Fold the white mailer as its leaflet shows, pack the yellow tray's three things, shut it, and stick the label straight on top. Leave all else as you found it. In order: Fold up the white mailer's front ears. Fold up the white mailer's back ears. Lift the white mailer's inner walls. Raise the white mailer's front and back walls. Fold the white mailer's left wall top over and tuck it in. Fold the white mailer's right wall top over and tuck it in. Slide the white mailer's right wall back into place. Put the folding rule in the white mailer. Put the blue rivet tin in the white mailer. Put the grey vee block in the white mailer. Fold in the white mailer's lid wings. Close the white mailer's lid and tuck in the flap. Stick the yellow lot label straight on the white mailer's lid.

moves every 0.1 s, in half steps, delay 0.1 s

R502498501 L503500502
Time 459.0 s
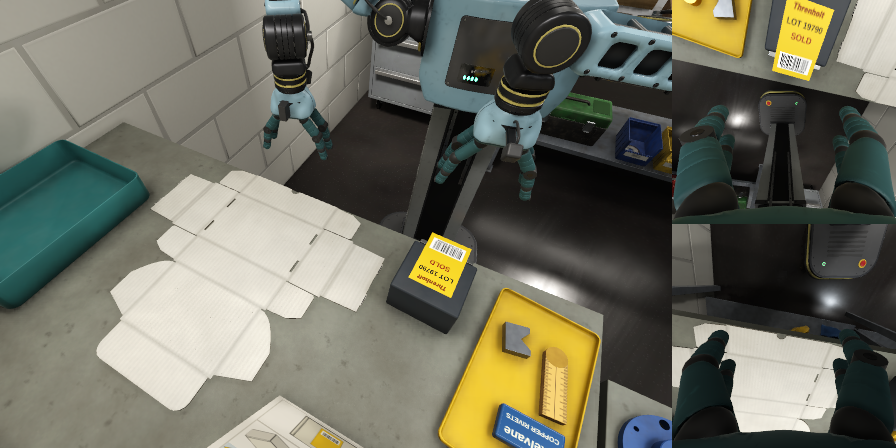C552 R478617397500600500596500472112t519434631i519566631m481566631r481434631e477537469 L559597348500600500404500529112t519566631i519434631m481434631r481566631e635554347

B502497496
B505487485
B510475471
R493504503 B515463458
L486500504 B518453447
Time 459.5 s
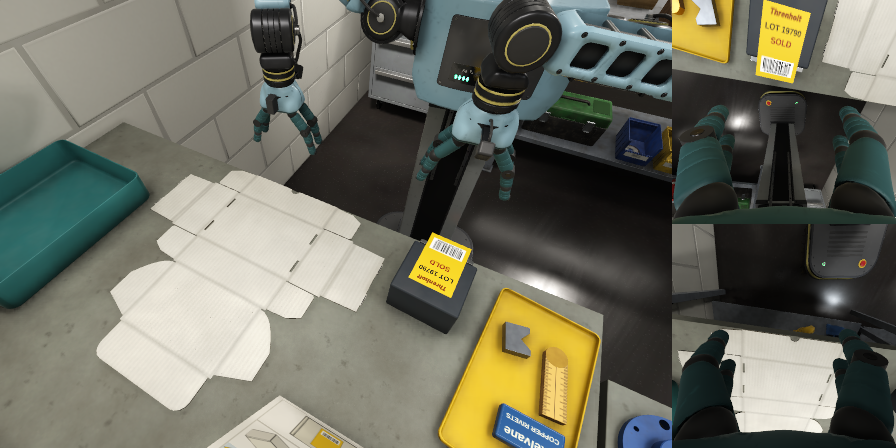C552 R469617402500600500594500466112t519434631i519566631m481566631r481434631e472537473 L548597350500600500406500534112t519566631i519434631m481434631r481566631e625554345

B520446440
B521444436
B521444436
B520448440
B517454448
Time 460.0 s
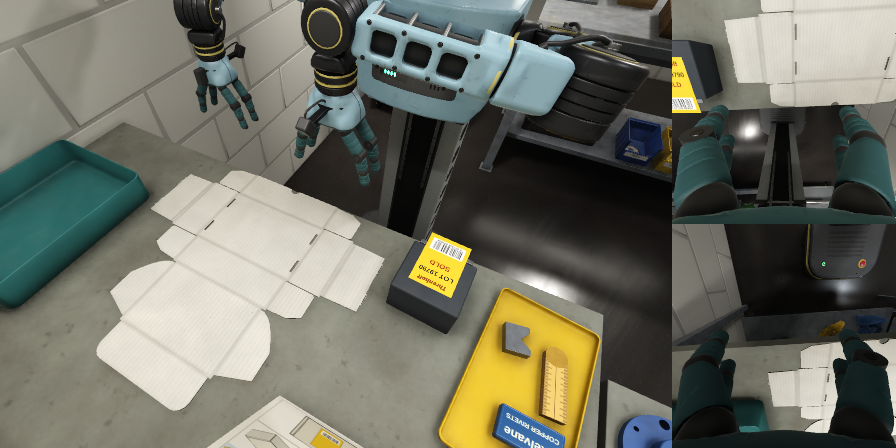C552 R430618431501600500584499446112t519434631i519566631m481566631r481434631e452537498 L495597362501600500416500554112t519566631i519434631m481434631r481566631e573554340

B514464458
B510475471
B505488485
hold
hold
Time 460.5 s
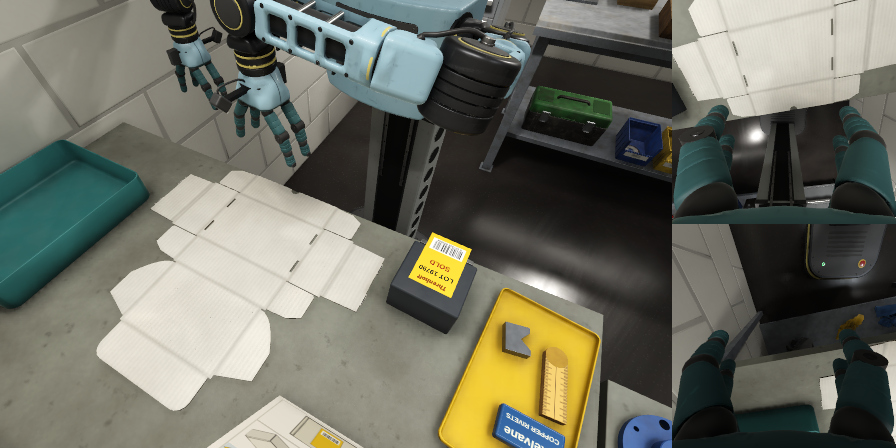C552 R414618449501600500577499436112t519434631i519566631m481566631r481434631e442536516 L470597373501600500423501564112t519566631i519434631m481434631r481566631e541554342

hold
hold
hold
hold
hold
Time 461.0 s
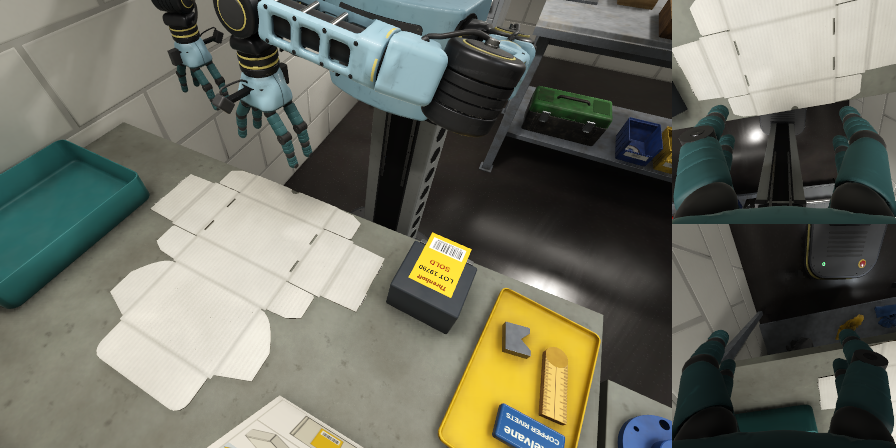C552 R415618448501600500577499437112t519434631i519566631m481566631r481434631e442537516 L471597373501600500423501564112t519566631i519434631m481434631r481566631e540554342

hold
hold
hold
hold
hold
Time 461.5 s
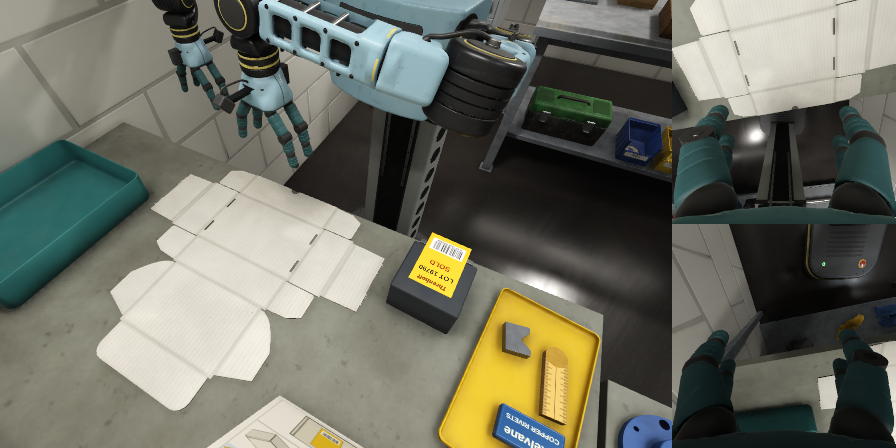C552 R415617448500600500577500437112t519434631i519566631m481566631r481434631e442537516 L471597372500600500423500564112t519566631i519434631m481434631r481566631e540554342

hold
E504500
E523499
E555498
E589496
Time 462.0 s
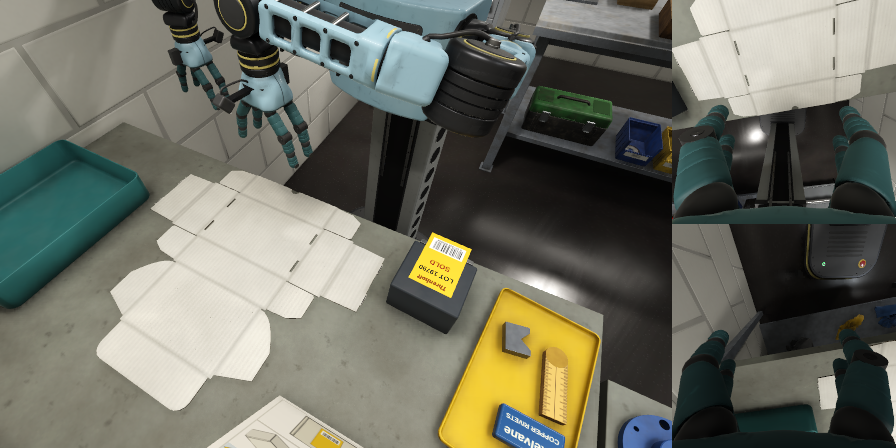C552 R415617448500600500577500437112t519434631i519566631m481566631r481434631e442537516 L471597372500600500423500564112t519566631i519434631m481434631r481566631e540554342

E613495
E620495
E609496
E581497
hold
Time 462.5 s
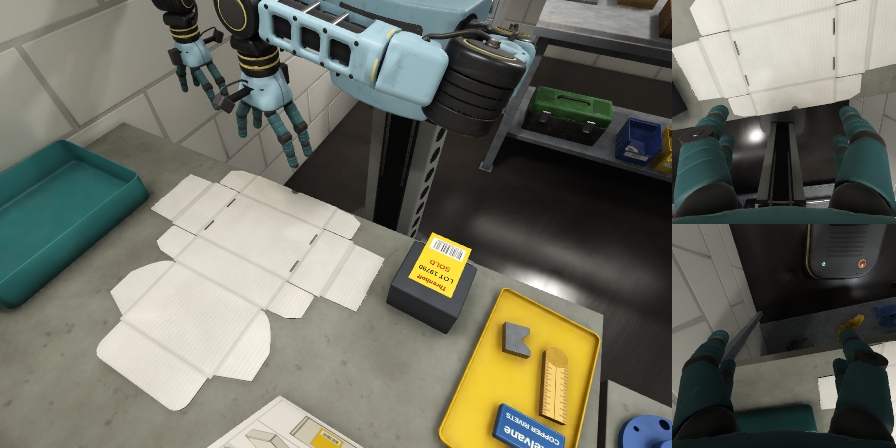C552 R415617448500600500577500437112t519434631i519566631m481566631r481434631e442537516 L471597372500600500423500564112t519566631i519434631m481434631r481566631e540554342

hold
hold
hold
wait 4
R503498500499496498500
R502498499496488498500
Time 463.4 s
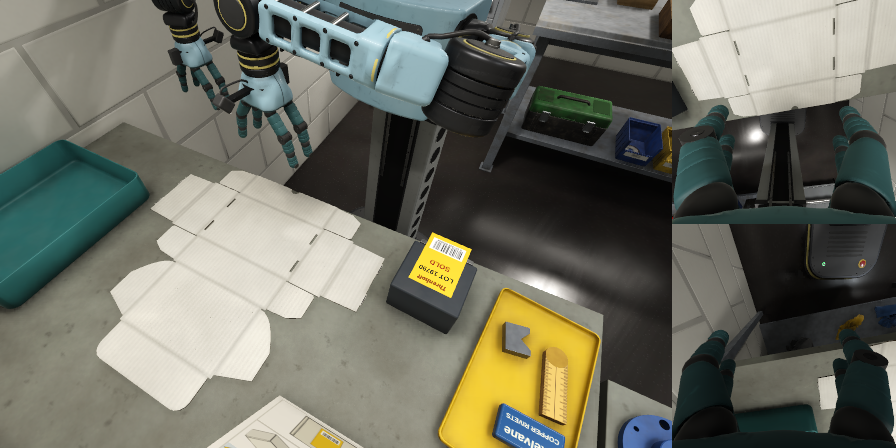C552 R415617448500600500577500437112t519434631i519566631m481566631r481434631e442537516 L471597372500600500423500564112t519566631i519434631m481434631r481566631e540554342

R499498496493476495500
R499496493489462493500
R498496488484450492500
R499496486480436491500e485550522
R499496480474424490500e480560523
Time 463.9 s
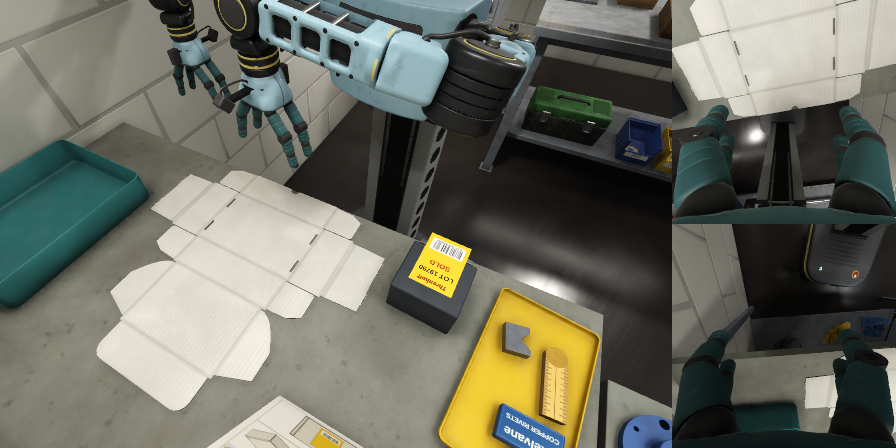C552 R415617447505600495587494452112t519434631i519566631m481566631r481434631e441540517 L471597372500600500423500564112t519566631i519434631m481434631r481566631e540554342

R503498475468412492500e478568520
R504498469462400494500e476570514
R507496461456390496500e472574510
R511494456450382501500e468580502
R514494450445376505500e464578490
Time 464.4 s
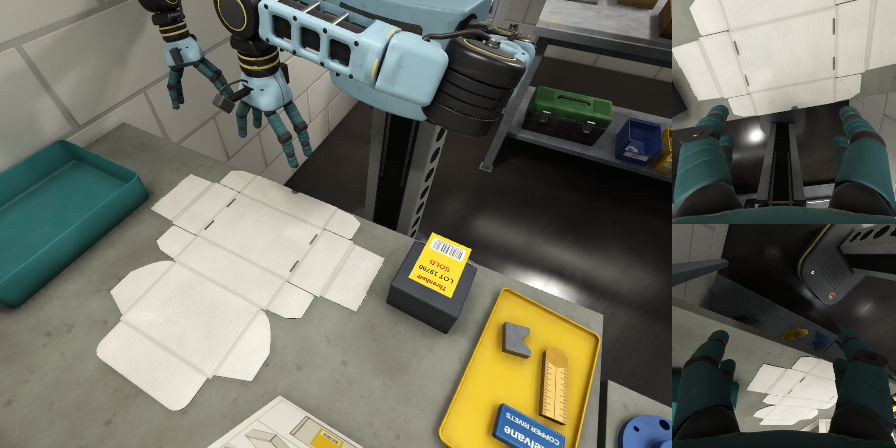C552 R415617442518596480598484514112t519434631i519566631m481566631r481434631e437553522 L471597372500600500423500564112t519566631i519434631m481434631r481566631e540554342

R518492445440370512500e464574483
R520490441436368515500e462568474
R524486437432368518500e459564464
R526482436431370522500
R527480438430376525500
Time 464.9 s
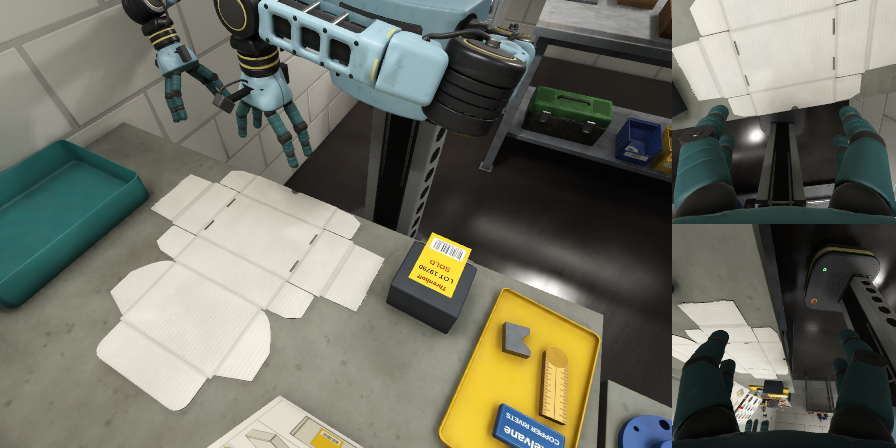C552 R418615430537586466549512586112t519434631i519566631m481566631r481434631e430567518 L471597372500600500423500564112t519566631i519434631m481434631r481566631e540554342

R528478439430382525500
R529478444433390525500e466530448 Le498502501
R529478449437400524500e470522450
R526478456443410522500e473512453
R524480463451422518500e478508456
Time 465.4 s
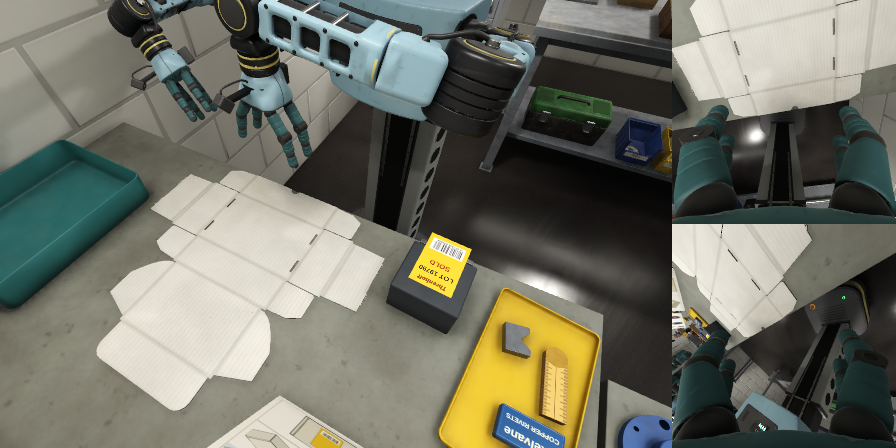C552 R423611418552578465470555578112t519434631i519566631m481566631r481434631e422575508 L471597372500600500423500564112t519566631i519434631m481434631r481566631e540554342

R521482468458436515500e481504464
R517486476467452513500
R513488484476466509500
R509492493487480506500
hold
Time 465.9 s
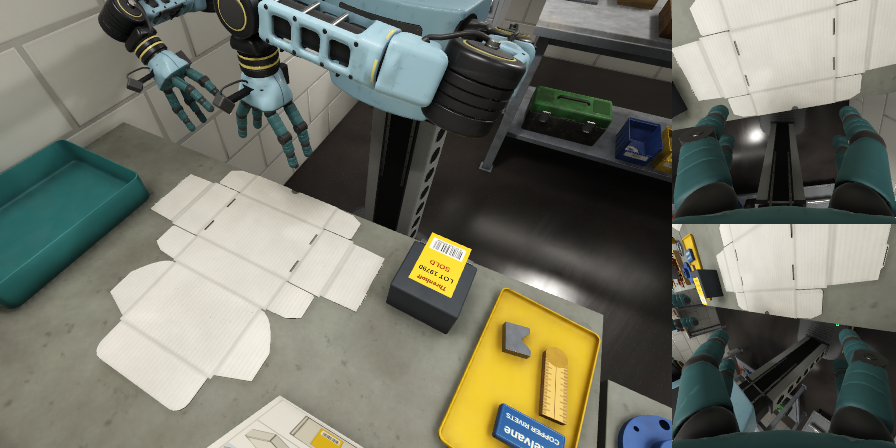C552 R426608412558575468437567540112t519434631i519566631m481566631r481434631e419576502 L471597372500600500423500564112t519566631i519434631m481434631r481566631e540554342

hold
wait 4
R506498501
hold
hold
hold
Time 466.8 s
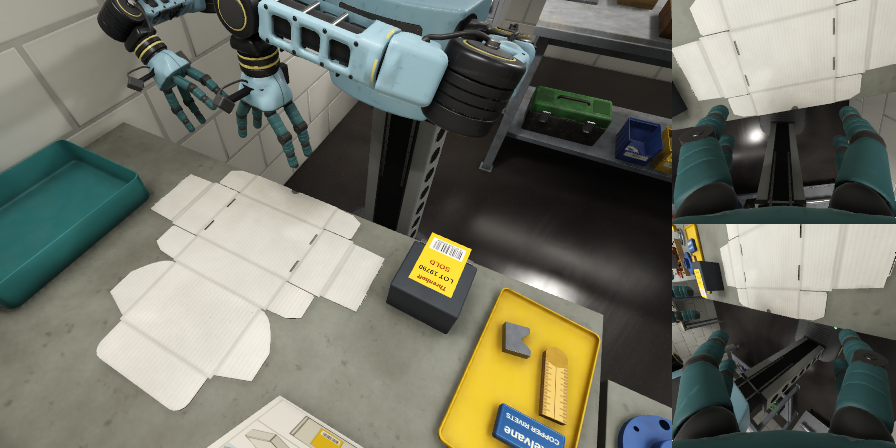C552 R427607411559574468434567535112t519434631i519566631m481566631r481434631e419576501 L471597372500600500423500564112t519566631i519434631m481434631r481566631e540554342

R503500498t500506500i500494500m500494500r500506500 L520504497503498508500t500494500i500506500m500506500r500494500
R505502496t500512500i500488500m500488500r500512500 L540512489508496517500t500488500i500512500m500512500r500488500
R506502495t500512500 L575524479516492530500t500488500i500512500m500512500r500488500
R508502494t500511500i500489500m500489500r500511500 L603536469525488541500t500489500i500511500m500511500r500489500
R507504492t500511500i500489500m500489500r500511500 L629544464530484550500t500489500i500511500m500511500r500489500
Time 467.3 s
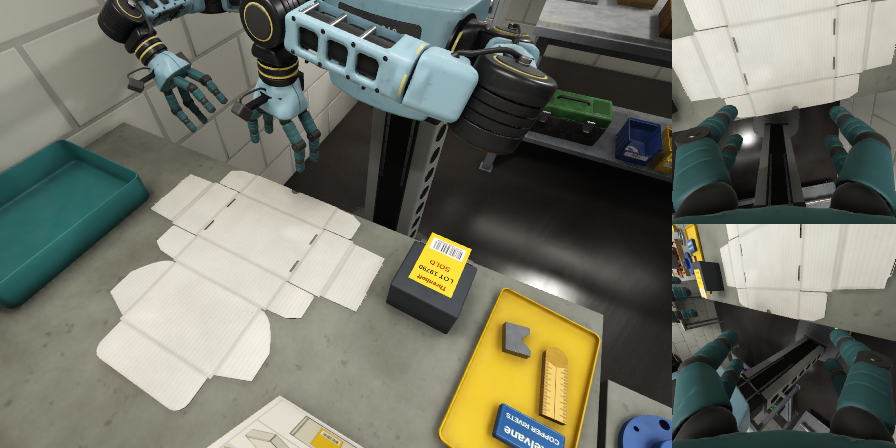C552 R427608411559574468435567535096t519444631i519556632m481556632r481444632e418577501 L475598371493600504422492562096t519556631i519443631m481443631r481557631e549556337

R505504493t500511500i500489500m500489500r500511500 L642550464535482554500t500489500i500511500m500511500r500489500
R505506493t500511500i500489500m500489500r500511500 L647554463538482557500t500489500i500511500m500511500r500489500
R503506495t500511500i500489500m500489500r500511500 L641558465538484554500t500489500i500511500m500511500r500489500
R503508495t500511500i500489500m500489500r500511500 L619568470532486546500t500489500i500511500m500511500r500489500
R503508495t500505500i500489500m500489500r500511500 L589580478526490536500t500496500i500511500m500511500r500489500
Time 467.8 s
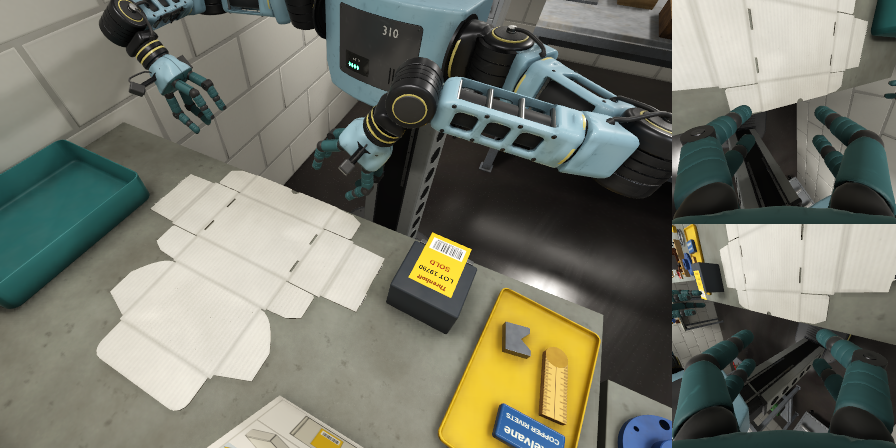C552 R428609409559574468435567535062t519462631i519540632m481540632r481460632e418577500 L503609363453584526428446544062t519538631i519460631m481460631r481540631e599573336

R502508493t500505500i500496500m500496500r500504500 L549594484517494522500t500495500i500505500m500505500r500495500
R501508492i500495500m500495500r500505500 L517604492510496513500t500496500i500505500m500505500r500495500
R501508492t500507499i500493499m500493499r500507499 L499604496t500493499i500507499m500507499r500493499
R504508492t500501499i500499499m500499499r500501499 L493594501t500499499i500502499m500502499r500498499
R505506493i500499500m500499500r500501500 L495572504t500500499i500501500m500501500r500499500
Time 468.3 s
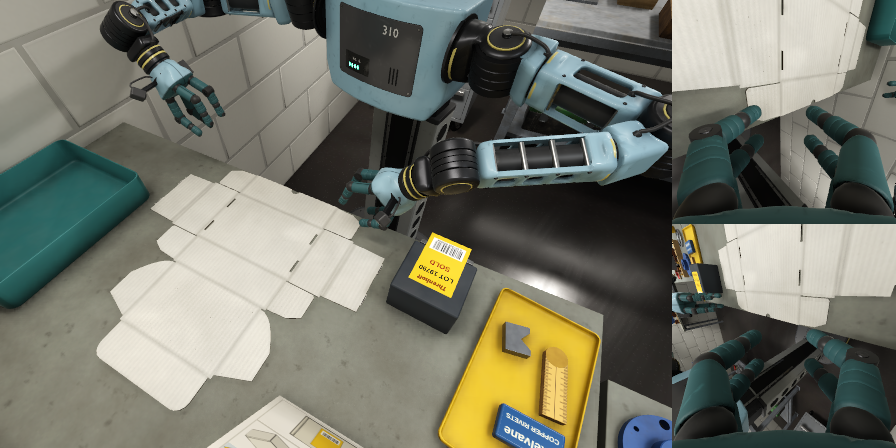C552 R428610408559574469434567535046t519469631i519532632m481532632r481468632e417578498 L511626360441574532435433535046t519531631i519469631m481469631r481532631e619576348

R505506493t500498500i500501500m500501500r500499500 L498548504t500502500i500499500m500499500r500501500
R505506493 L500526503
R505512493 L501512502
R507526492
R507546489
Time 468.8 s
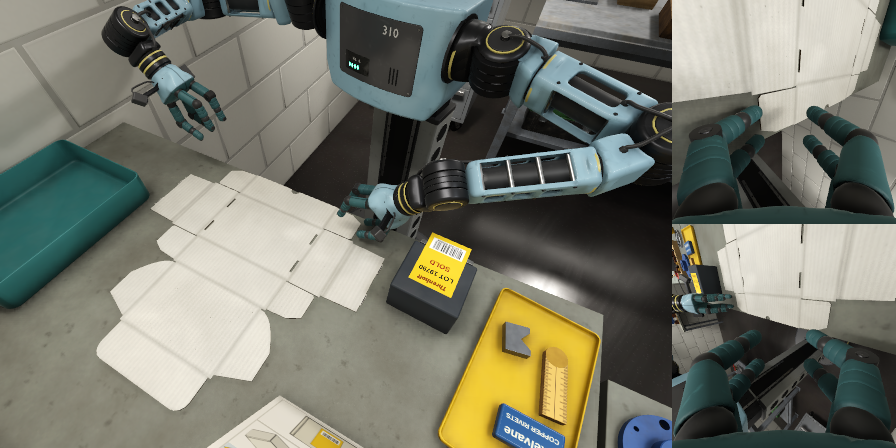C552 R429612406559574468435567535046t519469631i519531631m481531631r481469631e417578497 L510637360441574532435433535045t519531631i519470631m481470631r481530631e617579347

R510574487
R512594486
R511600488
R511594491
R509572495
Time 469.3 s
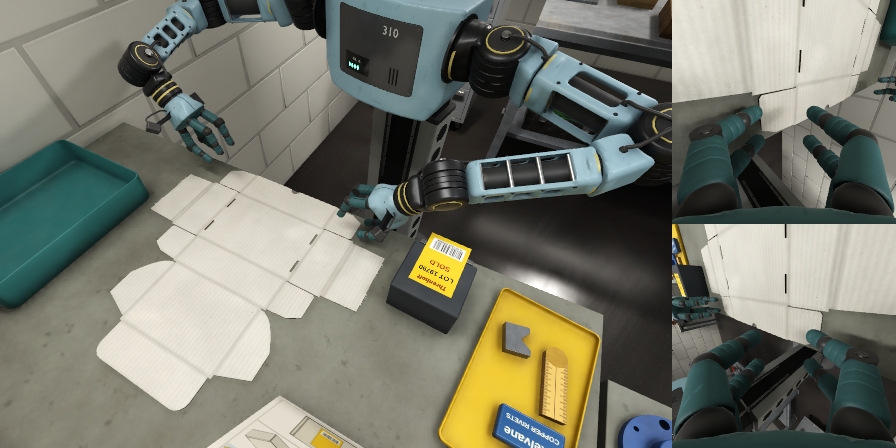C552 R431628403559574469435567535046t519469631i519531631m481531631r481469631e417582495 L510637360441574532435433535045t519531631i519470631m481470631r481530631e617579347

R506550498
hold
R501512502
hold
hold
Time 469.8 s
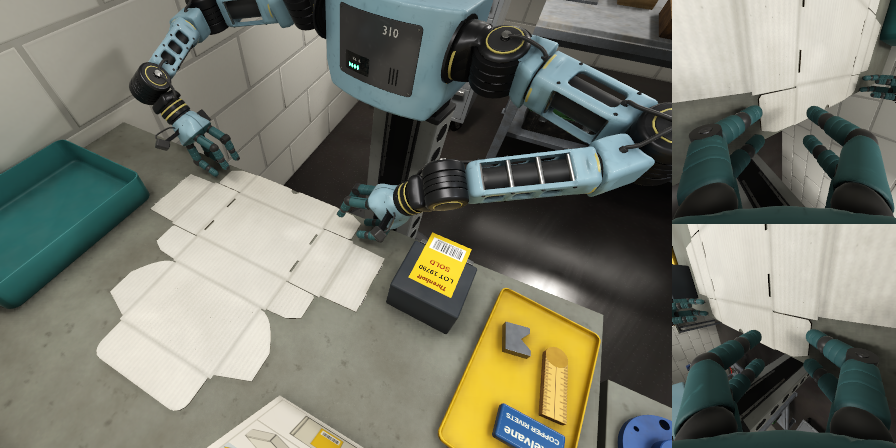C552 R431637402559574468435567535046t519469631i519531631m481531631r481469631e417585493 L510637360441574532435433535045t519531631i519470631m481470631r481530631e617579347

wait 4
R500498500 L502498503
hold
hold
R501498502
hold
hold
R501502502 L500502500
R501506502 L500506500
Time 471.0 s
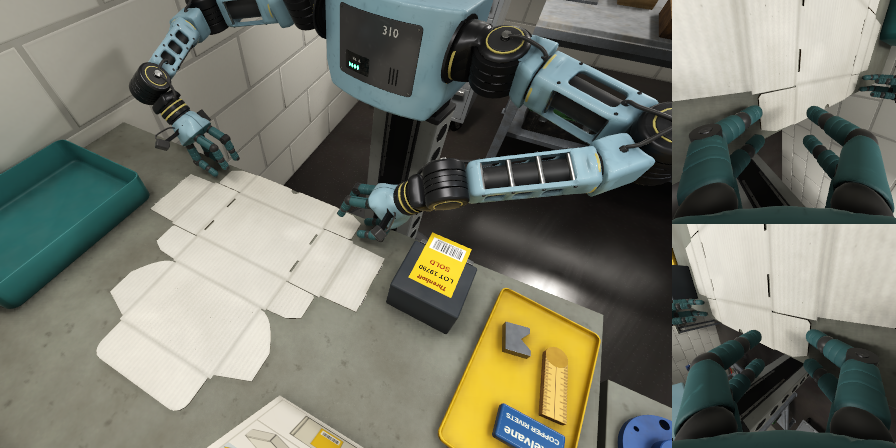C552 R431637402559574468434567535046t519469631i519531631m481531631r481469631e417585493 L510637360441574532435433535045t519531631i519470631m481470631r481530631e617579347

R500512500 L500512500
R502516499 L500516500
R502514499 L500516500
R502512499 L500512500
hold
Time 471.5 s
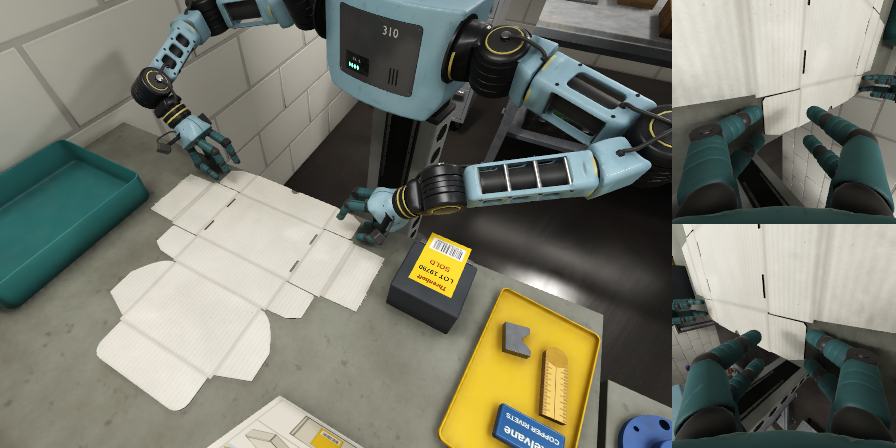C552 R431639402559574468435567535046t519469631i519531631m481531631r481469631e417586493 L510639360441574532435433535045t519531631i519470631m481470631r481530631e617579346

hold
hold
R504502499 L497500502
R510502497 L494500505
R516500495 L488500507m500499500
R519500492i500502500 L485498510i500499500
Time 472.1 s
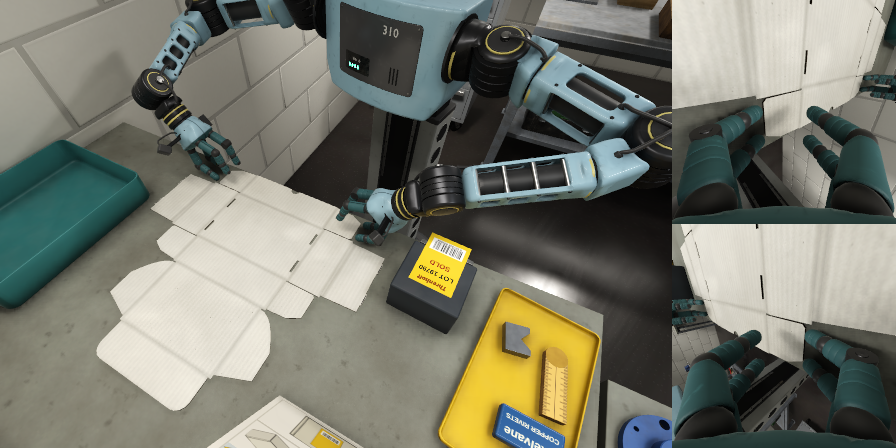C552 R431640402559574468434567535044t519469631i519530631m481530631r481469631e417586493 L509640360441574532435433535045t519531631i519470631m481470631r481530631e616580346

R518494494m500502500 L485494510
R516488495 L488488507
R516484498500502500500 L496484501500502500500
R522484498499506498500i500500501m500500501 L501484492500506500500i500501500
R532488498499510498500 L510488477500510500500m500503500
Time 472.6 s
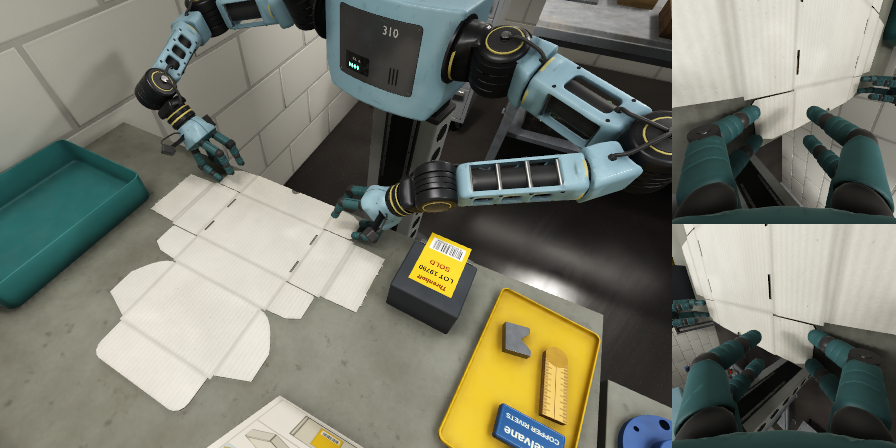C552 R434639400558575468434566536048t519469631i519533631m481533631r481469631e417586492 L507639361441574532434433535048t519531631i519467631m481467631r481530631e614581344

R540490499499514498500i500497500m500497500 L515492468500514500500i500503500
R544490498499514498500i500495500m500495500 L515492465501514502500i500504500m500504500
R540486496499512498500i500494500m500494500 L512486470500514503500i500505500m500505500
R533476494499508498500i500493499m500493499e499486506 L502476483
R528466490i500492499m500492499 L492466499i500506500m500506500
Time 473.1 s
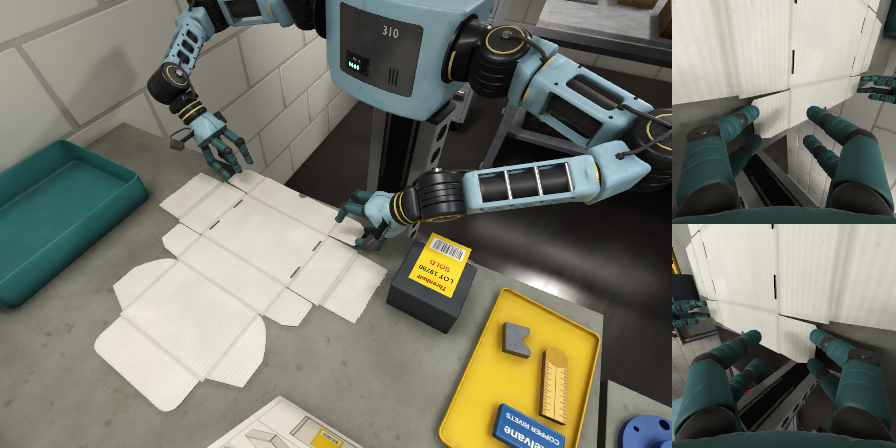C552 R441636400556575464437566541050t519469631i519535632m481535632r481469631e417585495 L509636355444575536437433540049t519531631i519466631m481466631r481530631e614580345

R532458485 L479458512501502502500i500507499m500507499
R539454479496502495500i500491499m500491499 L467452523504500505500i500508499m500508499
R550456470494500489500i500490499m500490499 L455454530507500509500i500509499m500509499e477496480
R560464466489500480500i500489499m500489499 L446462538512500518500i500509499m500509499
R569480458483500472500i500490499m500490500 L437480542518502526500i500508500m500508500
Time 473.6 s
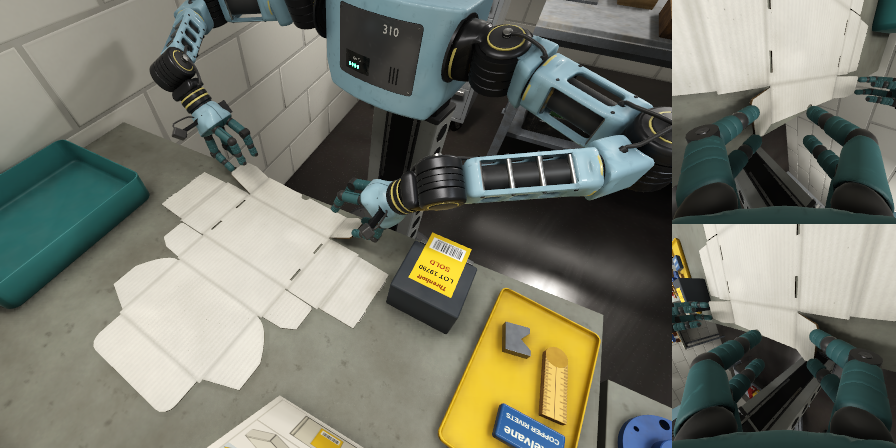C552 R445628397554575462438566542048t519469631i519533631m481533631r481469631e417582494 L506628356445574537438433542047t519531631i519468631m481468630r481530631e612579343

R570496457478500466500 L435496544522502534500i500502501
R567512459478500466500i500504502m500503502 L437510542520500532500i500496502m500496502
R563524463482500471500i500508503m500508503 L441522542518500529500i500492503m500492503
R560534466487500480500i500510503m500510503 L444534539513500520500i500490502m500490503
R554542468493500488500i500511502m500511502 L450542537i500488502m500488503
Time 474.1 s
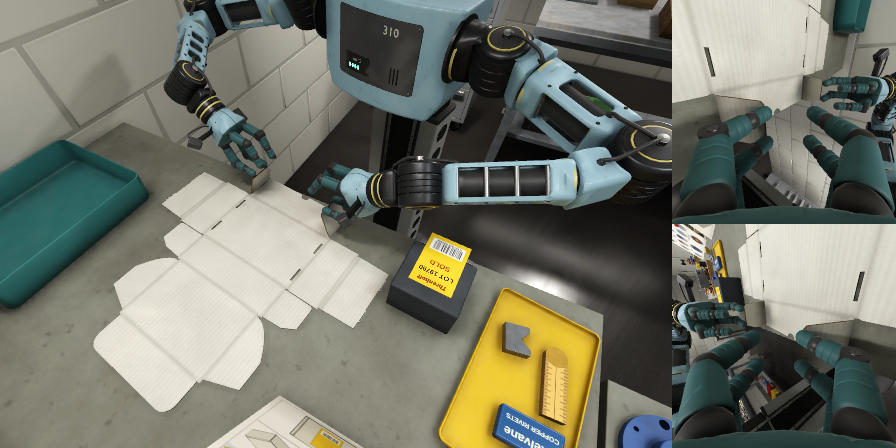C552 R458626388567558454452581533035t519469631i519520629m481520630r481469631e416587490 L494626365433558546452419533035t519531631i519480630m481480629r481530631e606582339

R543544476i500509501m500509501 L464546529i500491501m500492501
R527544486m500504500 L476546519i500496500m500494500
R513538494i500505500 L490540510i500499500m500496500
R506530501 L498530504m500498499
R501520502 L501518502
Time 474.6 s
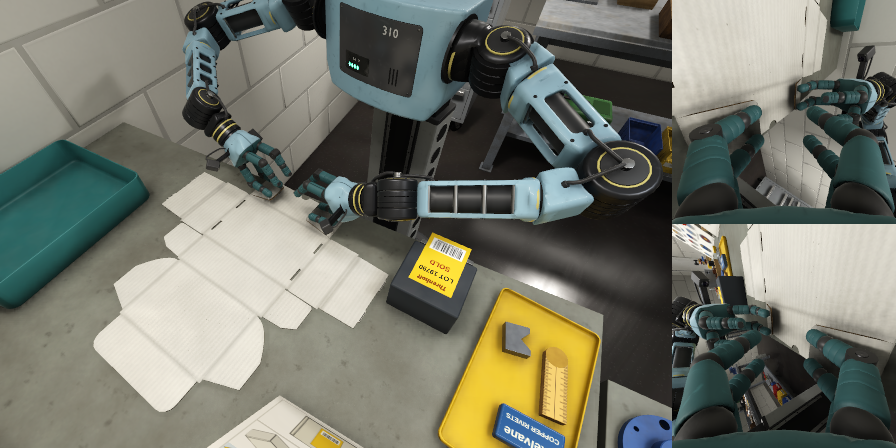C552 R466634383570553453456585530046t519469631i519531632m481531632r481469631e417593485 L486634370430553548456415530046t519531631i519469631m481469632r481530631e599588337

Ri500502500 Lm500499499
Lm500499500
Rm500502500 L501504502i500499500
Rm500503500 L501502502i500498500
Ri500506501 Lm500497501
R501496502i500507501m500504500 L501496502i500497500
R500488500m500505500 L500486500m500496501
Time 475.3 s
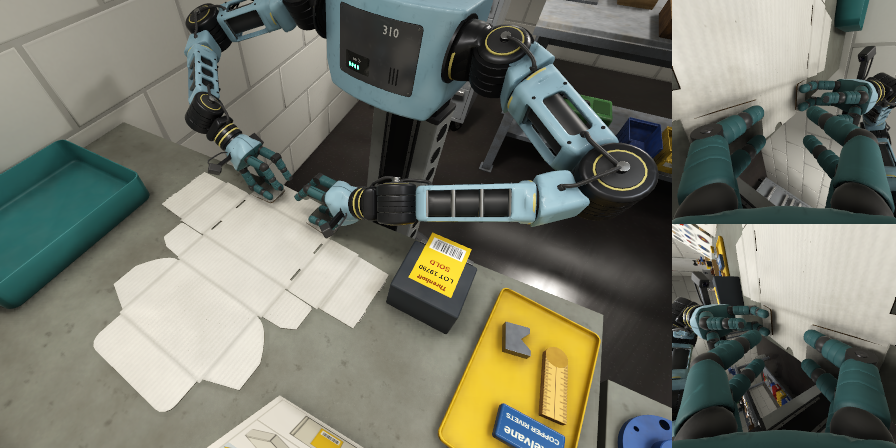C552 R466636384570553452456585530043t519469631i519528631m481528631r481469631e417594484 L486637370430553548456415530044t519531631i519471631m481471630r481530631e599589337

R496468498500500500500i500507501 L501468494i500496500m500496501
R485444494502500503500i500507501 L500444484498500497500i500498500
R467426488505500509500i500504500m500499500 L503426465494500492500i500500501
R445416479510500515500i500502500e487458474 L502416442490500485500i500501500
R421424468512500518500i500497500e488460459 L501424415488500482500m500501499
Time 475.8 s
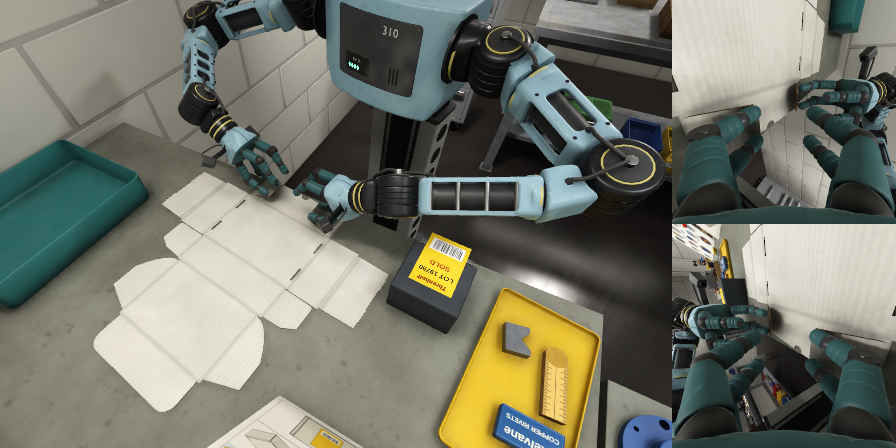C552 R463630383569555453455584531050t519469631i519535632m481532631r481469631e416591484 L486630367431555547455416531047t519531631i519468631m481468632r481530631e600586337

R400444457513500520500i500495499e489466445 L501444392487500480500i500501500
R382470448512500518500 L501470372488500482500e470476485
R370496442511500517500 L499494358489500483500m500501500
R363512440510500515500 L502512351489498486500
R363524440508500514500i500499500 L500522349490498487500
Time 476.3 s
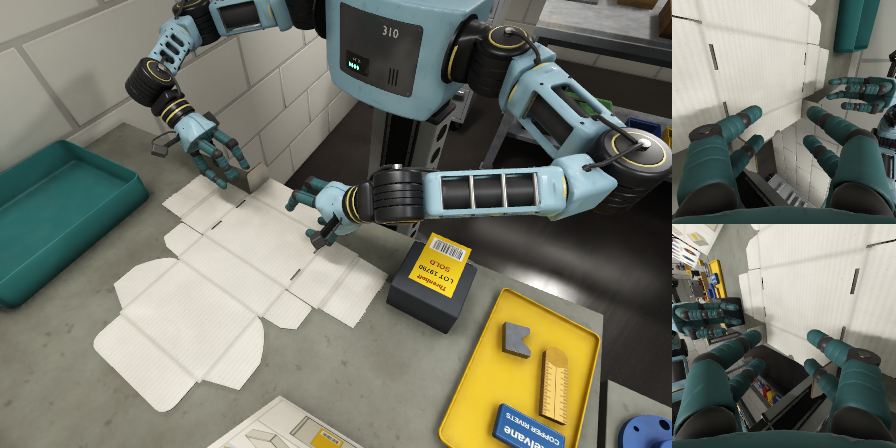C552 R443620374562567459445574538046t519469631i519531631m481531631r481469631e414585474 L486620345439567542445426537046t519531631i519469631m481469631r481530631e596580334

R371534444508502514500 L501532359491500489500
R388544449506502511500 L499544376493500491500
R411554458505502509500 L497556400494500492500
R433564467 L496564424
R453562476 L496562447
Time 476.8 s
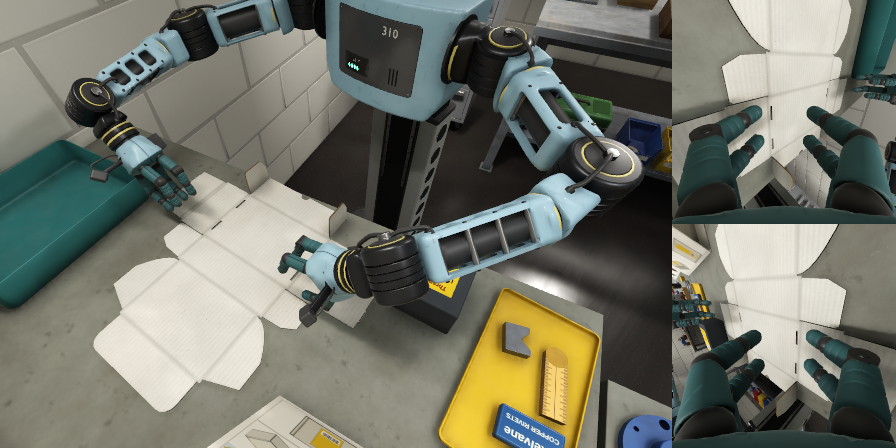C552 R418627363557573463440568542045t519469631i519531631m481531631r481469631e417586455 L485627318444573539440432541046t519531631i519469631m481469631r481530631e584582332

R469554484 L497552464
R481536489 L498538478
R492520496
hold
hold
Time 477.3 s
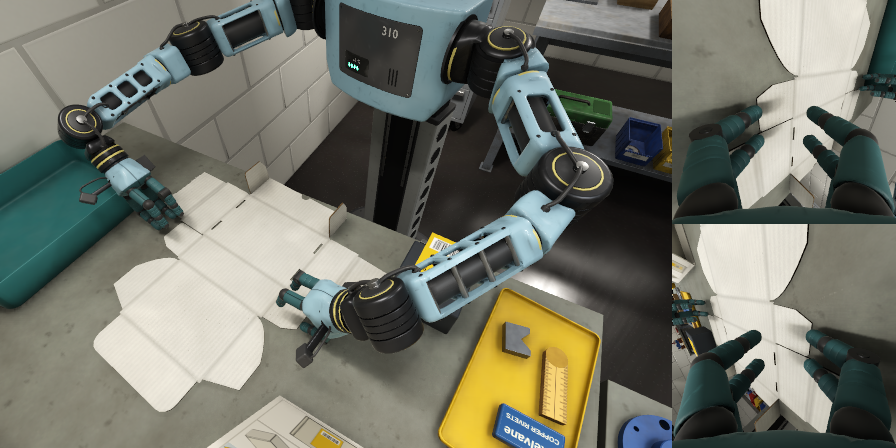C552 R410636359556574463439567542045t519469631i519531631m481531631r481469631e421588445 L484636310445574538439433542046t519531631i519470631m481469631r481530631e578586332

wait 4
R502500503
hold
hold
R502504503 L501504502
R502508503 L501508502
R504514502 L500514503
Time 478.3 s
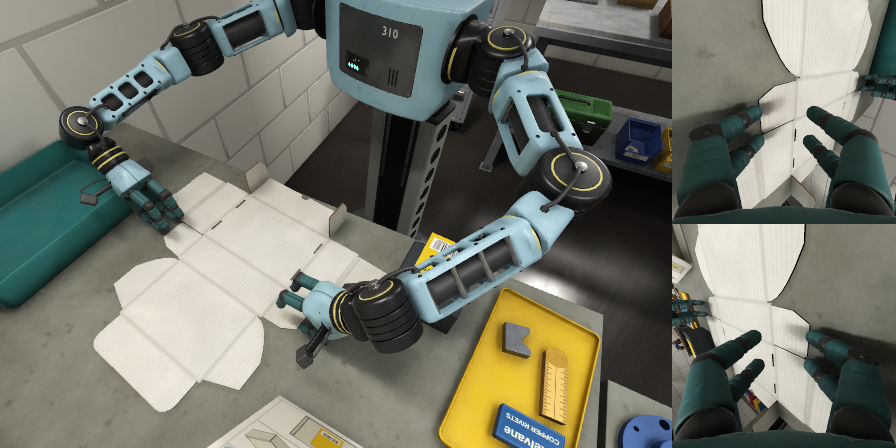C552 R410637359555574462439567542045t519469631i519531631m481531631r481469631e421588445 L484637310445574538439433542046t519531631i519470631m481469631r481530631e578586332

R503516500 L500516503
R503514500 L499514506
R503508500
R506504501 L497504505
R510502497 L495502507
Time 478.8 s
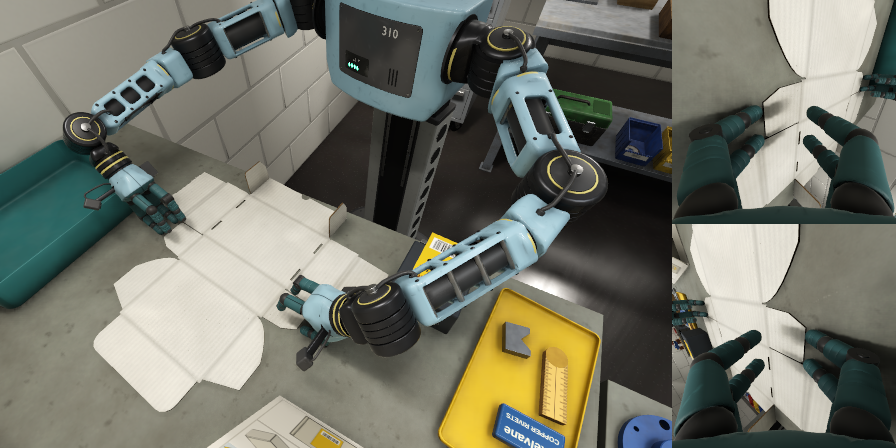C552 R411640359555574462439567542045t519469631i519530631m481530631r481469631e422589444 L484640310445574538439433542045t519531631i519470631m481469631r481530631e578587332

R516502495i500501501m500501501 L489500509
R518500494 L486498511
R516494495i500502501 L486492511i500499500
R512488496m500502501 L489486509
R508484501 L487484506
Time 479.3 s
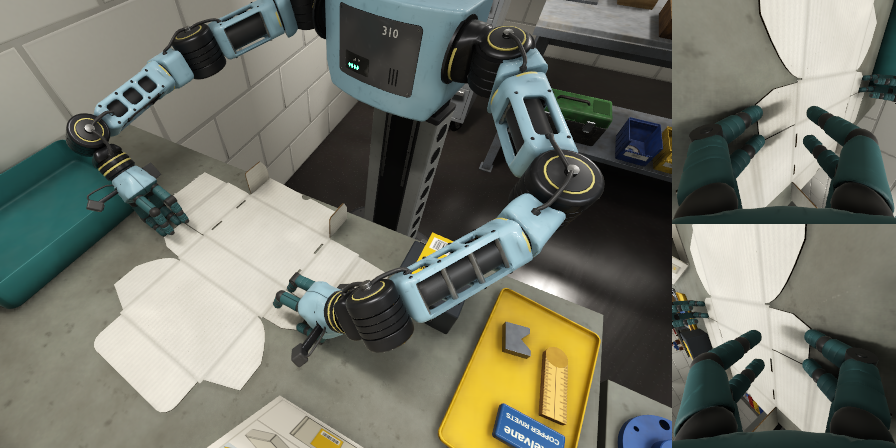C552 R413640358555575462439567542045t519469631i519530631m481530631r481469631e422589444 L482640311445574538438433542046t519531631i519469631m481470631r481530631e577587332

R505484506499504498500 L483484501500504500500
R500486516497510500500 L472486497498510501500
R495492522497514500500m500497499 L464490493500514503500i500503500m500503500
R491496527499516498500i500497499m500496499 L457494491500516503500i500504500m500504500
R491496527499516498500i500496499m500495499 L455496492501516502500i500505500m500505500
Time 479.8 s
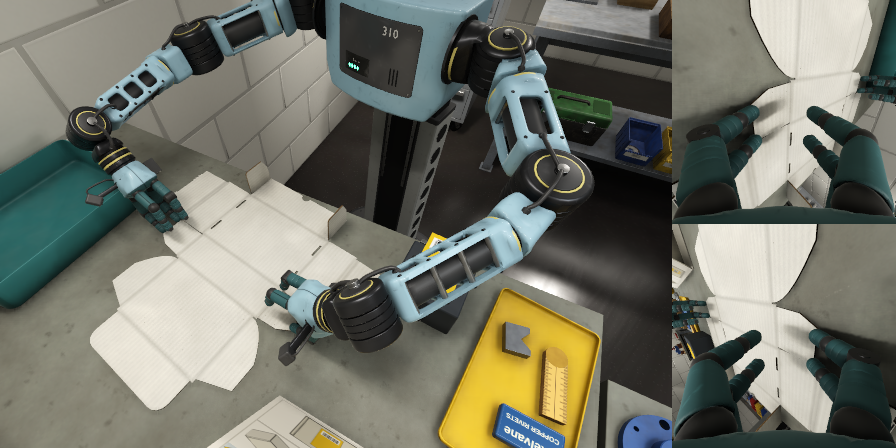C552 R413637359553575460440566545049t519469631i519534632m481534632r481469631e419589449 L479637310446575540440433544049t519531631i519466631m481466631r481530631e571586331

R496490524499514498500i500495499m500495499 L459490497500514500500
R502482516499510498500m500494499 L466482502500512500500i500505499m500506499
R508470504499506498500i500495500 L473470508i500506499
R518462494i500494500m500493500 L477462516500504503500m500507499
R526454482 L473454524501502504500i500507499
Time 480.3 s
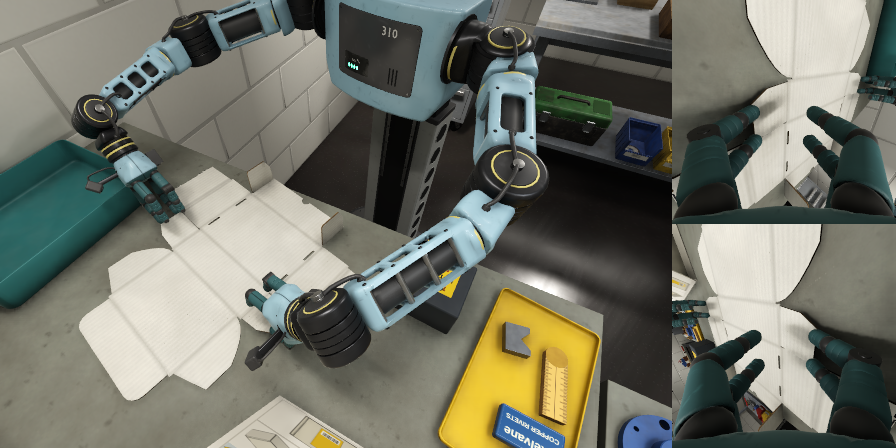C552 R411635363549575455444566550048t519469631i519533631m481534631r481469631e417588457 L472635309451575544444434550048t519531631i519467631m481467631r481530631e558585333

R537452473496500495500i500493499m500492499 L466452532505502506500m500508499
R547456463491500489500i500492499m500491499 L457458539510500513500i500508499
R555468457485500481500i500491499m500490499 L449466548516500518500i500508500m500508500
R560486450479500473500i500494500 L444484552521500524500
R560502450476500470500 L444500552525500529500i500499501
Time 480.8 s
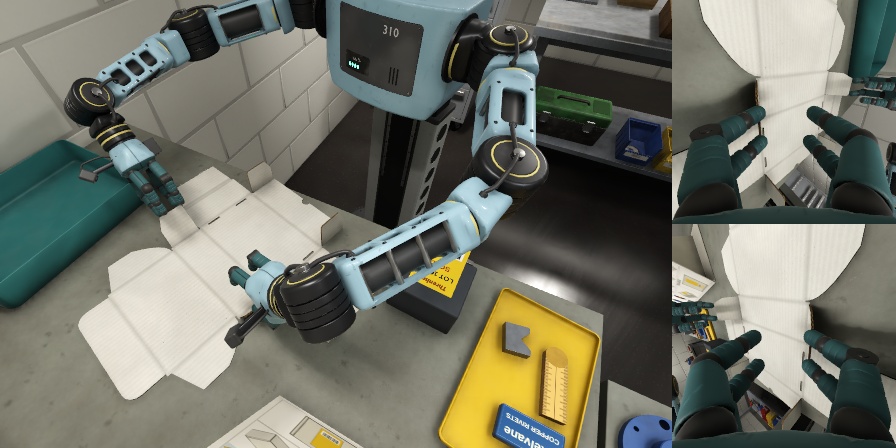C552 R416625359551572453447569548040t519469631i519526630m481526629r481469631e417586455 L465625314448572546447430548040t519531631i519475629m481476629r481530631e556583333

R558514451475500471500i500505502m500504502 L447514549524500527500i500494502m500495502
R556526455479500476500i500509503m500508503 L449524548521500524500i500491502m500492502
R552536459486500483500i500511503m500510503 L452536546515500516500i500490502m500490502e467530516
R547544463i500513502m500512502 L455542540i500489502m500489502
R536542471i500510501m500506500 L469544532i500492501m500494501
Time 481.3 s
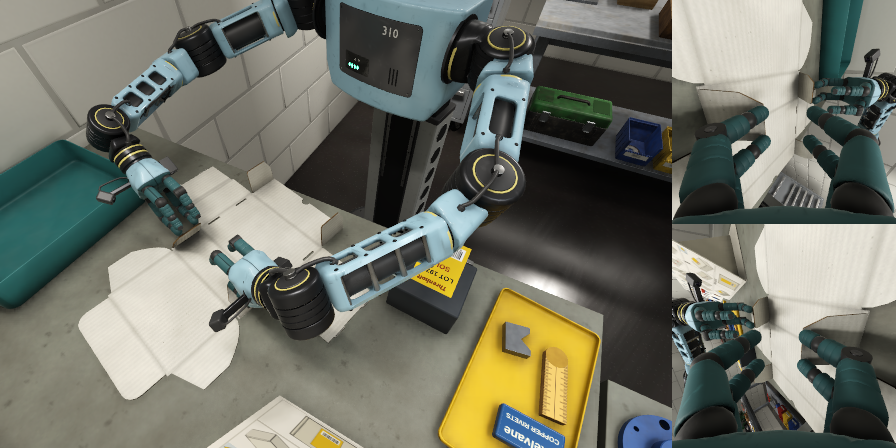C552 R427628348562555444459583537040t519469631i519525631m481525631r481469631e420593451 L454628324438555556459416537041t519531631i519474631m481475631r481530631e552590335

R526542485 L482542522i500494501
R513536494i500505500 L494536512i500496500
R506530501 L499528506m500500499
R501518502i500502500 L501518502
R501510502i500502500 L503510500
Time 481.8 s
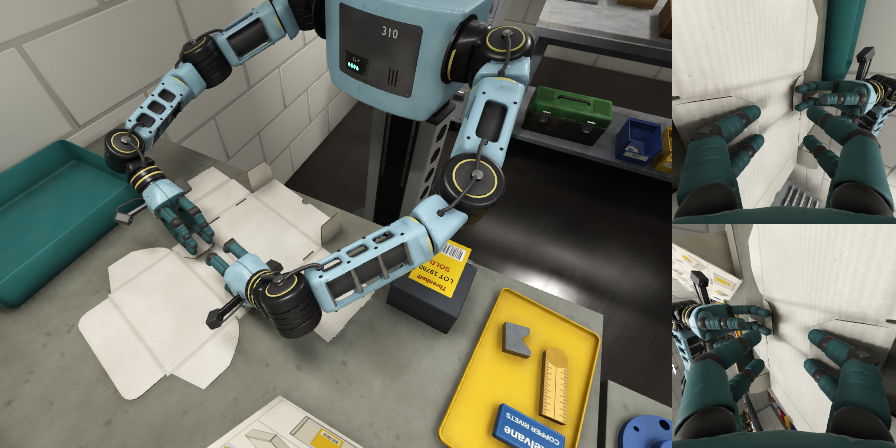C552 R432635344563553443461585536047t519469631i519532631m481531631r481469631e423597448 L450636328437553557461415535047t519531631i519468631m481469632r481530631e549593338

hold
hold
L501502502m500499501
Ri500506501m500502501 Li500495501
R503498500e500494500 L501496502m500498501
R503488500i500507501m500503501e497490500 L501486502
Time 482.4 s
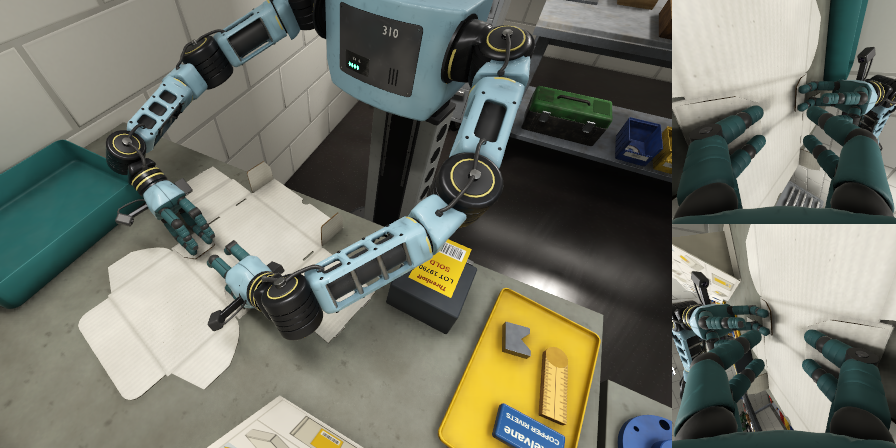C552 R432636345563553443461585536044t519469631i519529631m481529631r481469631e423598448 L450637328437553557461415536044t519531631i519471631m481471631r481530631e548594338

R502470506500500500500e491482507 L507468502i500494501m500497500
R501444514502500503500 L517444502498500497500m500499500
R500424536506500508500m500500499 L537424504492500493500
R498412558511500514500m500499500 L559414507487500487500i500499500
R489424583515500519500i500498500 L584422500484500482500i500502500
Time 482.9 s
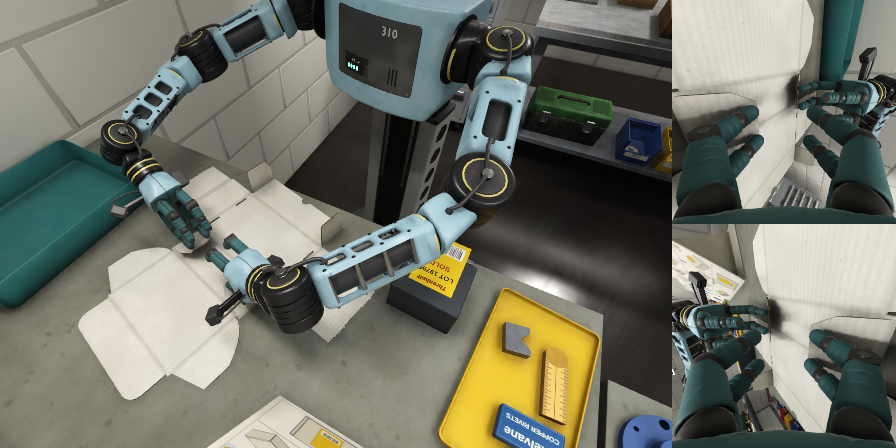C552 R431631345562554444460584537049t519469631i519534631m481531631r481469631e420593451 L451631328438554557460416536049t519531631i519466632m481469631r481530631e553590335

R475444604516500518500i500496500 L607444490484500482500i500504499
R459472619515500516500 L624472476486502483500
R445498630514498514500 L637498463488502484500
R439516635513498513500 L642516457490502485500
R434526636512498511500 L644526453490502487500
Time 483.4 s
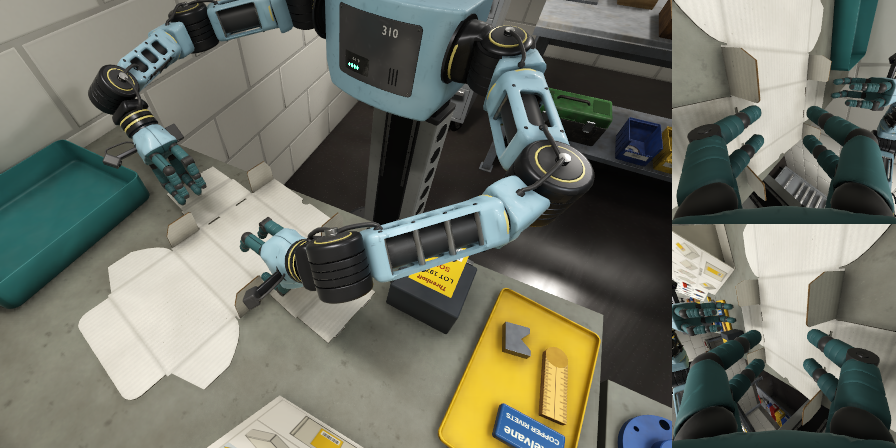C552 R426620366554567449450574545047t519469631i519532632m481530631r481469631e414585469 L472620324444567549450426545046t519531631i519469631m481469631r481530631e572582331

R438534628510498510500 L635536454491502489500
R446544612509498508500 L619546460493500491500
R454554593 L598554466
R462562571 L576562473
R471560554 L557558478
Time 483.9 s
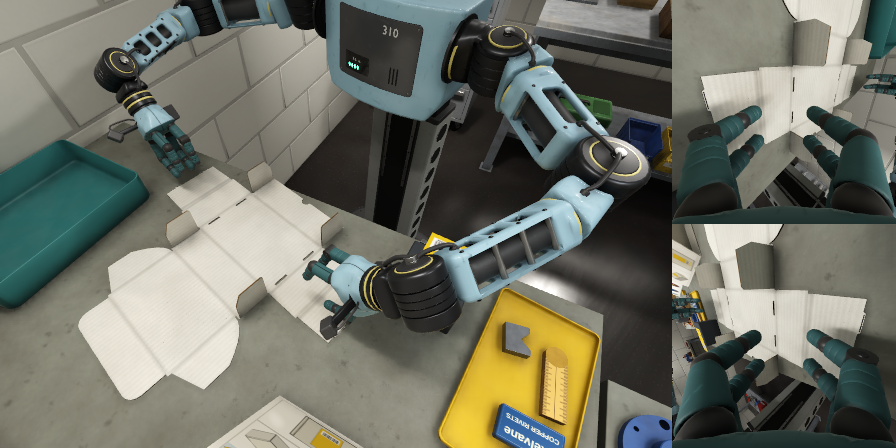C552 R414627391550574454445568549046t519469631i519532632m481530631r481469631e415584487 L498627315449573545446432549046t519531631i519469631m481469631r481530631e589582333

R480550539 L540548486
R487532526 L528532490
R494516515
hold
hold
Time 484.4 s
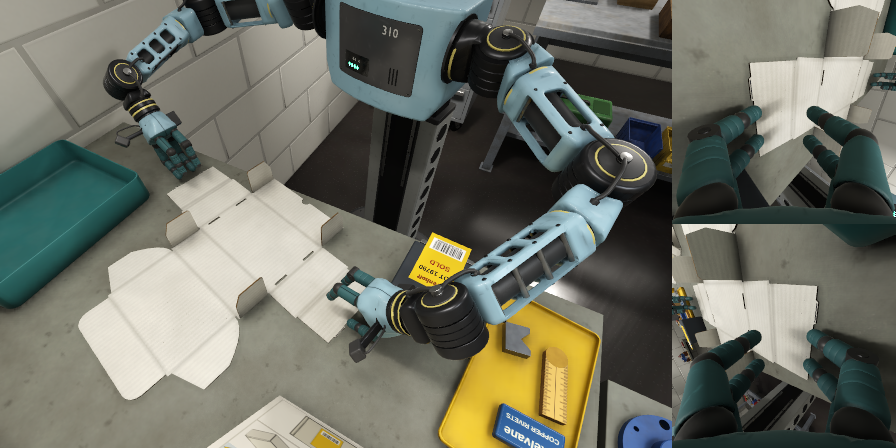C552 R410636398550574455445567550046t519469631i519532632m481530631r481469631e416585492 L506636312450574545445433549046t519531631i519469631m481469631r481530631e593585334

L501500502
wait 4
R502498499
hold
hold
hold
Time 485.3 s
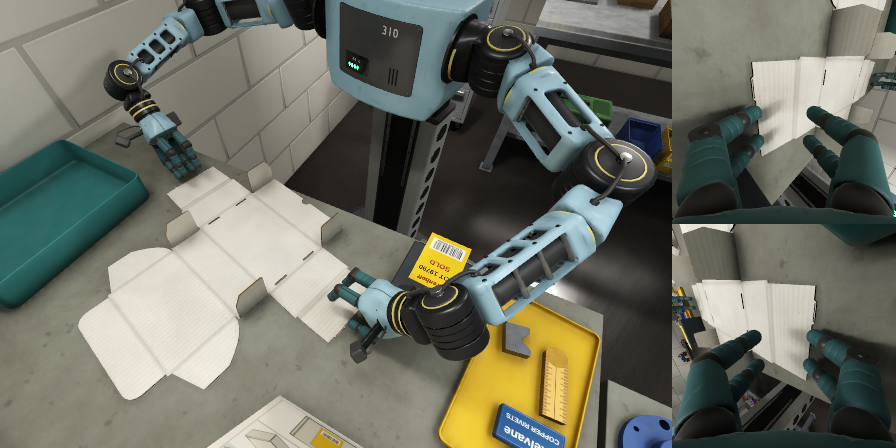C552 R410637398550574455445567550046t519469631i519532632m481530631r481469631e416585491 L506637312450574545445433550046t519531631i519469631m481469631r481530631e593585334

hold
R501504502 L501504502
R503508500 L501508502
R503516500 L501516502
R503518498 L501518504
R503514498 L501514504
R504508499 L500508503e496496498
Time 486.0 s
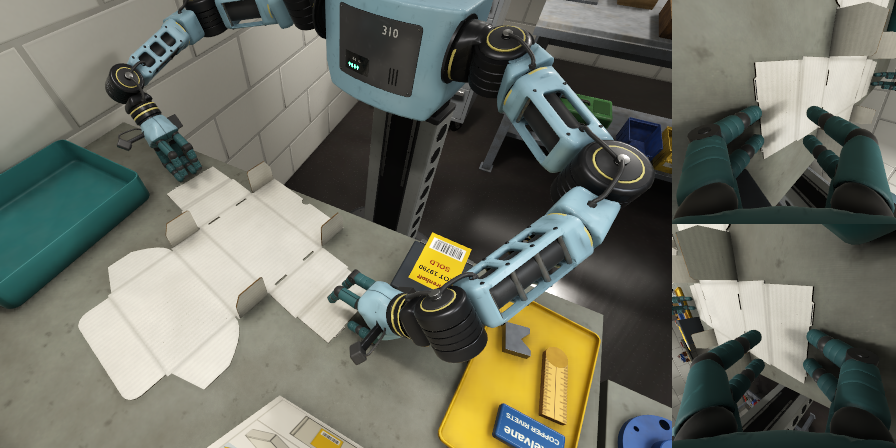C552 R410639398550574455445567550046t519469631i519532632m481530631r481469631e416586491 L506639312450574545445433550046t519531631i519469631m481469631r481530631e593585334

R506504498e498498494 L498504504
R509502495 L495502507
R511500491i500501500m500501500 L490498510
R514496489 L489496512
R514490492m500502500 L490488510
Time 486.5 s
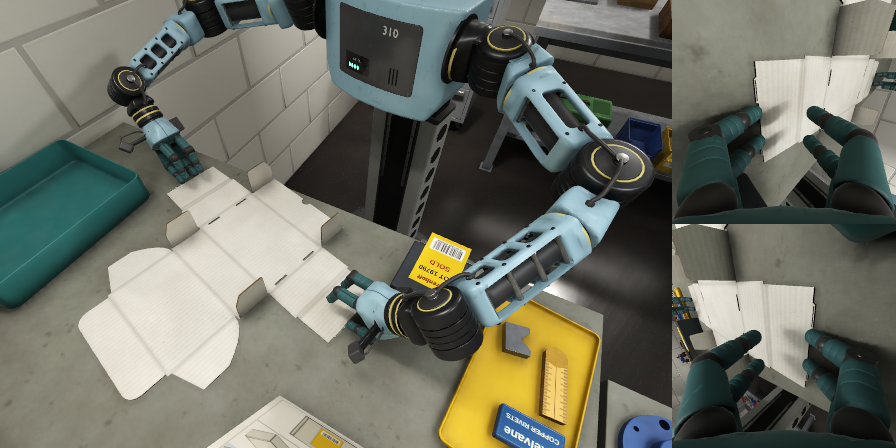C552 R411640397549574455445567550044t519469631i519530631m481529631r481469631e416586490 L505640313450574545445433550045t519531631i519470631m481470631r481530631e592585334

R512482493i500501500 L492482509500500500500
R512476493 L492474509
R512470493 L493468511i500503500m500503500
R514464492i500496499m500495499 L490464513i500505500m500505499
R518462488i500494499 L485462517m500507499
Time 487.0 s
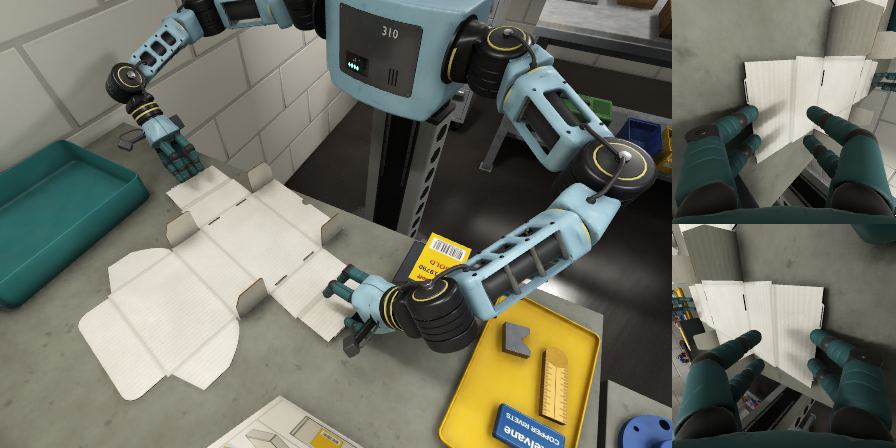C552 R412636396549575455445566550050t519469631i519536631m481536631r481469631e416585490 L504636314450575544444434550050t519531631i519465631m481465631r481530631e593584334

R522460483i500492499m500491499 L479460522i500508500m500508499
R528460478498500497500i500490499m500490499 L474460525504500505500i500509500m500510499
R536460471494500492500i500488499m500488499 L466460532506502508500i500510500m500511499
R544464465490498487500i500487499m500487499 L459466538512502511500i500511499m500512499
R552474456482498481500i500487499m500486499 L452474546516502518500i500511499m500513499
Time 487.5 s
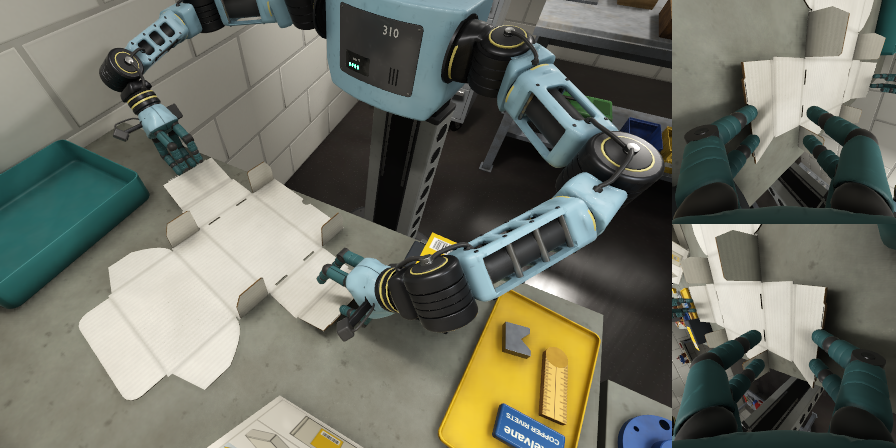C552 R415628393549575455445566551051t519469631i519536631m481537631r481469631e415583489 L501628316450575544444434550050t519531631i519465631m481464631r481530631e593581334

R558486451477498475500i500490500m500489500 L444486549524500524500i500508500
R560500450476500470500 L446500551527500527500m500503501
R557510452476500470500i500503502m500503502 L449510548525500529500i500496502m500498502
R547516460481502476500i500507503m500506503 L457516542520500522500i500493502m500495502
R536518471485502484500i500509503m500509503 L465518533514500517500i500491502m500492502
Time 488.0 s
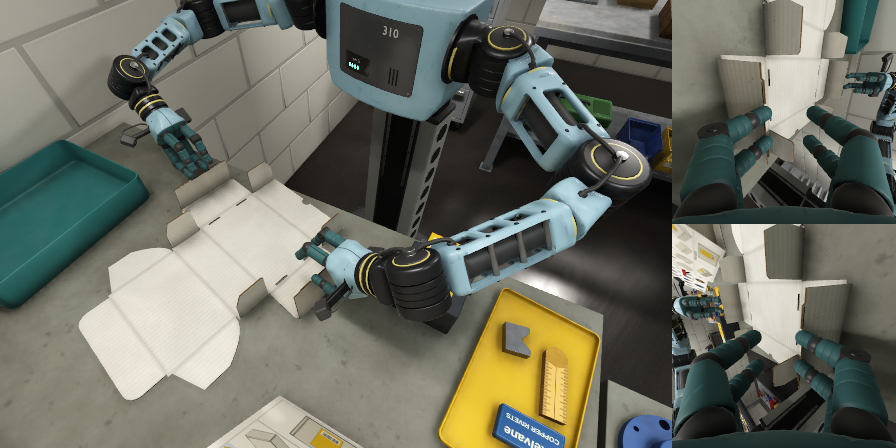C552 R425624384559561447455579541034t519469631i519520629m481520629r481469631e415586486 L491624325441561553455421541035t519531631i519480630m481479629r481530631e590584333

R523514484i500510502m500510502 L479514522i500490502m500491502
R512508493i500511502m500511502 Li500489501m500490502
Ri500511501m500511501 Li500489501m500490501
R503500500499500498500i500509501m500509501 Li500489501m500490501
R503500500i500506500m500506500 Li500495500m500492500
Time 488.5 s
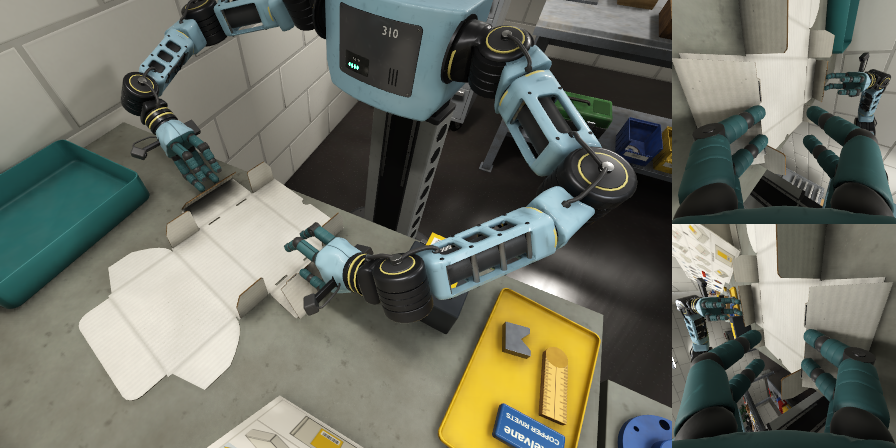C552 R430626380562553443461585536045t519469631i519530632m481529632r481469631e416589485 L486626330437553557461415536044t519531631i519471631m481472631r481530631e589588334

hold
Lm500497500
R503494500502500503500t500505500i500496499m500496499r500505500 L500494503499500498500t500496500i500505500m500504500r500496500
R504484499506500508500i500495499m500495499 L498486504495500494500m500505500
R501472502514500517500i500495499m500495499 L502474503485498484500t500496500i500505500r500496500
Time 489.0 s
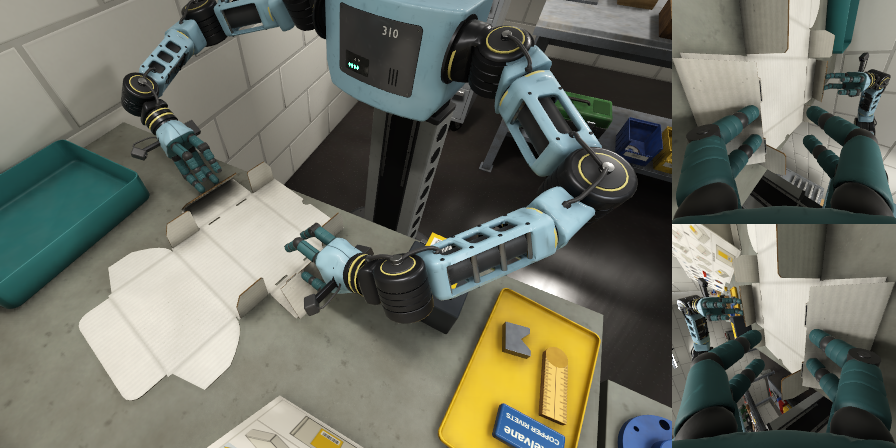C552 R430626380563553443461585536048t519470631i519534632m481534632r481470631e416589485 L486626330437553557461415536048t519530631i519466631m481466631r481530631e589588334

R494464512521502529500i500495500m500495500 L513466497475496474500i500505499m500506499
R481466531529506543500i500499500m500499500r500502500 L533466484461494467500t500498500i500505499r500496499
R464478551532510554500t500504499i500494499m500493499r500507498 L556476471452490462500t500493499i500511498m500511498r500489498
R454494567532512559500t500508498i500489497m500488497r500513496 L573494463445488459500t500491498i500514497m500514497r500486496e536452507
R451512577530512560500t500508498i500488497m500487497r500513496 L583512463443488461500t500501501i500499501m500500501r500502501e541456511
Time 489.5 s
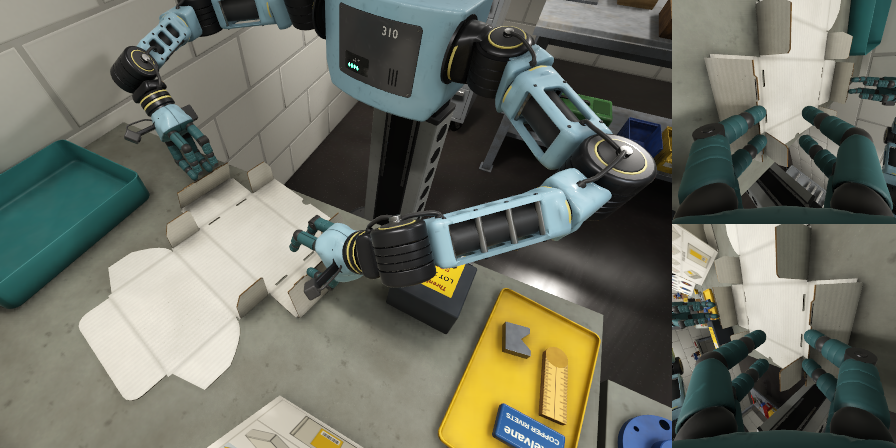C552 R427622384548573452445568549038t519474631i519528631m481528631r481475631e415583486 L490622327447573543446431549034t519525631i519475631m481474631r481524630e591580333

R460522572525512554500t500497501i500501501m500501501r500495501 L577522472448488467500i500495501m500496501e542470515
R473526560519508544500 L562526482460492475500t500506501
R484520541514506530500 L542522492475494484500
R493514523 L523512497485498491500
hold
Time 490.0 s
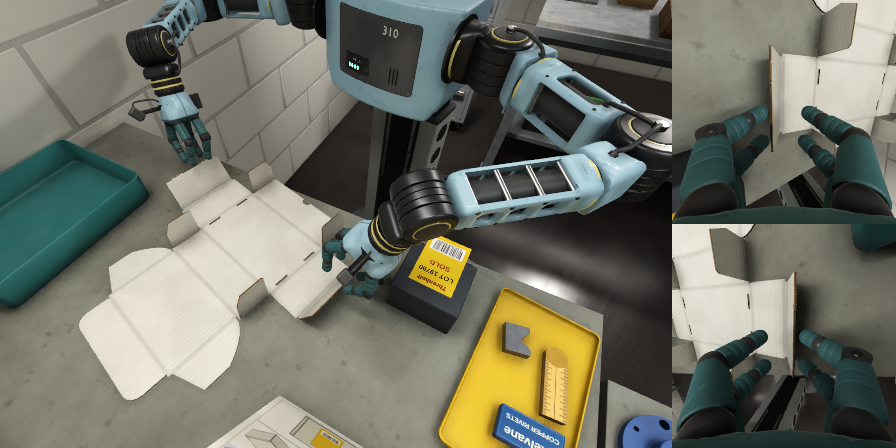C552 R419625397516591463431537562034t519475631i519525631m481525631r481476630e416578494 L504625321461591512431463562035t519526631i519475631m481475631r481525631e599575335

hold
L501500502
hold
Rt500505500i500495500m500495500r500504500 Lt500496500i500504500m500504500r500494499
R504504499501500502500 L497508502
R508510494502500503500t500505500i500495500m500495500r500504500 L492518503499500498500t500496500i500504500m500504500r500495500
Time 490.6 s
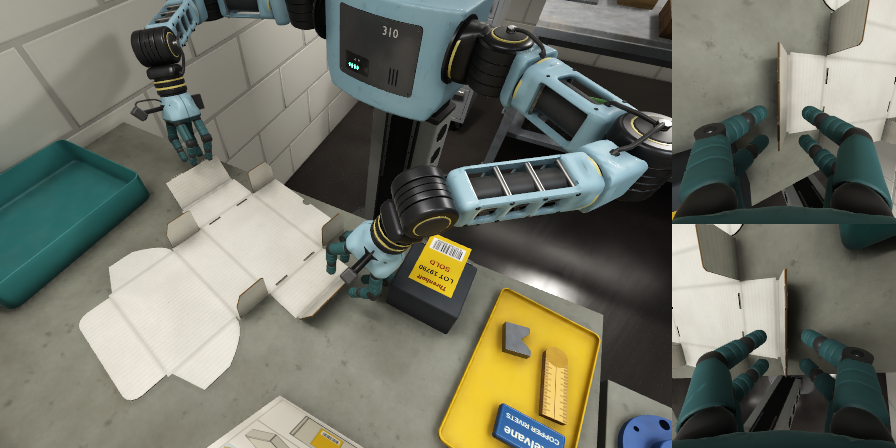C552 R419626398513593465431534563034t519475631i519525631m481525631r481475631e416578494 L505626320463592510430466563035t519526631i519475631m481475631r481525631e600575336

R511522488504500505500t500503500i500496500m500496500r500504500 L487534506498500497500t500496500i500504500m500504500r500497500
R513534484505500506500t500505499i500493498m500493498r500507499e493502472 L482550506496500495500t500495499i500508498m500508498r500492498
R514544482t500501500i500498500m500498500r500502500 L478560507t500497500i500502500m500502500r500499500
R511548481t500504499i500493498m500493498r500506498 L478562507t500494498i500510497m500510497r500489497
R511550481t500499501i500502501m500502501r500499501 L482554506t500501501i500498501m500498501r500502501
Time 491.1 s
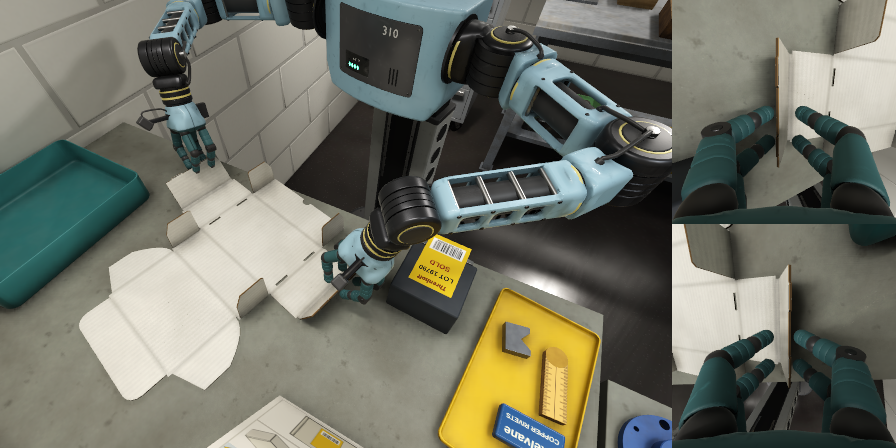C552 R421631396511594467430531564019t519482631i519517630m481517630r481482630e415579490 L502634321465593508430468564020t519519630i519483630m481483630r481516630e596576334

R508548484 L487540506t500501501m500498501r500503501
R508540488
R505530491t500499500 L497510502
hold
hold
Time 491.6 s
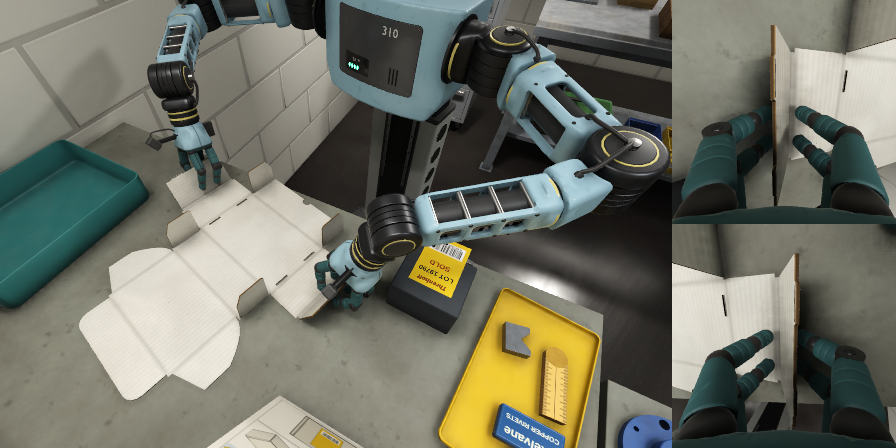C552 R422640392510594468430530564021t519481631i519519631m481519631r481481631e415582487 L500641322465593508430468564021t519519631i519482631m481482631r481518631e593579334

R501502502
hold
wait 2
Rt500505500i500495500m500495500r500506500 Lt500495500i500504500m500504500r500495500
hold
Rt500505500i500495500m500494500 Lt500495500i500504500m500505500
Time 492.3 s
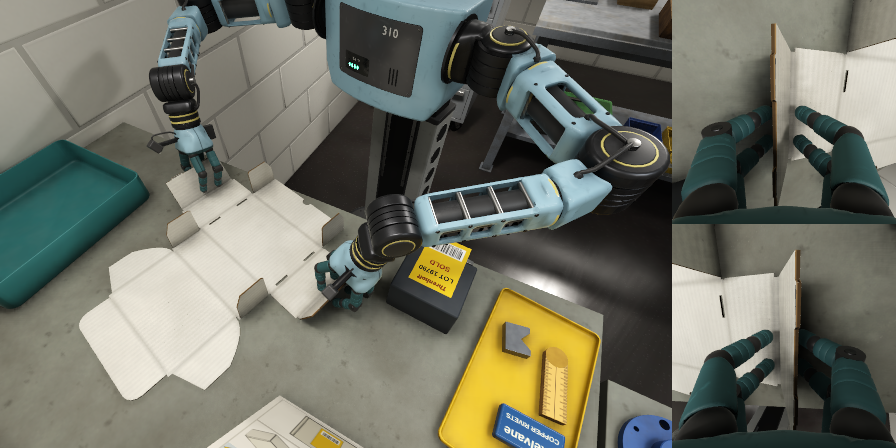C552 R422642392510594467430530564021t519482631i519519631m481518631r481482631e415582486 L500642322465593508430468564021t519518631i519481631m481482631r481518631e593579334

Rt500505500i500495500m500494500r500506500 Lt500495500i500504500m500504500r500495500
Rt500505500i500495500m500495500r500506500 Lt500495500i500504500m500504500r500495500
Rt500505500i500495500m500495500r500506500 Lt500495500i500504500m500504500r500495500
Rt500505500i500495500m500494500r500506500 Lt500495500i500504500m500504500r500495500
Rt500505500i500495500m500495500r500506500 Lt500495500i500504500m500504500r500495500
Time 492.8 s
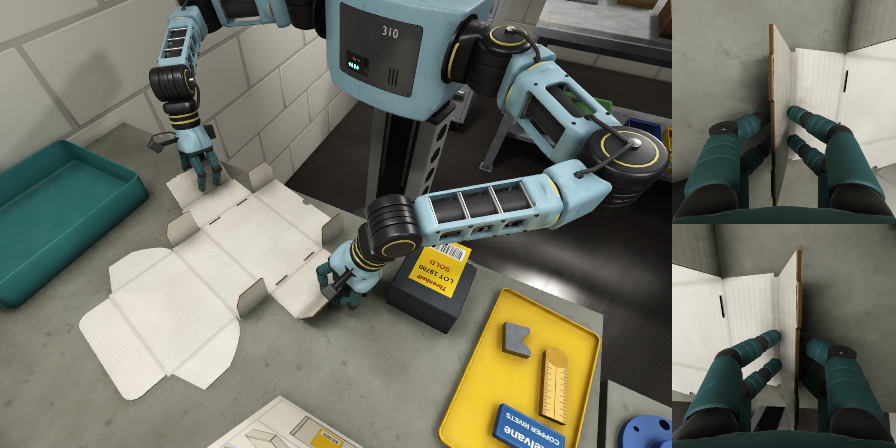C552 R422641392510594467430530564005t519490631i519511631m481510631r481490632e415582486 L500642322465593508430468564007t519510631i519487631m481488631r481511631e593579334

Rt500502499i500497498m500497498r500504498 Lt500495500i500504500m500504500r500495500
Rt500508496i500485493m500486493r500515492 Lt500499500i500499500m500505500r500500499
Rt500515491i500475485m500475485r500526484 Lt500495498i500506498m500506498r500493497
Rt500519489i500470481m500471481r500531479 Lt500488493i500519491m500517491r500481490
Rt500518489 Lt500481488i500529483m500526483r500471482
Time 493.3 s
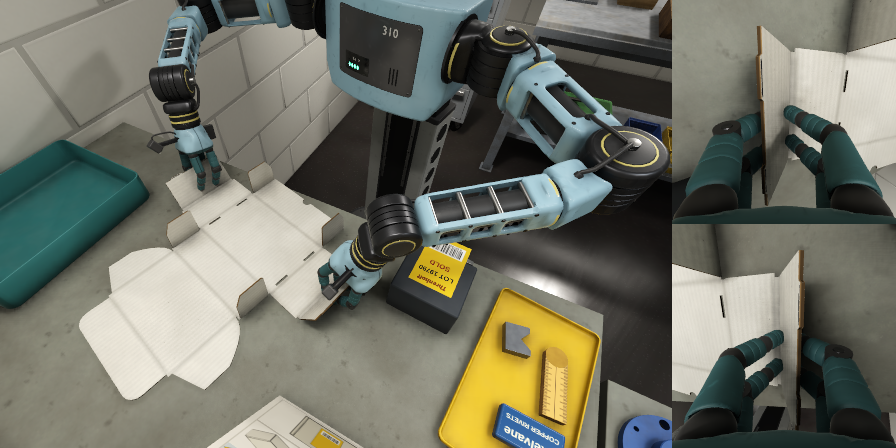C552 R422641392510594467430530564000t519494631i519508631m481507631r481493631e415582486 L500641322465593508430468564002t519507632i519489631m481491632r481509632e593579334

Rt500517490i500472482 Lt500480488i500530481m500528481r500470480
hold
R500498503501500502500 Lr500471481
hold
hold
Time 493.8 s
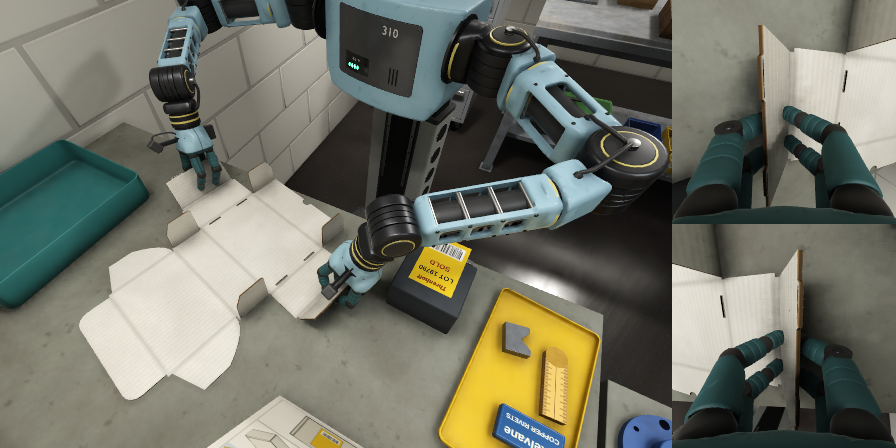C552 R422642392511594467430530564000t519495630i519508631m481506631r481493631e415582486 L499642322465593508430468564000t519505630i519491631m481493631r481506630e593579334

hold
R503494500 L500494503498500497500
R505488496502500503500 L494486505496500495500
R508476491505500506500 L485476510492500493500
R510466487507500509500 L476466514490500490500
R511458481510500513500 L468458518487500487500
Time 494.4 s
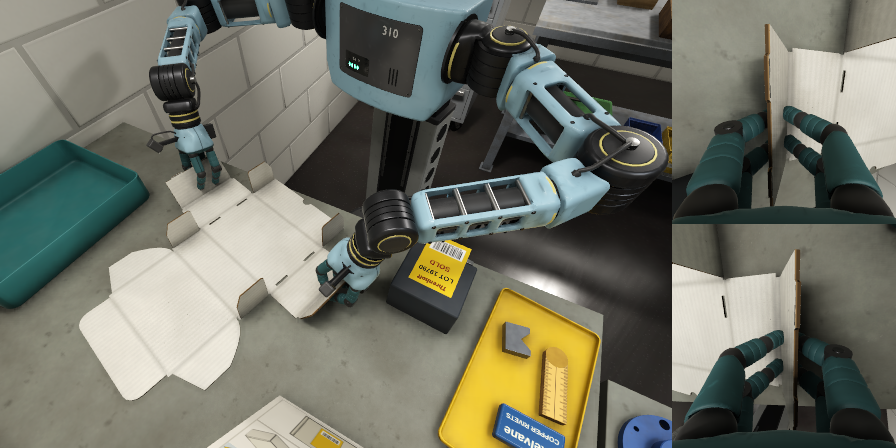C552 R422640391509595469429528565000t519495630i519507630m481507631r481494631e414582485 L499640322467594507429471564000t519505630i519492630m481493631r481506630e592578333

R508456478511500514500r500528481 L463456521488500484500i500528482r500473482
R507454477511500514500 L458454521489500486500
R504456476509500511500 L456456522491500489500i500526484r500474483
R504458476 L453458522
R506462475i500474484 L453462522496498498500
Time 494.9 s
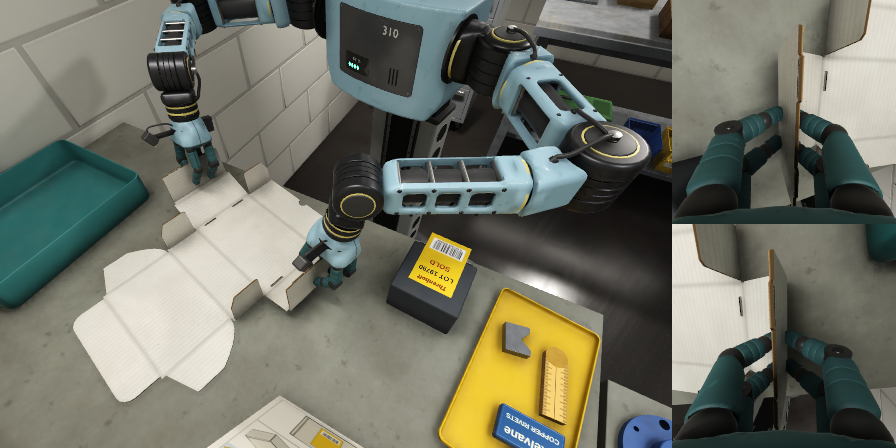C552 R423632388500597476427516566000t519493630i519506630m481507630r481494631e413579477 L492632325476597499427483567000t518506631i519493629m481492630r481505630e582575331

R507464474 L450466524500498500500
R510468471498500497500 L449470525502498503500
R515472470495500494500 L447474527505498506500
R518478468492502493500 L448480528507498509500
R522482467491502492500 L450484530509500511500i500524486
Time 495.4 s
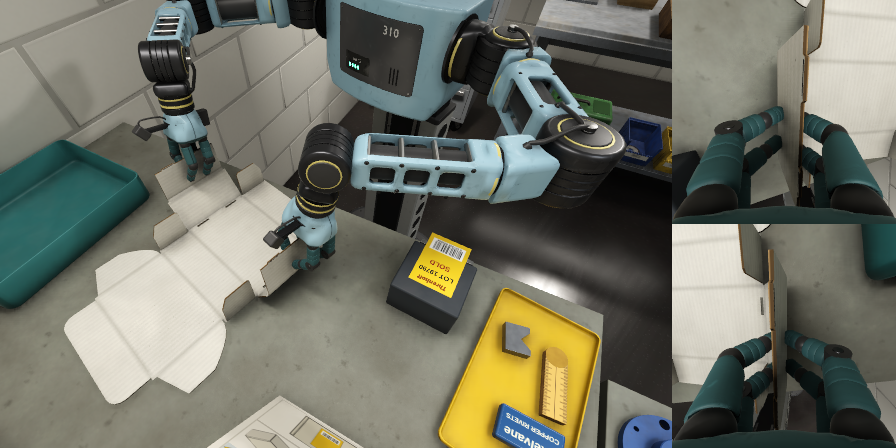C552 R424625382500597477427516566000t519493630i519506630m481507630r481494631e413577471 L483624329477597498427484567000t518506631i519494629m481492630r481505630e572572330

R524488469491502492500 L452490530509500511500
R522492473493500491500 L459496525507498509500
R517494479494500492500 L469500519e478496502
L482502512504498505500
hold
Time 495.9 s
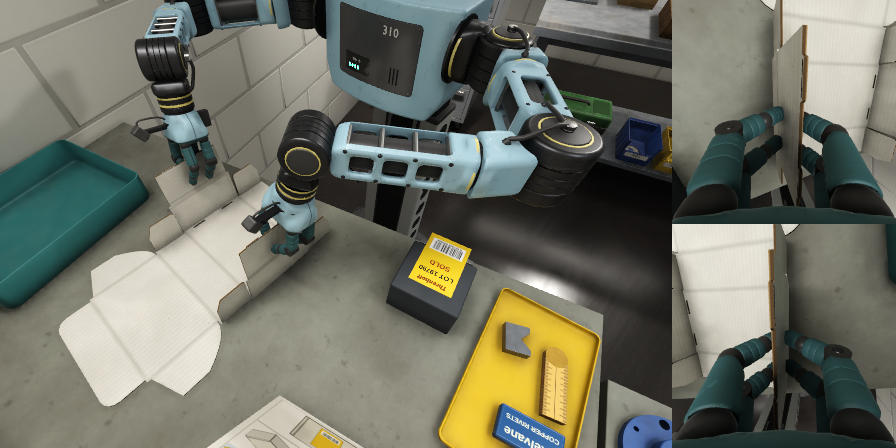C552 R428622377505596472428523565000t518493630i519506630m481507630r481494631e413577467 L475621335472596502428477566000t518506631i519494629m481493629r481505631e567572331

hold
hold
hold
R501498502t500514492i500481489m500478487r500522487 L502502499t500484491i500518490m500522488r500479487
R500498503t500505498i500493497m500492497r500508497 L503500498t500494498i500506498m500508497r500492497
R498496504t500499500i500501500m500501500r500499500 L505498496t500501500i500499500m500499500r500501500
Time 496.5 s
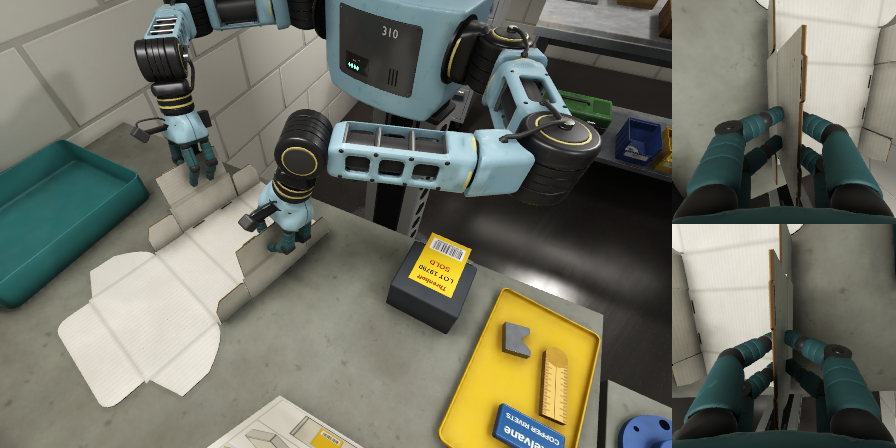C552 R428622376506596471428524565000t518493630i519506630m481507630r481494631e413578467 L473621336471596503429476566000t518506631i519494629m481493629r481505631e566571331

R497496505t500497500i500503500m500503500r500497500 L506498498t500503500i500497500m500497500r500503500
R497494505t500496500i500505500m500505500r500495499 L506498498t500504499i500495500m500495500r500505499
R497494505t500488500i500514500m500513500r500486499 L506496498t500513499i500484501m500486501r500515499
R498494507501500502500t500486500i500512501m500513500r500488500 L506494498499500498500t500514499i500486502m500483501r500513500
R495492509504500505500t500492500m500512499 L509492495496500495500t500510499i500491501m500484500
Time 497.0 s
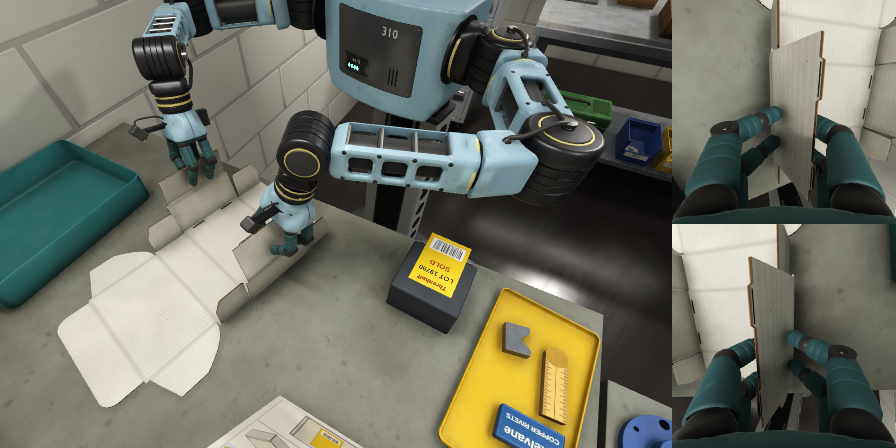C552 R428621376506596471428524565005t518489631i519510630m481512631r481490631e413577468 L474621335471596503428476565005t518511631i519490629m481488630r481510631e567571331

R484482518506500508500m500508499 L520482484494500492500t500503500m500488500r500504500
R470470529509502511500m500502500 L534468473490500490500t500499500m500495500r500501500
R457452536509502511500m500498500 L547452466491500492500m500505500
R452440536507500509500m500496501 L554440468489500493500m500508500
R448438515509500511500e501468489 L555440489485498494500t500499500
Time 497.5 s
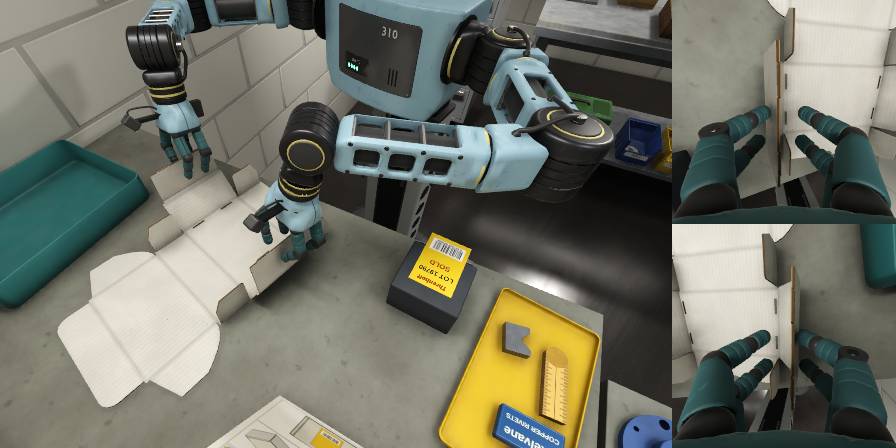C552 R423617380501597475427518566026t519479631i519521631m481525631r481479631e413575470 L479617331475597499427482566027t518522631i519479631m481471631r481521631e569569331

R450446486514500514500e506464457 L553446519475498494500m500505500
R457468442515500519500m500498500 L547470560466498496500
R468492408515500522500m500499500 L537496595462498500500
R480516388508500519500 L525524613463498509500
R493540385502500516500 L513544617467498516500
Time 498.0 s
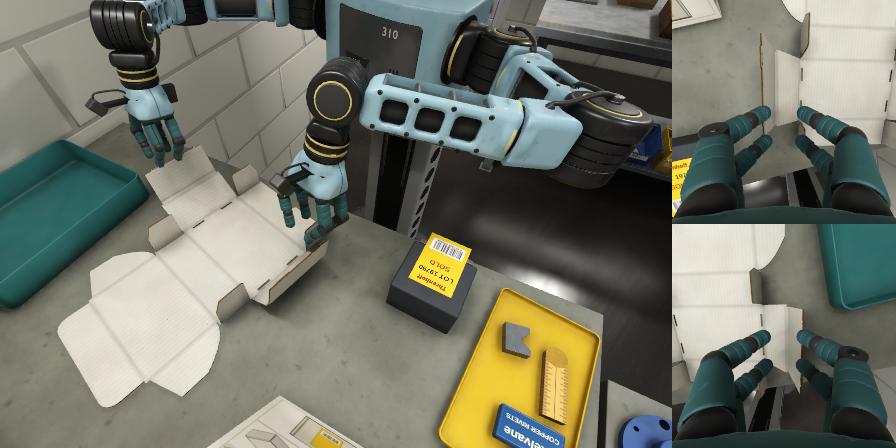C552 R414608378494598482426507567026t519479631i519521631m481522631r481479631e415569460 L488608333477596484426494567026t518521631i519479631m481479631r481521631e576564331

R499558402496500511500 L508564603471500521500
R502568422493500508500 L504572586475500523500
R501564446492500506500 L503564562479502519500e468522498
R503552465494500505500 L502550544486502514500e475516497
R502532480495500504500 L503530526492502509500
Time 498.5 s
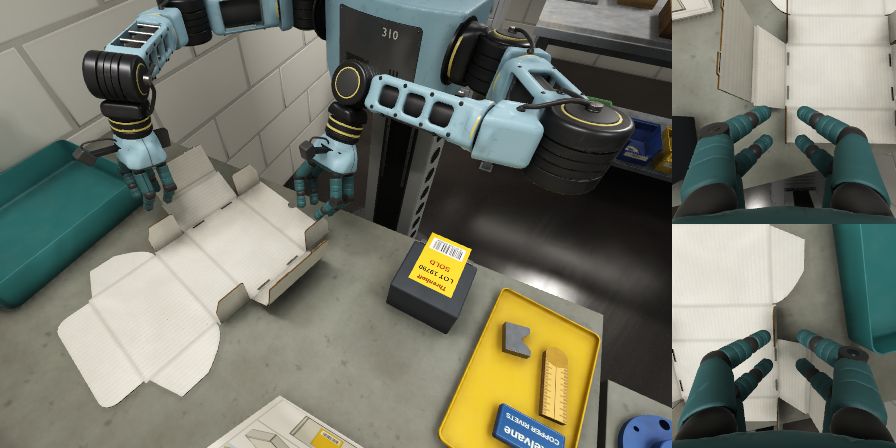C552 R411619357485598484426500567026t519479631i519521631m481521631r481479631e421572443 L490620353466586462426500567026t518521631i519479631m481479631r481521631e571566331

hold
R502506499
hold
hold
hold
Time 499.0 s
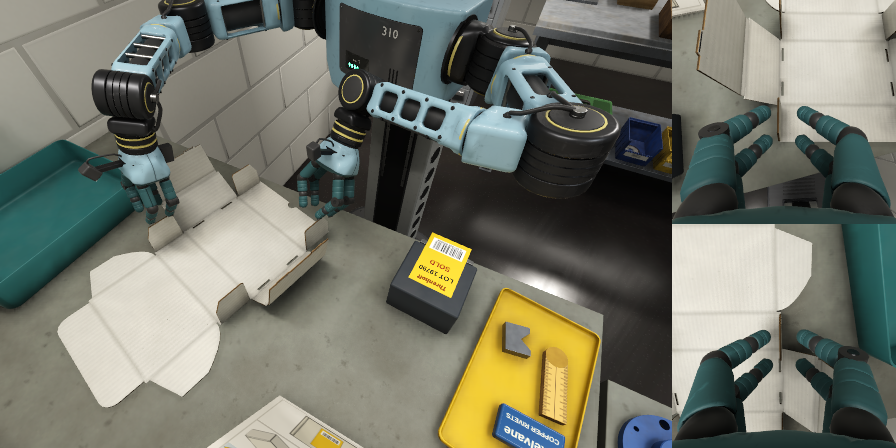C552 R411623354484597482426500567026t519479631i519521631m481521631r481479631e421573441 L490623356462583459426500567026t518521631i519479631m481479631r481521631e569568331

hold
R503504500 L500506500495500504500
R504512499 L502516499492500506500
R506524498 L502532496484500512500
R508534497 L503546495481500518500
R508540497 L502554493476498521500
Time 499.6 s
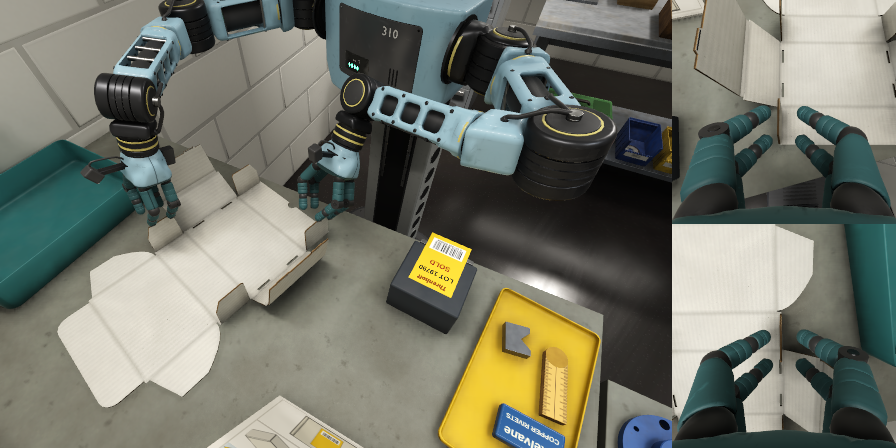C552 R412625354484597482426500567026t519479631i519521631m481521631r481479631e422574441 L490626356460580456426500567026t518521631i519479631m481479631r481521631e569569331

R508542497 L503556495475500523500
R508536497 L505548496478500520500
R506528498 L503536498484500515500
L503520500489500509500
hold
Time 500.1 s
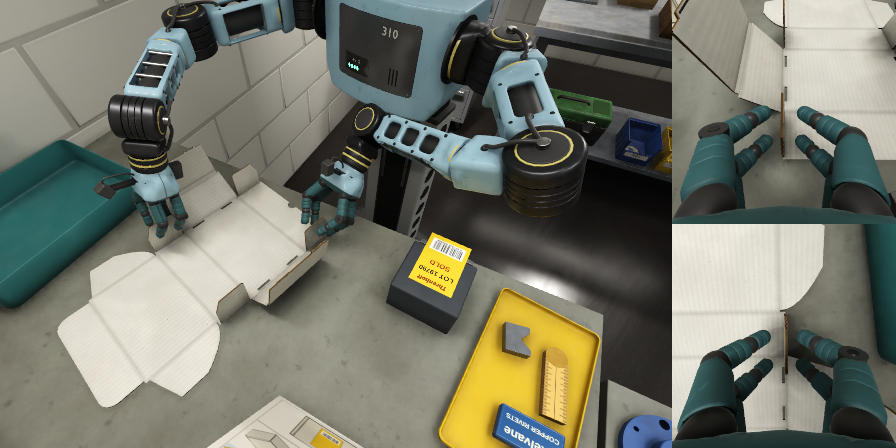C552 R413632353484597482426500567026t519479631i519521631m481521631r481479631e422577440 L490635354450566445426500567026t518521631i519479631m481479631r481521631e567577331

L501502502
hold
hold
Rt500504500i500495500m500495500r500505500 Lt500496500i500504500m500504500r500495500
hold
Rt500504500m500495500r500505500 Lt500496500
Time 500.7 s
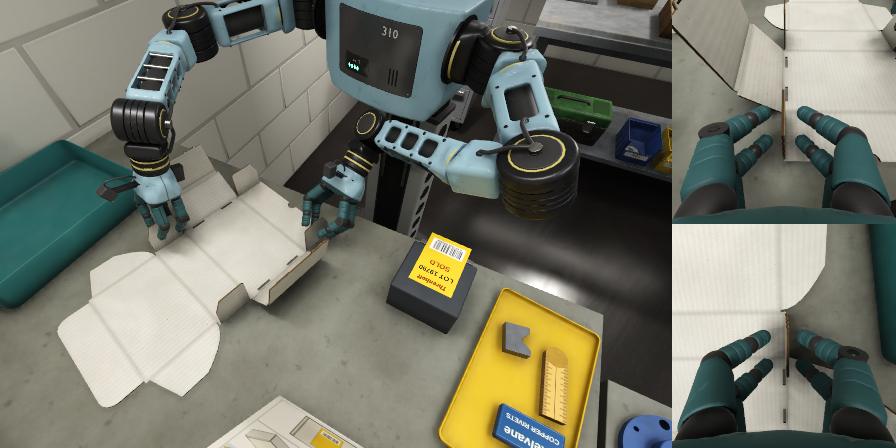C552 R413633353484597482426500567025t519479631i519520631m481521631r481480631e422578440 L490637354449564443426500567025t518520631i519479631m481480631r481520631e567578331

Rt500504500i500495500m500495500r500505500 Lt500496500i500504500m500504500r500495500
Rt500504500i500495500m500495500r500505500 Lt500496500i500504500m500504500r500495500
Rt500504500i500495500m500495500r500505500 Lt500496500i500504500
Rt500504500i500495500m500495500r500505500 Lt500496500i500504500m500504500r500495500
Rt500504500i500495500m500495500r500505500 Lt500496500i500504500m500504500r500495500
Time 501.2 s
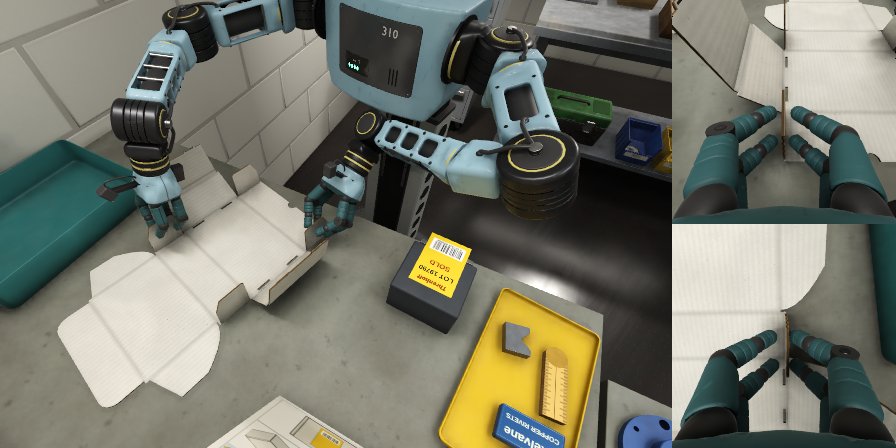C552 R413633353484597482426500567011t518486631i519513631m481513631r481487631e422578440 L490637354449564443426500567013t518514631i519485631m481485631r481513631e567578331

Rt500504500i500495500m500495500r500505500 Lt500496500i500504500r500495500
Rt500504500i500495500m500495500r500505500 Lt500496500i500504500m500504500r500495500
Rt500504500i500495500m500495500r500505500 Lt500496500i500504500m500504500r500495500
Rt500504501i500500499m500500499r500500499 Lt500496500i500499500r500500499
Rt500505497i500490495m500489494r500511494 Lt500496500i500499500m500504500r500500499
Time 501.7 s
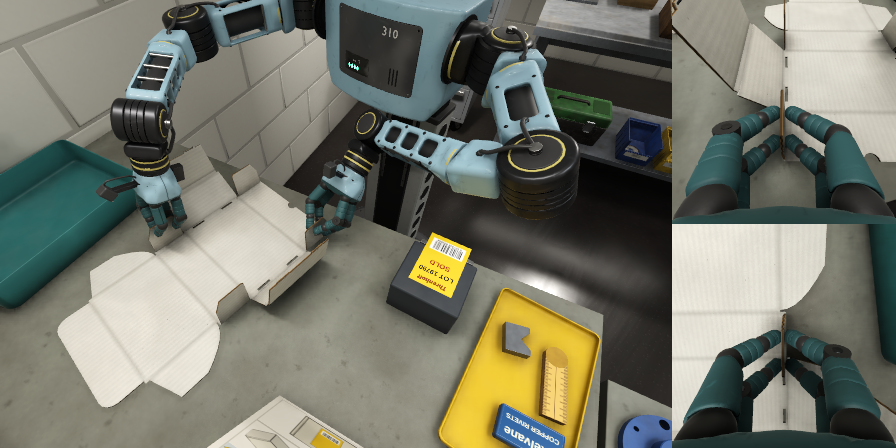C552 R413633353484597482426500567001t518491631i519508632m481508632r481492632e422578440 L490637354449564443426500567002t518508631i519490631m481490631r481508632e567578331

Rt500512493i500479488m500478488r500521488 Lt500497499i500506498m500505498r500492497
Rt500517489i500471482m500470481r500528482 Lt500492495i500519491m500516492r500482491
Rt500516491i500473483m500472483 Lt500486491i500528484m500525485r500473485
Lt500484490i500527483m500526483r500473483
Li500526485
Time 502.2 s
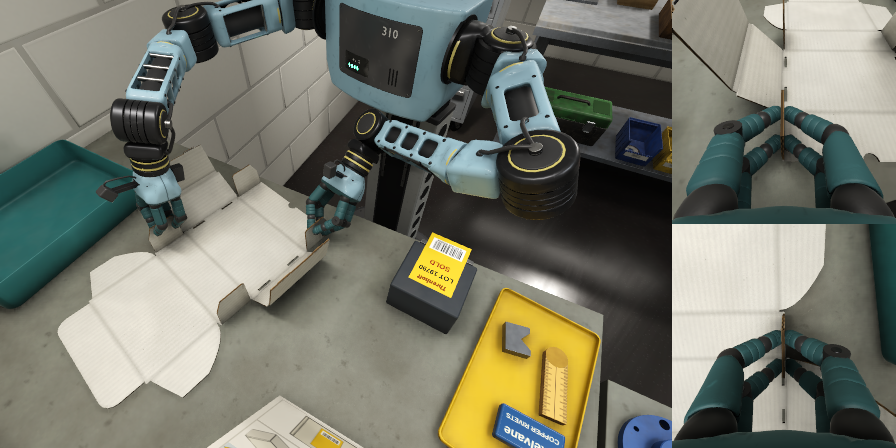C552 R413633353484597482426500567000t518493630i519506630m481506631r481493631e422578440 L490637354449564443426500567000t518506630i519492630m481492630r481506631e567578331

Rr500527483 Li500525485r500474484
Lt500485492m500525484
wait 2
R504498505495500504500 L500498500505500496500
R505498506491500507500 L498494497509500493500
R509498511486500514500 L494490492519500485500
R511496517479500519500 L490486487527500476500
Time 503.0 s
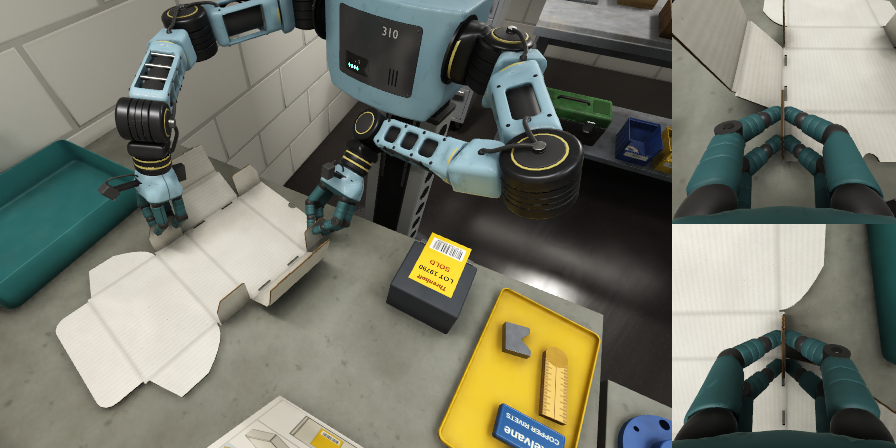C552 R413633353482596480426500567000t518493630i519506630m481506631r481493631e422578441 L490636353450567445426500567000t518505630i519492630m481493630r481506630e567578331

R515496519473500524500 L488484484533500471500
R516498520470500526500 L484484482538500467500
R517500522468500528500 L482484481540500466500e494468502
R519500521468498528500 L481486479542500466500e487470503
R519502521468498528500 L478490479542500466500e477478503
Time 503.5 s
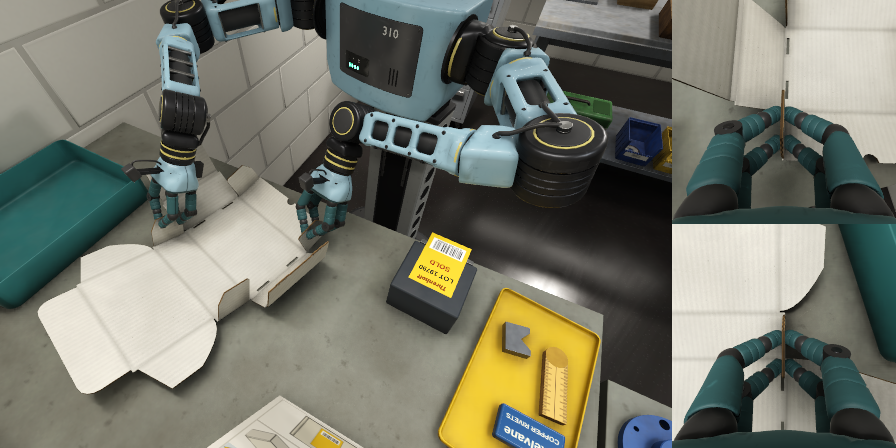C552 R415632356465586463426500568000t519493630i519506630m481506631r481493631e417578450 L488634350467587462426501567000t518505630i519492630m481492630r481505631e569572331

R519504521468498528500 L478492479542500466500e471492502
R519508521468498528500 L478496479541500465500
R519510521468498528500 L480500478541500465500
R518514519468500528500 L480504478540500466500
R516516518471500525500 L481506479538500467500
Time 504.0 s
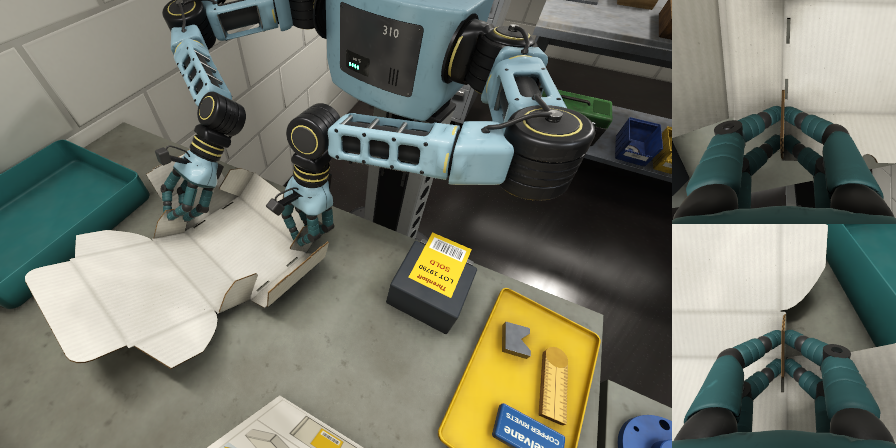C552 R419632360451568446426500567000t519493630i519506630m481506631r481493631e415581458 L484633346490599488426500567000t518505630i519492630m481492630r481505630e563569331

R517516515475498520500e500500503 L485508484530500474500
R512516511483498514500e500468487 L488508489522500480500
R506512508490500510500e499464486 L493508495513500487500
R501510504e500474487
hold
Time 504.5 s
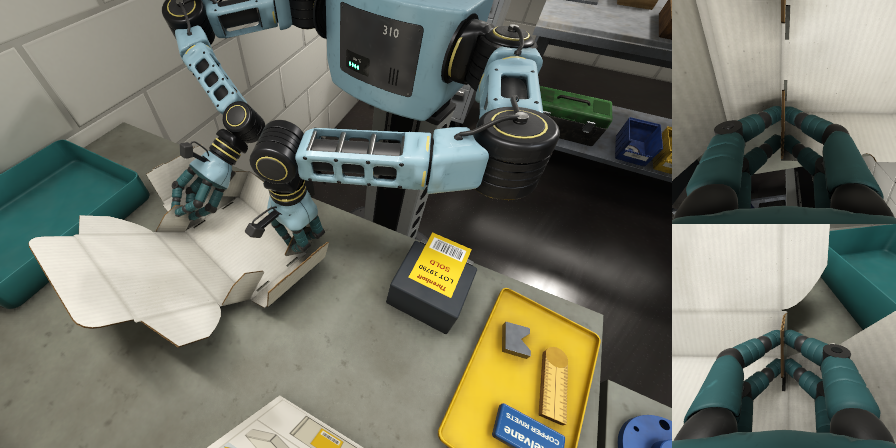C552 R421633362443553437426500567000t519493630i519506630m481506631r481493631e415580459 L481633344504600506426500567000t518505630i519492630m481492630r481505630e555571333

R498510501502500499500
L501508502502498499500
hold
hold
Rt500515493m500505500r500495500
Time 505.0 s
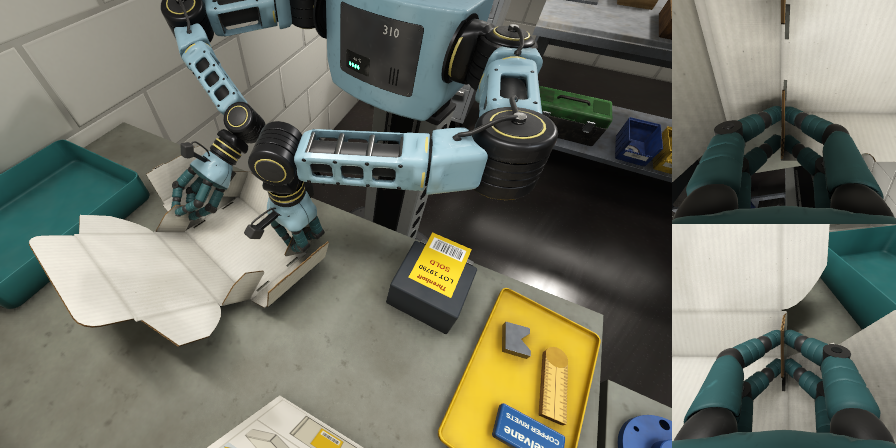C552 R421633362443552437426501567000t519493630i519506630m481506631r481493631e415578458 L481633344505600506426499567000t518505630i519492630m481492630r481505630e554571333

Lt500486492i500524486m500527483
hold
Rm500505499r500495499
R500508503m500505500r500495500
Rm500506500r500494500
hold
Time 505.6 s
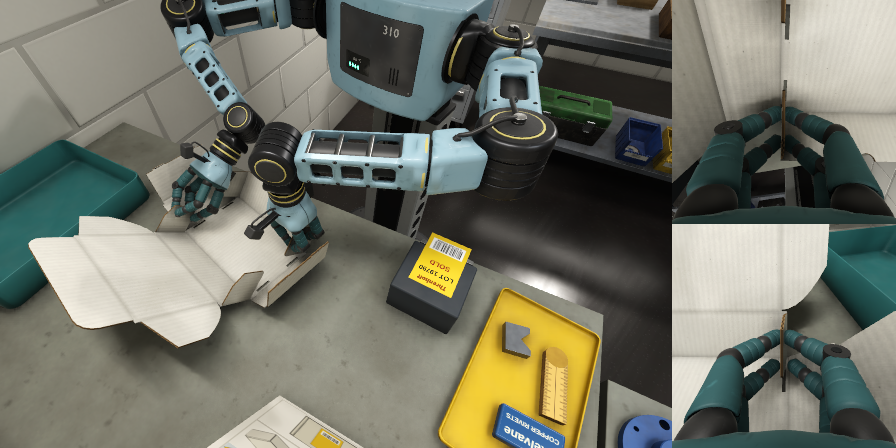C552 R421633362443552437426501567000t519493630i519506630m481512630r481487630e415578458 L481633344505600507426499567000t518506629i519493630m481492630r481505630e555571333

hold
hold
Lt500486494i500523487m500509495r500494497
Lm500495499r500505499
hold
L503508500m500496499r500505499
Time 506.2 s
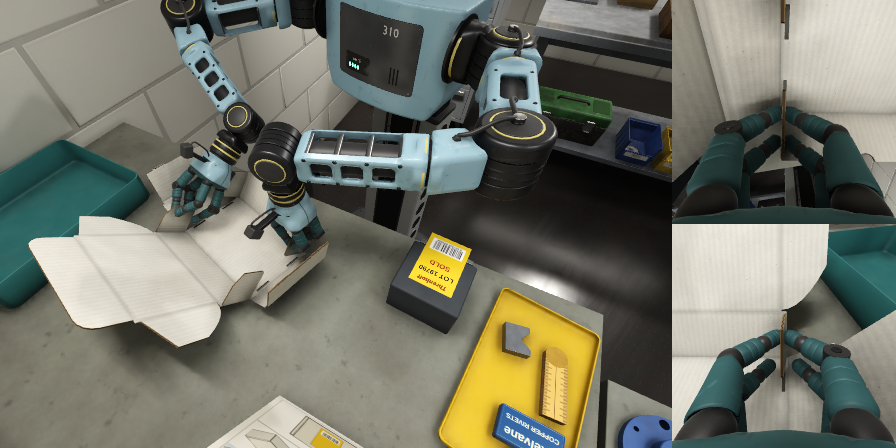C552 R421633362443552437426501567000t519493630i519506630m481517630r481483631e415578458 L481633344505600507426499567000t518506630i519493630m481489630r481507630e554571333

Lm500495500r500507501
Lm500497501r500509502
Lm500499501r500506502
hold
hold
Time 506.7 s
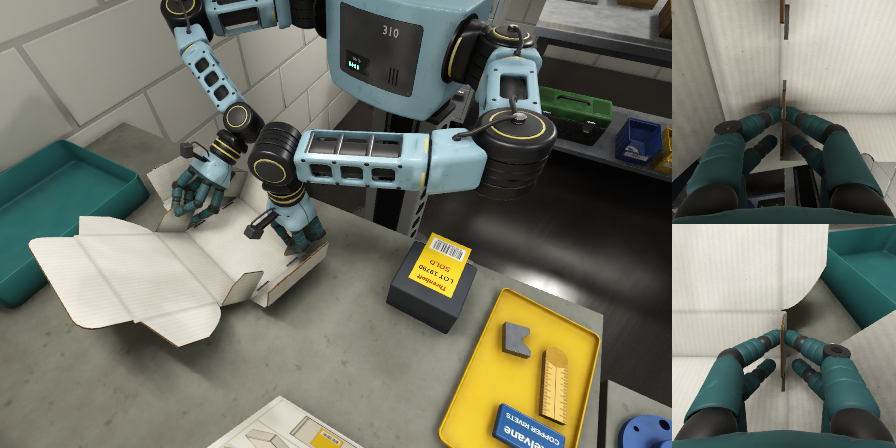C552 R421633362443552437426501567000t519493630i519506630m481517630r481483631e415578458 L481633344505600507426499567000t518506630i519493630m481485630r481516631e555571333

R502510506
R507510509505500496500
R514512517511500491500
R519512524517500486500 L502508499
R521514527524500481500 L500512497499500498500
R521516527530500476500 L498516494
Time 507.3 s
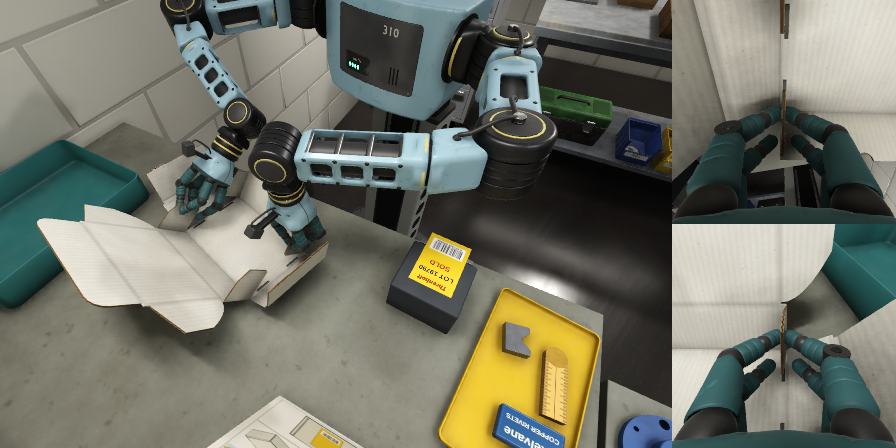C552 R423634364446558439426501567000t519493630i519506630m481517630r481483631e415578459 L481633344505600507426499567000t518506630i519493630m481485630r481516632e555571333

R519514524534500473500 L495520491497500500500
R517512522538500467500 L494522489
R516512520540502466500 L493526488496500501500
R515512516540500466500 L493528488496500501500
R514512514540500466500 L494530489494500502500
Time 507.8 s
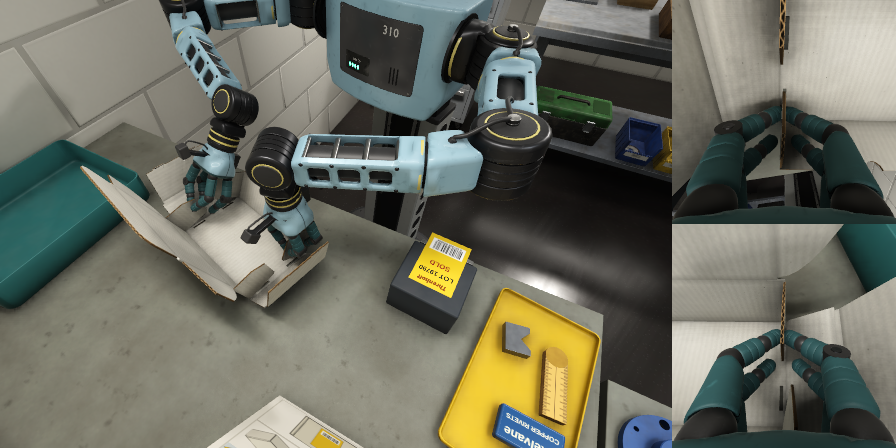C552 R427636369457577452426500567000t519492630i519505630m481517630r481483631e415574460 L480634342504600505426499567000t518506630i519493630m481485630r481516632e553572333

R513512513538500467500 L494532489494500502500
R512512511532500472500 L495532491
R509510508522500480500 L497530492497500502500
R505506506516500488500 L499526496
L503522498
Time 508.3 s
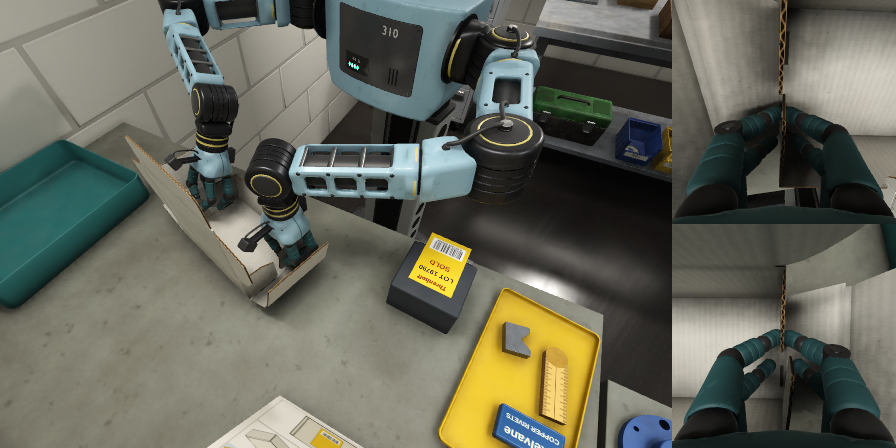C552 R429638372475593472426500567000t519492630i519505630m481517630r481483631e415573457 L477639340501600502426499567000t518506630i519493630m481485630r481516632e553574334

L504516499497500500500
hold
R503502500502500499500
hold
hold
hold
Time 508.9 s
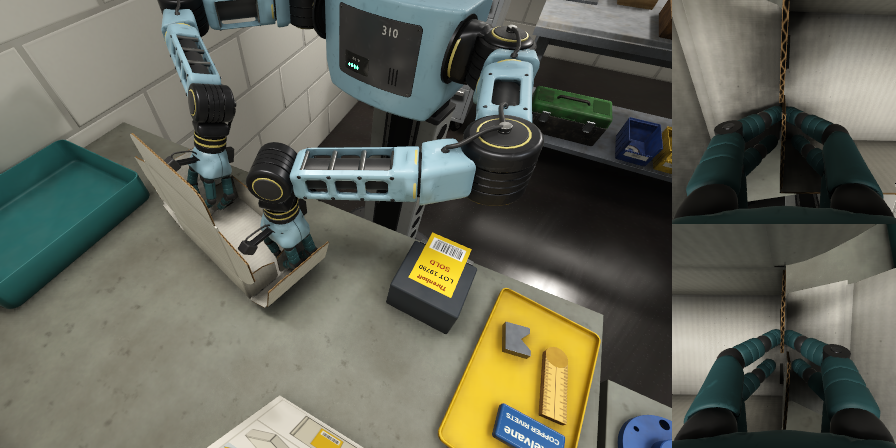C552 R429638372477594474426500567000t519492630i519505630m481517630r481483631e415572456 L477640339500600501426499567000t518506630i519493630m481485630r481516632e553574333

Rm500495501r500504501
Rm500489496r500511496
hold
Rm500489496r500511496
Rm500490495r500510495
Ri500484491m500490495r500510495
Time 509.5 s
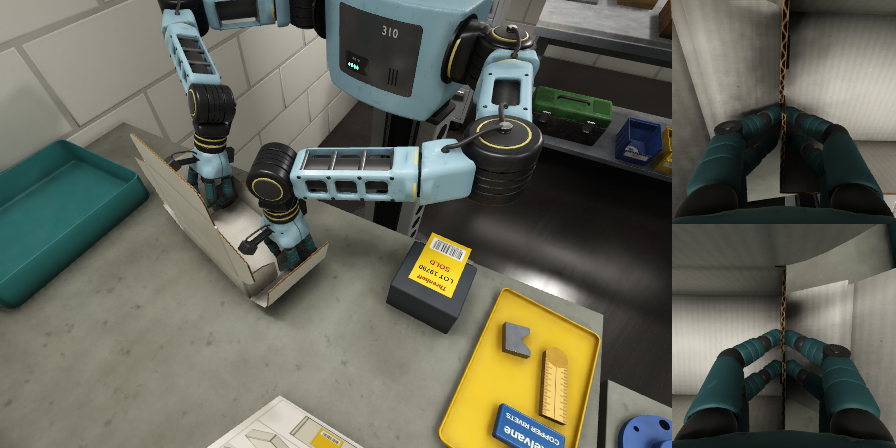C552 R429638372477594474426500567000t519492630i519505630m481508628r481492628e415572456 L477640339500600501426499567000t518506630i519493630m481485630r481516632e553574333

hold
hold
R501502502
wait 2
L502500503t500493497i500512494
L501494504500500500500t500501500i500501500
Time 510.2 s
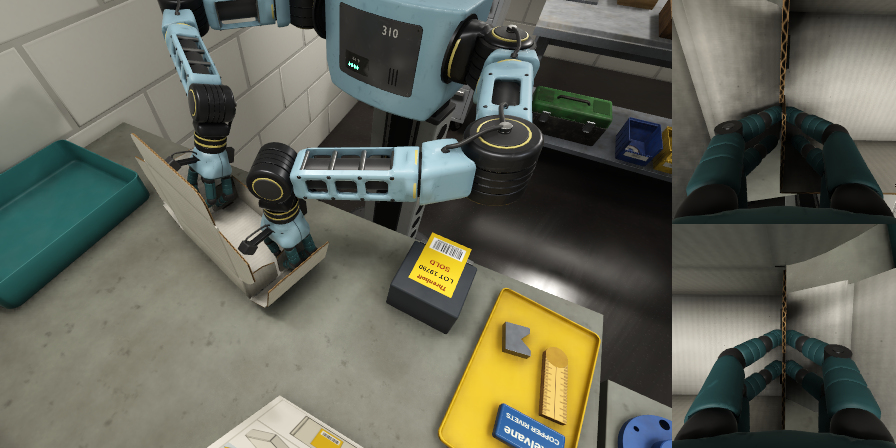C552 R429638372477594474426500567000t519494630i519507630m481507628r481492628e415572456 L477640339500600501426499567000t518506630i519493630m481485630r481516632e553574333

Lt500502500i500498500m500498500r500502500
L502496503t500503500i500497500
Lm500501500r500499500
Lm500503500
Lt500504500i500498500m500503500
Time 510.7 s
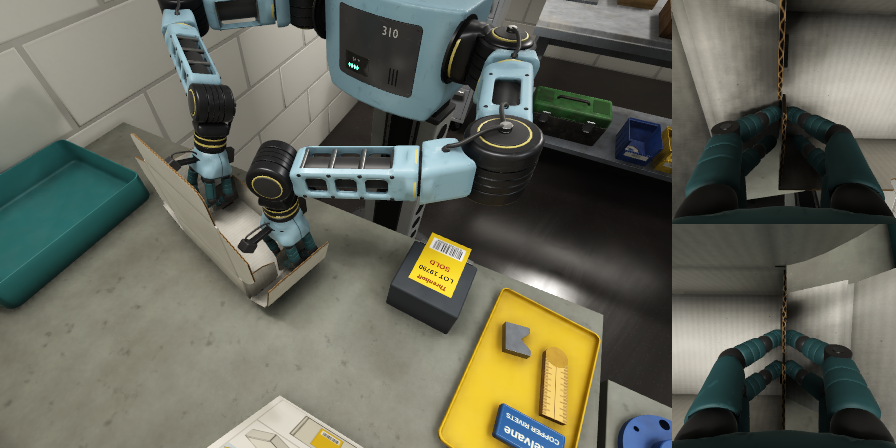C552 R430638372477594474426500567000t519494630i519507630m481507627r481493627e415572456 L477639340500600502426499567003t518509630i519490630m481484630r481518632e553574333

Li500497501m500501501
Lt500504501r500499500
hold
Lm500499500
L501494502498500501500t501511500i500489500m500489500r500509500
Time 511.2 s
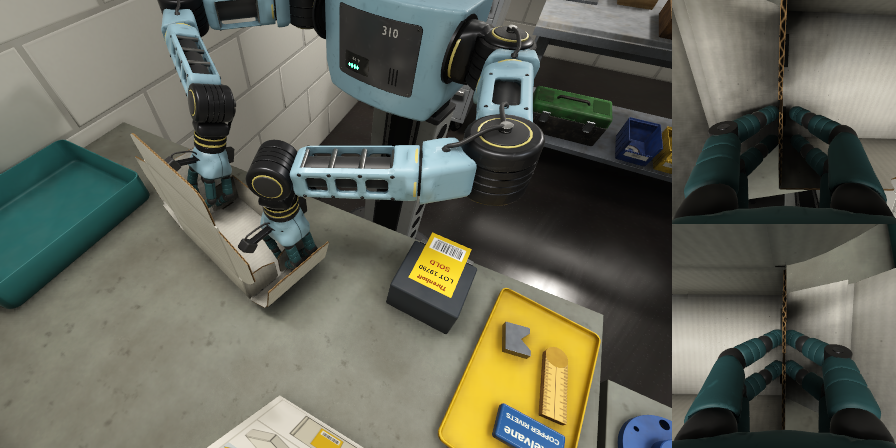C552 R430638372477594474426500567000t519494630i519507630m481507627r481493627e415572456 L477639340500600501426499567011t518513631i519487631m481486631r481515631e553574333

R501504502 L501484502494500505500t501520500i500479501m500480500r500519500
L504466502489502512500i500481500
R501506502 L506444501482502516500
R501508502 L511422494482502522500
R501510502 L515402483485502530500
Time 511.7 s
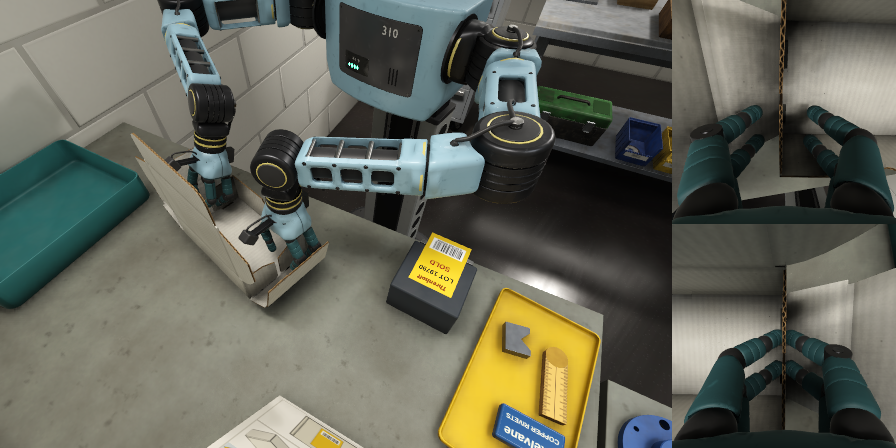C552 R430638372477594474426500567000t519494630i519507630m481507627r481493627e415572456 L477635340495600496426499568048t519533631i519468631m481468631r481532632e556572333

R501512502 L522392467497502535500
R501512502 L532388447511500543500
R501512502 L545402428527498550500e628500501
R501514502 L561426413542498556500
L572460404550498563500
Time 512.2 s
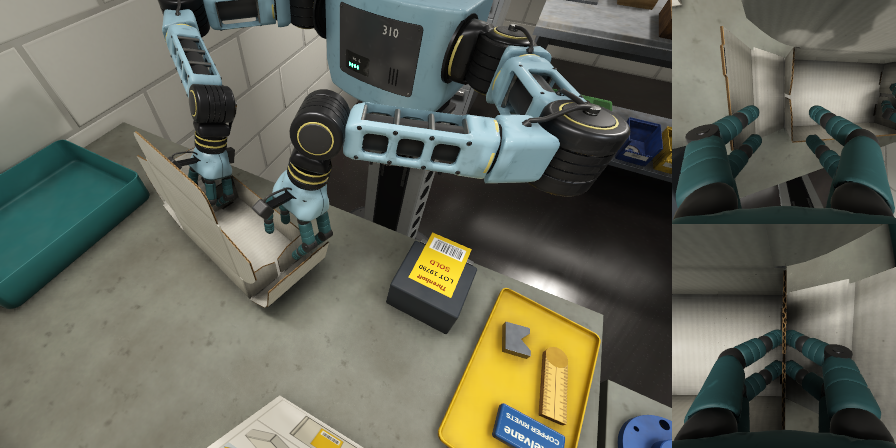C552 R430638372477594474426500567000t519494630i519507630m481507627r481493627e415573456 L480616334474596494428484568051t519534631i519466631m481466631r481534632e574567331

L578494402554498565500
L575528408551498561500
L563558419546498555500
Ri500489495 L547574437539498546500
L532570457529498533500
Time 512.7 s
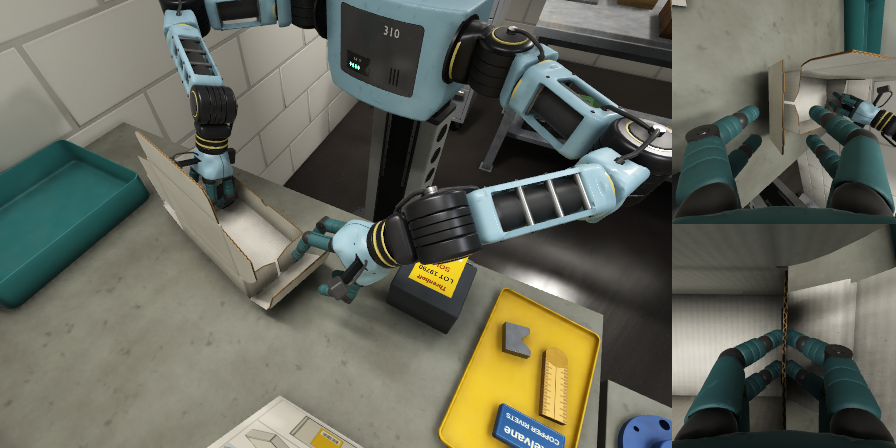C552 R430639372476594474426500567000t519494630i519507630m481507627r481493627e415573456 L494613315435571528447432551051t519534631i519466631m481466631r481534632e598577335

L520554474517498522500
L510532490509498511500
L503514498
hold
hold
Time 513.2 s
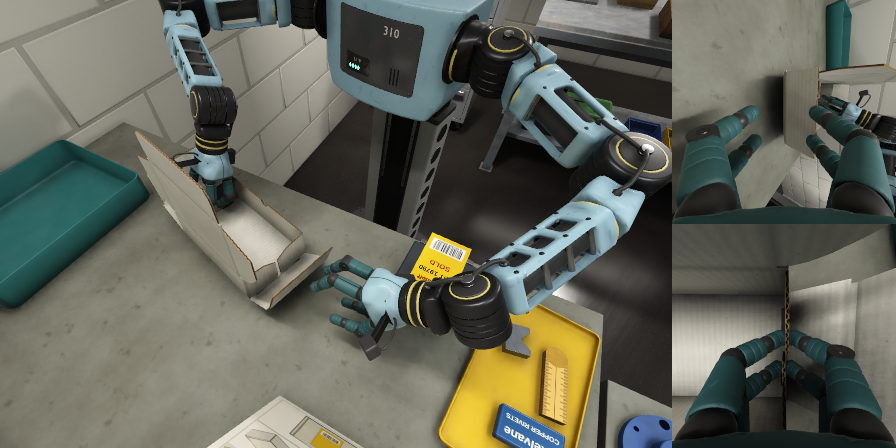C552 R430639372476594474426500567000t519496629i519510631m481507627r481493627e415573456 L499623309425555536459418540051t519534631i519466631m481466631r481534632e600583336

hold
hold
hold
L495498504
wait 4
R500508503
R500506503
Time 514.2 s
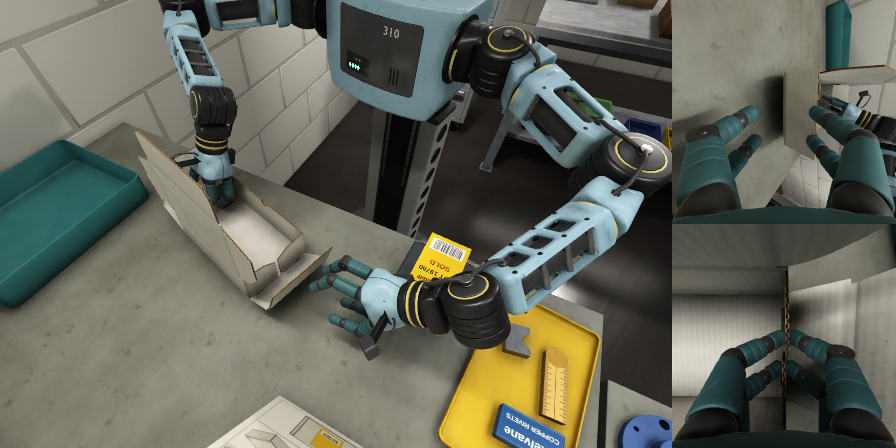C552 R430639372476594474426500567000t519496629i519510631m481507627r481493627e415573456 L498623309425555535458418539051t519534631i519466631m481466631r481534632e599583336

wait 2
R500504503 L495508507501500502500
L490518513
R500504503 L479536522502500503500
R500502503 L469548532502500503500
L455548543504500505500
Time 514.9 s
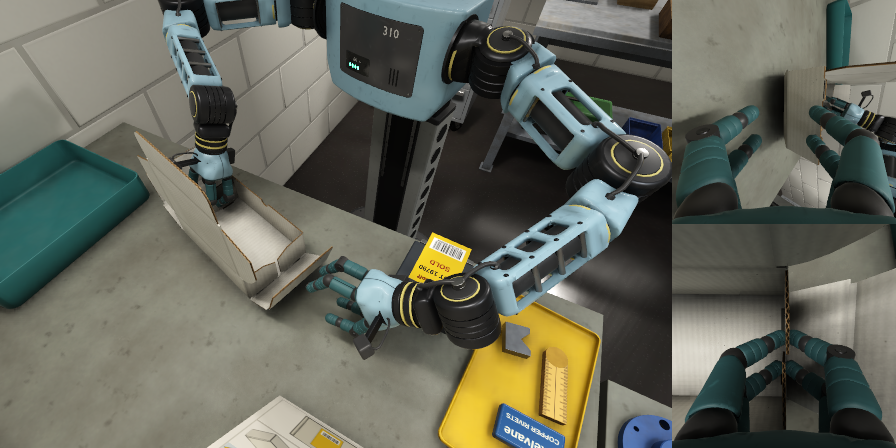C552 R430639372477594474426500567000t519496629i519510631m481507627r481493627e415573456 L497625310424554536459417539051t519534631i519466631m481466631r481534632e599584336

R500502503 L446540551
L438524560504500505500e470514491
R500502503 L434512565505500506500
L433500563506500508500
L436494558506498508500
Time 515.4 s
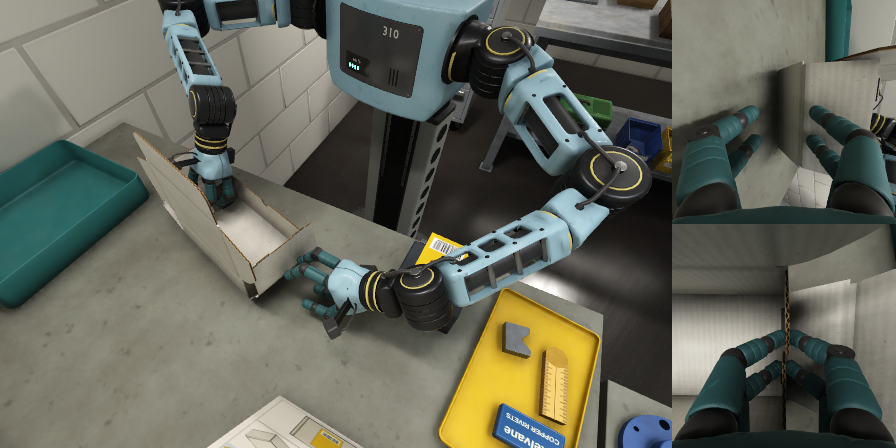C552 R430638372477594474426500567000t519496629i519510631m481507627r481493627e415573456 L486633320423551538462415537051t519534631i519466631m481466631r481534631e594588335

L440486553503494508500r500500499
L444484545498492504500
L448484534489490499500
L453488524480486491500
L460494517469484484500
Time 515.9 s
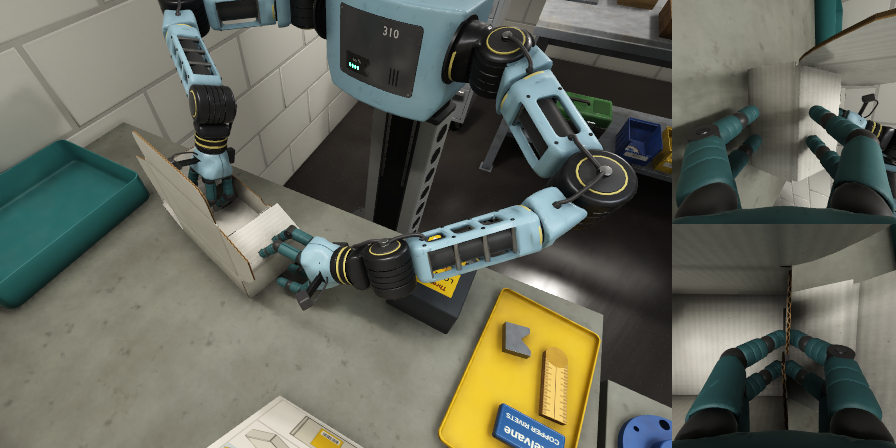C552 R430638372477594474426500567000t519497629i519510631m481507627r481493627e415573456 L473630330420549534463414535051t519534631i519466631m481466631r481534630e590589334

L467498510463484479500
L475502507460486475500r500500501
L480506503459488474500r500499501e453430486
L482508504459490474500
L484510502462490474500
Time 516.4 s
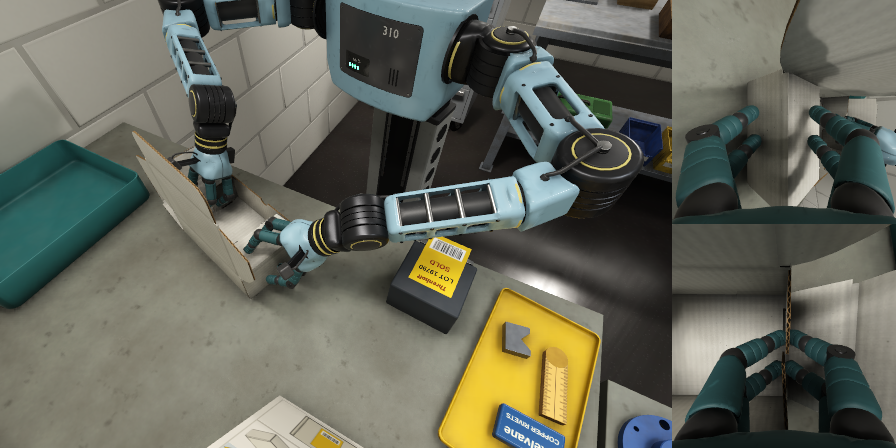C552 R430638372477594474426500567000t519497629i519510631m481507627r481493627e415573456 L468631331425564515449429549051t519534631i519466631m481466631r481536631e584578331

L488510502467492478500
L490508500475494484500
L494504499484496490500r500497500
hold
hold
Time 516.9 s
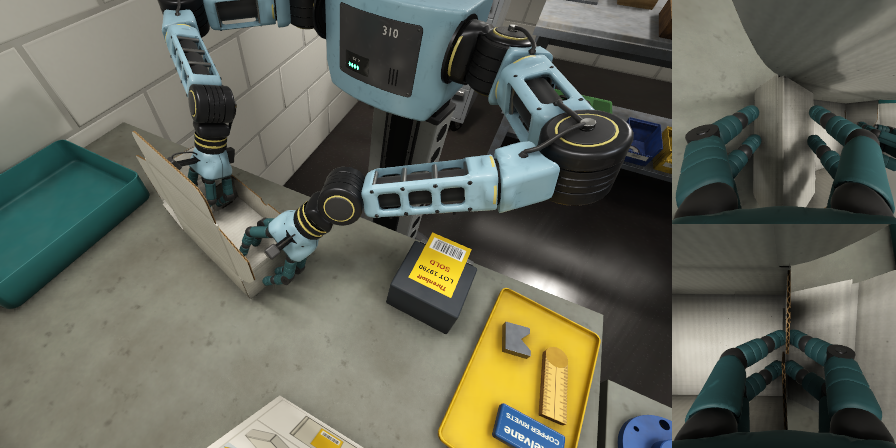C552 R430638372477594474426500567000t519497629i519510631m481507627r481493627e415573456 L466633331434575496438449559051t519534631i519466631m481466631r481535631e576571331

Lr500497500
Lr500497500
hold
L500502500496500498500t500495500i500505500m500505500r500499500
L500502500492498496500r500501500
L499504498485496494500t500495500i500505500m500505500
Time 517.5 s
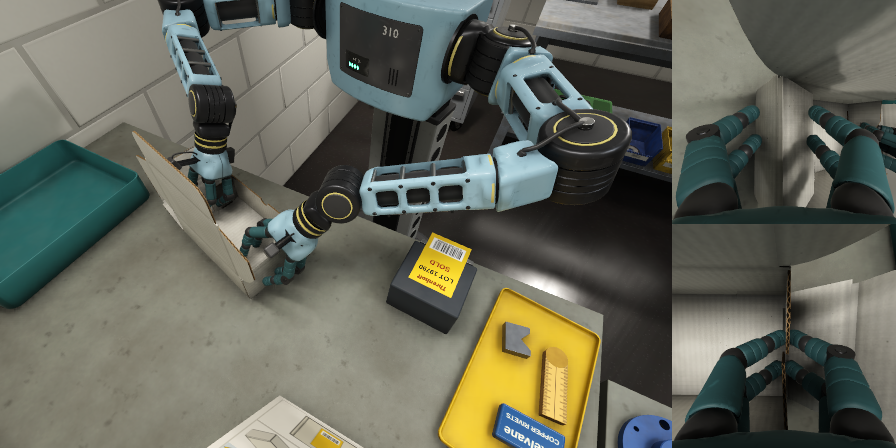C552 R430638372477594474426500567000t519497629i519510631m481507627r481493627e415573456 L466633331435576495437451560048t519532631i519468631m481467631r481535631e575570331

L498504497478496492500t500495500i500505500m500499500
L498506497476496489500t500495500i500505500m500499500
L498506497476496489500t500494500i500505500
L498506497474494490500t500494500i500505500r500499500
L498506497474494490500t500494500i500505500
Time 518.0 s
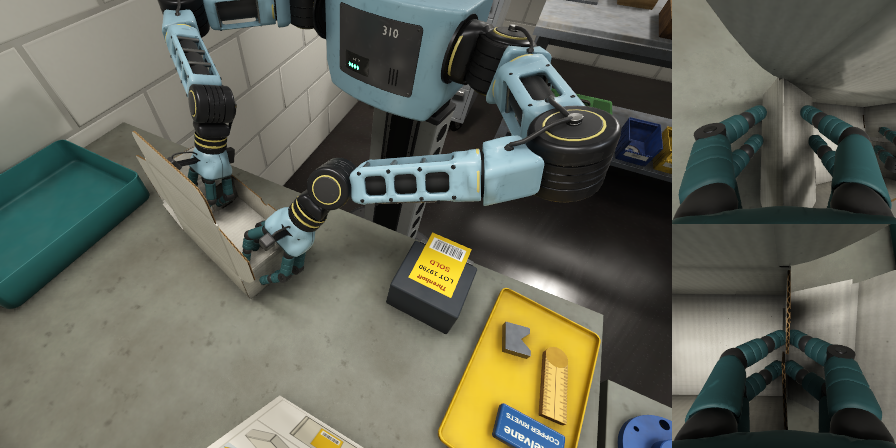C552 R430638372477594474426500567000t519497629i519510631m481507627r481493627e415573456 L465634330440578482433463565033t519524631i519475631m481468631r481537631e572569331

L498506497473496491500t500499500i500505500
L500506497473496491500i500505500
L500506497474496493500t500499500i500501500m500501500
L501506494472496494500t500488496i500515494m500518496r500482497e470492504
L501506494472498494500t500477490i500529485m500534488r500465490
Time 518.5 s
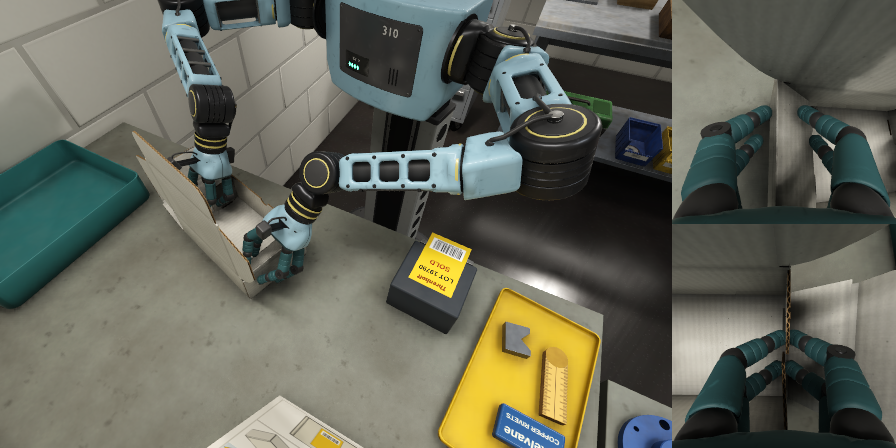C552 R430638372477594474426500567000t519497629i519510631m481507627r481493627e415573456 L465635329445576466429479568025t519521631i519480631m481468631r481537631e567569331

L502506493472498494500t500477489i500531483m500534486r500463488
L502504493472498494500t500478490i500529484m500526488r500470488
L504502492472498497500i500528485m500522490r500476490
L505502491472498497500t500478490i500528484r500476490
L507500489474498500500t500478489i500529483m500520490r500477489
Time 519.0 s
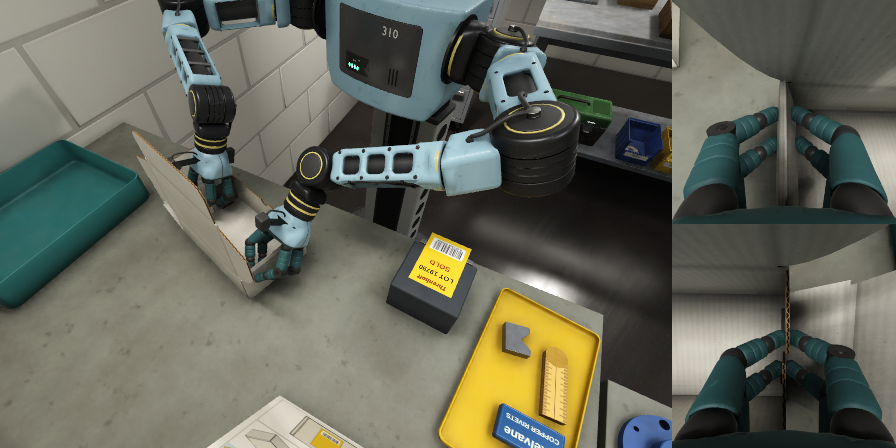C552 R430638372477594474426500567000t519497629i519510631m481507627r481493627e415573456 L465636327448570451428495569007t519512629i519489628m481488627r481518628e561568332

L507500492477498500500t500477488i500530481m500520490r500476488
L505498493480498503500t500477487i500530480r500475488
L503498495485498504500
L502498496488500504500
L502498496t500476486i500530479r500475488
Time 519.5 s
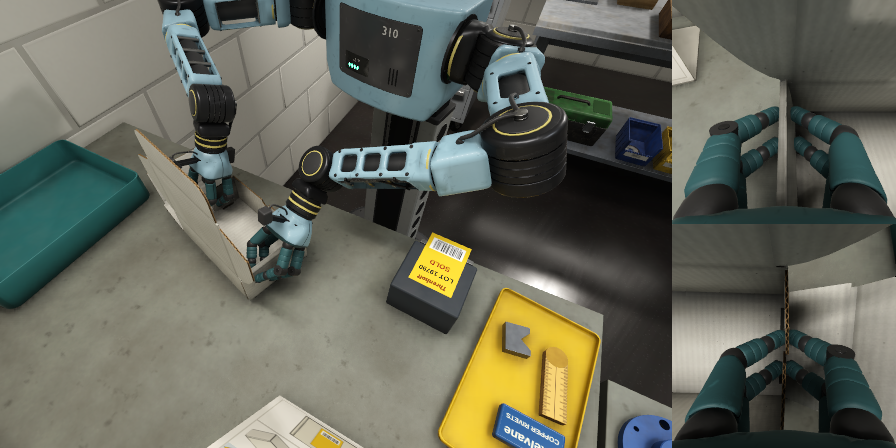C552 R430638372477594474426500567000t519496629i519510631m481507627r481493627e415573456 L466636326449564443428504569005t519512629i519491628m481491625r481517627e559569332

hold
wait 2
R498502501 L500502497
R498500501e500494500 L498506501m500516492
R498498501e500492500 L498510504
R498496501 L496512508497502502500
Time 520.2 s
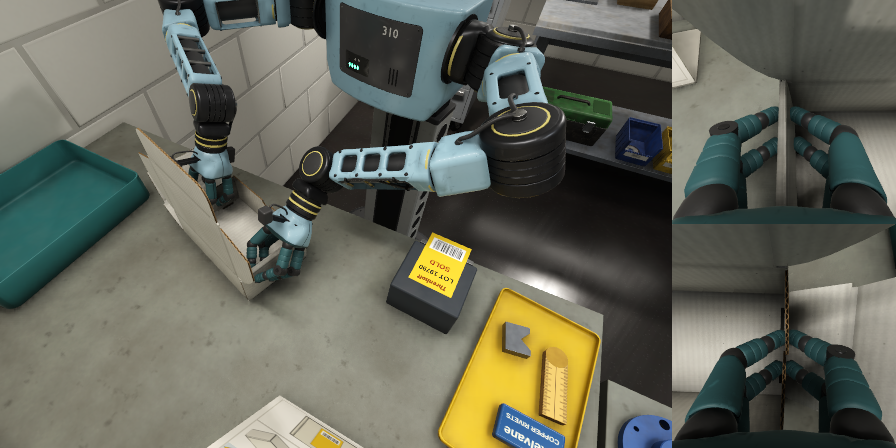C552 R430638372477594474426500567000t519496629i519510631m481507627r481493627e415572456 L466636326448563442428505570005t518511629i519491628m481491625r481516627e558569332

L496514511
L496516511
L496516511i500532478m500517492
Lt500479488i500532478m500522487r500476488
hold
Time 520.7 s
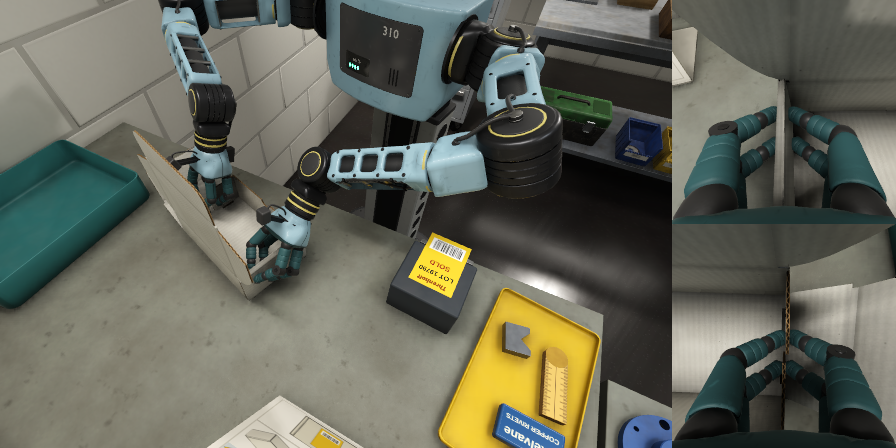C552 R430638372477594475426500567000t519497629i519510631m481507627r481493627e415572456 L465637327449564443429505570004t519510629i519489629m481490626r481514627e557569332

hold
Lt500482489i500530480m500520489r500480490
L499516506t500486493i500524486m500514494r500487495
L499520506t500489495i500520489m500509496r500491497
L499522506t500491496i500517491m500506498r500494498
L499524506t500492497i500515493m500504499r500496499
L499526506t500494497i500514494m500503499r500498500
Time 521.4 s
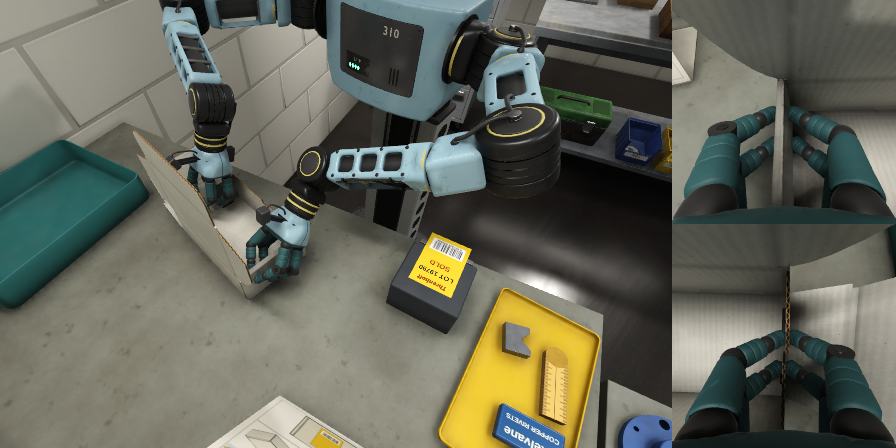C552 R430638372477594475426500567000t519497629i519510631m481507627r481493627e415572456 L465637327449564443428505570005t519509629i519488629m481489626r481514627e557570332

L499528506i500513494m500503499r500499500
L499530506t500496498i500513495m500502500r500501501
Li500512495
Lm500502499r500502500
Lt500498500m500503499r500502500
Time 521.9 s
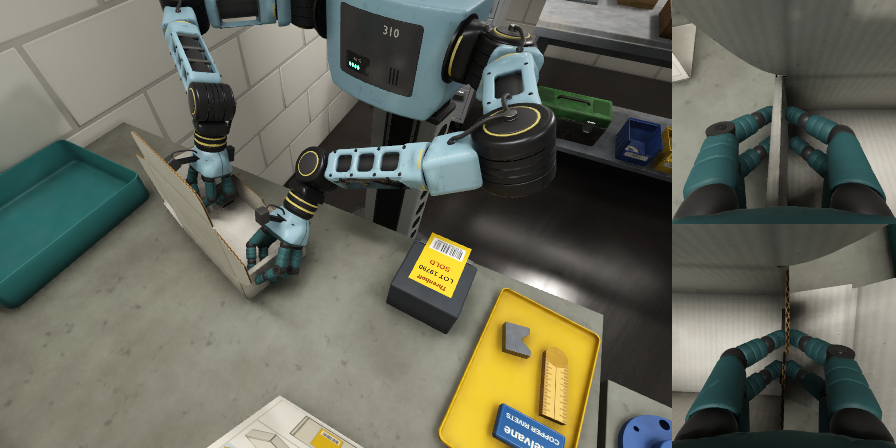C552 R430637372477594475426500567000t519497629i519510631m481507627r481493627e415572456 L465638328450565442428506569005t519507628i519486630m481486628r481514628e556570333

Li500513495m500503499
Lt500499500
L502518499495506509500i500513495m500503499
hold
hold
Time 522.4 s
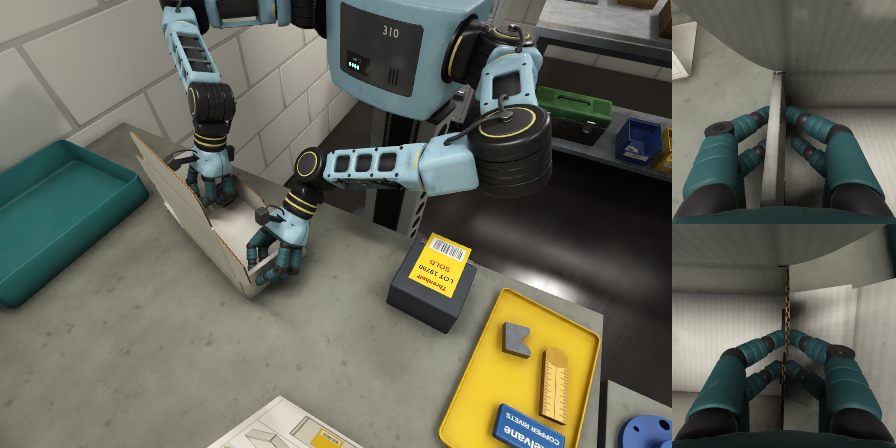C552 R430637372477594475426500567000t519497629i519510631m481507627r481493627e416572456 L465639328451565442427507568006t519506628i519485630m481485628r481516628e555571333

hold
L501510502497504505500t500493497i500523490m500513495r500491497
L502504503498502504500t500486491i500534479m500525486r500478489
L501504504498502504500t499484490i500536478m500527485r500477488
L501504504m500525485r500485492
Li500534478r500488494
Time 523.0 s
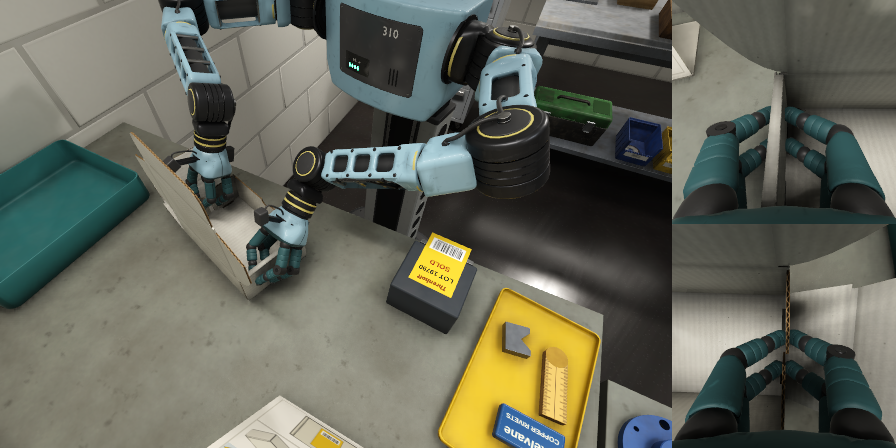C552 R430638372477594475426500567000t519497629i519510631m481507627r481493627e416572456 L465639327453565441426508567003t519506627i519487630m481488628r481507625e555571333

hold
hold
R504496499t500509496i500489496m500493497r500507497 Lt500484490
R505494496t500503499i500496499m500498499r500502499
R505494496t500499500i500501500m500501500r500499500
Rt500497500i500503500m500503500r500497500
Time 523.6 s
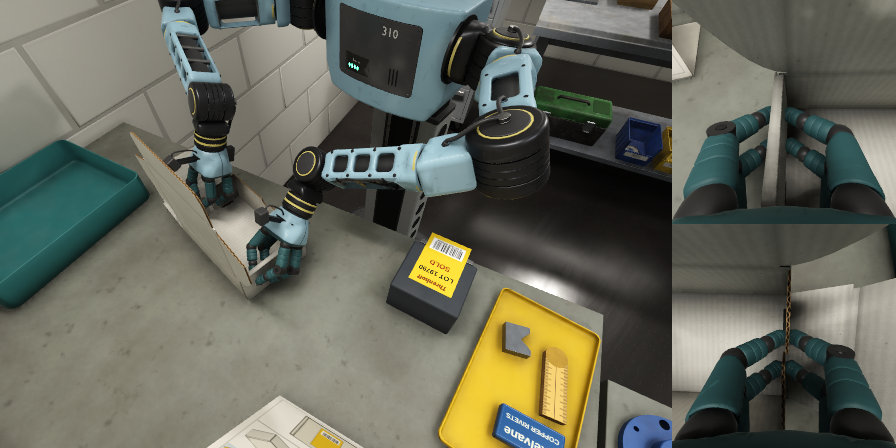C552 R430637372477594475426500567000t519496630i519511631m481508628r481492627e416571456 L465639327452565440426507567003t518506627i519487630m481488628r481508625e555571333

Rr500497500
hold
Rr500501500
Rm500497500r500504500 L502504503498502504500
hold
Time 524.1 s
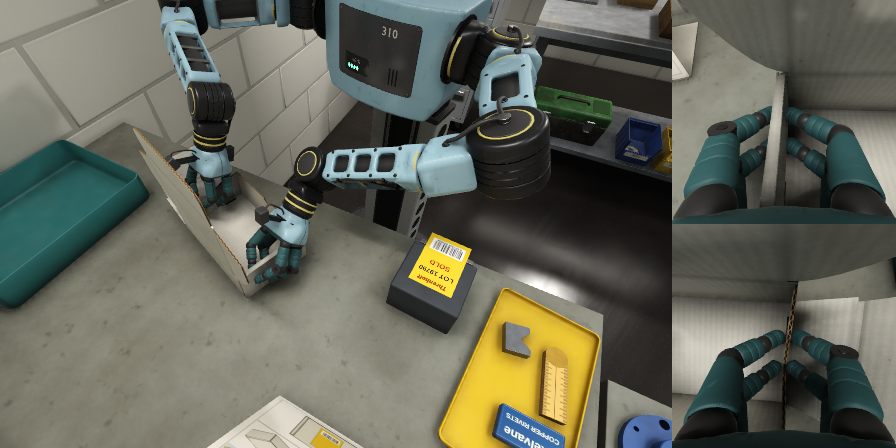C552 R430637371477594475426500567004t519493629i519514631m481510628r481489628e416571456 L465639328451564441427507568003t518507627i519488630m481488627r481508625e555571333

hold
R501490504502502499500t500489501i500507500m500506501r500494501
R500476510505504493500t500476501i500519499m500524502r500476502
R498454517510508490500t500476501i500519499m500529502r500470502
R495434527510510484500t500483501m500520502r500479502
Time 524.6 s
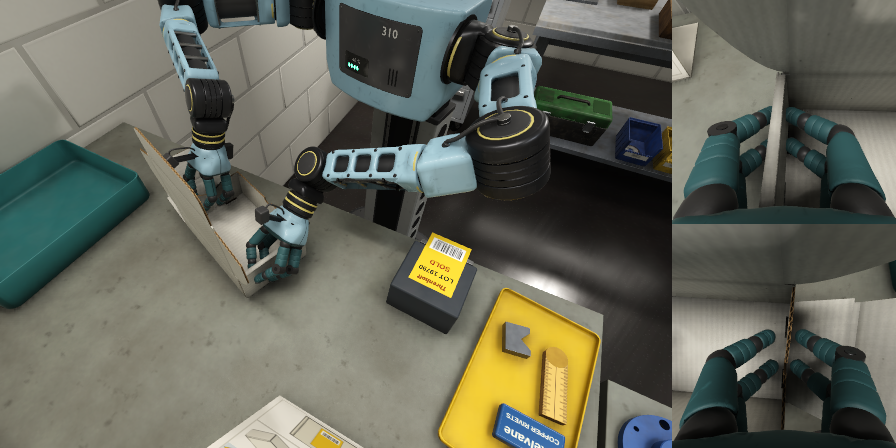C552 R430635372478595476427500568029t519478631i519523631m481520630r481481630e416571456 L464639328451564441427507568003t518507627i519488630m481488627r481508625e555571333

R490414539504510479500i500507500m500509501r500491501
R484400551493508475500
R473396562478506469500
R460400575465504462500t500499500
R441424583451502454500
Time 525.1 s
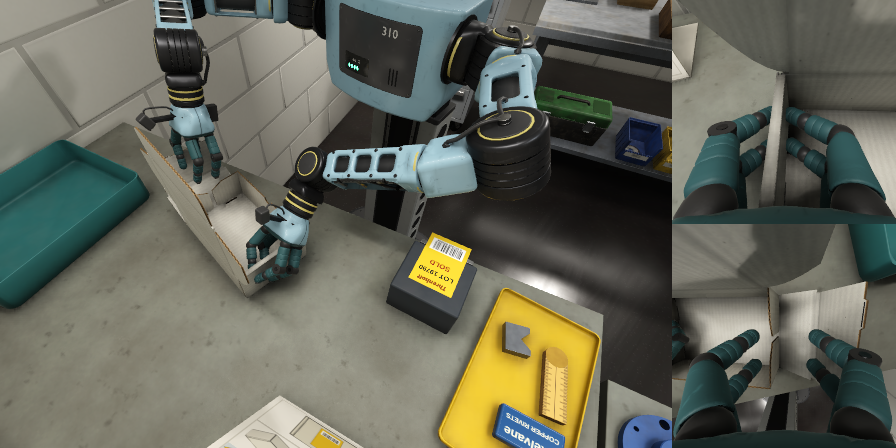C552 R427617381493596473432515572051t519467631i519534631m481534631r481466631e414567467 L465639328450564441427507568003t518507627i519488630m481488627r481508625e555571333

R425452585445502449500
R415488583441502448500
R413518577442502446500
R423548564446502451500
R434568549454502458500
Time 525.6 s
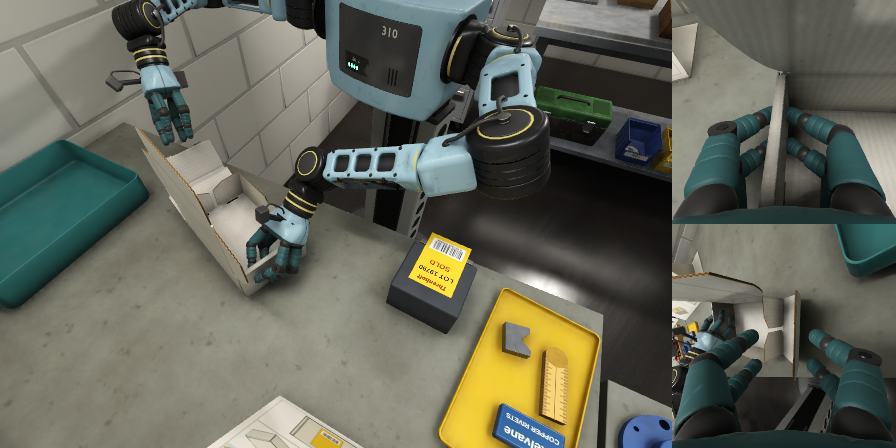C552 R413611396524576440446562557051t519466631i519534631m481534631r481466631e419573501 L464639328450564441427507569003t518507627i519488630m481488627r481508625e555571333

R452570536464504470500
R466558525474504480500
R483538514486502488500
hold
hold
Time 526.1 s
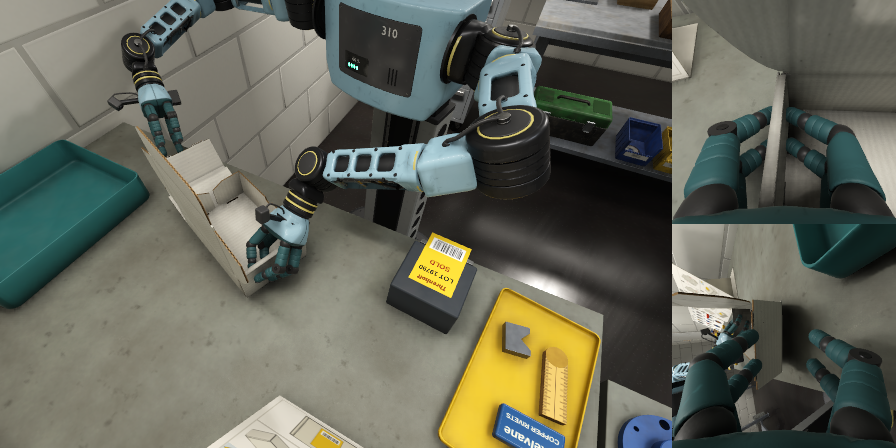C552 R405622402535556425460582542051t519466631i519534631m481534631r481466631e423576509 L464639328450564441428507569003t518507627i519488630m481488627r481508625e555571333

hold
Lt501483489i499532478m499523486r499488494
hold
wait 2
R506498498
hold
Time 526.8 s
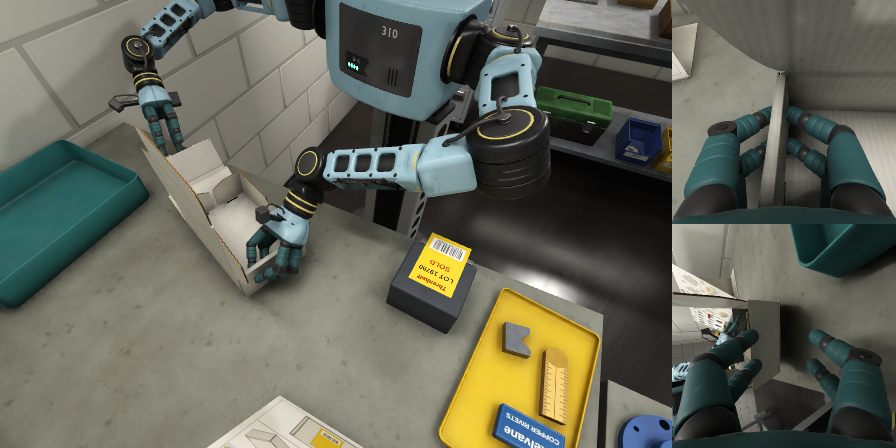C552 R405623402535556425461582542051t519466631i519534631m481534631r481466631e423577509 L465639328450564441427507568003t519507627i519488630m481489627r481508625e555571333

hold
hold
hold
R504510499496500495500
R506522498491500492500
R511540491486498486500
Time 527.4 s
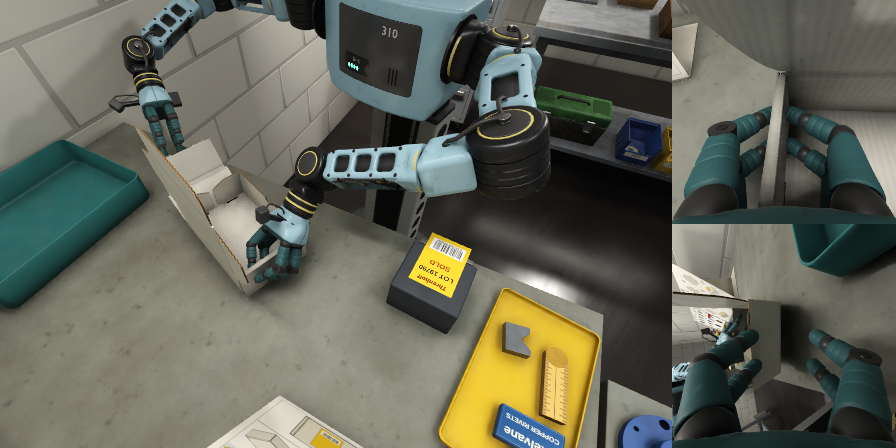C552 R405623402536555425461582542051t519466631i519534631m481534631r481466631e423577509 L465639328450564441427507568003t519507627i519488630m481489627r481508625e555571333

R519552482482498484500
R535552467484498487500
R550544453491500492500e483516462
R563526438499500498500e484508464
R572508430504502505500e483504460
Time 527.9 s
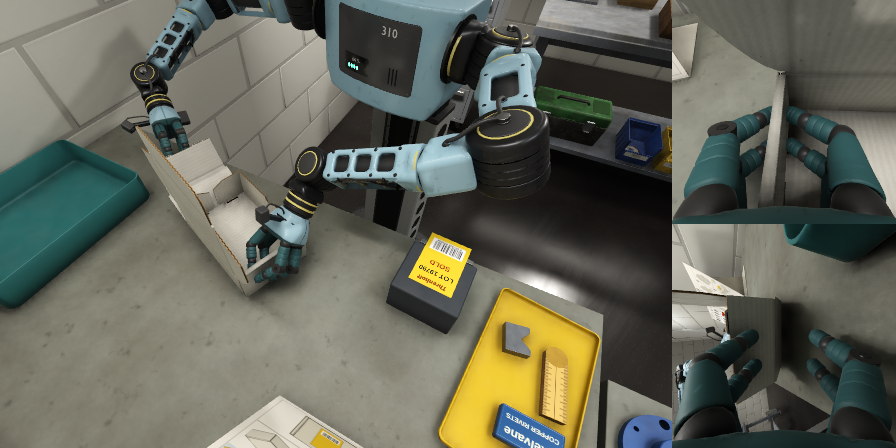C552 R408631398541544420468589533051t519466631i519534631m481534631r481466631e420580505 L464639328450564441427507568003t519507627i519488630m481489627r481508625e555571333

R575496428505502506500e485502461
R572490430e485502458
R565484433501502504500e485496458
R559480436499504506500r500499500e486498457
R548482442503510510500e486486457
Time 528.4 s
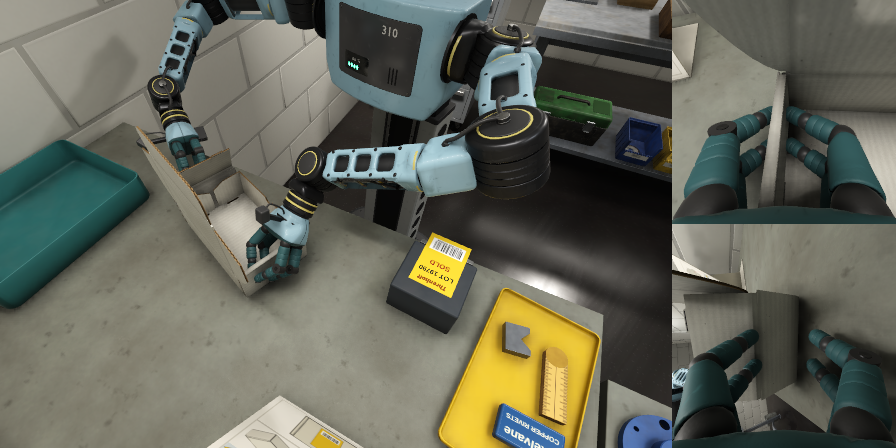C552 R423633383539546421467588535051t519466631i519534631m481534631r481466631e417580497 L465639328451564441427507568003t519507627i519488629m481488627r481508625e555571333

R536484446506514518500 L503502500
R530492448512516528500r500493502 Lt499483491r499490496
R523498451519516536500r500484505e487420432 Lt499484491i500533478m500525485r500487493
R516506459524516543500r500476507e490414423 L496502511
R510514464526516546500r500469509e495430423
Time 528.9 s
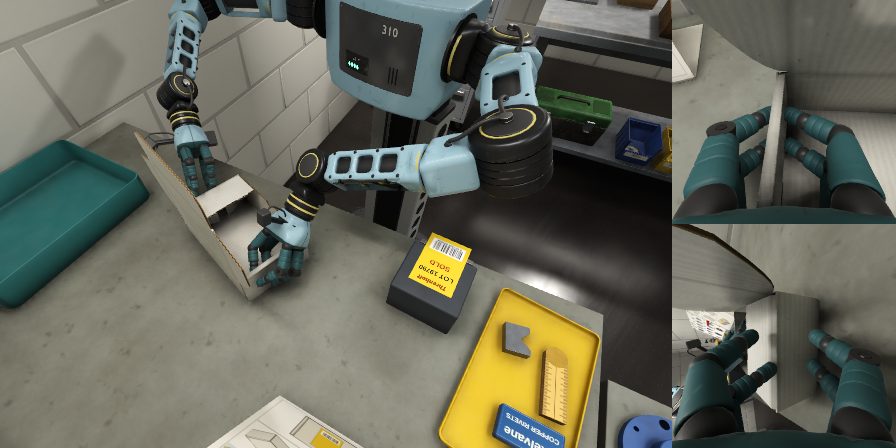C552 R429629374528555421459581542051t519466631i519534631m481534631r481486623e415574490 L466639326451563440427508567003t519505627i519486630m481486628r481506624e556571333

R505522465527516547500r500462510e496460421
R501526466526516546500r500456511e498482423
R499502496499500498500t500501500i500499500m500498500r500453512e500504503 L499502496500500500500
R498504497495498491500r500451512
Rr500450510 L498502497
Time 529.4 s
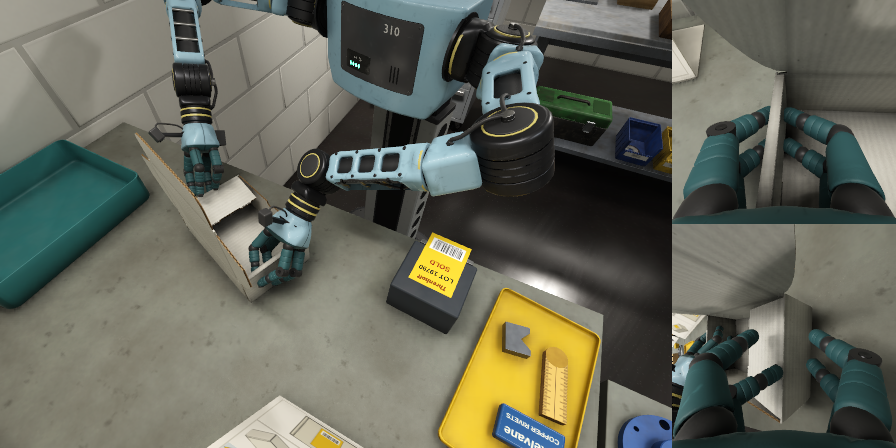C552 R430628373509571430444562555051t519466631i519534631m481534631r481490620e414564481 L466639326451563439426508567003t518505626i519486630m481486628r481505624e556571333

Ri500499500r500453505
Rr500453503
Rr500452501
Rr500451500
Rr500449499
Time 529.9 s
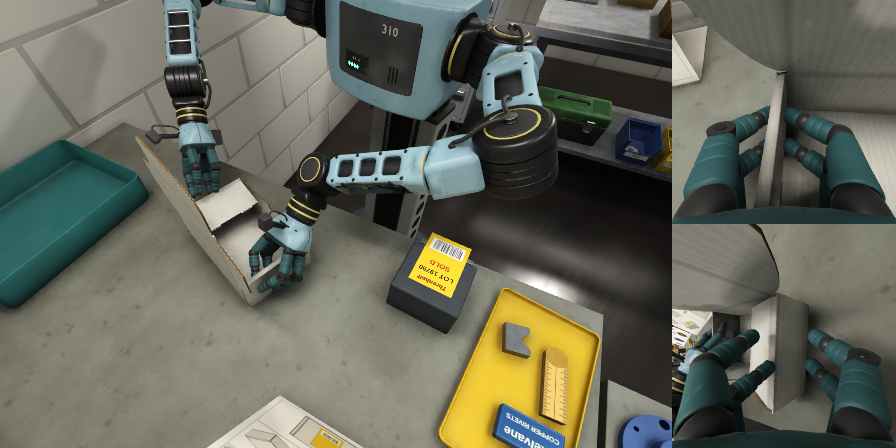C552 R429629373514568428446566552050t519467631i519533631m481532631r481482627e414565484 L466639324452563439426509567003t518505626i519486630m481486628r481505624e557570332

Rr500448498
Rr500447497
R504502489r500446497
R501502492r500446496
R492500506r500506501e500512510
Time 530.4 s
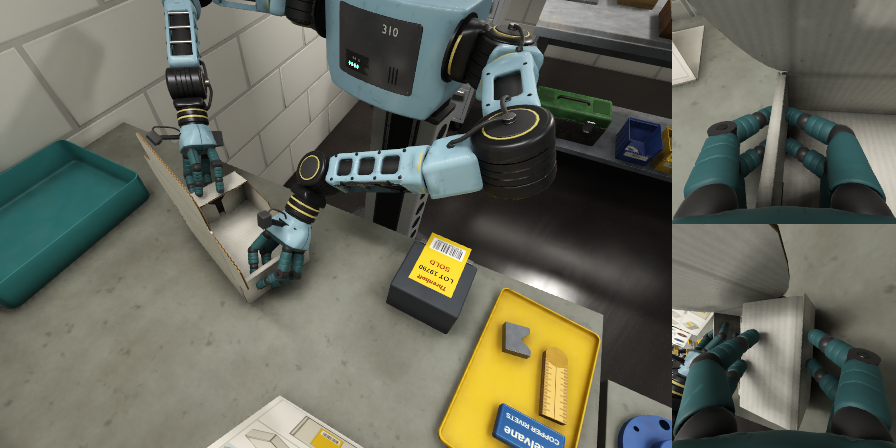C552 R430629372514568428446566552050t519467631i519533631m481533631r481440629e414565483 L466639325451563440427508568003t518506627i519487630m481487627r481507625e557570332

R487498516r500523505e501518520
R485496520t500507499i500490499m500490499r500520506 Li500532479m500524486
R482496519r500510503
R485494517t500508499i500488498m500488498r500507501
R490494513t500496500i500505500m500505500r500516499
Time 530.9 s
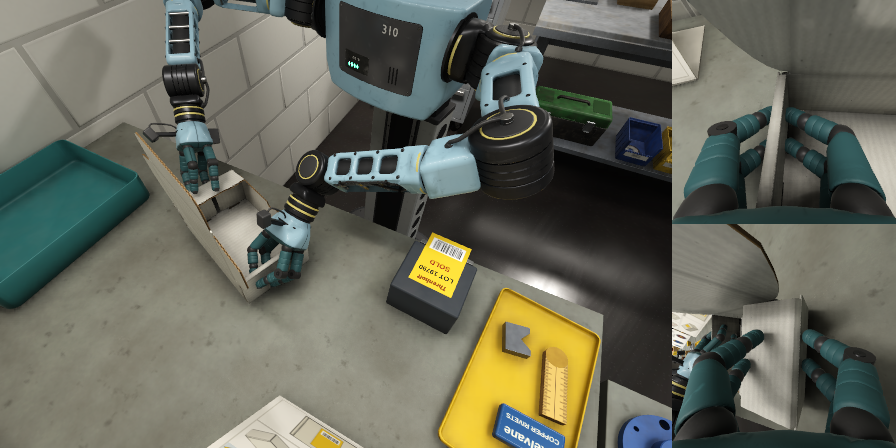C552 R427628375513568428447566553037t519473631i519525631m481527631r481453632e414568487 L466639325451563439427508567003t518506627i519487630m481487627r481507625e556570333

R495494509m500509501
Ri500509501m500511501
Rm500505500r500507498
Rm500501500r500505499
Rm500499500r500504499
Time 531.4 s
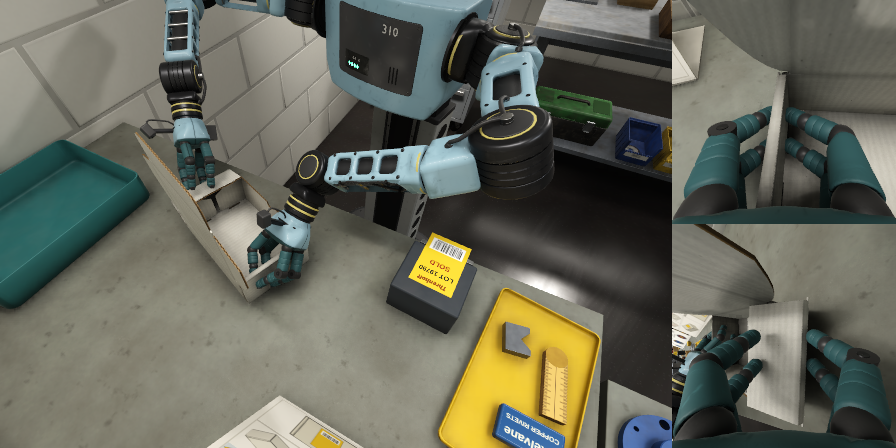C552 R426628376513568428447566553047t519468631i519531631m481534631r481467631e415568489 L466639325451563439427508567003t518506627i519487630m481487627r481507625e556570333

hold
Rr500502500
hold
R498500501m500498500r500501500
hold
Rr500500501
R501500502m500499500r500499500 Lr500486492
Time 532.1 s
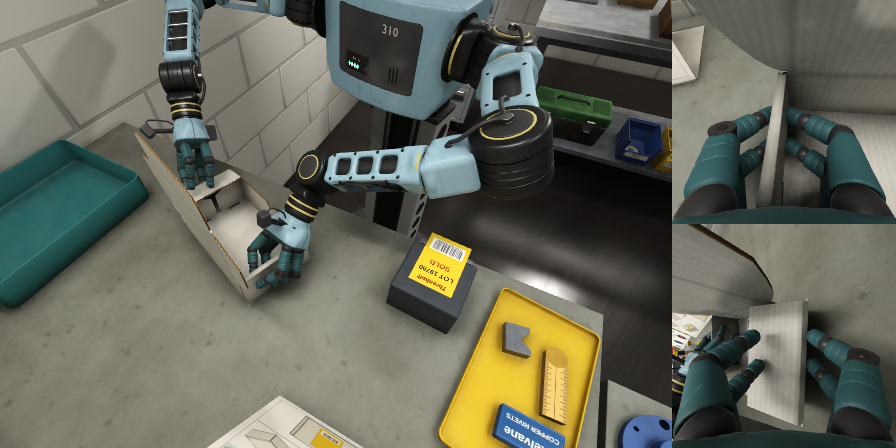C552 R425628376513568428447566553048t519468631i519532631m481533631r481470630e415568489 L466639325451563439427508567003t518506627i519487630m481487627r481507625e556570333

Rr500498500
Rr500498500
hold
R503498500499500498500t500498500i500502500m500502500r500498500
R506498501495500494500
R508500501492498486500
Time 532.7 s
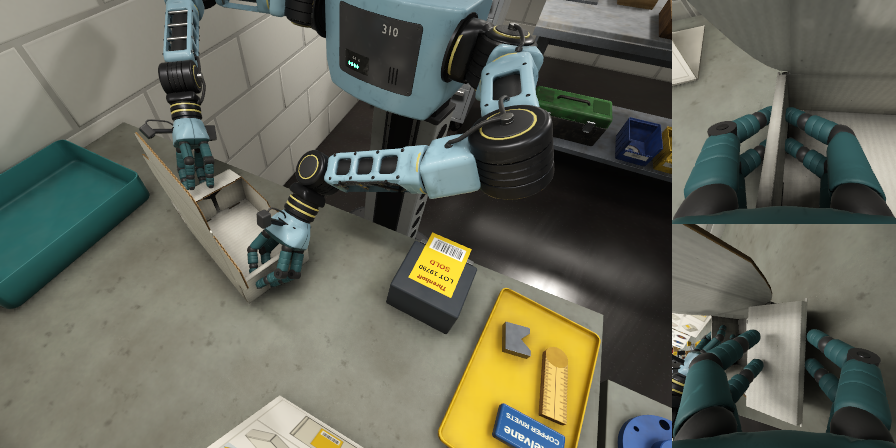C552 R425628376513568428447566553048t519468631i519532631m481532631r481468631e415568489 L466639325451563439427508567003t518506627i519487630m481487627r481507624e556570333

R513500500485496474500
R516500498480496465500
R519500492477496465500
R522502485479500471500m500499500
R524506479489502486500
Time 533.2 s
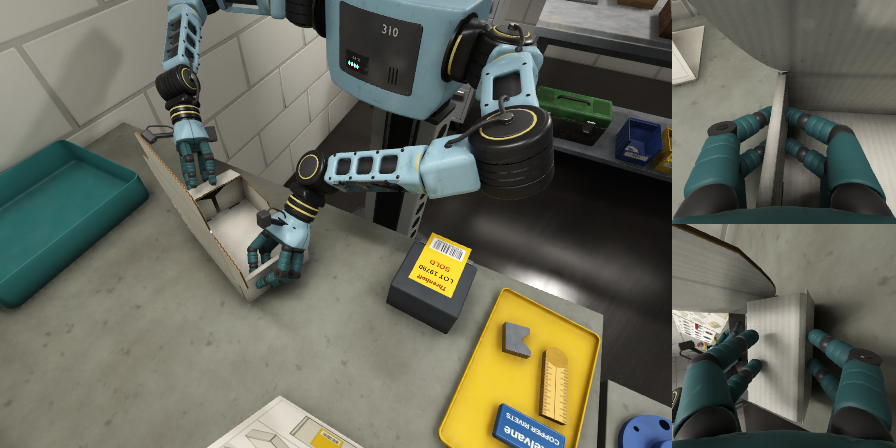C552 R428628376525557422458579544051t519466631i519533631m481535631r481466631e415573492 L466639325451563439427508567003t518506627i519487630m481487627r481507624e556570333

R523508471500506503500
R522512470512510518500e491446441
R519512472519512531500m500498500e494432431
R511512476524512537500e496452437
R505510478525512541500e497478444
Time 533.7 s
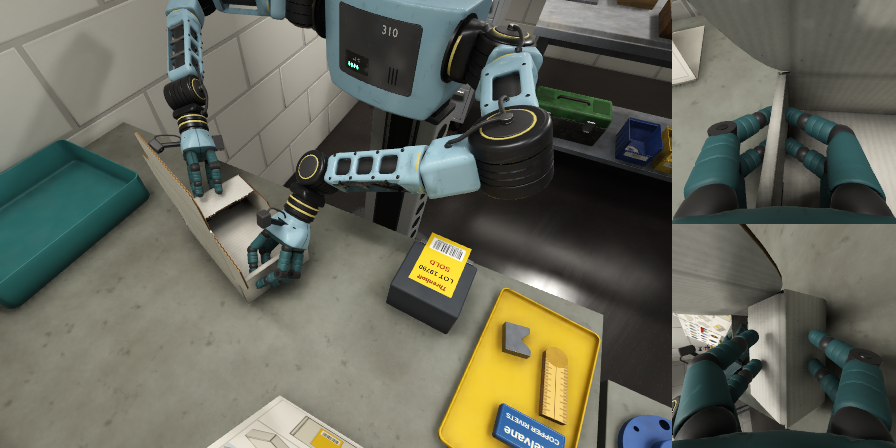C552 R432630371521558421459578546051t519466631i519533631m481535631r481466631e414570485 L466639325451563439427508567003t518506627i519487630m481487627r481507624e556571333

R501510479526514543500
R501508479522512541500
R499506483519510534500
R500504487511508524500m500497500r500500501
R499502493507504515500
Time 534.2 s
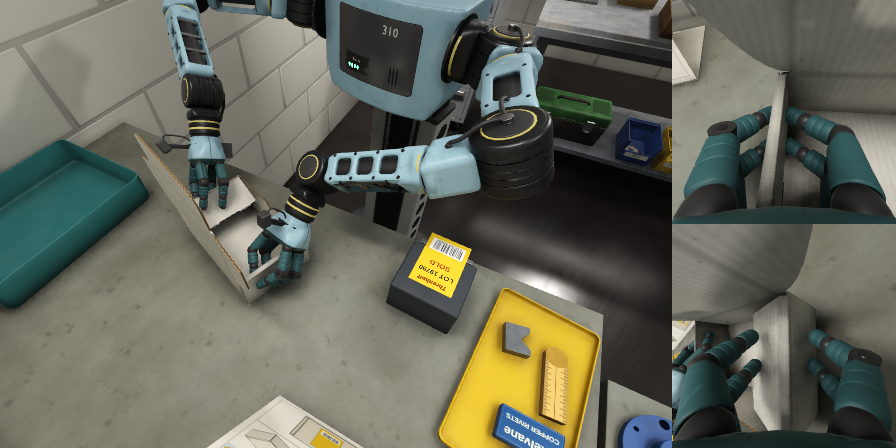C552 R432633367499574433444556562051t519466631i519534631m481536631r481466631e414566474 L466639325452563439426508567003t518506627i519487630m481487627r481507624e556571333

Rm500496500
hold
hold
R499500498502502506500t500502500i500498500m500498500
R499502498504504512500t500505500i500495500m500499500
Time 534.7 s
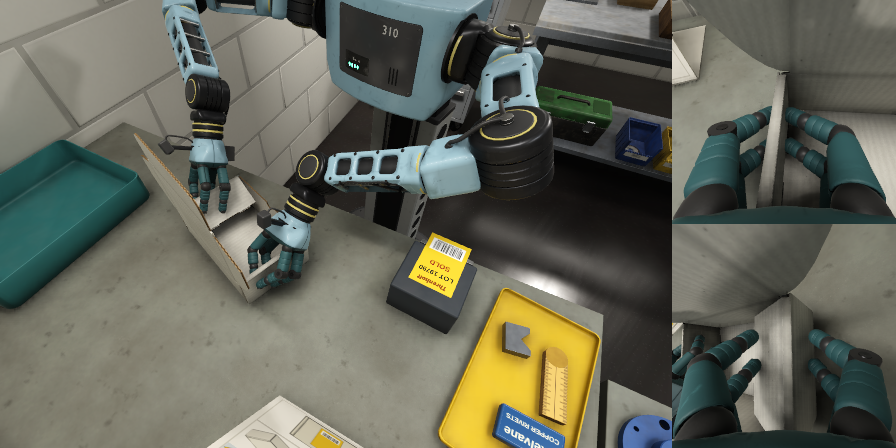C552 R432633367493576435442550564051t519466631i519534631m481536631r481465632e414565471 L466639325452563439426508567003t518506627i519487630m481487627r481507624e556571333

R498504497508504519500m500499500
R498504497509506524500t500505500i500495500m500501500
R498504497510506525500t500505500i500495500m500501500 Lt500483490i500532480m500524487
R498506497510506525500i500495500m500499500
R498506497510504525500t500504500i500501500m500499500
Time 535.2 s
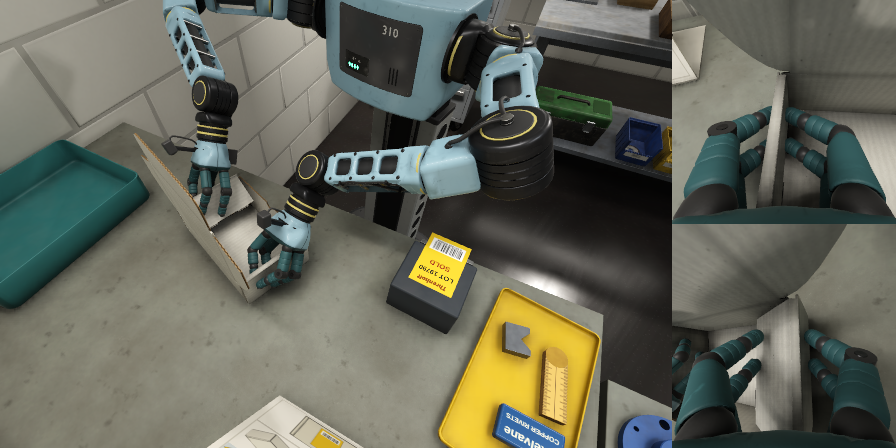C552 R431634366483578440439540568040t519472631i519528631m481536631r481465632e414564466 L466639325452563439426508567003t518506627i519487630m481487627r481507624e556571333

R498506497510504525500t500504500i500501500e512484454
R497504500508504527500t500504500
R497504500507504528500t500504500
R496506501507504528500t500504500
R496506501507502528500t500504500r500500499
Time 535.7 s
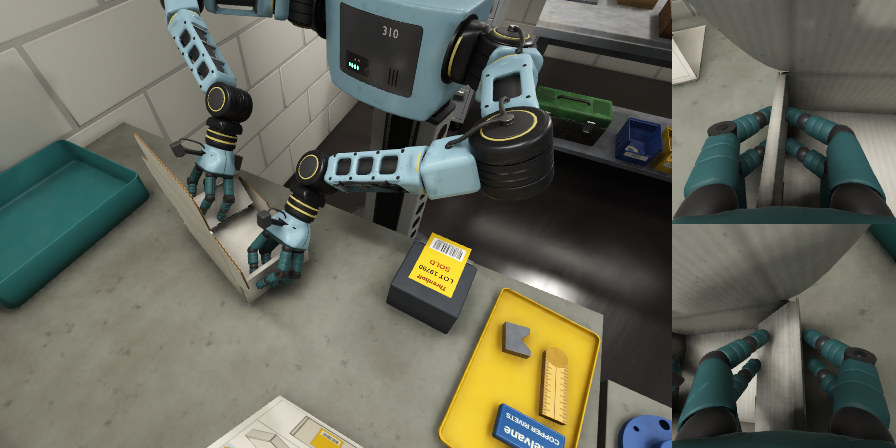C552 R430635366467577445435524572034t519478631i519528631m481535631r481465632e416562458 L466639325452563439426508567003t518506627i519487630m481487628r481507624e556571333

R494506502507502528500t500504500
R494504502507502528500t500504501
R491504505505502529500t500507498i500487497m500487498r500514498
R489502506504502528500t500512494i500478493m500477495r500524495
R488502507503502526500t500517491i500471489m500470491r500531492
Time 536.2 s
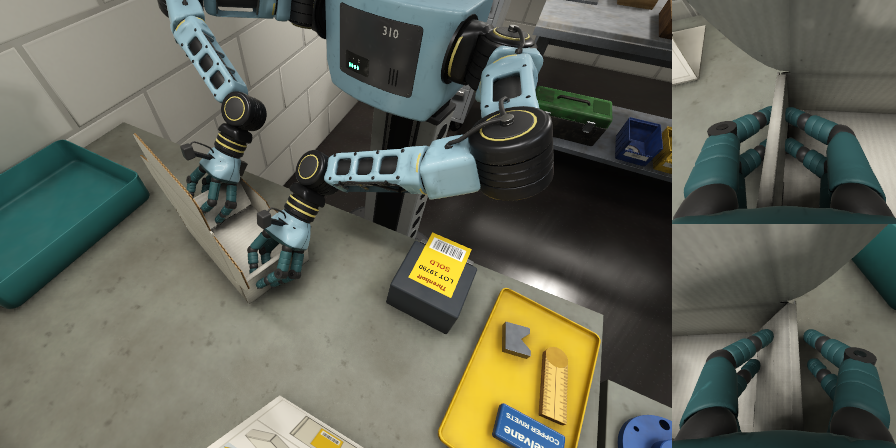C552 R429636366454573449433509574030t519482632i519528631m481535631r481464631e418561451 L466639325452563439426508567003t518506627i519487630m481487628r481507625e556571333

R489502506501502524500t500517491i500476489m500474491r500526491
R495500504499502521500t500512495i500485494m500486495r500515495
R498498501496500518500t500508497i500494498m500499500r500501500
Rt500516494i500485494m500491497r500511496
R498498501t500519492i500480490m500487494r500516492
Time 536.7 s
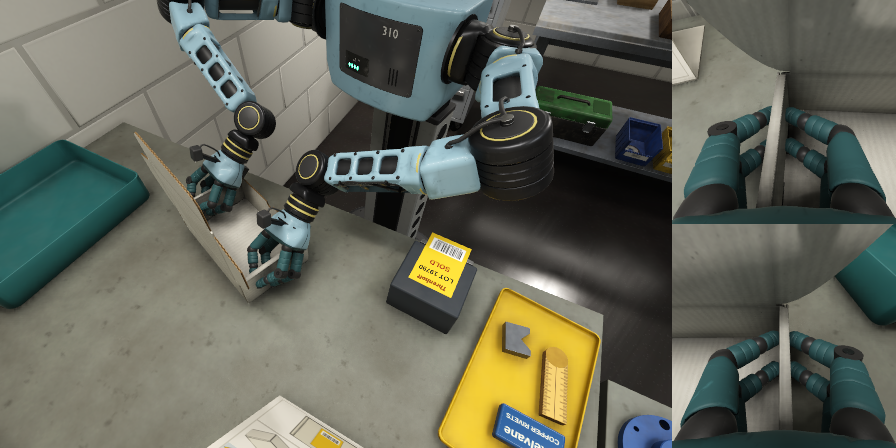C552 R426637367442565451433496574004t519490627i519510626m481510625r481489626e420562447 L466639326451563439426508567003t518506627i519488630m481488627r481507625e556571333

Rt500521490i500476487m500483491r500520489
Rt500522488i500473484m500480489r500522487
Ri500472483
Rm500480489
Rr500522487 Li500531480m500523487r500485491
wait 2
R498504501
R500508503
R500514503
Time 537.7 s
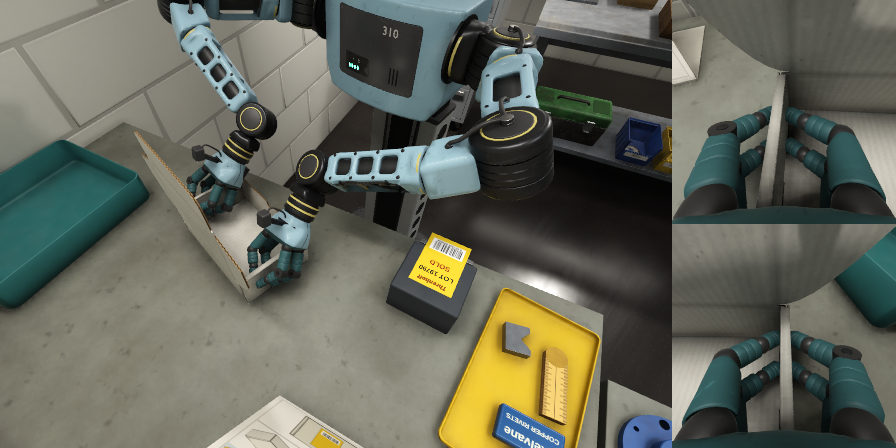C552 R427637367441563450433495574003t519492628i519511627m481510626r481490626e420562446 L466639326451563439426508567003t519506627i519488630m481488628r481507624e556571333

R501514504 L503504500
R501514504498502504500
hold
Ri500471481m500479487
hold
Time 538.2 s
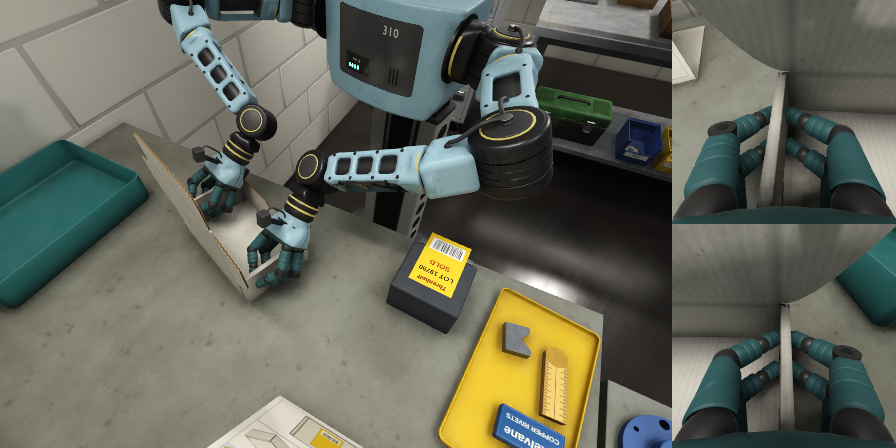C552 R426637367441563450433495574003t519492628i519511628m481510626r481490626e420562446 L465639326452563439426508567003t518506627i519488630m481488628r481507624e555571333

hold
R501516504t500517491i500477487m500485492r500515492
R501518504t500514494i500482491m500490496r500510496
R501520504t500512495i500486494m500494498r500507498
R500522503t500510496i500488495m500496499r500504499
R500524503t500509496i500490496m500498499r500503499
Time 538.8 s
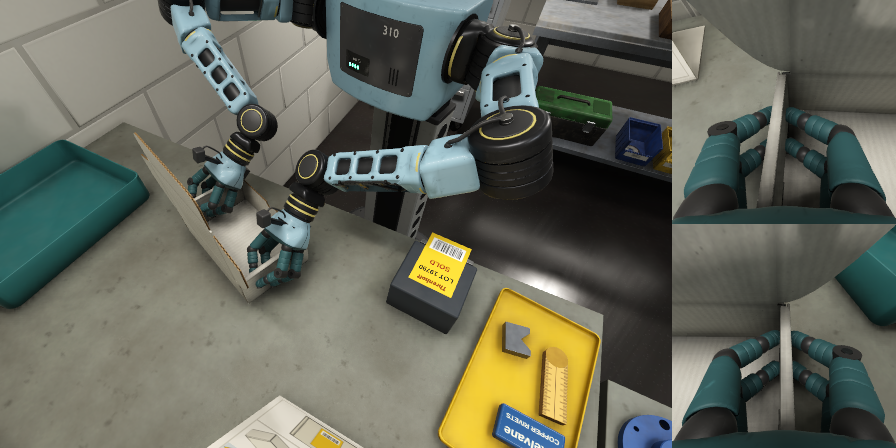C552 R427637367440563450433495574004t519491629i519511628m481510626r481489626e420563446 L465639326452563439426508567003t519506627i519488630m481488628r481507624e555571333

R500526503t500508497i500491497m500499500r500501500
R500528503i500492497m500499500
Rt500507497i500493497m500500501r500499500
R498526504i500493497
Rt499506498r500499500
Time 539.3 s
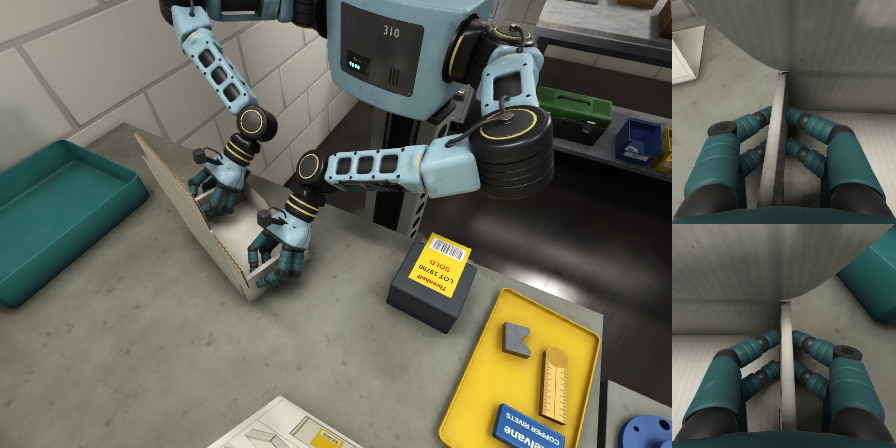C552 R427638367441564451433495574005t519491629i519512628m481512627r481488627e420563446 L466639326452563439426508567003t518506627i519488630m481488628r481507624e555571333

Rm500500499
hold
Ri500494498
Rr500499501
R497520502t500512494i500484492m500491496r500509496
R498516501495500507500t500520489i500473484m500479489r500521489
R501512502t500521488i500471482m500477488r500522487
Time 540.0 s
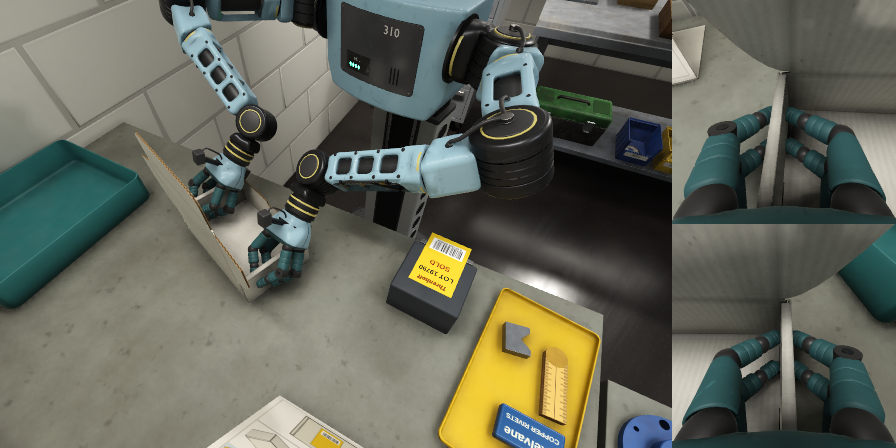C552 R427639367442565451433495574005t519491629i519512628m481512627r481488627e420563446 L466639326452563439426508567003t518506627i519488630m481488628r481507624e555571333

R501506502497500505500m500478488
R502504503
hold
Rr500520488 Lt500482489i500531481m500523488
hold
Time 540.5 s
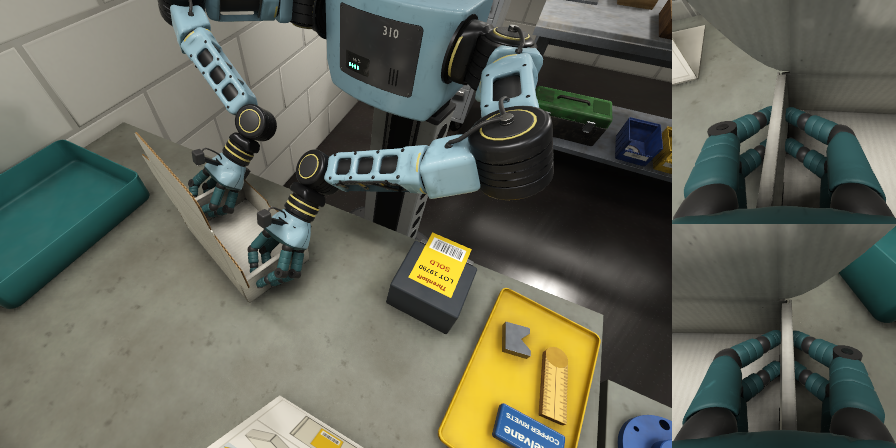C552 R427639367442566452433495574003t519492629i519512628m481510627r481491626e420563446 L466639326452563439426508567003t518506627i519488630m481488628r481507624e556571333

R503504500495500504500
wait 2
R502502499497500502500i500472483m500480488r500519489 L504502499501498502500t500483490i500530482m500522488r500486492
R502500496498498501500t500518490i500474485m500482490r500517491 L507500499501496502500t500484491i500528484m500520490r500488494
R503498488498492501500i500475486m500483491r500516492 L514500499501490502500t500485491i500527485m500519491r500489494
R501496479498486501500t500517491i500476487m500484492r500515492 L520500497500486500500t500486492i500526486m500518491r500490495
R500496472498482501500t499516491i500477487 L526500497500482500500i500525486m500517491r500491495
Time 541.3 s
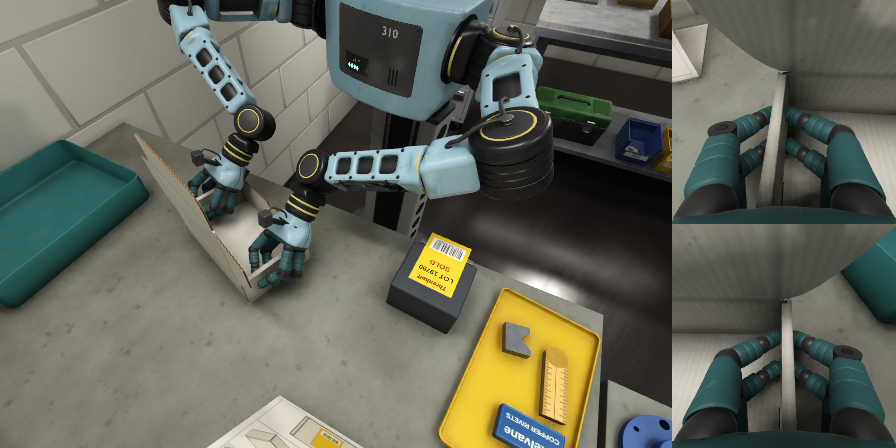C552 R427638366444566451431495572003t519492629i519512628m481511627r481490627e420563446 L467639325453563438425508565003t518507627i519487630m481487628r481507624e556571333

R501498469498482501500m500485492r500514492 L526500497500482500500i500524487m500517492
R502498473498484501500t500516492i500478488 L522500498501484502500m500516492
R502500480498486501500 L517500499501488502500
R501500489e503496495 Lr500492496
L506500501500496500500
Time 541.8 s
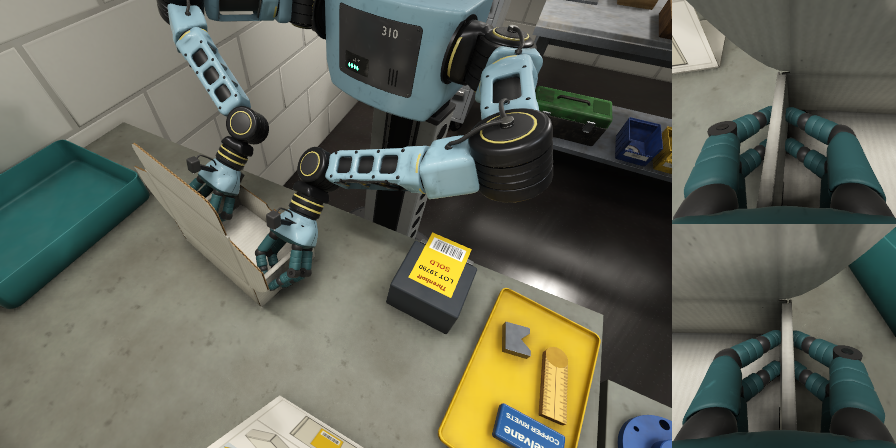C552 R427638360449566445423495564003t519492629i519512628m481511627r481490627e420562446 L471639324460563434418508557003t519507627i519487630m481487628r481507624e556571333

R502498499t499513494i500481491m500489495r500510495
Rt499509496i500487494m500494497r500504498
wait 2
R501496502t500505498i500493498m500497499r500503499 L502498503t500493497i500512495m500508497r500496498
R502494503t501500500i500499500m500499500r500501500 L502496503t500501500i500501500m500499500r500499500
R504494505500500500500t500498500i500502500m500502500r500498500 L505494503501500502500t500502500i500498500m500498500r500502500
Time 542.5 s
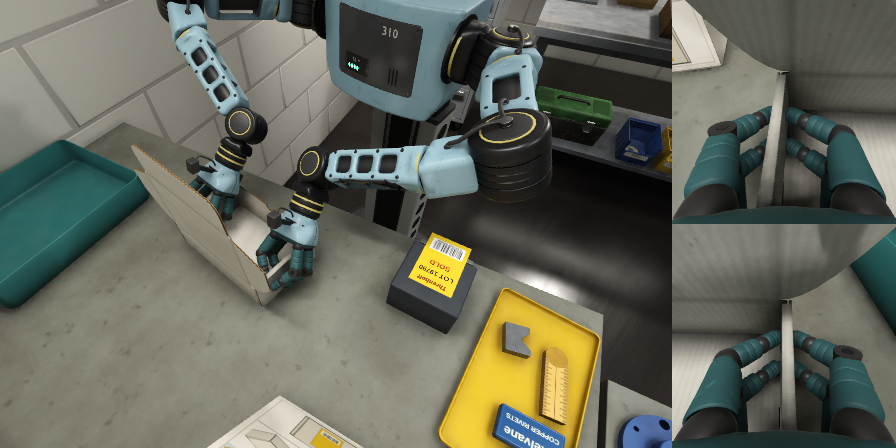C552 R427638360450566444423495563005t519491629i519513629m481512627r481489627e420561446 L471639324461563433418508556004t519507627i519487630m481487628r481508625e556571333

R504490505502500499500t500496500i500504500m500504500r500496500 L505490503504500499500t500504500i500496499m500496500r500504500
R506480511508500491500 L509480505515504496500t500514502i500488500m500489501r500513503
R506466518515502480500m500502500 L517464509527508492500t500522503i500484500m500484502r500523505
R507440535526502469500t500495500m500500501r500498501 L532438515543510484500t500518503i500487501m500488502r500519505
R509418549536502461500t500494501i500502501m500502502r500498502 L550418521554510478500r500511504
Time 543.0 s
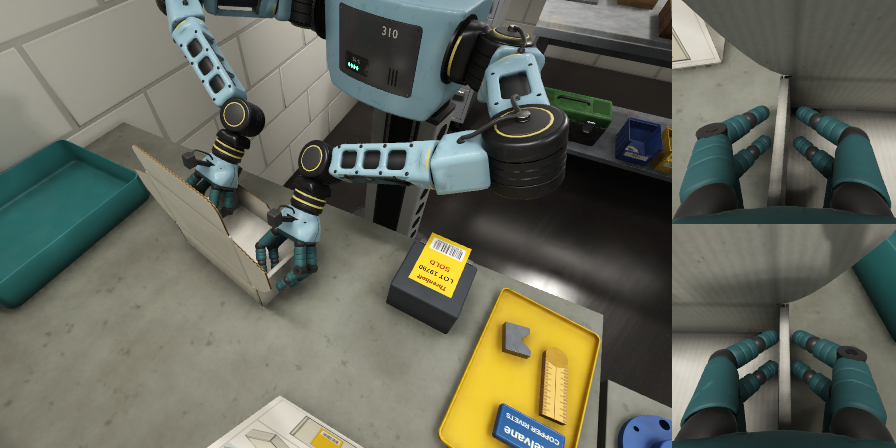C552 R428635362454572448423497563013t519487629i519517629m481515627r481485627e420559448 L473635325462570440419506558034t518524630i519474631m481475630r481523629e559569332

R500398561539500456500r500498502 L574410523559506474500t500503501m500497501
R487388567540498453500 L598418524557500472500m500498501r500501501
R463382563530496454500 L625438519550494473500
R439380556521496455500r500509498 L647462511544488475500
R423380551513496459500r500522496 L662480495535486480500r500478499
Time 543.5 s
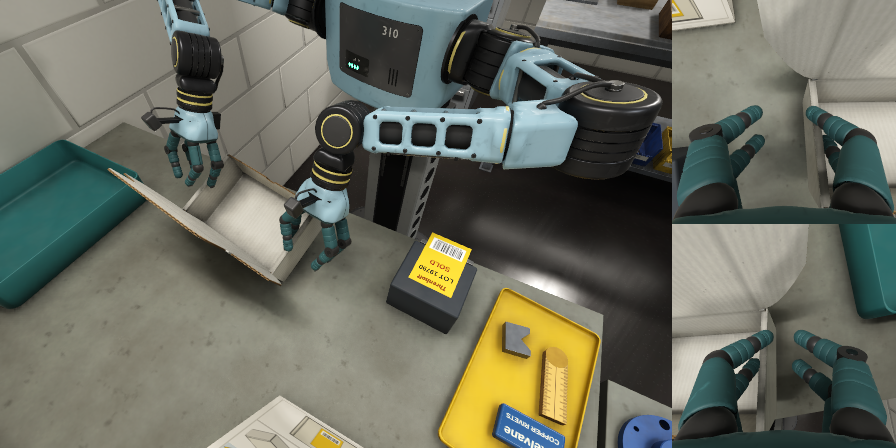C552 R426615373479592467423505563020t519482630i519518630m481517629r481459633e419550462 L490621330475592471420497560044t518530631i519470631m481470631r481555630e577561332

R415386547509496463500r500540494 L671494477528484480500r500462501e637522534
R435406534504496469500t500499501i500501501m500502501r500511498 L664498462522488485500r500487499e633528545
R451430526503498478500t500498501i500502501m500503501r500499501 L661502446518488488500r500498500
R471460515i500502501r500493502 L659504433514490489500r500503501
R486480508i500502501m500503501r500494502 L658506426513492490500
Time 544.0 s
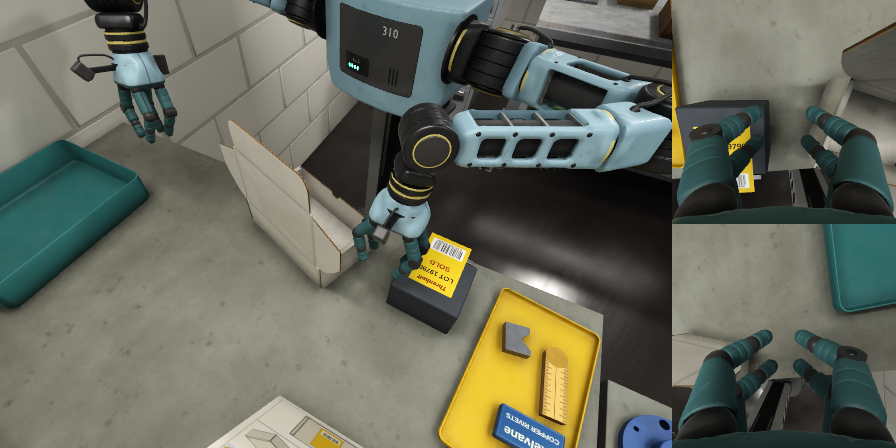C552 R413596381501595470424520562023t519480631i519519631m481519630r481484630e417551473 L523619323486598486414496551044t518530631i519470631m481469631r481528631e604565339

R495494504502500499500t500499500 L657506424510492490500r500502500
L658506423510492490500
L658504423510490490500
L658506423510490490500
L658506423510492490500
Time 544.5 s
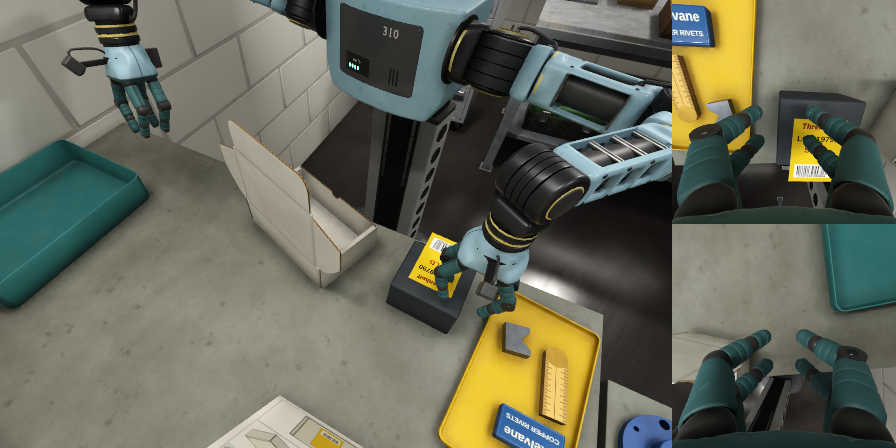C552 R412594381502596471424521562025t519479631i519521631m481521631r481479631e417550473 L553620307492599492412496546044t518530631i519470631m481469631r481531631e622574351

L657506424510492490500
L648512429510492490500
L636522436508492491500
L605542452507494492500
L574558467
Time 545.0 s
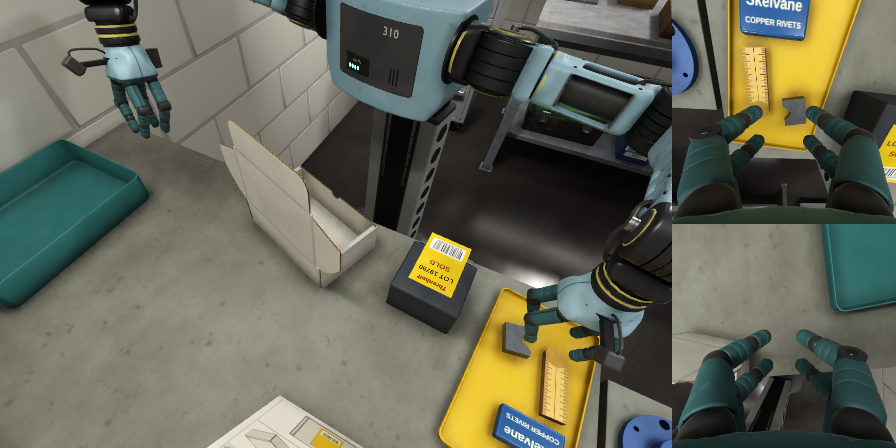C552 R412594381502596471424521562025t519479631i519521631m481521631r481479631e417550473 L582623292497600500409498542044t518530631i519470631m481469631r481531631e626576356

L542560482
L522552493
L510534500
hold
hold
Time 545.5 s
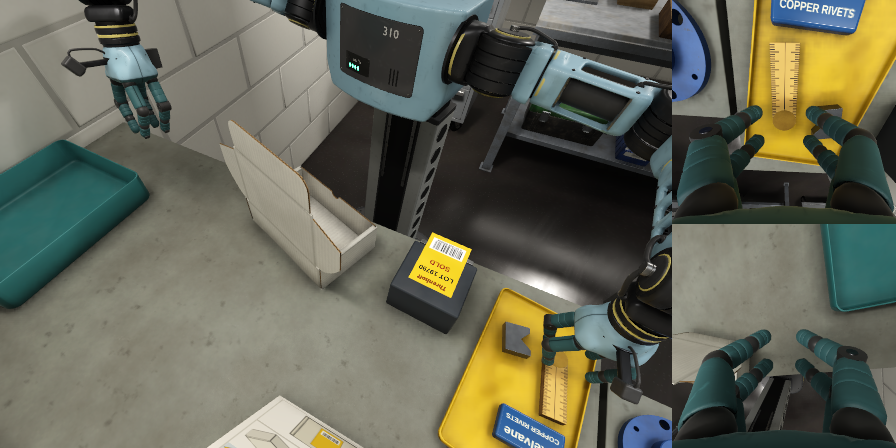C552 R412594381502596471424521562025t519479631i519521631m481521631r481479631e417550473 L589633288499600501409499541044t518530631i519470631m481469631r481531631e626576356

L500500503
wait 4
R497498505
hold
hold
hold
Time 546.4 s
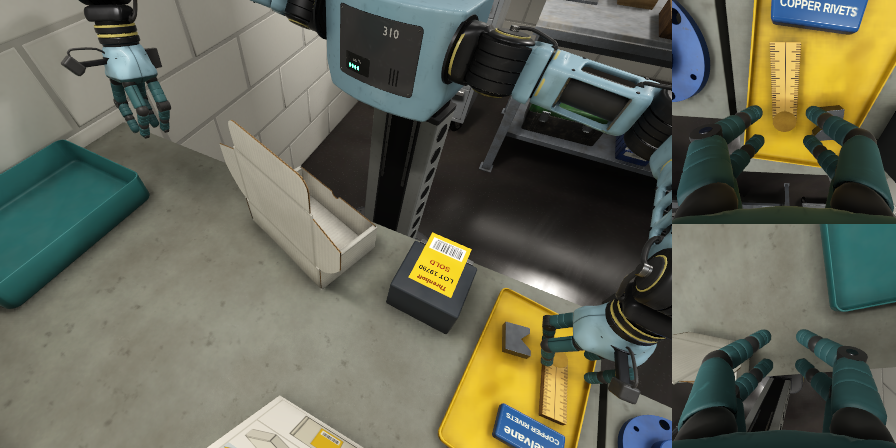C552 R412594381502596471424521562025t519479631i519521631m481521631r481479631e417550473 L590634288499600501409499541044t518530631i519470631m481469631r481531631e626576356

hold
R514502512498502501500t500497500i500503500m500503500r500497500
R531506524498504501500
R559510542498508504500i500503500r500497500
R584514558498512507500
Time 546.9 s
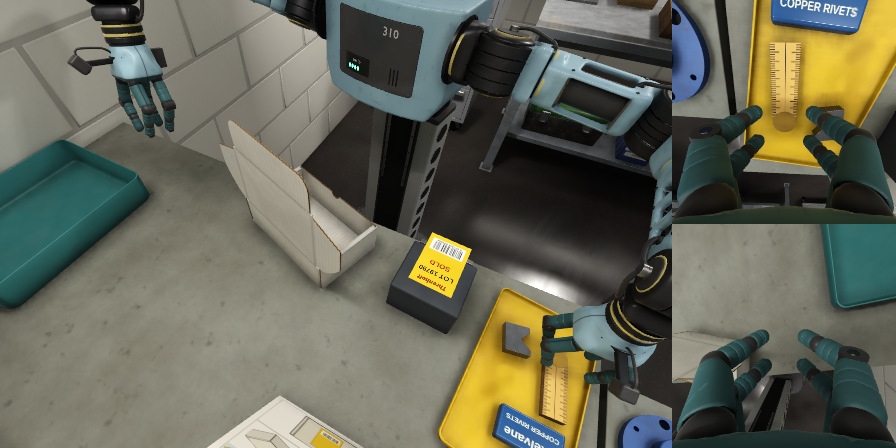C552 R415595383501596471425520563030t519477631i519523631m481523631r481477631e417551475 L589634288499600501409499541044t518530631i519470631m481469631r481531631e626576356

R604518570496514508500
R616522576495516509500
R621526572495516509500e506498543
R621528560496514511500e508484519
R620534530497510512500
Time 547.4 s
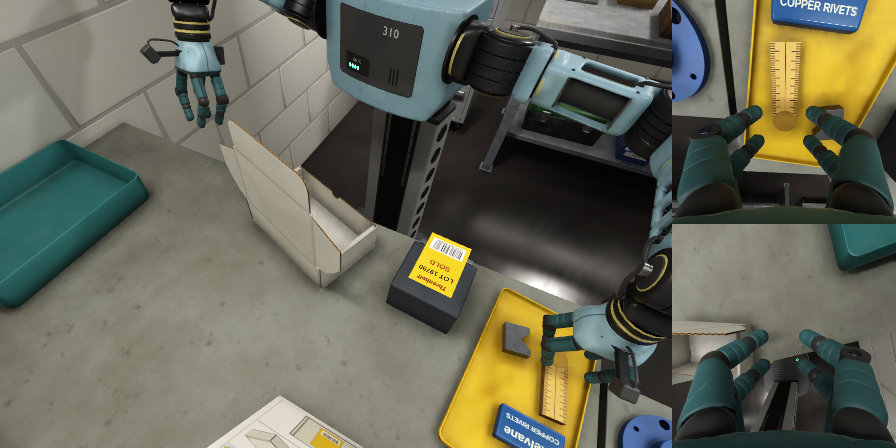C552 R436599396491594468431518570032t519476631i519524631m481524631r481476631e418552486 L590634289499600501409499541044t518530631i519470631m481469631r481531631e626576356

R618540498498508514500
R615548465499506518500
R609554444501502520500
R597564436501500520500e554450330
R582574435502500519500e560470338
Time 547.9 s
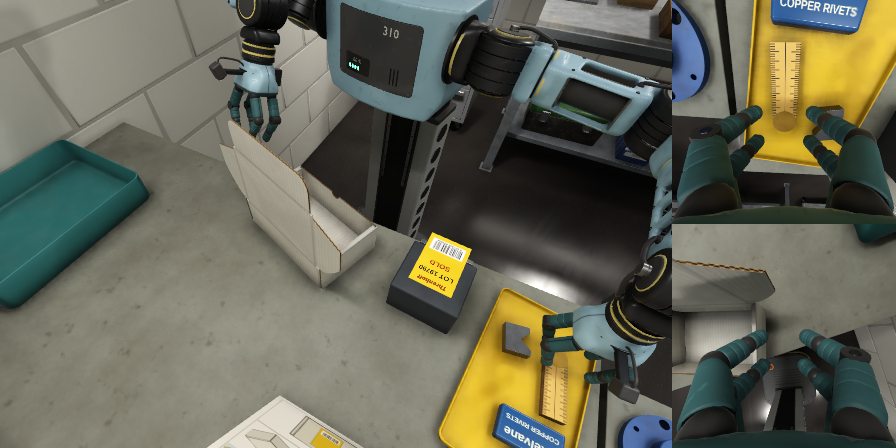C552 R458608392478592468433509573032t519476631i519524631m481524631r481476631e421542470 L590634288499600500409499541044t518530631i519470631m481469631r481531631e626576356

R558584444502500516500e558494360
R535586454503500513500e547514386
R518582471
R508574484499498506500
R504566492
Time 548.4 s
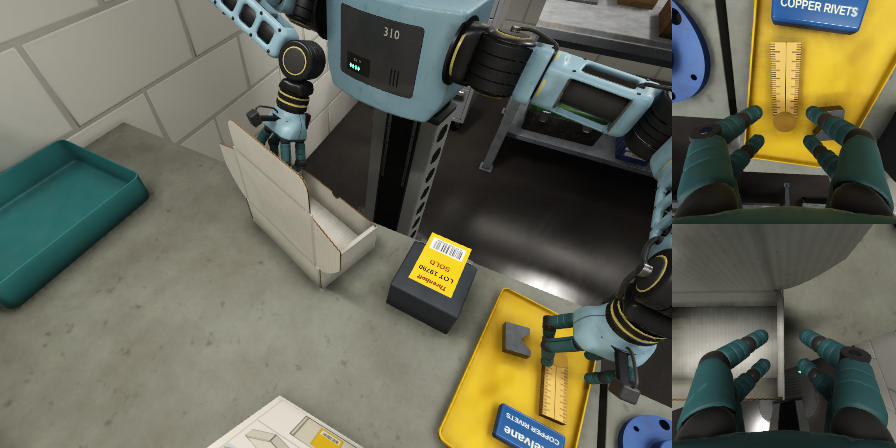C552 R467624381468590471432500574032t519476631i519524631m481524631r481476631e431540443 L590634288499600500409499541044t518530631i519470631m481469631r481531631e626576356

R502558499
R501546502
R500534503
R500520503
hold
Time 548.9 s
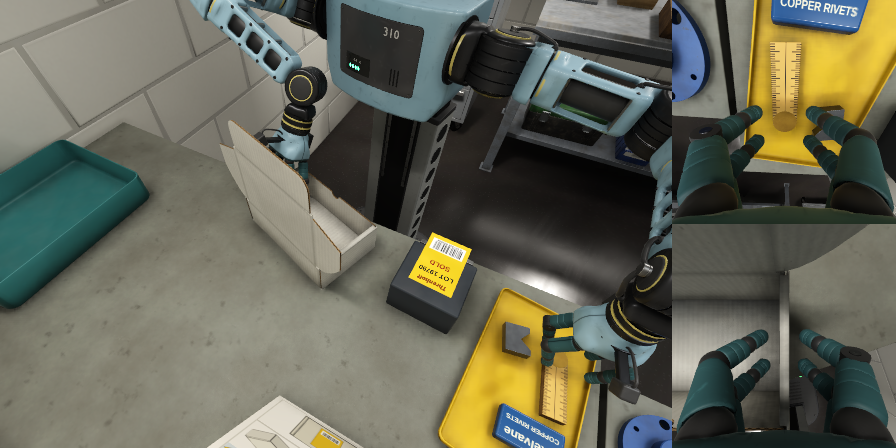C552 R468634381468590470432500573032t519476631i519524631m481524631r481476631e432546436 L590634288499600500409499541044t518530631i519470631m481469631r481531631e626576356

hold
hold
Rt500505500i500494500m500495500r500505500
hold
Rt500505500r500505500
Rt500505500i500494500m500495500r500505500
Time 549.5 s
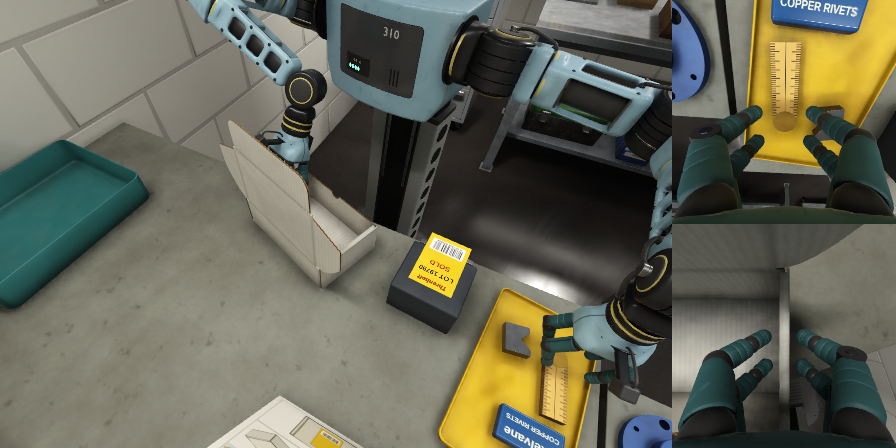C552 R468635380468590470432500573023t519480631i519520631m481520631r481480631e432546436 L590634288499600501409499541044t518530631i519470631m481469631r481531631e626576356

Rt500505500i500494500m500495500r500505500
Rt500505500i500494500r500505500
Rt500505500i500494500m500495500r500505500
Rt500505500i500494500m500495500r500505500
Rt500505500i500494500r500505500
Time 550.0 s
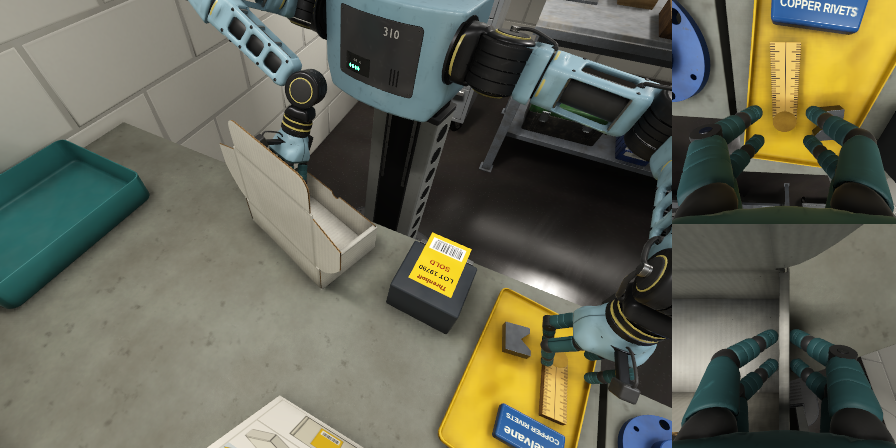C552 R468635381468590470432500573009t519487631i519512632m481514631r481486631e432546436 L590634288499600501409499541044t518530631i519470631m481469631r481531631e626576356

Rt500501500i500500499m500495500r500505500
Rm500498500r500500499
Rt500508497i500487495m500491497r500510496
Rt500514494i500477490m500482491r500519491
Rt500518491i500472485m500475486r500526486
hold
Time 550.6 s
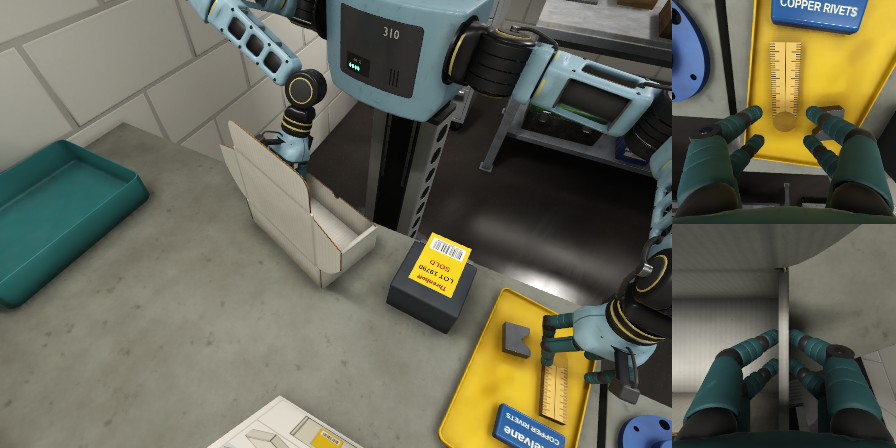C552 R468635380468590470432500573004t519490631i519510631m481510631r481490631e432546436 L590634288499600501409499541044t518530631i519470631m481469631r481531631e626576356

Rm500477487r500524487
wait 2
R492498499
R483498495
R467498490500498500500
R455500485500496500500
R442500482500494500500
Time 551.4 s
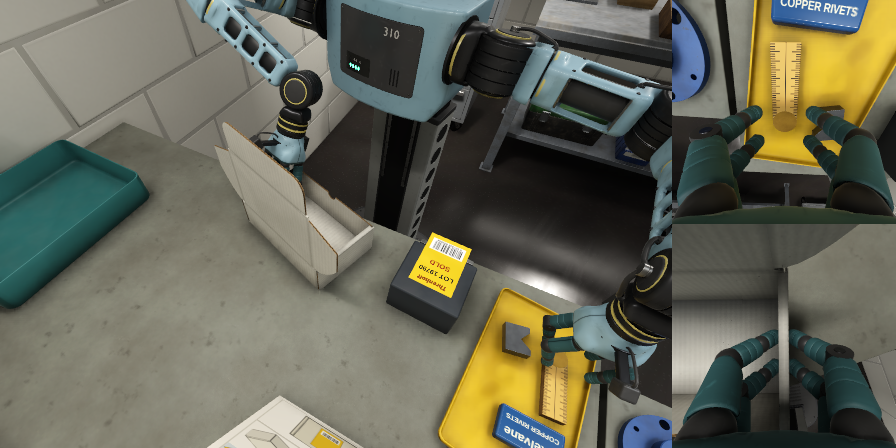C552 R465635379468590470431500573003t519490631i519510631m481510631r481490631e431547437 L590634288499600501409499541044t518530631i519470631m481469631r481531631e626576356

R437498478500492500500e480500529
R433498477498492501500
R435498475498492501500
R435498475498492501500
R433498477500494500500
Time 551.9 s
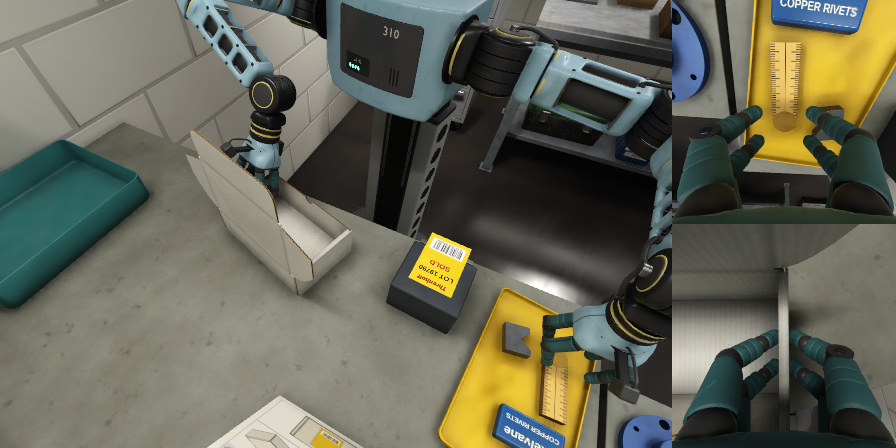C552 R452635374470590468428500569003t519490631i519510631m481510631r481490631e427547443 L590634288499600500409499541044t518530631i519470631m481469631r481531631e626576356

R433498477500492500500
R433498477
R437500478498492501500
R441500480
R451498483498494501500
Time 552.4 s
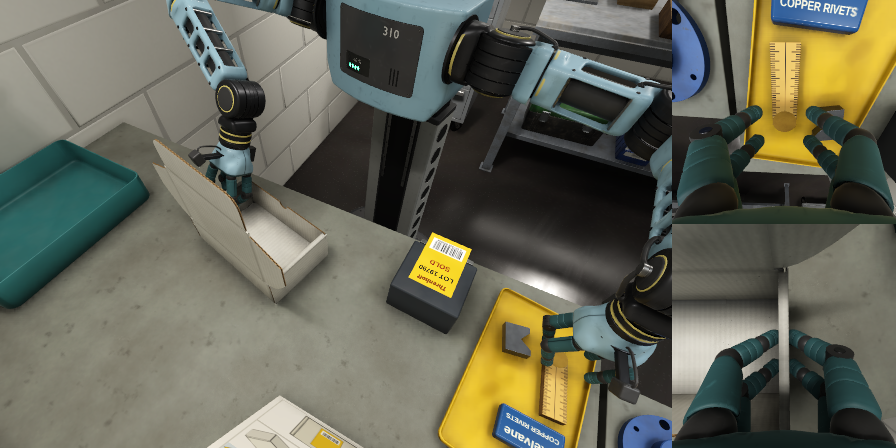C552 R439635369471590467424500565003t519490631i519510631m481510631r481490631e423549447 L590634288499600500409499541044t518530631i519470631m481469631r481531631e626576356

R464498487
R479498493
hold
hold
hold
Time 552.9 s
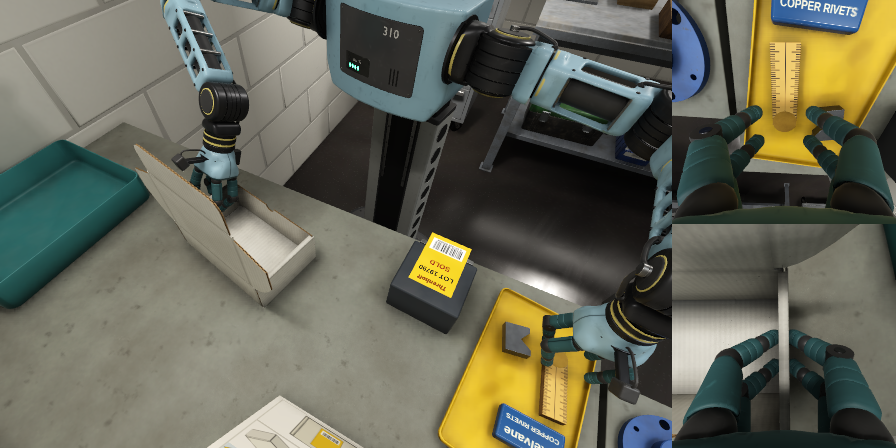C552 R433635367472590466423500564003t519490631i519510631m481510631r481490631e422551449 L590634288499600501409499541044t518530631i519470631m481469631r481531631e626576356

Rt500513494i500480490m500482490r500518491
Rt500504498i500493497m500494497r500506497
Rt500499500i500501500m500501500r500499500
Rt500497500i500503500m500503500r500497500
Rt500495500i500505500m500505500r500495500
Rt500489500i500512500m500512500r500488500
Ri500510499m500510500
Rt500494500m500506500r500493500
Ri500502500m500502500r500498500
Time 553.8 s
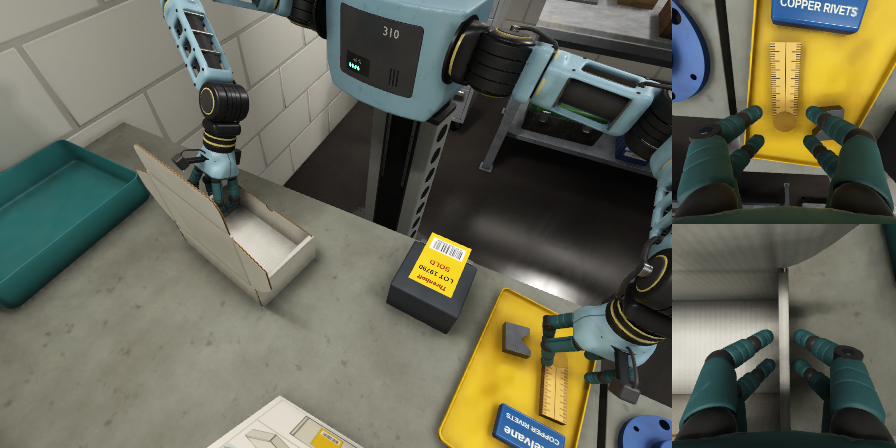C552 R433635367472590466423500564020t519481631i519518632m481518631r481482631e422551449 L590634288499600501409499541044t518530631i519470631m481469631r481531631e626576356

hold
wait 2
R500484503 L501512502
R500466503e505482506 L503528500
R498438504e505472519 L503544500
R495418507500500497500e504466528 L503548500
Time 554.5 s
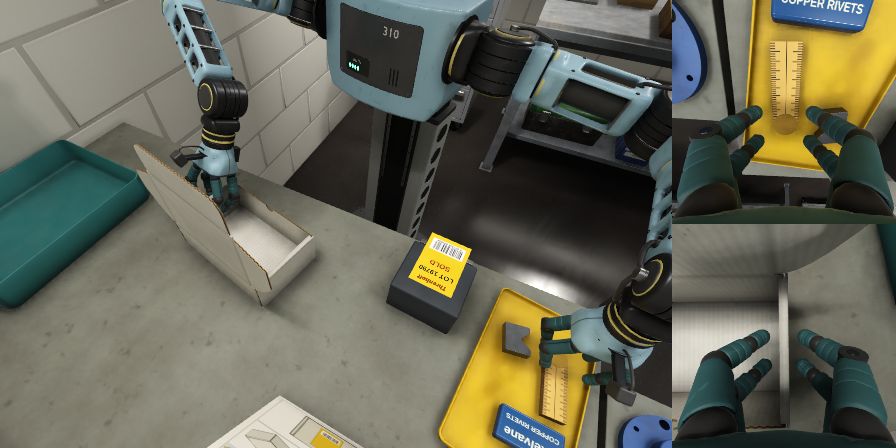C552 R433632367472590466423500564028t519478631i519522632m481522631r481478631e422550450 L590637288499600501409499540044t518530631i519470631m481469631r481531631e626576356

R484404518502500493500 L503542500
R469400532504500486500 L502532503
R452398546505498478500
R437398555508498471500
R424398555507496467500
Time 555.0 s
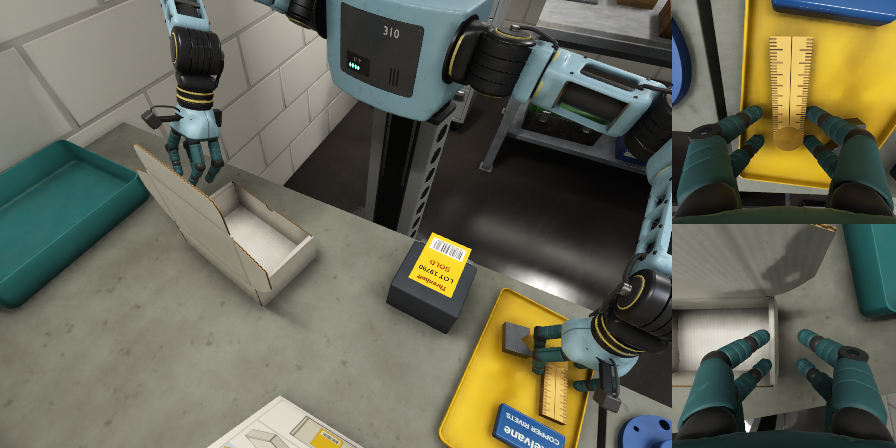C552 R429615371477592467423503564028t519478631i519522632m481522631r481478631e421545460 L590643288499600500409499541045t518530631i519470631m481469631r481531631e626576355

R417402550507496464500 L500504503
R424416540505496468500
R438434531505498473500
R461458518502498483500
R480478511 Lt500501500
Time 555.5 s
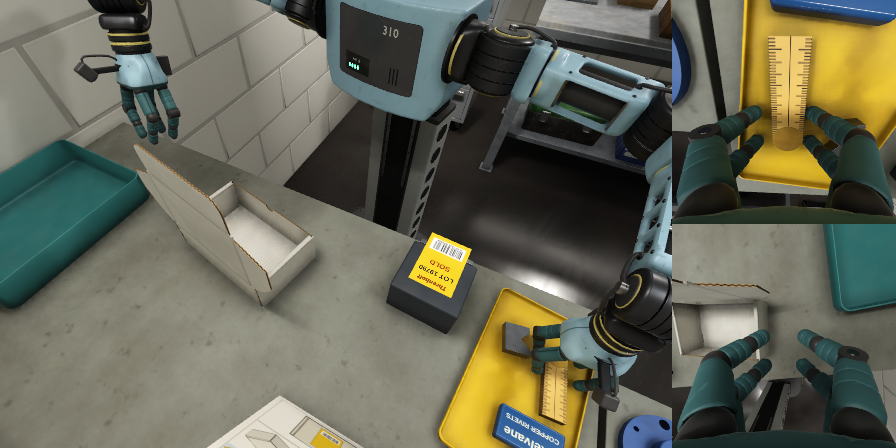C552 R414596381500596471424519562028t519478631i519522632m481522631r481478631e418547473 L590643288500600500409500541045t518530631i519469631m481469631r481531631e626576355

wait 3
Lm500501500
hold
hold
R502500499 Lm500502500
hold
hold
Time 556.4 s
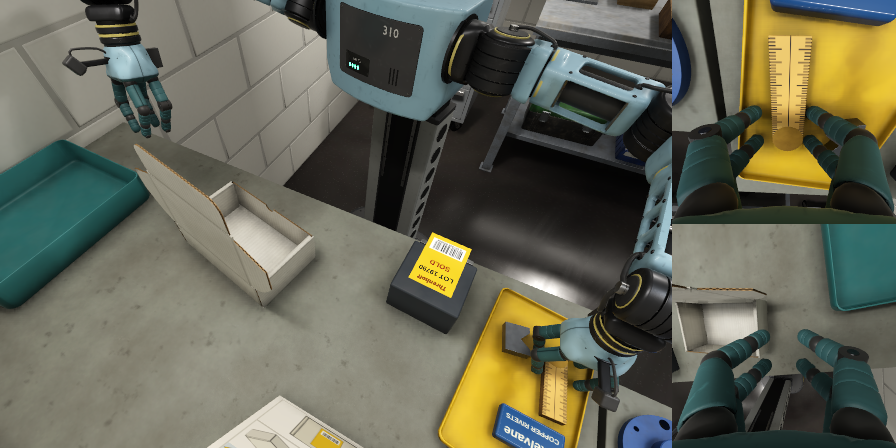C552 R412594381503596471424521562028t519478631i519522632m481522631r481478631e418548474 L590643288500600500409500541046t518531631i519469631m481469631r481531631e626576355

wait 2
Lt500489500i500511500m500512500r500489500
Lt500494499i500509499m500509499r500491499
Lt500488497i500519495m500519495r500482495
Lt500483495i500526491m500526491r500474491
Lt500484495r500477491
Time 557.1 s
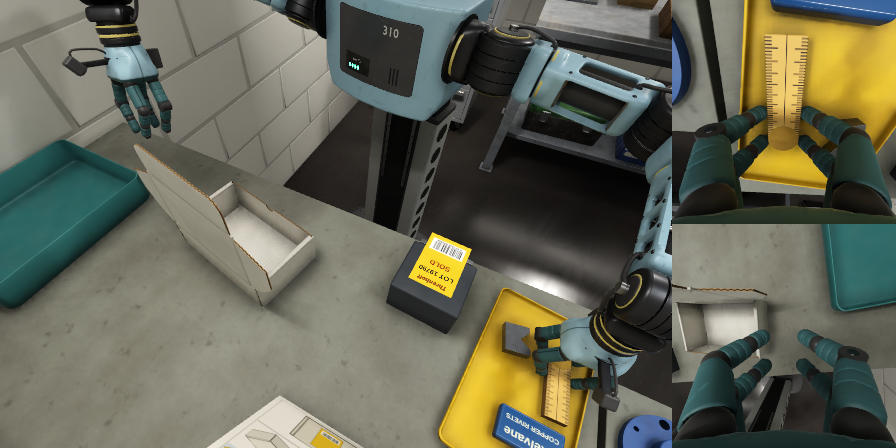C552 R413594381503596471424521562028t519478631i519522632m481522631r481478631e418548473 L590643288500600500409500541031t518524630i519477630m481476630r481523630e626576355

R500498503 Lm500523492r500478492
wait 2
L500492503
L498478504
L492448503
L483420508500502500500
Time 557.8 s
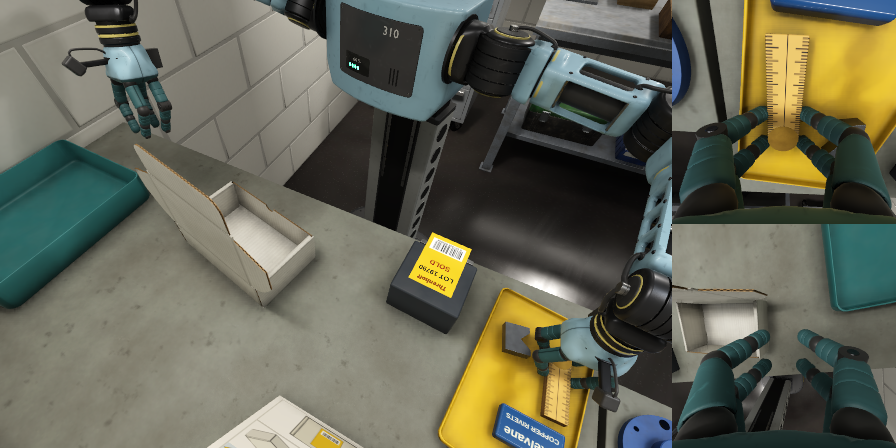C552 R413594381502596471424521562028t519478631i519522632m481522631r481478631e418548473 L590643288500600500409499541028t518522630i519478630m481477630r481521630e626576355

L464400516500504500500
L443396525500506500500
L417414540500506500500
L394436553500508500500
L377462567500508500500
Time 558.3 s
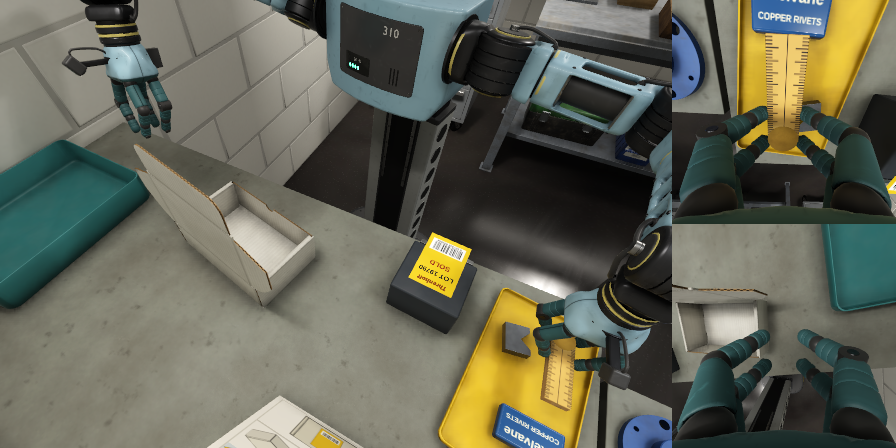C552 R413594381502596471424521562028t519478631i519522632m481522631r481478631e418548473 L582626291499600500410499543028t518522630i519478630m481477630r481521630e625575355

L366478573500508500500
L361490579502508499500
L357494580503510500500
L357494583501510502500
L357494583501510502500e429476446
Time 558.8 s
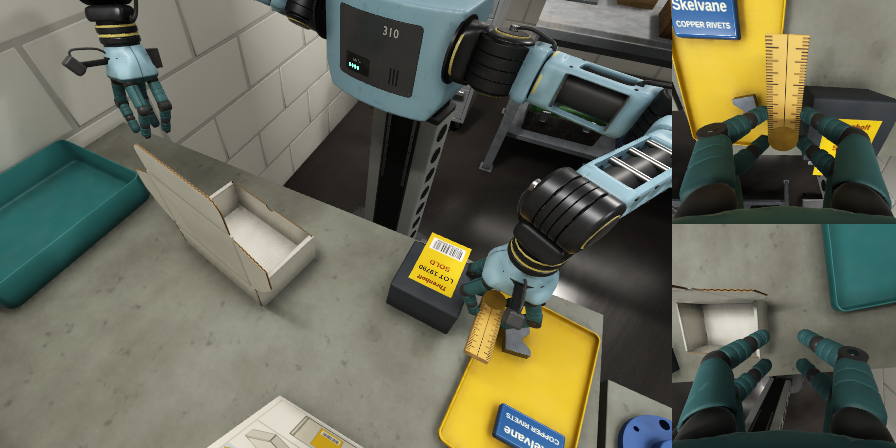C552 R413594381502596471424521562028t519478631i519522632m481522631r481478631e418548473 L557621305501600500412501548028t518522630i519478630m481477630r481521630e619573348

L358494582501508502500e417472443
L358494582501508502500e404468443
L358496582501508502500e394470446
L358496582501508502500e385474451
L356496579501508502500e372472458
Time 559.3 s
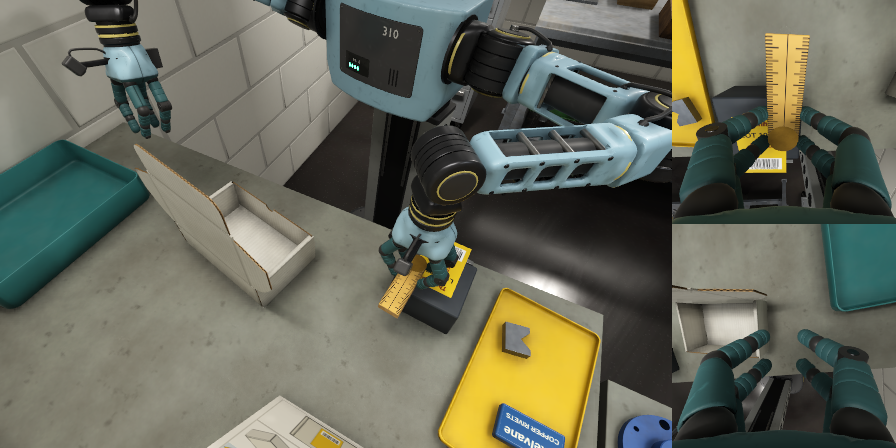C552 R412594381502596471424521562028t519478631i519522632m481522631r481478631e418548473 L528620321501600500415501553028t518522630i519478630m481477630r481521630e603568338

Re502494496 L354496577501508502500
L352500574500508503500
L351500570500508503500
L350502568
L350502565501506502500
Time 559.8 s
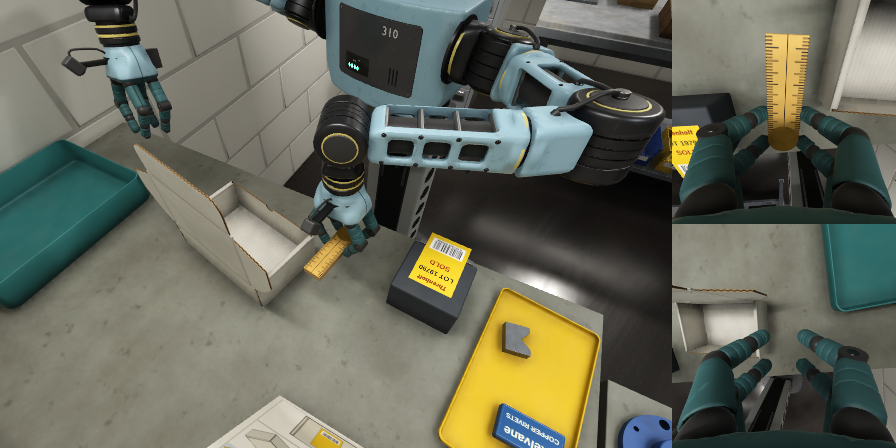C552 R412594381502596471424521562028t519478631i519522632m481522631r481478631e419547474 L499619336501600500419501558028t518522630i519478630m481477630r481521630e575563331

L350502565500506503500
L350504565500506503500
L356508566500506503500
L363518565
L384538559500504503500
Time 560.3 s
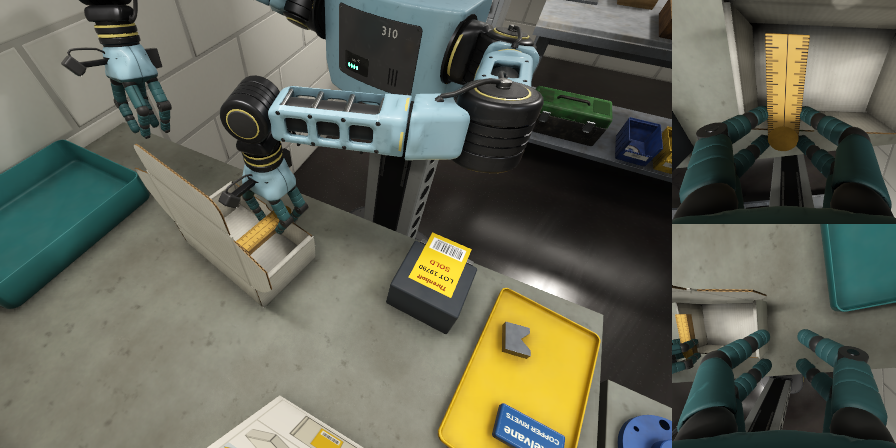C552 R412594381502596471424521562028t519478631i519522632m481522631r481478631e419547474 L469620348501600500421501561028t518522630i519478630m481477630r481521630e545563337

L406560552
L437584537
L465598523
L484594512
L497580505
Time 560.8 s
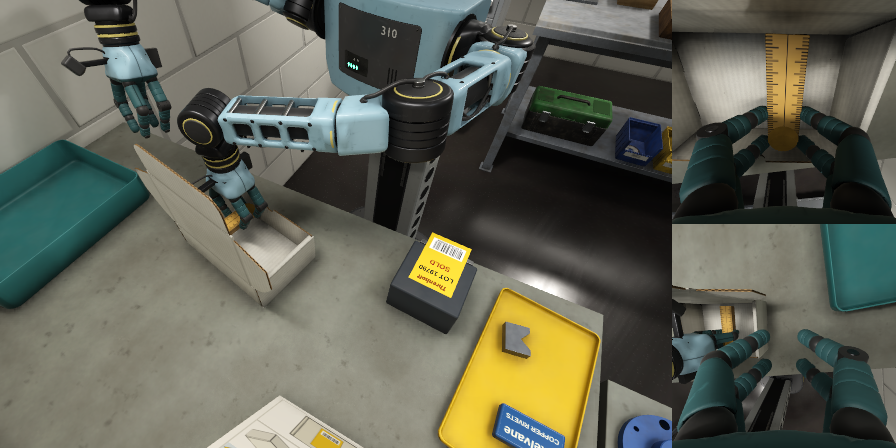C552 R412594381503596471424521562028t519478631i519522632m481522631r481478631e419547474 L451632358501600501422501563028t518522630i519478630m481477630r481521630e527570348

L500558503
L501536502
hold
hold
hold
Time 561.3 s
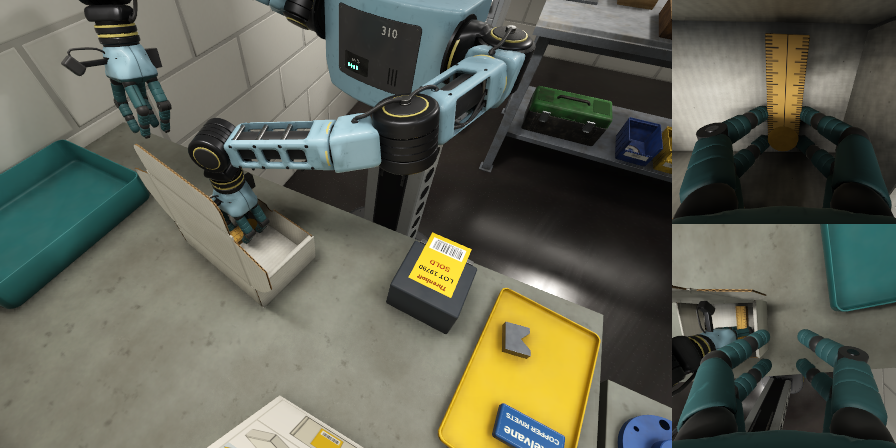C552 R412594381503596471424521562028t519478631i519522632m481522631r481478631e419547474 L450644359500600500422500563028t518522630i519478630m481477630r481521630e525575349

hold
L503502500t500490497i500517494m500518495r500484495
Lt500496499i500506498m500506498r500494498
Lt500501500i500499500m500499500r500501500
Lt500503500i500497500m500497500r500503500
Lt500504500i500496500m500496500r500504500
hold
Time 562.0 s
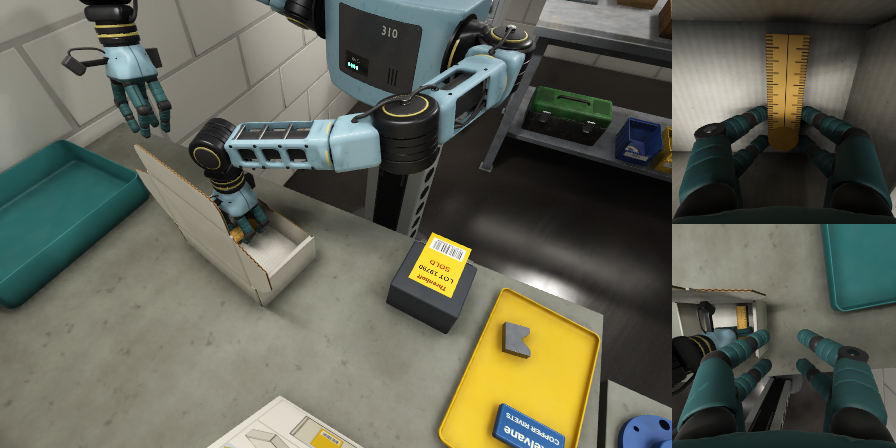C552 R412594381503596471424521562028t519478631i519522632m481522631r481478631e419547474 L450644359500600500422500563033t518525630i519476630m481475630r481524630e525575349

L504502499i500497500m500497500
Li500497500m500497500r500502500
Lt500501500
Li500497500m500497500r500502500
Lt500502500i500497501
Lm500498501
hold
Lt500500501
Lt500499500r500499500
L503496500t500511501i500485501m500487501r500512501
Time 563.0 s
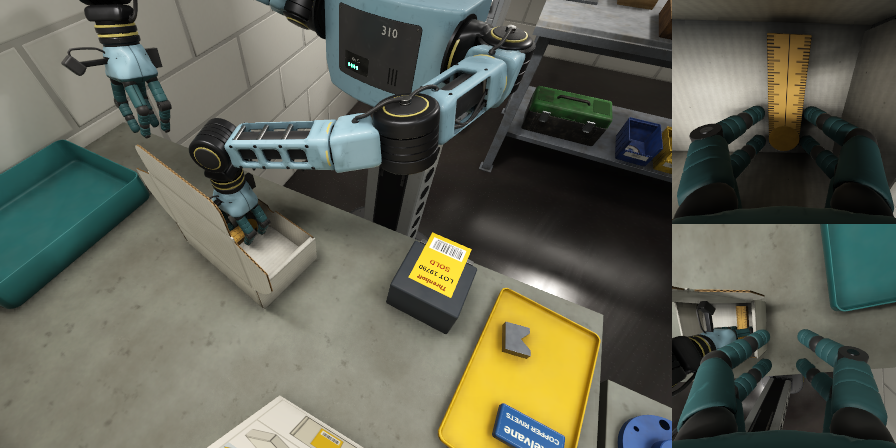C552 R412594381503596471424521562028t519478631i519522632m481522631r481478631e419547474 L450644359500600500422500563040t518528630i519472630m481471630r481527630e526575349

L503484500t500514501i500482501m500484501r500513501
L504460499i500481500m500482500r500513501
L506430498t500505500i500492500m500493500
L517406492500498500500i500501500m500501500
L529396482500494500500m500504500
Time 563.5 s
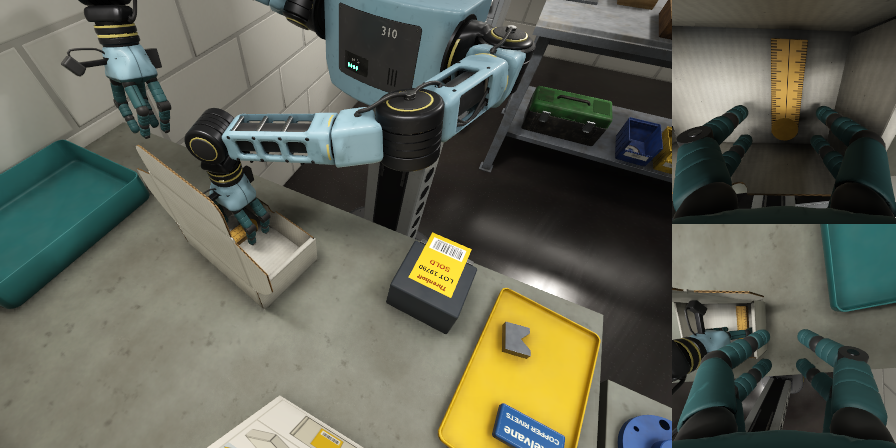C552 R412594381503596471424521562028t519478631i519522632m481522631r481478631e419547474 L451637358500600500422500563071t518541631i519455631m481455631r481540631e526573349

L553404463500484500500i500504500
L578426444500470500500e574456454
L603452424500458500500
L620472410502448499500
L632486403502442499500
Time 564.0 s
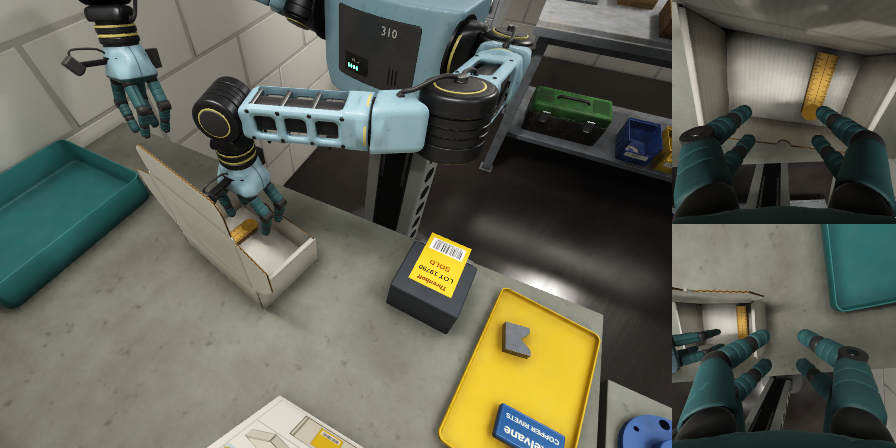C552 R412594381503596471424521562028t519478631i519522632m481522631r481478631e419547474 L463621349499600500413499549066t518541631i519459631m481459631r481541631e538564341

L635492400502438499500
L637494399502436499500
L637494399502436499500
L637496399500438497500
L637498399500440497500e617500499
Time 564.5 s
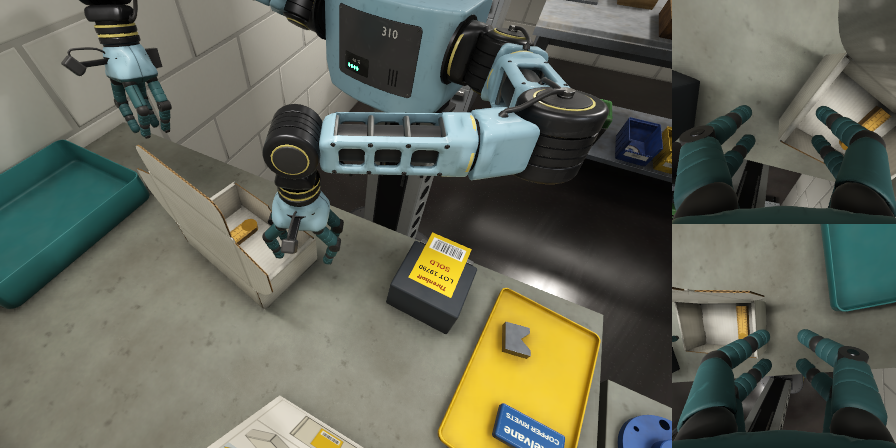C552 R412594381503596471424521562028t519478631i519522632m481522631r481478631e419547474 L486620330499600500401498513066t518541631i519459631m481459631r481541631e564563332

L637500399500442497500
L635502400500444497500
L635504400499446498500
L637506399499446498500
L637506399499446498500
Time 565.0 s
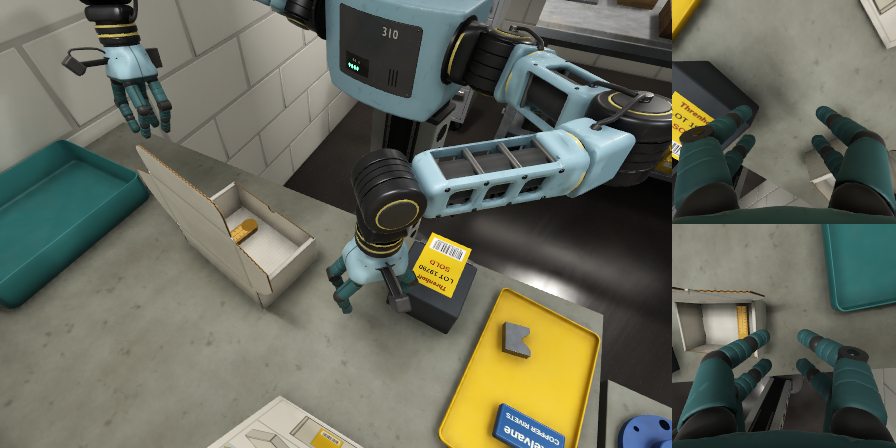C552 R412594381503596471424521562028t519478631i519522632m481522631r481478631e419547474 L515619307499600500405499470066t518541631i519459631m481459631r481541631e586564332

L637506399499446498500
L635506400500448497500
L634506399500448497500
L634506399499448498500
L634506399499446498500e511500504
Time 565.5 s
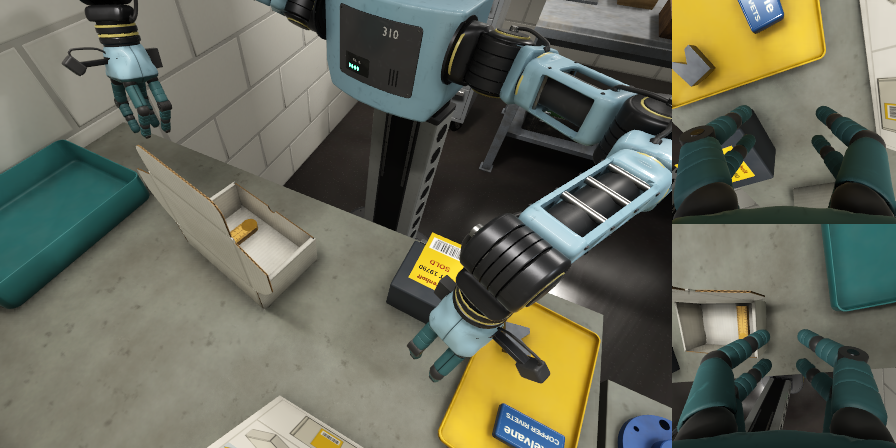C552 R412594381503596471424521562028t519478631i519522632m481522631r481478631e419547474 L541621286499600501422500438066t518541631i519459631m481459631r481541631e599568336

L632508403499448498500
L624514409499452498500
L606528424499460498500
L576548445498470497500
L548560467498480497500
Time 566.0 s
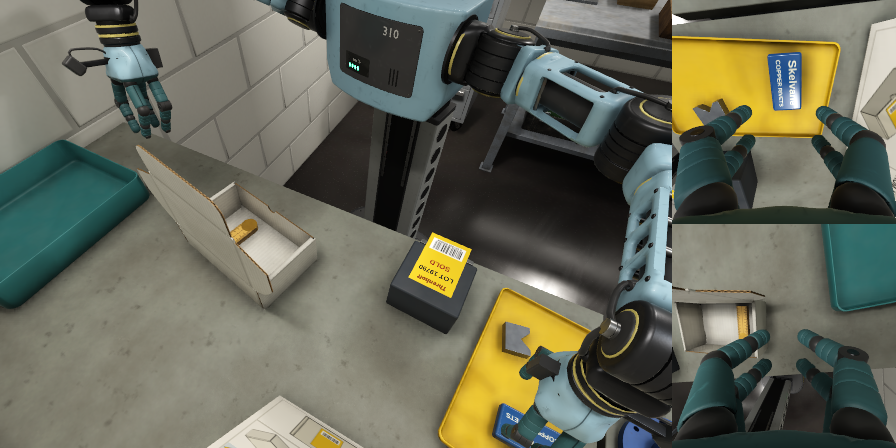C552 R413594381502596471424521562028t519478631i519522632m481522631r481478631e419547474 L565624267499600501446500416066t518541631i519459631m481459631r481541631e600568336

L525560483
L511546494
hold
hold
L501502504
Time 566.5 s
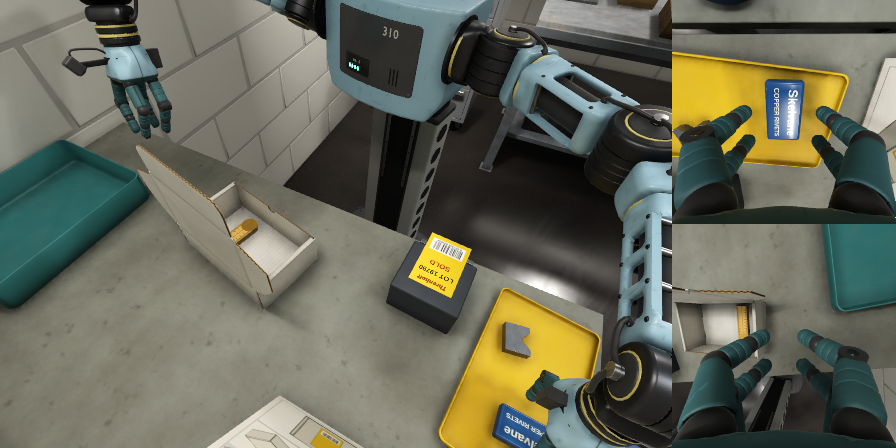C552 R413594381502596471424521562028t519478631i519522632m481522631r481478631e419547474 L569633264500600500452500412066t518541631i519459631m481459631r481541631e598572335

hold
hold
L500514503
L498528501
L498542501
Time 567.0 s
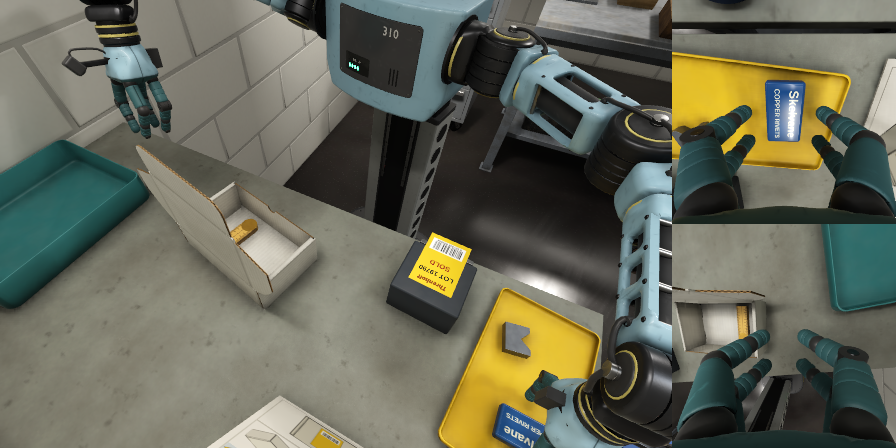C552 R413594381502596471424521562028t519478631i519522632m481522631r481478631e419547474 L569635264500600500452500412066t518541631i519459631m481459631r481541631e598572335

L500548500
L501544502
L501532502
L500518503
hold
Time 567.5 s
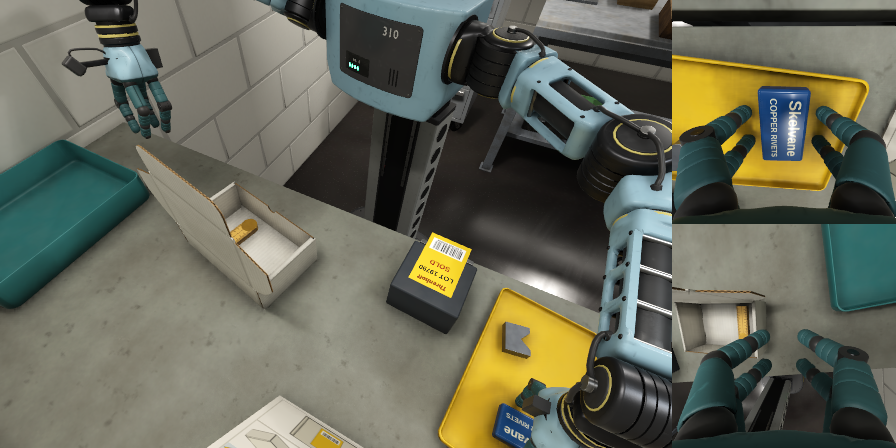C552 R413594381502596471424521562028t519478631i519522632m481522631r481478631e419547474 L569643263500600500452500412066t518541631i519459631m481459631r481541631e596575334

hold
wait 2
Lt500488500i500512500m500512500r500488500
hold
Lt500488500i500512500m500512500r500488500
Lt500496499i500506499m500506499r500494499
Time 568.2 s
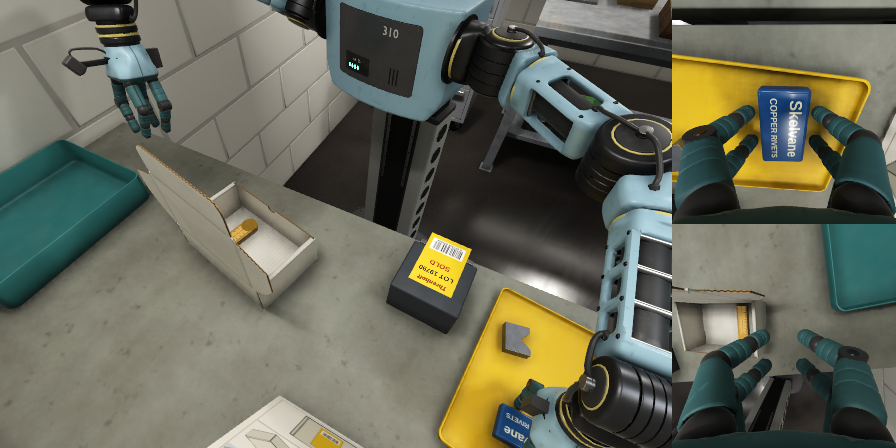C552 R412594381503596471424521562028t519478631i519522632m481522631r481478631e419547473 L569643264500600500452500412053t518534631i519464631m481464631r481535631e596575334

Lt500491498i500514497m500515497r500487497
Lt500486496i500524494m500524494r500478494
Lt500485496i500525493m500525493r500477493
hold
Lr500478494
Li500524494
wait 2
L501492502
L500478503
L494448505498502501500
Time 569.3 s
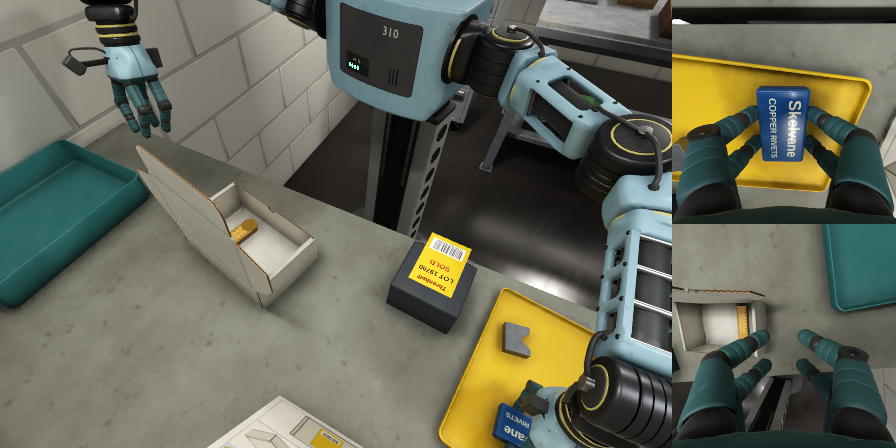C552 R412594381503596471424521562028t519478631i519522632m481522631r481478631e419547473 L569643264500600500452500412044t518529630i519469631m481469631r481529630e596575334

L484418512
L469396525498502501500
L450394540500504500500
L425412557500506500500
L406436572e505478503
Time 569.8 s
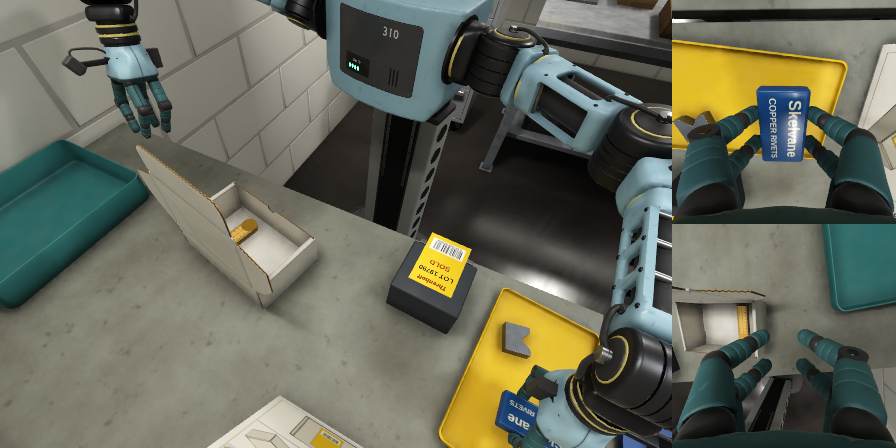C552 R413594381502596471424521562028t519478631i519522632m481522631r481478631e419547474 L566631265499600500451499413044t518529630i519469631m481469631r481529630e599571336

L388462584500506500500e498484501
L378478594502506499500e488484497
L372488599502508499500e475488491
L369492601503508500500e464488487
L369494601501506502500e454488483
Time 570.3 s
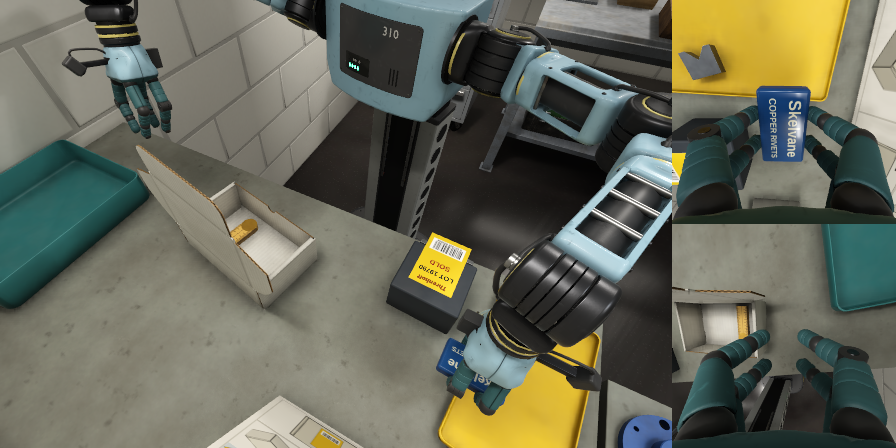C552 R413594381502596471424521562028t519478631i519522632m481522631r481478631e419547474 L544621282500600499447499415044t518529630i519469631m481469631r481529630e599567336

L369494601501506502500e441488480
L369494601501506502500e434488481
L369494601501508502500e421486481
L369494601501508502500e414482484
L370494600
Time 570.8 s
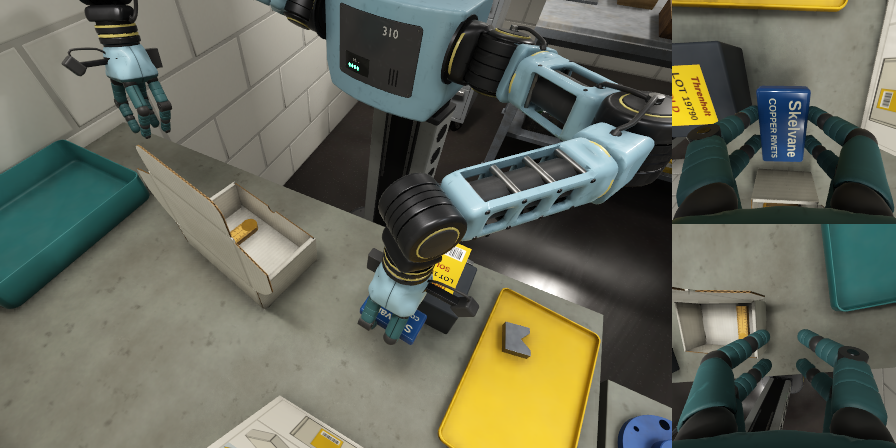C552 R412594381502596471424521562028t519478631i519522632m481522631r481478631e419547474 L521620300500600499444499417044t518529630i519469631m481469631r481529630e589565333

L369496599501506502500
L368498597501506502500
L365500594501508502500
L365504594501508502500
L367508590501508502500
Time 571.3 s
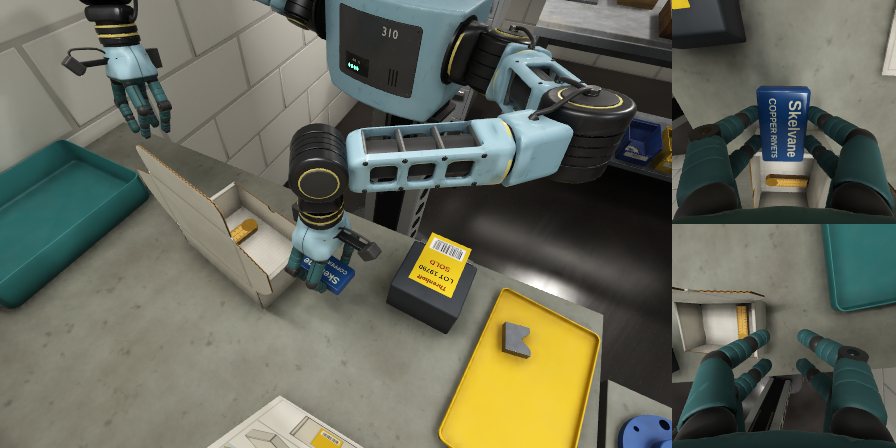C552 R412594381502596471424521562028t519478631i519522632m481522631r481478631e419547474 L495619319500600499440499420044t518529630i519469631m481469631r481529630e568562332

L372516586501506502500
L389538573
L408560558501504502500
L436586538
L461598521
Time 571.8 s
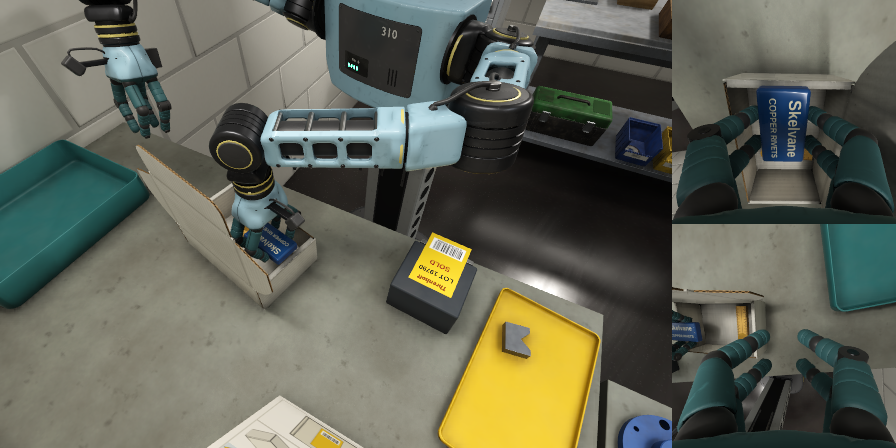C552 R412594381503596471424521562028t519478631i519522632m481522631r481478631e419547474 L468625337501600500436500423044t518529630i519469631m481469631r481529630e544564337

L483596511
L494580505
L501556502
L502536503
hold
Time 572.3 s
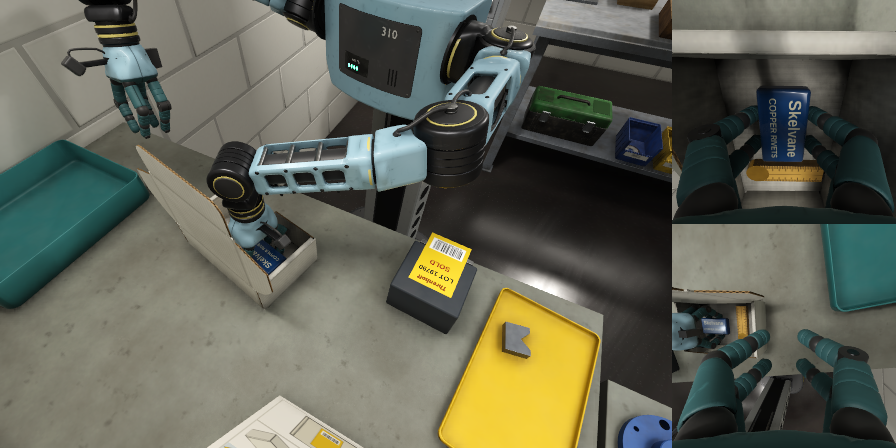C552 R412594381503596471424521562028t519478631i519522632m481522631r481478631e419547474 L462642340500600500436500423044t518529630i519469631m481469631r481529630e538573340

hold
L503502500
hold
hold
L503498500
hold
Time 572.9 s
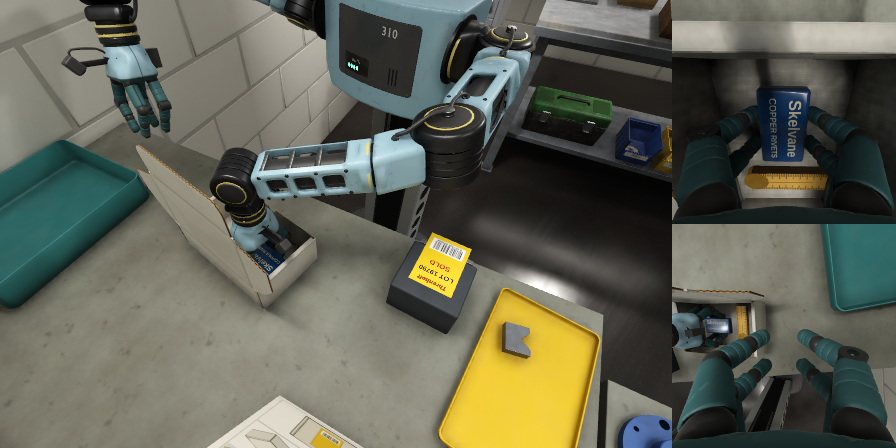C552 R412594381503596471424521562028t519478631i519522632m481522631r481478631e419547474 L463644340500600500436500423044t518529630i519469631m481469631r481529630e538574340

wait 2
Lt500492498i500515497m500515497r500487497
Lt500499500i500503500m500503500r500498500
Lt500502500i500498500m500498500r500502500
Lt500503500i500496500m500496500r500503500
Lt500506500i500494500m500494500r500506500
Lt500506500i500494500m500494500r500506500
Li500497500m500497500
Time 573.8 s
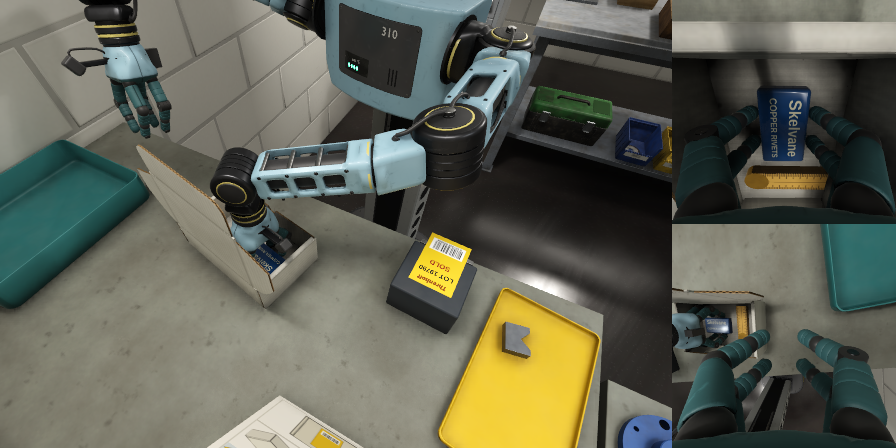C552 R412594381503596471424521562028t519478631i519522632m481522631r481478631e419547474 L463644340500600500436500423054t518535630i519465631m481464631r481534631e538574340

L503500500
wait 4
L506500501
Lt500500501
L507500499i500500501
Li500499501
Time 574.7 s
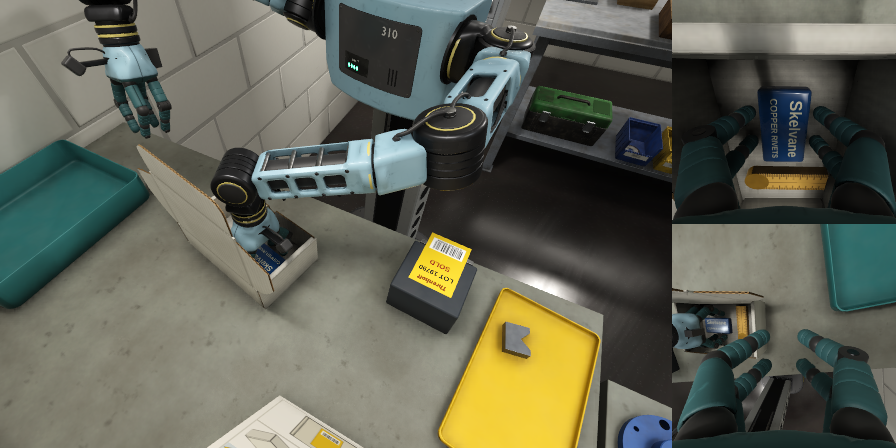C552 R412594381503596471424521562028t519478631i519522632m481522631r481478631e419547474 L463644340500600500436500423059t518538631i519463631m481462631r481538631e538574340

hold
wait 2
L503492500t500502500i500497500m500498500r500502500
L501478502i500496500
L503452500i500497500
L504428499i500499500
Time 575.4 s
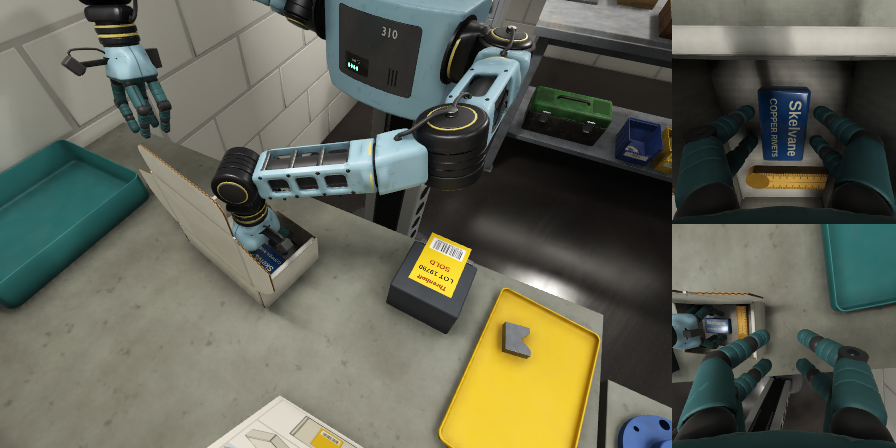C552 R412594381503596471424521562028t519478631i519522632m481522631r481478631e419547474 L463643340500600500436500423062t518539631i519461631m481461631r481539631e539573339

L512408496
L518402496i500501500
L518414496
L516432495
L512458498
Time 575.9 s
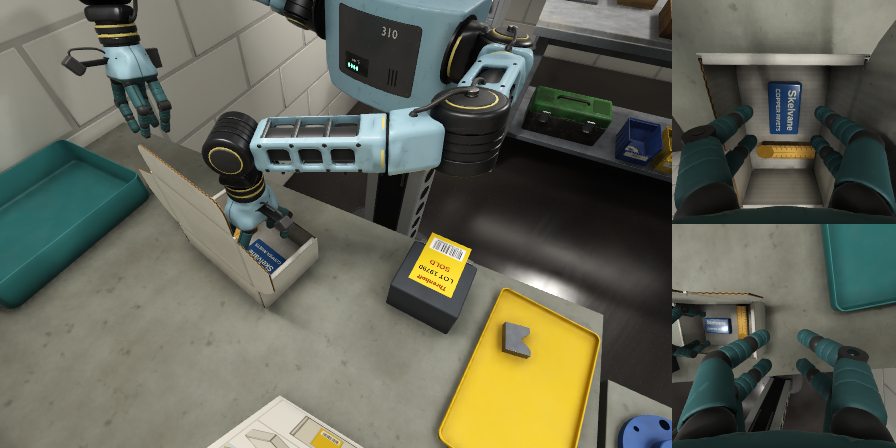C552 R412594381503596471424521562028t519478631i519522632m481522631r481478631e419547474 L465626339499600500436499423064t518540631i519460631m481461631r481539631e542566338

hold
hold
hold
hold
L519498495500506500500t500494500i500505500m500505501r500495501
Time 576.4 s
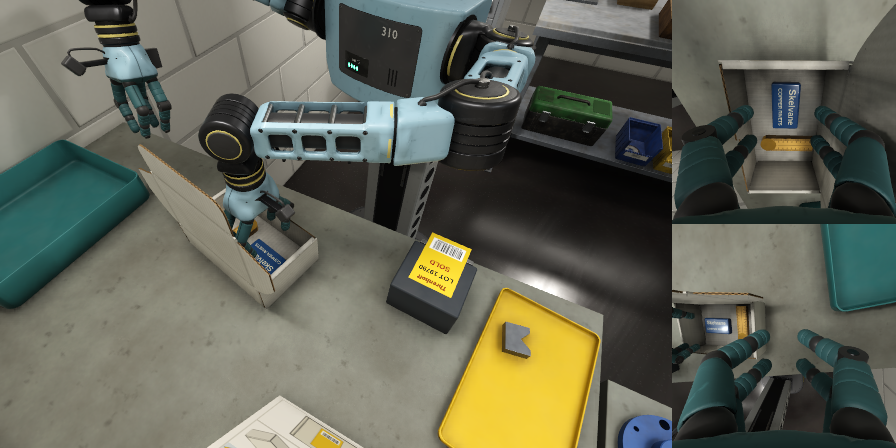C552 R412594381503596471424521562028t519478631i519522632m481522631r481478631e419547474 L466621339500600500436500423063t518540631i519460631m481461631r481539631e543563338

L541498491500514500500t500490500i500510500
L576496480498526501500t500495500i500505500m500505500r500495500
L607494471500536500500t500495500i500505500m500505500r500495500
L632492464500544500500i500504500m500505500r500495500
L648492462500550500500i500503500m500502500r500498500
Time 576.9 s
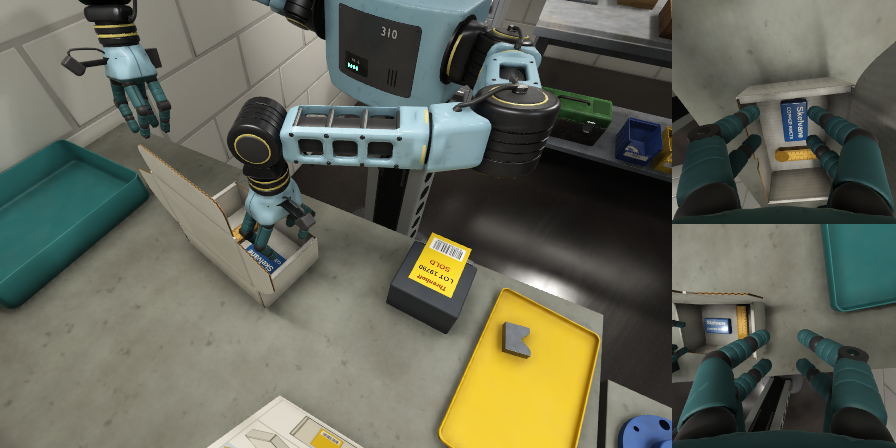C552 R412594381503596471424521562028t519478631i519522632m481522631r481478631e419547474 L478621335499600499425499433049t518532631i519467632m481466631r481533631e553563334

L654494460502552499500t500493498i500511497m500510498r500490498
L656494458500552497500t500497499i500504499m500504499r500496499
L652496454500550497500t500501500i500499500m500501500r500499500e641508514
L651498449500548497500t500503501i500496501
L649502443502546499500
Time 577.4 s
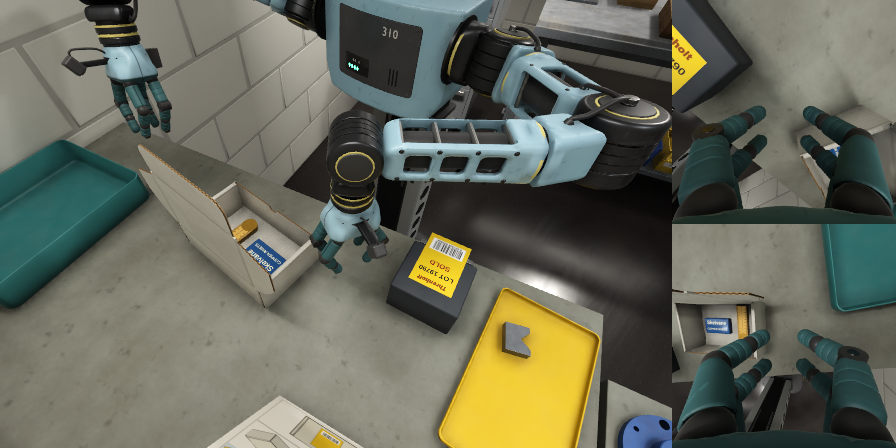C552 R412594381503596471424521562028t519478631i519522632m481522631r481478631e419547474 L507620325499600500407499463040t518528631i519473631m481472631r481528631e582565332

L648504439500544497500
L648504436500542497500
L648504436499540498500
L648506436499540498500
L648506436499540498500
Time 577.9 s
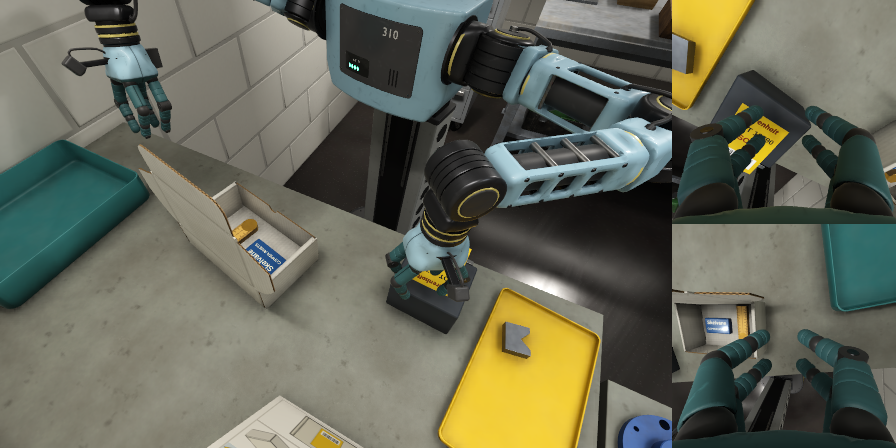C552 R412594381503596471424521562028t519478631i519522632m481522631r481478631e419547474 L536620312499600500400499492043t518530631i519471631m481471631r481529631e606569339

L647506435500540497500
L646506436500540497500
L636514440499538498500
L621524447499534498500
L591542461499526498500
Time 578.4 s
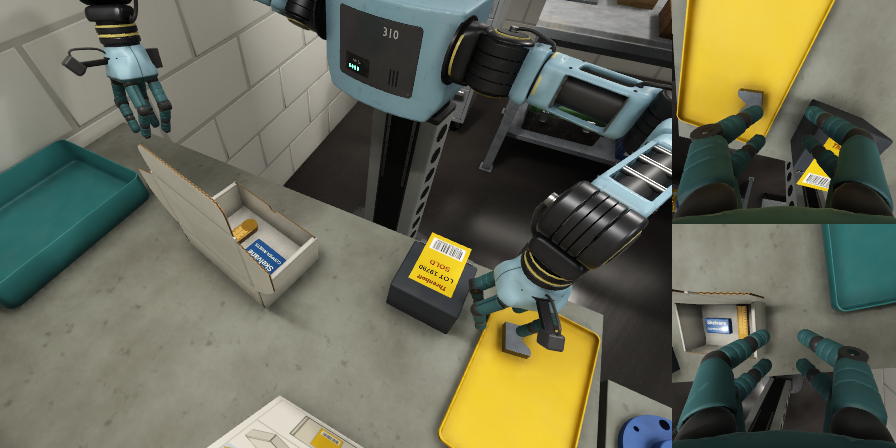C552 R413594381503596471424521562028t519478631i519522632m481522631r481478631e419547473 L562622300499600501401499517043t518530631i519471631m481471631r481529631e621574350

L560558476499516498500
L531560488
L515550496499504498500
L506530501
hold
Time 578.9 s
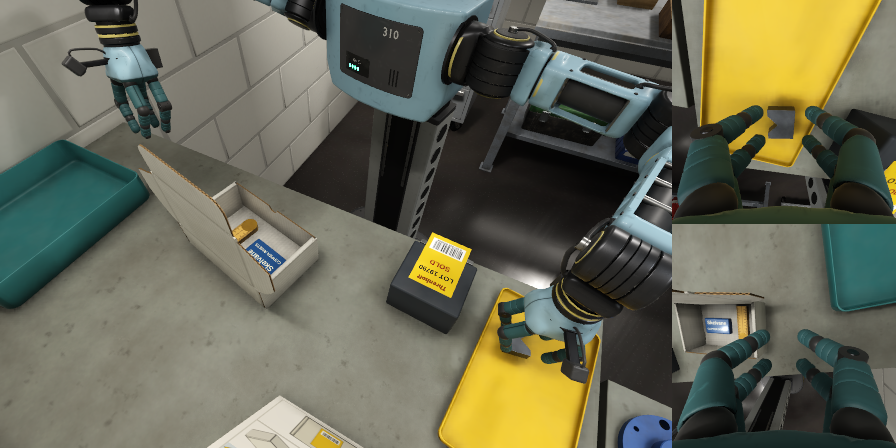C552 R412594381503596471424521562028t519478631i519522632m481522631r481478631e419547473 L574633294499600501404499529043t518530631i519471631m481471631r481529631e624575353

hold
hold
L500500503
hold
L500506503
L497520502
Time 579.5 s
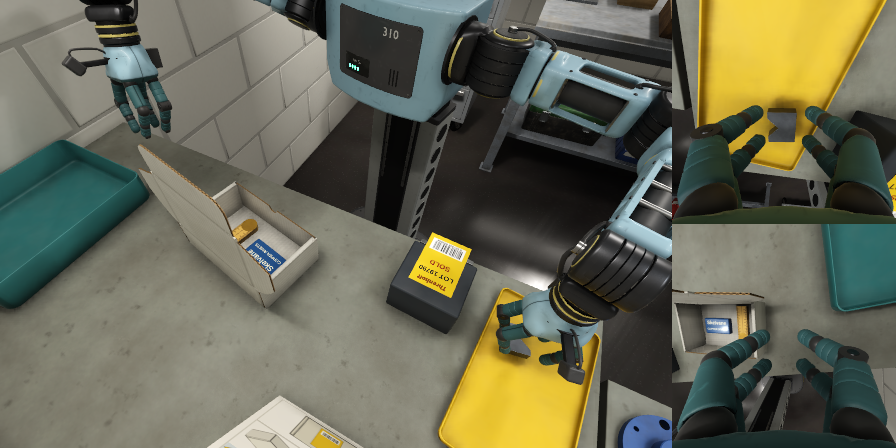C552 R413594381502596471424521562028t519478631i519522632m481522631r481478631e419547473 L574634294500600500404499529043t518530631i519471631m481471631r481529631e624575353

L495534504499500498500
L495546504
L497546502
L500536503
L500524503
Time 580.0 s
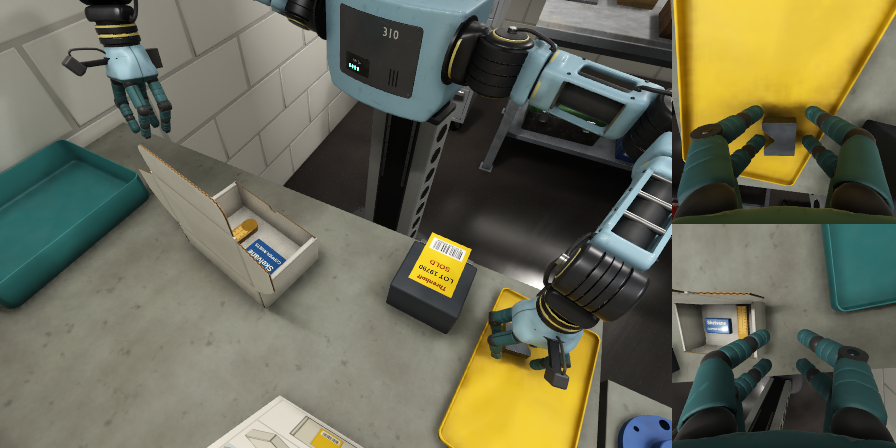C552 R412594381502596471424521562028t519478631i519522632m481522631r481478631e419547473 L574641294500600500404500529043t518530631i519471631m481471631r481529631e623576352

hold
hold
hold
hold
Lt500488500i500512500m500512500r500488500
hold
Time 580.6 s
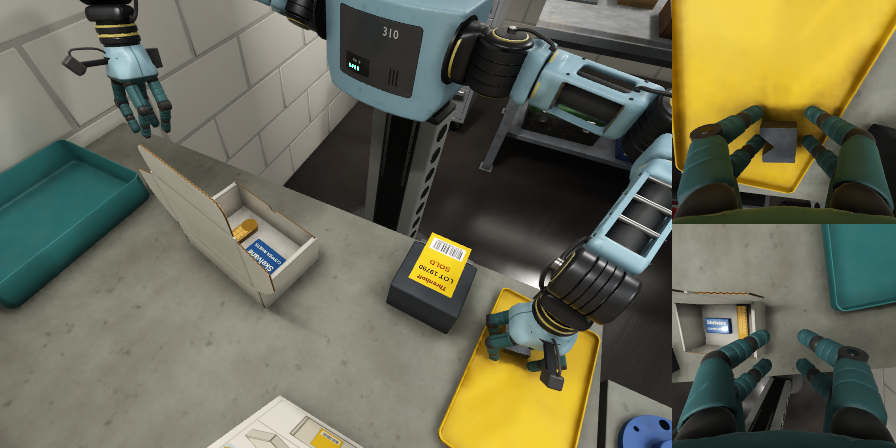C552 R412594381503596471424521562028t519478631i519522632m481522631r481478631e419547473 L574643294500600500404500529043t518529631i519470631m481470631r481529631e623576352

Lt500488500i500512500m500512500r500488500
Lt500496499i500508498m500508498r500493498
Lt500490495i500517492m500520492r500481492
Lt500484491i500526486m500530485r500471485
Lt500487494i500520490m500527488r500474488
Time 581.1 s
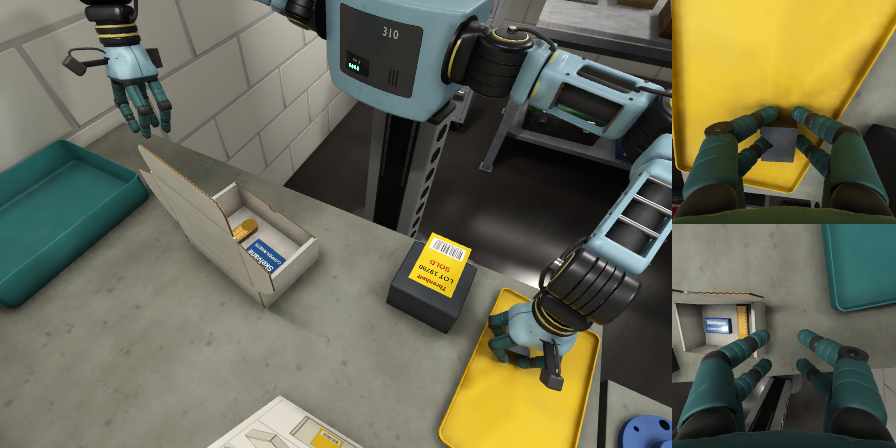C552 R412594381503596471424521562028t519478631i519522632m481522631r481478631e419547473 L574643294500600500404500529008t518513629i519489628m481480631r481519630e623576352

Lt500494497i500510495m500525488
Lt500497499i500505497m500524489r500477489
Lt500498499i500504498m500523490r500478490
Lt500500501i500501500m500519492r500482492
Lt500506503i500492504m500509497r500491497
Lt500511504i500485506m500501500r500499500
Lt500507502i500490504m500505499r500495499
Lt500497499i500503499m500515495r500485495
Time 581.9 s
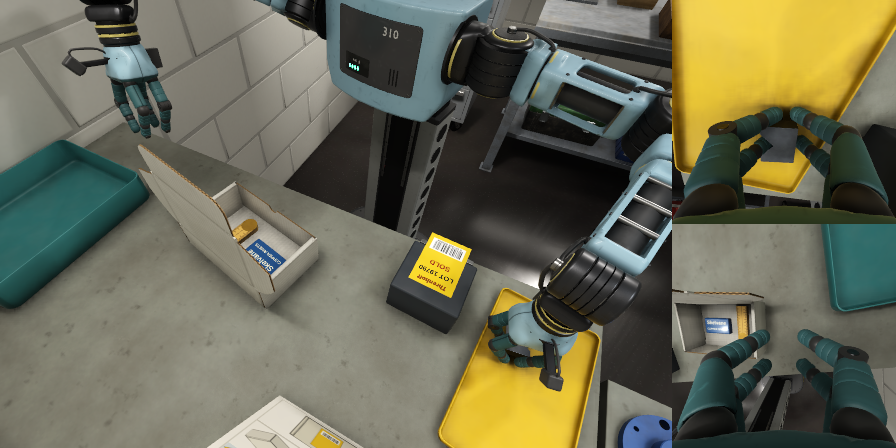C552 R412594381503596471424521562028t519478631i519522632m481522631r481478631e419547473 L574643294500600500404500529007t518514629i519491627m481480630r481519630e623576352

Lt500487494i500518491m500525489r500475489
Lt500483492i500524486m500531484r500469484
Lt500489495i500517490m500530485r500470485
Lt500496499i500507497m500525489r500475489
Lt500503501i500497501m500516494r500485494
Lt500509503i500488504m500506498r500494498
Lt500512504i500484505m500501500r500499500
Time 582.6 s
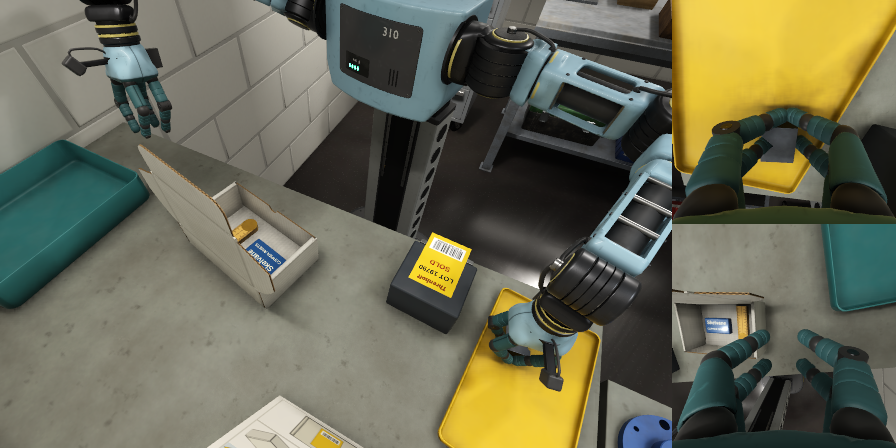C552 R412594381503596471424521562028t519478631i519522632m481522631r481478631e419547473 L574644294500600500404500529000t518509627i519496625m481480630r481518630e623576352

Lt500507503i500490504m500506499r500495499
Lt500494498i500507497m500518494r500483494
Lt500483492i500523488m500529486r500471486
Lt500483492i500525487m500532484r500469484
Li500516491m500531484
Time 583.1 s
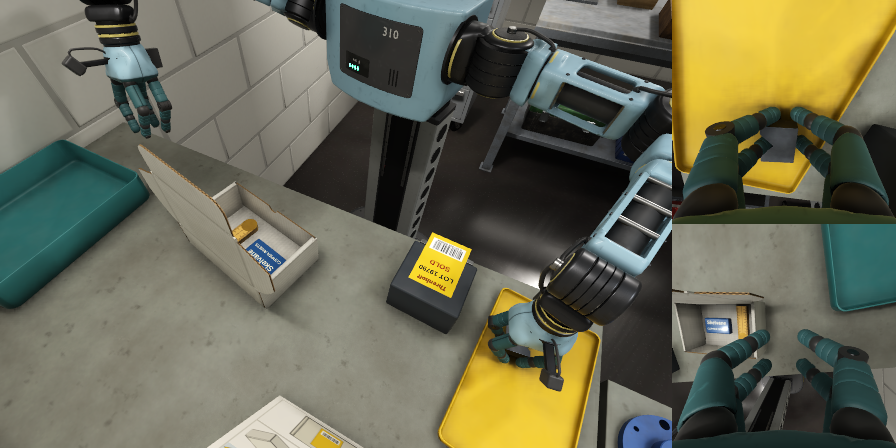C552 R412594381503596471424521562028t519478631i519522632m481522631r481478631e419547473 L574643294500600500404500529002t518511627i519493626m481480630r481519630e623576352

Lt500494498i500510495m500529486r500472486
Lt500495498i500508496m500527487r500473487
Lt500496498i500507497m500526488r500474488
Lt500496498i500506497m500525489r500476489
Lt500501501i500499501m500516494r500484494
Lt500508503i500489504m500507498r500494498
Lt500511504i500484506m500501500r500499500
Lt500507503i500490504m500505499r500495499
Lt500496498i500506497m500516494r500484494
Lt500484493i500522489m500528487r500472487
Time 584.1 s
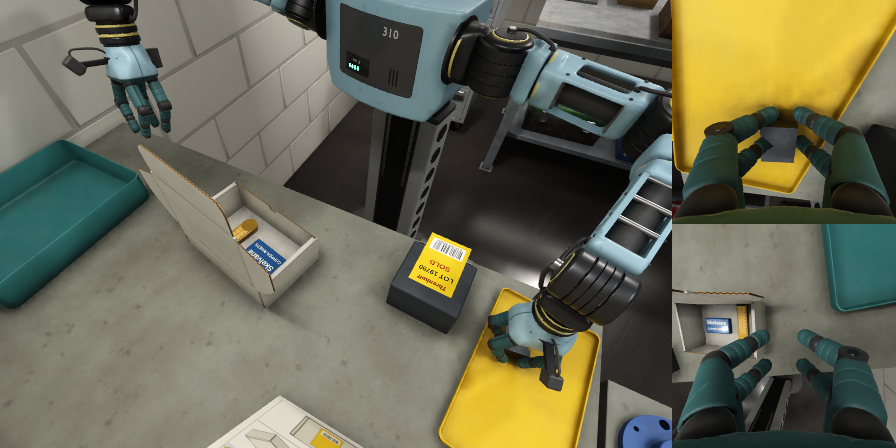C552 R412594381503596471424521562028t519478631i519522632m481522631r481478631e419547473 L574643294500600500404500529014t518517629i519487628m481480630r481520630e623576352

Lt500482491i500525486m500531484r500469484
Lt500489494i500517490
Lt500496498i500507496m500527488r500474488
Lt500502501i500498501m500518493r500483493
Lt500508504i500489505m500508498r500492498
Lt500512504i500483506m500501500r500499500
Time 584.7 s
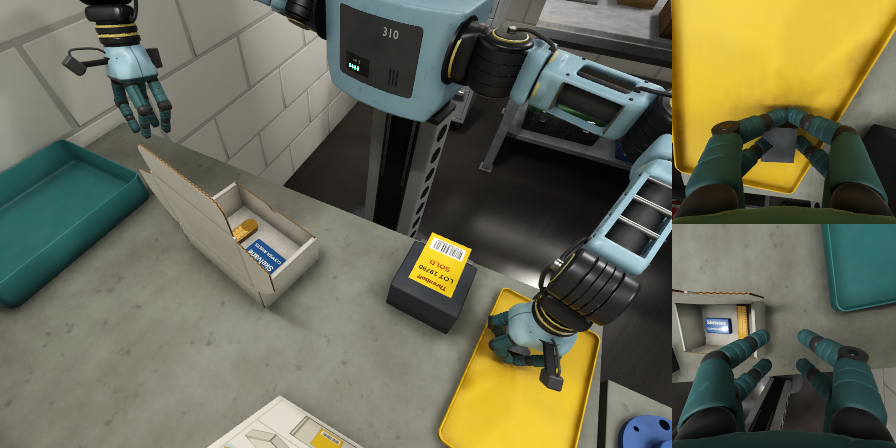C552 R412594381503596471424521562028t519478631i519522632m481522631r481478631e419547473 L574644294500600500404500529000t518510626i519496624m481481630r481519630e623576352

Lt500507503i500490504m500506499r500494499
Lt500495498i500507497m500518494r500482494
Lt500483493i500523488m500529486r500471486
Lt500483492i500524487m500531484r500469484
Lt500490495i500515491
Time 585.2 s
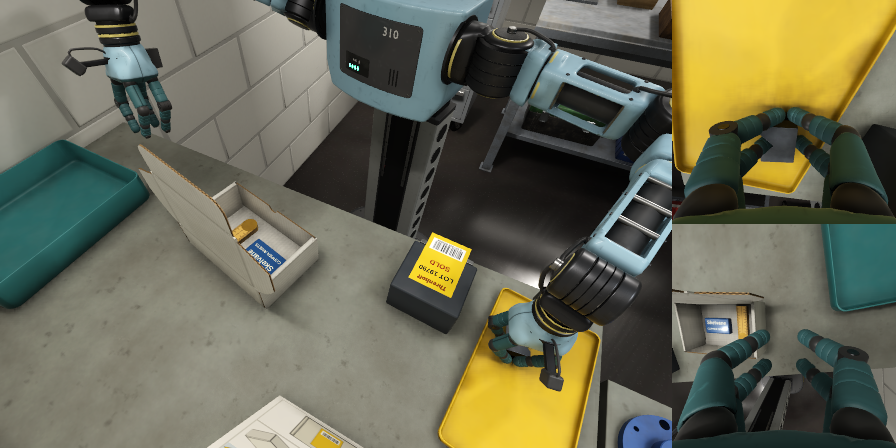C552 R412594381503596471424521562028t519478631i519522632m481522631r481478631e419547473 L574643294500600500404500529000t518508626i519497624m481481630r481518630e623576352

Lt500498499i500503498m500523490r500478490
Lt500505502i500494503m500513495r500487495
Lt500511504i500485506m500503499r500497499
Lt500512504i500484506m500501500r500499500
Lt500502500i500497501m500512496r500489496
Lt500489495i500515492m500524490r500477490
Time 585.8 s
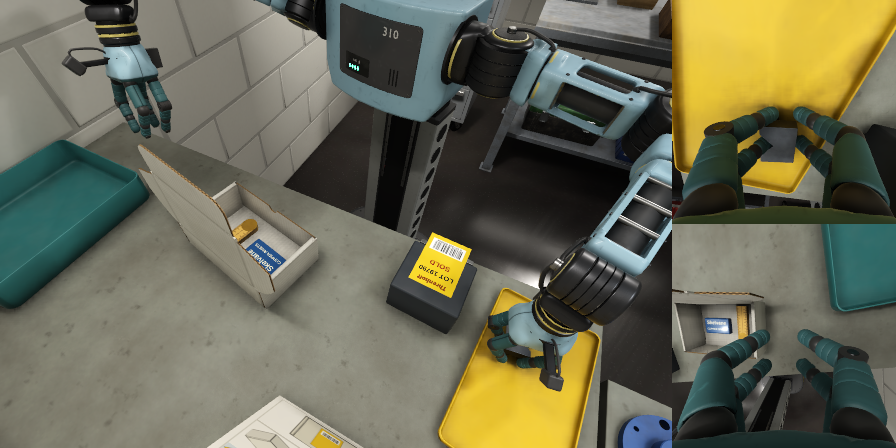C552 R412594381503596471424521562028t519478631i519522632m481522631r481478631e419547473 L574643294500600500404500529018t518519630i519485629m481479630r481519630e623576352

Lt500481491i500526486m500532484r500469484
Lt500485493i500521488
Lt500493497i500511494
Lt500498500i500504498m500525489r500475489
L500498503t500504502i500496502m500516494r500484494
L500490503t500510504i500487506m500506499r500494499
L500476503500502500500t500512504i500483506m500501500r500499500
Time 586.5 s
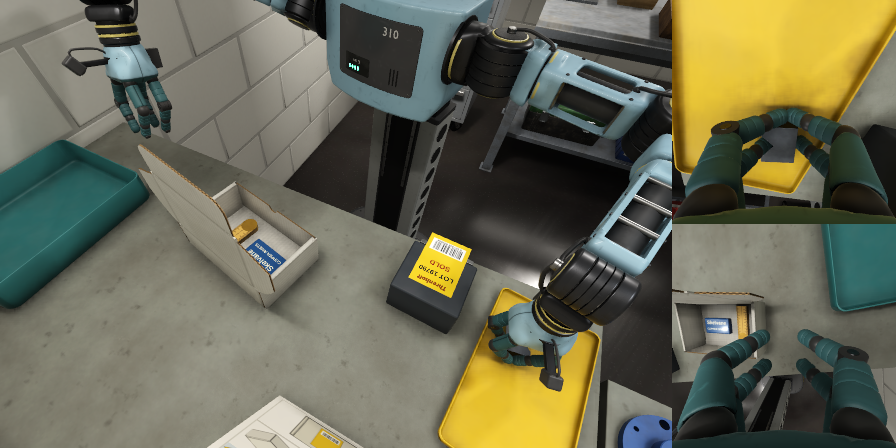C552 R412594381503596471424521562028t519478631i519522632m481522631r481478631e419547473 L574644294500600500404500529000t518510626i519497624m481481630r481519630e623576352

L494448505498506501500t500505502i500492503m500508498r500492498
L485422507498514501500t500491497i500511495m500521491r500479491
L467402513500528500500t500481491i500526486m500532483r500468483
L449398520500540500500
L424414532500554500500t500491496i500513493m500531484r500470484
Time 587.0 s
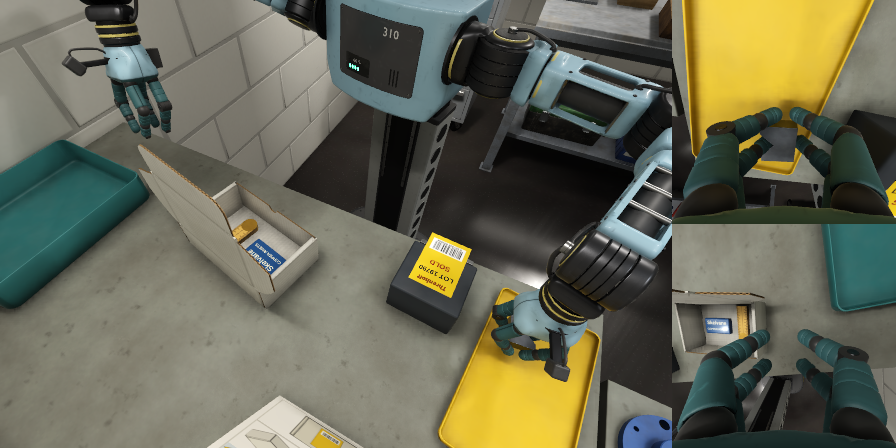C552 R413594381502596471424521562028t519478631i519522632m481522631r481478631e419547473 L572634295500600500406500535000t518510626i519495625m481481630r481519630e623575352

L402436544500564500500t500499501i500502500m500522491r500478491
Re500498497 L385460555500570497500t500506503i500493504m500512496r500488496e454480458
L373476562500574497500t500512504i500484506m500502499r500498499e444476452
L367484567500576500500i500484505m500501499r500499499e435474450
L367490570501576502500t500501500i500498500m500513496r500488496e427474450
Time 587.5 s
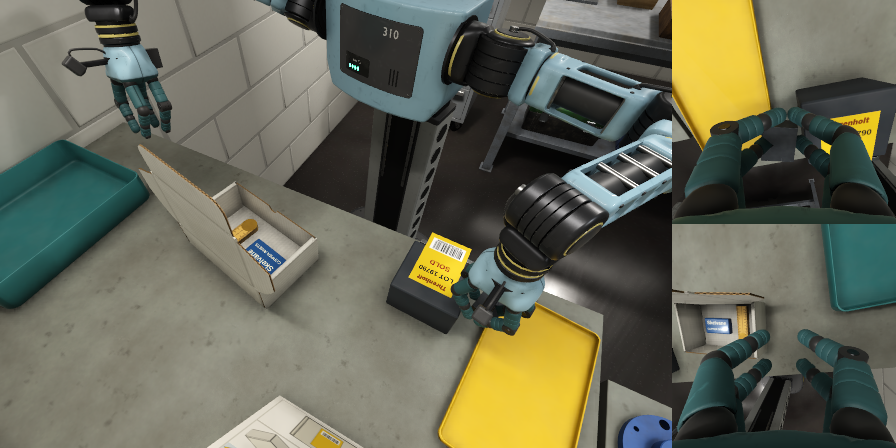C552 R413594381502596471424521562028t519478631i519522632m481522631r481478631e419547473 L553621303500600499430501571005t518513628i519492626m481480630r481519630e616572346

L365492571501576502500t500488495i500516492m500525489r500476489
L365492571501576502500t500481492i500526486m500532484r500468484
L364492570501578502500i500521489
L364494570501576502500t500493497i500511494
L363496568501574502500t500499500i500502500m500522491r500478491
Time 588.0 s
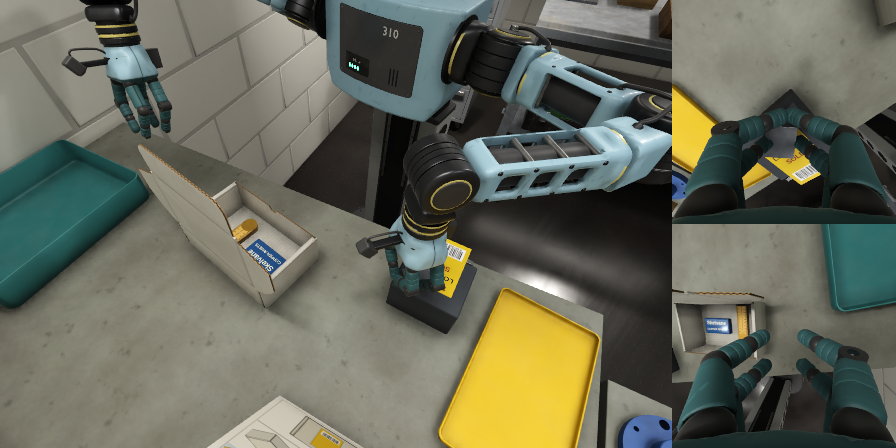C552 R412594381502596471424521562028t519478631i519522632m481522631r481478631e419547473 L526620317500600499476501597000t518508626i519497623m481481630r481518630e600567336

L362496564501570502500t500506503i500493504m500513496r500487496e371482472
L358498559501566502500t500512504i500484506m500503499r500498499e365484482
L358500556500560503500t500511504i500484506m500501500r500499500e359486492
L357500555500558503500t500501500i500498501m500513496r500487496
L357502552500556503500t500488495i500516492m500524489r500475489
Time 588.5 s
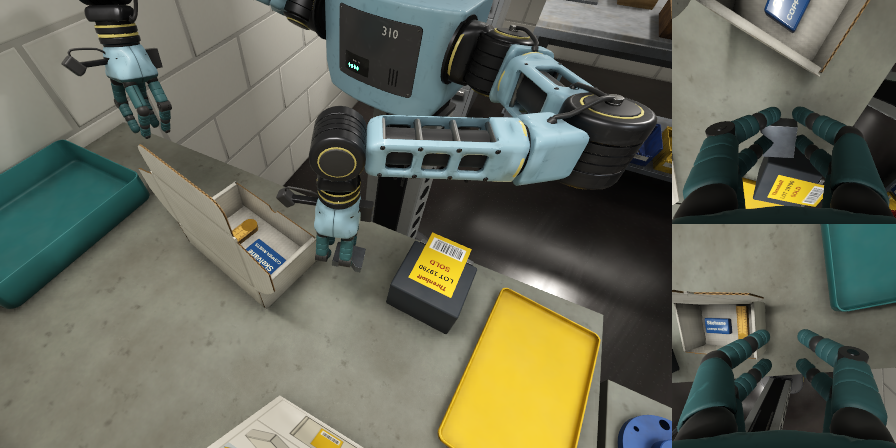C552 R412594381502596471424521562028t519478631i519522632m481522631r481478631e419547474 L498619330501600500524500597016t518518630i519486628m481480631r481520631e574564331

L359504551500554503500t500481491i500526485m500532483r500468483
L363512550500550503500t500486493i500521488
L376528547500542503500t500493497i500510494m500530484r500470484
L396548539500532503500t500500501i500501500m500521491r500479491
L427570530t500506503i500492504m500512496r500488496
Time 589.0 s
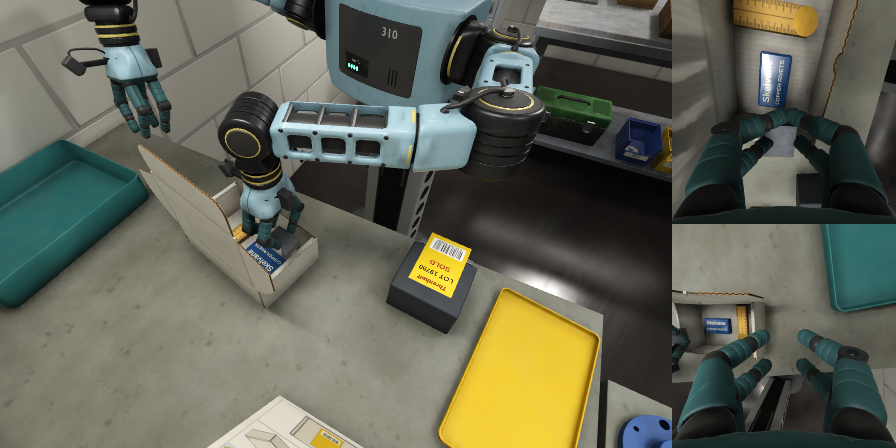C552 R412594381502596471424521562028t519478631i519522632m481522631r481478631e419547474 L470621340500600500557499582000t518508625i519497623m481481630r481518630e547565336

L454582519t500512504i500483506m500502499r500499499
L477580510i500484506m500501500r500499500
L492568503t500500499i500499500m500513495r500487495
L500548500498500501500t500487495i500518492m500525489r500475489
L503528500t500480492i500528486m500531484r500469484
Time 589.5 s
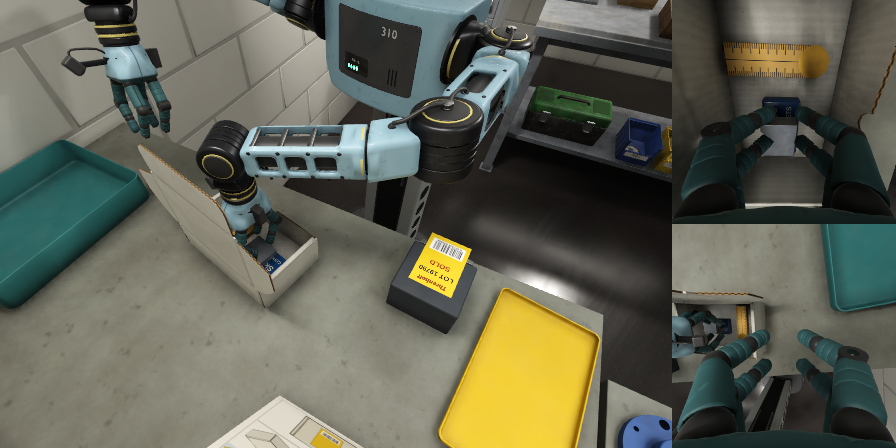C552 R412594381503596471424521562028t519478631i519522632m481522631r481478631e419547474 L460636344500600500564500577019t518519629i519483629m481481630r481518630e536572341

L503522500t500485494i500522488r500474487
L503522498t500492496i500512493m500527486r500475487
Lt500499500i500503499m500519492r500484494
L503522498t500505502i500494503m500510497r500493498
Lt500511504i500485506m500500501r500502502
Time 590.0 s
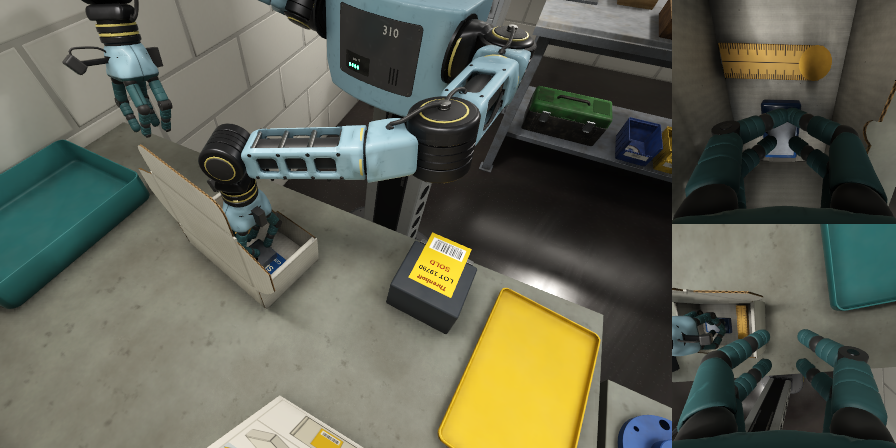C552 R412594382503596471424521562028t519478631i519522632m481522631r481478631e419547473 L459637344500600499564501577000t518508626i519497624m481484629r481513628e535573342

L500500497500500500500t500510504i500485505m500499501r500503502
hold
Lt500502501i500495501
L503502500i500499501
hold
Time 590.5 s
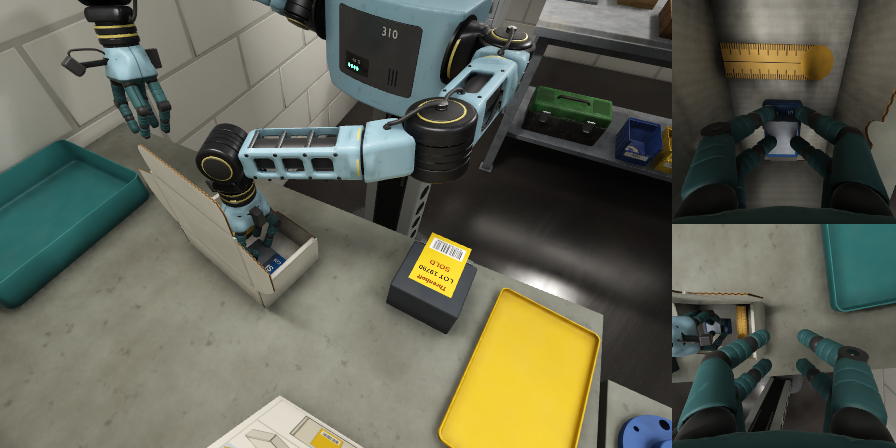C552 R412594381503596471424521562028t519478631i519522632m481522631r481478631e419547473 L459637344501600498564501577021t518519630i519482629m481484629r481515628e535573342

L503498500500500500500
L503498500t500499500i500501500
hold
Lt500498500i500502500m500501500r500500501
Lt500498500i500502500
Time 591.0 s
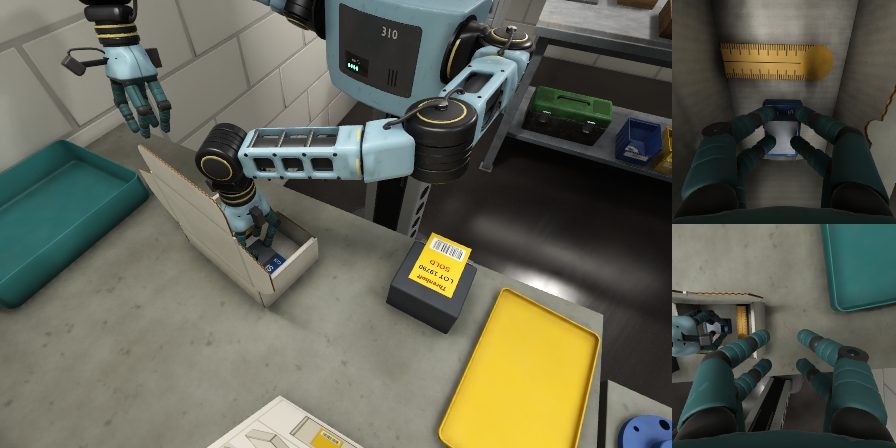C552 R412594381503596471424521562028t519478631i519522632m481522631r481478631e419547474 L459637344501600498564500576020t518519630i519483630m481483630r481515629e535572342

Lt500499500i500501500m500500501r500501501
Lt500504500i500496500m500496501r500506501
Lt500508501i500491501m500491501r500510502
Lt500509501i500490501m500491501r500511502
Li500493501r500511502
Lr500506500
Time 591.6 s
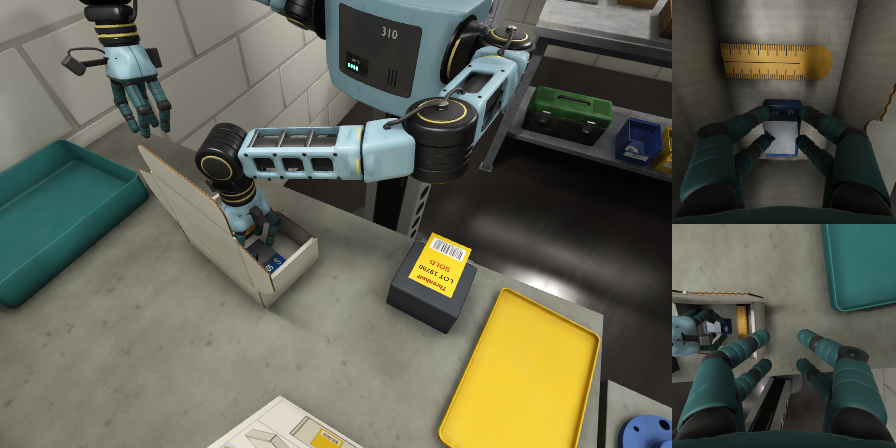C552 R412594381503596471424521562028t519478631i519522632m481522631r481478631e419547474 L459636344501600498564500577030t518523631i519478631m481478631r481521631e535572342

Lt500501500r500502500
hold
hold
L506498501502498503500t500501500i500498500m500498500r500501500
L509490498
L516462495
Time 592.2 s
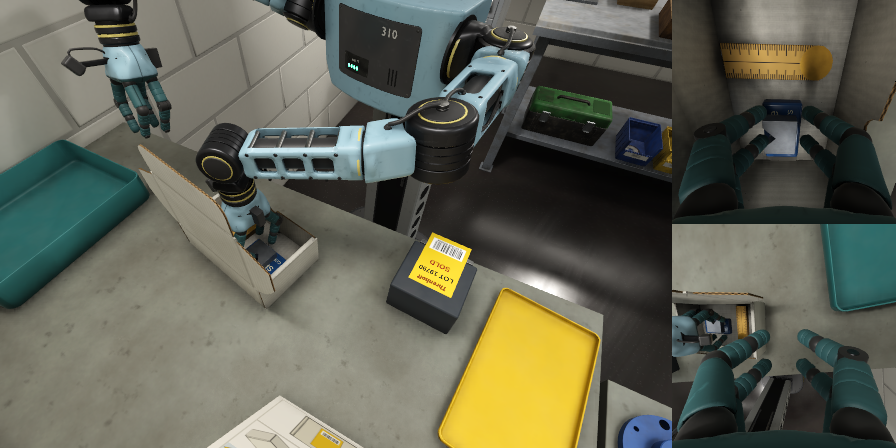C552 R412594381503596471424521562028t519478631i519522632m481522631r481478631e419547474 L459637344501600499564500577036t518526631i519474631m481474631r481527631e535572342

L521432494
L522422493
L521432494
L515456496
hold
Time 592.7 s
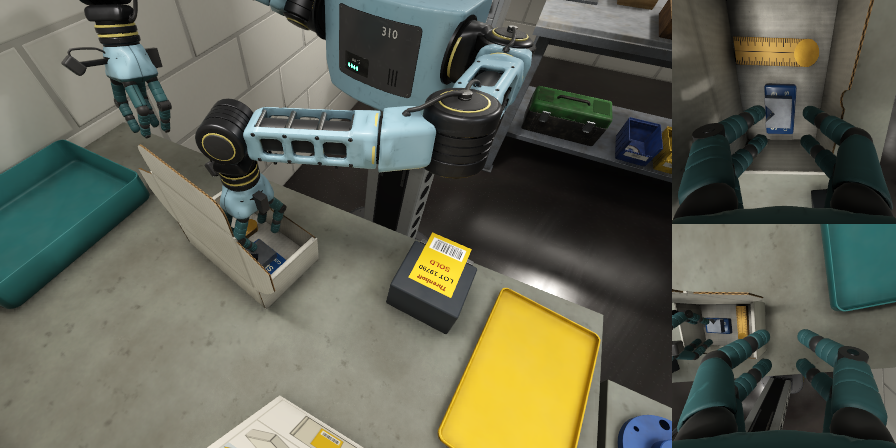C552 R412594381503596471424521562028t519478631i519522632m481522631r481478631e419547474 L463625343499600500564501577038t518527631i519473631m481473631r481527631e539568340

hold
hold
hold
R503496498501492502500t500501500i500499500m500499500r500501500 L512488496502500503500t500494500i500505500m500505500r500495500
R503494495501478504500 L522472485504500505500
R504492489502458509500 L540448471506500508500i500505500m500505500r500495500
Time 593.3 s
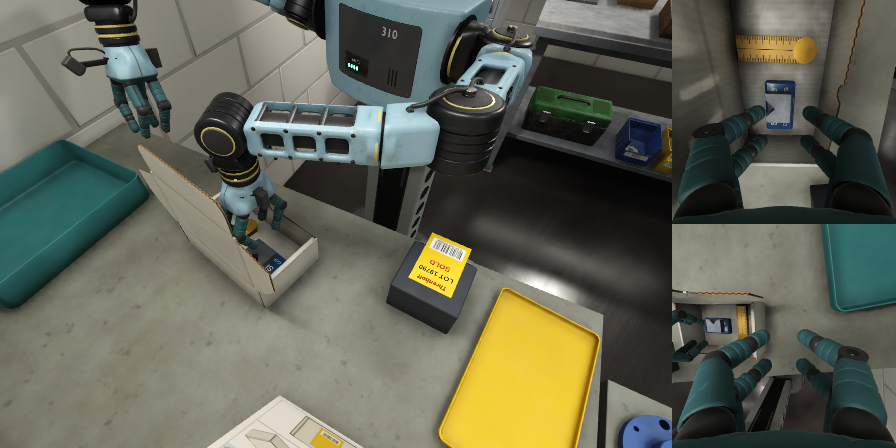C552 R412594381503596471424521561028t519478631i519522632m481522631r481478631e419547473 L463623342500600500564500577037t518526631i519473631m481473631r481527631e540566339

R504490482502440512500 L555426457509500511500t500497499i500504499m500504499r500496499
R504486476503426513500 L567408447511502514500t500493498i500510497m500510497r500490497
R506486475501418514500 L571400439512502516500t500499500i500501500m500501500r500499500
R505484473501414514500 L568400428512502516500t500501501
R505486473498412514500 L559404420512500516500
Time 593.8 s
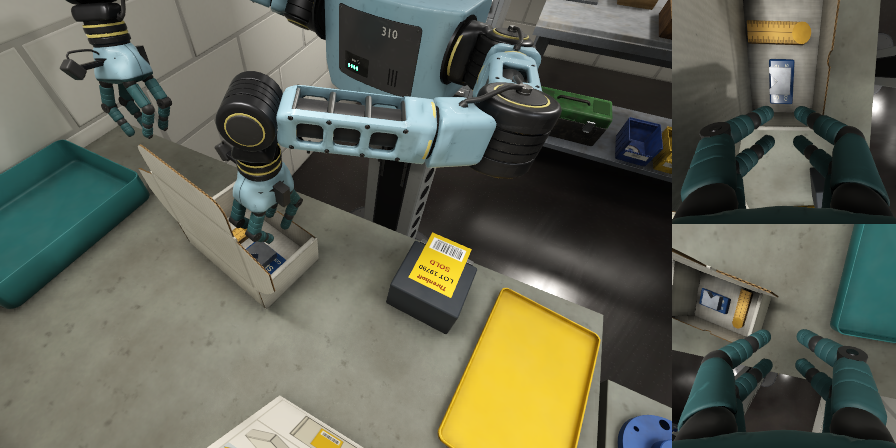C552 R412592378507596475405514526026t519479631i519521631m481521631r481479631e419548467 L473609334492599506564501577019t518518630i519482630m481483630r481518630e554563334

R505486473497412512500e509502447 L542412411511500514500t500502500
R505486473496412511500e511502450 L524426405510500513500
R504490466496412511500e515504442 L499450412507500509500
R506494457495414509500e519508431 L479472425505500506500
R510504441493420508500 L466494448
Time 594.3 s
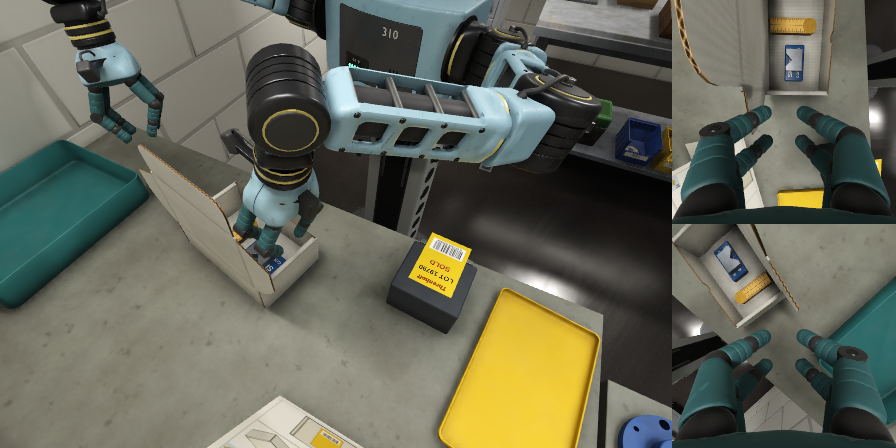C552 R413590372513597479406505466026t519479631i519521631m481521631r481479631e420548458 L480592316482597514564501577026t518521631i519479631m481479631r481521631e559559334

R511512430495426507500 L467506468
R512516434494442505500 L476508486
R511514450495458504500
R509508470495474504500
hold
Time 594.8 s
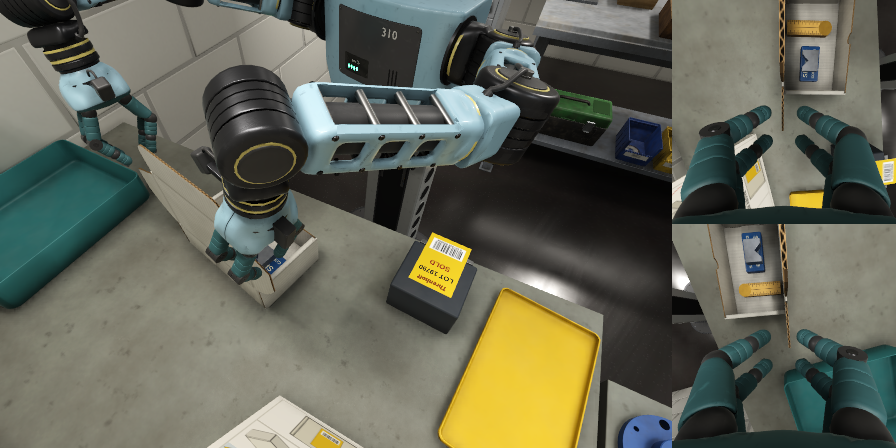C552 R414592359518597484432500427026t519479631i519521631m481521631r481479631e426552441 L474592308481597516564500577026t518521631i519479631m481479631r481521631e549559337

R503500498498496501500
R501500502
hold
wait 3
R504498505 L501498504
hold
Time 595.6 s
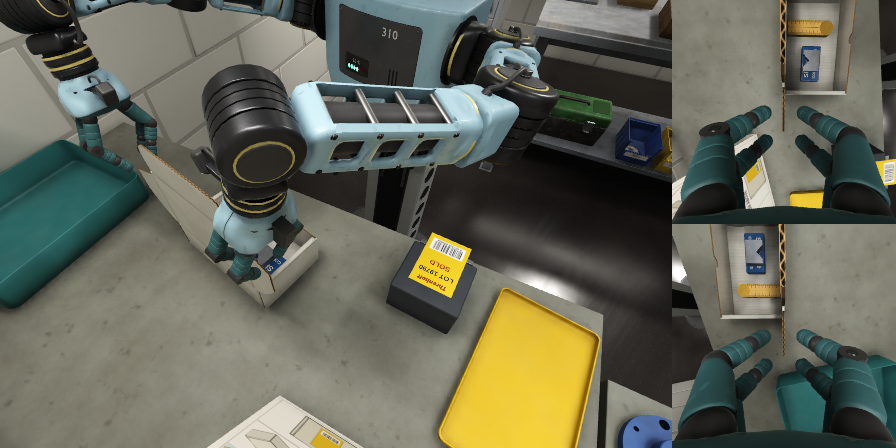C552 R415592357518597484436499423026t519479631i519521631m481521631r481479631e427552439 L474592309481597515564501577026t518521631i519479631m481479631r481521631e549559337

hold
R502498503
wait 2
R504504502 L502504503
R504510502 L501512504
R506522501 L498522507
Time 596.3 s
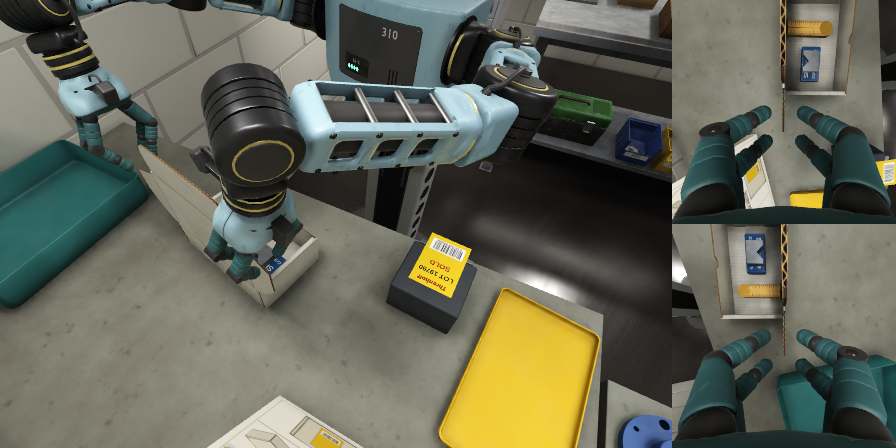C552 R415592357518597484436499423026t519479631i519521631m481521631r481479631e427552439 L474592309481597515564501577026t518521631i519479631m481479631r481521631e549559337

R508530497 L495530507
R509536495 L493536508
R509538495 L495538507
R509532498 L496532508
R507524499 L498524507
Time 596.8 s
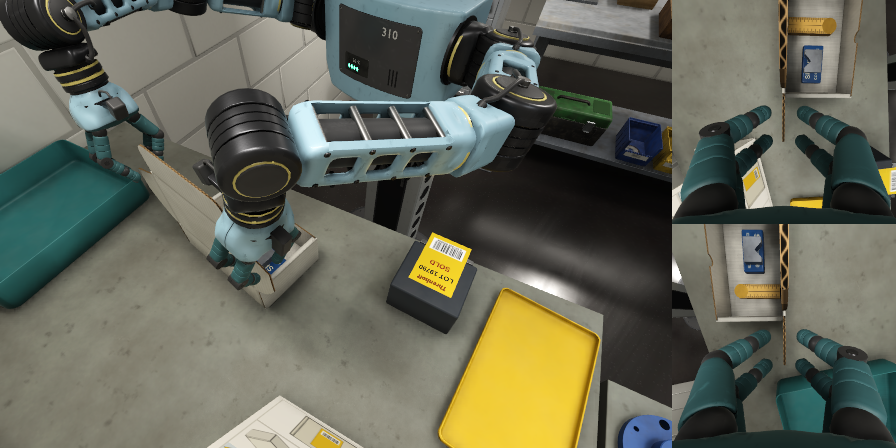C552 R416598356518597484436499423026t519479631i519521631m481521631r481479631e426554439 L472598310481597515564501577026t518521631i519479631m481479631r481521631e550561336

hold
hold
hold
hold
Rt500505500i500494500m500495500r500505500 Lt500496500i500504500m500505500r500495500
hold
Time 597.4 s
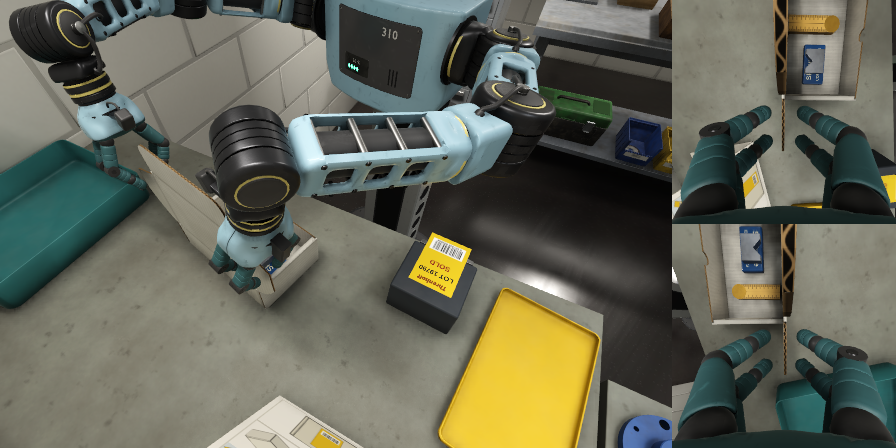C552 R417601356518597484436499423026t519479631i519521631m481521631r481479631e425556440 L472601310481597515564501577026t518521631i519479631m481479631r481521631e550563335

Rt500505500i500494500r500505500 Lt500496500i500505500
Rt500505500i500494500m500495500r500505500 L502500503t500496500i500505500m500505500r500495500
Rt500505500i500494500m500495500r500505500 Lt500496500i500504500m500505500r500495500
Rt500505500i500494500r500505500 Lt500496500i500504500
Rt500505500i500494500m500495500r500505500 Lt500496500i500504500m500505500r500495500
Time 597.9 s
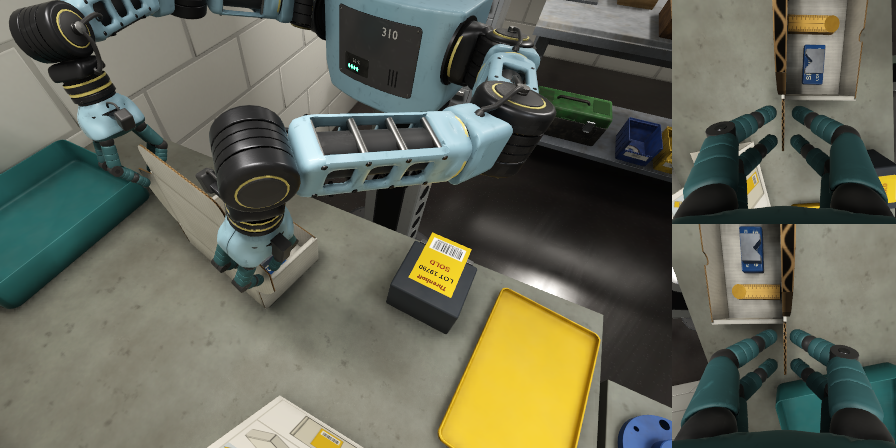C552 R417601356518597484436499423012t519485631i519514632m481515631r481485631e425556440 L472601310481597515564501577015t518516631i519484631m481485631r481515631e550563335

Rt500505500i500494500m500495500r500505500 Lt500496500i500504500m500505500r500495500
Rt500505500i500494499m500495500r500505500 Lt500496500i500504500r500495500
Rt500505500i500499499m500495500r500505500 Lt500496500i500505500m500505500r500495500
Rt500500499m500495500r500505500 Lt500496500m500505500r500495500
Rt500505498i500492497m500495498r500505498 Lt500495500i500505500m500500499r500501500
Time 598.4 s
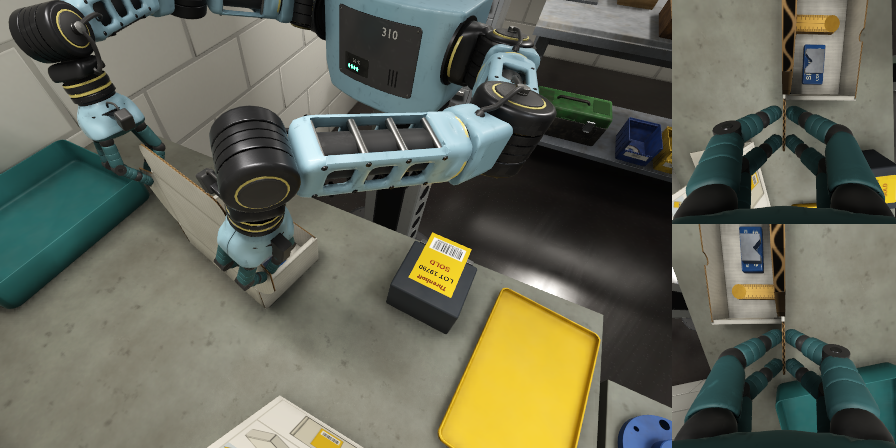C552 R417601356518597484436499423000t519492632i519508632m481509631r481492631e425556440 L472601310481597515564501577003t518509631i519491631m481491631r481509631e550563335

Rt500510495i500482492m500487493r500513493 Lt500498499i500504498m500505498r500495498
Rt500515493i500475487m500479488r500520488 Lt500493496i500512494m500513493r500487493
Rt500515492i500476486m500479487r500521487 Lt500488493i500520489m500521489r500479488
Rm500480488 Lt500486493i500521488m500522488r500477487
Rr500520488 Lt500487493r500478488
Ri500477487
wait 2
R505498506500508500500 L504498505498492501500
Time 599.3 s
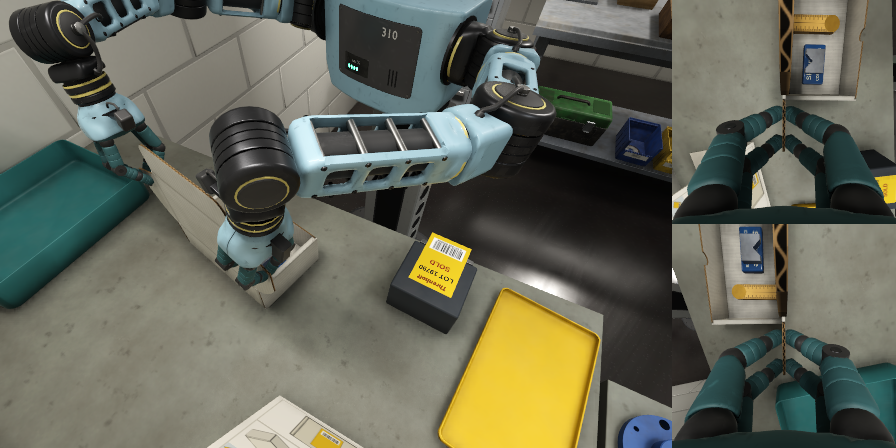C552 R417601356518597483436499423000t519493631i519507631m481507631r481493631e425556440 L472601310481597515564501577000t518507630i519493630m481493631r481507631e550563335

R509498508498520501500 L505498509498480501500
R513498513498538501500 L510498515498462501500
R518498516498554501500 L512498521500446503500
R524500517498566501500e489476537 L513498526500434503500e545492490
R526500517497574500500 L512498528500426503500
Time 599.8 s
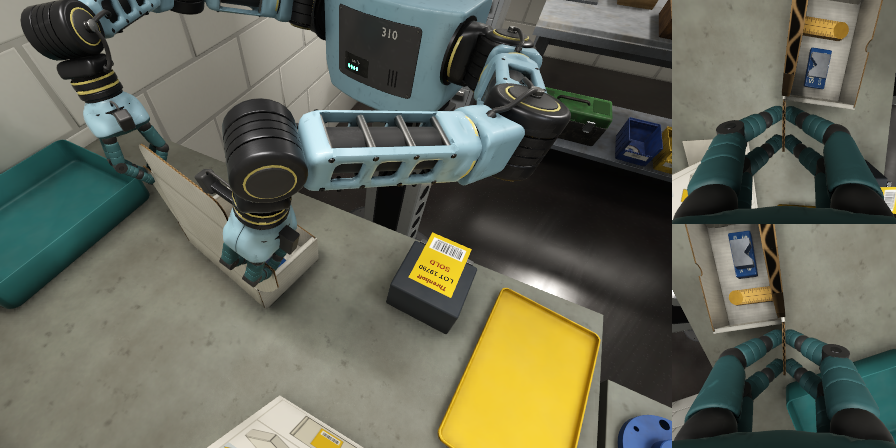C552 R418601357514597480424498435000t519493631i519507631m481507631r481494630e423554444 L473601311478597511550502586000t518507630i519493630m481493631r481506630e555563334

R528500516497578500500 L509498531500422503500
R528500513497580500500 L505500532501420504500
R530500509497580500500 L502500532501420504500
R531500506496580498500 L501500530502420506500
R531500504494580499500e517468499 L499500531501420507500
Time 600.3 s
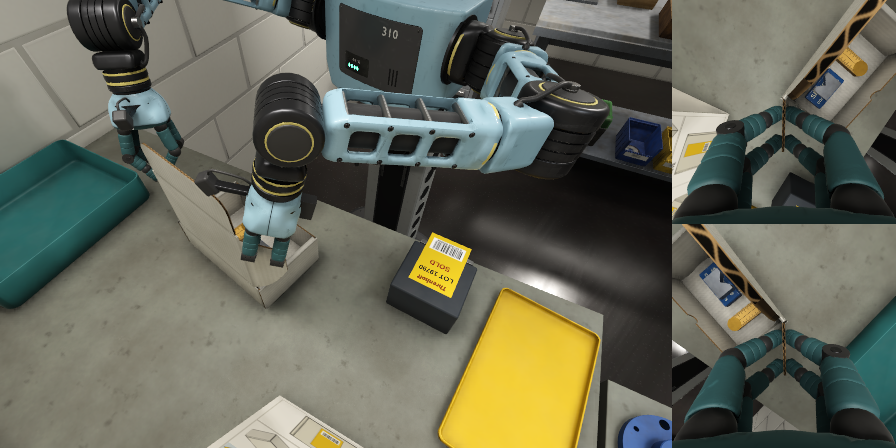C552 R423601360502597474402497483000t519494631i519507631m481507631r481494630e422549451 L474601316474597497499503600000t518507630i519493630m481493631r481506630e563561332

R532502502494580499500 L496500531501420507500
R531502501493580501500 L495502532499420508500e494484505
R531502501490580500500 L492502532497420510500e485480507
R530504499488578502500 L492504532496424511500e485480507
R531506501484572502500 L494506531494428515500
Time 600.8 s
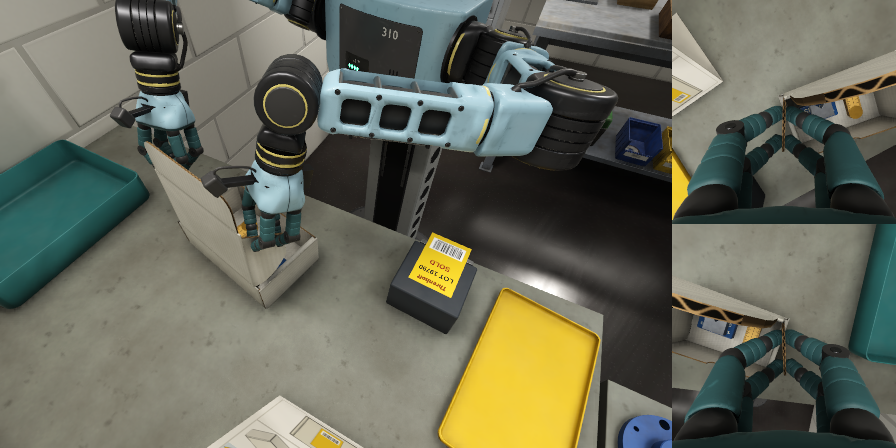C552 R428602360487595473407498538000t519493631i519507631m481507631r481494630e426542451 L474602322476595482447502585000t518507630i519493630m481493631r481506630e563558333

R531510506479560506500 L500510533488440520500
R530514515474544513500 L509514534481456525500
R529520523468526520500 L517520535474474528500
R529526530464512526500 L523526535470488529500
R527532534463504527500e501486524 L526532536465496530500
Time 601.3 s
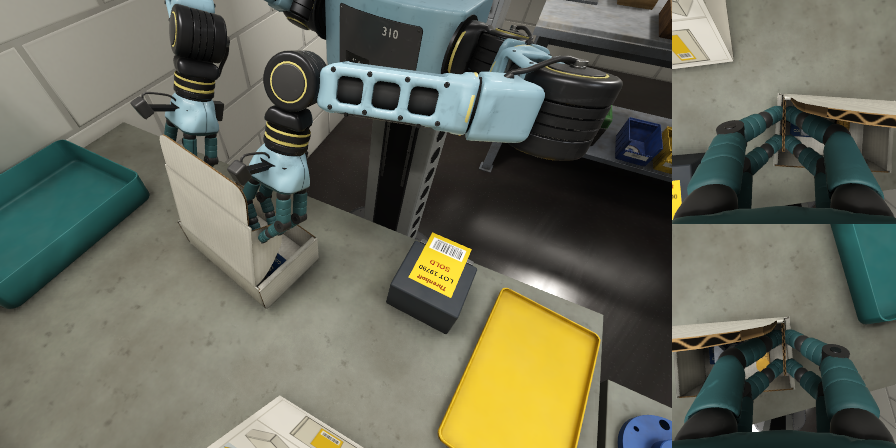C552 R434604361469589467429501570000t519493631i519506631m481507630r481494630e430536451 L474604328473589464419498558000t518507630i519493630m481493631r481506630e564556334

R527536534464500529500e493502513 L526536533462502530500
R525538531464496529500 L526540530462504530500
R524540530464496531500 L524542527461504528500
R521542527465496530500 L523542525461504528500
R519540524467496529500t500514493m500479488r500518490 L520542522464504526500
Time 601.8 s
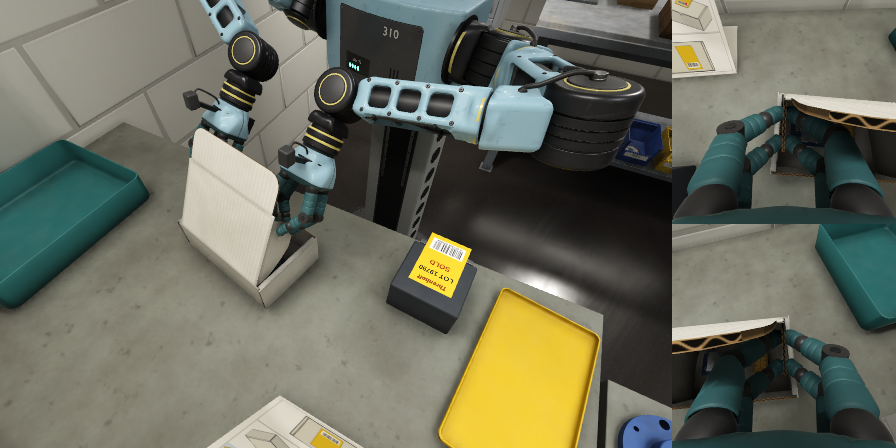C552 R438610367452570447428503569000t519493631i519506631m481507630r481494630e430535453 L479610334456570444419496559000t518507630i519494630m481493631r481506630e571559332

R515532519472496522500 L515534519471504521500
R511524514478496517500 L511526514478502517500
R509514508
hold
hold
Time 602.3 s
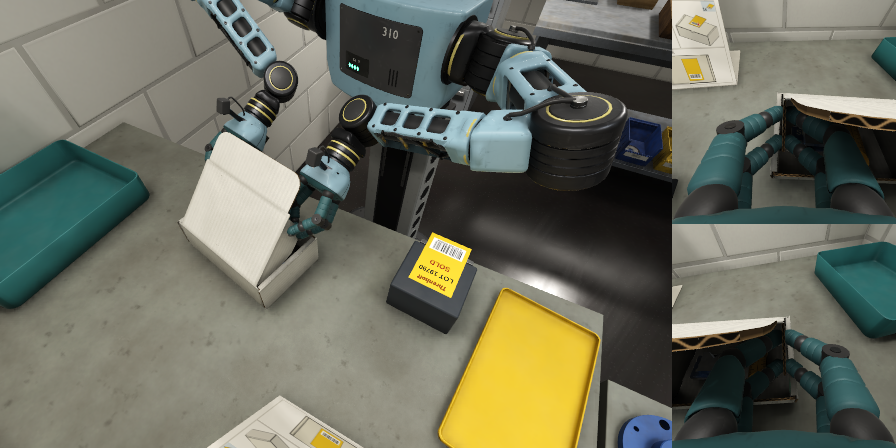C552 R441616370444551435426504567000t519493631i519506631m481507630r481494630e430539447 L482616337446551433421496561000t518507630i519493630m481493631r481506630e571565331

hold
L501500502
hold
Lt500494497i500510495m500512494r500489495
L504498505t500501500i500501500m500499500r500499500
L505496506t500502500i500498500m500498500r500502500e498492501
L505496506t500504500i500496500m500496500r500504500
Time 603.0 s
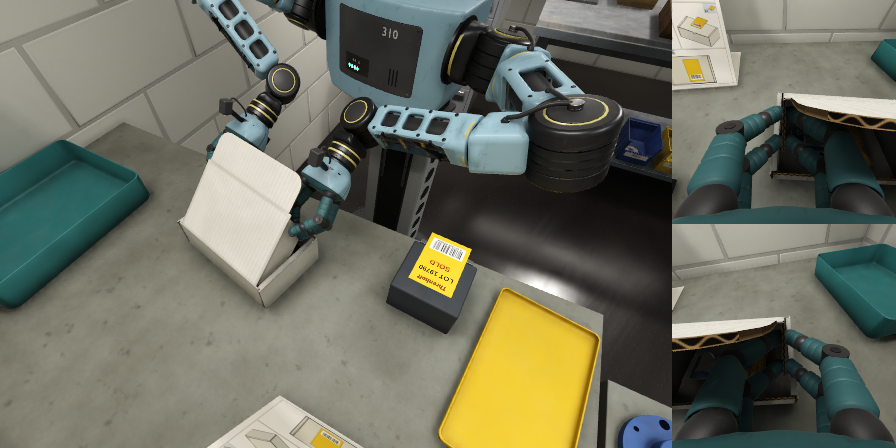C552 R441617371444550434426504567000t519493631i519506631m481507630r481494630e430539446 L482616337445550433421496561000t518508630i519492631m481491631r481507631e571565331

L506496508t500509500i500491499m500491499r500511499
L506494508i500490500m500491499r500510500
L506494508500500497500t500506501i500493500m500492499
L505494506505500496500m500497500
L510490510509500493500m500500501
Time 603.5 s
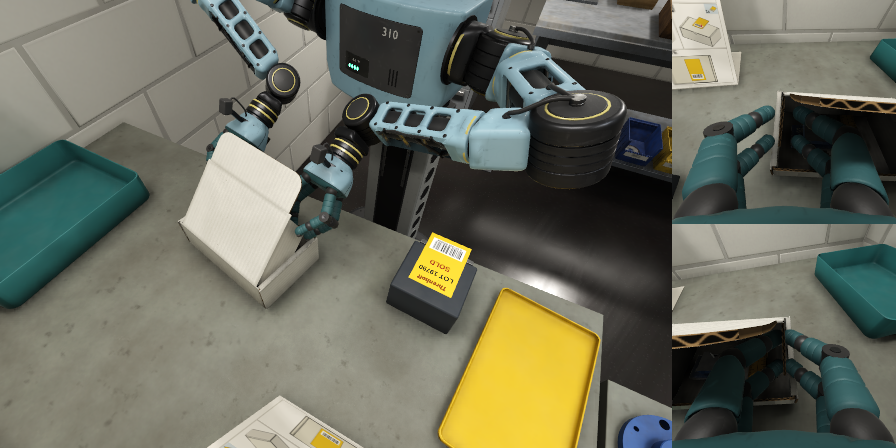C552 R441616371444550434426504567000t519493631i519506631m481507630r481494630e430539446 L483616338446551433421496561019t518517631i519482631m481481631r481517631e571564331

L518484516514500489500m500502500
L527480514516500488500
L535480503516502488500m500501500
L546482484514500489500
L555484467514500489500
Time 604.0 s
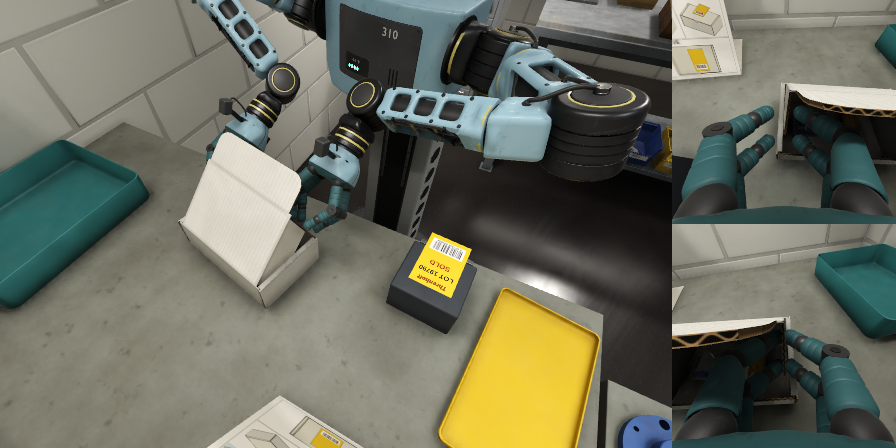C552 R441616371444550434426504567000t519493631i519506631m481507630r481494630e430539446 L487613340450560438421497561020t518518631i519482631m481482631r481518631e575562332

L557486460513500490500
L548490464509500493500
L534492475506500495500
hold
hold
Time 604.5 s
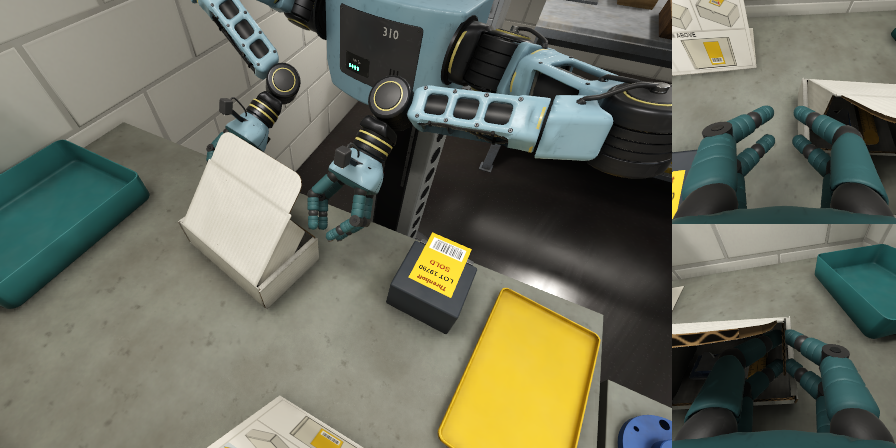C552 R441616371444550434426504567000t519493631i519506631m481507630r481494630e430539446 L497611333453568443421497561020t518518631i519482631m481482631r481518631e591562334

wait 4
L500498500
hold
hold
L500500500
hold
Rm500478487
hold
L501496502502498499500t500495500i500504500m500505500r500496500
L503488500510492503500
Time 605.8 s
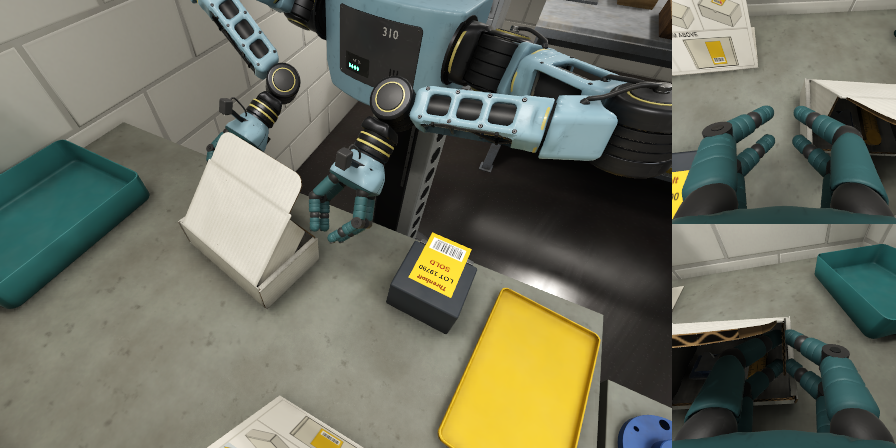C552 R441616371444550434426504567000t519493631i519506631m481507630r481494630e430539446 L497611332454568443421497561020t518518631i519482631m481482631r481518631e592563334

L504476499519482508500t500495500i500504500m500505500r500496500
L508458497537464514500t500495500i500504500m500505500r500496500e507480505
L509438495551448519500t500495500i500504500m500505500r500496500e502472506
L506426495563432522500t500495500i500504500m500505500r500496500e488468504
L497420500567422521500t500495500i500504500m500505500r500496500e473462501
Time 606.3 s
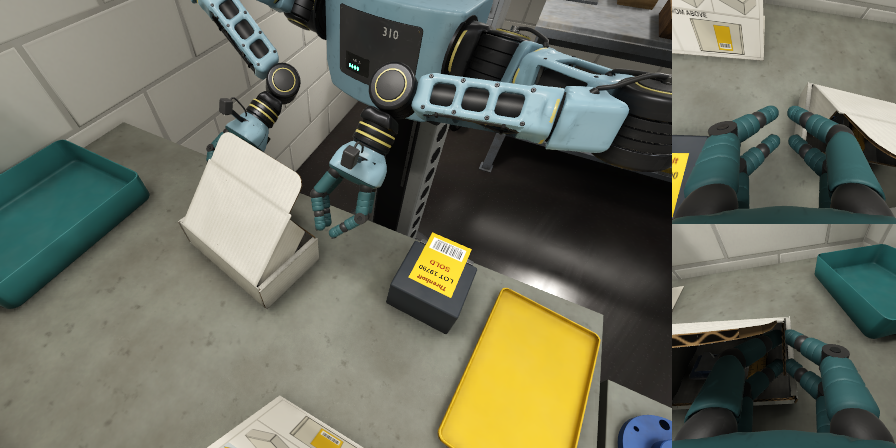C552 R441616371444550434426504567000t519493631i519506631m481507630r481494630e430539446 L498605332458575448413483546007t518510631i519487631m481489631r481512631e593560335

L477422510568416518500t500495500i500504500m500505500r500496500
L455426520565412515500t500497500i500504500m500505500r500496500
L431434532561408510500i500504500m500503500r500496500
L414444540558410505500i500505500r500496500
L407460550548418503500t500497499i500504499m500505498r500496499
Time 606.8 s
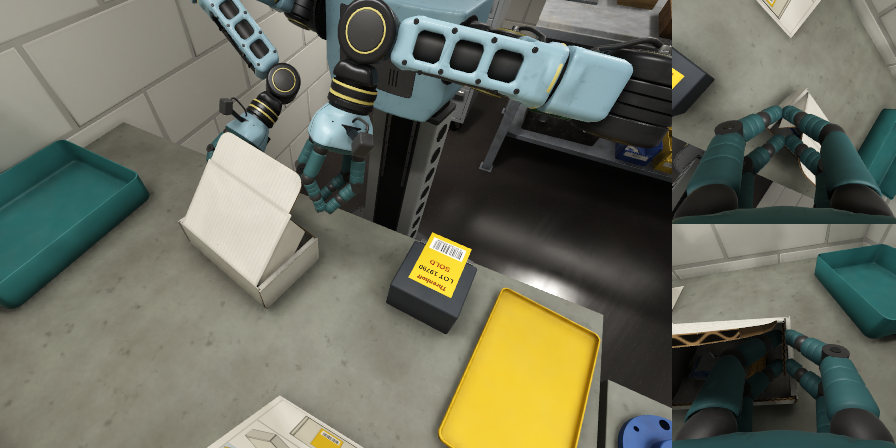C552 R441616371444550434426504567000t519493631i519506631m481507630r481494630e430539446 L493591334474591467409466478000t518505632i519491631m481494632r481508631e581552335

L407478556538430500500t500495498i500505498m500507497r500495498
L408498565527448499500t500496498e384478528
L409514569517462499500m500506498
L415526573512474498500
L421532571507480499500t500496498m500506497
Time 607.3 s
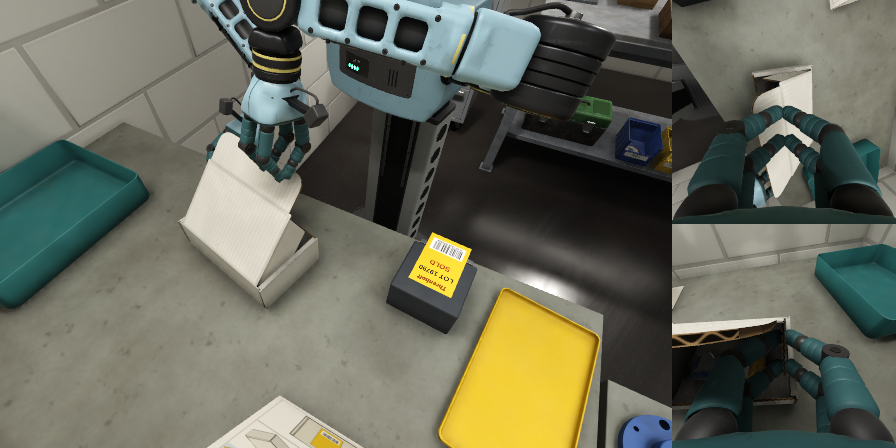C552 R441616371444550434426504567000t519493631i519506631m481507630r481494630e430539446 L474587345487598483430479432000t518505631i519492631m481495632r481507632e556546339

L436538564506486501500r500495497
L453538553
L473534540503496500500
L485524527t500497499r500495498
L494514515m500505498
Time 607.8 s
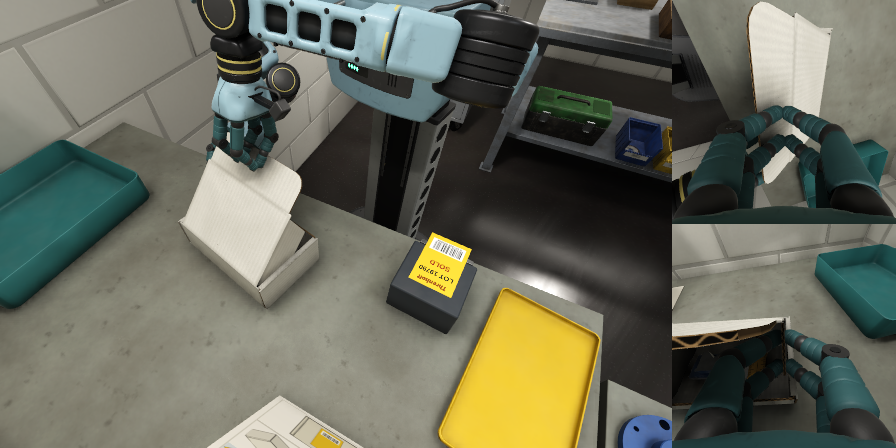C552 R441616371444550434426504567000t519493631i519506631m481507630r481494630e430539446 L462594358490598486437482424000t518504631i519492631m481495631r481508631e541547345

Li500504498
L501504504t500497498i500503498r500495498
hold
Lt500497498r500496498
Li500502499m500504498
R501498502t500507497i500488494m500488494r500510495
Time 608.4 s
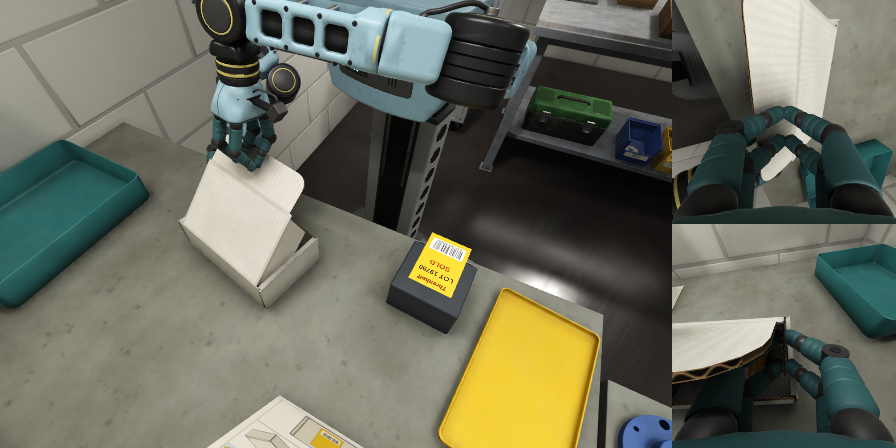C552 R441617371444550434426504567000t519493631i519506631m481507630r481494630e430539446 L461596359490599486437483424000t518506631i519494630m481495631r481508631e540547345

R502496503t500501500i500501500m500501500r500501500 Lt500497499i500501499
R504496505t500498500i500502500m500502500r500498500
R507494505t500496500i500504500m500504500r500496500 Lt500498499
R507494505t500490500i500511500m500509500r500489500
R508494507t500490500i500512499m500510499r500490500
R510492510505500496500t500494500i500508500
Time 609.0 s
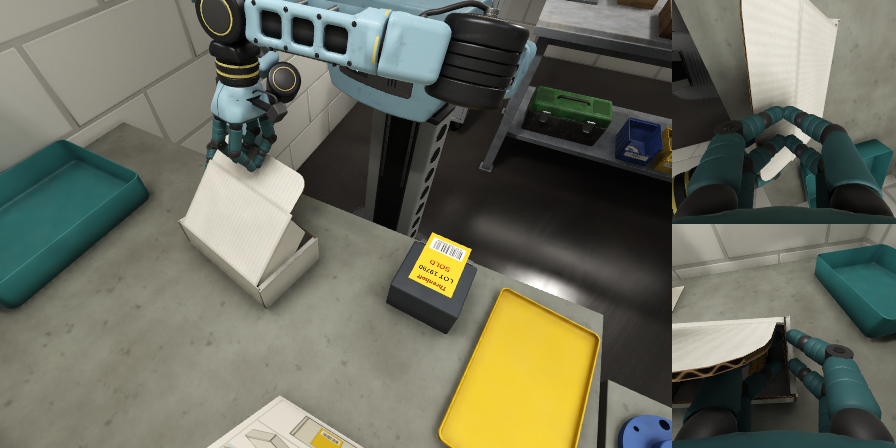C552 R442616371444550434426504567004t519490631i519510632m481512631r481491630e430539447 L461596359490599486437483424000t518506631i519493630m481495631r481508631e540547345

R514488514509500493500i500503499m500502500r500497500e504482515
R518484519514500489500
R517480525516500488500i500499500
R502480534516500488500 Li500501499
R474480544516500488500e466504583 Lr500497498
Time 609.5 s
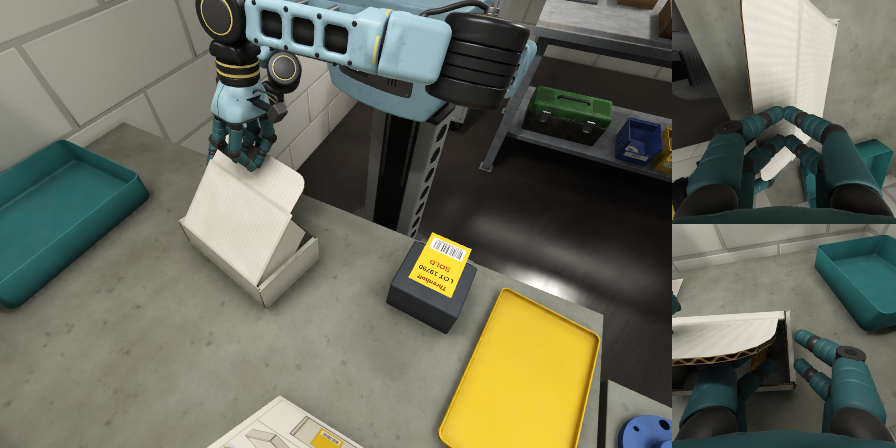C552 R444614374446557438426503567020t519482631i519519631m481519631r481483631e430536450 L461596359489599486437483424000t518506631i519493630m481495631r481508631e540547345

R448482544516498482500e444536613
R428484534517496474500e433566632 L502502503m500503498
R414484504518490455500e437590629 L509514511
R403484467519484434500e449596594 L517532522m500503498
R400482431517480418500e466580537 L529556533
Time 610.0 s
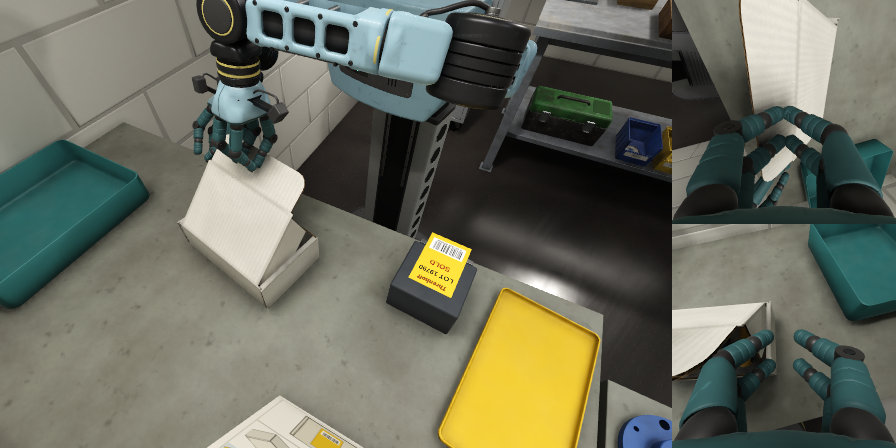C552 R435611381458572444425507566020t519482631i519518631m481518631r481483631e421543471 L461596360489598486437483424000t518506631i519493629m481496630r481509630e540547345

R408484407515478412500 L534572540
R439490388513476416500 L538584541
R483502376513476426500 L535590538
R526518372514476438500 L530592532
R556530377513476449500 L525588526
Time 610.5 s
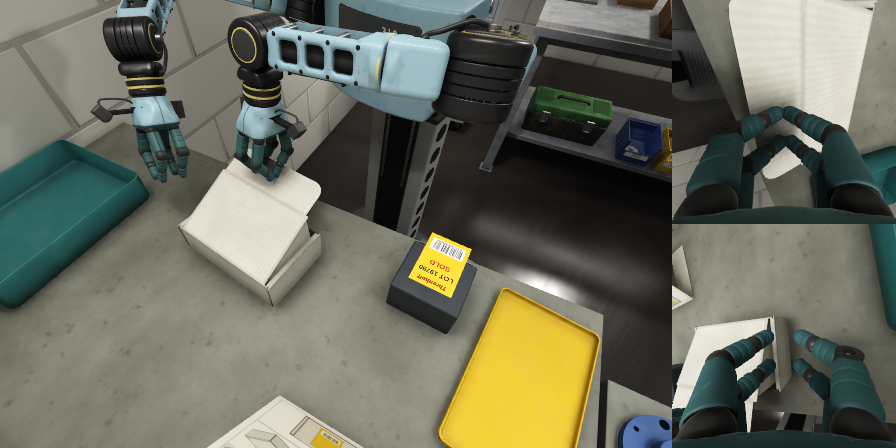C552 R419610364511587453430541559020t519482631i519518631m481518631r481483631e416556466 L467610367489598486437482424000t518505631i519492629m481496630r481509630e542551342

R575540392509480460500 L519576518m500502499
R584546410506484469500 L513560513
R580548434501490479500 L507542509
R565548456500492487500 L505524506
R546540474499496493500 Li500503500
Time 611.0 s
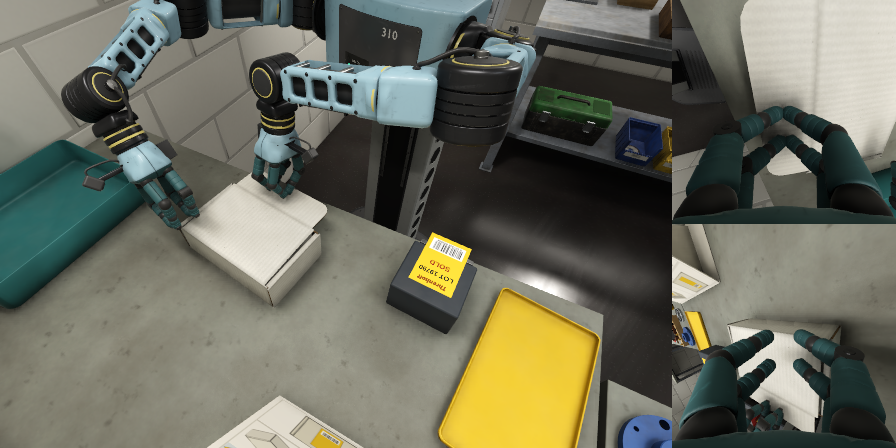C552 R431617343542583462437556553020t519482631i519518631m481518631r481483631e423566440 L470625370489598486437483424000t518505631i519492629m481496630r481509630e541557341

Lt500498499r500497499
R513512494
Li500502499
hold
hold
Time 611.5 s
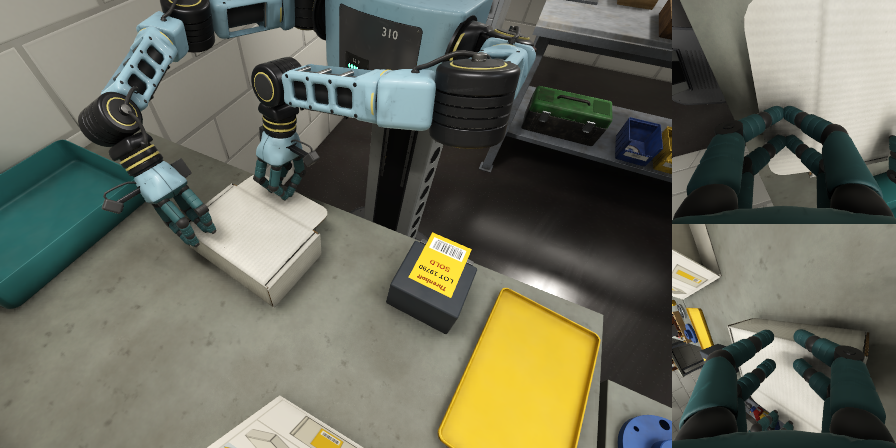C552 R437622339545581462438559552020t519482631i519518631m481518631r481483631e425570436 L470626371489599486437483424000t518506631i519493630m481495630r481509630e541557341

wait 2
R502506503
R501510502
R501510502 L500510500
R501506502 L500520500
L504534505
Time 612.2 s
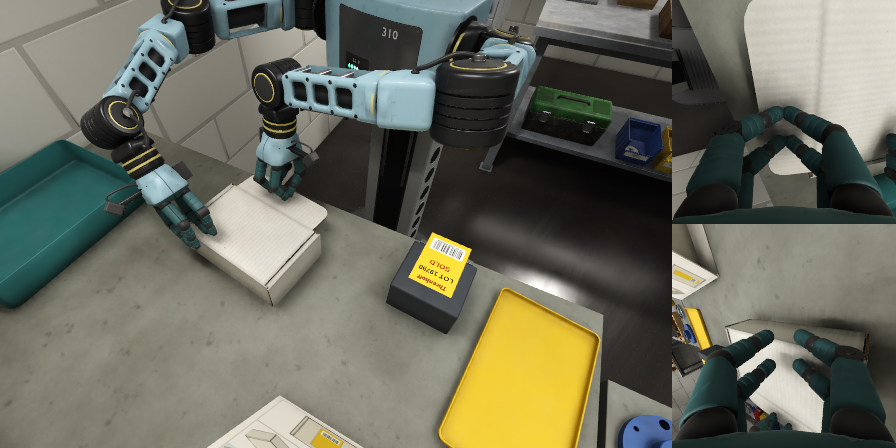C552 R437624339545581462438559552020t519482631i519518631m481517631r481483631e425570435 L470627371489598486437483424000t518505630i519492630m481495630r481509630e541558341

L512544511502500499500t500493497i500510496m500510495r500489495
L520542522505500496500t500488494i500518491m500519490r500481490
Rm500502501 L526534530t500487493i500521489m500521488r500479489
Rm500503502 L530518535506500498500t500487494
L530506535e503494500
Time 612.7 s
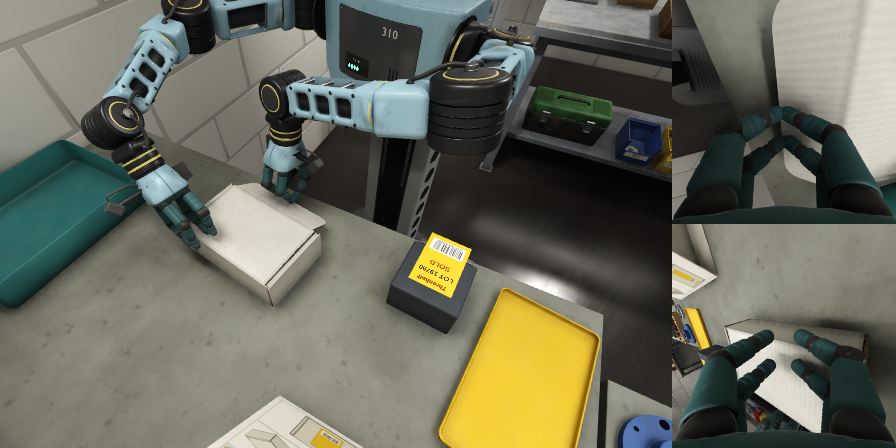C552 R437624340545581462438559552020t519482631i519518631m481516630r481483631e425571435 L473633374491599488437484424000t519503629i519493629m481496630r481506629e540560340

Rm500504502 L525498529m500521488
Rm500505502 L519494521r500480489
R502494499 L513496513i500521489
R498490494m500505501 Lt500486493m500522488r500479489
R490488485m500505501
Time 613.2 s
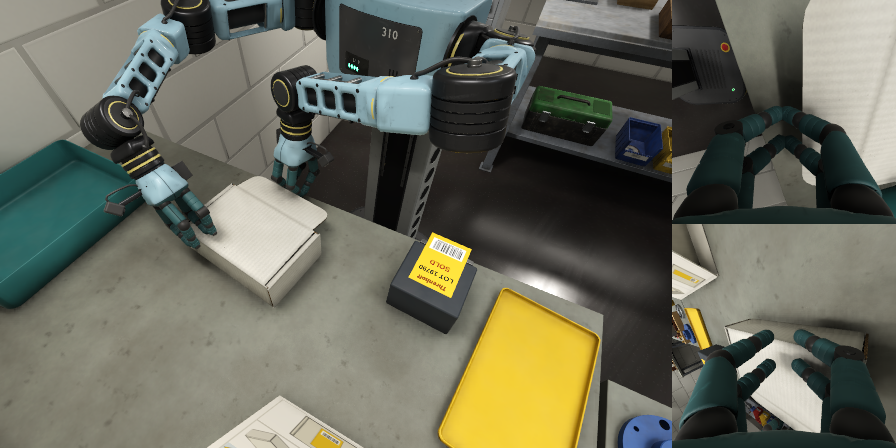C552 R437623339545581462438559552020t519482631i519518631m481517631r481483631e425571435 L477633379491599489437486424000t519503630i519493630m481496630r481507630e541559340

R483490475m500504501
R475496469499500498500m500499500
R475504469498500497500m500498499
R483520478495500494500
R491536489493500491500
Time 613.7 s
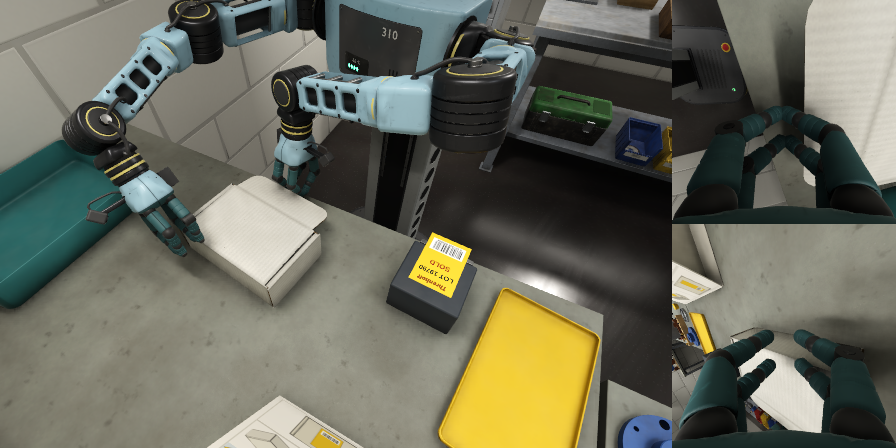C552 R432623334546580462438560551020t519482631i519518631m481519632r481483631e430572429 L477633379491599489437486424000t519503630i519492630m481497631r481507630e541559340

R497548500487500487500 Lt500487493
R501552504486500486500
R502548506487502487500
R502538506491502489500
R504524505
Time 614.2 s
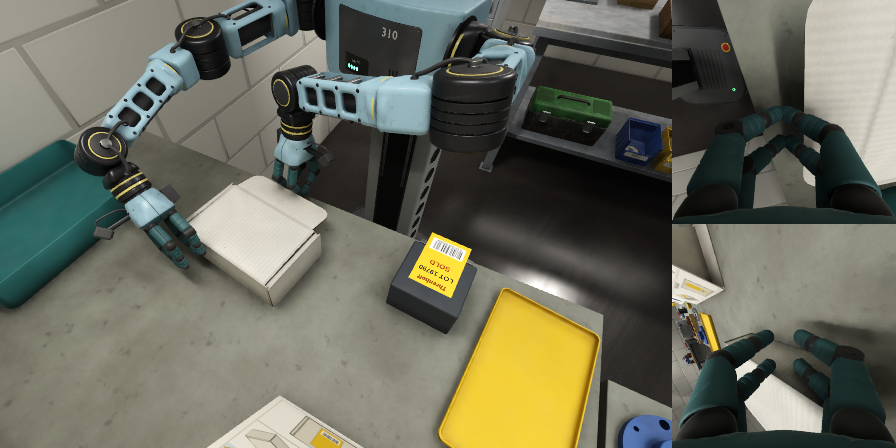C552 R431632333553573456444568546020t519482631i519518631m481518631r481483631e432580427 L477633379491599489437486424000t519503630i519492630m481496631r481507630e541559340

hold
hold
hold
hold
R502500506 L502500503491500507500
R505500509 L502504503481500515500
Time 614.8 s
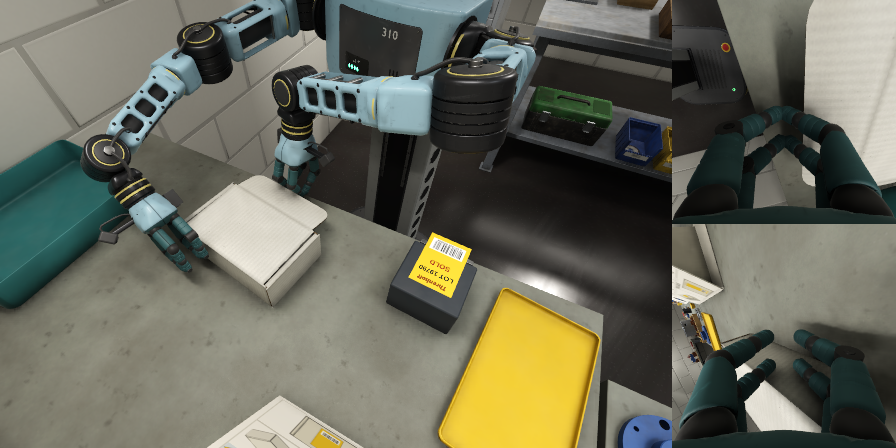C552 R432634333554571456445570546020t519482631i519518631m481518631r481483631e432583428 L477633379491599489437486424000t519503630i519492630m481496631r481506630e541559340

R506498513497502500500 L505508506467502526500
R506498518 L505512506456502535500
R508498519m500499500 L500512503450502540500
R508498519500504500500 L492510493450502540500
R508498517 L484504482460502534500
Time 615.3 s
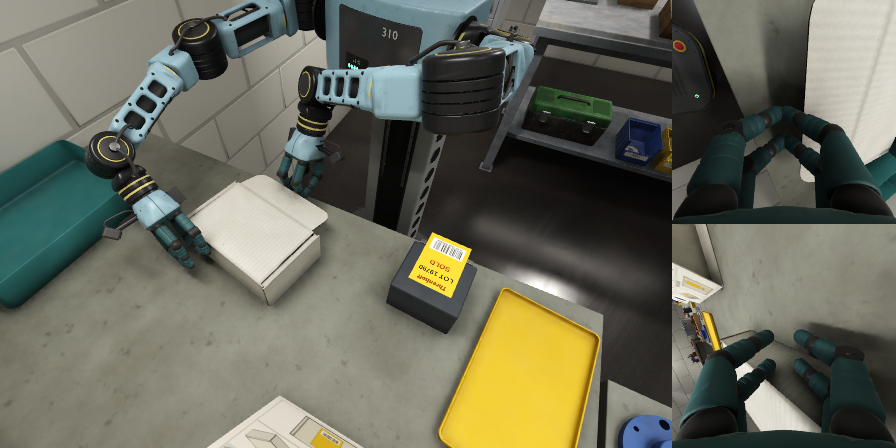C552 R432634335554571455445570545020t519482631i519518631m481518631r481483631e428582431 L477635379471589465442455432000t519503630i519492630m481496631r481506630e538555343

R508498514 L475496471475502523500
R510498510e492494512 L469484464491500507500
Rr500499501e495492504 L468472459506498495500i500522488m500525485
L470464462522498480500
L475462469536500471500r500483490
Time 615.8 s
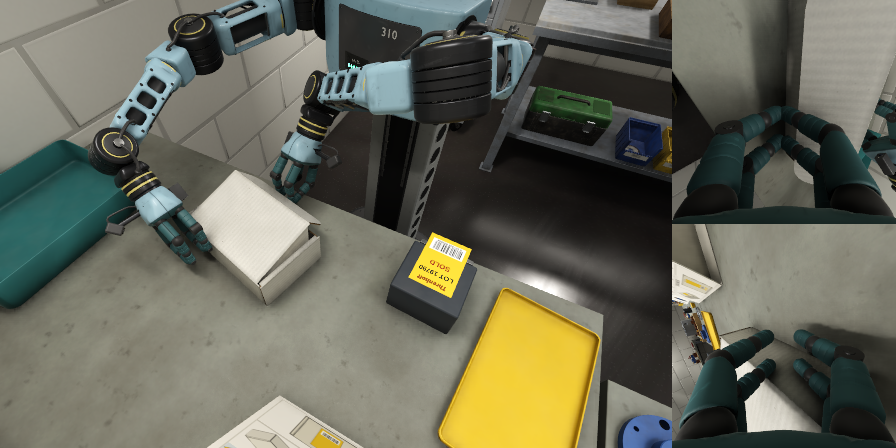C552 R433634337554571454446571546020t519482631i519518631m481519631r481483631e426581435 L472633373462581456447442439000t519502630i519492630m481493632r481503629e535553346

L479464473542500466500
L483468478545500467500
Rr500499500 L485474481542500466500
L489480486539500469500
Rm500498500 L494490492533500474500
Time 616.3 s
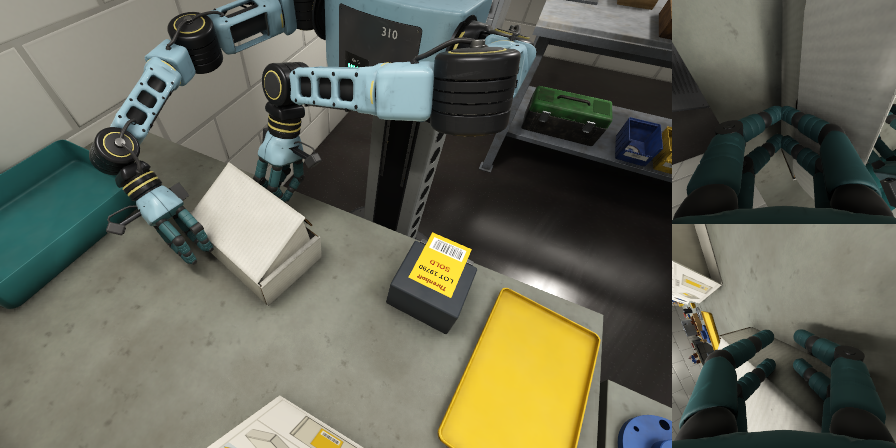C552 R433634337554571454446571546020t519482631i519518631m481518631r481482631e426581435 L469628369481595477437470428000t519502630i519492630m481493632r481503629e541554342

L499502498529500479500
L505516506524500481500
Rr500498500 L511524511522498483500t500493496i500514494m500516491r500491495
L511526511517498486500t500499500i500504499m500507497r500501500
L509524508514498489500t500500499i500503499m500506497
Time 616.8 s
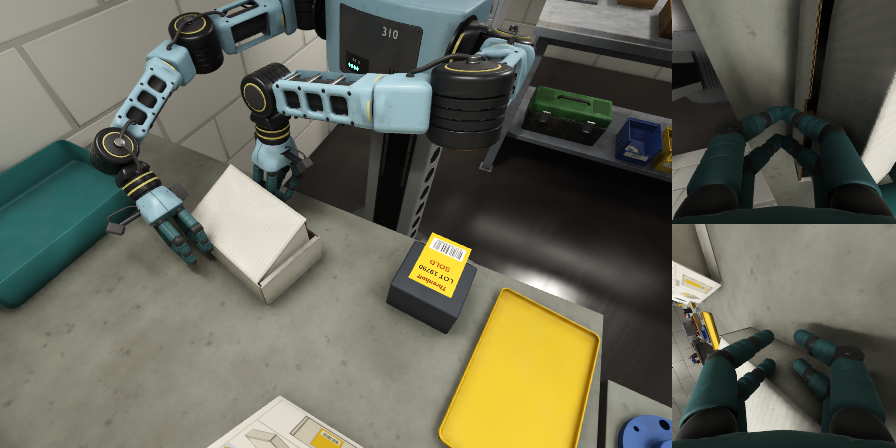C552 R433634337554571454446571546020t519482631i519518631m481518631r481482631e426581435 L469628370495600494434492425000t519503630i519492630m481493632r481503629e540558341

L507516505t500499499
hold
Lt500498499m500506497r500501499
Lt500493496i500511494m500514492r500493495
Lt500488494i500519490m500523487r500485491
Rr500499501 Lt500486493i500521488m500525485r500483489
R504486499501502502500t500505500i500495500m500494500r500504501 Lm500524486r500483490
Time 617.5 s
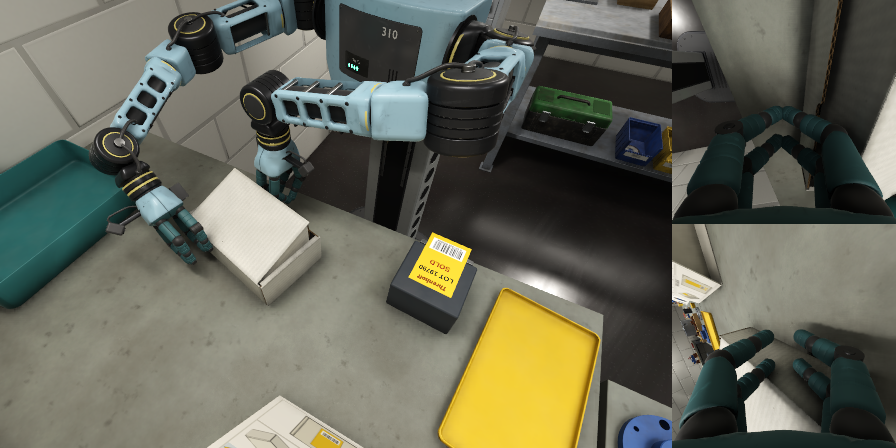C552 R433634337554571454446570546020t519482631i519518631m481518631r481482631e426581435 L471631372499600498434498425000t519504630i519492630m481493632r481504629e540561341

R502464496505502506500r500504500 L502500499503500498500
R503440498510504513500t500505500i500495500r500506500 L504500502i500521489m500525486
R507422505515504519500t500505500i500495500m500494500r500506500 L507500502503502498500
R520418522516504520500t500505500i500495500m500494500 Lt500490495i500517491m500521489r500487493
R540430545515502519500t500505500i500495500m500494500r500506500 Lt500496499i500507497m500511495r500497498
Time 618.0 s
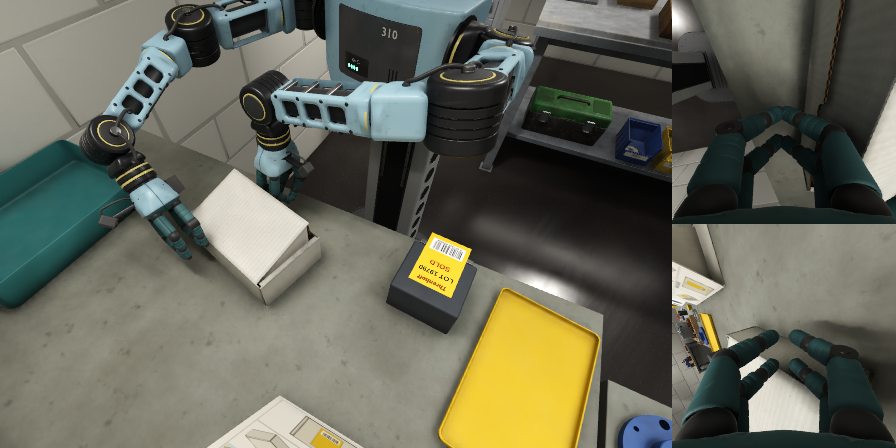C552 R433627337549575457443566550009t519488631i519513631m481513632r481487631e426575434 L471631372499600499434498425000t519503630i519493630m481493632r481503629e540561341

R558442564514502514500t500505500i500495500m500494500r500506500 Lt500499500i500502499m500506497r500501500
R568452576513500513500t500505500i500495500m500495500r500506500 Lt500500499m500505498r500501500
R569464578512500511500t500503499i500495498m500494498r500505498e483442552 Lt500499499m500505497
R564480572510498510500t500508496i500488494m500487494r500512494
R552498556508498507500t500504498i500493497m500492497r500507497 Lr500499499
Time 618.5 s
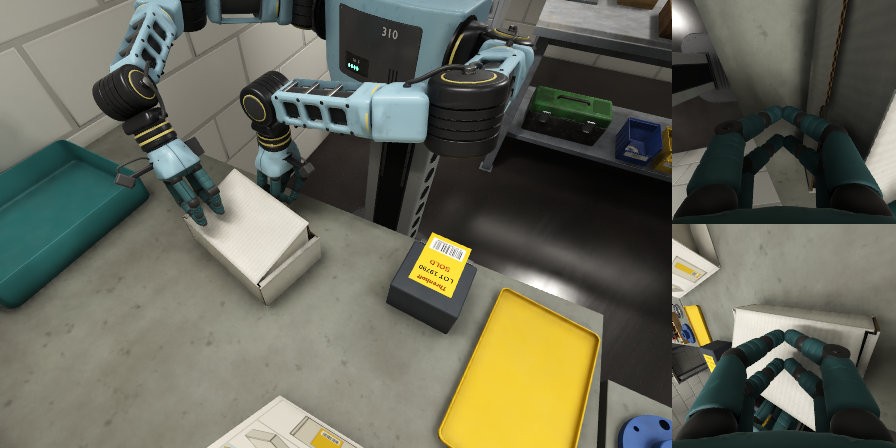C552 R443616348540584463437554556000t519494632i519507632m481507632r481493632e421562444 L472631372500600500433500425000t519505630i519492631m481494632r481506630e540561341

R538514541m500493497
R525524526 L507502505498500501500m500504498
R516528518i500494498m500494497r500506497 L515508516494500505500
R512528511i500495498 L523514525489500509500e506486501
R512532511t500503499r500505498 L526518530486500511500
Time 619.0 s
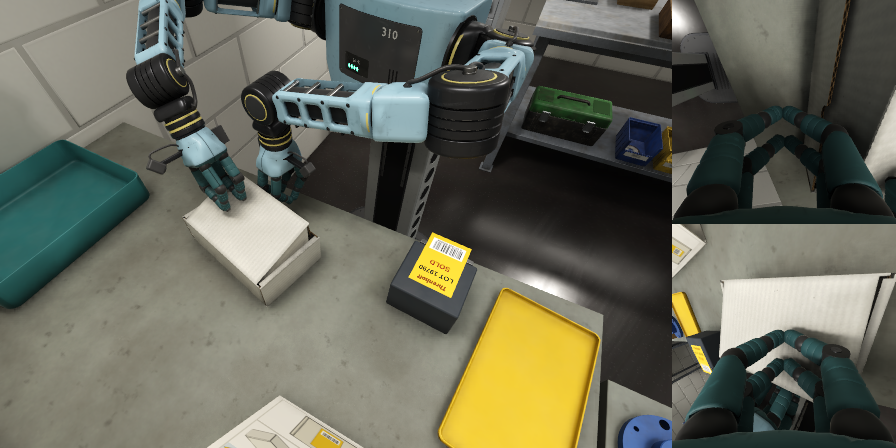C552 R450618356537586466435550557000t519494631i519507631m481505631r481494632e420558450 L472631373499600499433498425000t519505630i519492630m481494631r481507630e540561340

R512532511r500505498 L524514527487500510500
R510530510m500495498 L516510518
R508528507m500496498 L509504508
R504528505
R504526505
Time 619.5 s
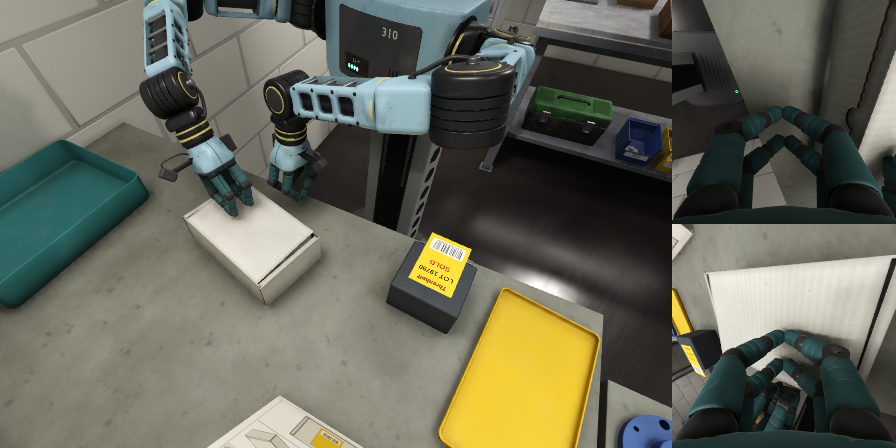C552 R452624358538586467435550557000t519494631i519507631m481505631r481493632e419560450 L476634377493599492434489426000t519505630i519492630m481494631r481507630e541558341

R504522505t500502498i500496498r500505497
R505516503m500496498
Rt500503498i500498499
Rr500505498
R506510501m500498499
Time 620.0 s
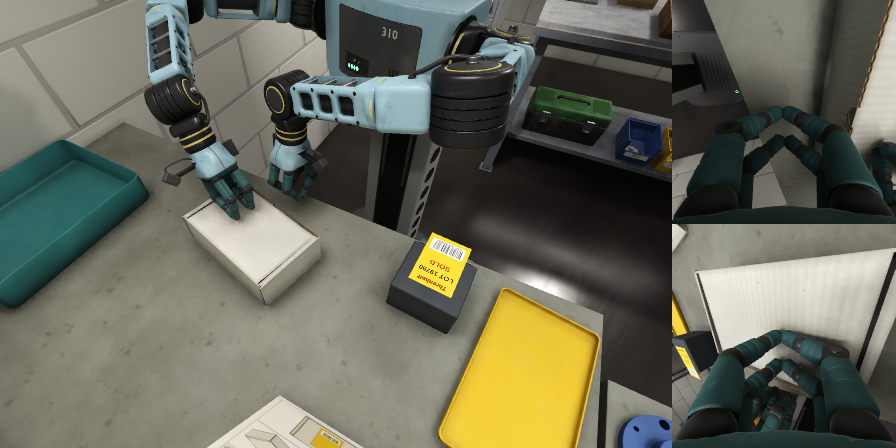C552 R452627358537586466435551557000t519492631i519504629m481504630r481492631e419562450 L476634377493599492434489426000t519505630i519492630m481494631r481507630e541558341

Rt500503499i500501500
Rm500499499r500505497
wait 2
Rt500503499r500505498
Lt500498499
Rt500502499i500502501
Rm500499500r500504498
Rm500500501
Rm500501500
hold
R506506501t500502499 L504498499
R506500501 L509488498t500502500i500500499m500500499r500501500
R504492502i500503501 L516474495501502502500t500509501i500494500m500492501r500507501
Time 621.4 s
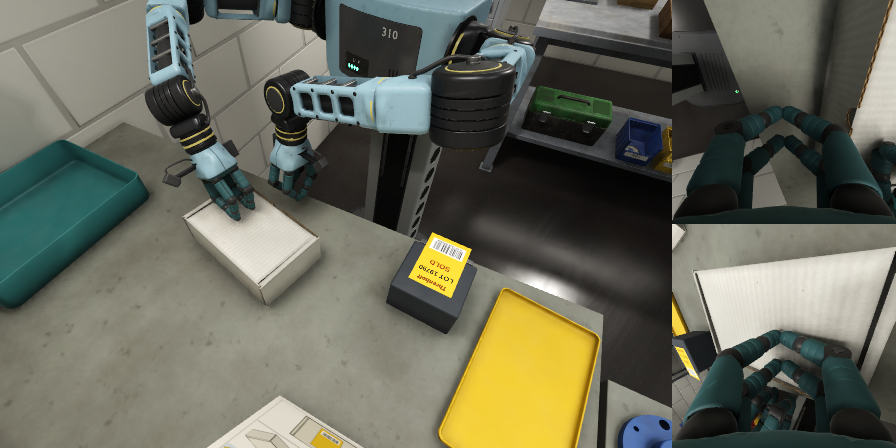C552 R452627358537586466435550557000t519491631i519503628m481504628r481491630e419562450 L476634377493599492434489426000t519505630i519492630m481494631r481508630e541558341

R498476501503500500500 L530458486504510505500t500513501i500490501m500487501r500511501
R490464500502500503500m500499500 L545446477507524509500i500491501r500510501
R472454500504500505500t500504498i500497498m500495498r500507497 L564444465512548521500
R456456499505500506500t500509495i500488493m500487493r500514492e506478498 L580448452515568532500t500502500m500497500r500502500
R443462499506500508500t500498501i500505502m500504502r500498501 L592456442516584543500
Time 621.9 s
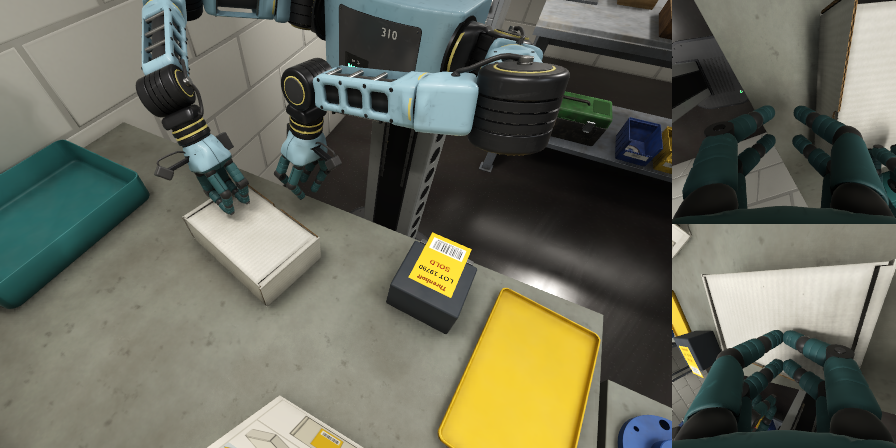C552 R449622358536587468435549558000t519493630i519506628m481505629r481493630e419560451 L483625373485599498424487437019t519518631i519482631m481482632r481518631e552556336

R438466498507500509500t500496502i500506503 L598462437513592551500
R446474499506500508500i500507503m500505502r500497502 L600466436506596559500t500499500i500501500m500501500
R457480501505500506500t500499501i500503502m500501501r500499501 L600468436501594566500
R474488503t500502500i500500501r500501500 L599470435493590572500r500499501
Rt500499500i500502500m500502500r500499500 L599470435490584577500
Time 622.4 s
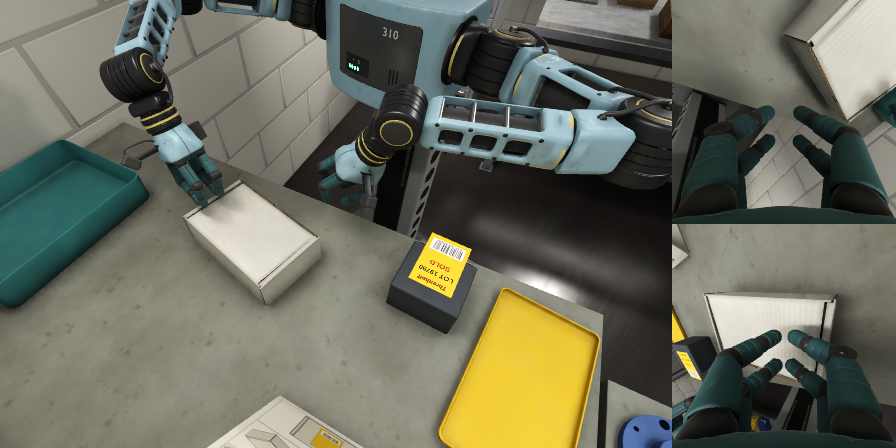C552 R438616358532590471432543560005t519490631i519512631m481509631r481490631e420557450 L501617360457587525410458491019t519517631i519483631m481482631r481518631e597568335

Rt500505497i500492496m500492496r500509496 L600472436484574579500r500499500
Rt500503500i500497500m500497500r500503500 L604476438481558579500
Rm500498501 L616486449483526569500e605522629
Rm500499501r500501501 L630496461491494556500e603524656
Rt500501500i500497500m500498500r500502500 L644508475506462543500e593528689
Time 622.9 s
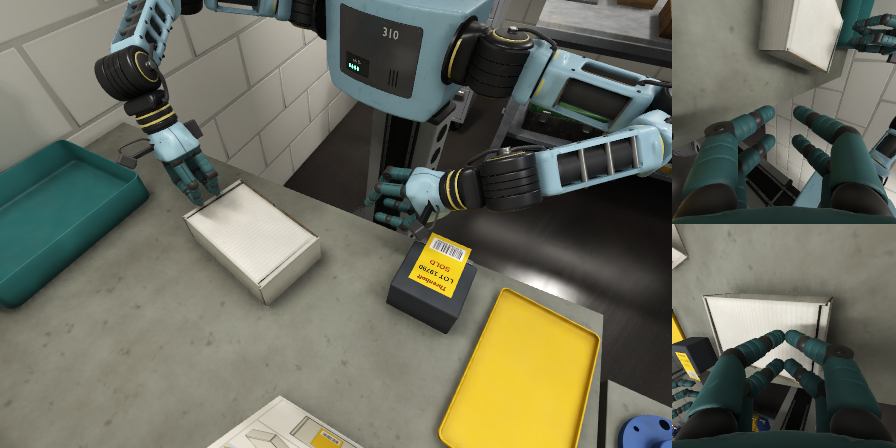C552 R437616358532591472432542560000t519494631i519509631m481507631r481493631e420557450 L522612348431560540446420527018t519517631i519483631m481483631r481517631e627576356

Rt500501499i500498499m500498499r500502499 L652518486520440535500e572530713
Rt500507497i500489495m500489495r500511495 L657524493533430535500
Rt500513493i500482490m500481489r500520489 L654530495541432539500e517516693
Rt500512494m500482490r500518490 L639536495541442539500e501504642
Rt500504498i500493497m500492496r500508496 L614544496537454537500e496488585
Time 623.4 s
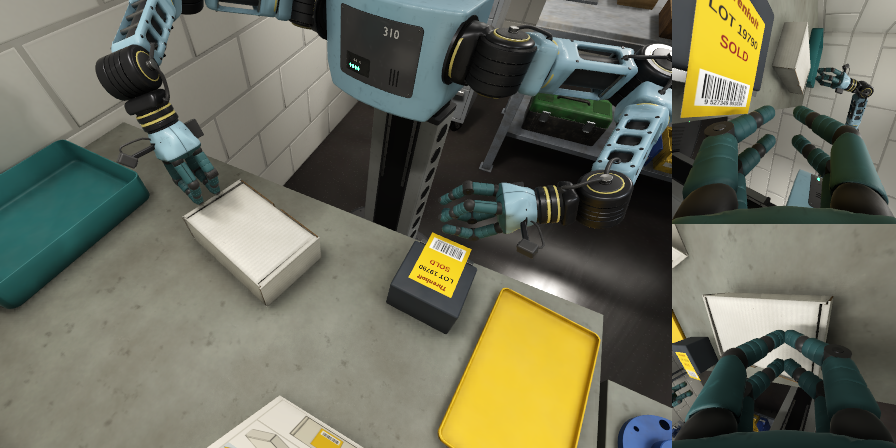C552 R437616358532591472432542560000t519496630i519507630m481505630r481495631e420557450 L552615344407533514466406494018t519517631i519483631m481483631r481517631e641581397

Rt500501500i500498499m500497499r500503499 L574554497528468529500e498486530
Rt500500499m500498499 L537562499519480518500e501488489
Rt500501499i500498498r500503498 L507556499e504490473
Rt500501499i500498499m500497498r500503498 L494544502e504494469
Ri500498499 L492526503e502496480
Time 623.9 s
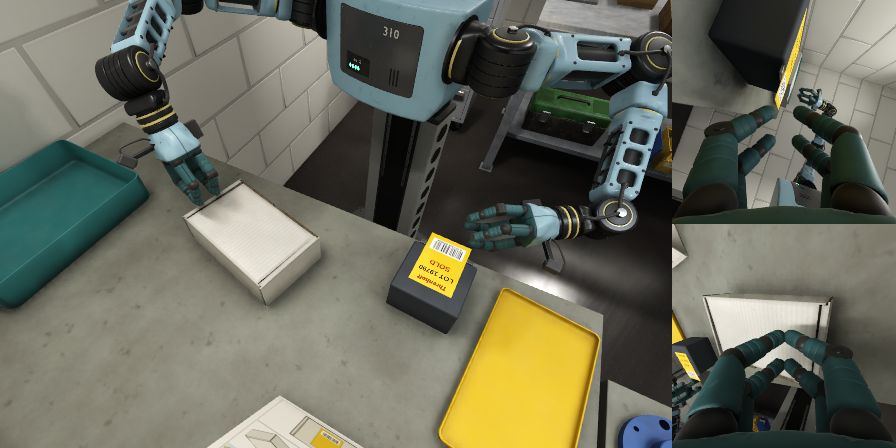C552 R437616358532591472432542560000t519494630i519508630m481507631r481494631e420557450 L563625342401516500485405474018t519517631i519483631m481483631r481517631e641579405

Le500500487
L498504504500500500500
Ri500497499 L500500503
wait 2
Rt500502500
hold
R498500501 L498498504
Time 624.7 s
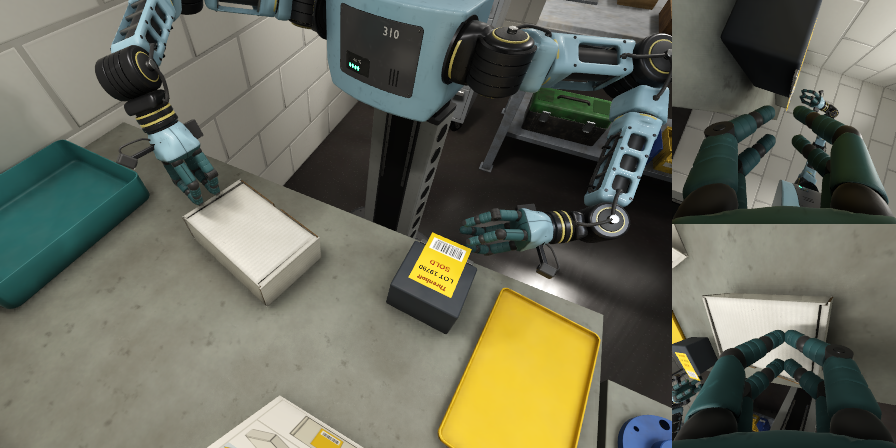C552 R437616358532591472432542560000t519494631i519508630m481507630r481493631e420557450 L563628342401516500484405473018t519517631i519483631m481483631r481517631e641579403

Rt500502499
L498498504
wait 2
L495498504e500496490
L490498503e501490489
L480498501e502486480
L473498501e501488476
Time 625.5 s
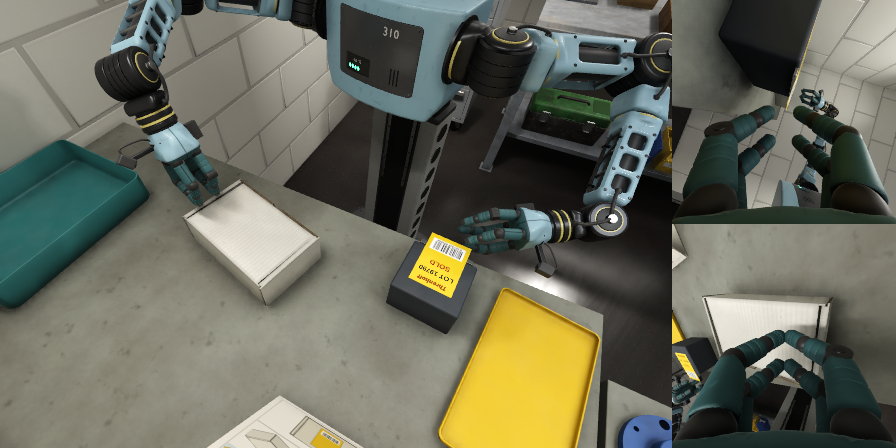C552 R437616358532591472432542560000t519495630i519508630m481507630r481493631e420557450 L562628343401516500484405473018t519517631i519483631m481483631r481517631e642578402

L467500500
L467500500
L473498501
L478498502
hold
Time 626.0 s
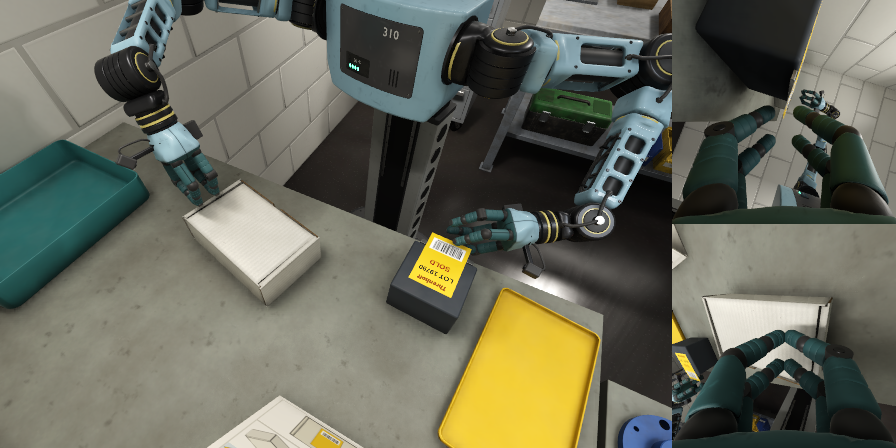C552 R437616358532591472432542560000t519495630i519508630m481507630r481493631e420557450 L556628342401516500484405473018t519517631i519483631m481483631r481517631e642577398

hold
hold
hold
Ri500496499 Lt500495500i500505500m500506500r500496500
hold
Lt500495500i500505500m500506500r500496500
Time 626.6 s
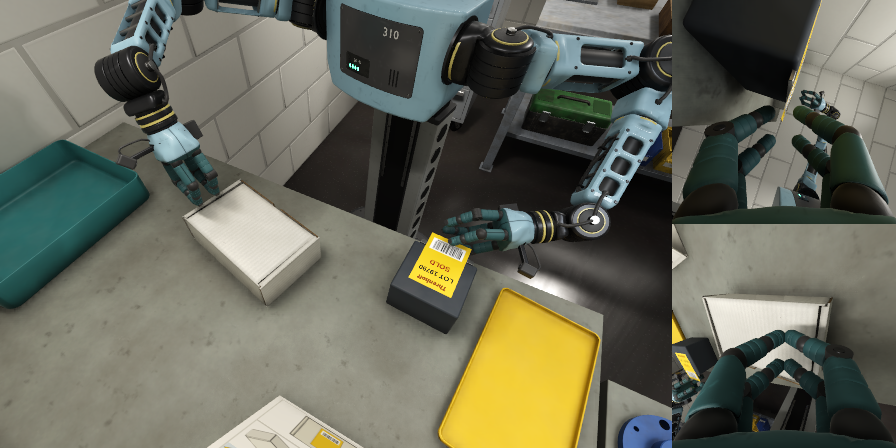C552 R437616358532591472432542560000t519495630i519508630m481507630r481493631e420557450 L554628342401516500484405473017t519516631i519484631m481483632r481517631e642577398

Rt500502499 Lt500495500i500505500m500506499r500496500
Lt500495500i500505500m500506499r500496500
Lt500495500i500505500m500506500r500496500
Lt500495500i500505500m500505500r500496500
Lt500499500i500505500r500496500
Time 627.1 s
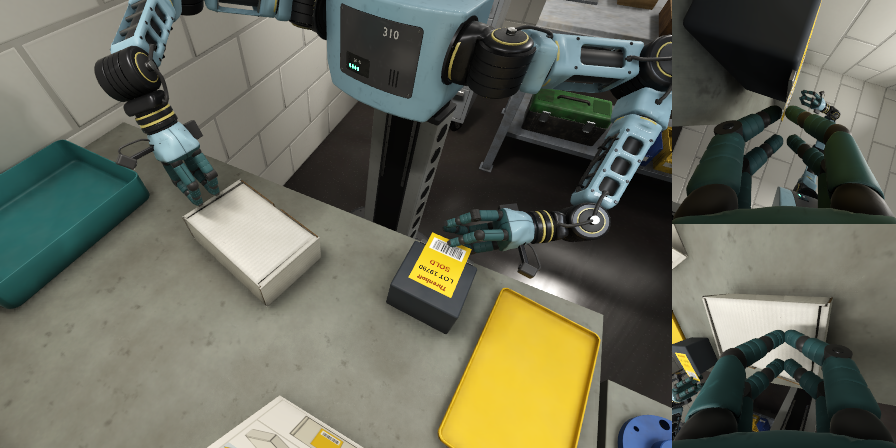C552 R437616358532591472432542560000t519494630i519507631m481507630r481493631e420557450 L554628342401516500484405473001t519508631i519491631m481492631r481511631e642577398

Lr500496500
Lt500498499i500502499r500497500
Lt500491496i500510495m500510495r500491496
Lt500485493i500519489m500519489r500482490
Lt500481490i500526484m500525484r500476485
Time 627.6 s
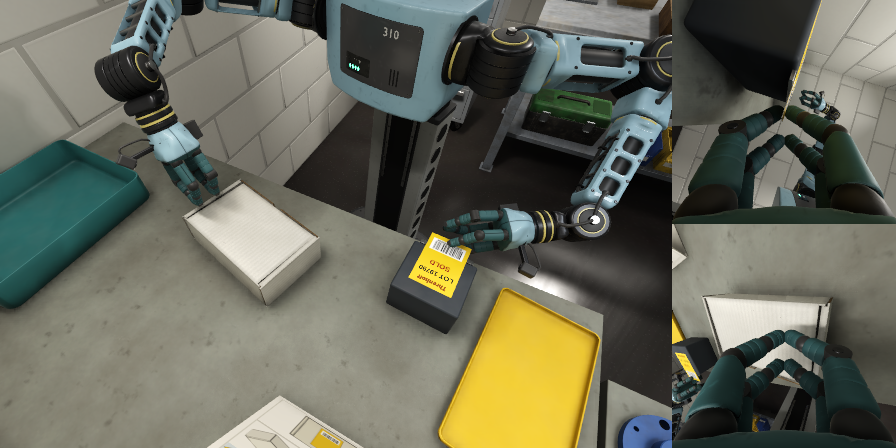C552 R437616358532591472432542560000t519494630i519507631m481507630r481493631e420557450 L554628342401516500484405473000t519508632i519493632m481494632r481508631e642577398

hold
Lt500483491
hold
Li500524485
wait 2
L501496502503500498500
L501488502508500497500
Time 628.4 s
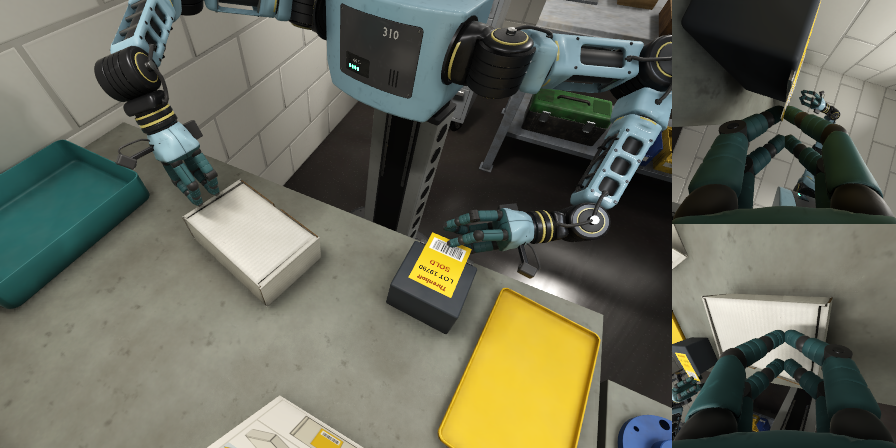C552 R437616358532591472432542560000t519494630i519507631m481507630r481493631e420557450 L554628342401516500484405474000t518506631i519494631m481496630r481506630e642578398

L501478504514500492500
L503464508520500489500
L506450511524500486500t500486492i500522487m500521487r500480488
Ri500497498 L508436517528500483500t500487494i500519489m500519489r500482490
L498430517526502482500t500489495i500517491m500517491r500485492
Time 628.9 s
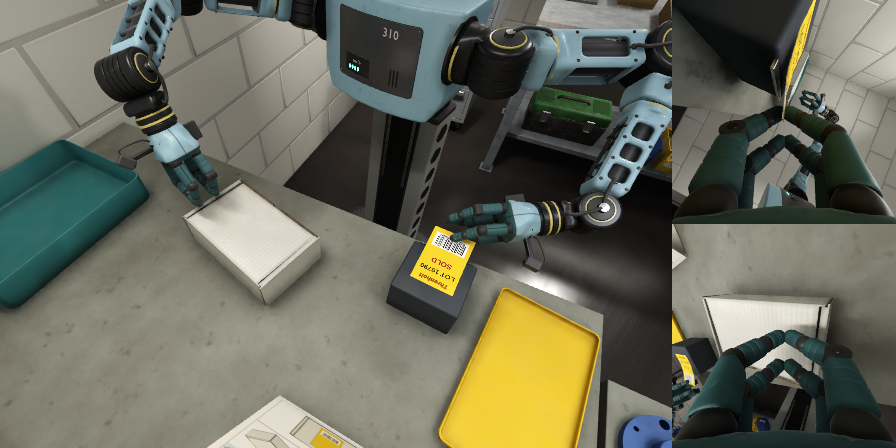C552 R437616358532591472432542560000t519494630i519507631m481507630r481493631e420557450 L555623342402522502479409465000t519505631i519495631m481496630r481506630e642572399

L482428516522508483500t500487494i500519489m500519489r500482490
Ri500497499 L450436511518516481500t500485492i500522487m500522487r500480488
L418446506513524477500t500484491i500524485m500524485r500478486
L386456498511532476500
L367462493510538474500
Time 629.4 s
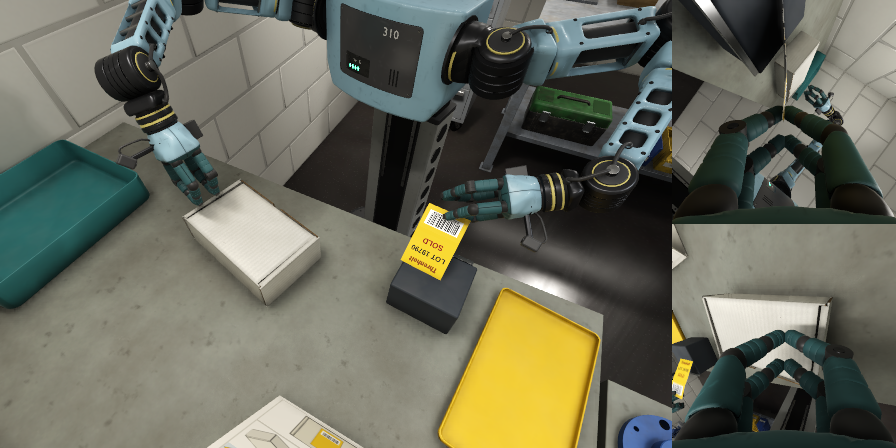C552 R437616358531591472432542560000t519495630i519508630m481507630r481493631e420557450 L547610345408537515461420454000t519505631i519495631m481496630r481506630e640560396

L354464490511542479500
L350464491511542481500
L350466494512540486500
L352470497511532488500
L358478505
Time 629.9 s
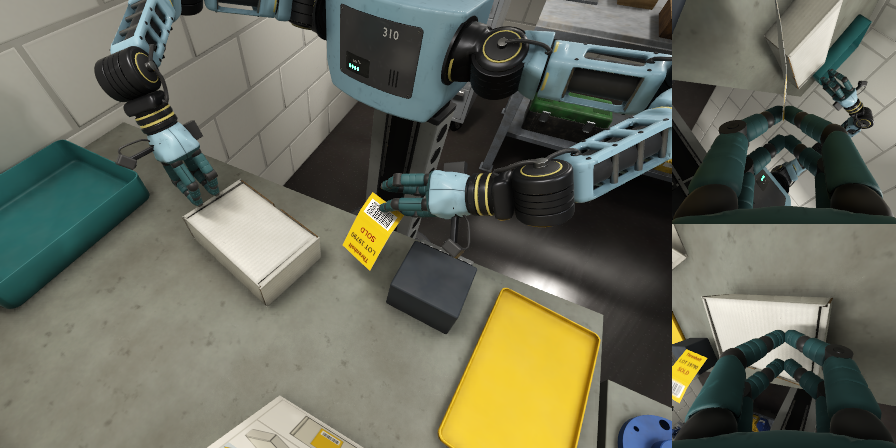C552 R437616358531591472432542560000t519495630i519508630m481507630r481493631e420557450 L519604344424548543436432464000t519505630i519495631m481496630r481506630e630567361

L363488514504504502500e397576405
L369496525501492507500
L372500532497484510500
L376504537496478514500
L376504537496476514500
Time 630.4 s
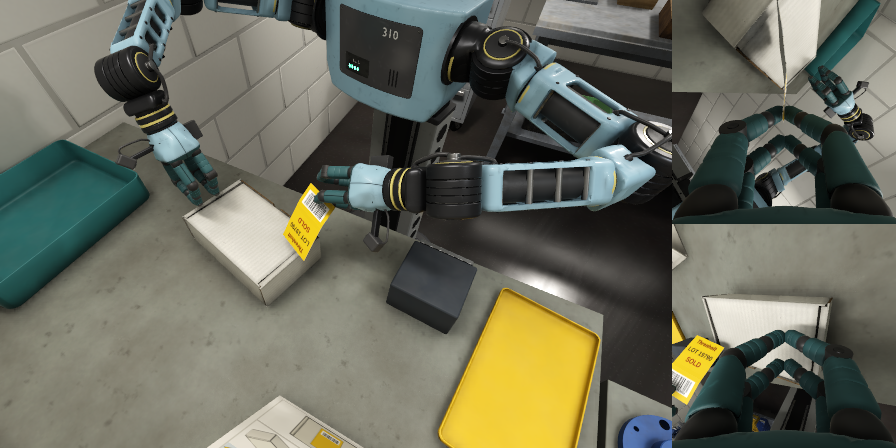C552 R437616358531591472432542560000t519495630i519508630m481507630r481493631e420557450 L492602347424546545437432463000t519505630i519495631m481496630r481506630e610582342

L378506536495476517500
L378506536497476515500
L383506536497478515500
Rm500497499 L391504536497480515500
L411502530498484514500
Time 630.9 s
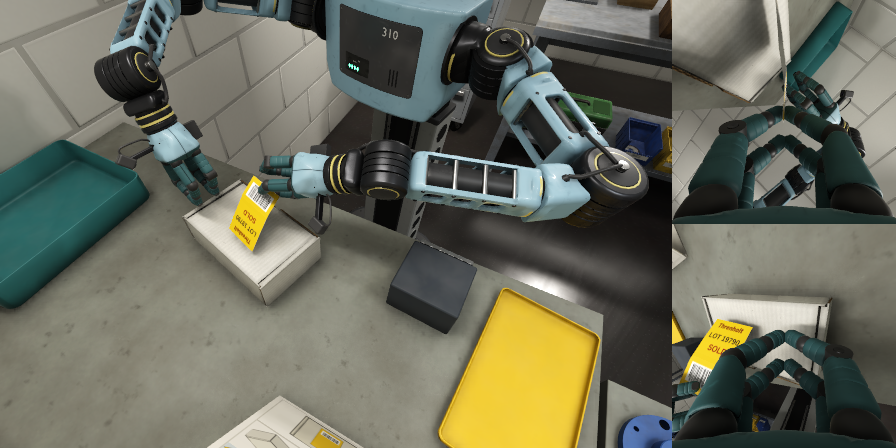C552 R437616358531591472432542560000t519495630i519508630m481507630r481493631e420557450 L467603354414539532450426455000t519505630i519495631m481496630r481506630e593588335

L435502524499488511500e442500488
L461502515498492507500e464500493
Le482498496
Lt500487493i500521488m500520488r500481489
Lt500492496i500514493m500513493r500488494
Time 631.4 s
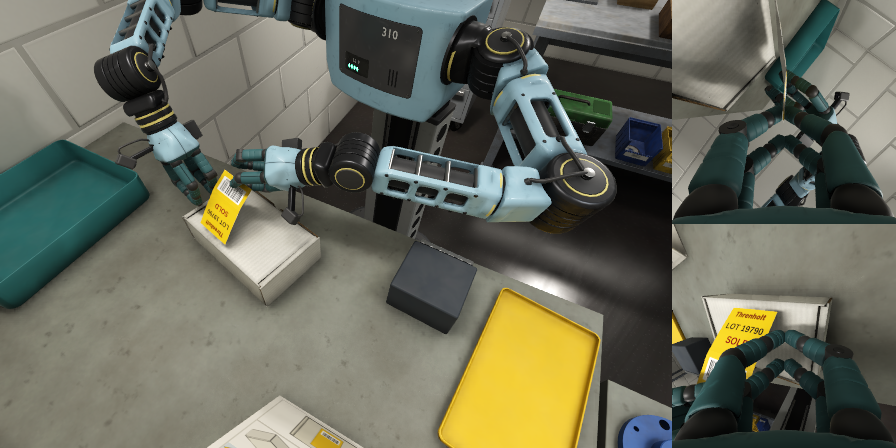C552 R437616358532591472432542560000t519495630i519508630m481507630r481493630e420557450 L456603358410534526458423452000t519505630i519495631m481496630r481506630e582589333

Ri500496499 Lt500493498i500511495m500511495r500491496
Lt500493497
hold
Li500512494
L501500502
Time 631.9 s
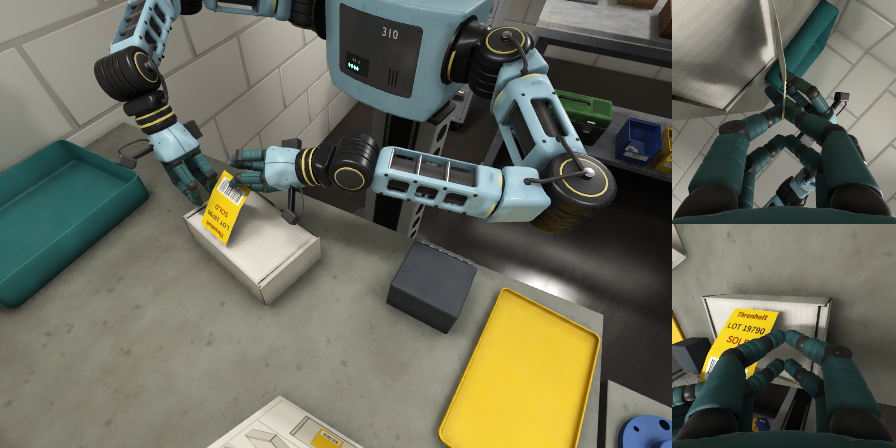C552 R437616358532591472432542560000t519494630i519507631m481507630r481493630e420557450 L456604357409534525458423452000t519506631i519494631m481496631r481507631e582589333

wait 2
L506506501
L510514503500502500500
R508502497 L515528506
R516504488 L519538511500504500500
R527510479 L520544515503502498500
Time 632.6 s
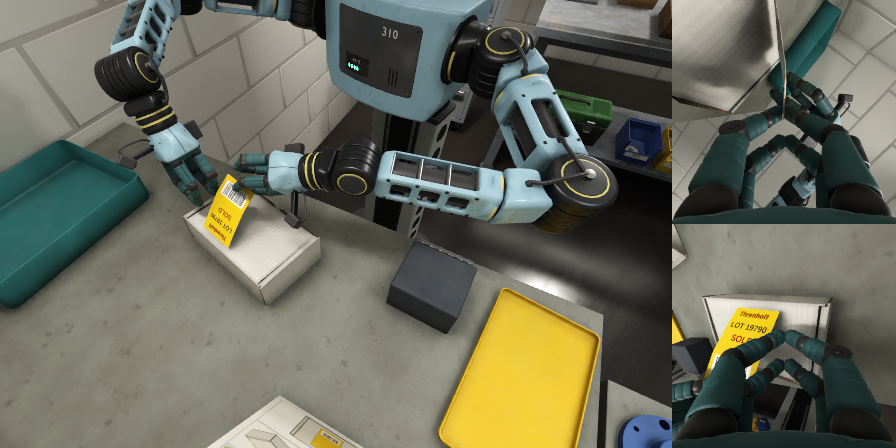C552 R437616358532591472432542560000t519494630i519507631m481507630r481493630e420557450 L458607358410534526457423453000t519506631i519494631m481496631r481507631e583590333

R533514471 L519546518505502496500
R540516466 L516544518509502493500
R538518465500502500500 L514544517514502489500
R536520469i500497498 L511540514518500484500
R533522471 L507538512521500481500
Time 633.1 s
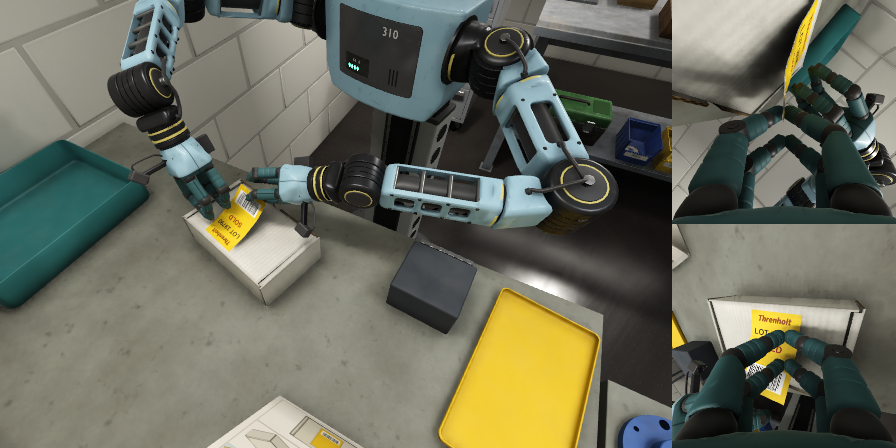C552 R444619351532591472432542560000t519494630i519507631m481507630r481493630e422558443 L461616360412536529453428449000t519506631i519494631m481496631r481507631e586592334

R528524478 L503530508519500482500
R523526484i500497499 L501520504514500486500
R515526490 L501512504508500491500
R509524495 L501504504
R504522499
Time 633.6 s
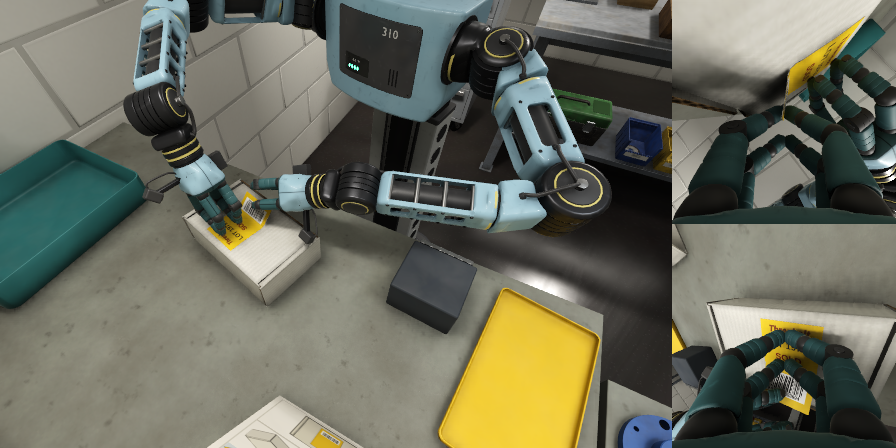C552 R448624347531591472433542561000t519495630i519508630m481507630r481493630e425561438 L462621361415542533447438442000t519506631i519494631m481496631r481507631e584594334

R502516503
R501514504 Lt500492496i500513493m500512494r500488494
Lt500490495i500515492m500515492r500486493
Rt500503499m500498499 Lt500488494i500518490m500517490r500483491
Rt500503499i500501500 Lt500487494i500520489m500519489r500481490
Lt500485492i500522486m500521487r500479488
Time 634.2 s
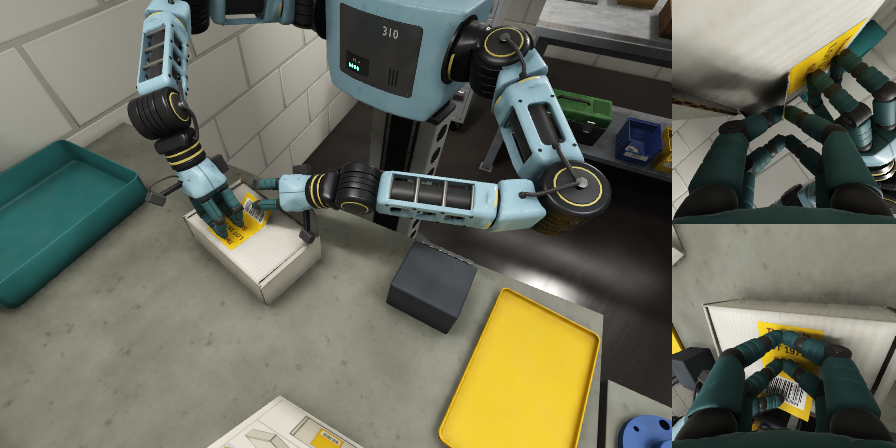C552 R448626347531591471433542560000t519493631i519505629m481505629r481493631e425562438 L462621361416542533446439442000t519506631i519494631m481496631r481507630e584594334

Rt500503499 Lt500484491i500524484m500523485r500477486
Rt500502499m500499500r500504498 Lt500492496i500513493m500512493r500488494
Lt500501500i500500501m500499500r500501500
Ri500502501 Lt500503500i500497500m500498500r500503500
Rr500504498 Lt500504500i500495500m500496500r500504500
Lt500508500i500491500m500492500r500506500
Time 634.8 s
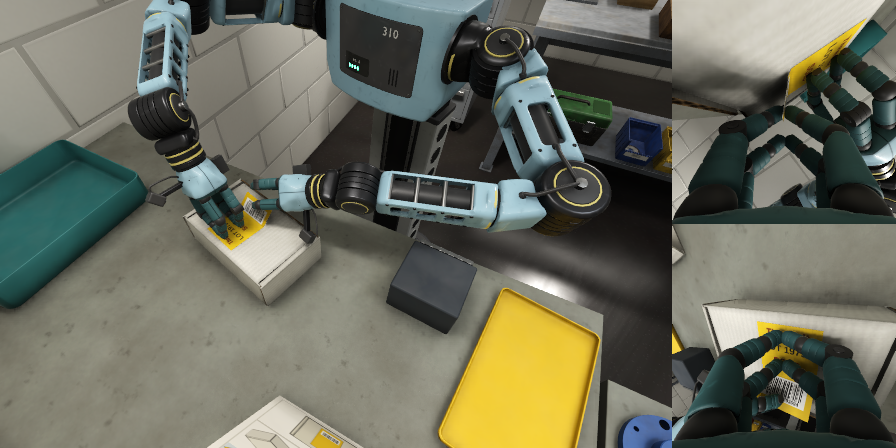C552 R448626346531591471433542560000t519493631i519505628m481505629r481492631e425562437 L462621361416542533446439442000t519507631i519494631m481495631r481509631e584594334

Rt500502499m500499500 Li500490500m500492500
Rm500501500 Li500490500m500493500
Rm500501500 Li500492500
Rr500503498
hold
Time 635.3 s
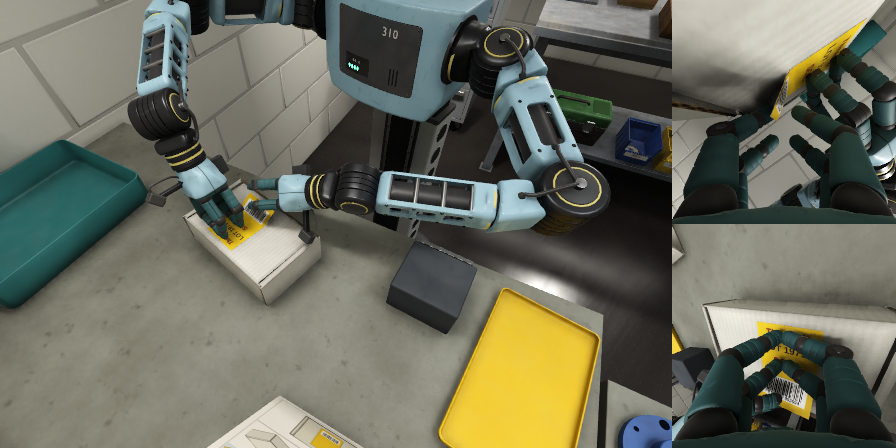C552 R448626346531591471433542560000t519492630i519505628m481505628r481492630e425562438 L462621361416542533446439442015t519515631i519485631m481486631r481514631e584594334

Rr500503499
hold
Rt500501499i500503501
Li500499501
hold
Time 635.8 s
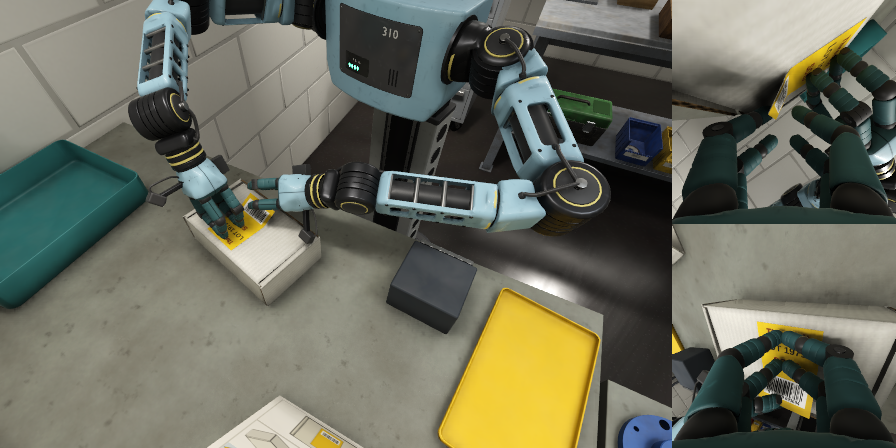C552 R448626346531591471433542561000t519492630i519505628m481505628r481492630e425562438 L462621361416542533446439442017t519515631i519483631m481485631r481515631e584594334

Ri500503502 L504498505i500500501
Rm500500501 L505500506
L507500509i500500501
Rt500502500 L510500513i500500501
L511498514
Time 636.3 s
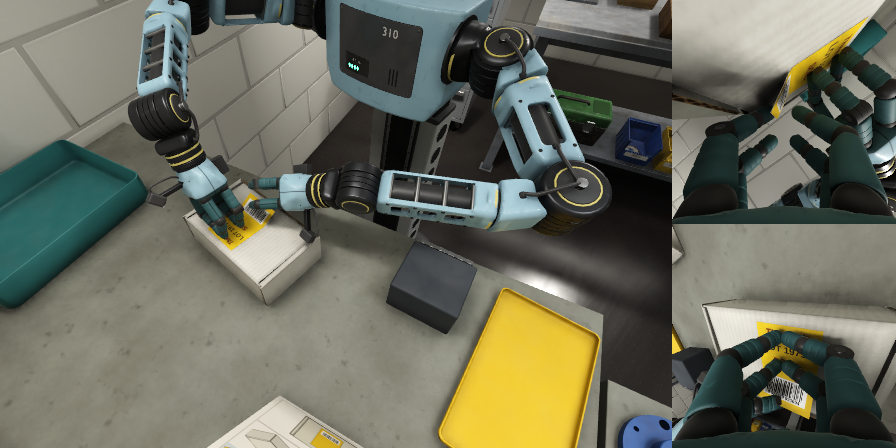C552 R448626346531591471433542560000t519492630i519505627m481504628r481492631e425562437 L462621362416542533446439442015t519515631i519484631m481485631r481515631e585594334

L511498514i500499500
R501498502500500500500 L500498500
hold
hold
L496500498i500500499
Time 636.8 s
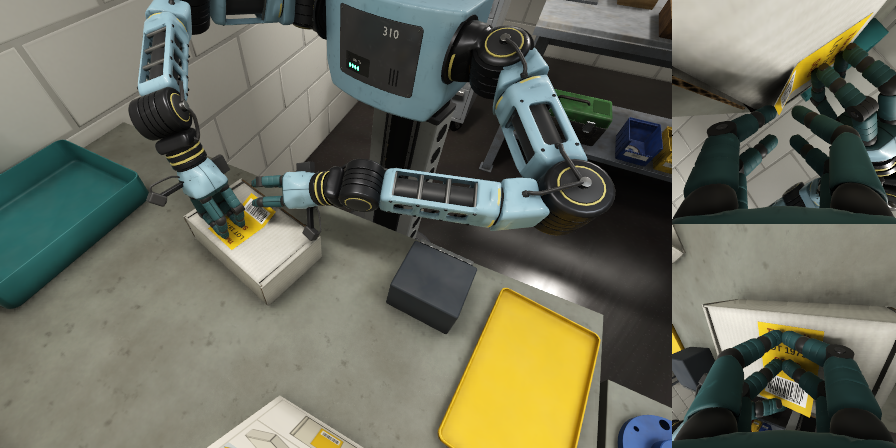C552 R449626347531591471433542560000t519492630i519505628m481505629r481492631e425562437 L463621363416542533446439442015t519515631i519484631m481485631r481515631e585594334

Ri500502501
hold
R500502503
R500504503
R500508503
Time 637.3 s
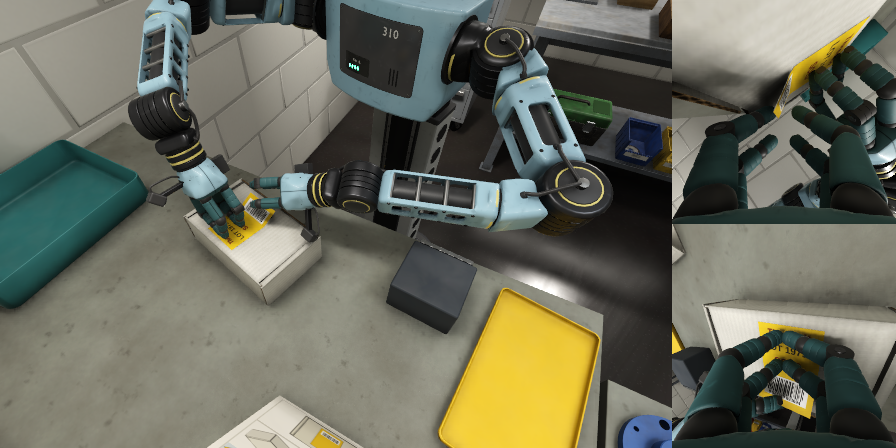C552 R449626346531591471433542560000t519492630i519506628m481505629r481492631e425562437 L463621362416542533446439442015t519515631i519484631m481485631r481515631e585594334

R500510503i500501501
Rr500504498
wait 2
L501498502t500503500i500497500m500497500r500503500
L504498505
L506498508
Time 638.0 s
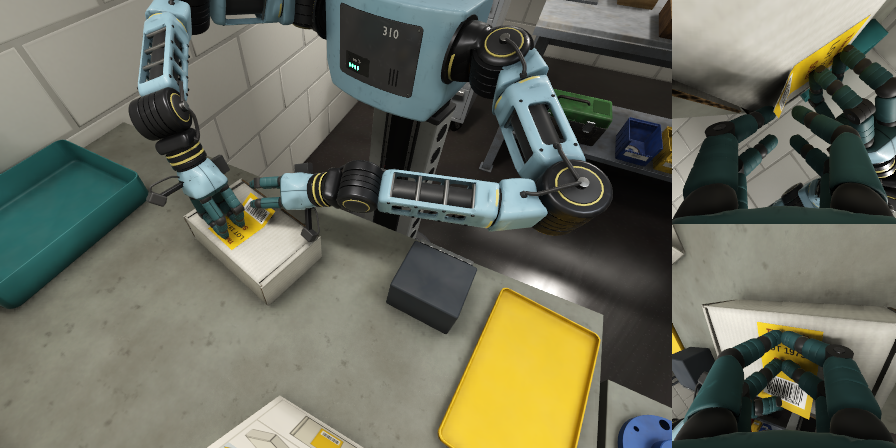C552 R448626347531590471433543560000t519492631i519504627m481504628r481491630e425562438 L463621362416542533446439442016t519516631i519484631m481485631r481515631e585594334

L507500509r500502500
L509500511
Ri500503501 L509500511
Rm500501500 L509500511
Rr500503498 L509500511
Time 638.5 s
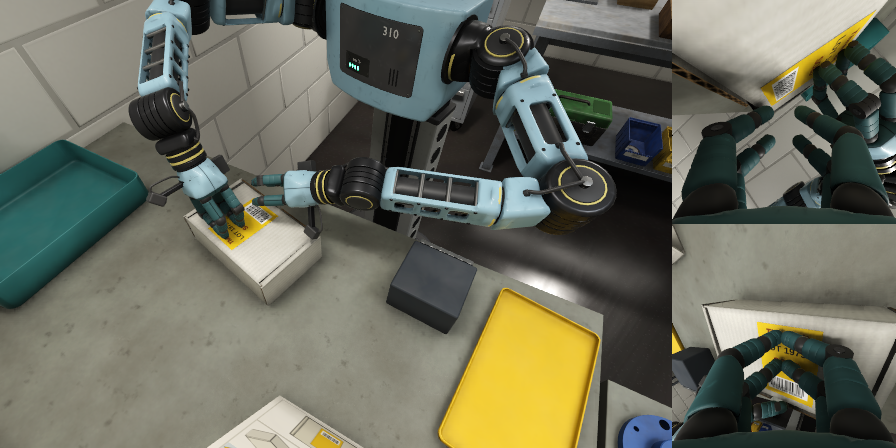C552 R448626347531590471433543560000t519492631i519504627m481504628r481491630e425562438 L464621364416542533446439442021t519518631i519482631m481482631r481518631e586593334

Ri500503502r500503499 L509500511
Rm500501501 L509500511
hold
L504500505
hold
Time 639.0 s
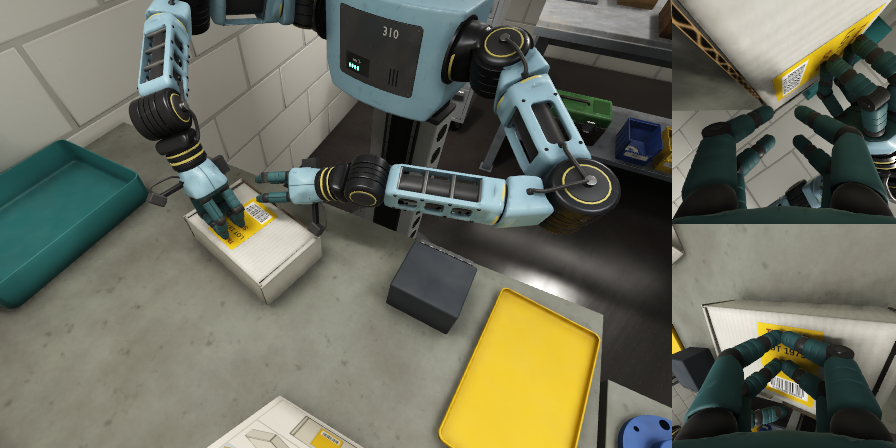C552 R449626347531590471433543560000t519492631i519505627m481504628r481491630e425562437 L466621366416542533446439442021t519518631i519482631m481482631r481518631e587593335

hold
L500500503
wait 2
L507494502
L516486500
L533478490496502501500
L549470474490506500500
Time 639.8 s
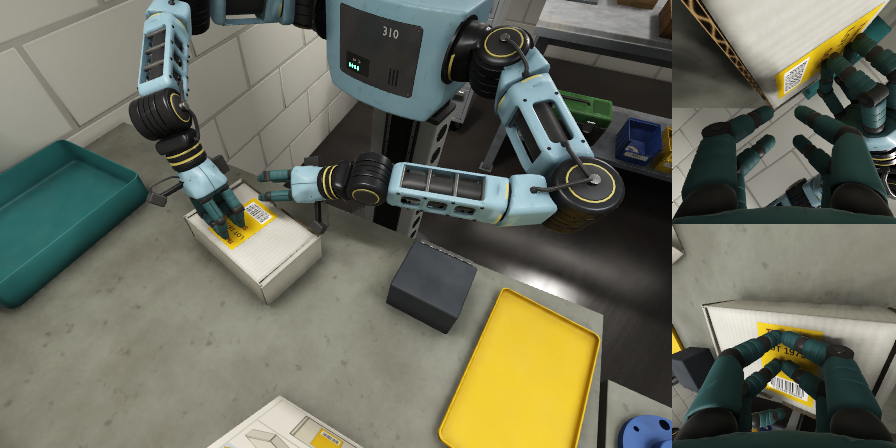C552 R448626347531590471433543560000t519492631i519504627m481504628r481491631e425562438 L467620366416542533446439442021t519518631i519482631m481482631r481518631e588593335

L569468448480510501500
L583470427473514501500
L593472408466516502500
L597474400461520503500
L597474397461520503500
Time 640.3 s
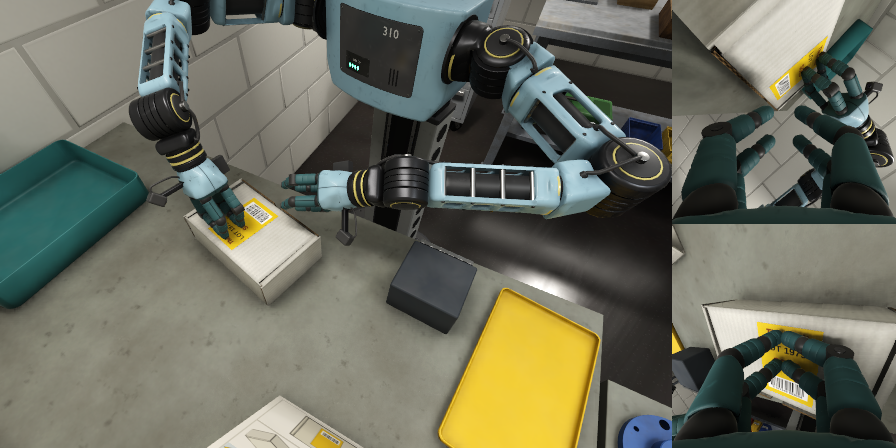C552 R448626347531590471433543560000t519492631i519505627m481504628r481491631e425562438 L482615353418547532443430456021t519518631i519482631m481482631r481518631e602587338

L592476404463520501500
L575478420470518501500
L555484441477514500500
L533490464
hold
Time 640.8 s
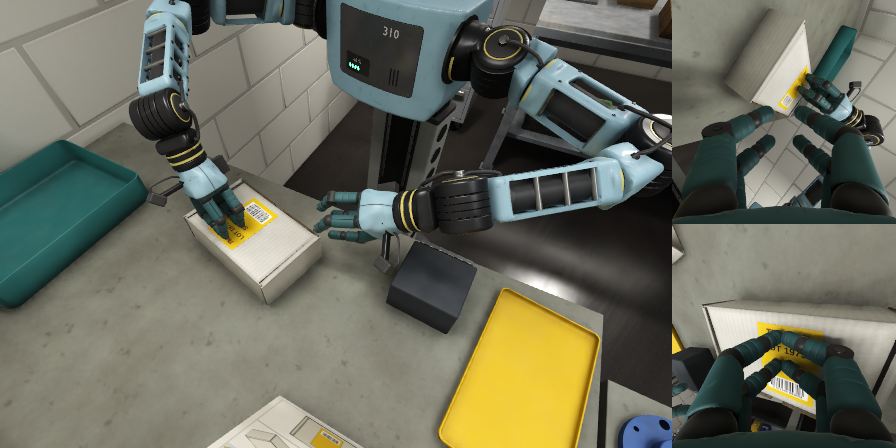C552 R449626347531590471433543560000t519492631i519505627m481504628r481491631e425562438 L497611336421553531440422480021t519518631i519482631m481482631r481518631e613581344

Rr500504499
hold
hold
Rt500501499r500504498
hold
hold
L498500501
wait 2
R499498506t500502500
R503490510500498500500
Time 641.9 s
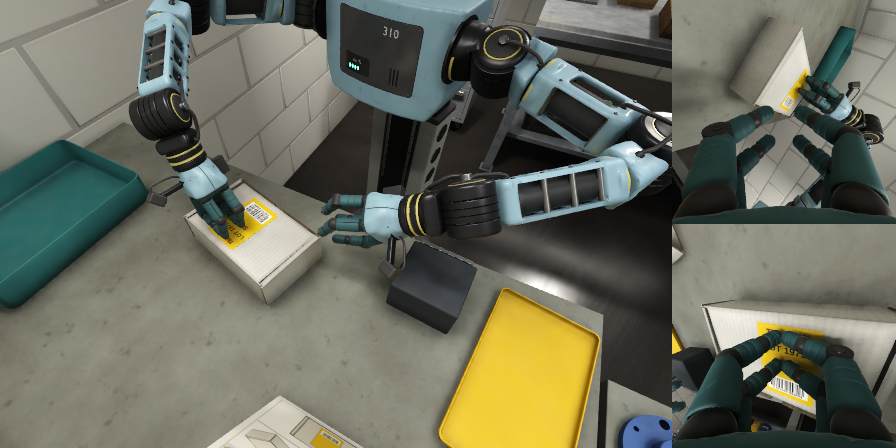C552 R449626347531591471433543560000t519492630i519505627m481504628r481491630e425562437 L499610334421553531440422481021t519518631i519482631m481482631r481518631e614580344

R510482523
R520476535500498500500
R529478546t500504498i500497499m500496498r500506497
R534486550502498499500t500509495i500489494m500488493r500514493
R532502544t500513493i500483490m500482489r500519489
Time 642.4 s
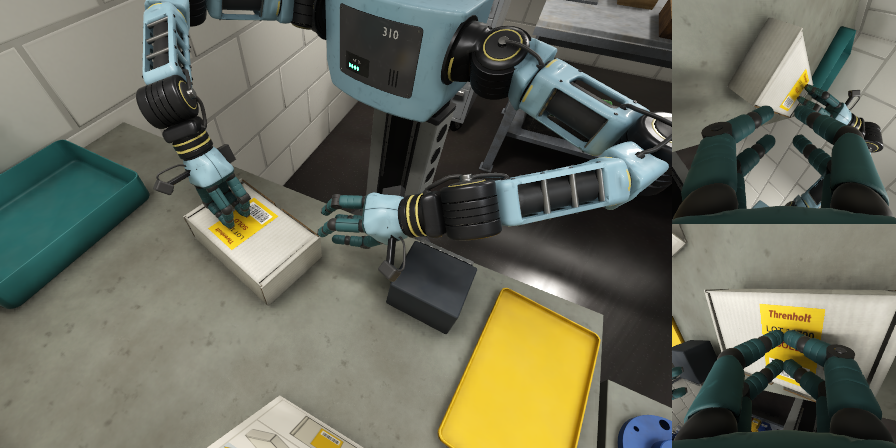C552 R451624351531591471432542560000t519493630i519507629m481506629r481493630e423559441 L498610334421553531440422481021t519518631i519482631m481482631r481518631e614580344

R526514533t500506497i500492496m500491495r500510495
R516522520t500499501i500502501m500501501r500501500
R510524513r500500501
R503522508m500501500r500501500
R501518504r500501499
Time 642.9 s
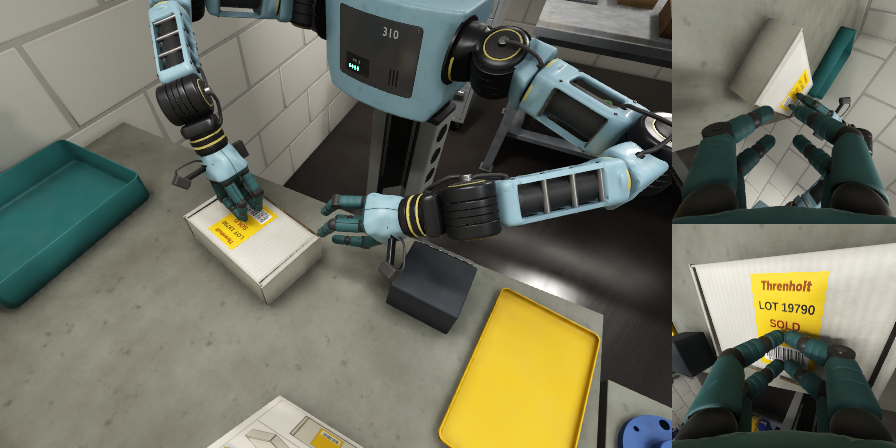C552 R456626356532591472432542560000t519493630i519507628m481507630r481493630e422558445 L498610334421553531440422481021t519518631i519482631m481482631r481518631e614580344

Rm500499500r500502499
Rr500502499
Rm500501501
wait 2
R501502502t500500499i500505502m500504501r500501499
R498494504t500492501i500512504m500511503r500493501
R488478514t500484501i500520504m500520503r500484501
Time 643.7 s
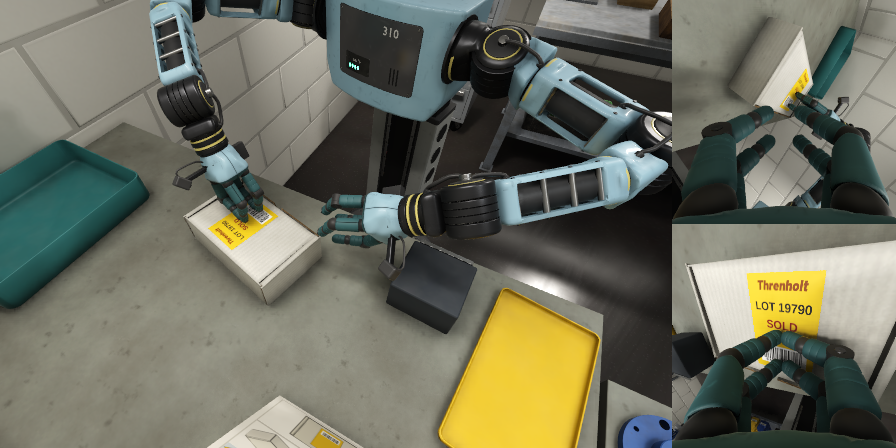C552 R456627357532591472432543560000t519492631i519505627m481505628r481491630e421559445 L498610334421553531440422481021t519518631i519482631m481482631r481518631e614581344

R472462530t500483501i500521504m500521503r500483501
R450450550t500489500i500519503m500518502r500488500e482478558
R432446569t500496500i500510501m500508501
R419446582i500502500m500502500r500499500
R411448588t500501500m500499500
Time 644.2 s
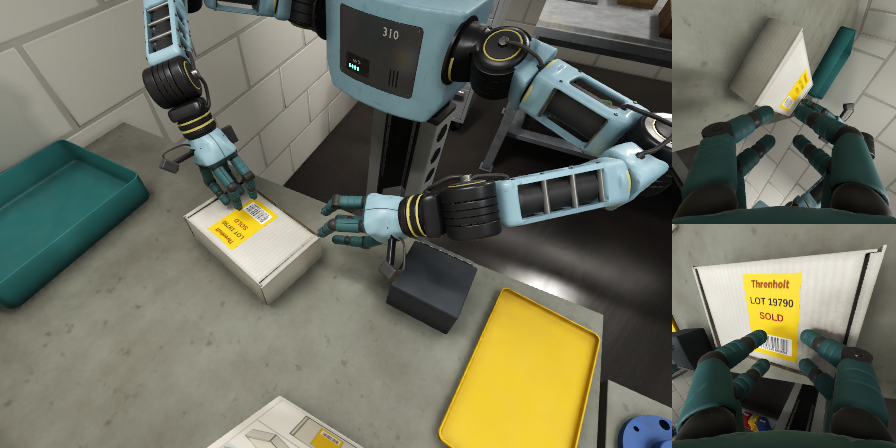C552 R450620363532591472432542560035t519475631i519526631m481526631r481475631e419556453 L498610334421553531440422481021t519518631i519482631m481482631r481518631e614581344

R410450589i500498500m500498500r500501500
R413452584i500498500
R431460570t500501500i500498500r500501500
R449470551m500499500
R469482532t500501500m500499500r500501500
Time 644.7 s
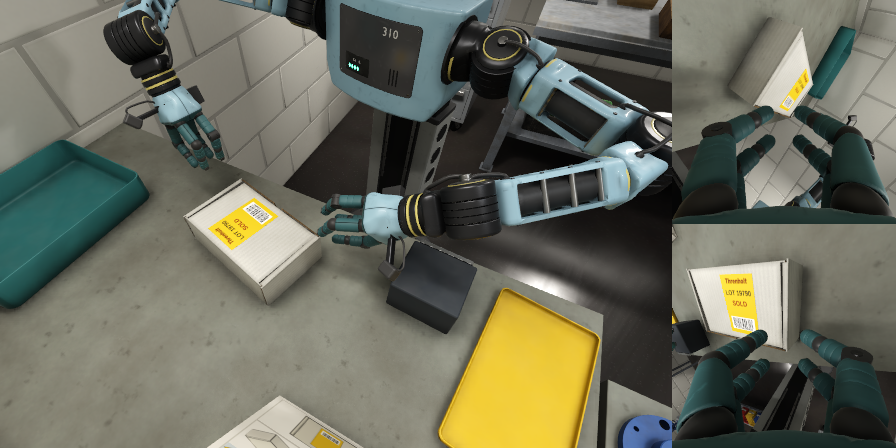C552 R434611378532590471432543560033t519475632i519525631m481525631r481475631e415557472 L498610334421553531440422481021t519518631i519482631m481482631r481518631e614581344

Ri500499500m500499500r500501500
hold
hold
hold
hold
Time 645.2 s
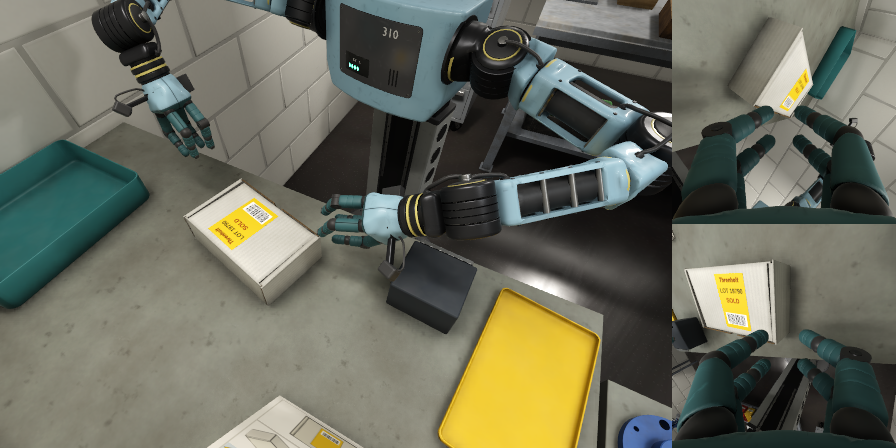C552 R429608383532591472432542560031t519476631i519523631m481524631r481476631e415557475 L498610334421553531440422481021t519518631i519482631m481482631r481518631e614581344

hold
hold
hold
hold
hold
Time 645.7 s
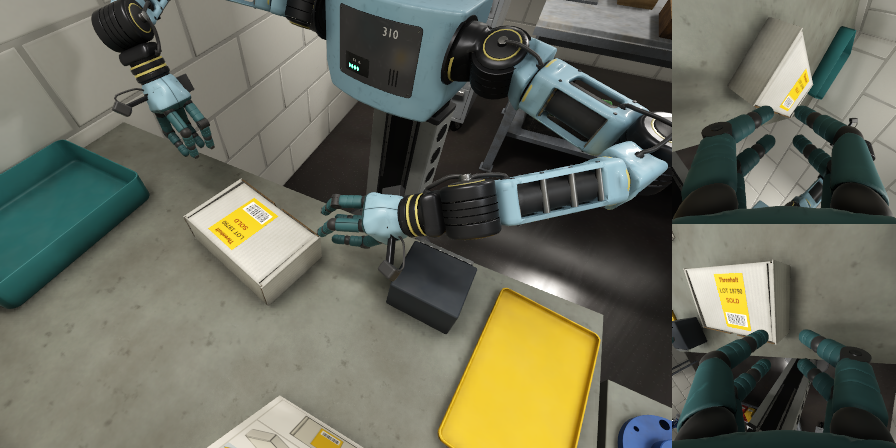C552 R429608383532591472432542560031t519476631i519523631m481523631r481477631e415557475 L498610334421553531440422481021t519518631i519482631m481482631r481518631e614581344

done
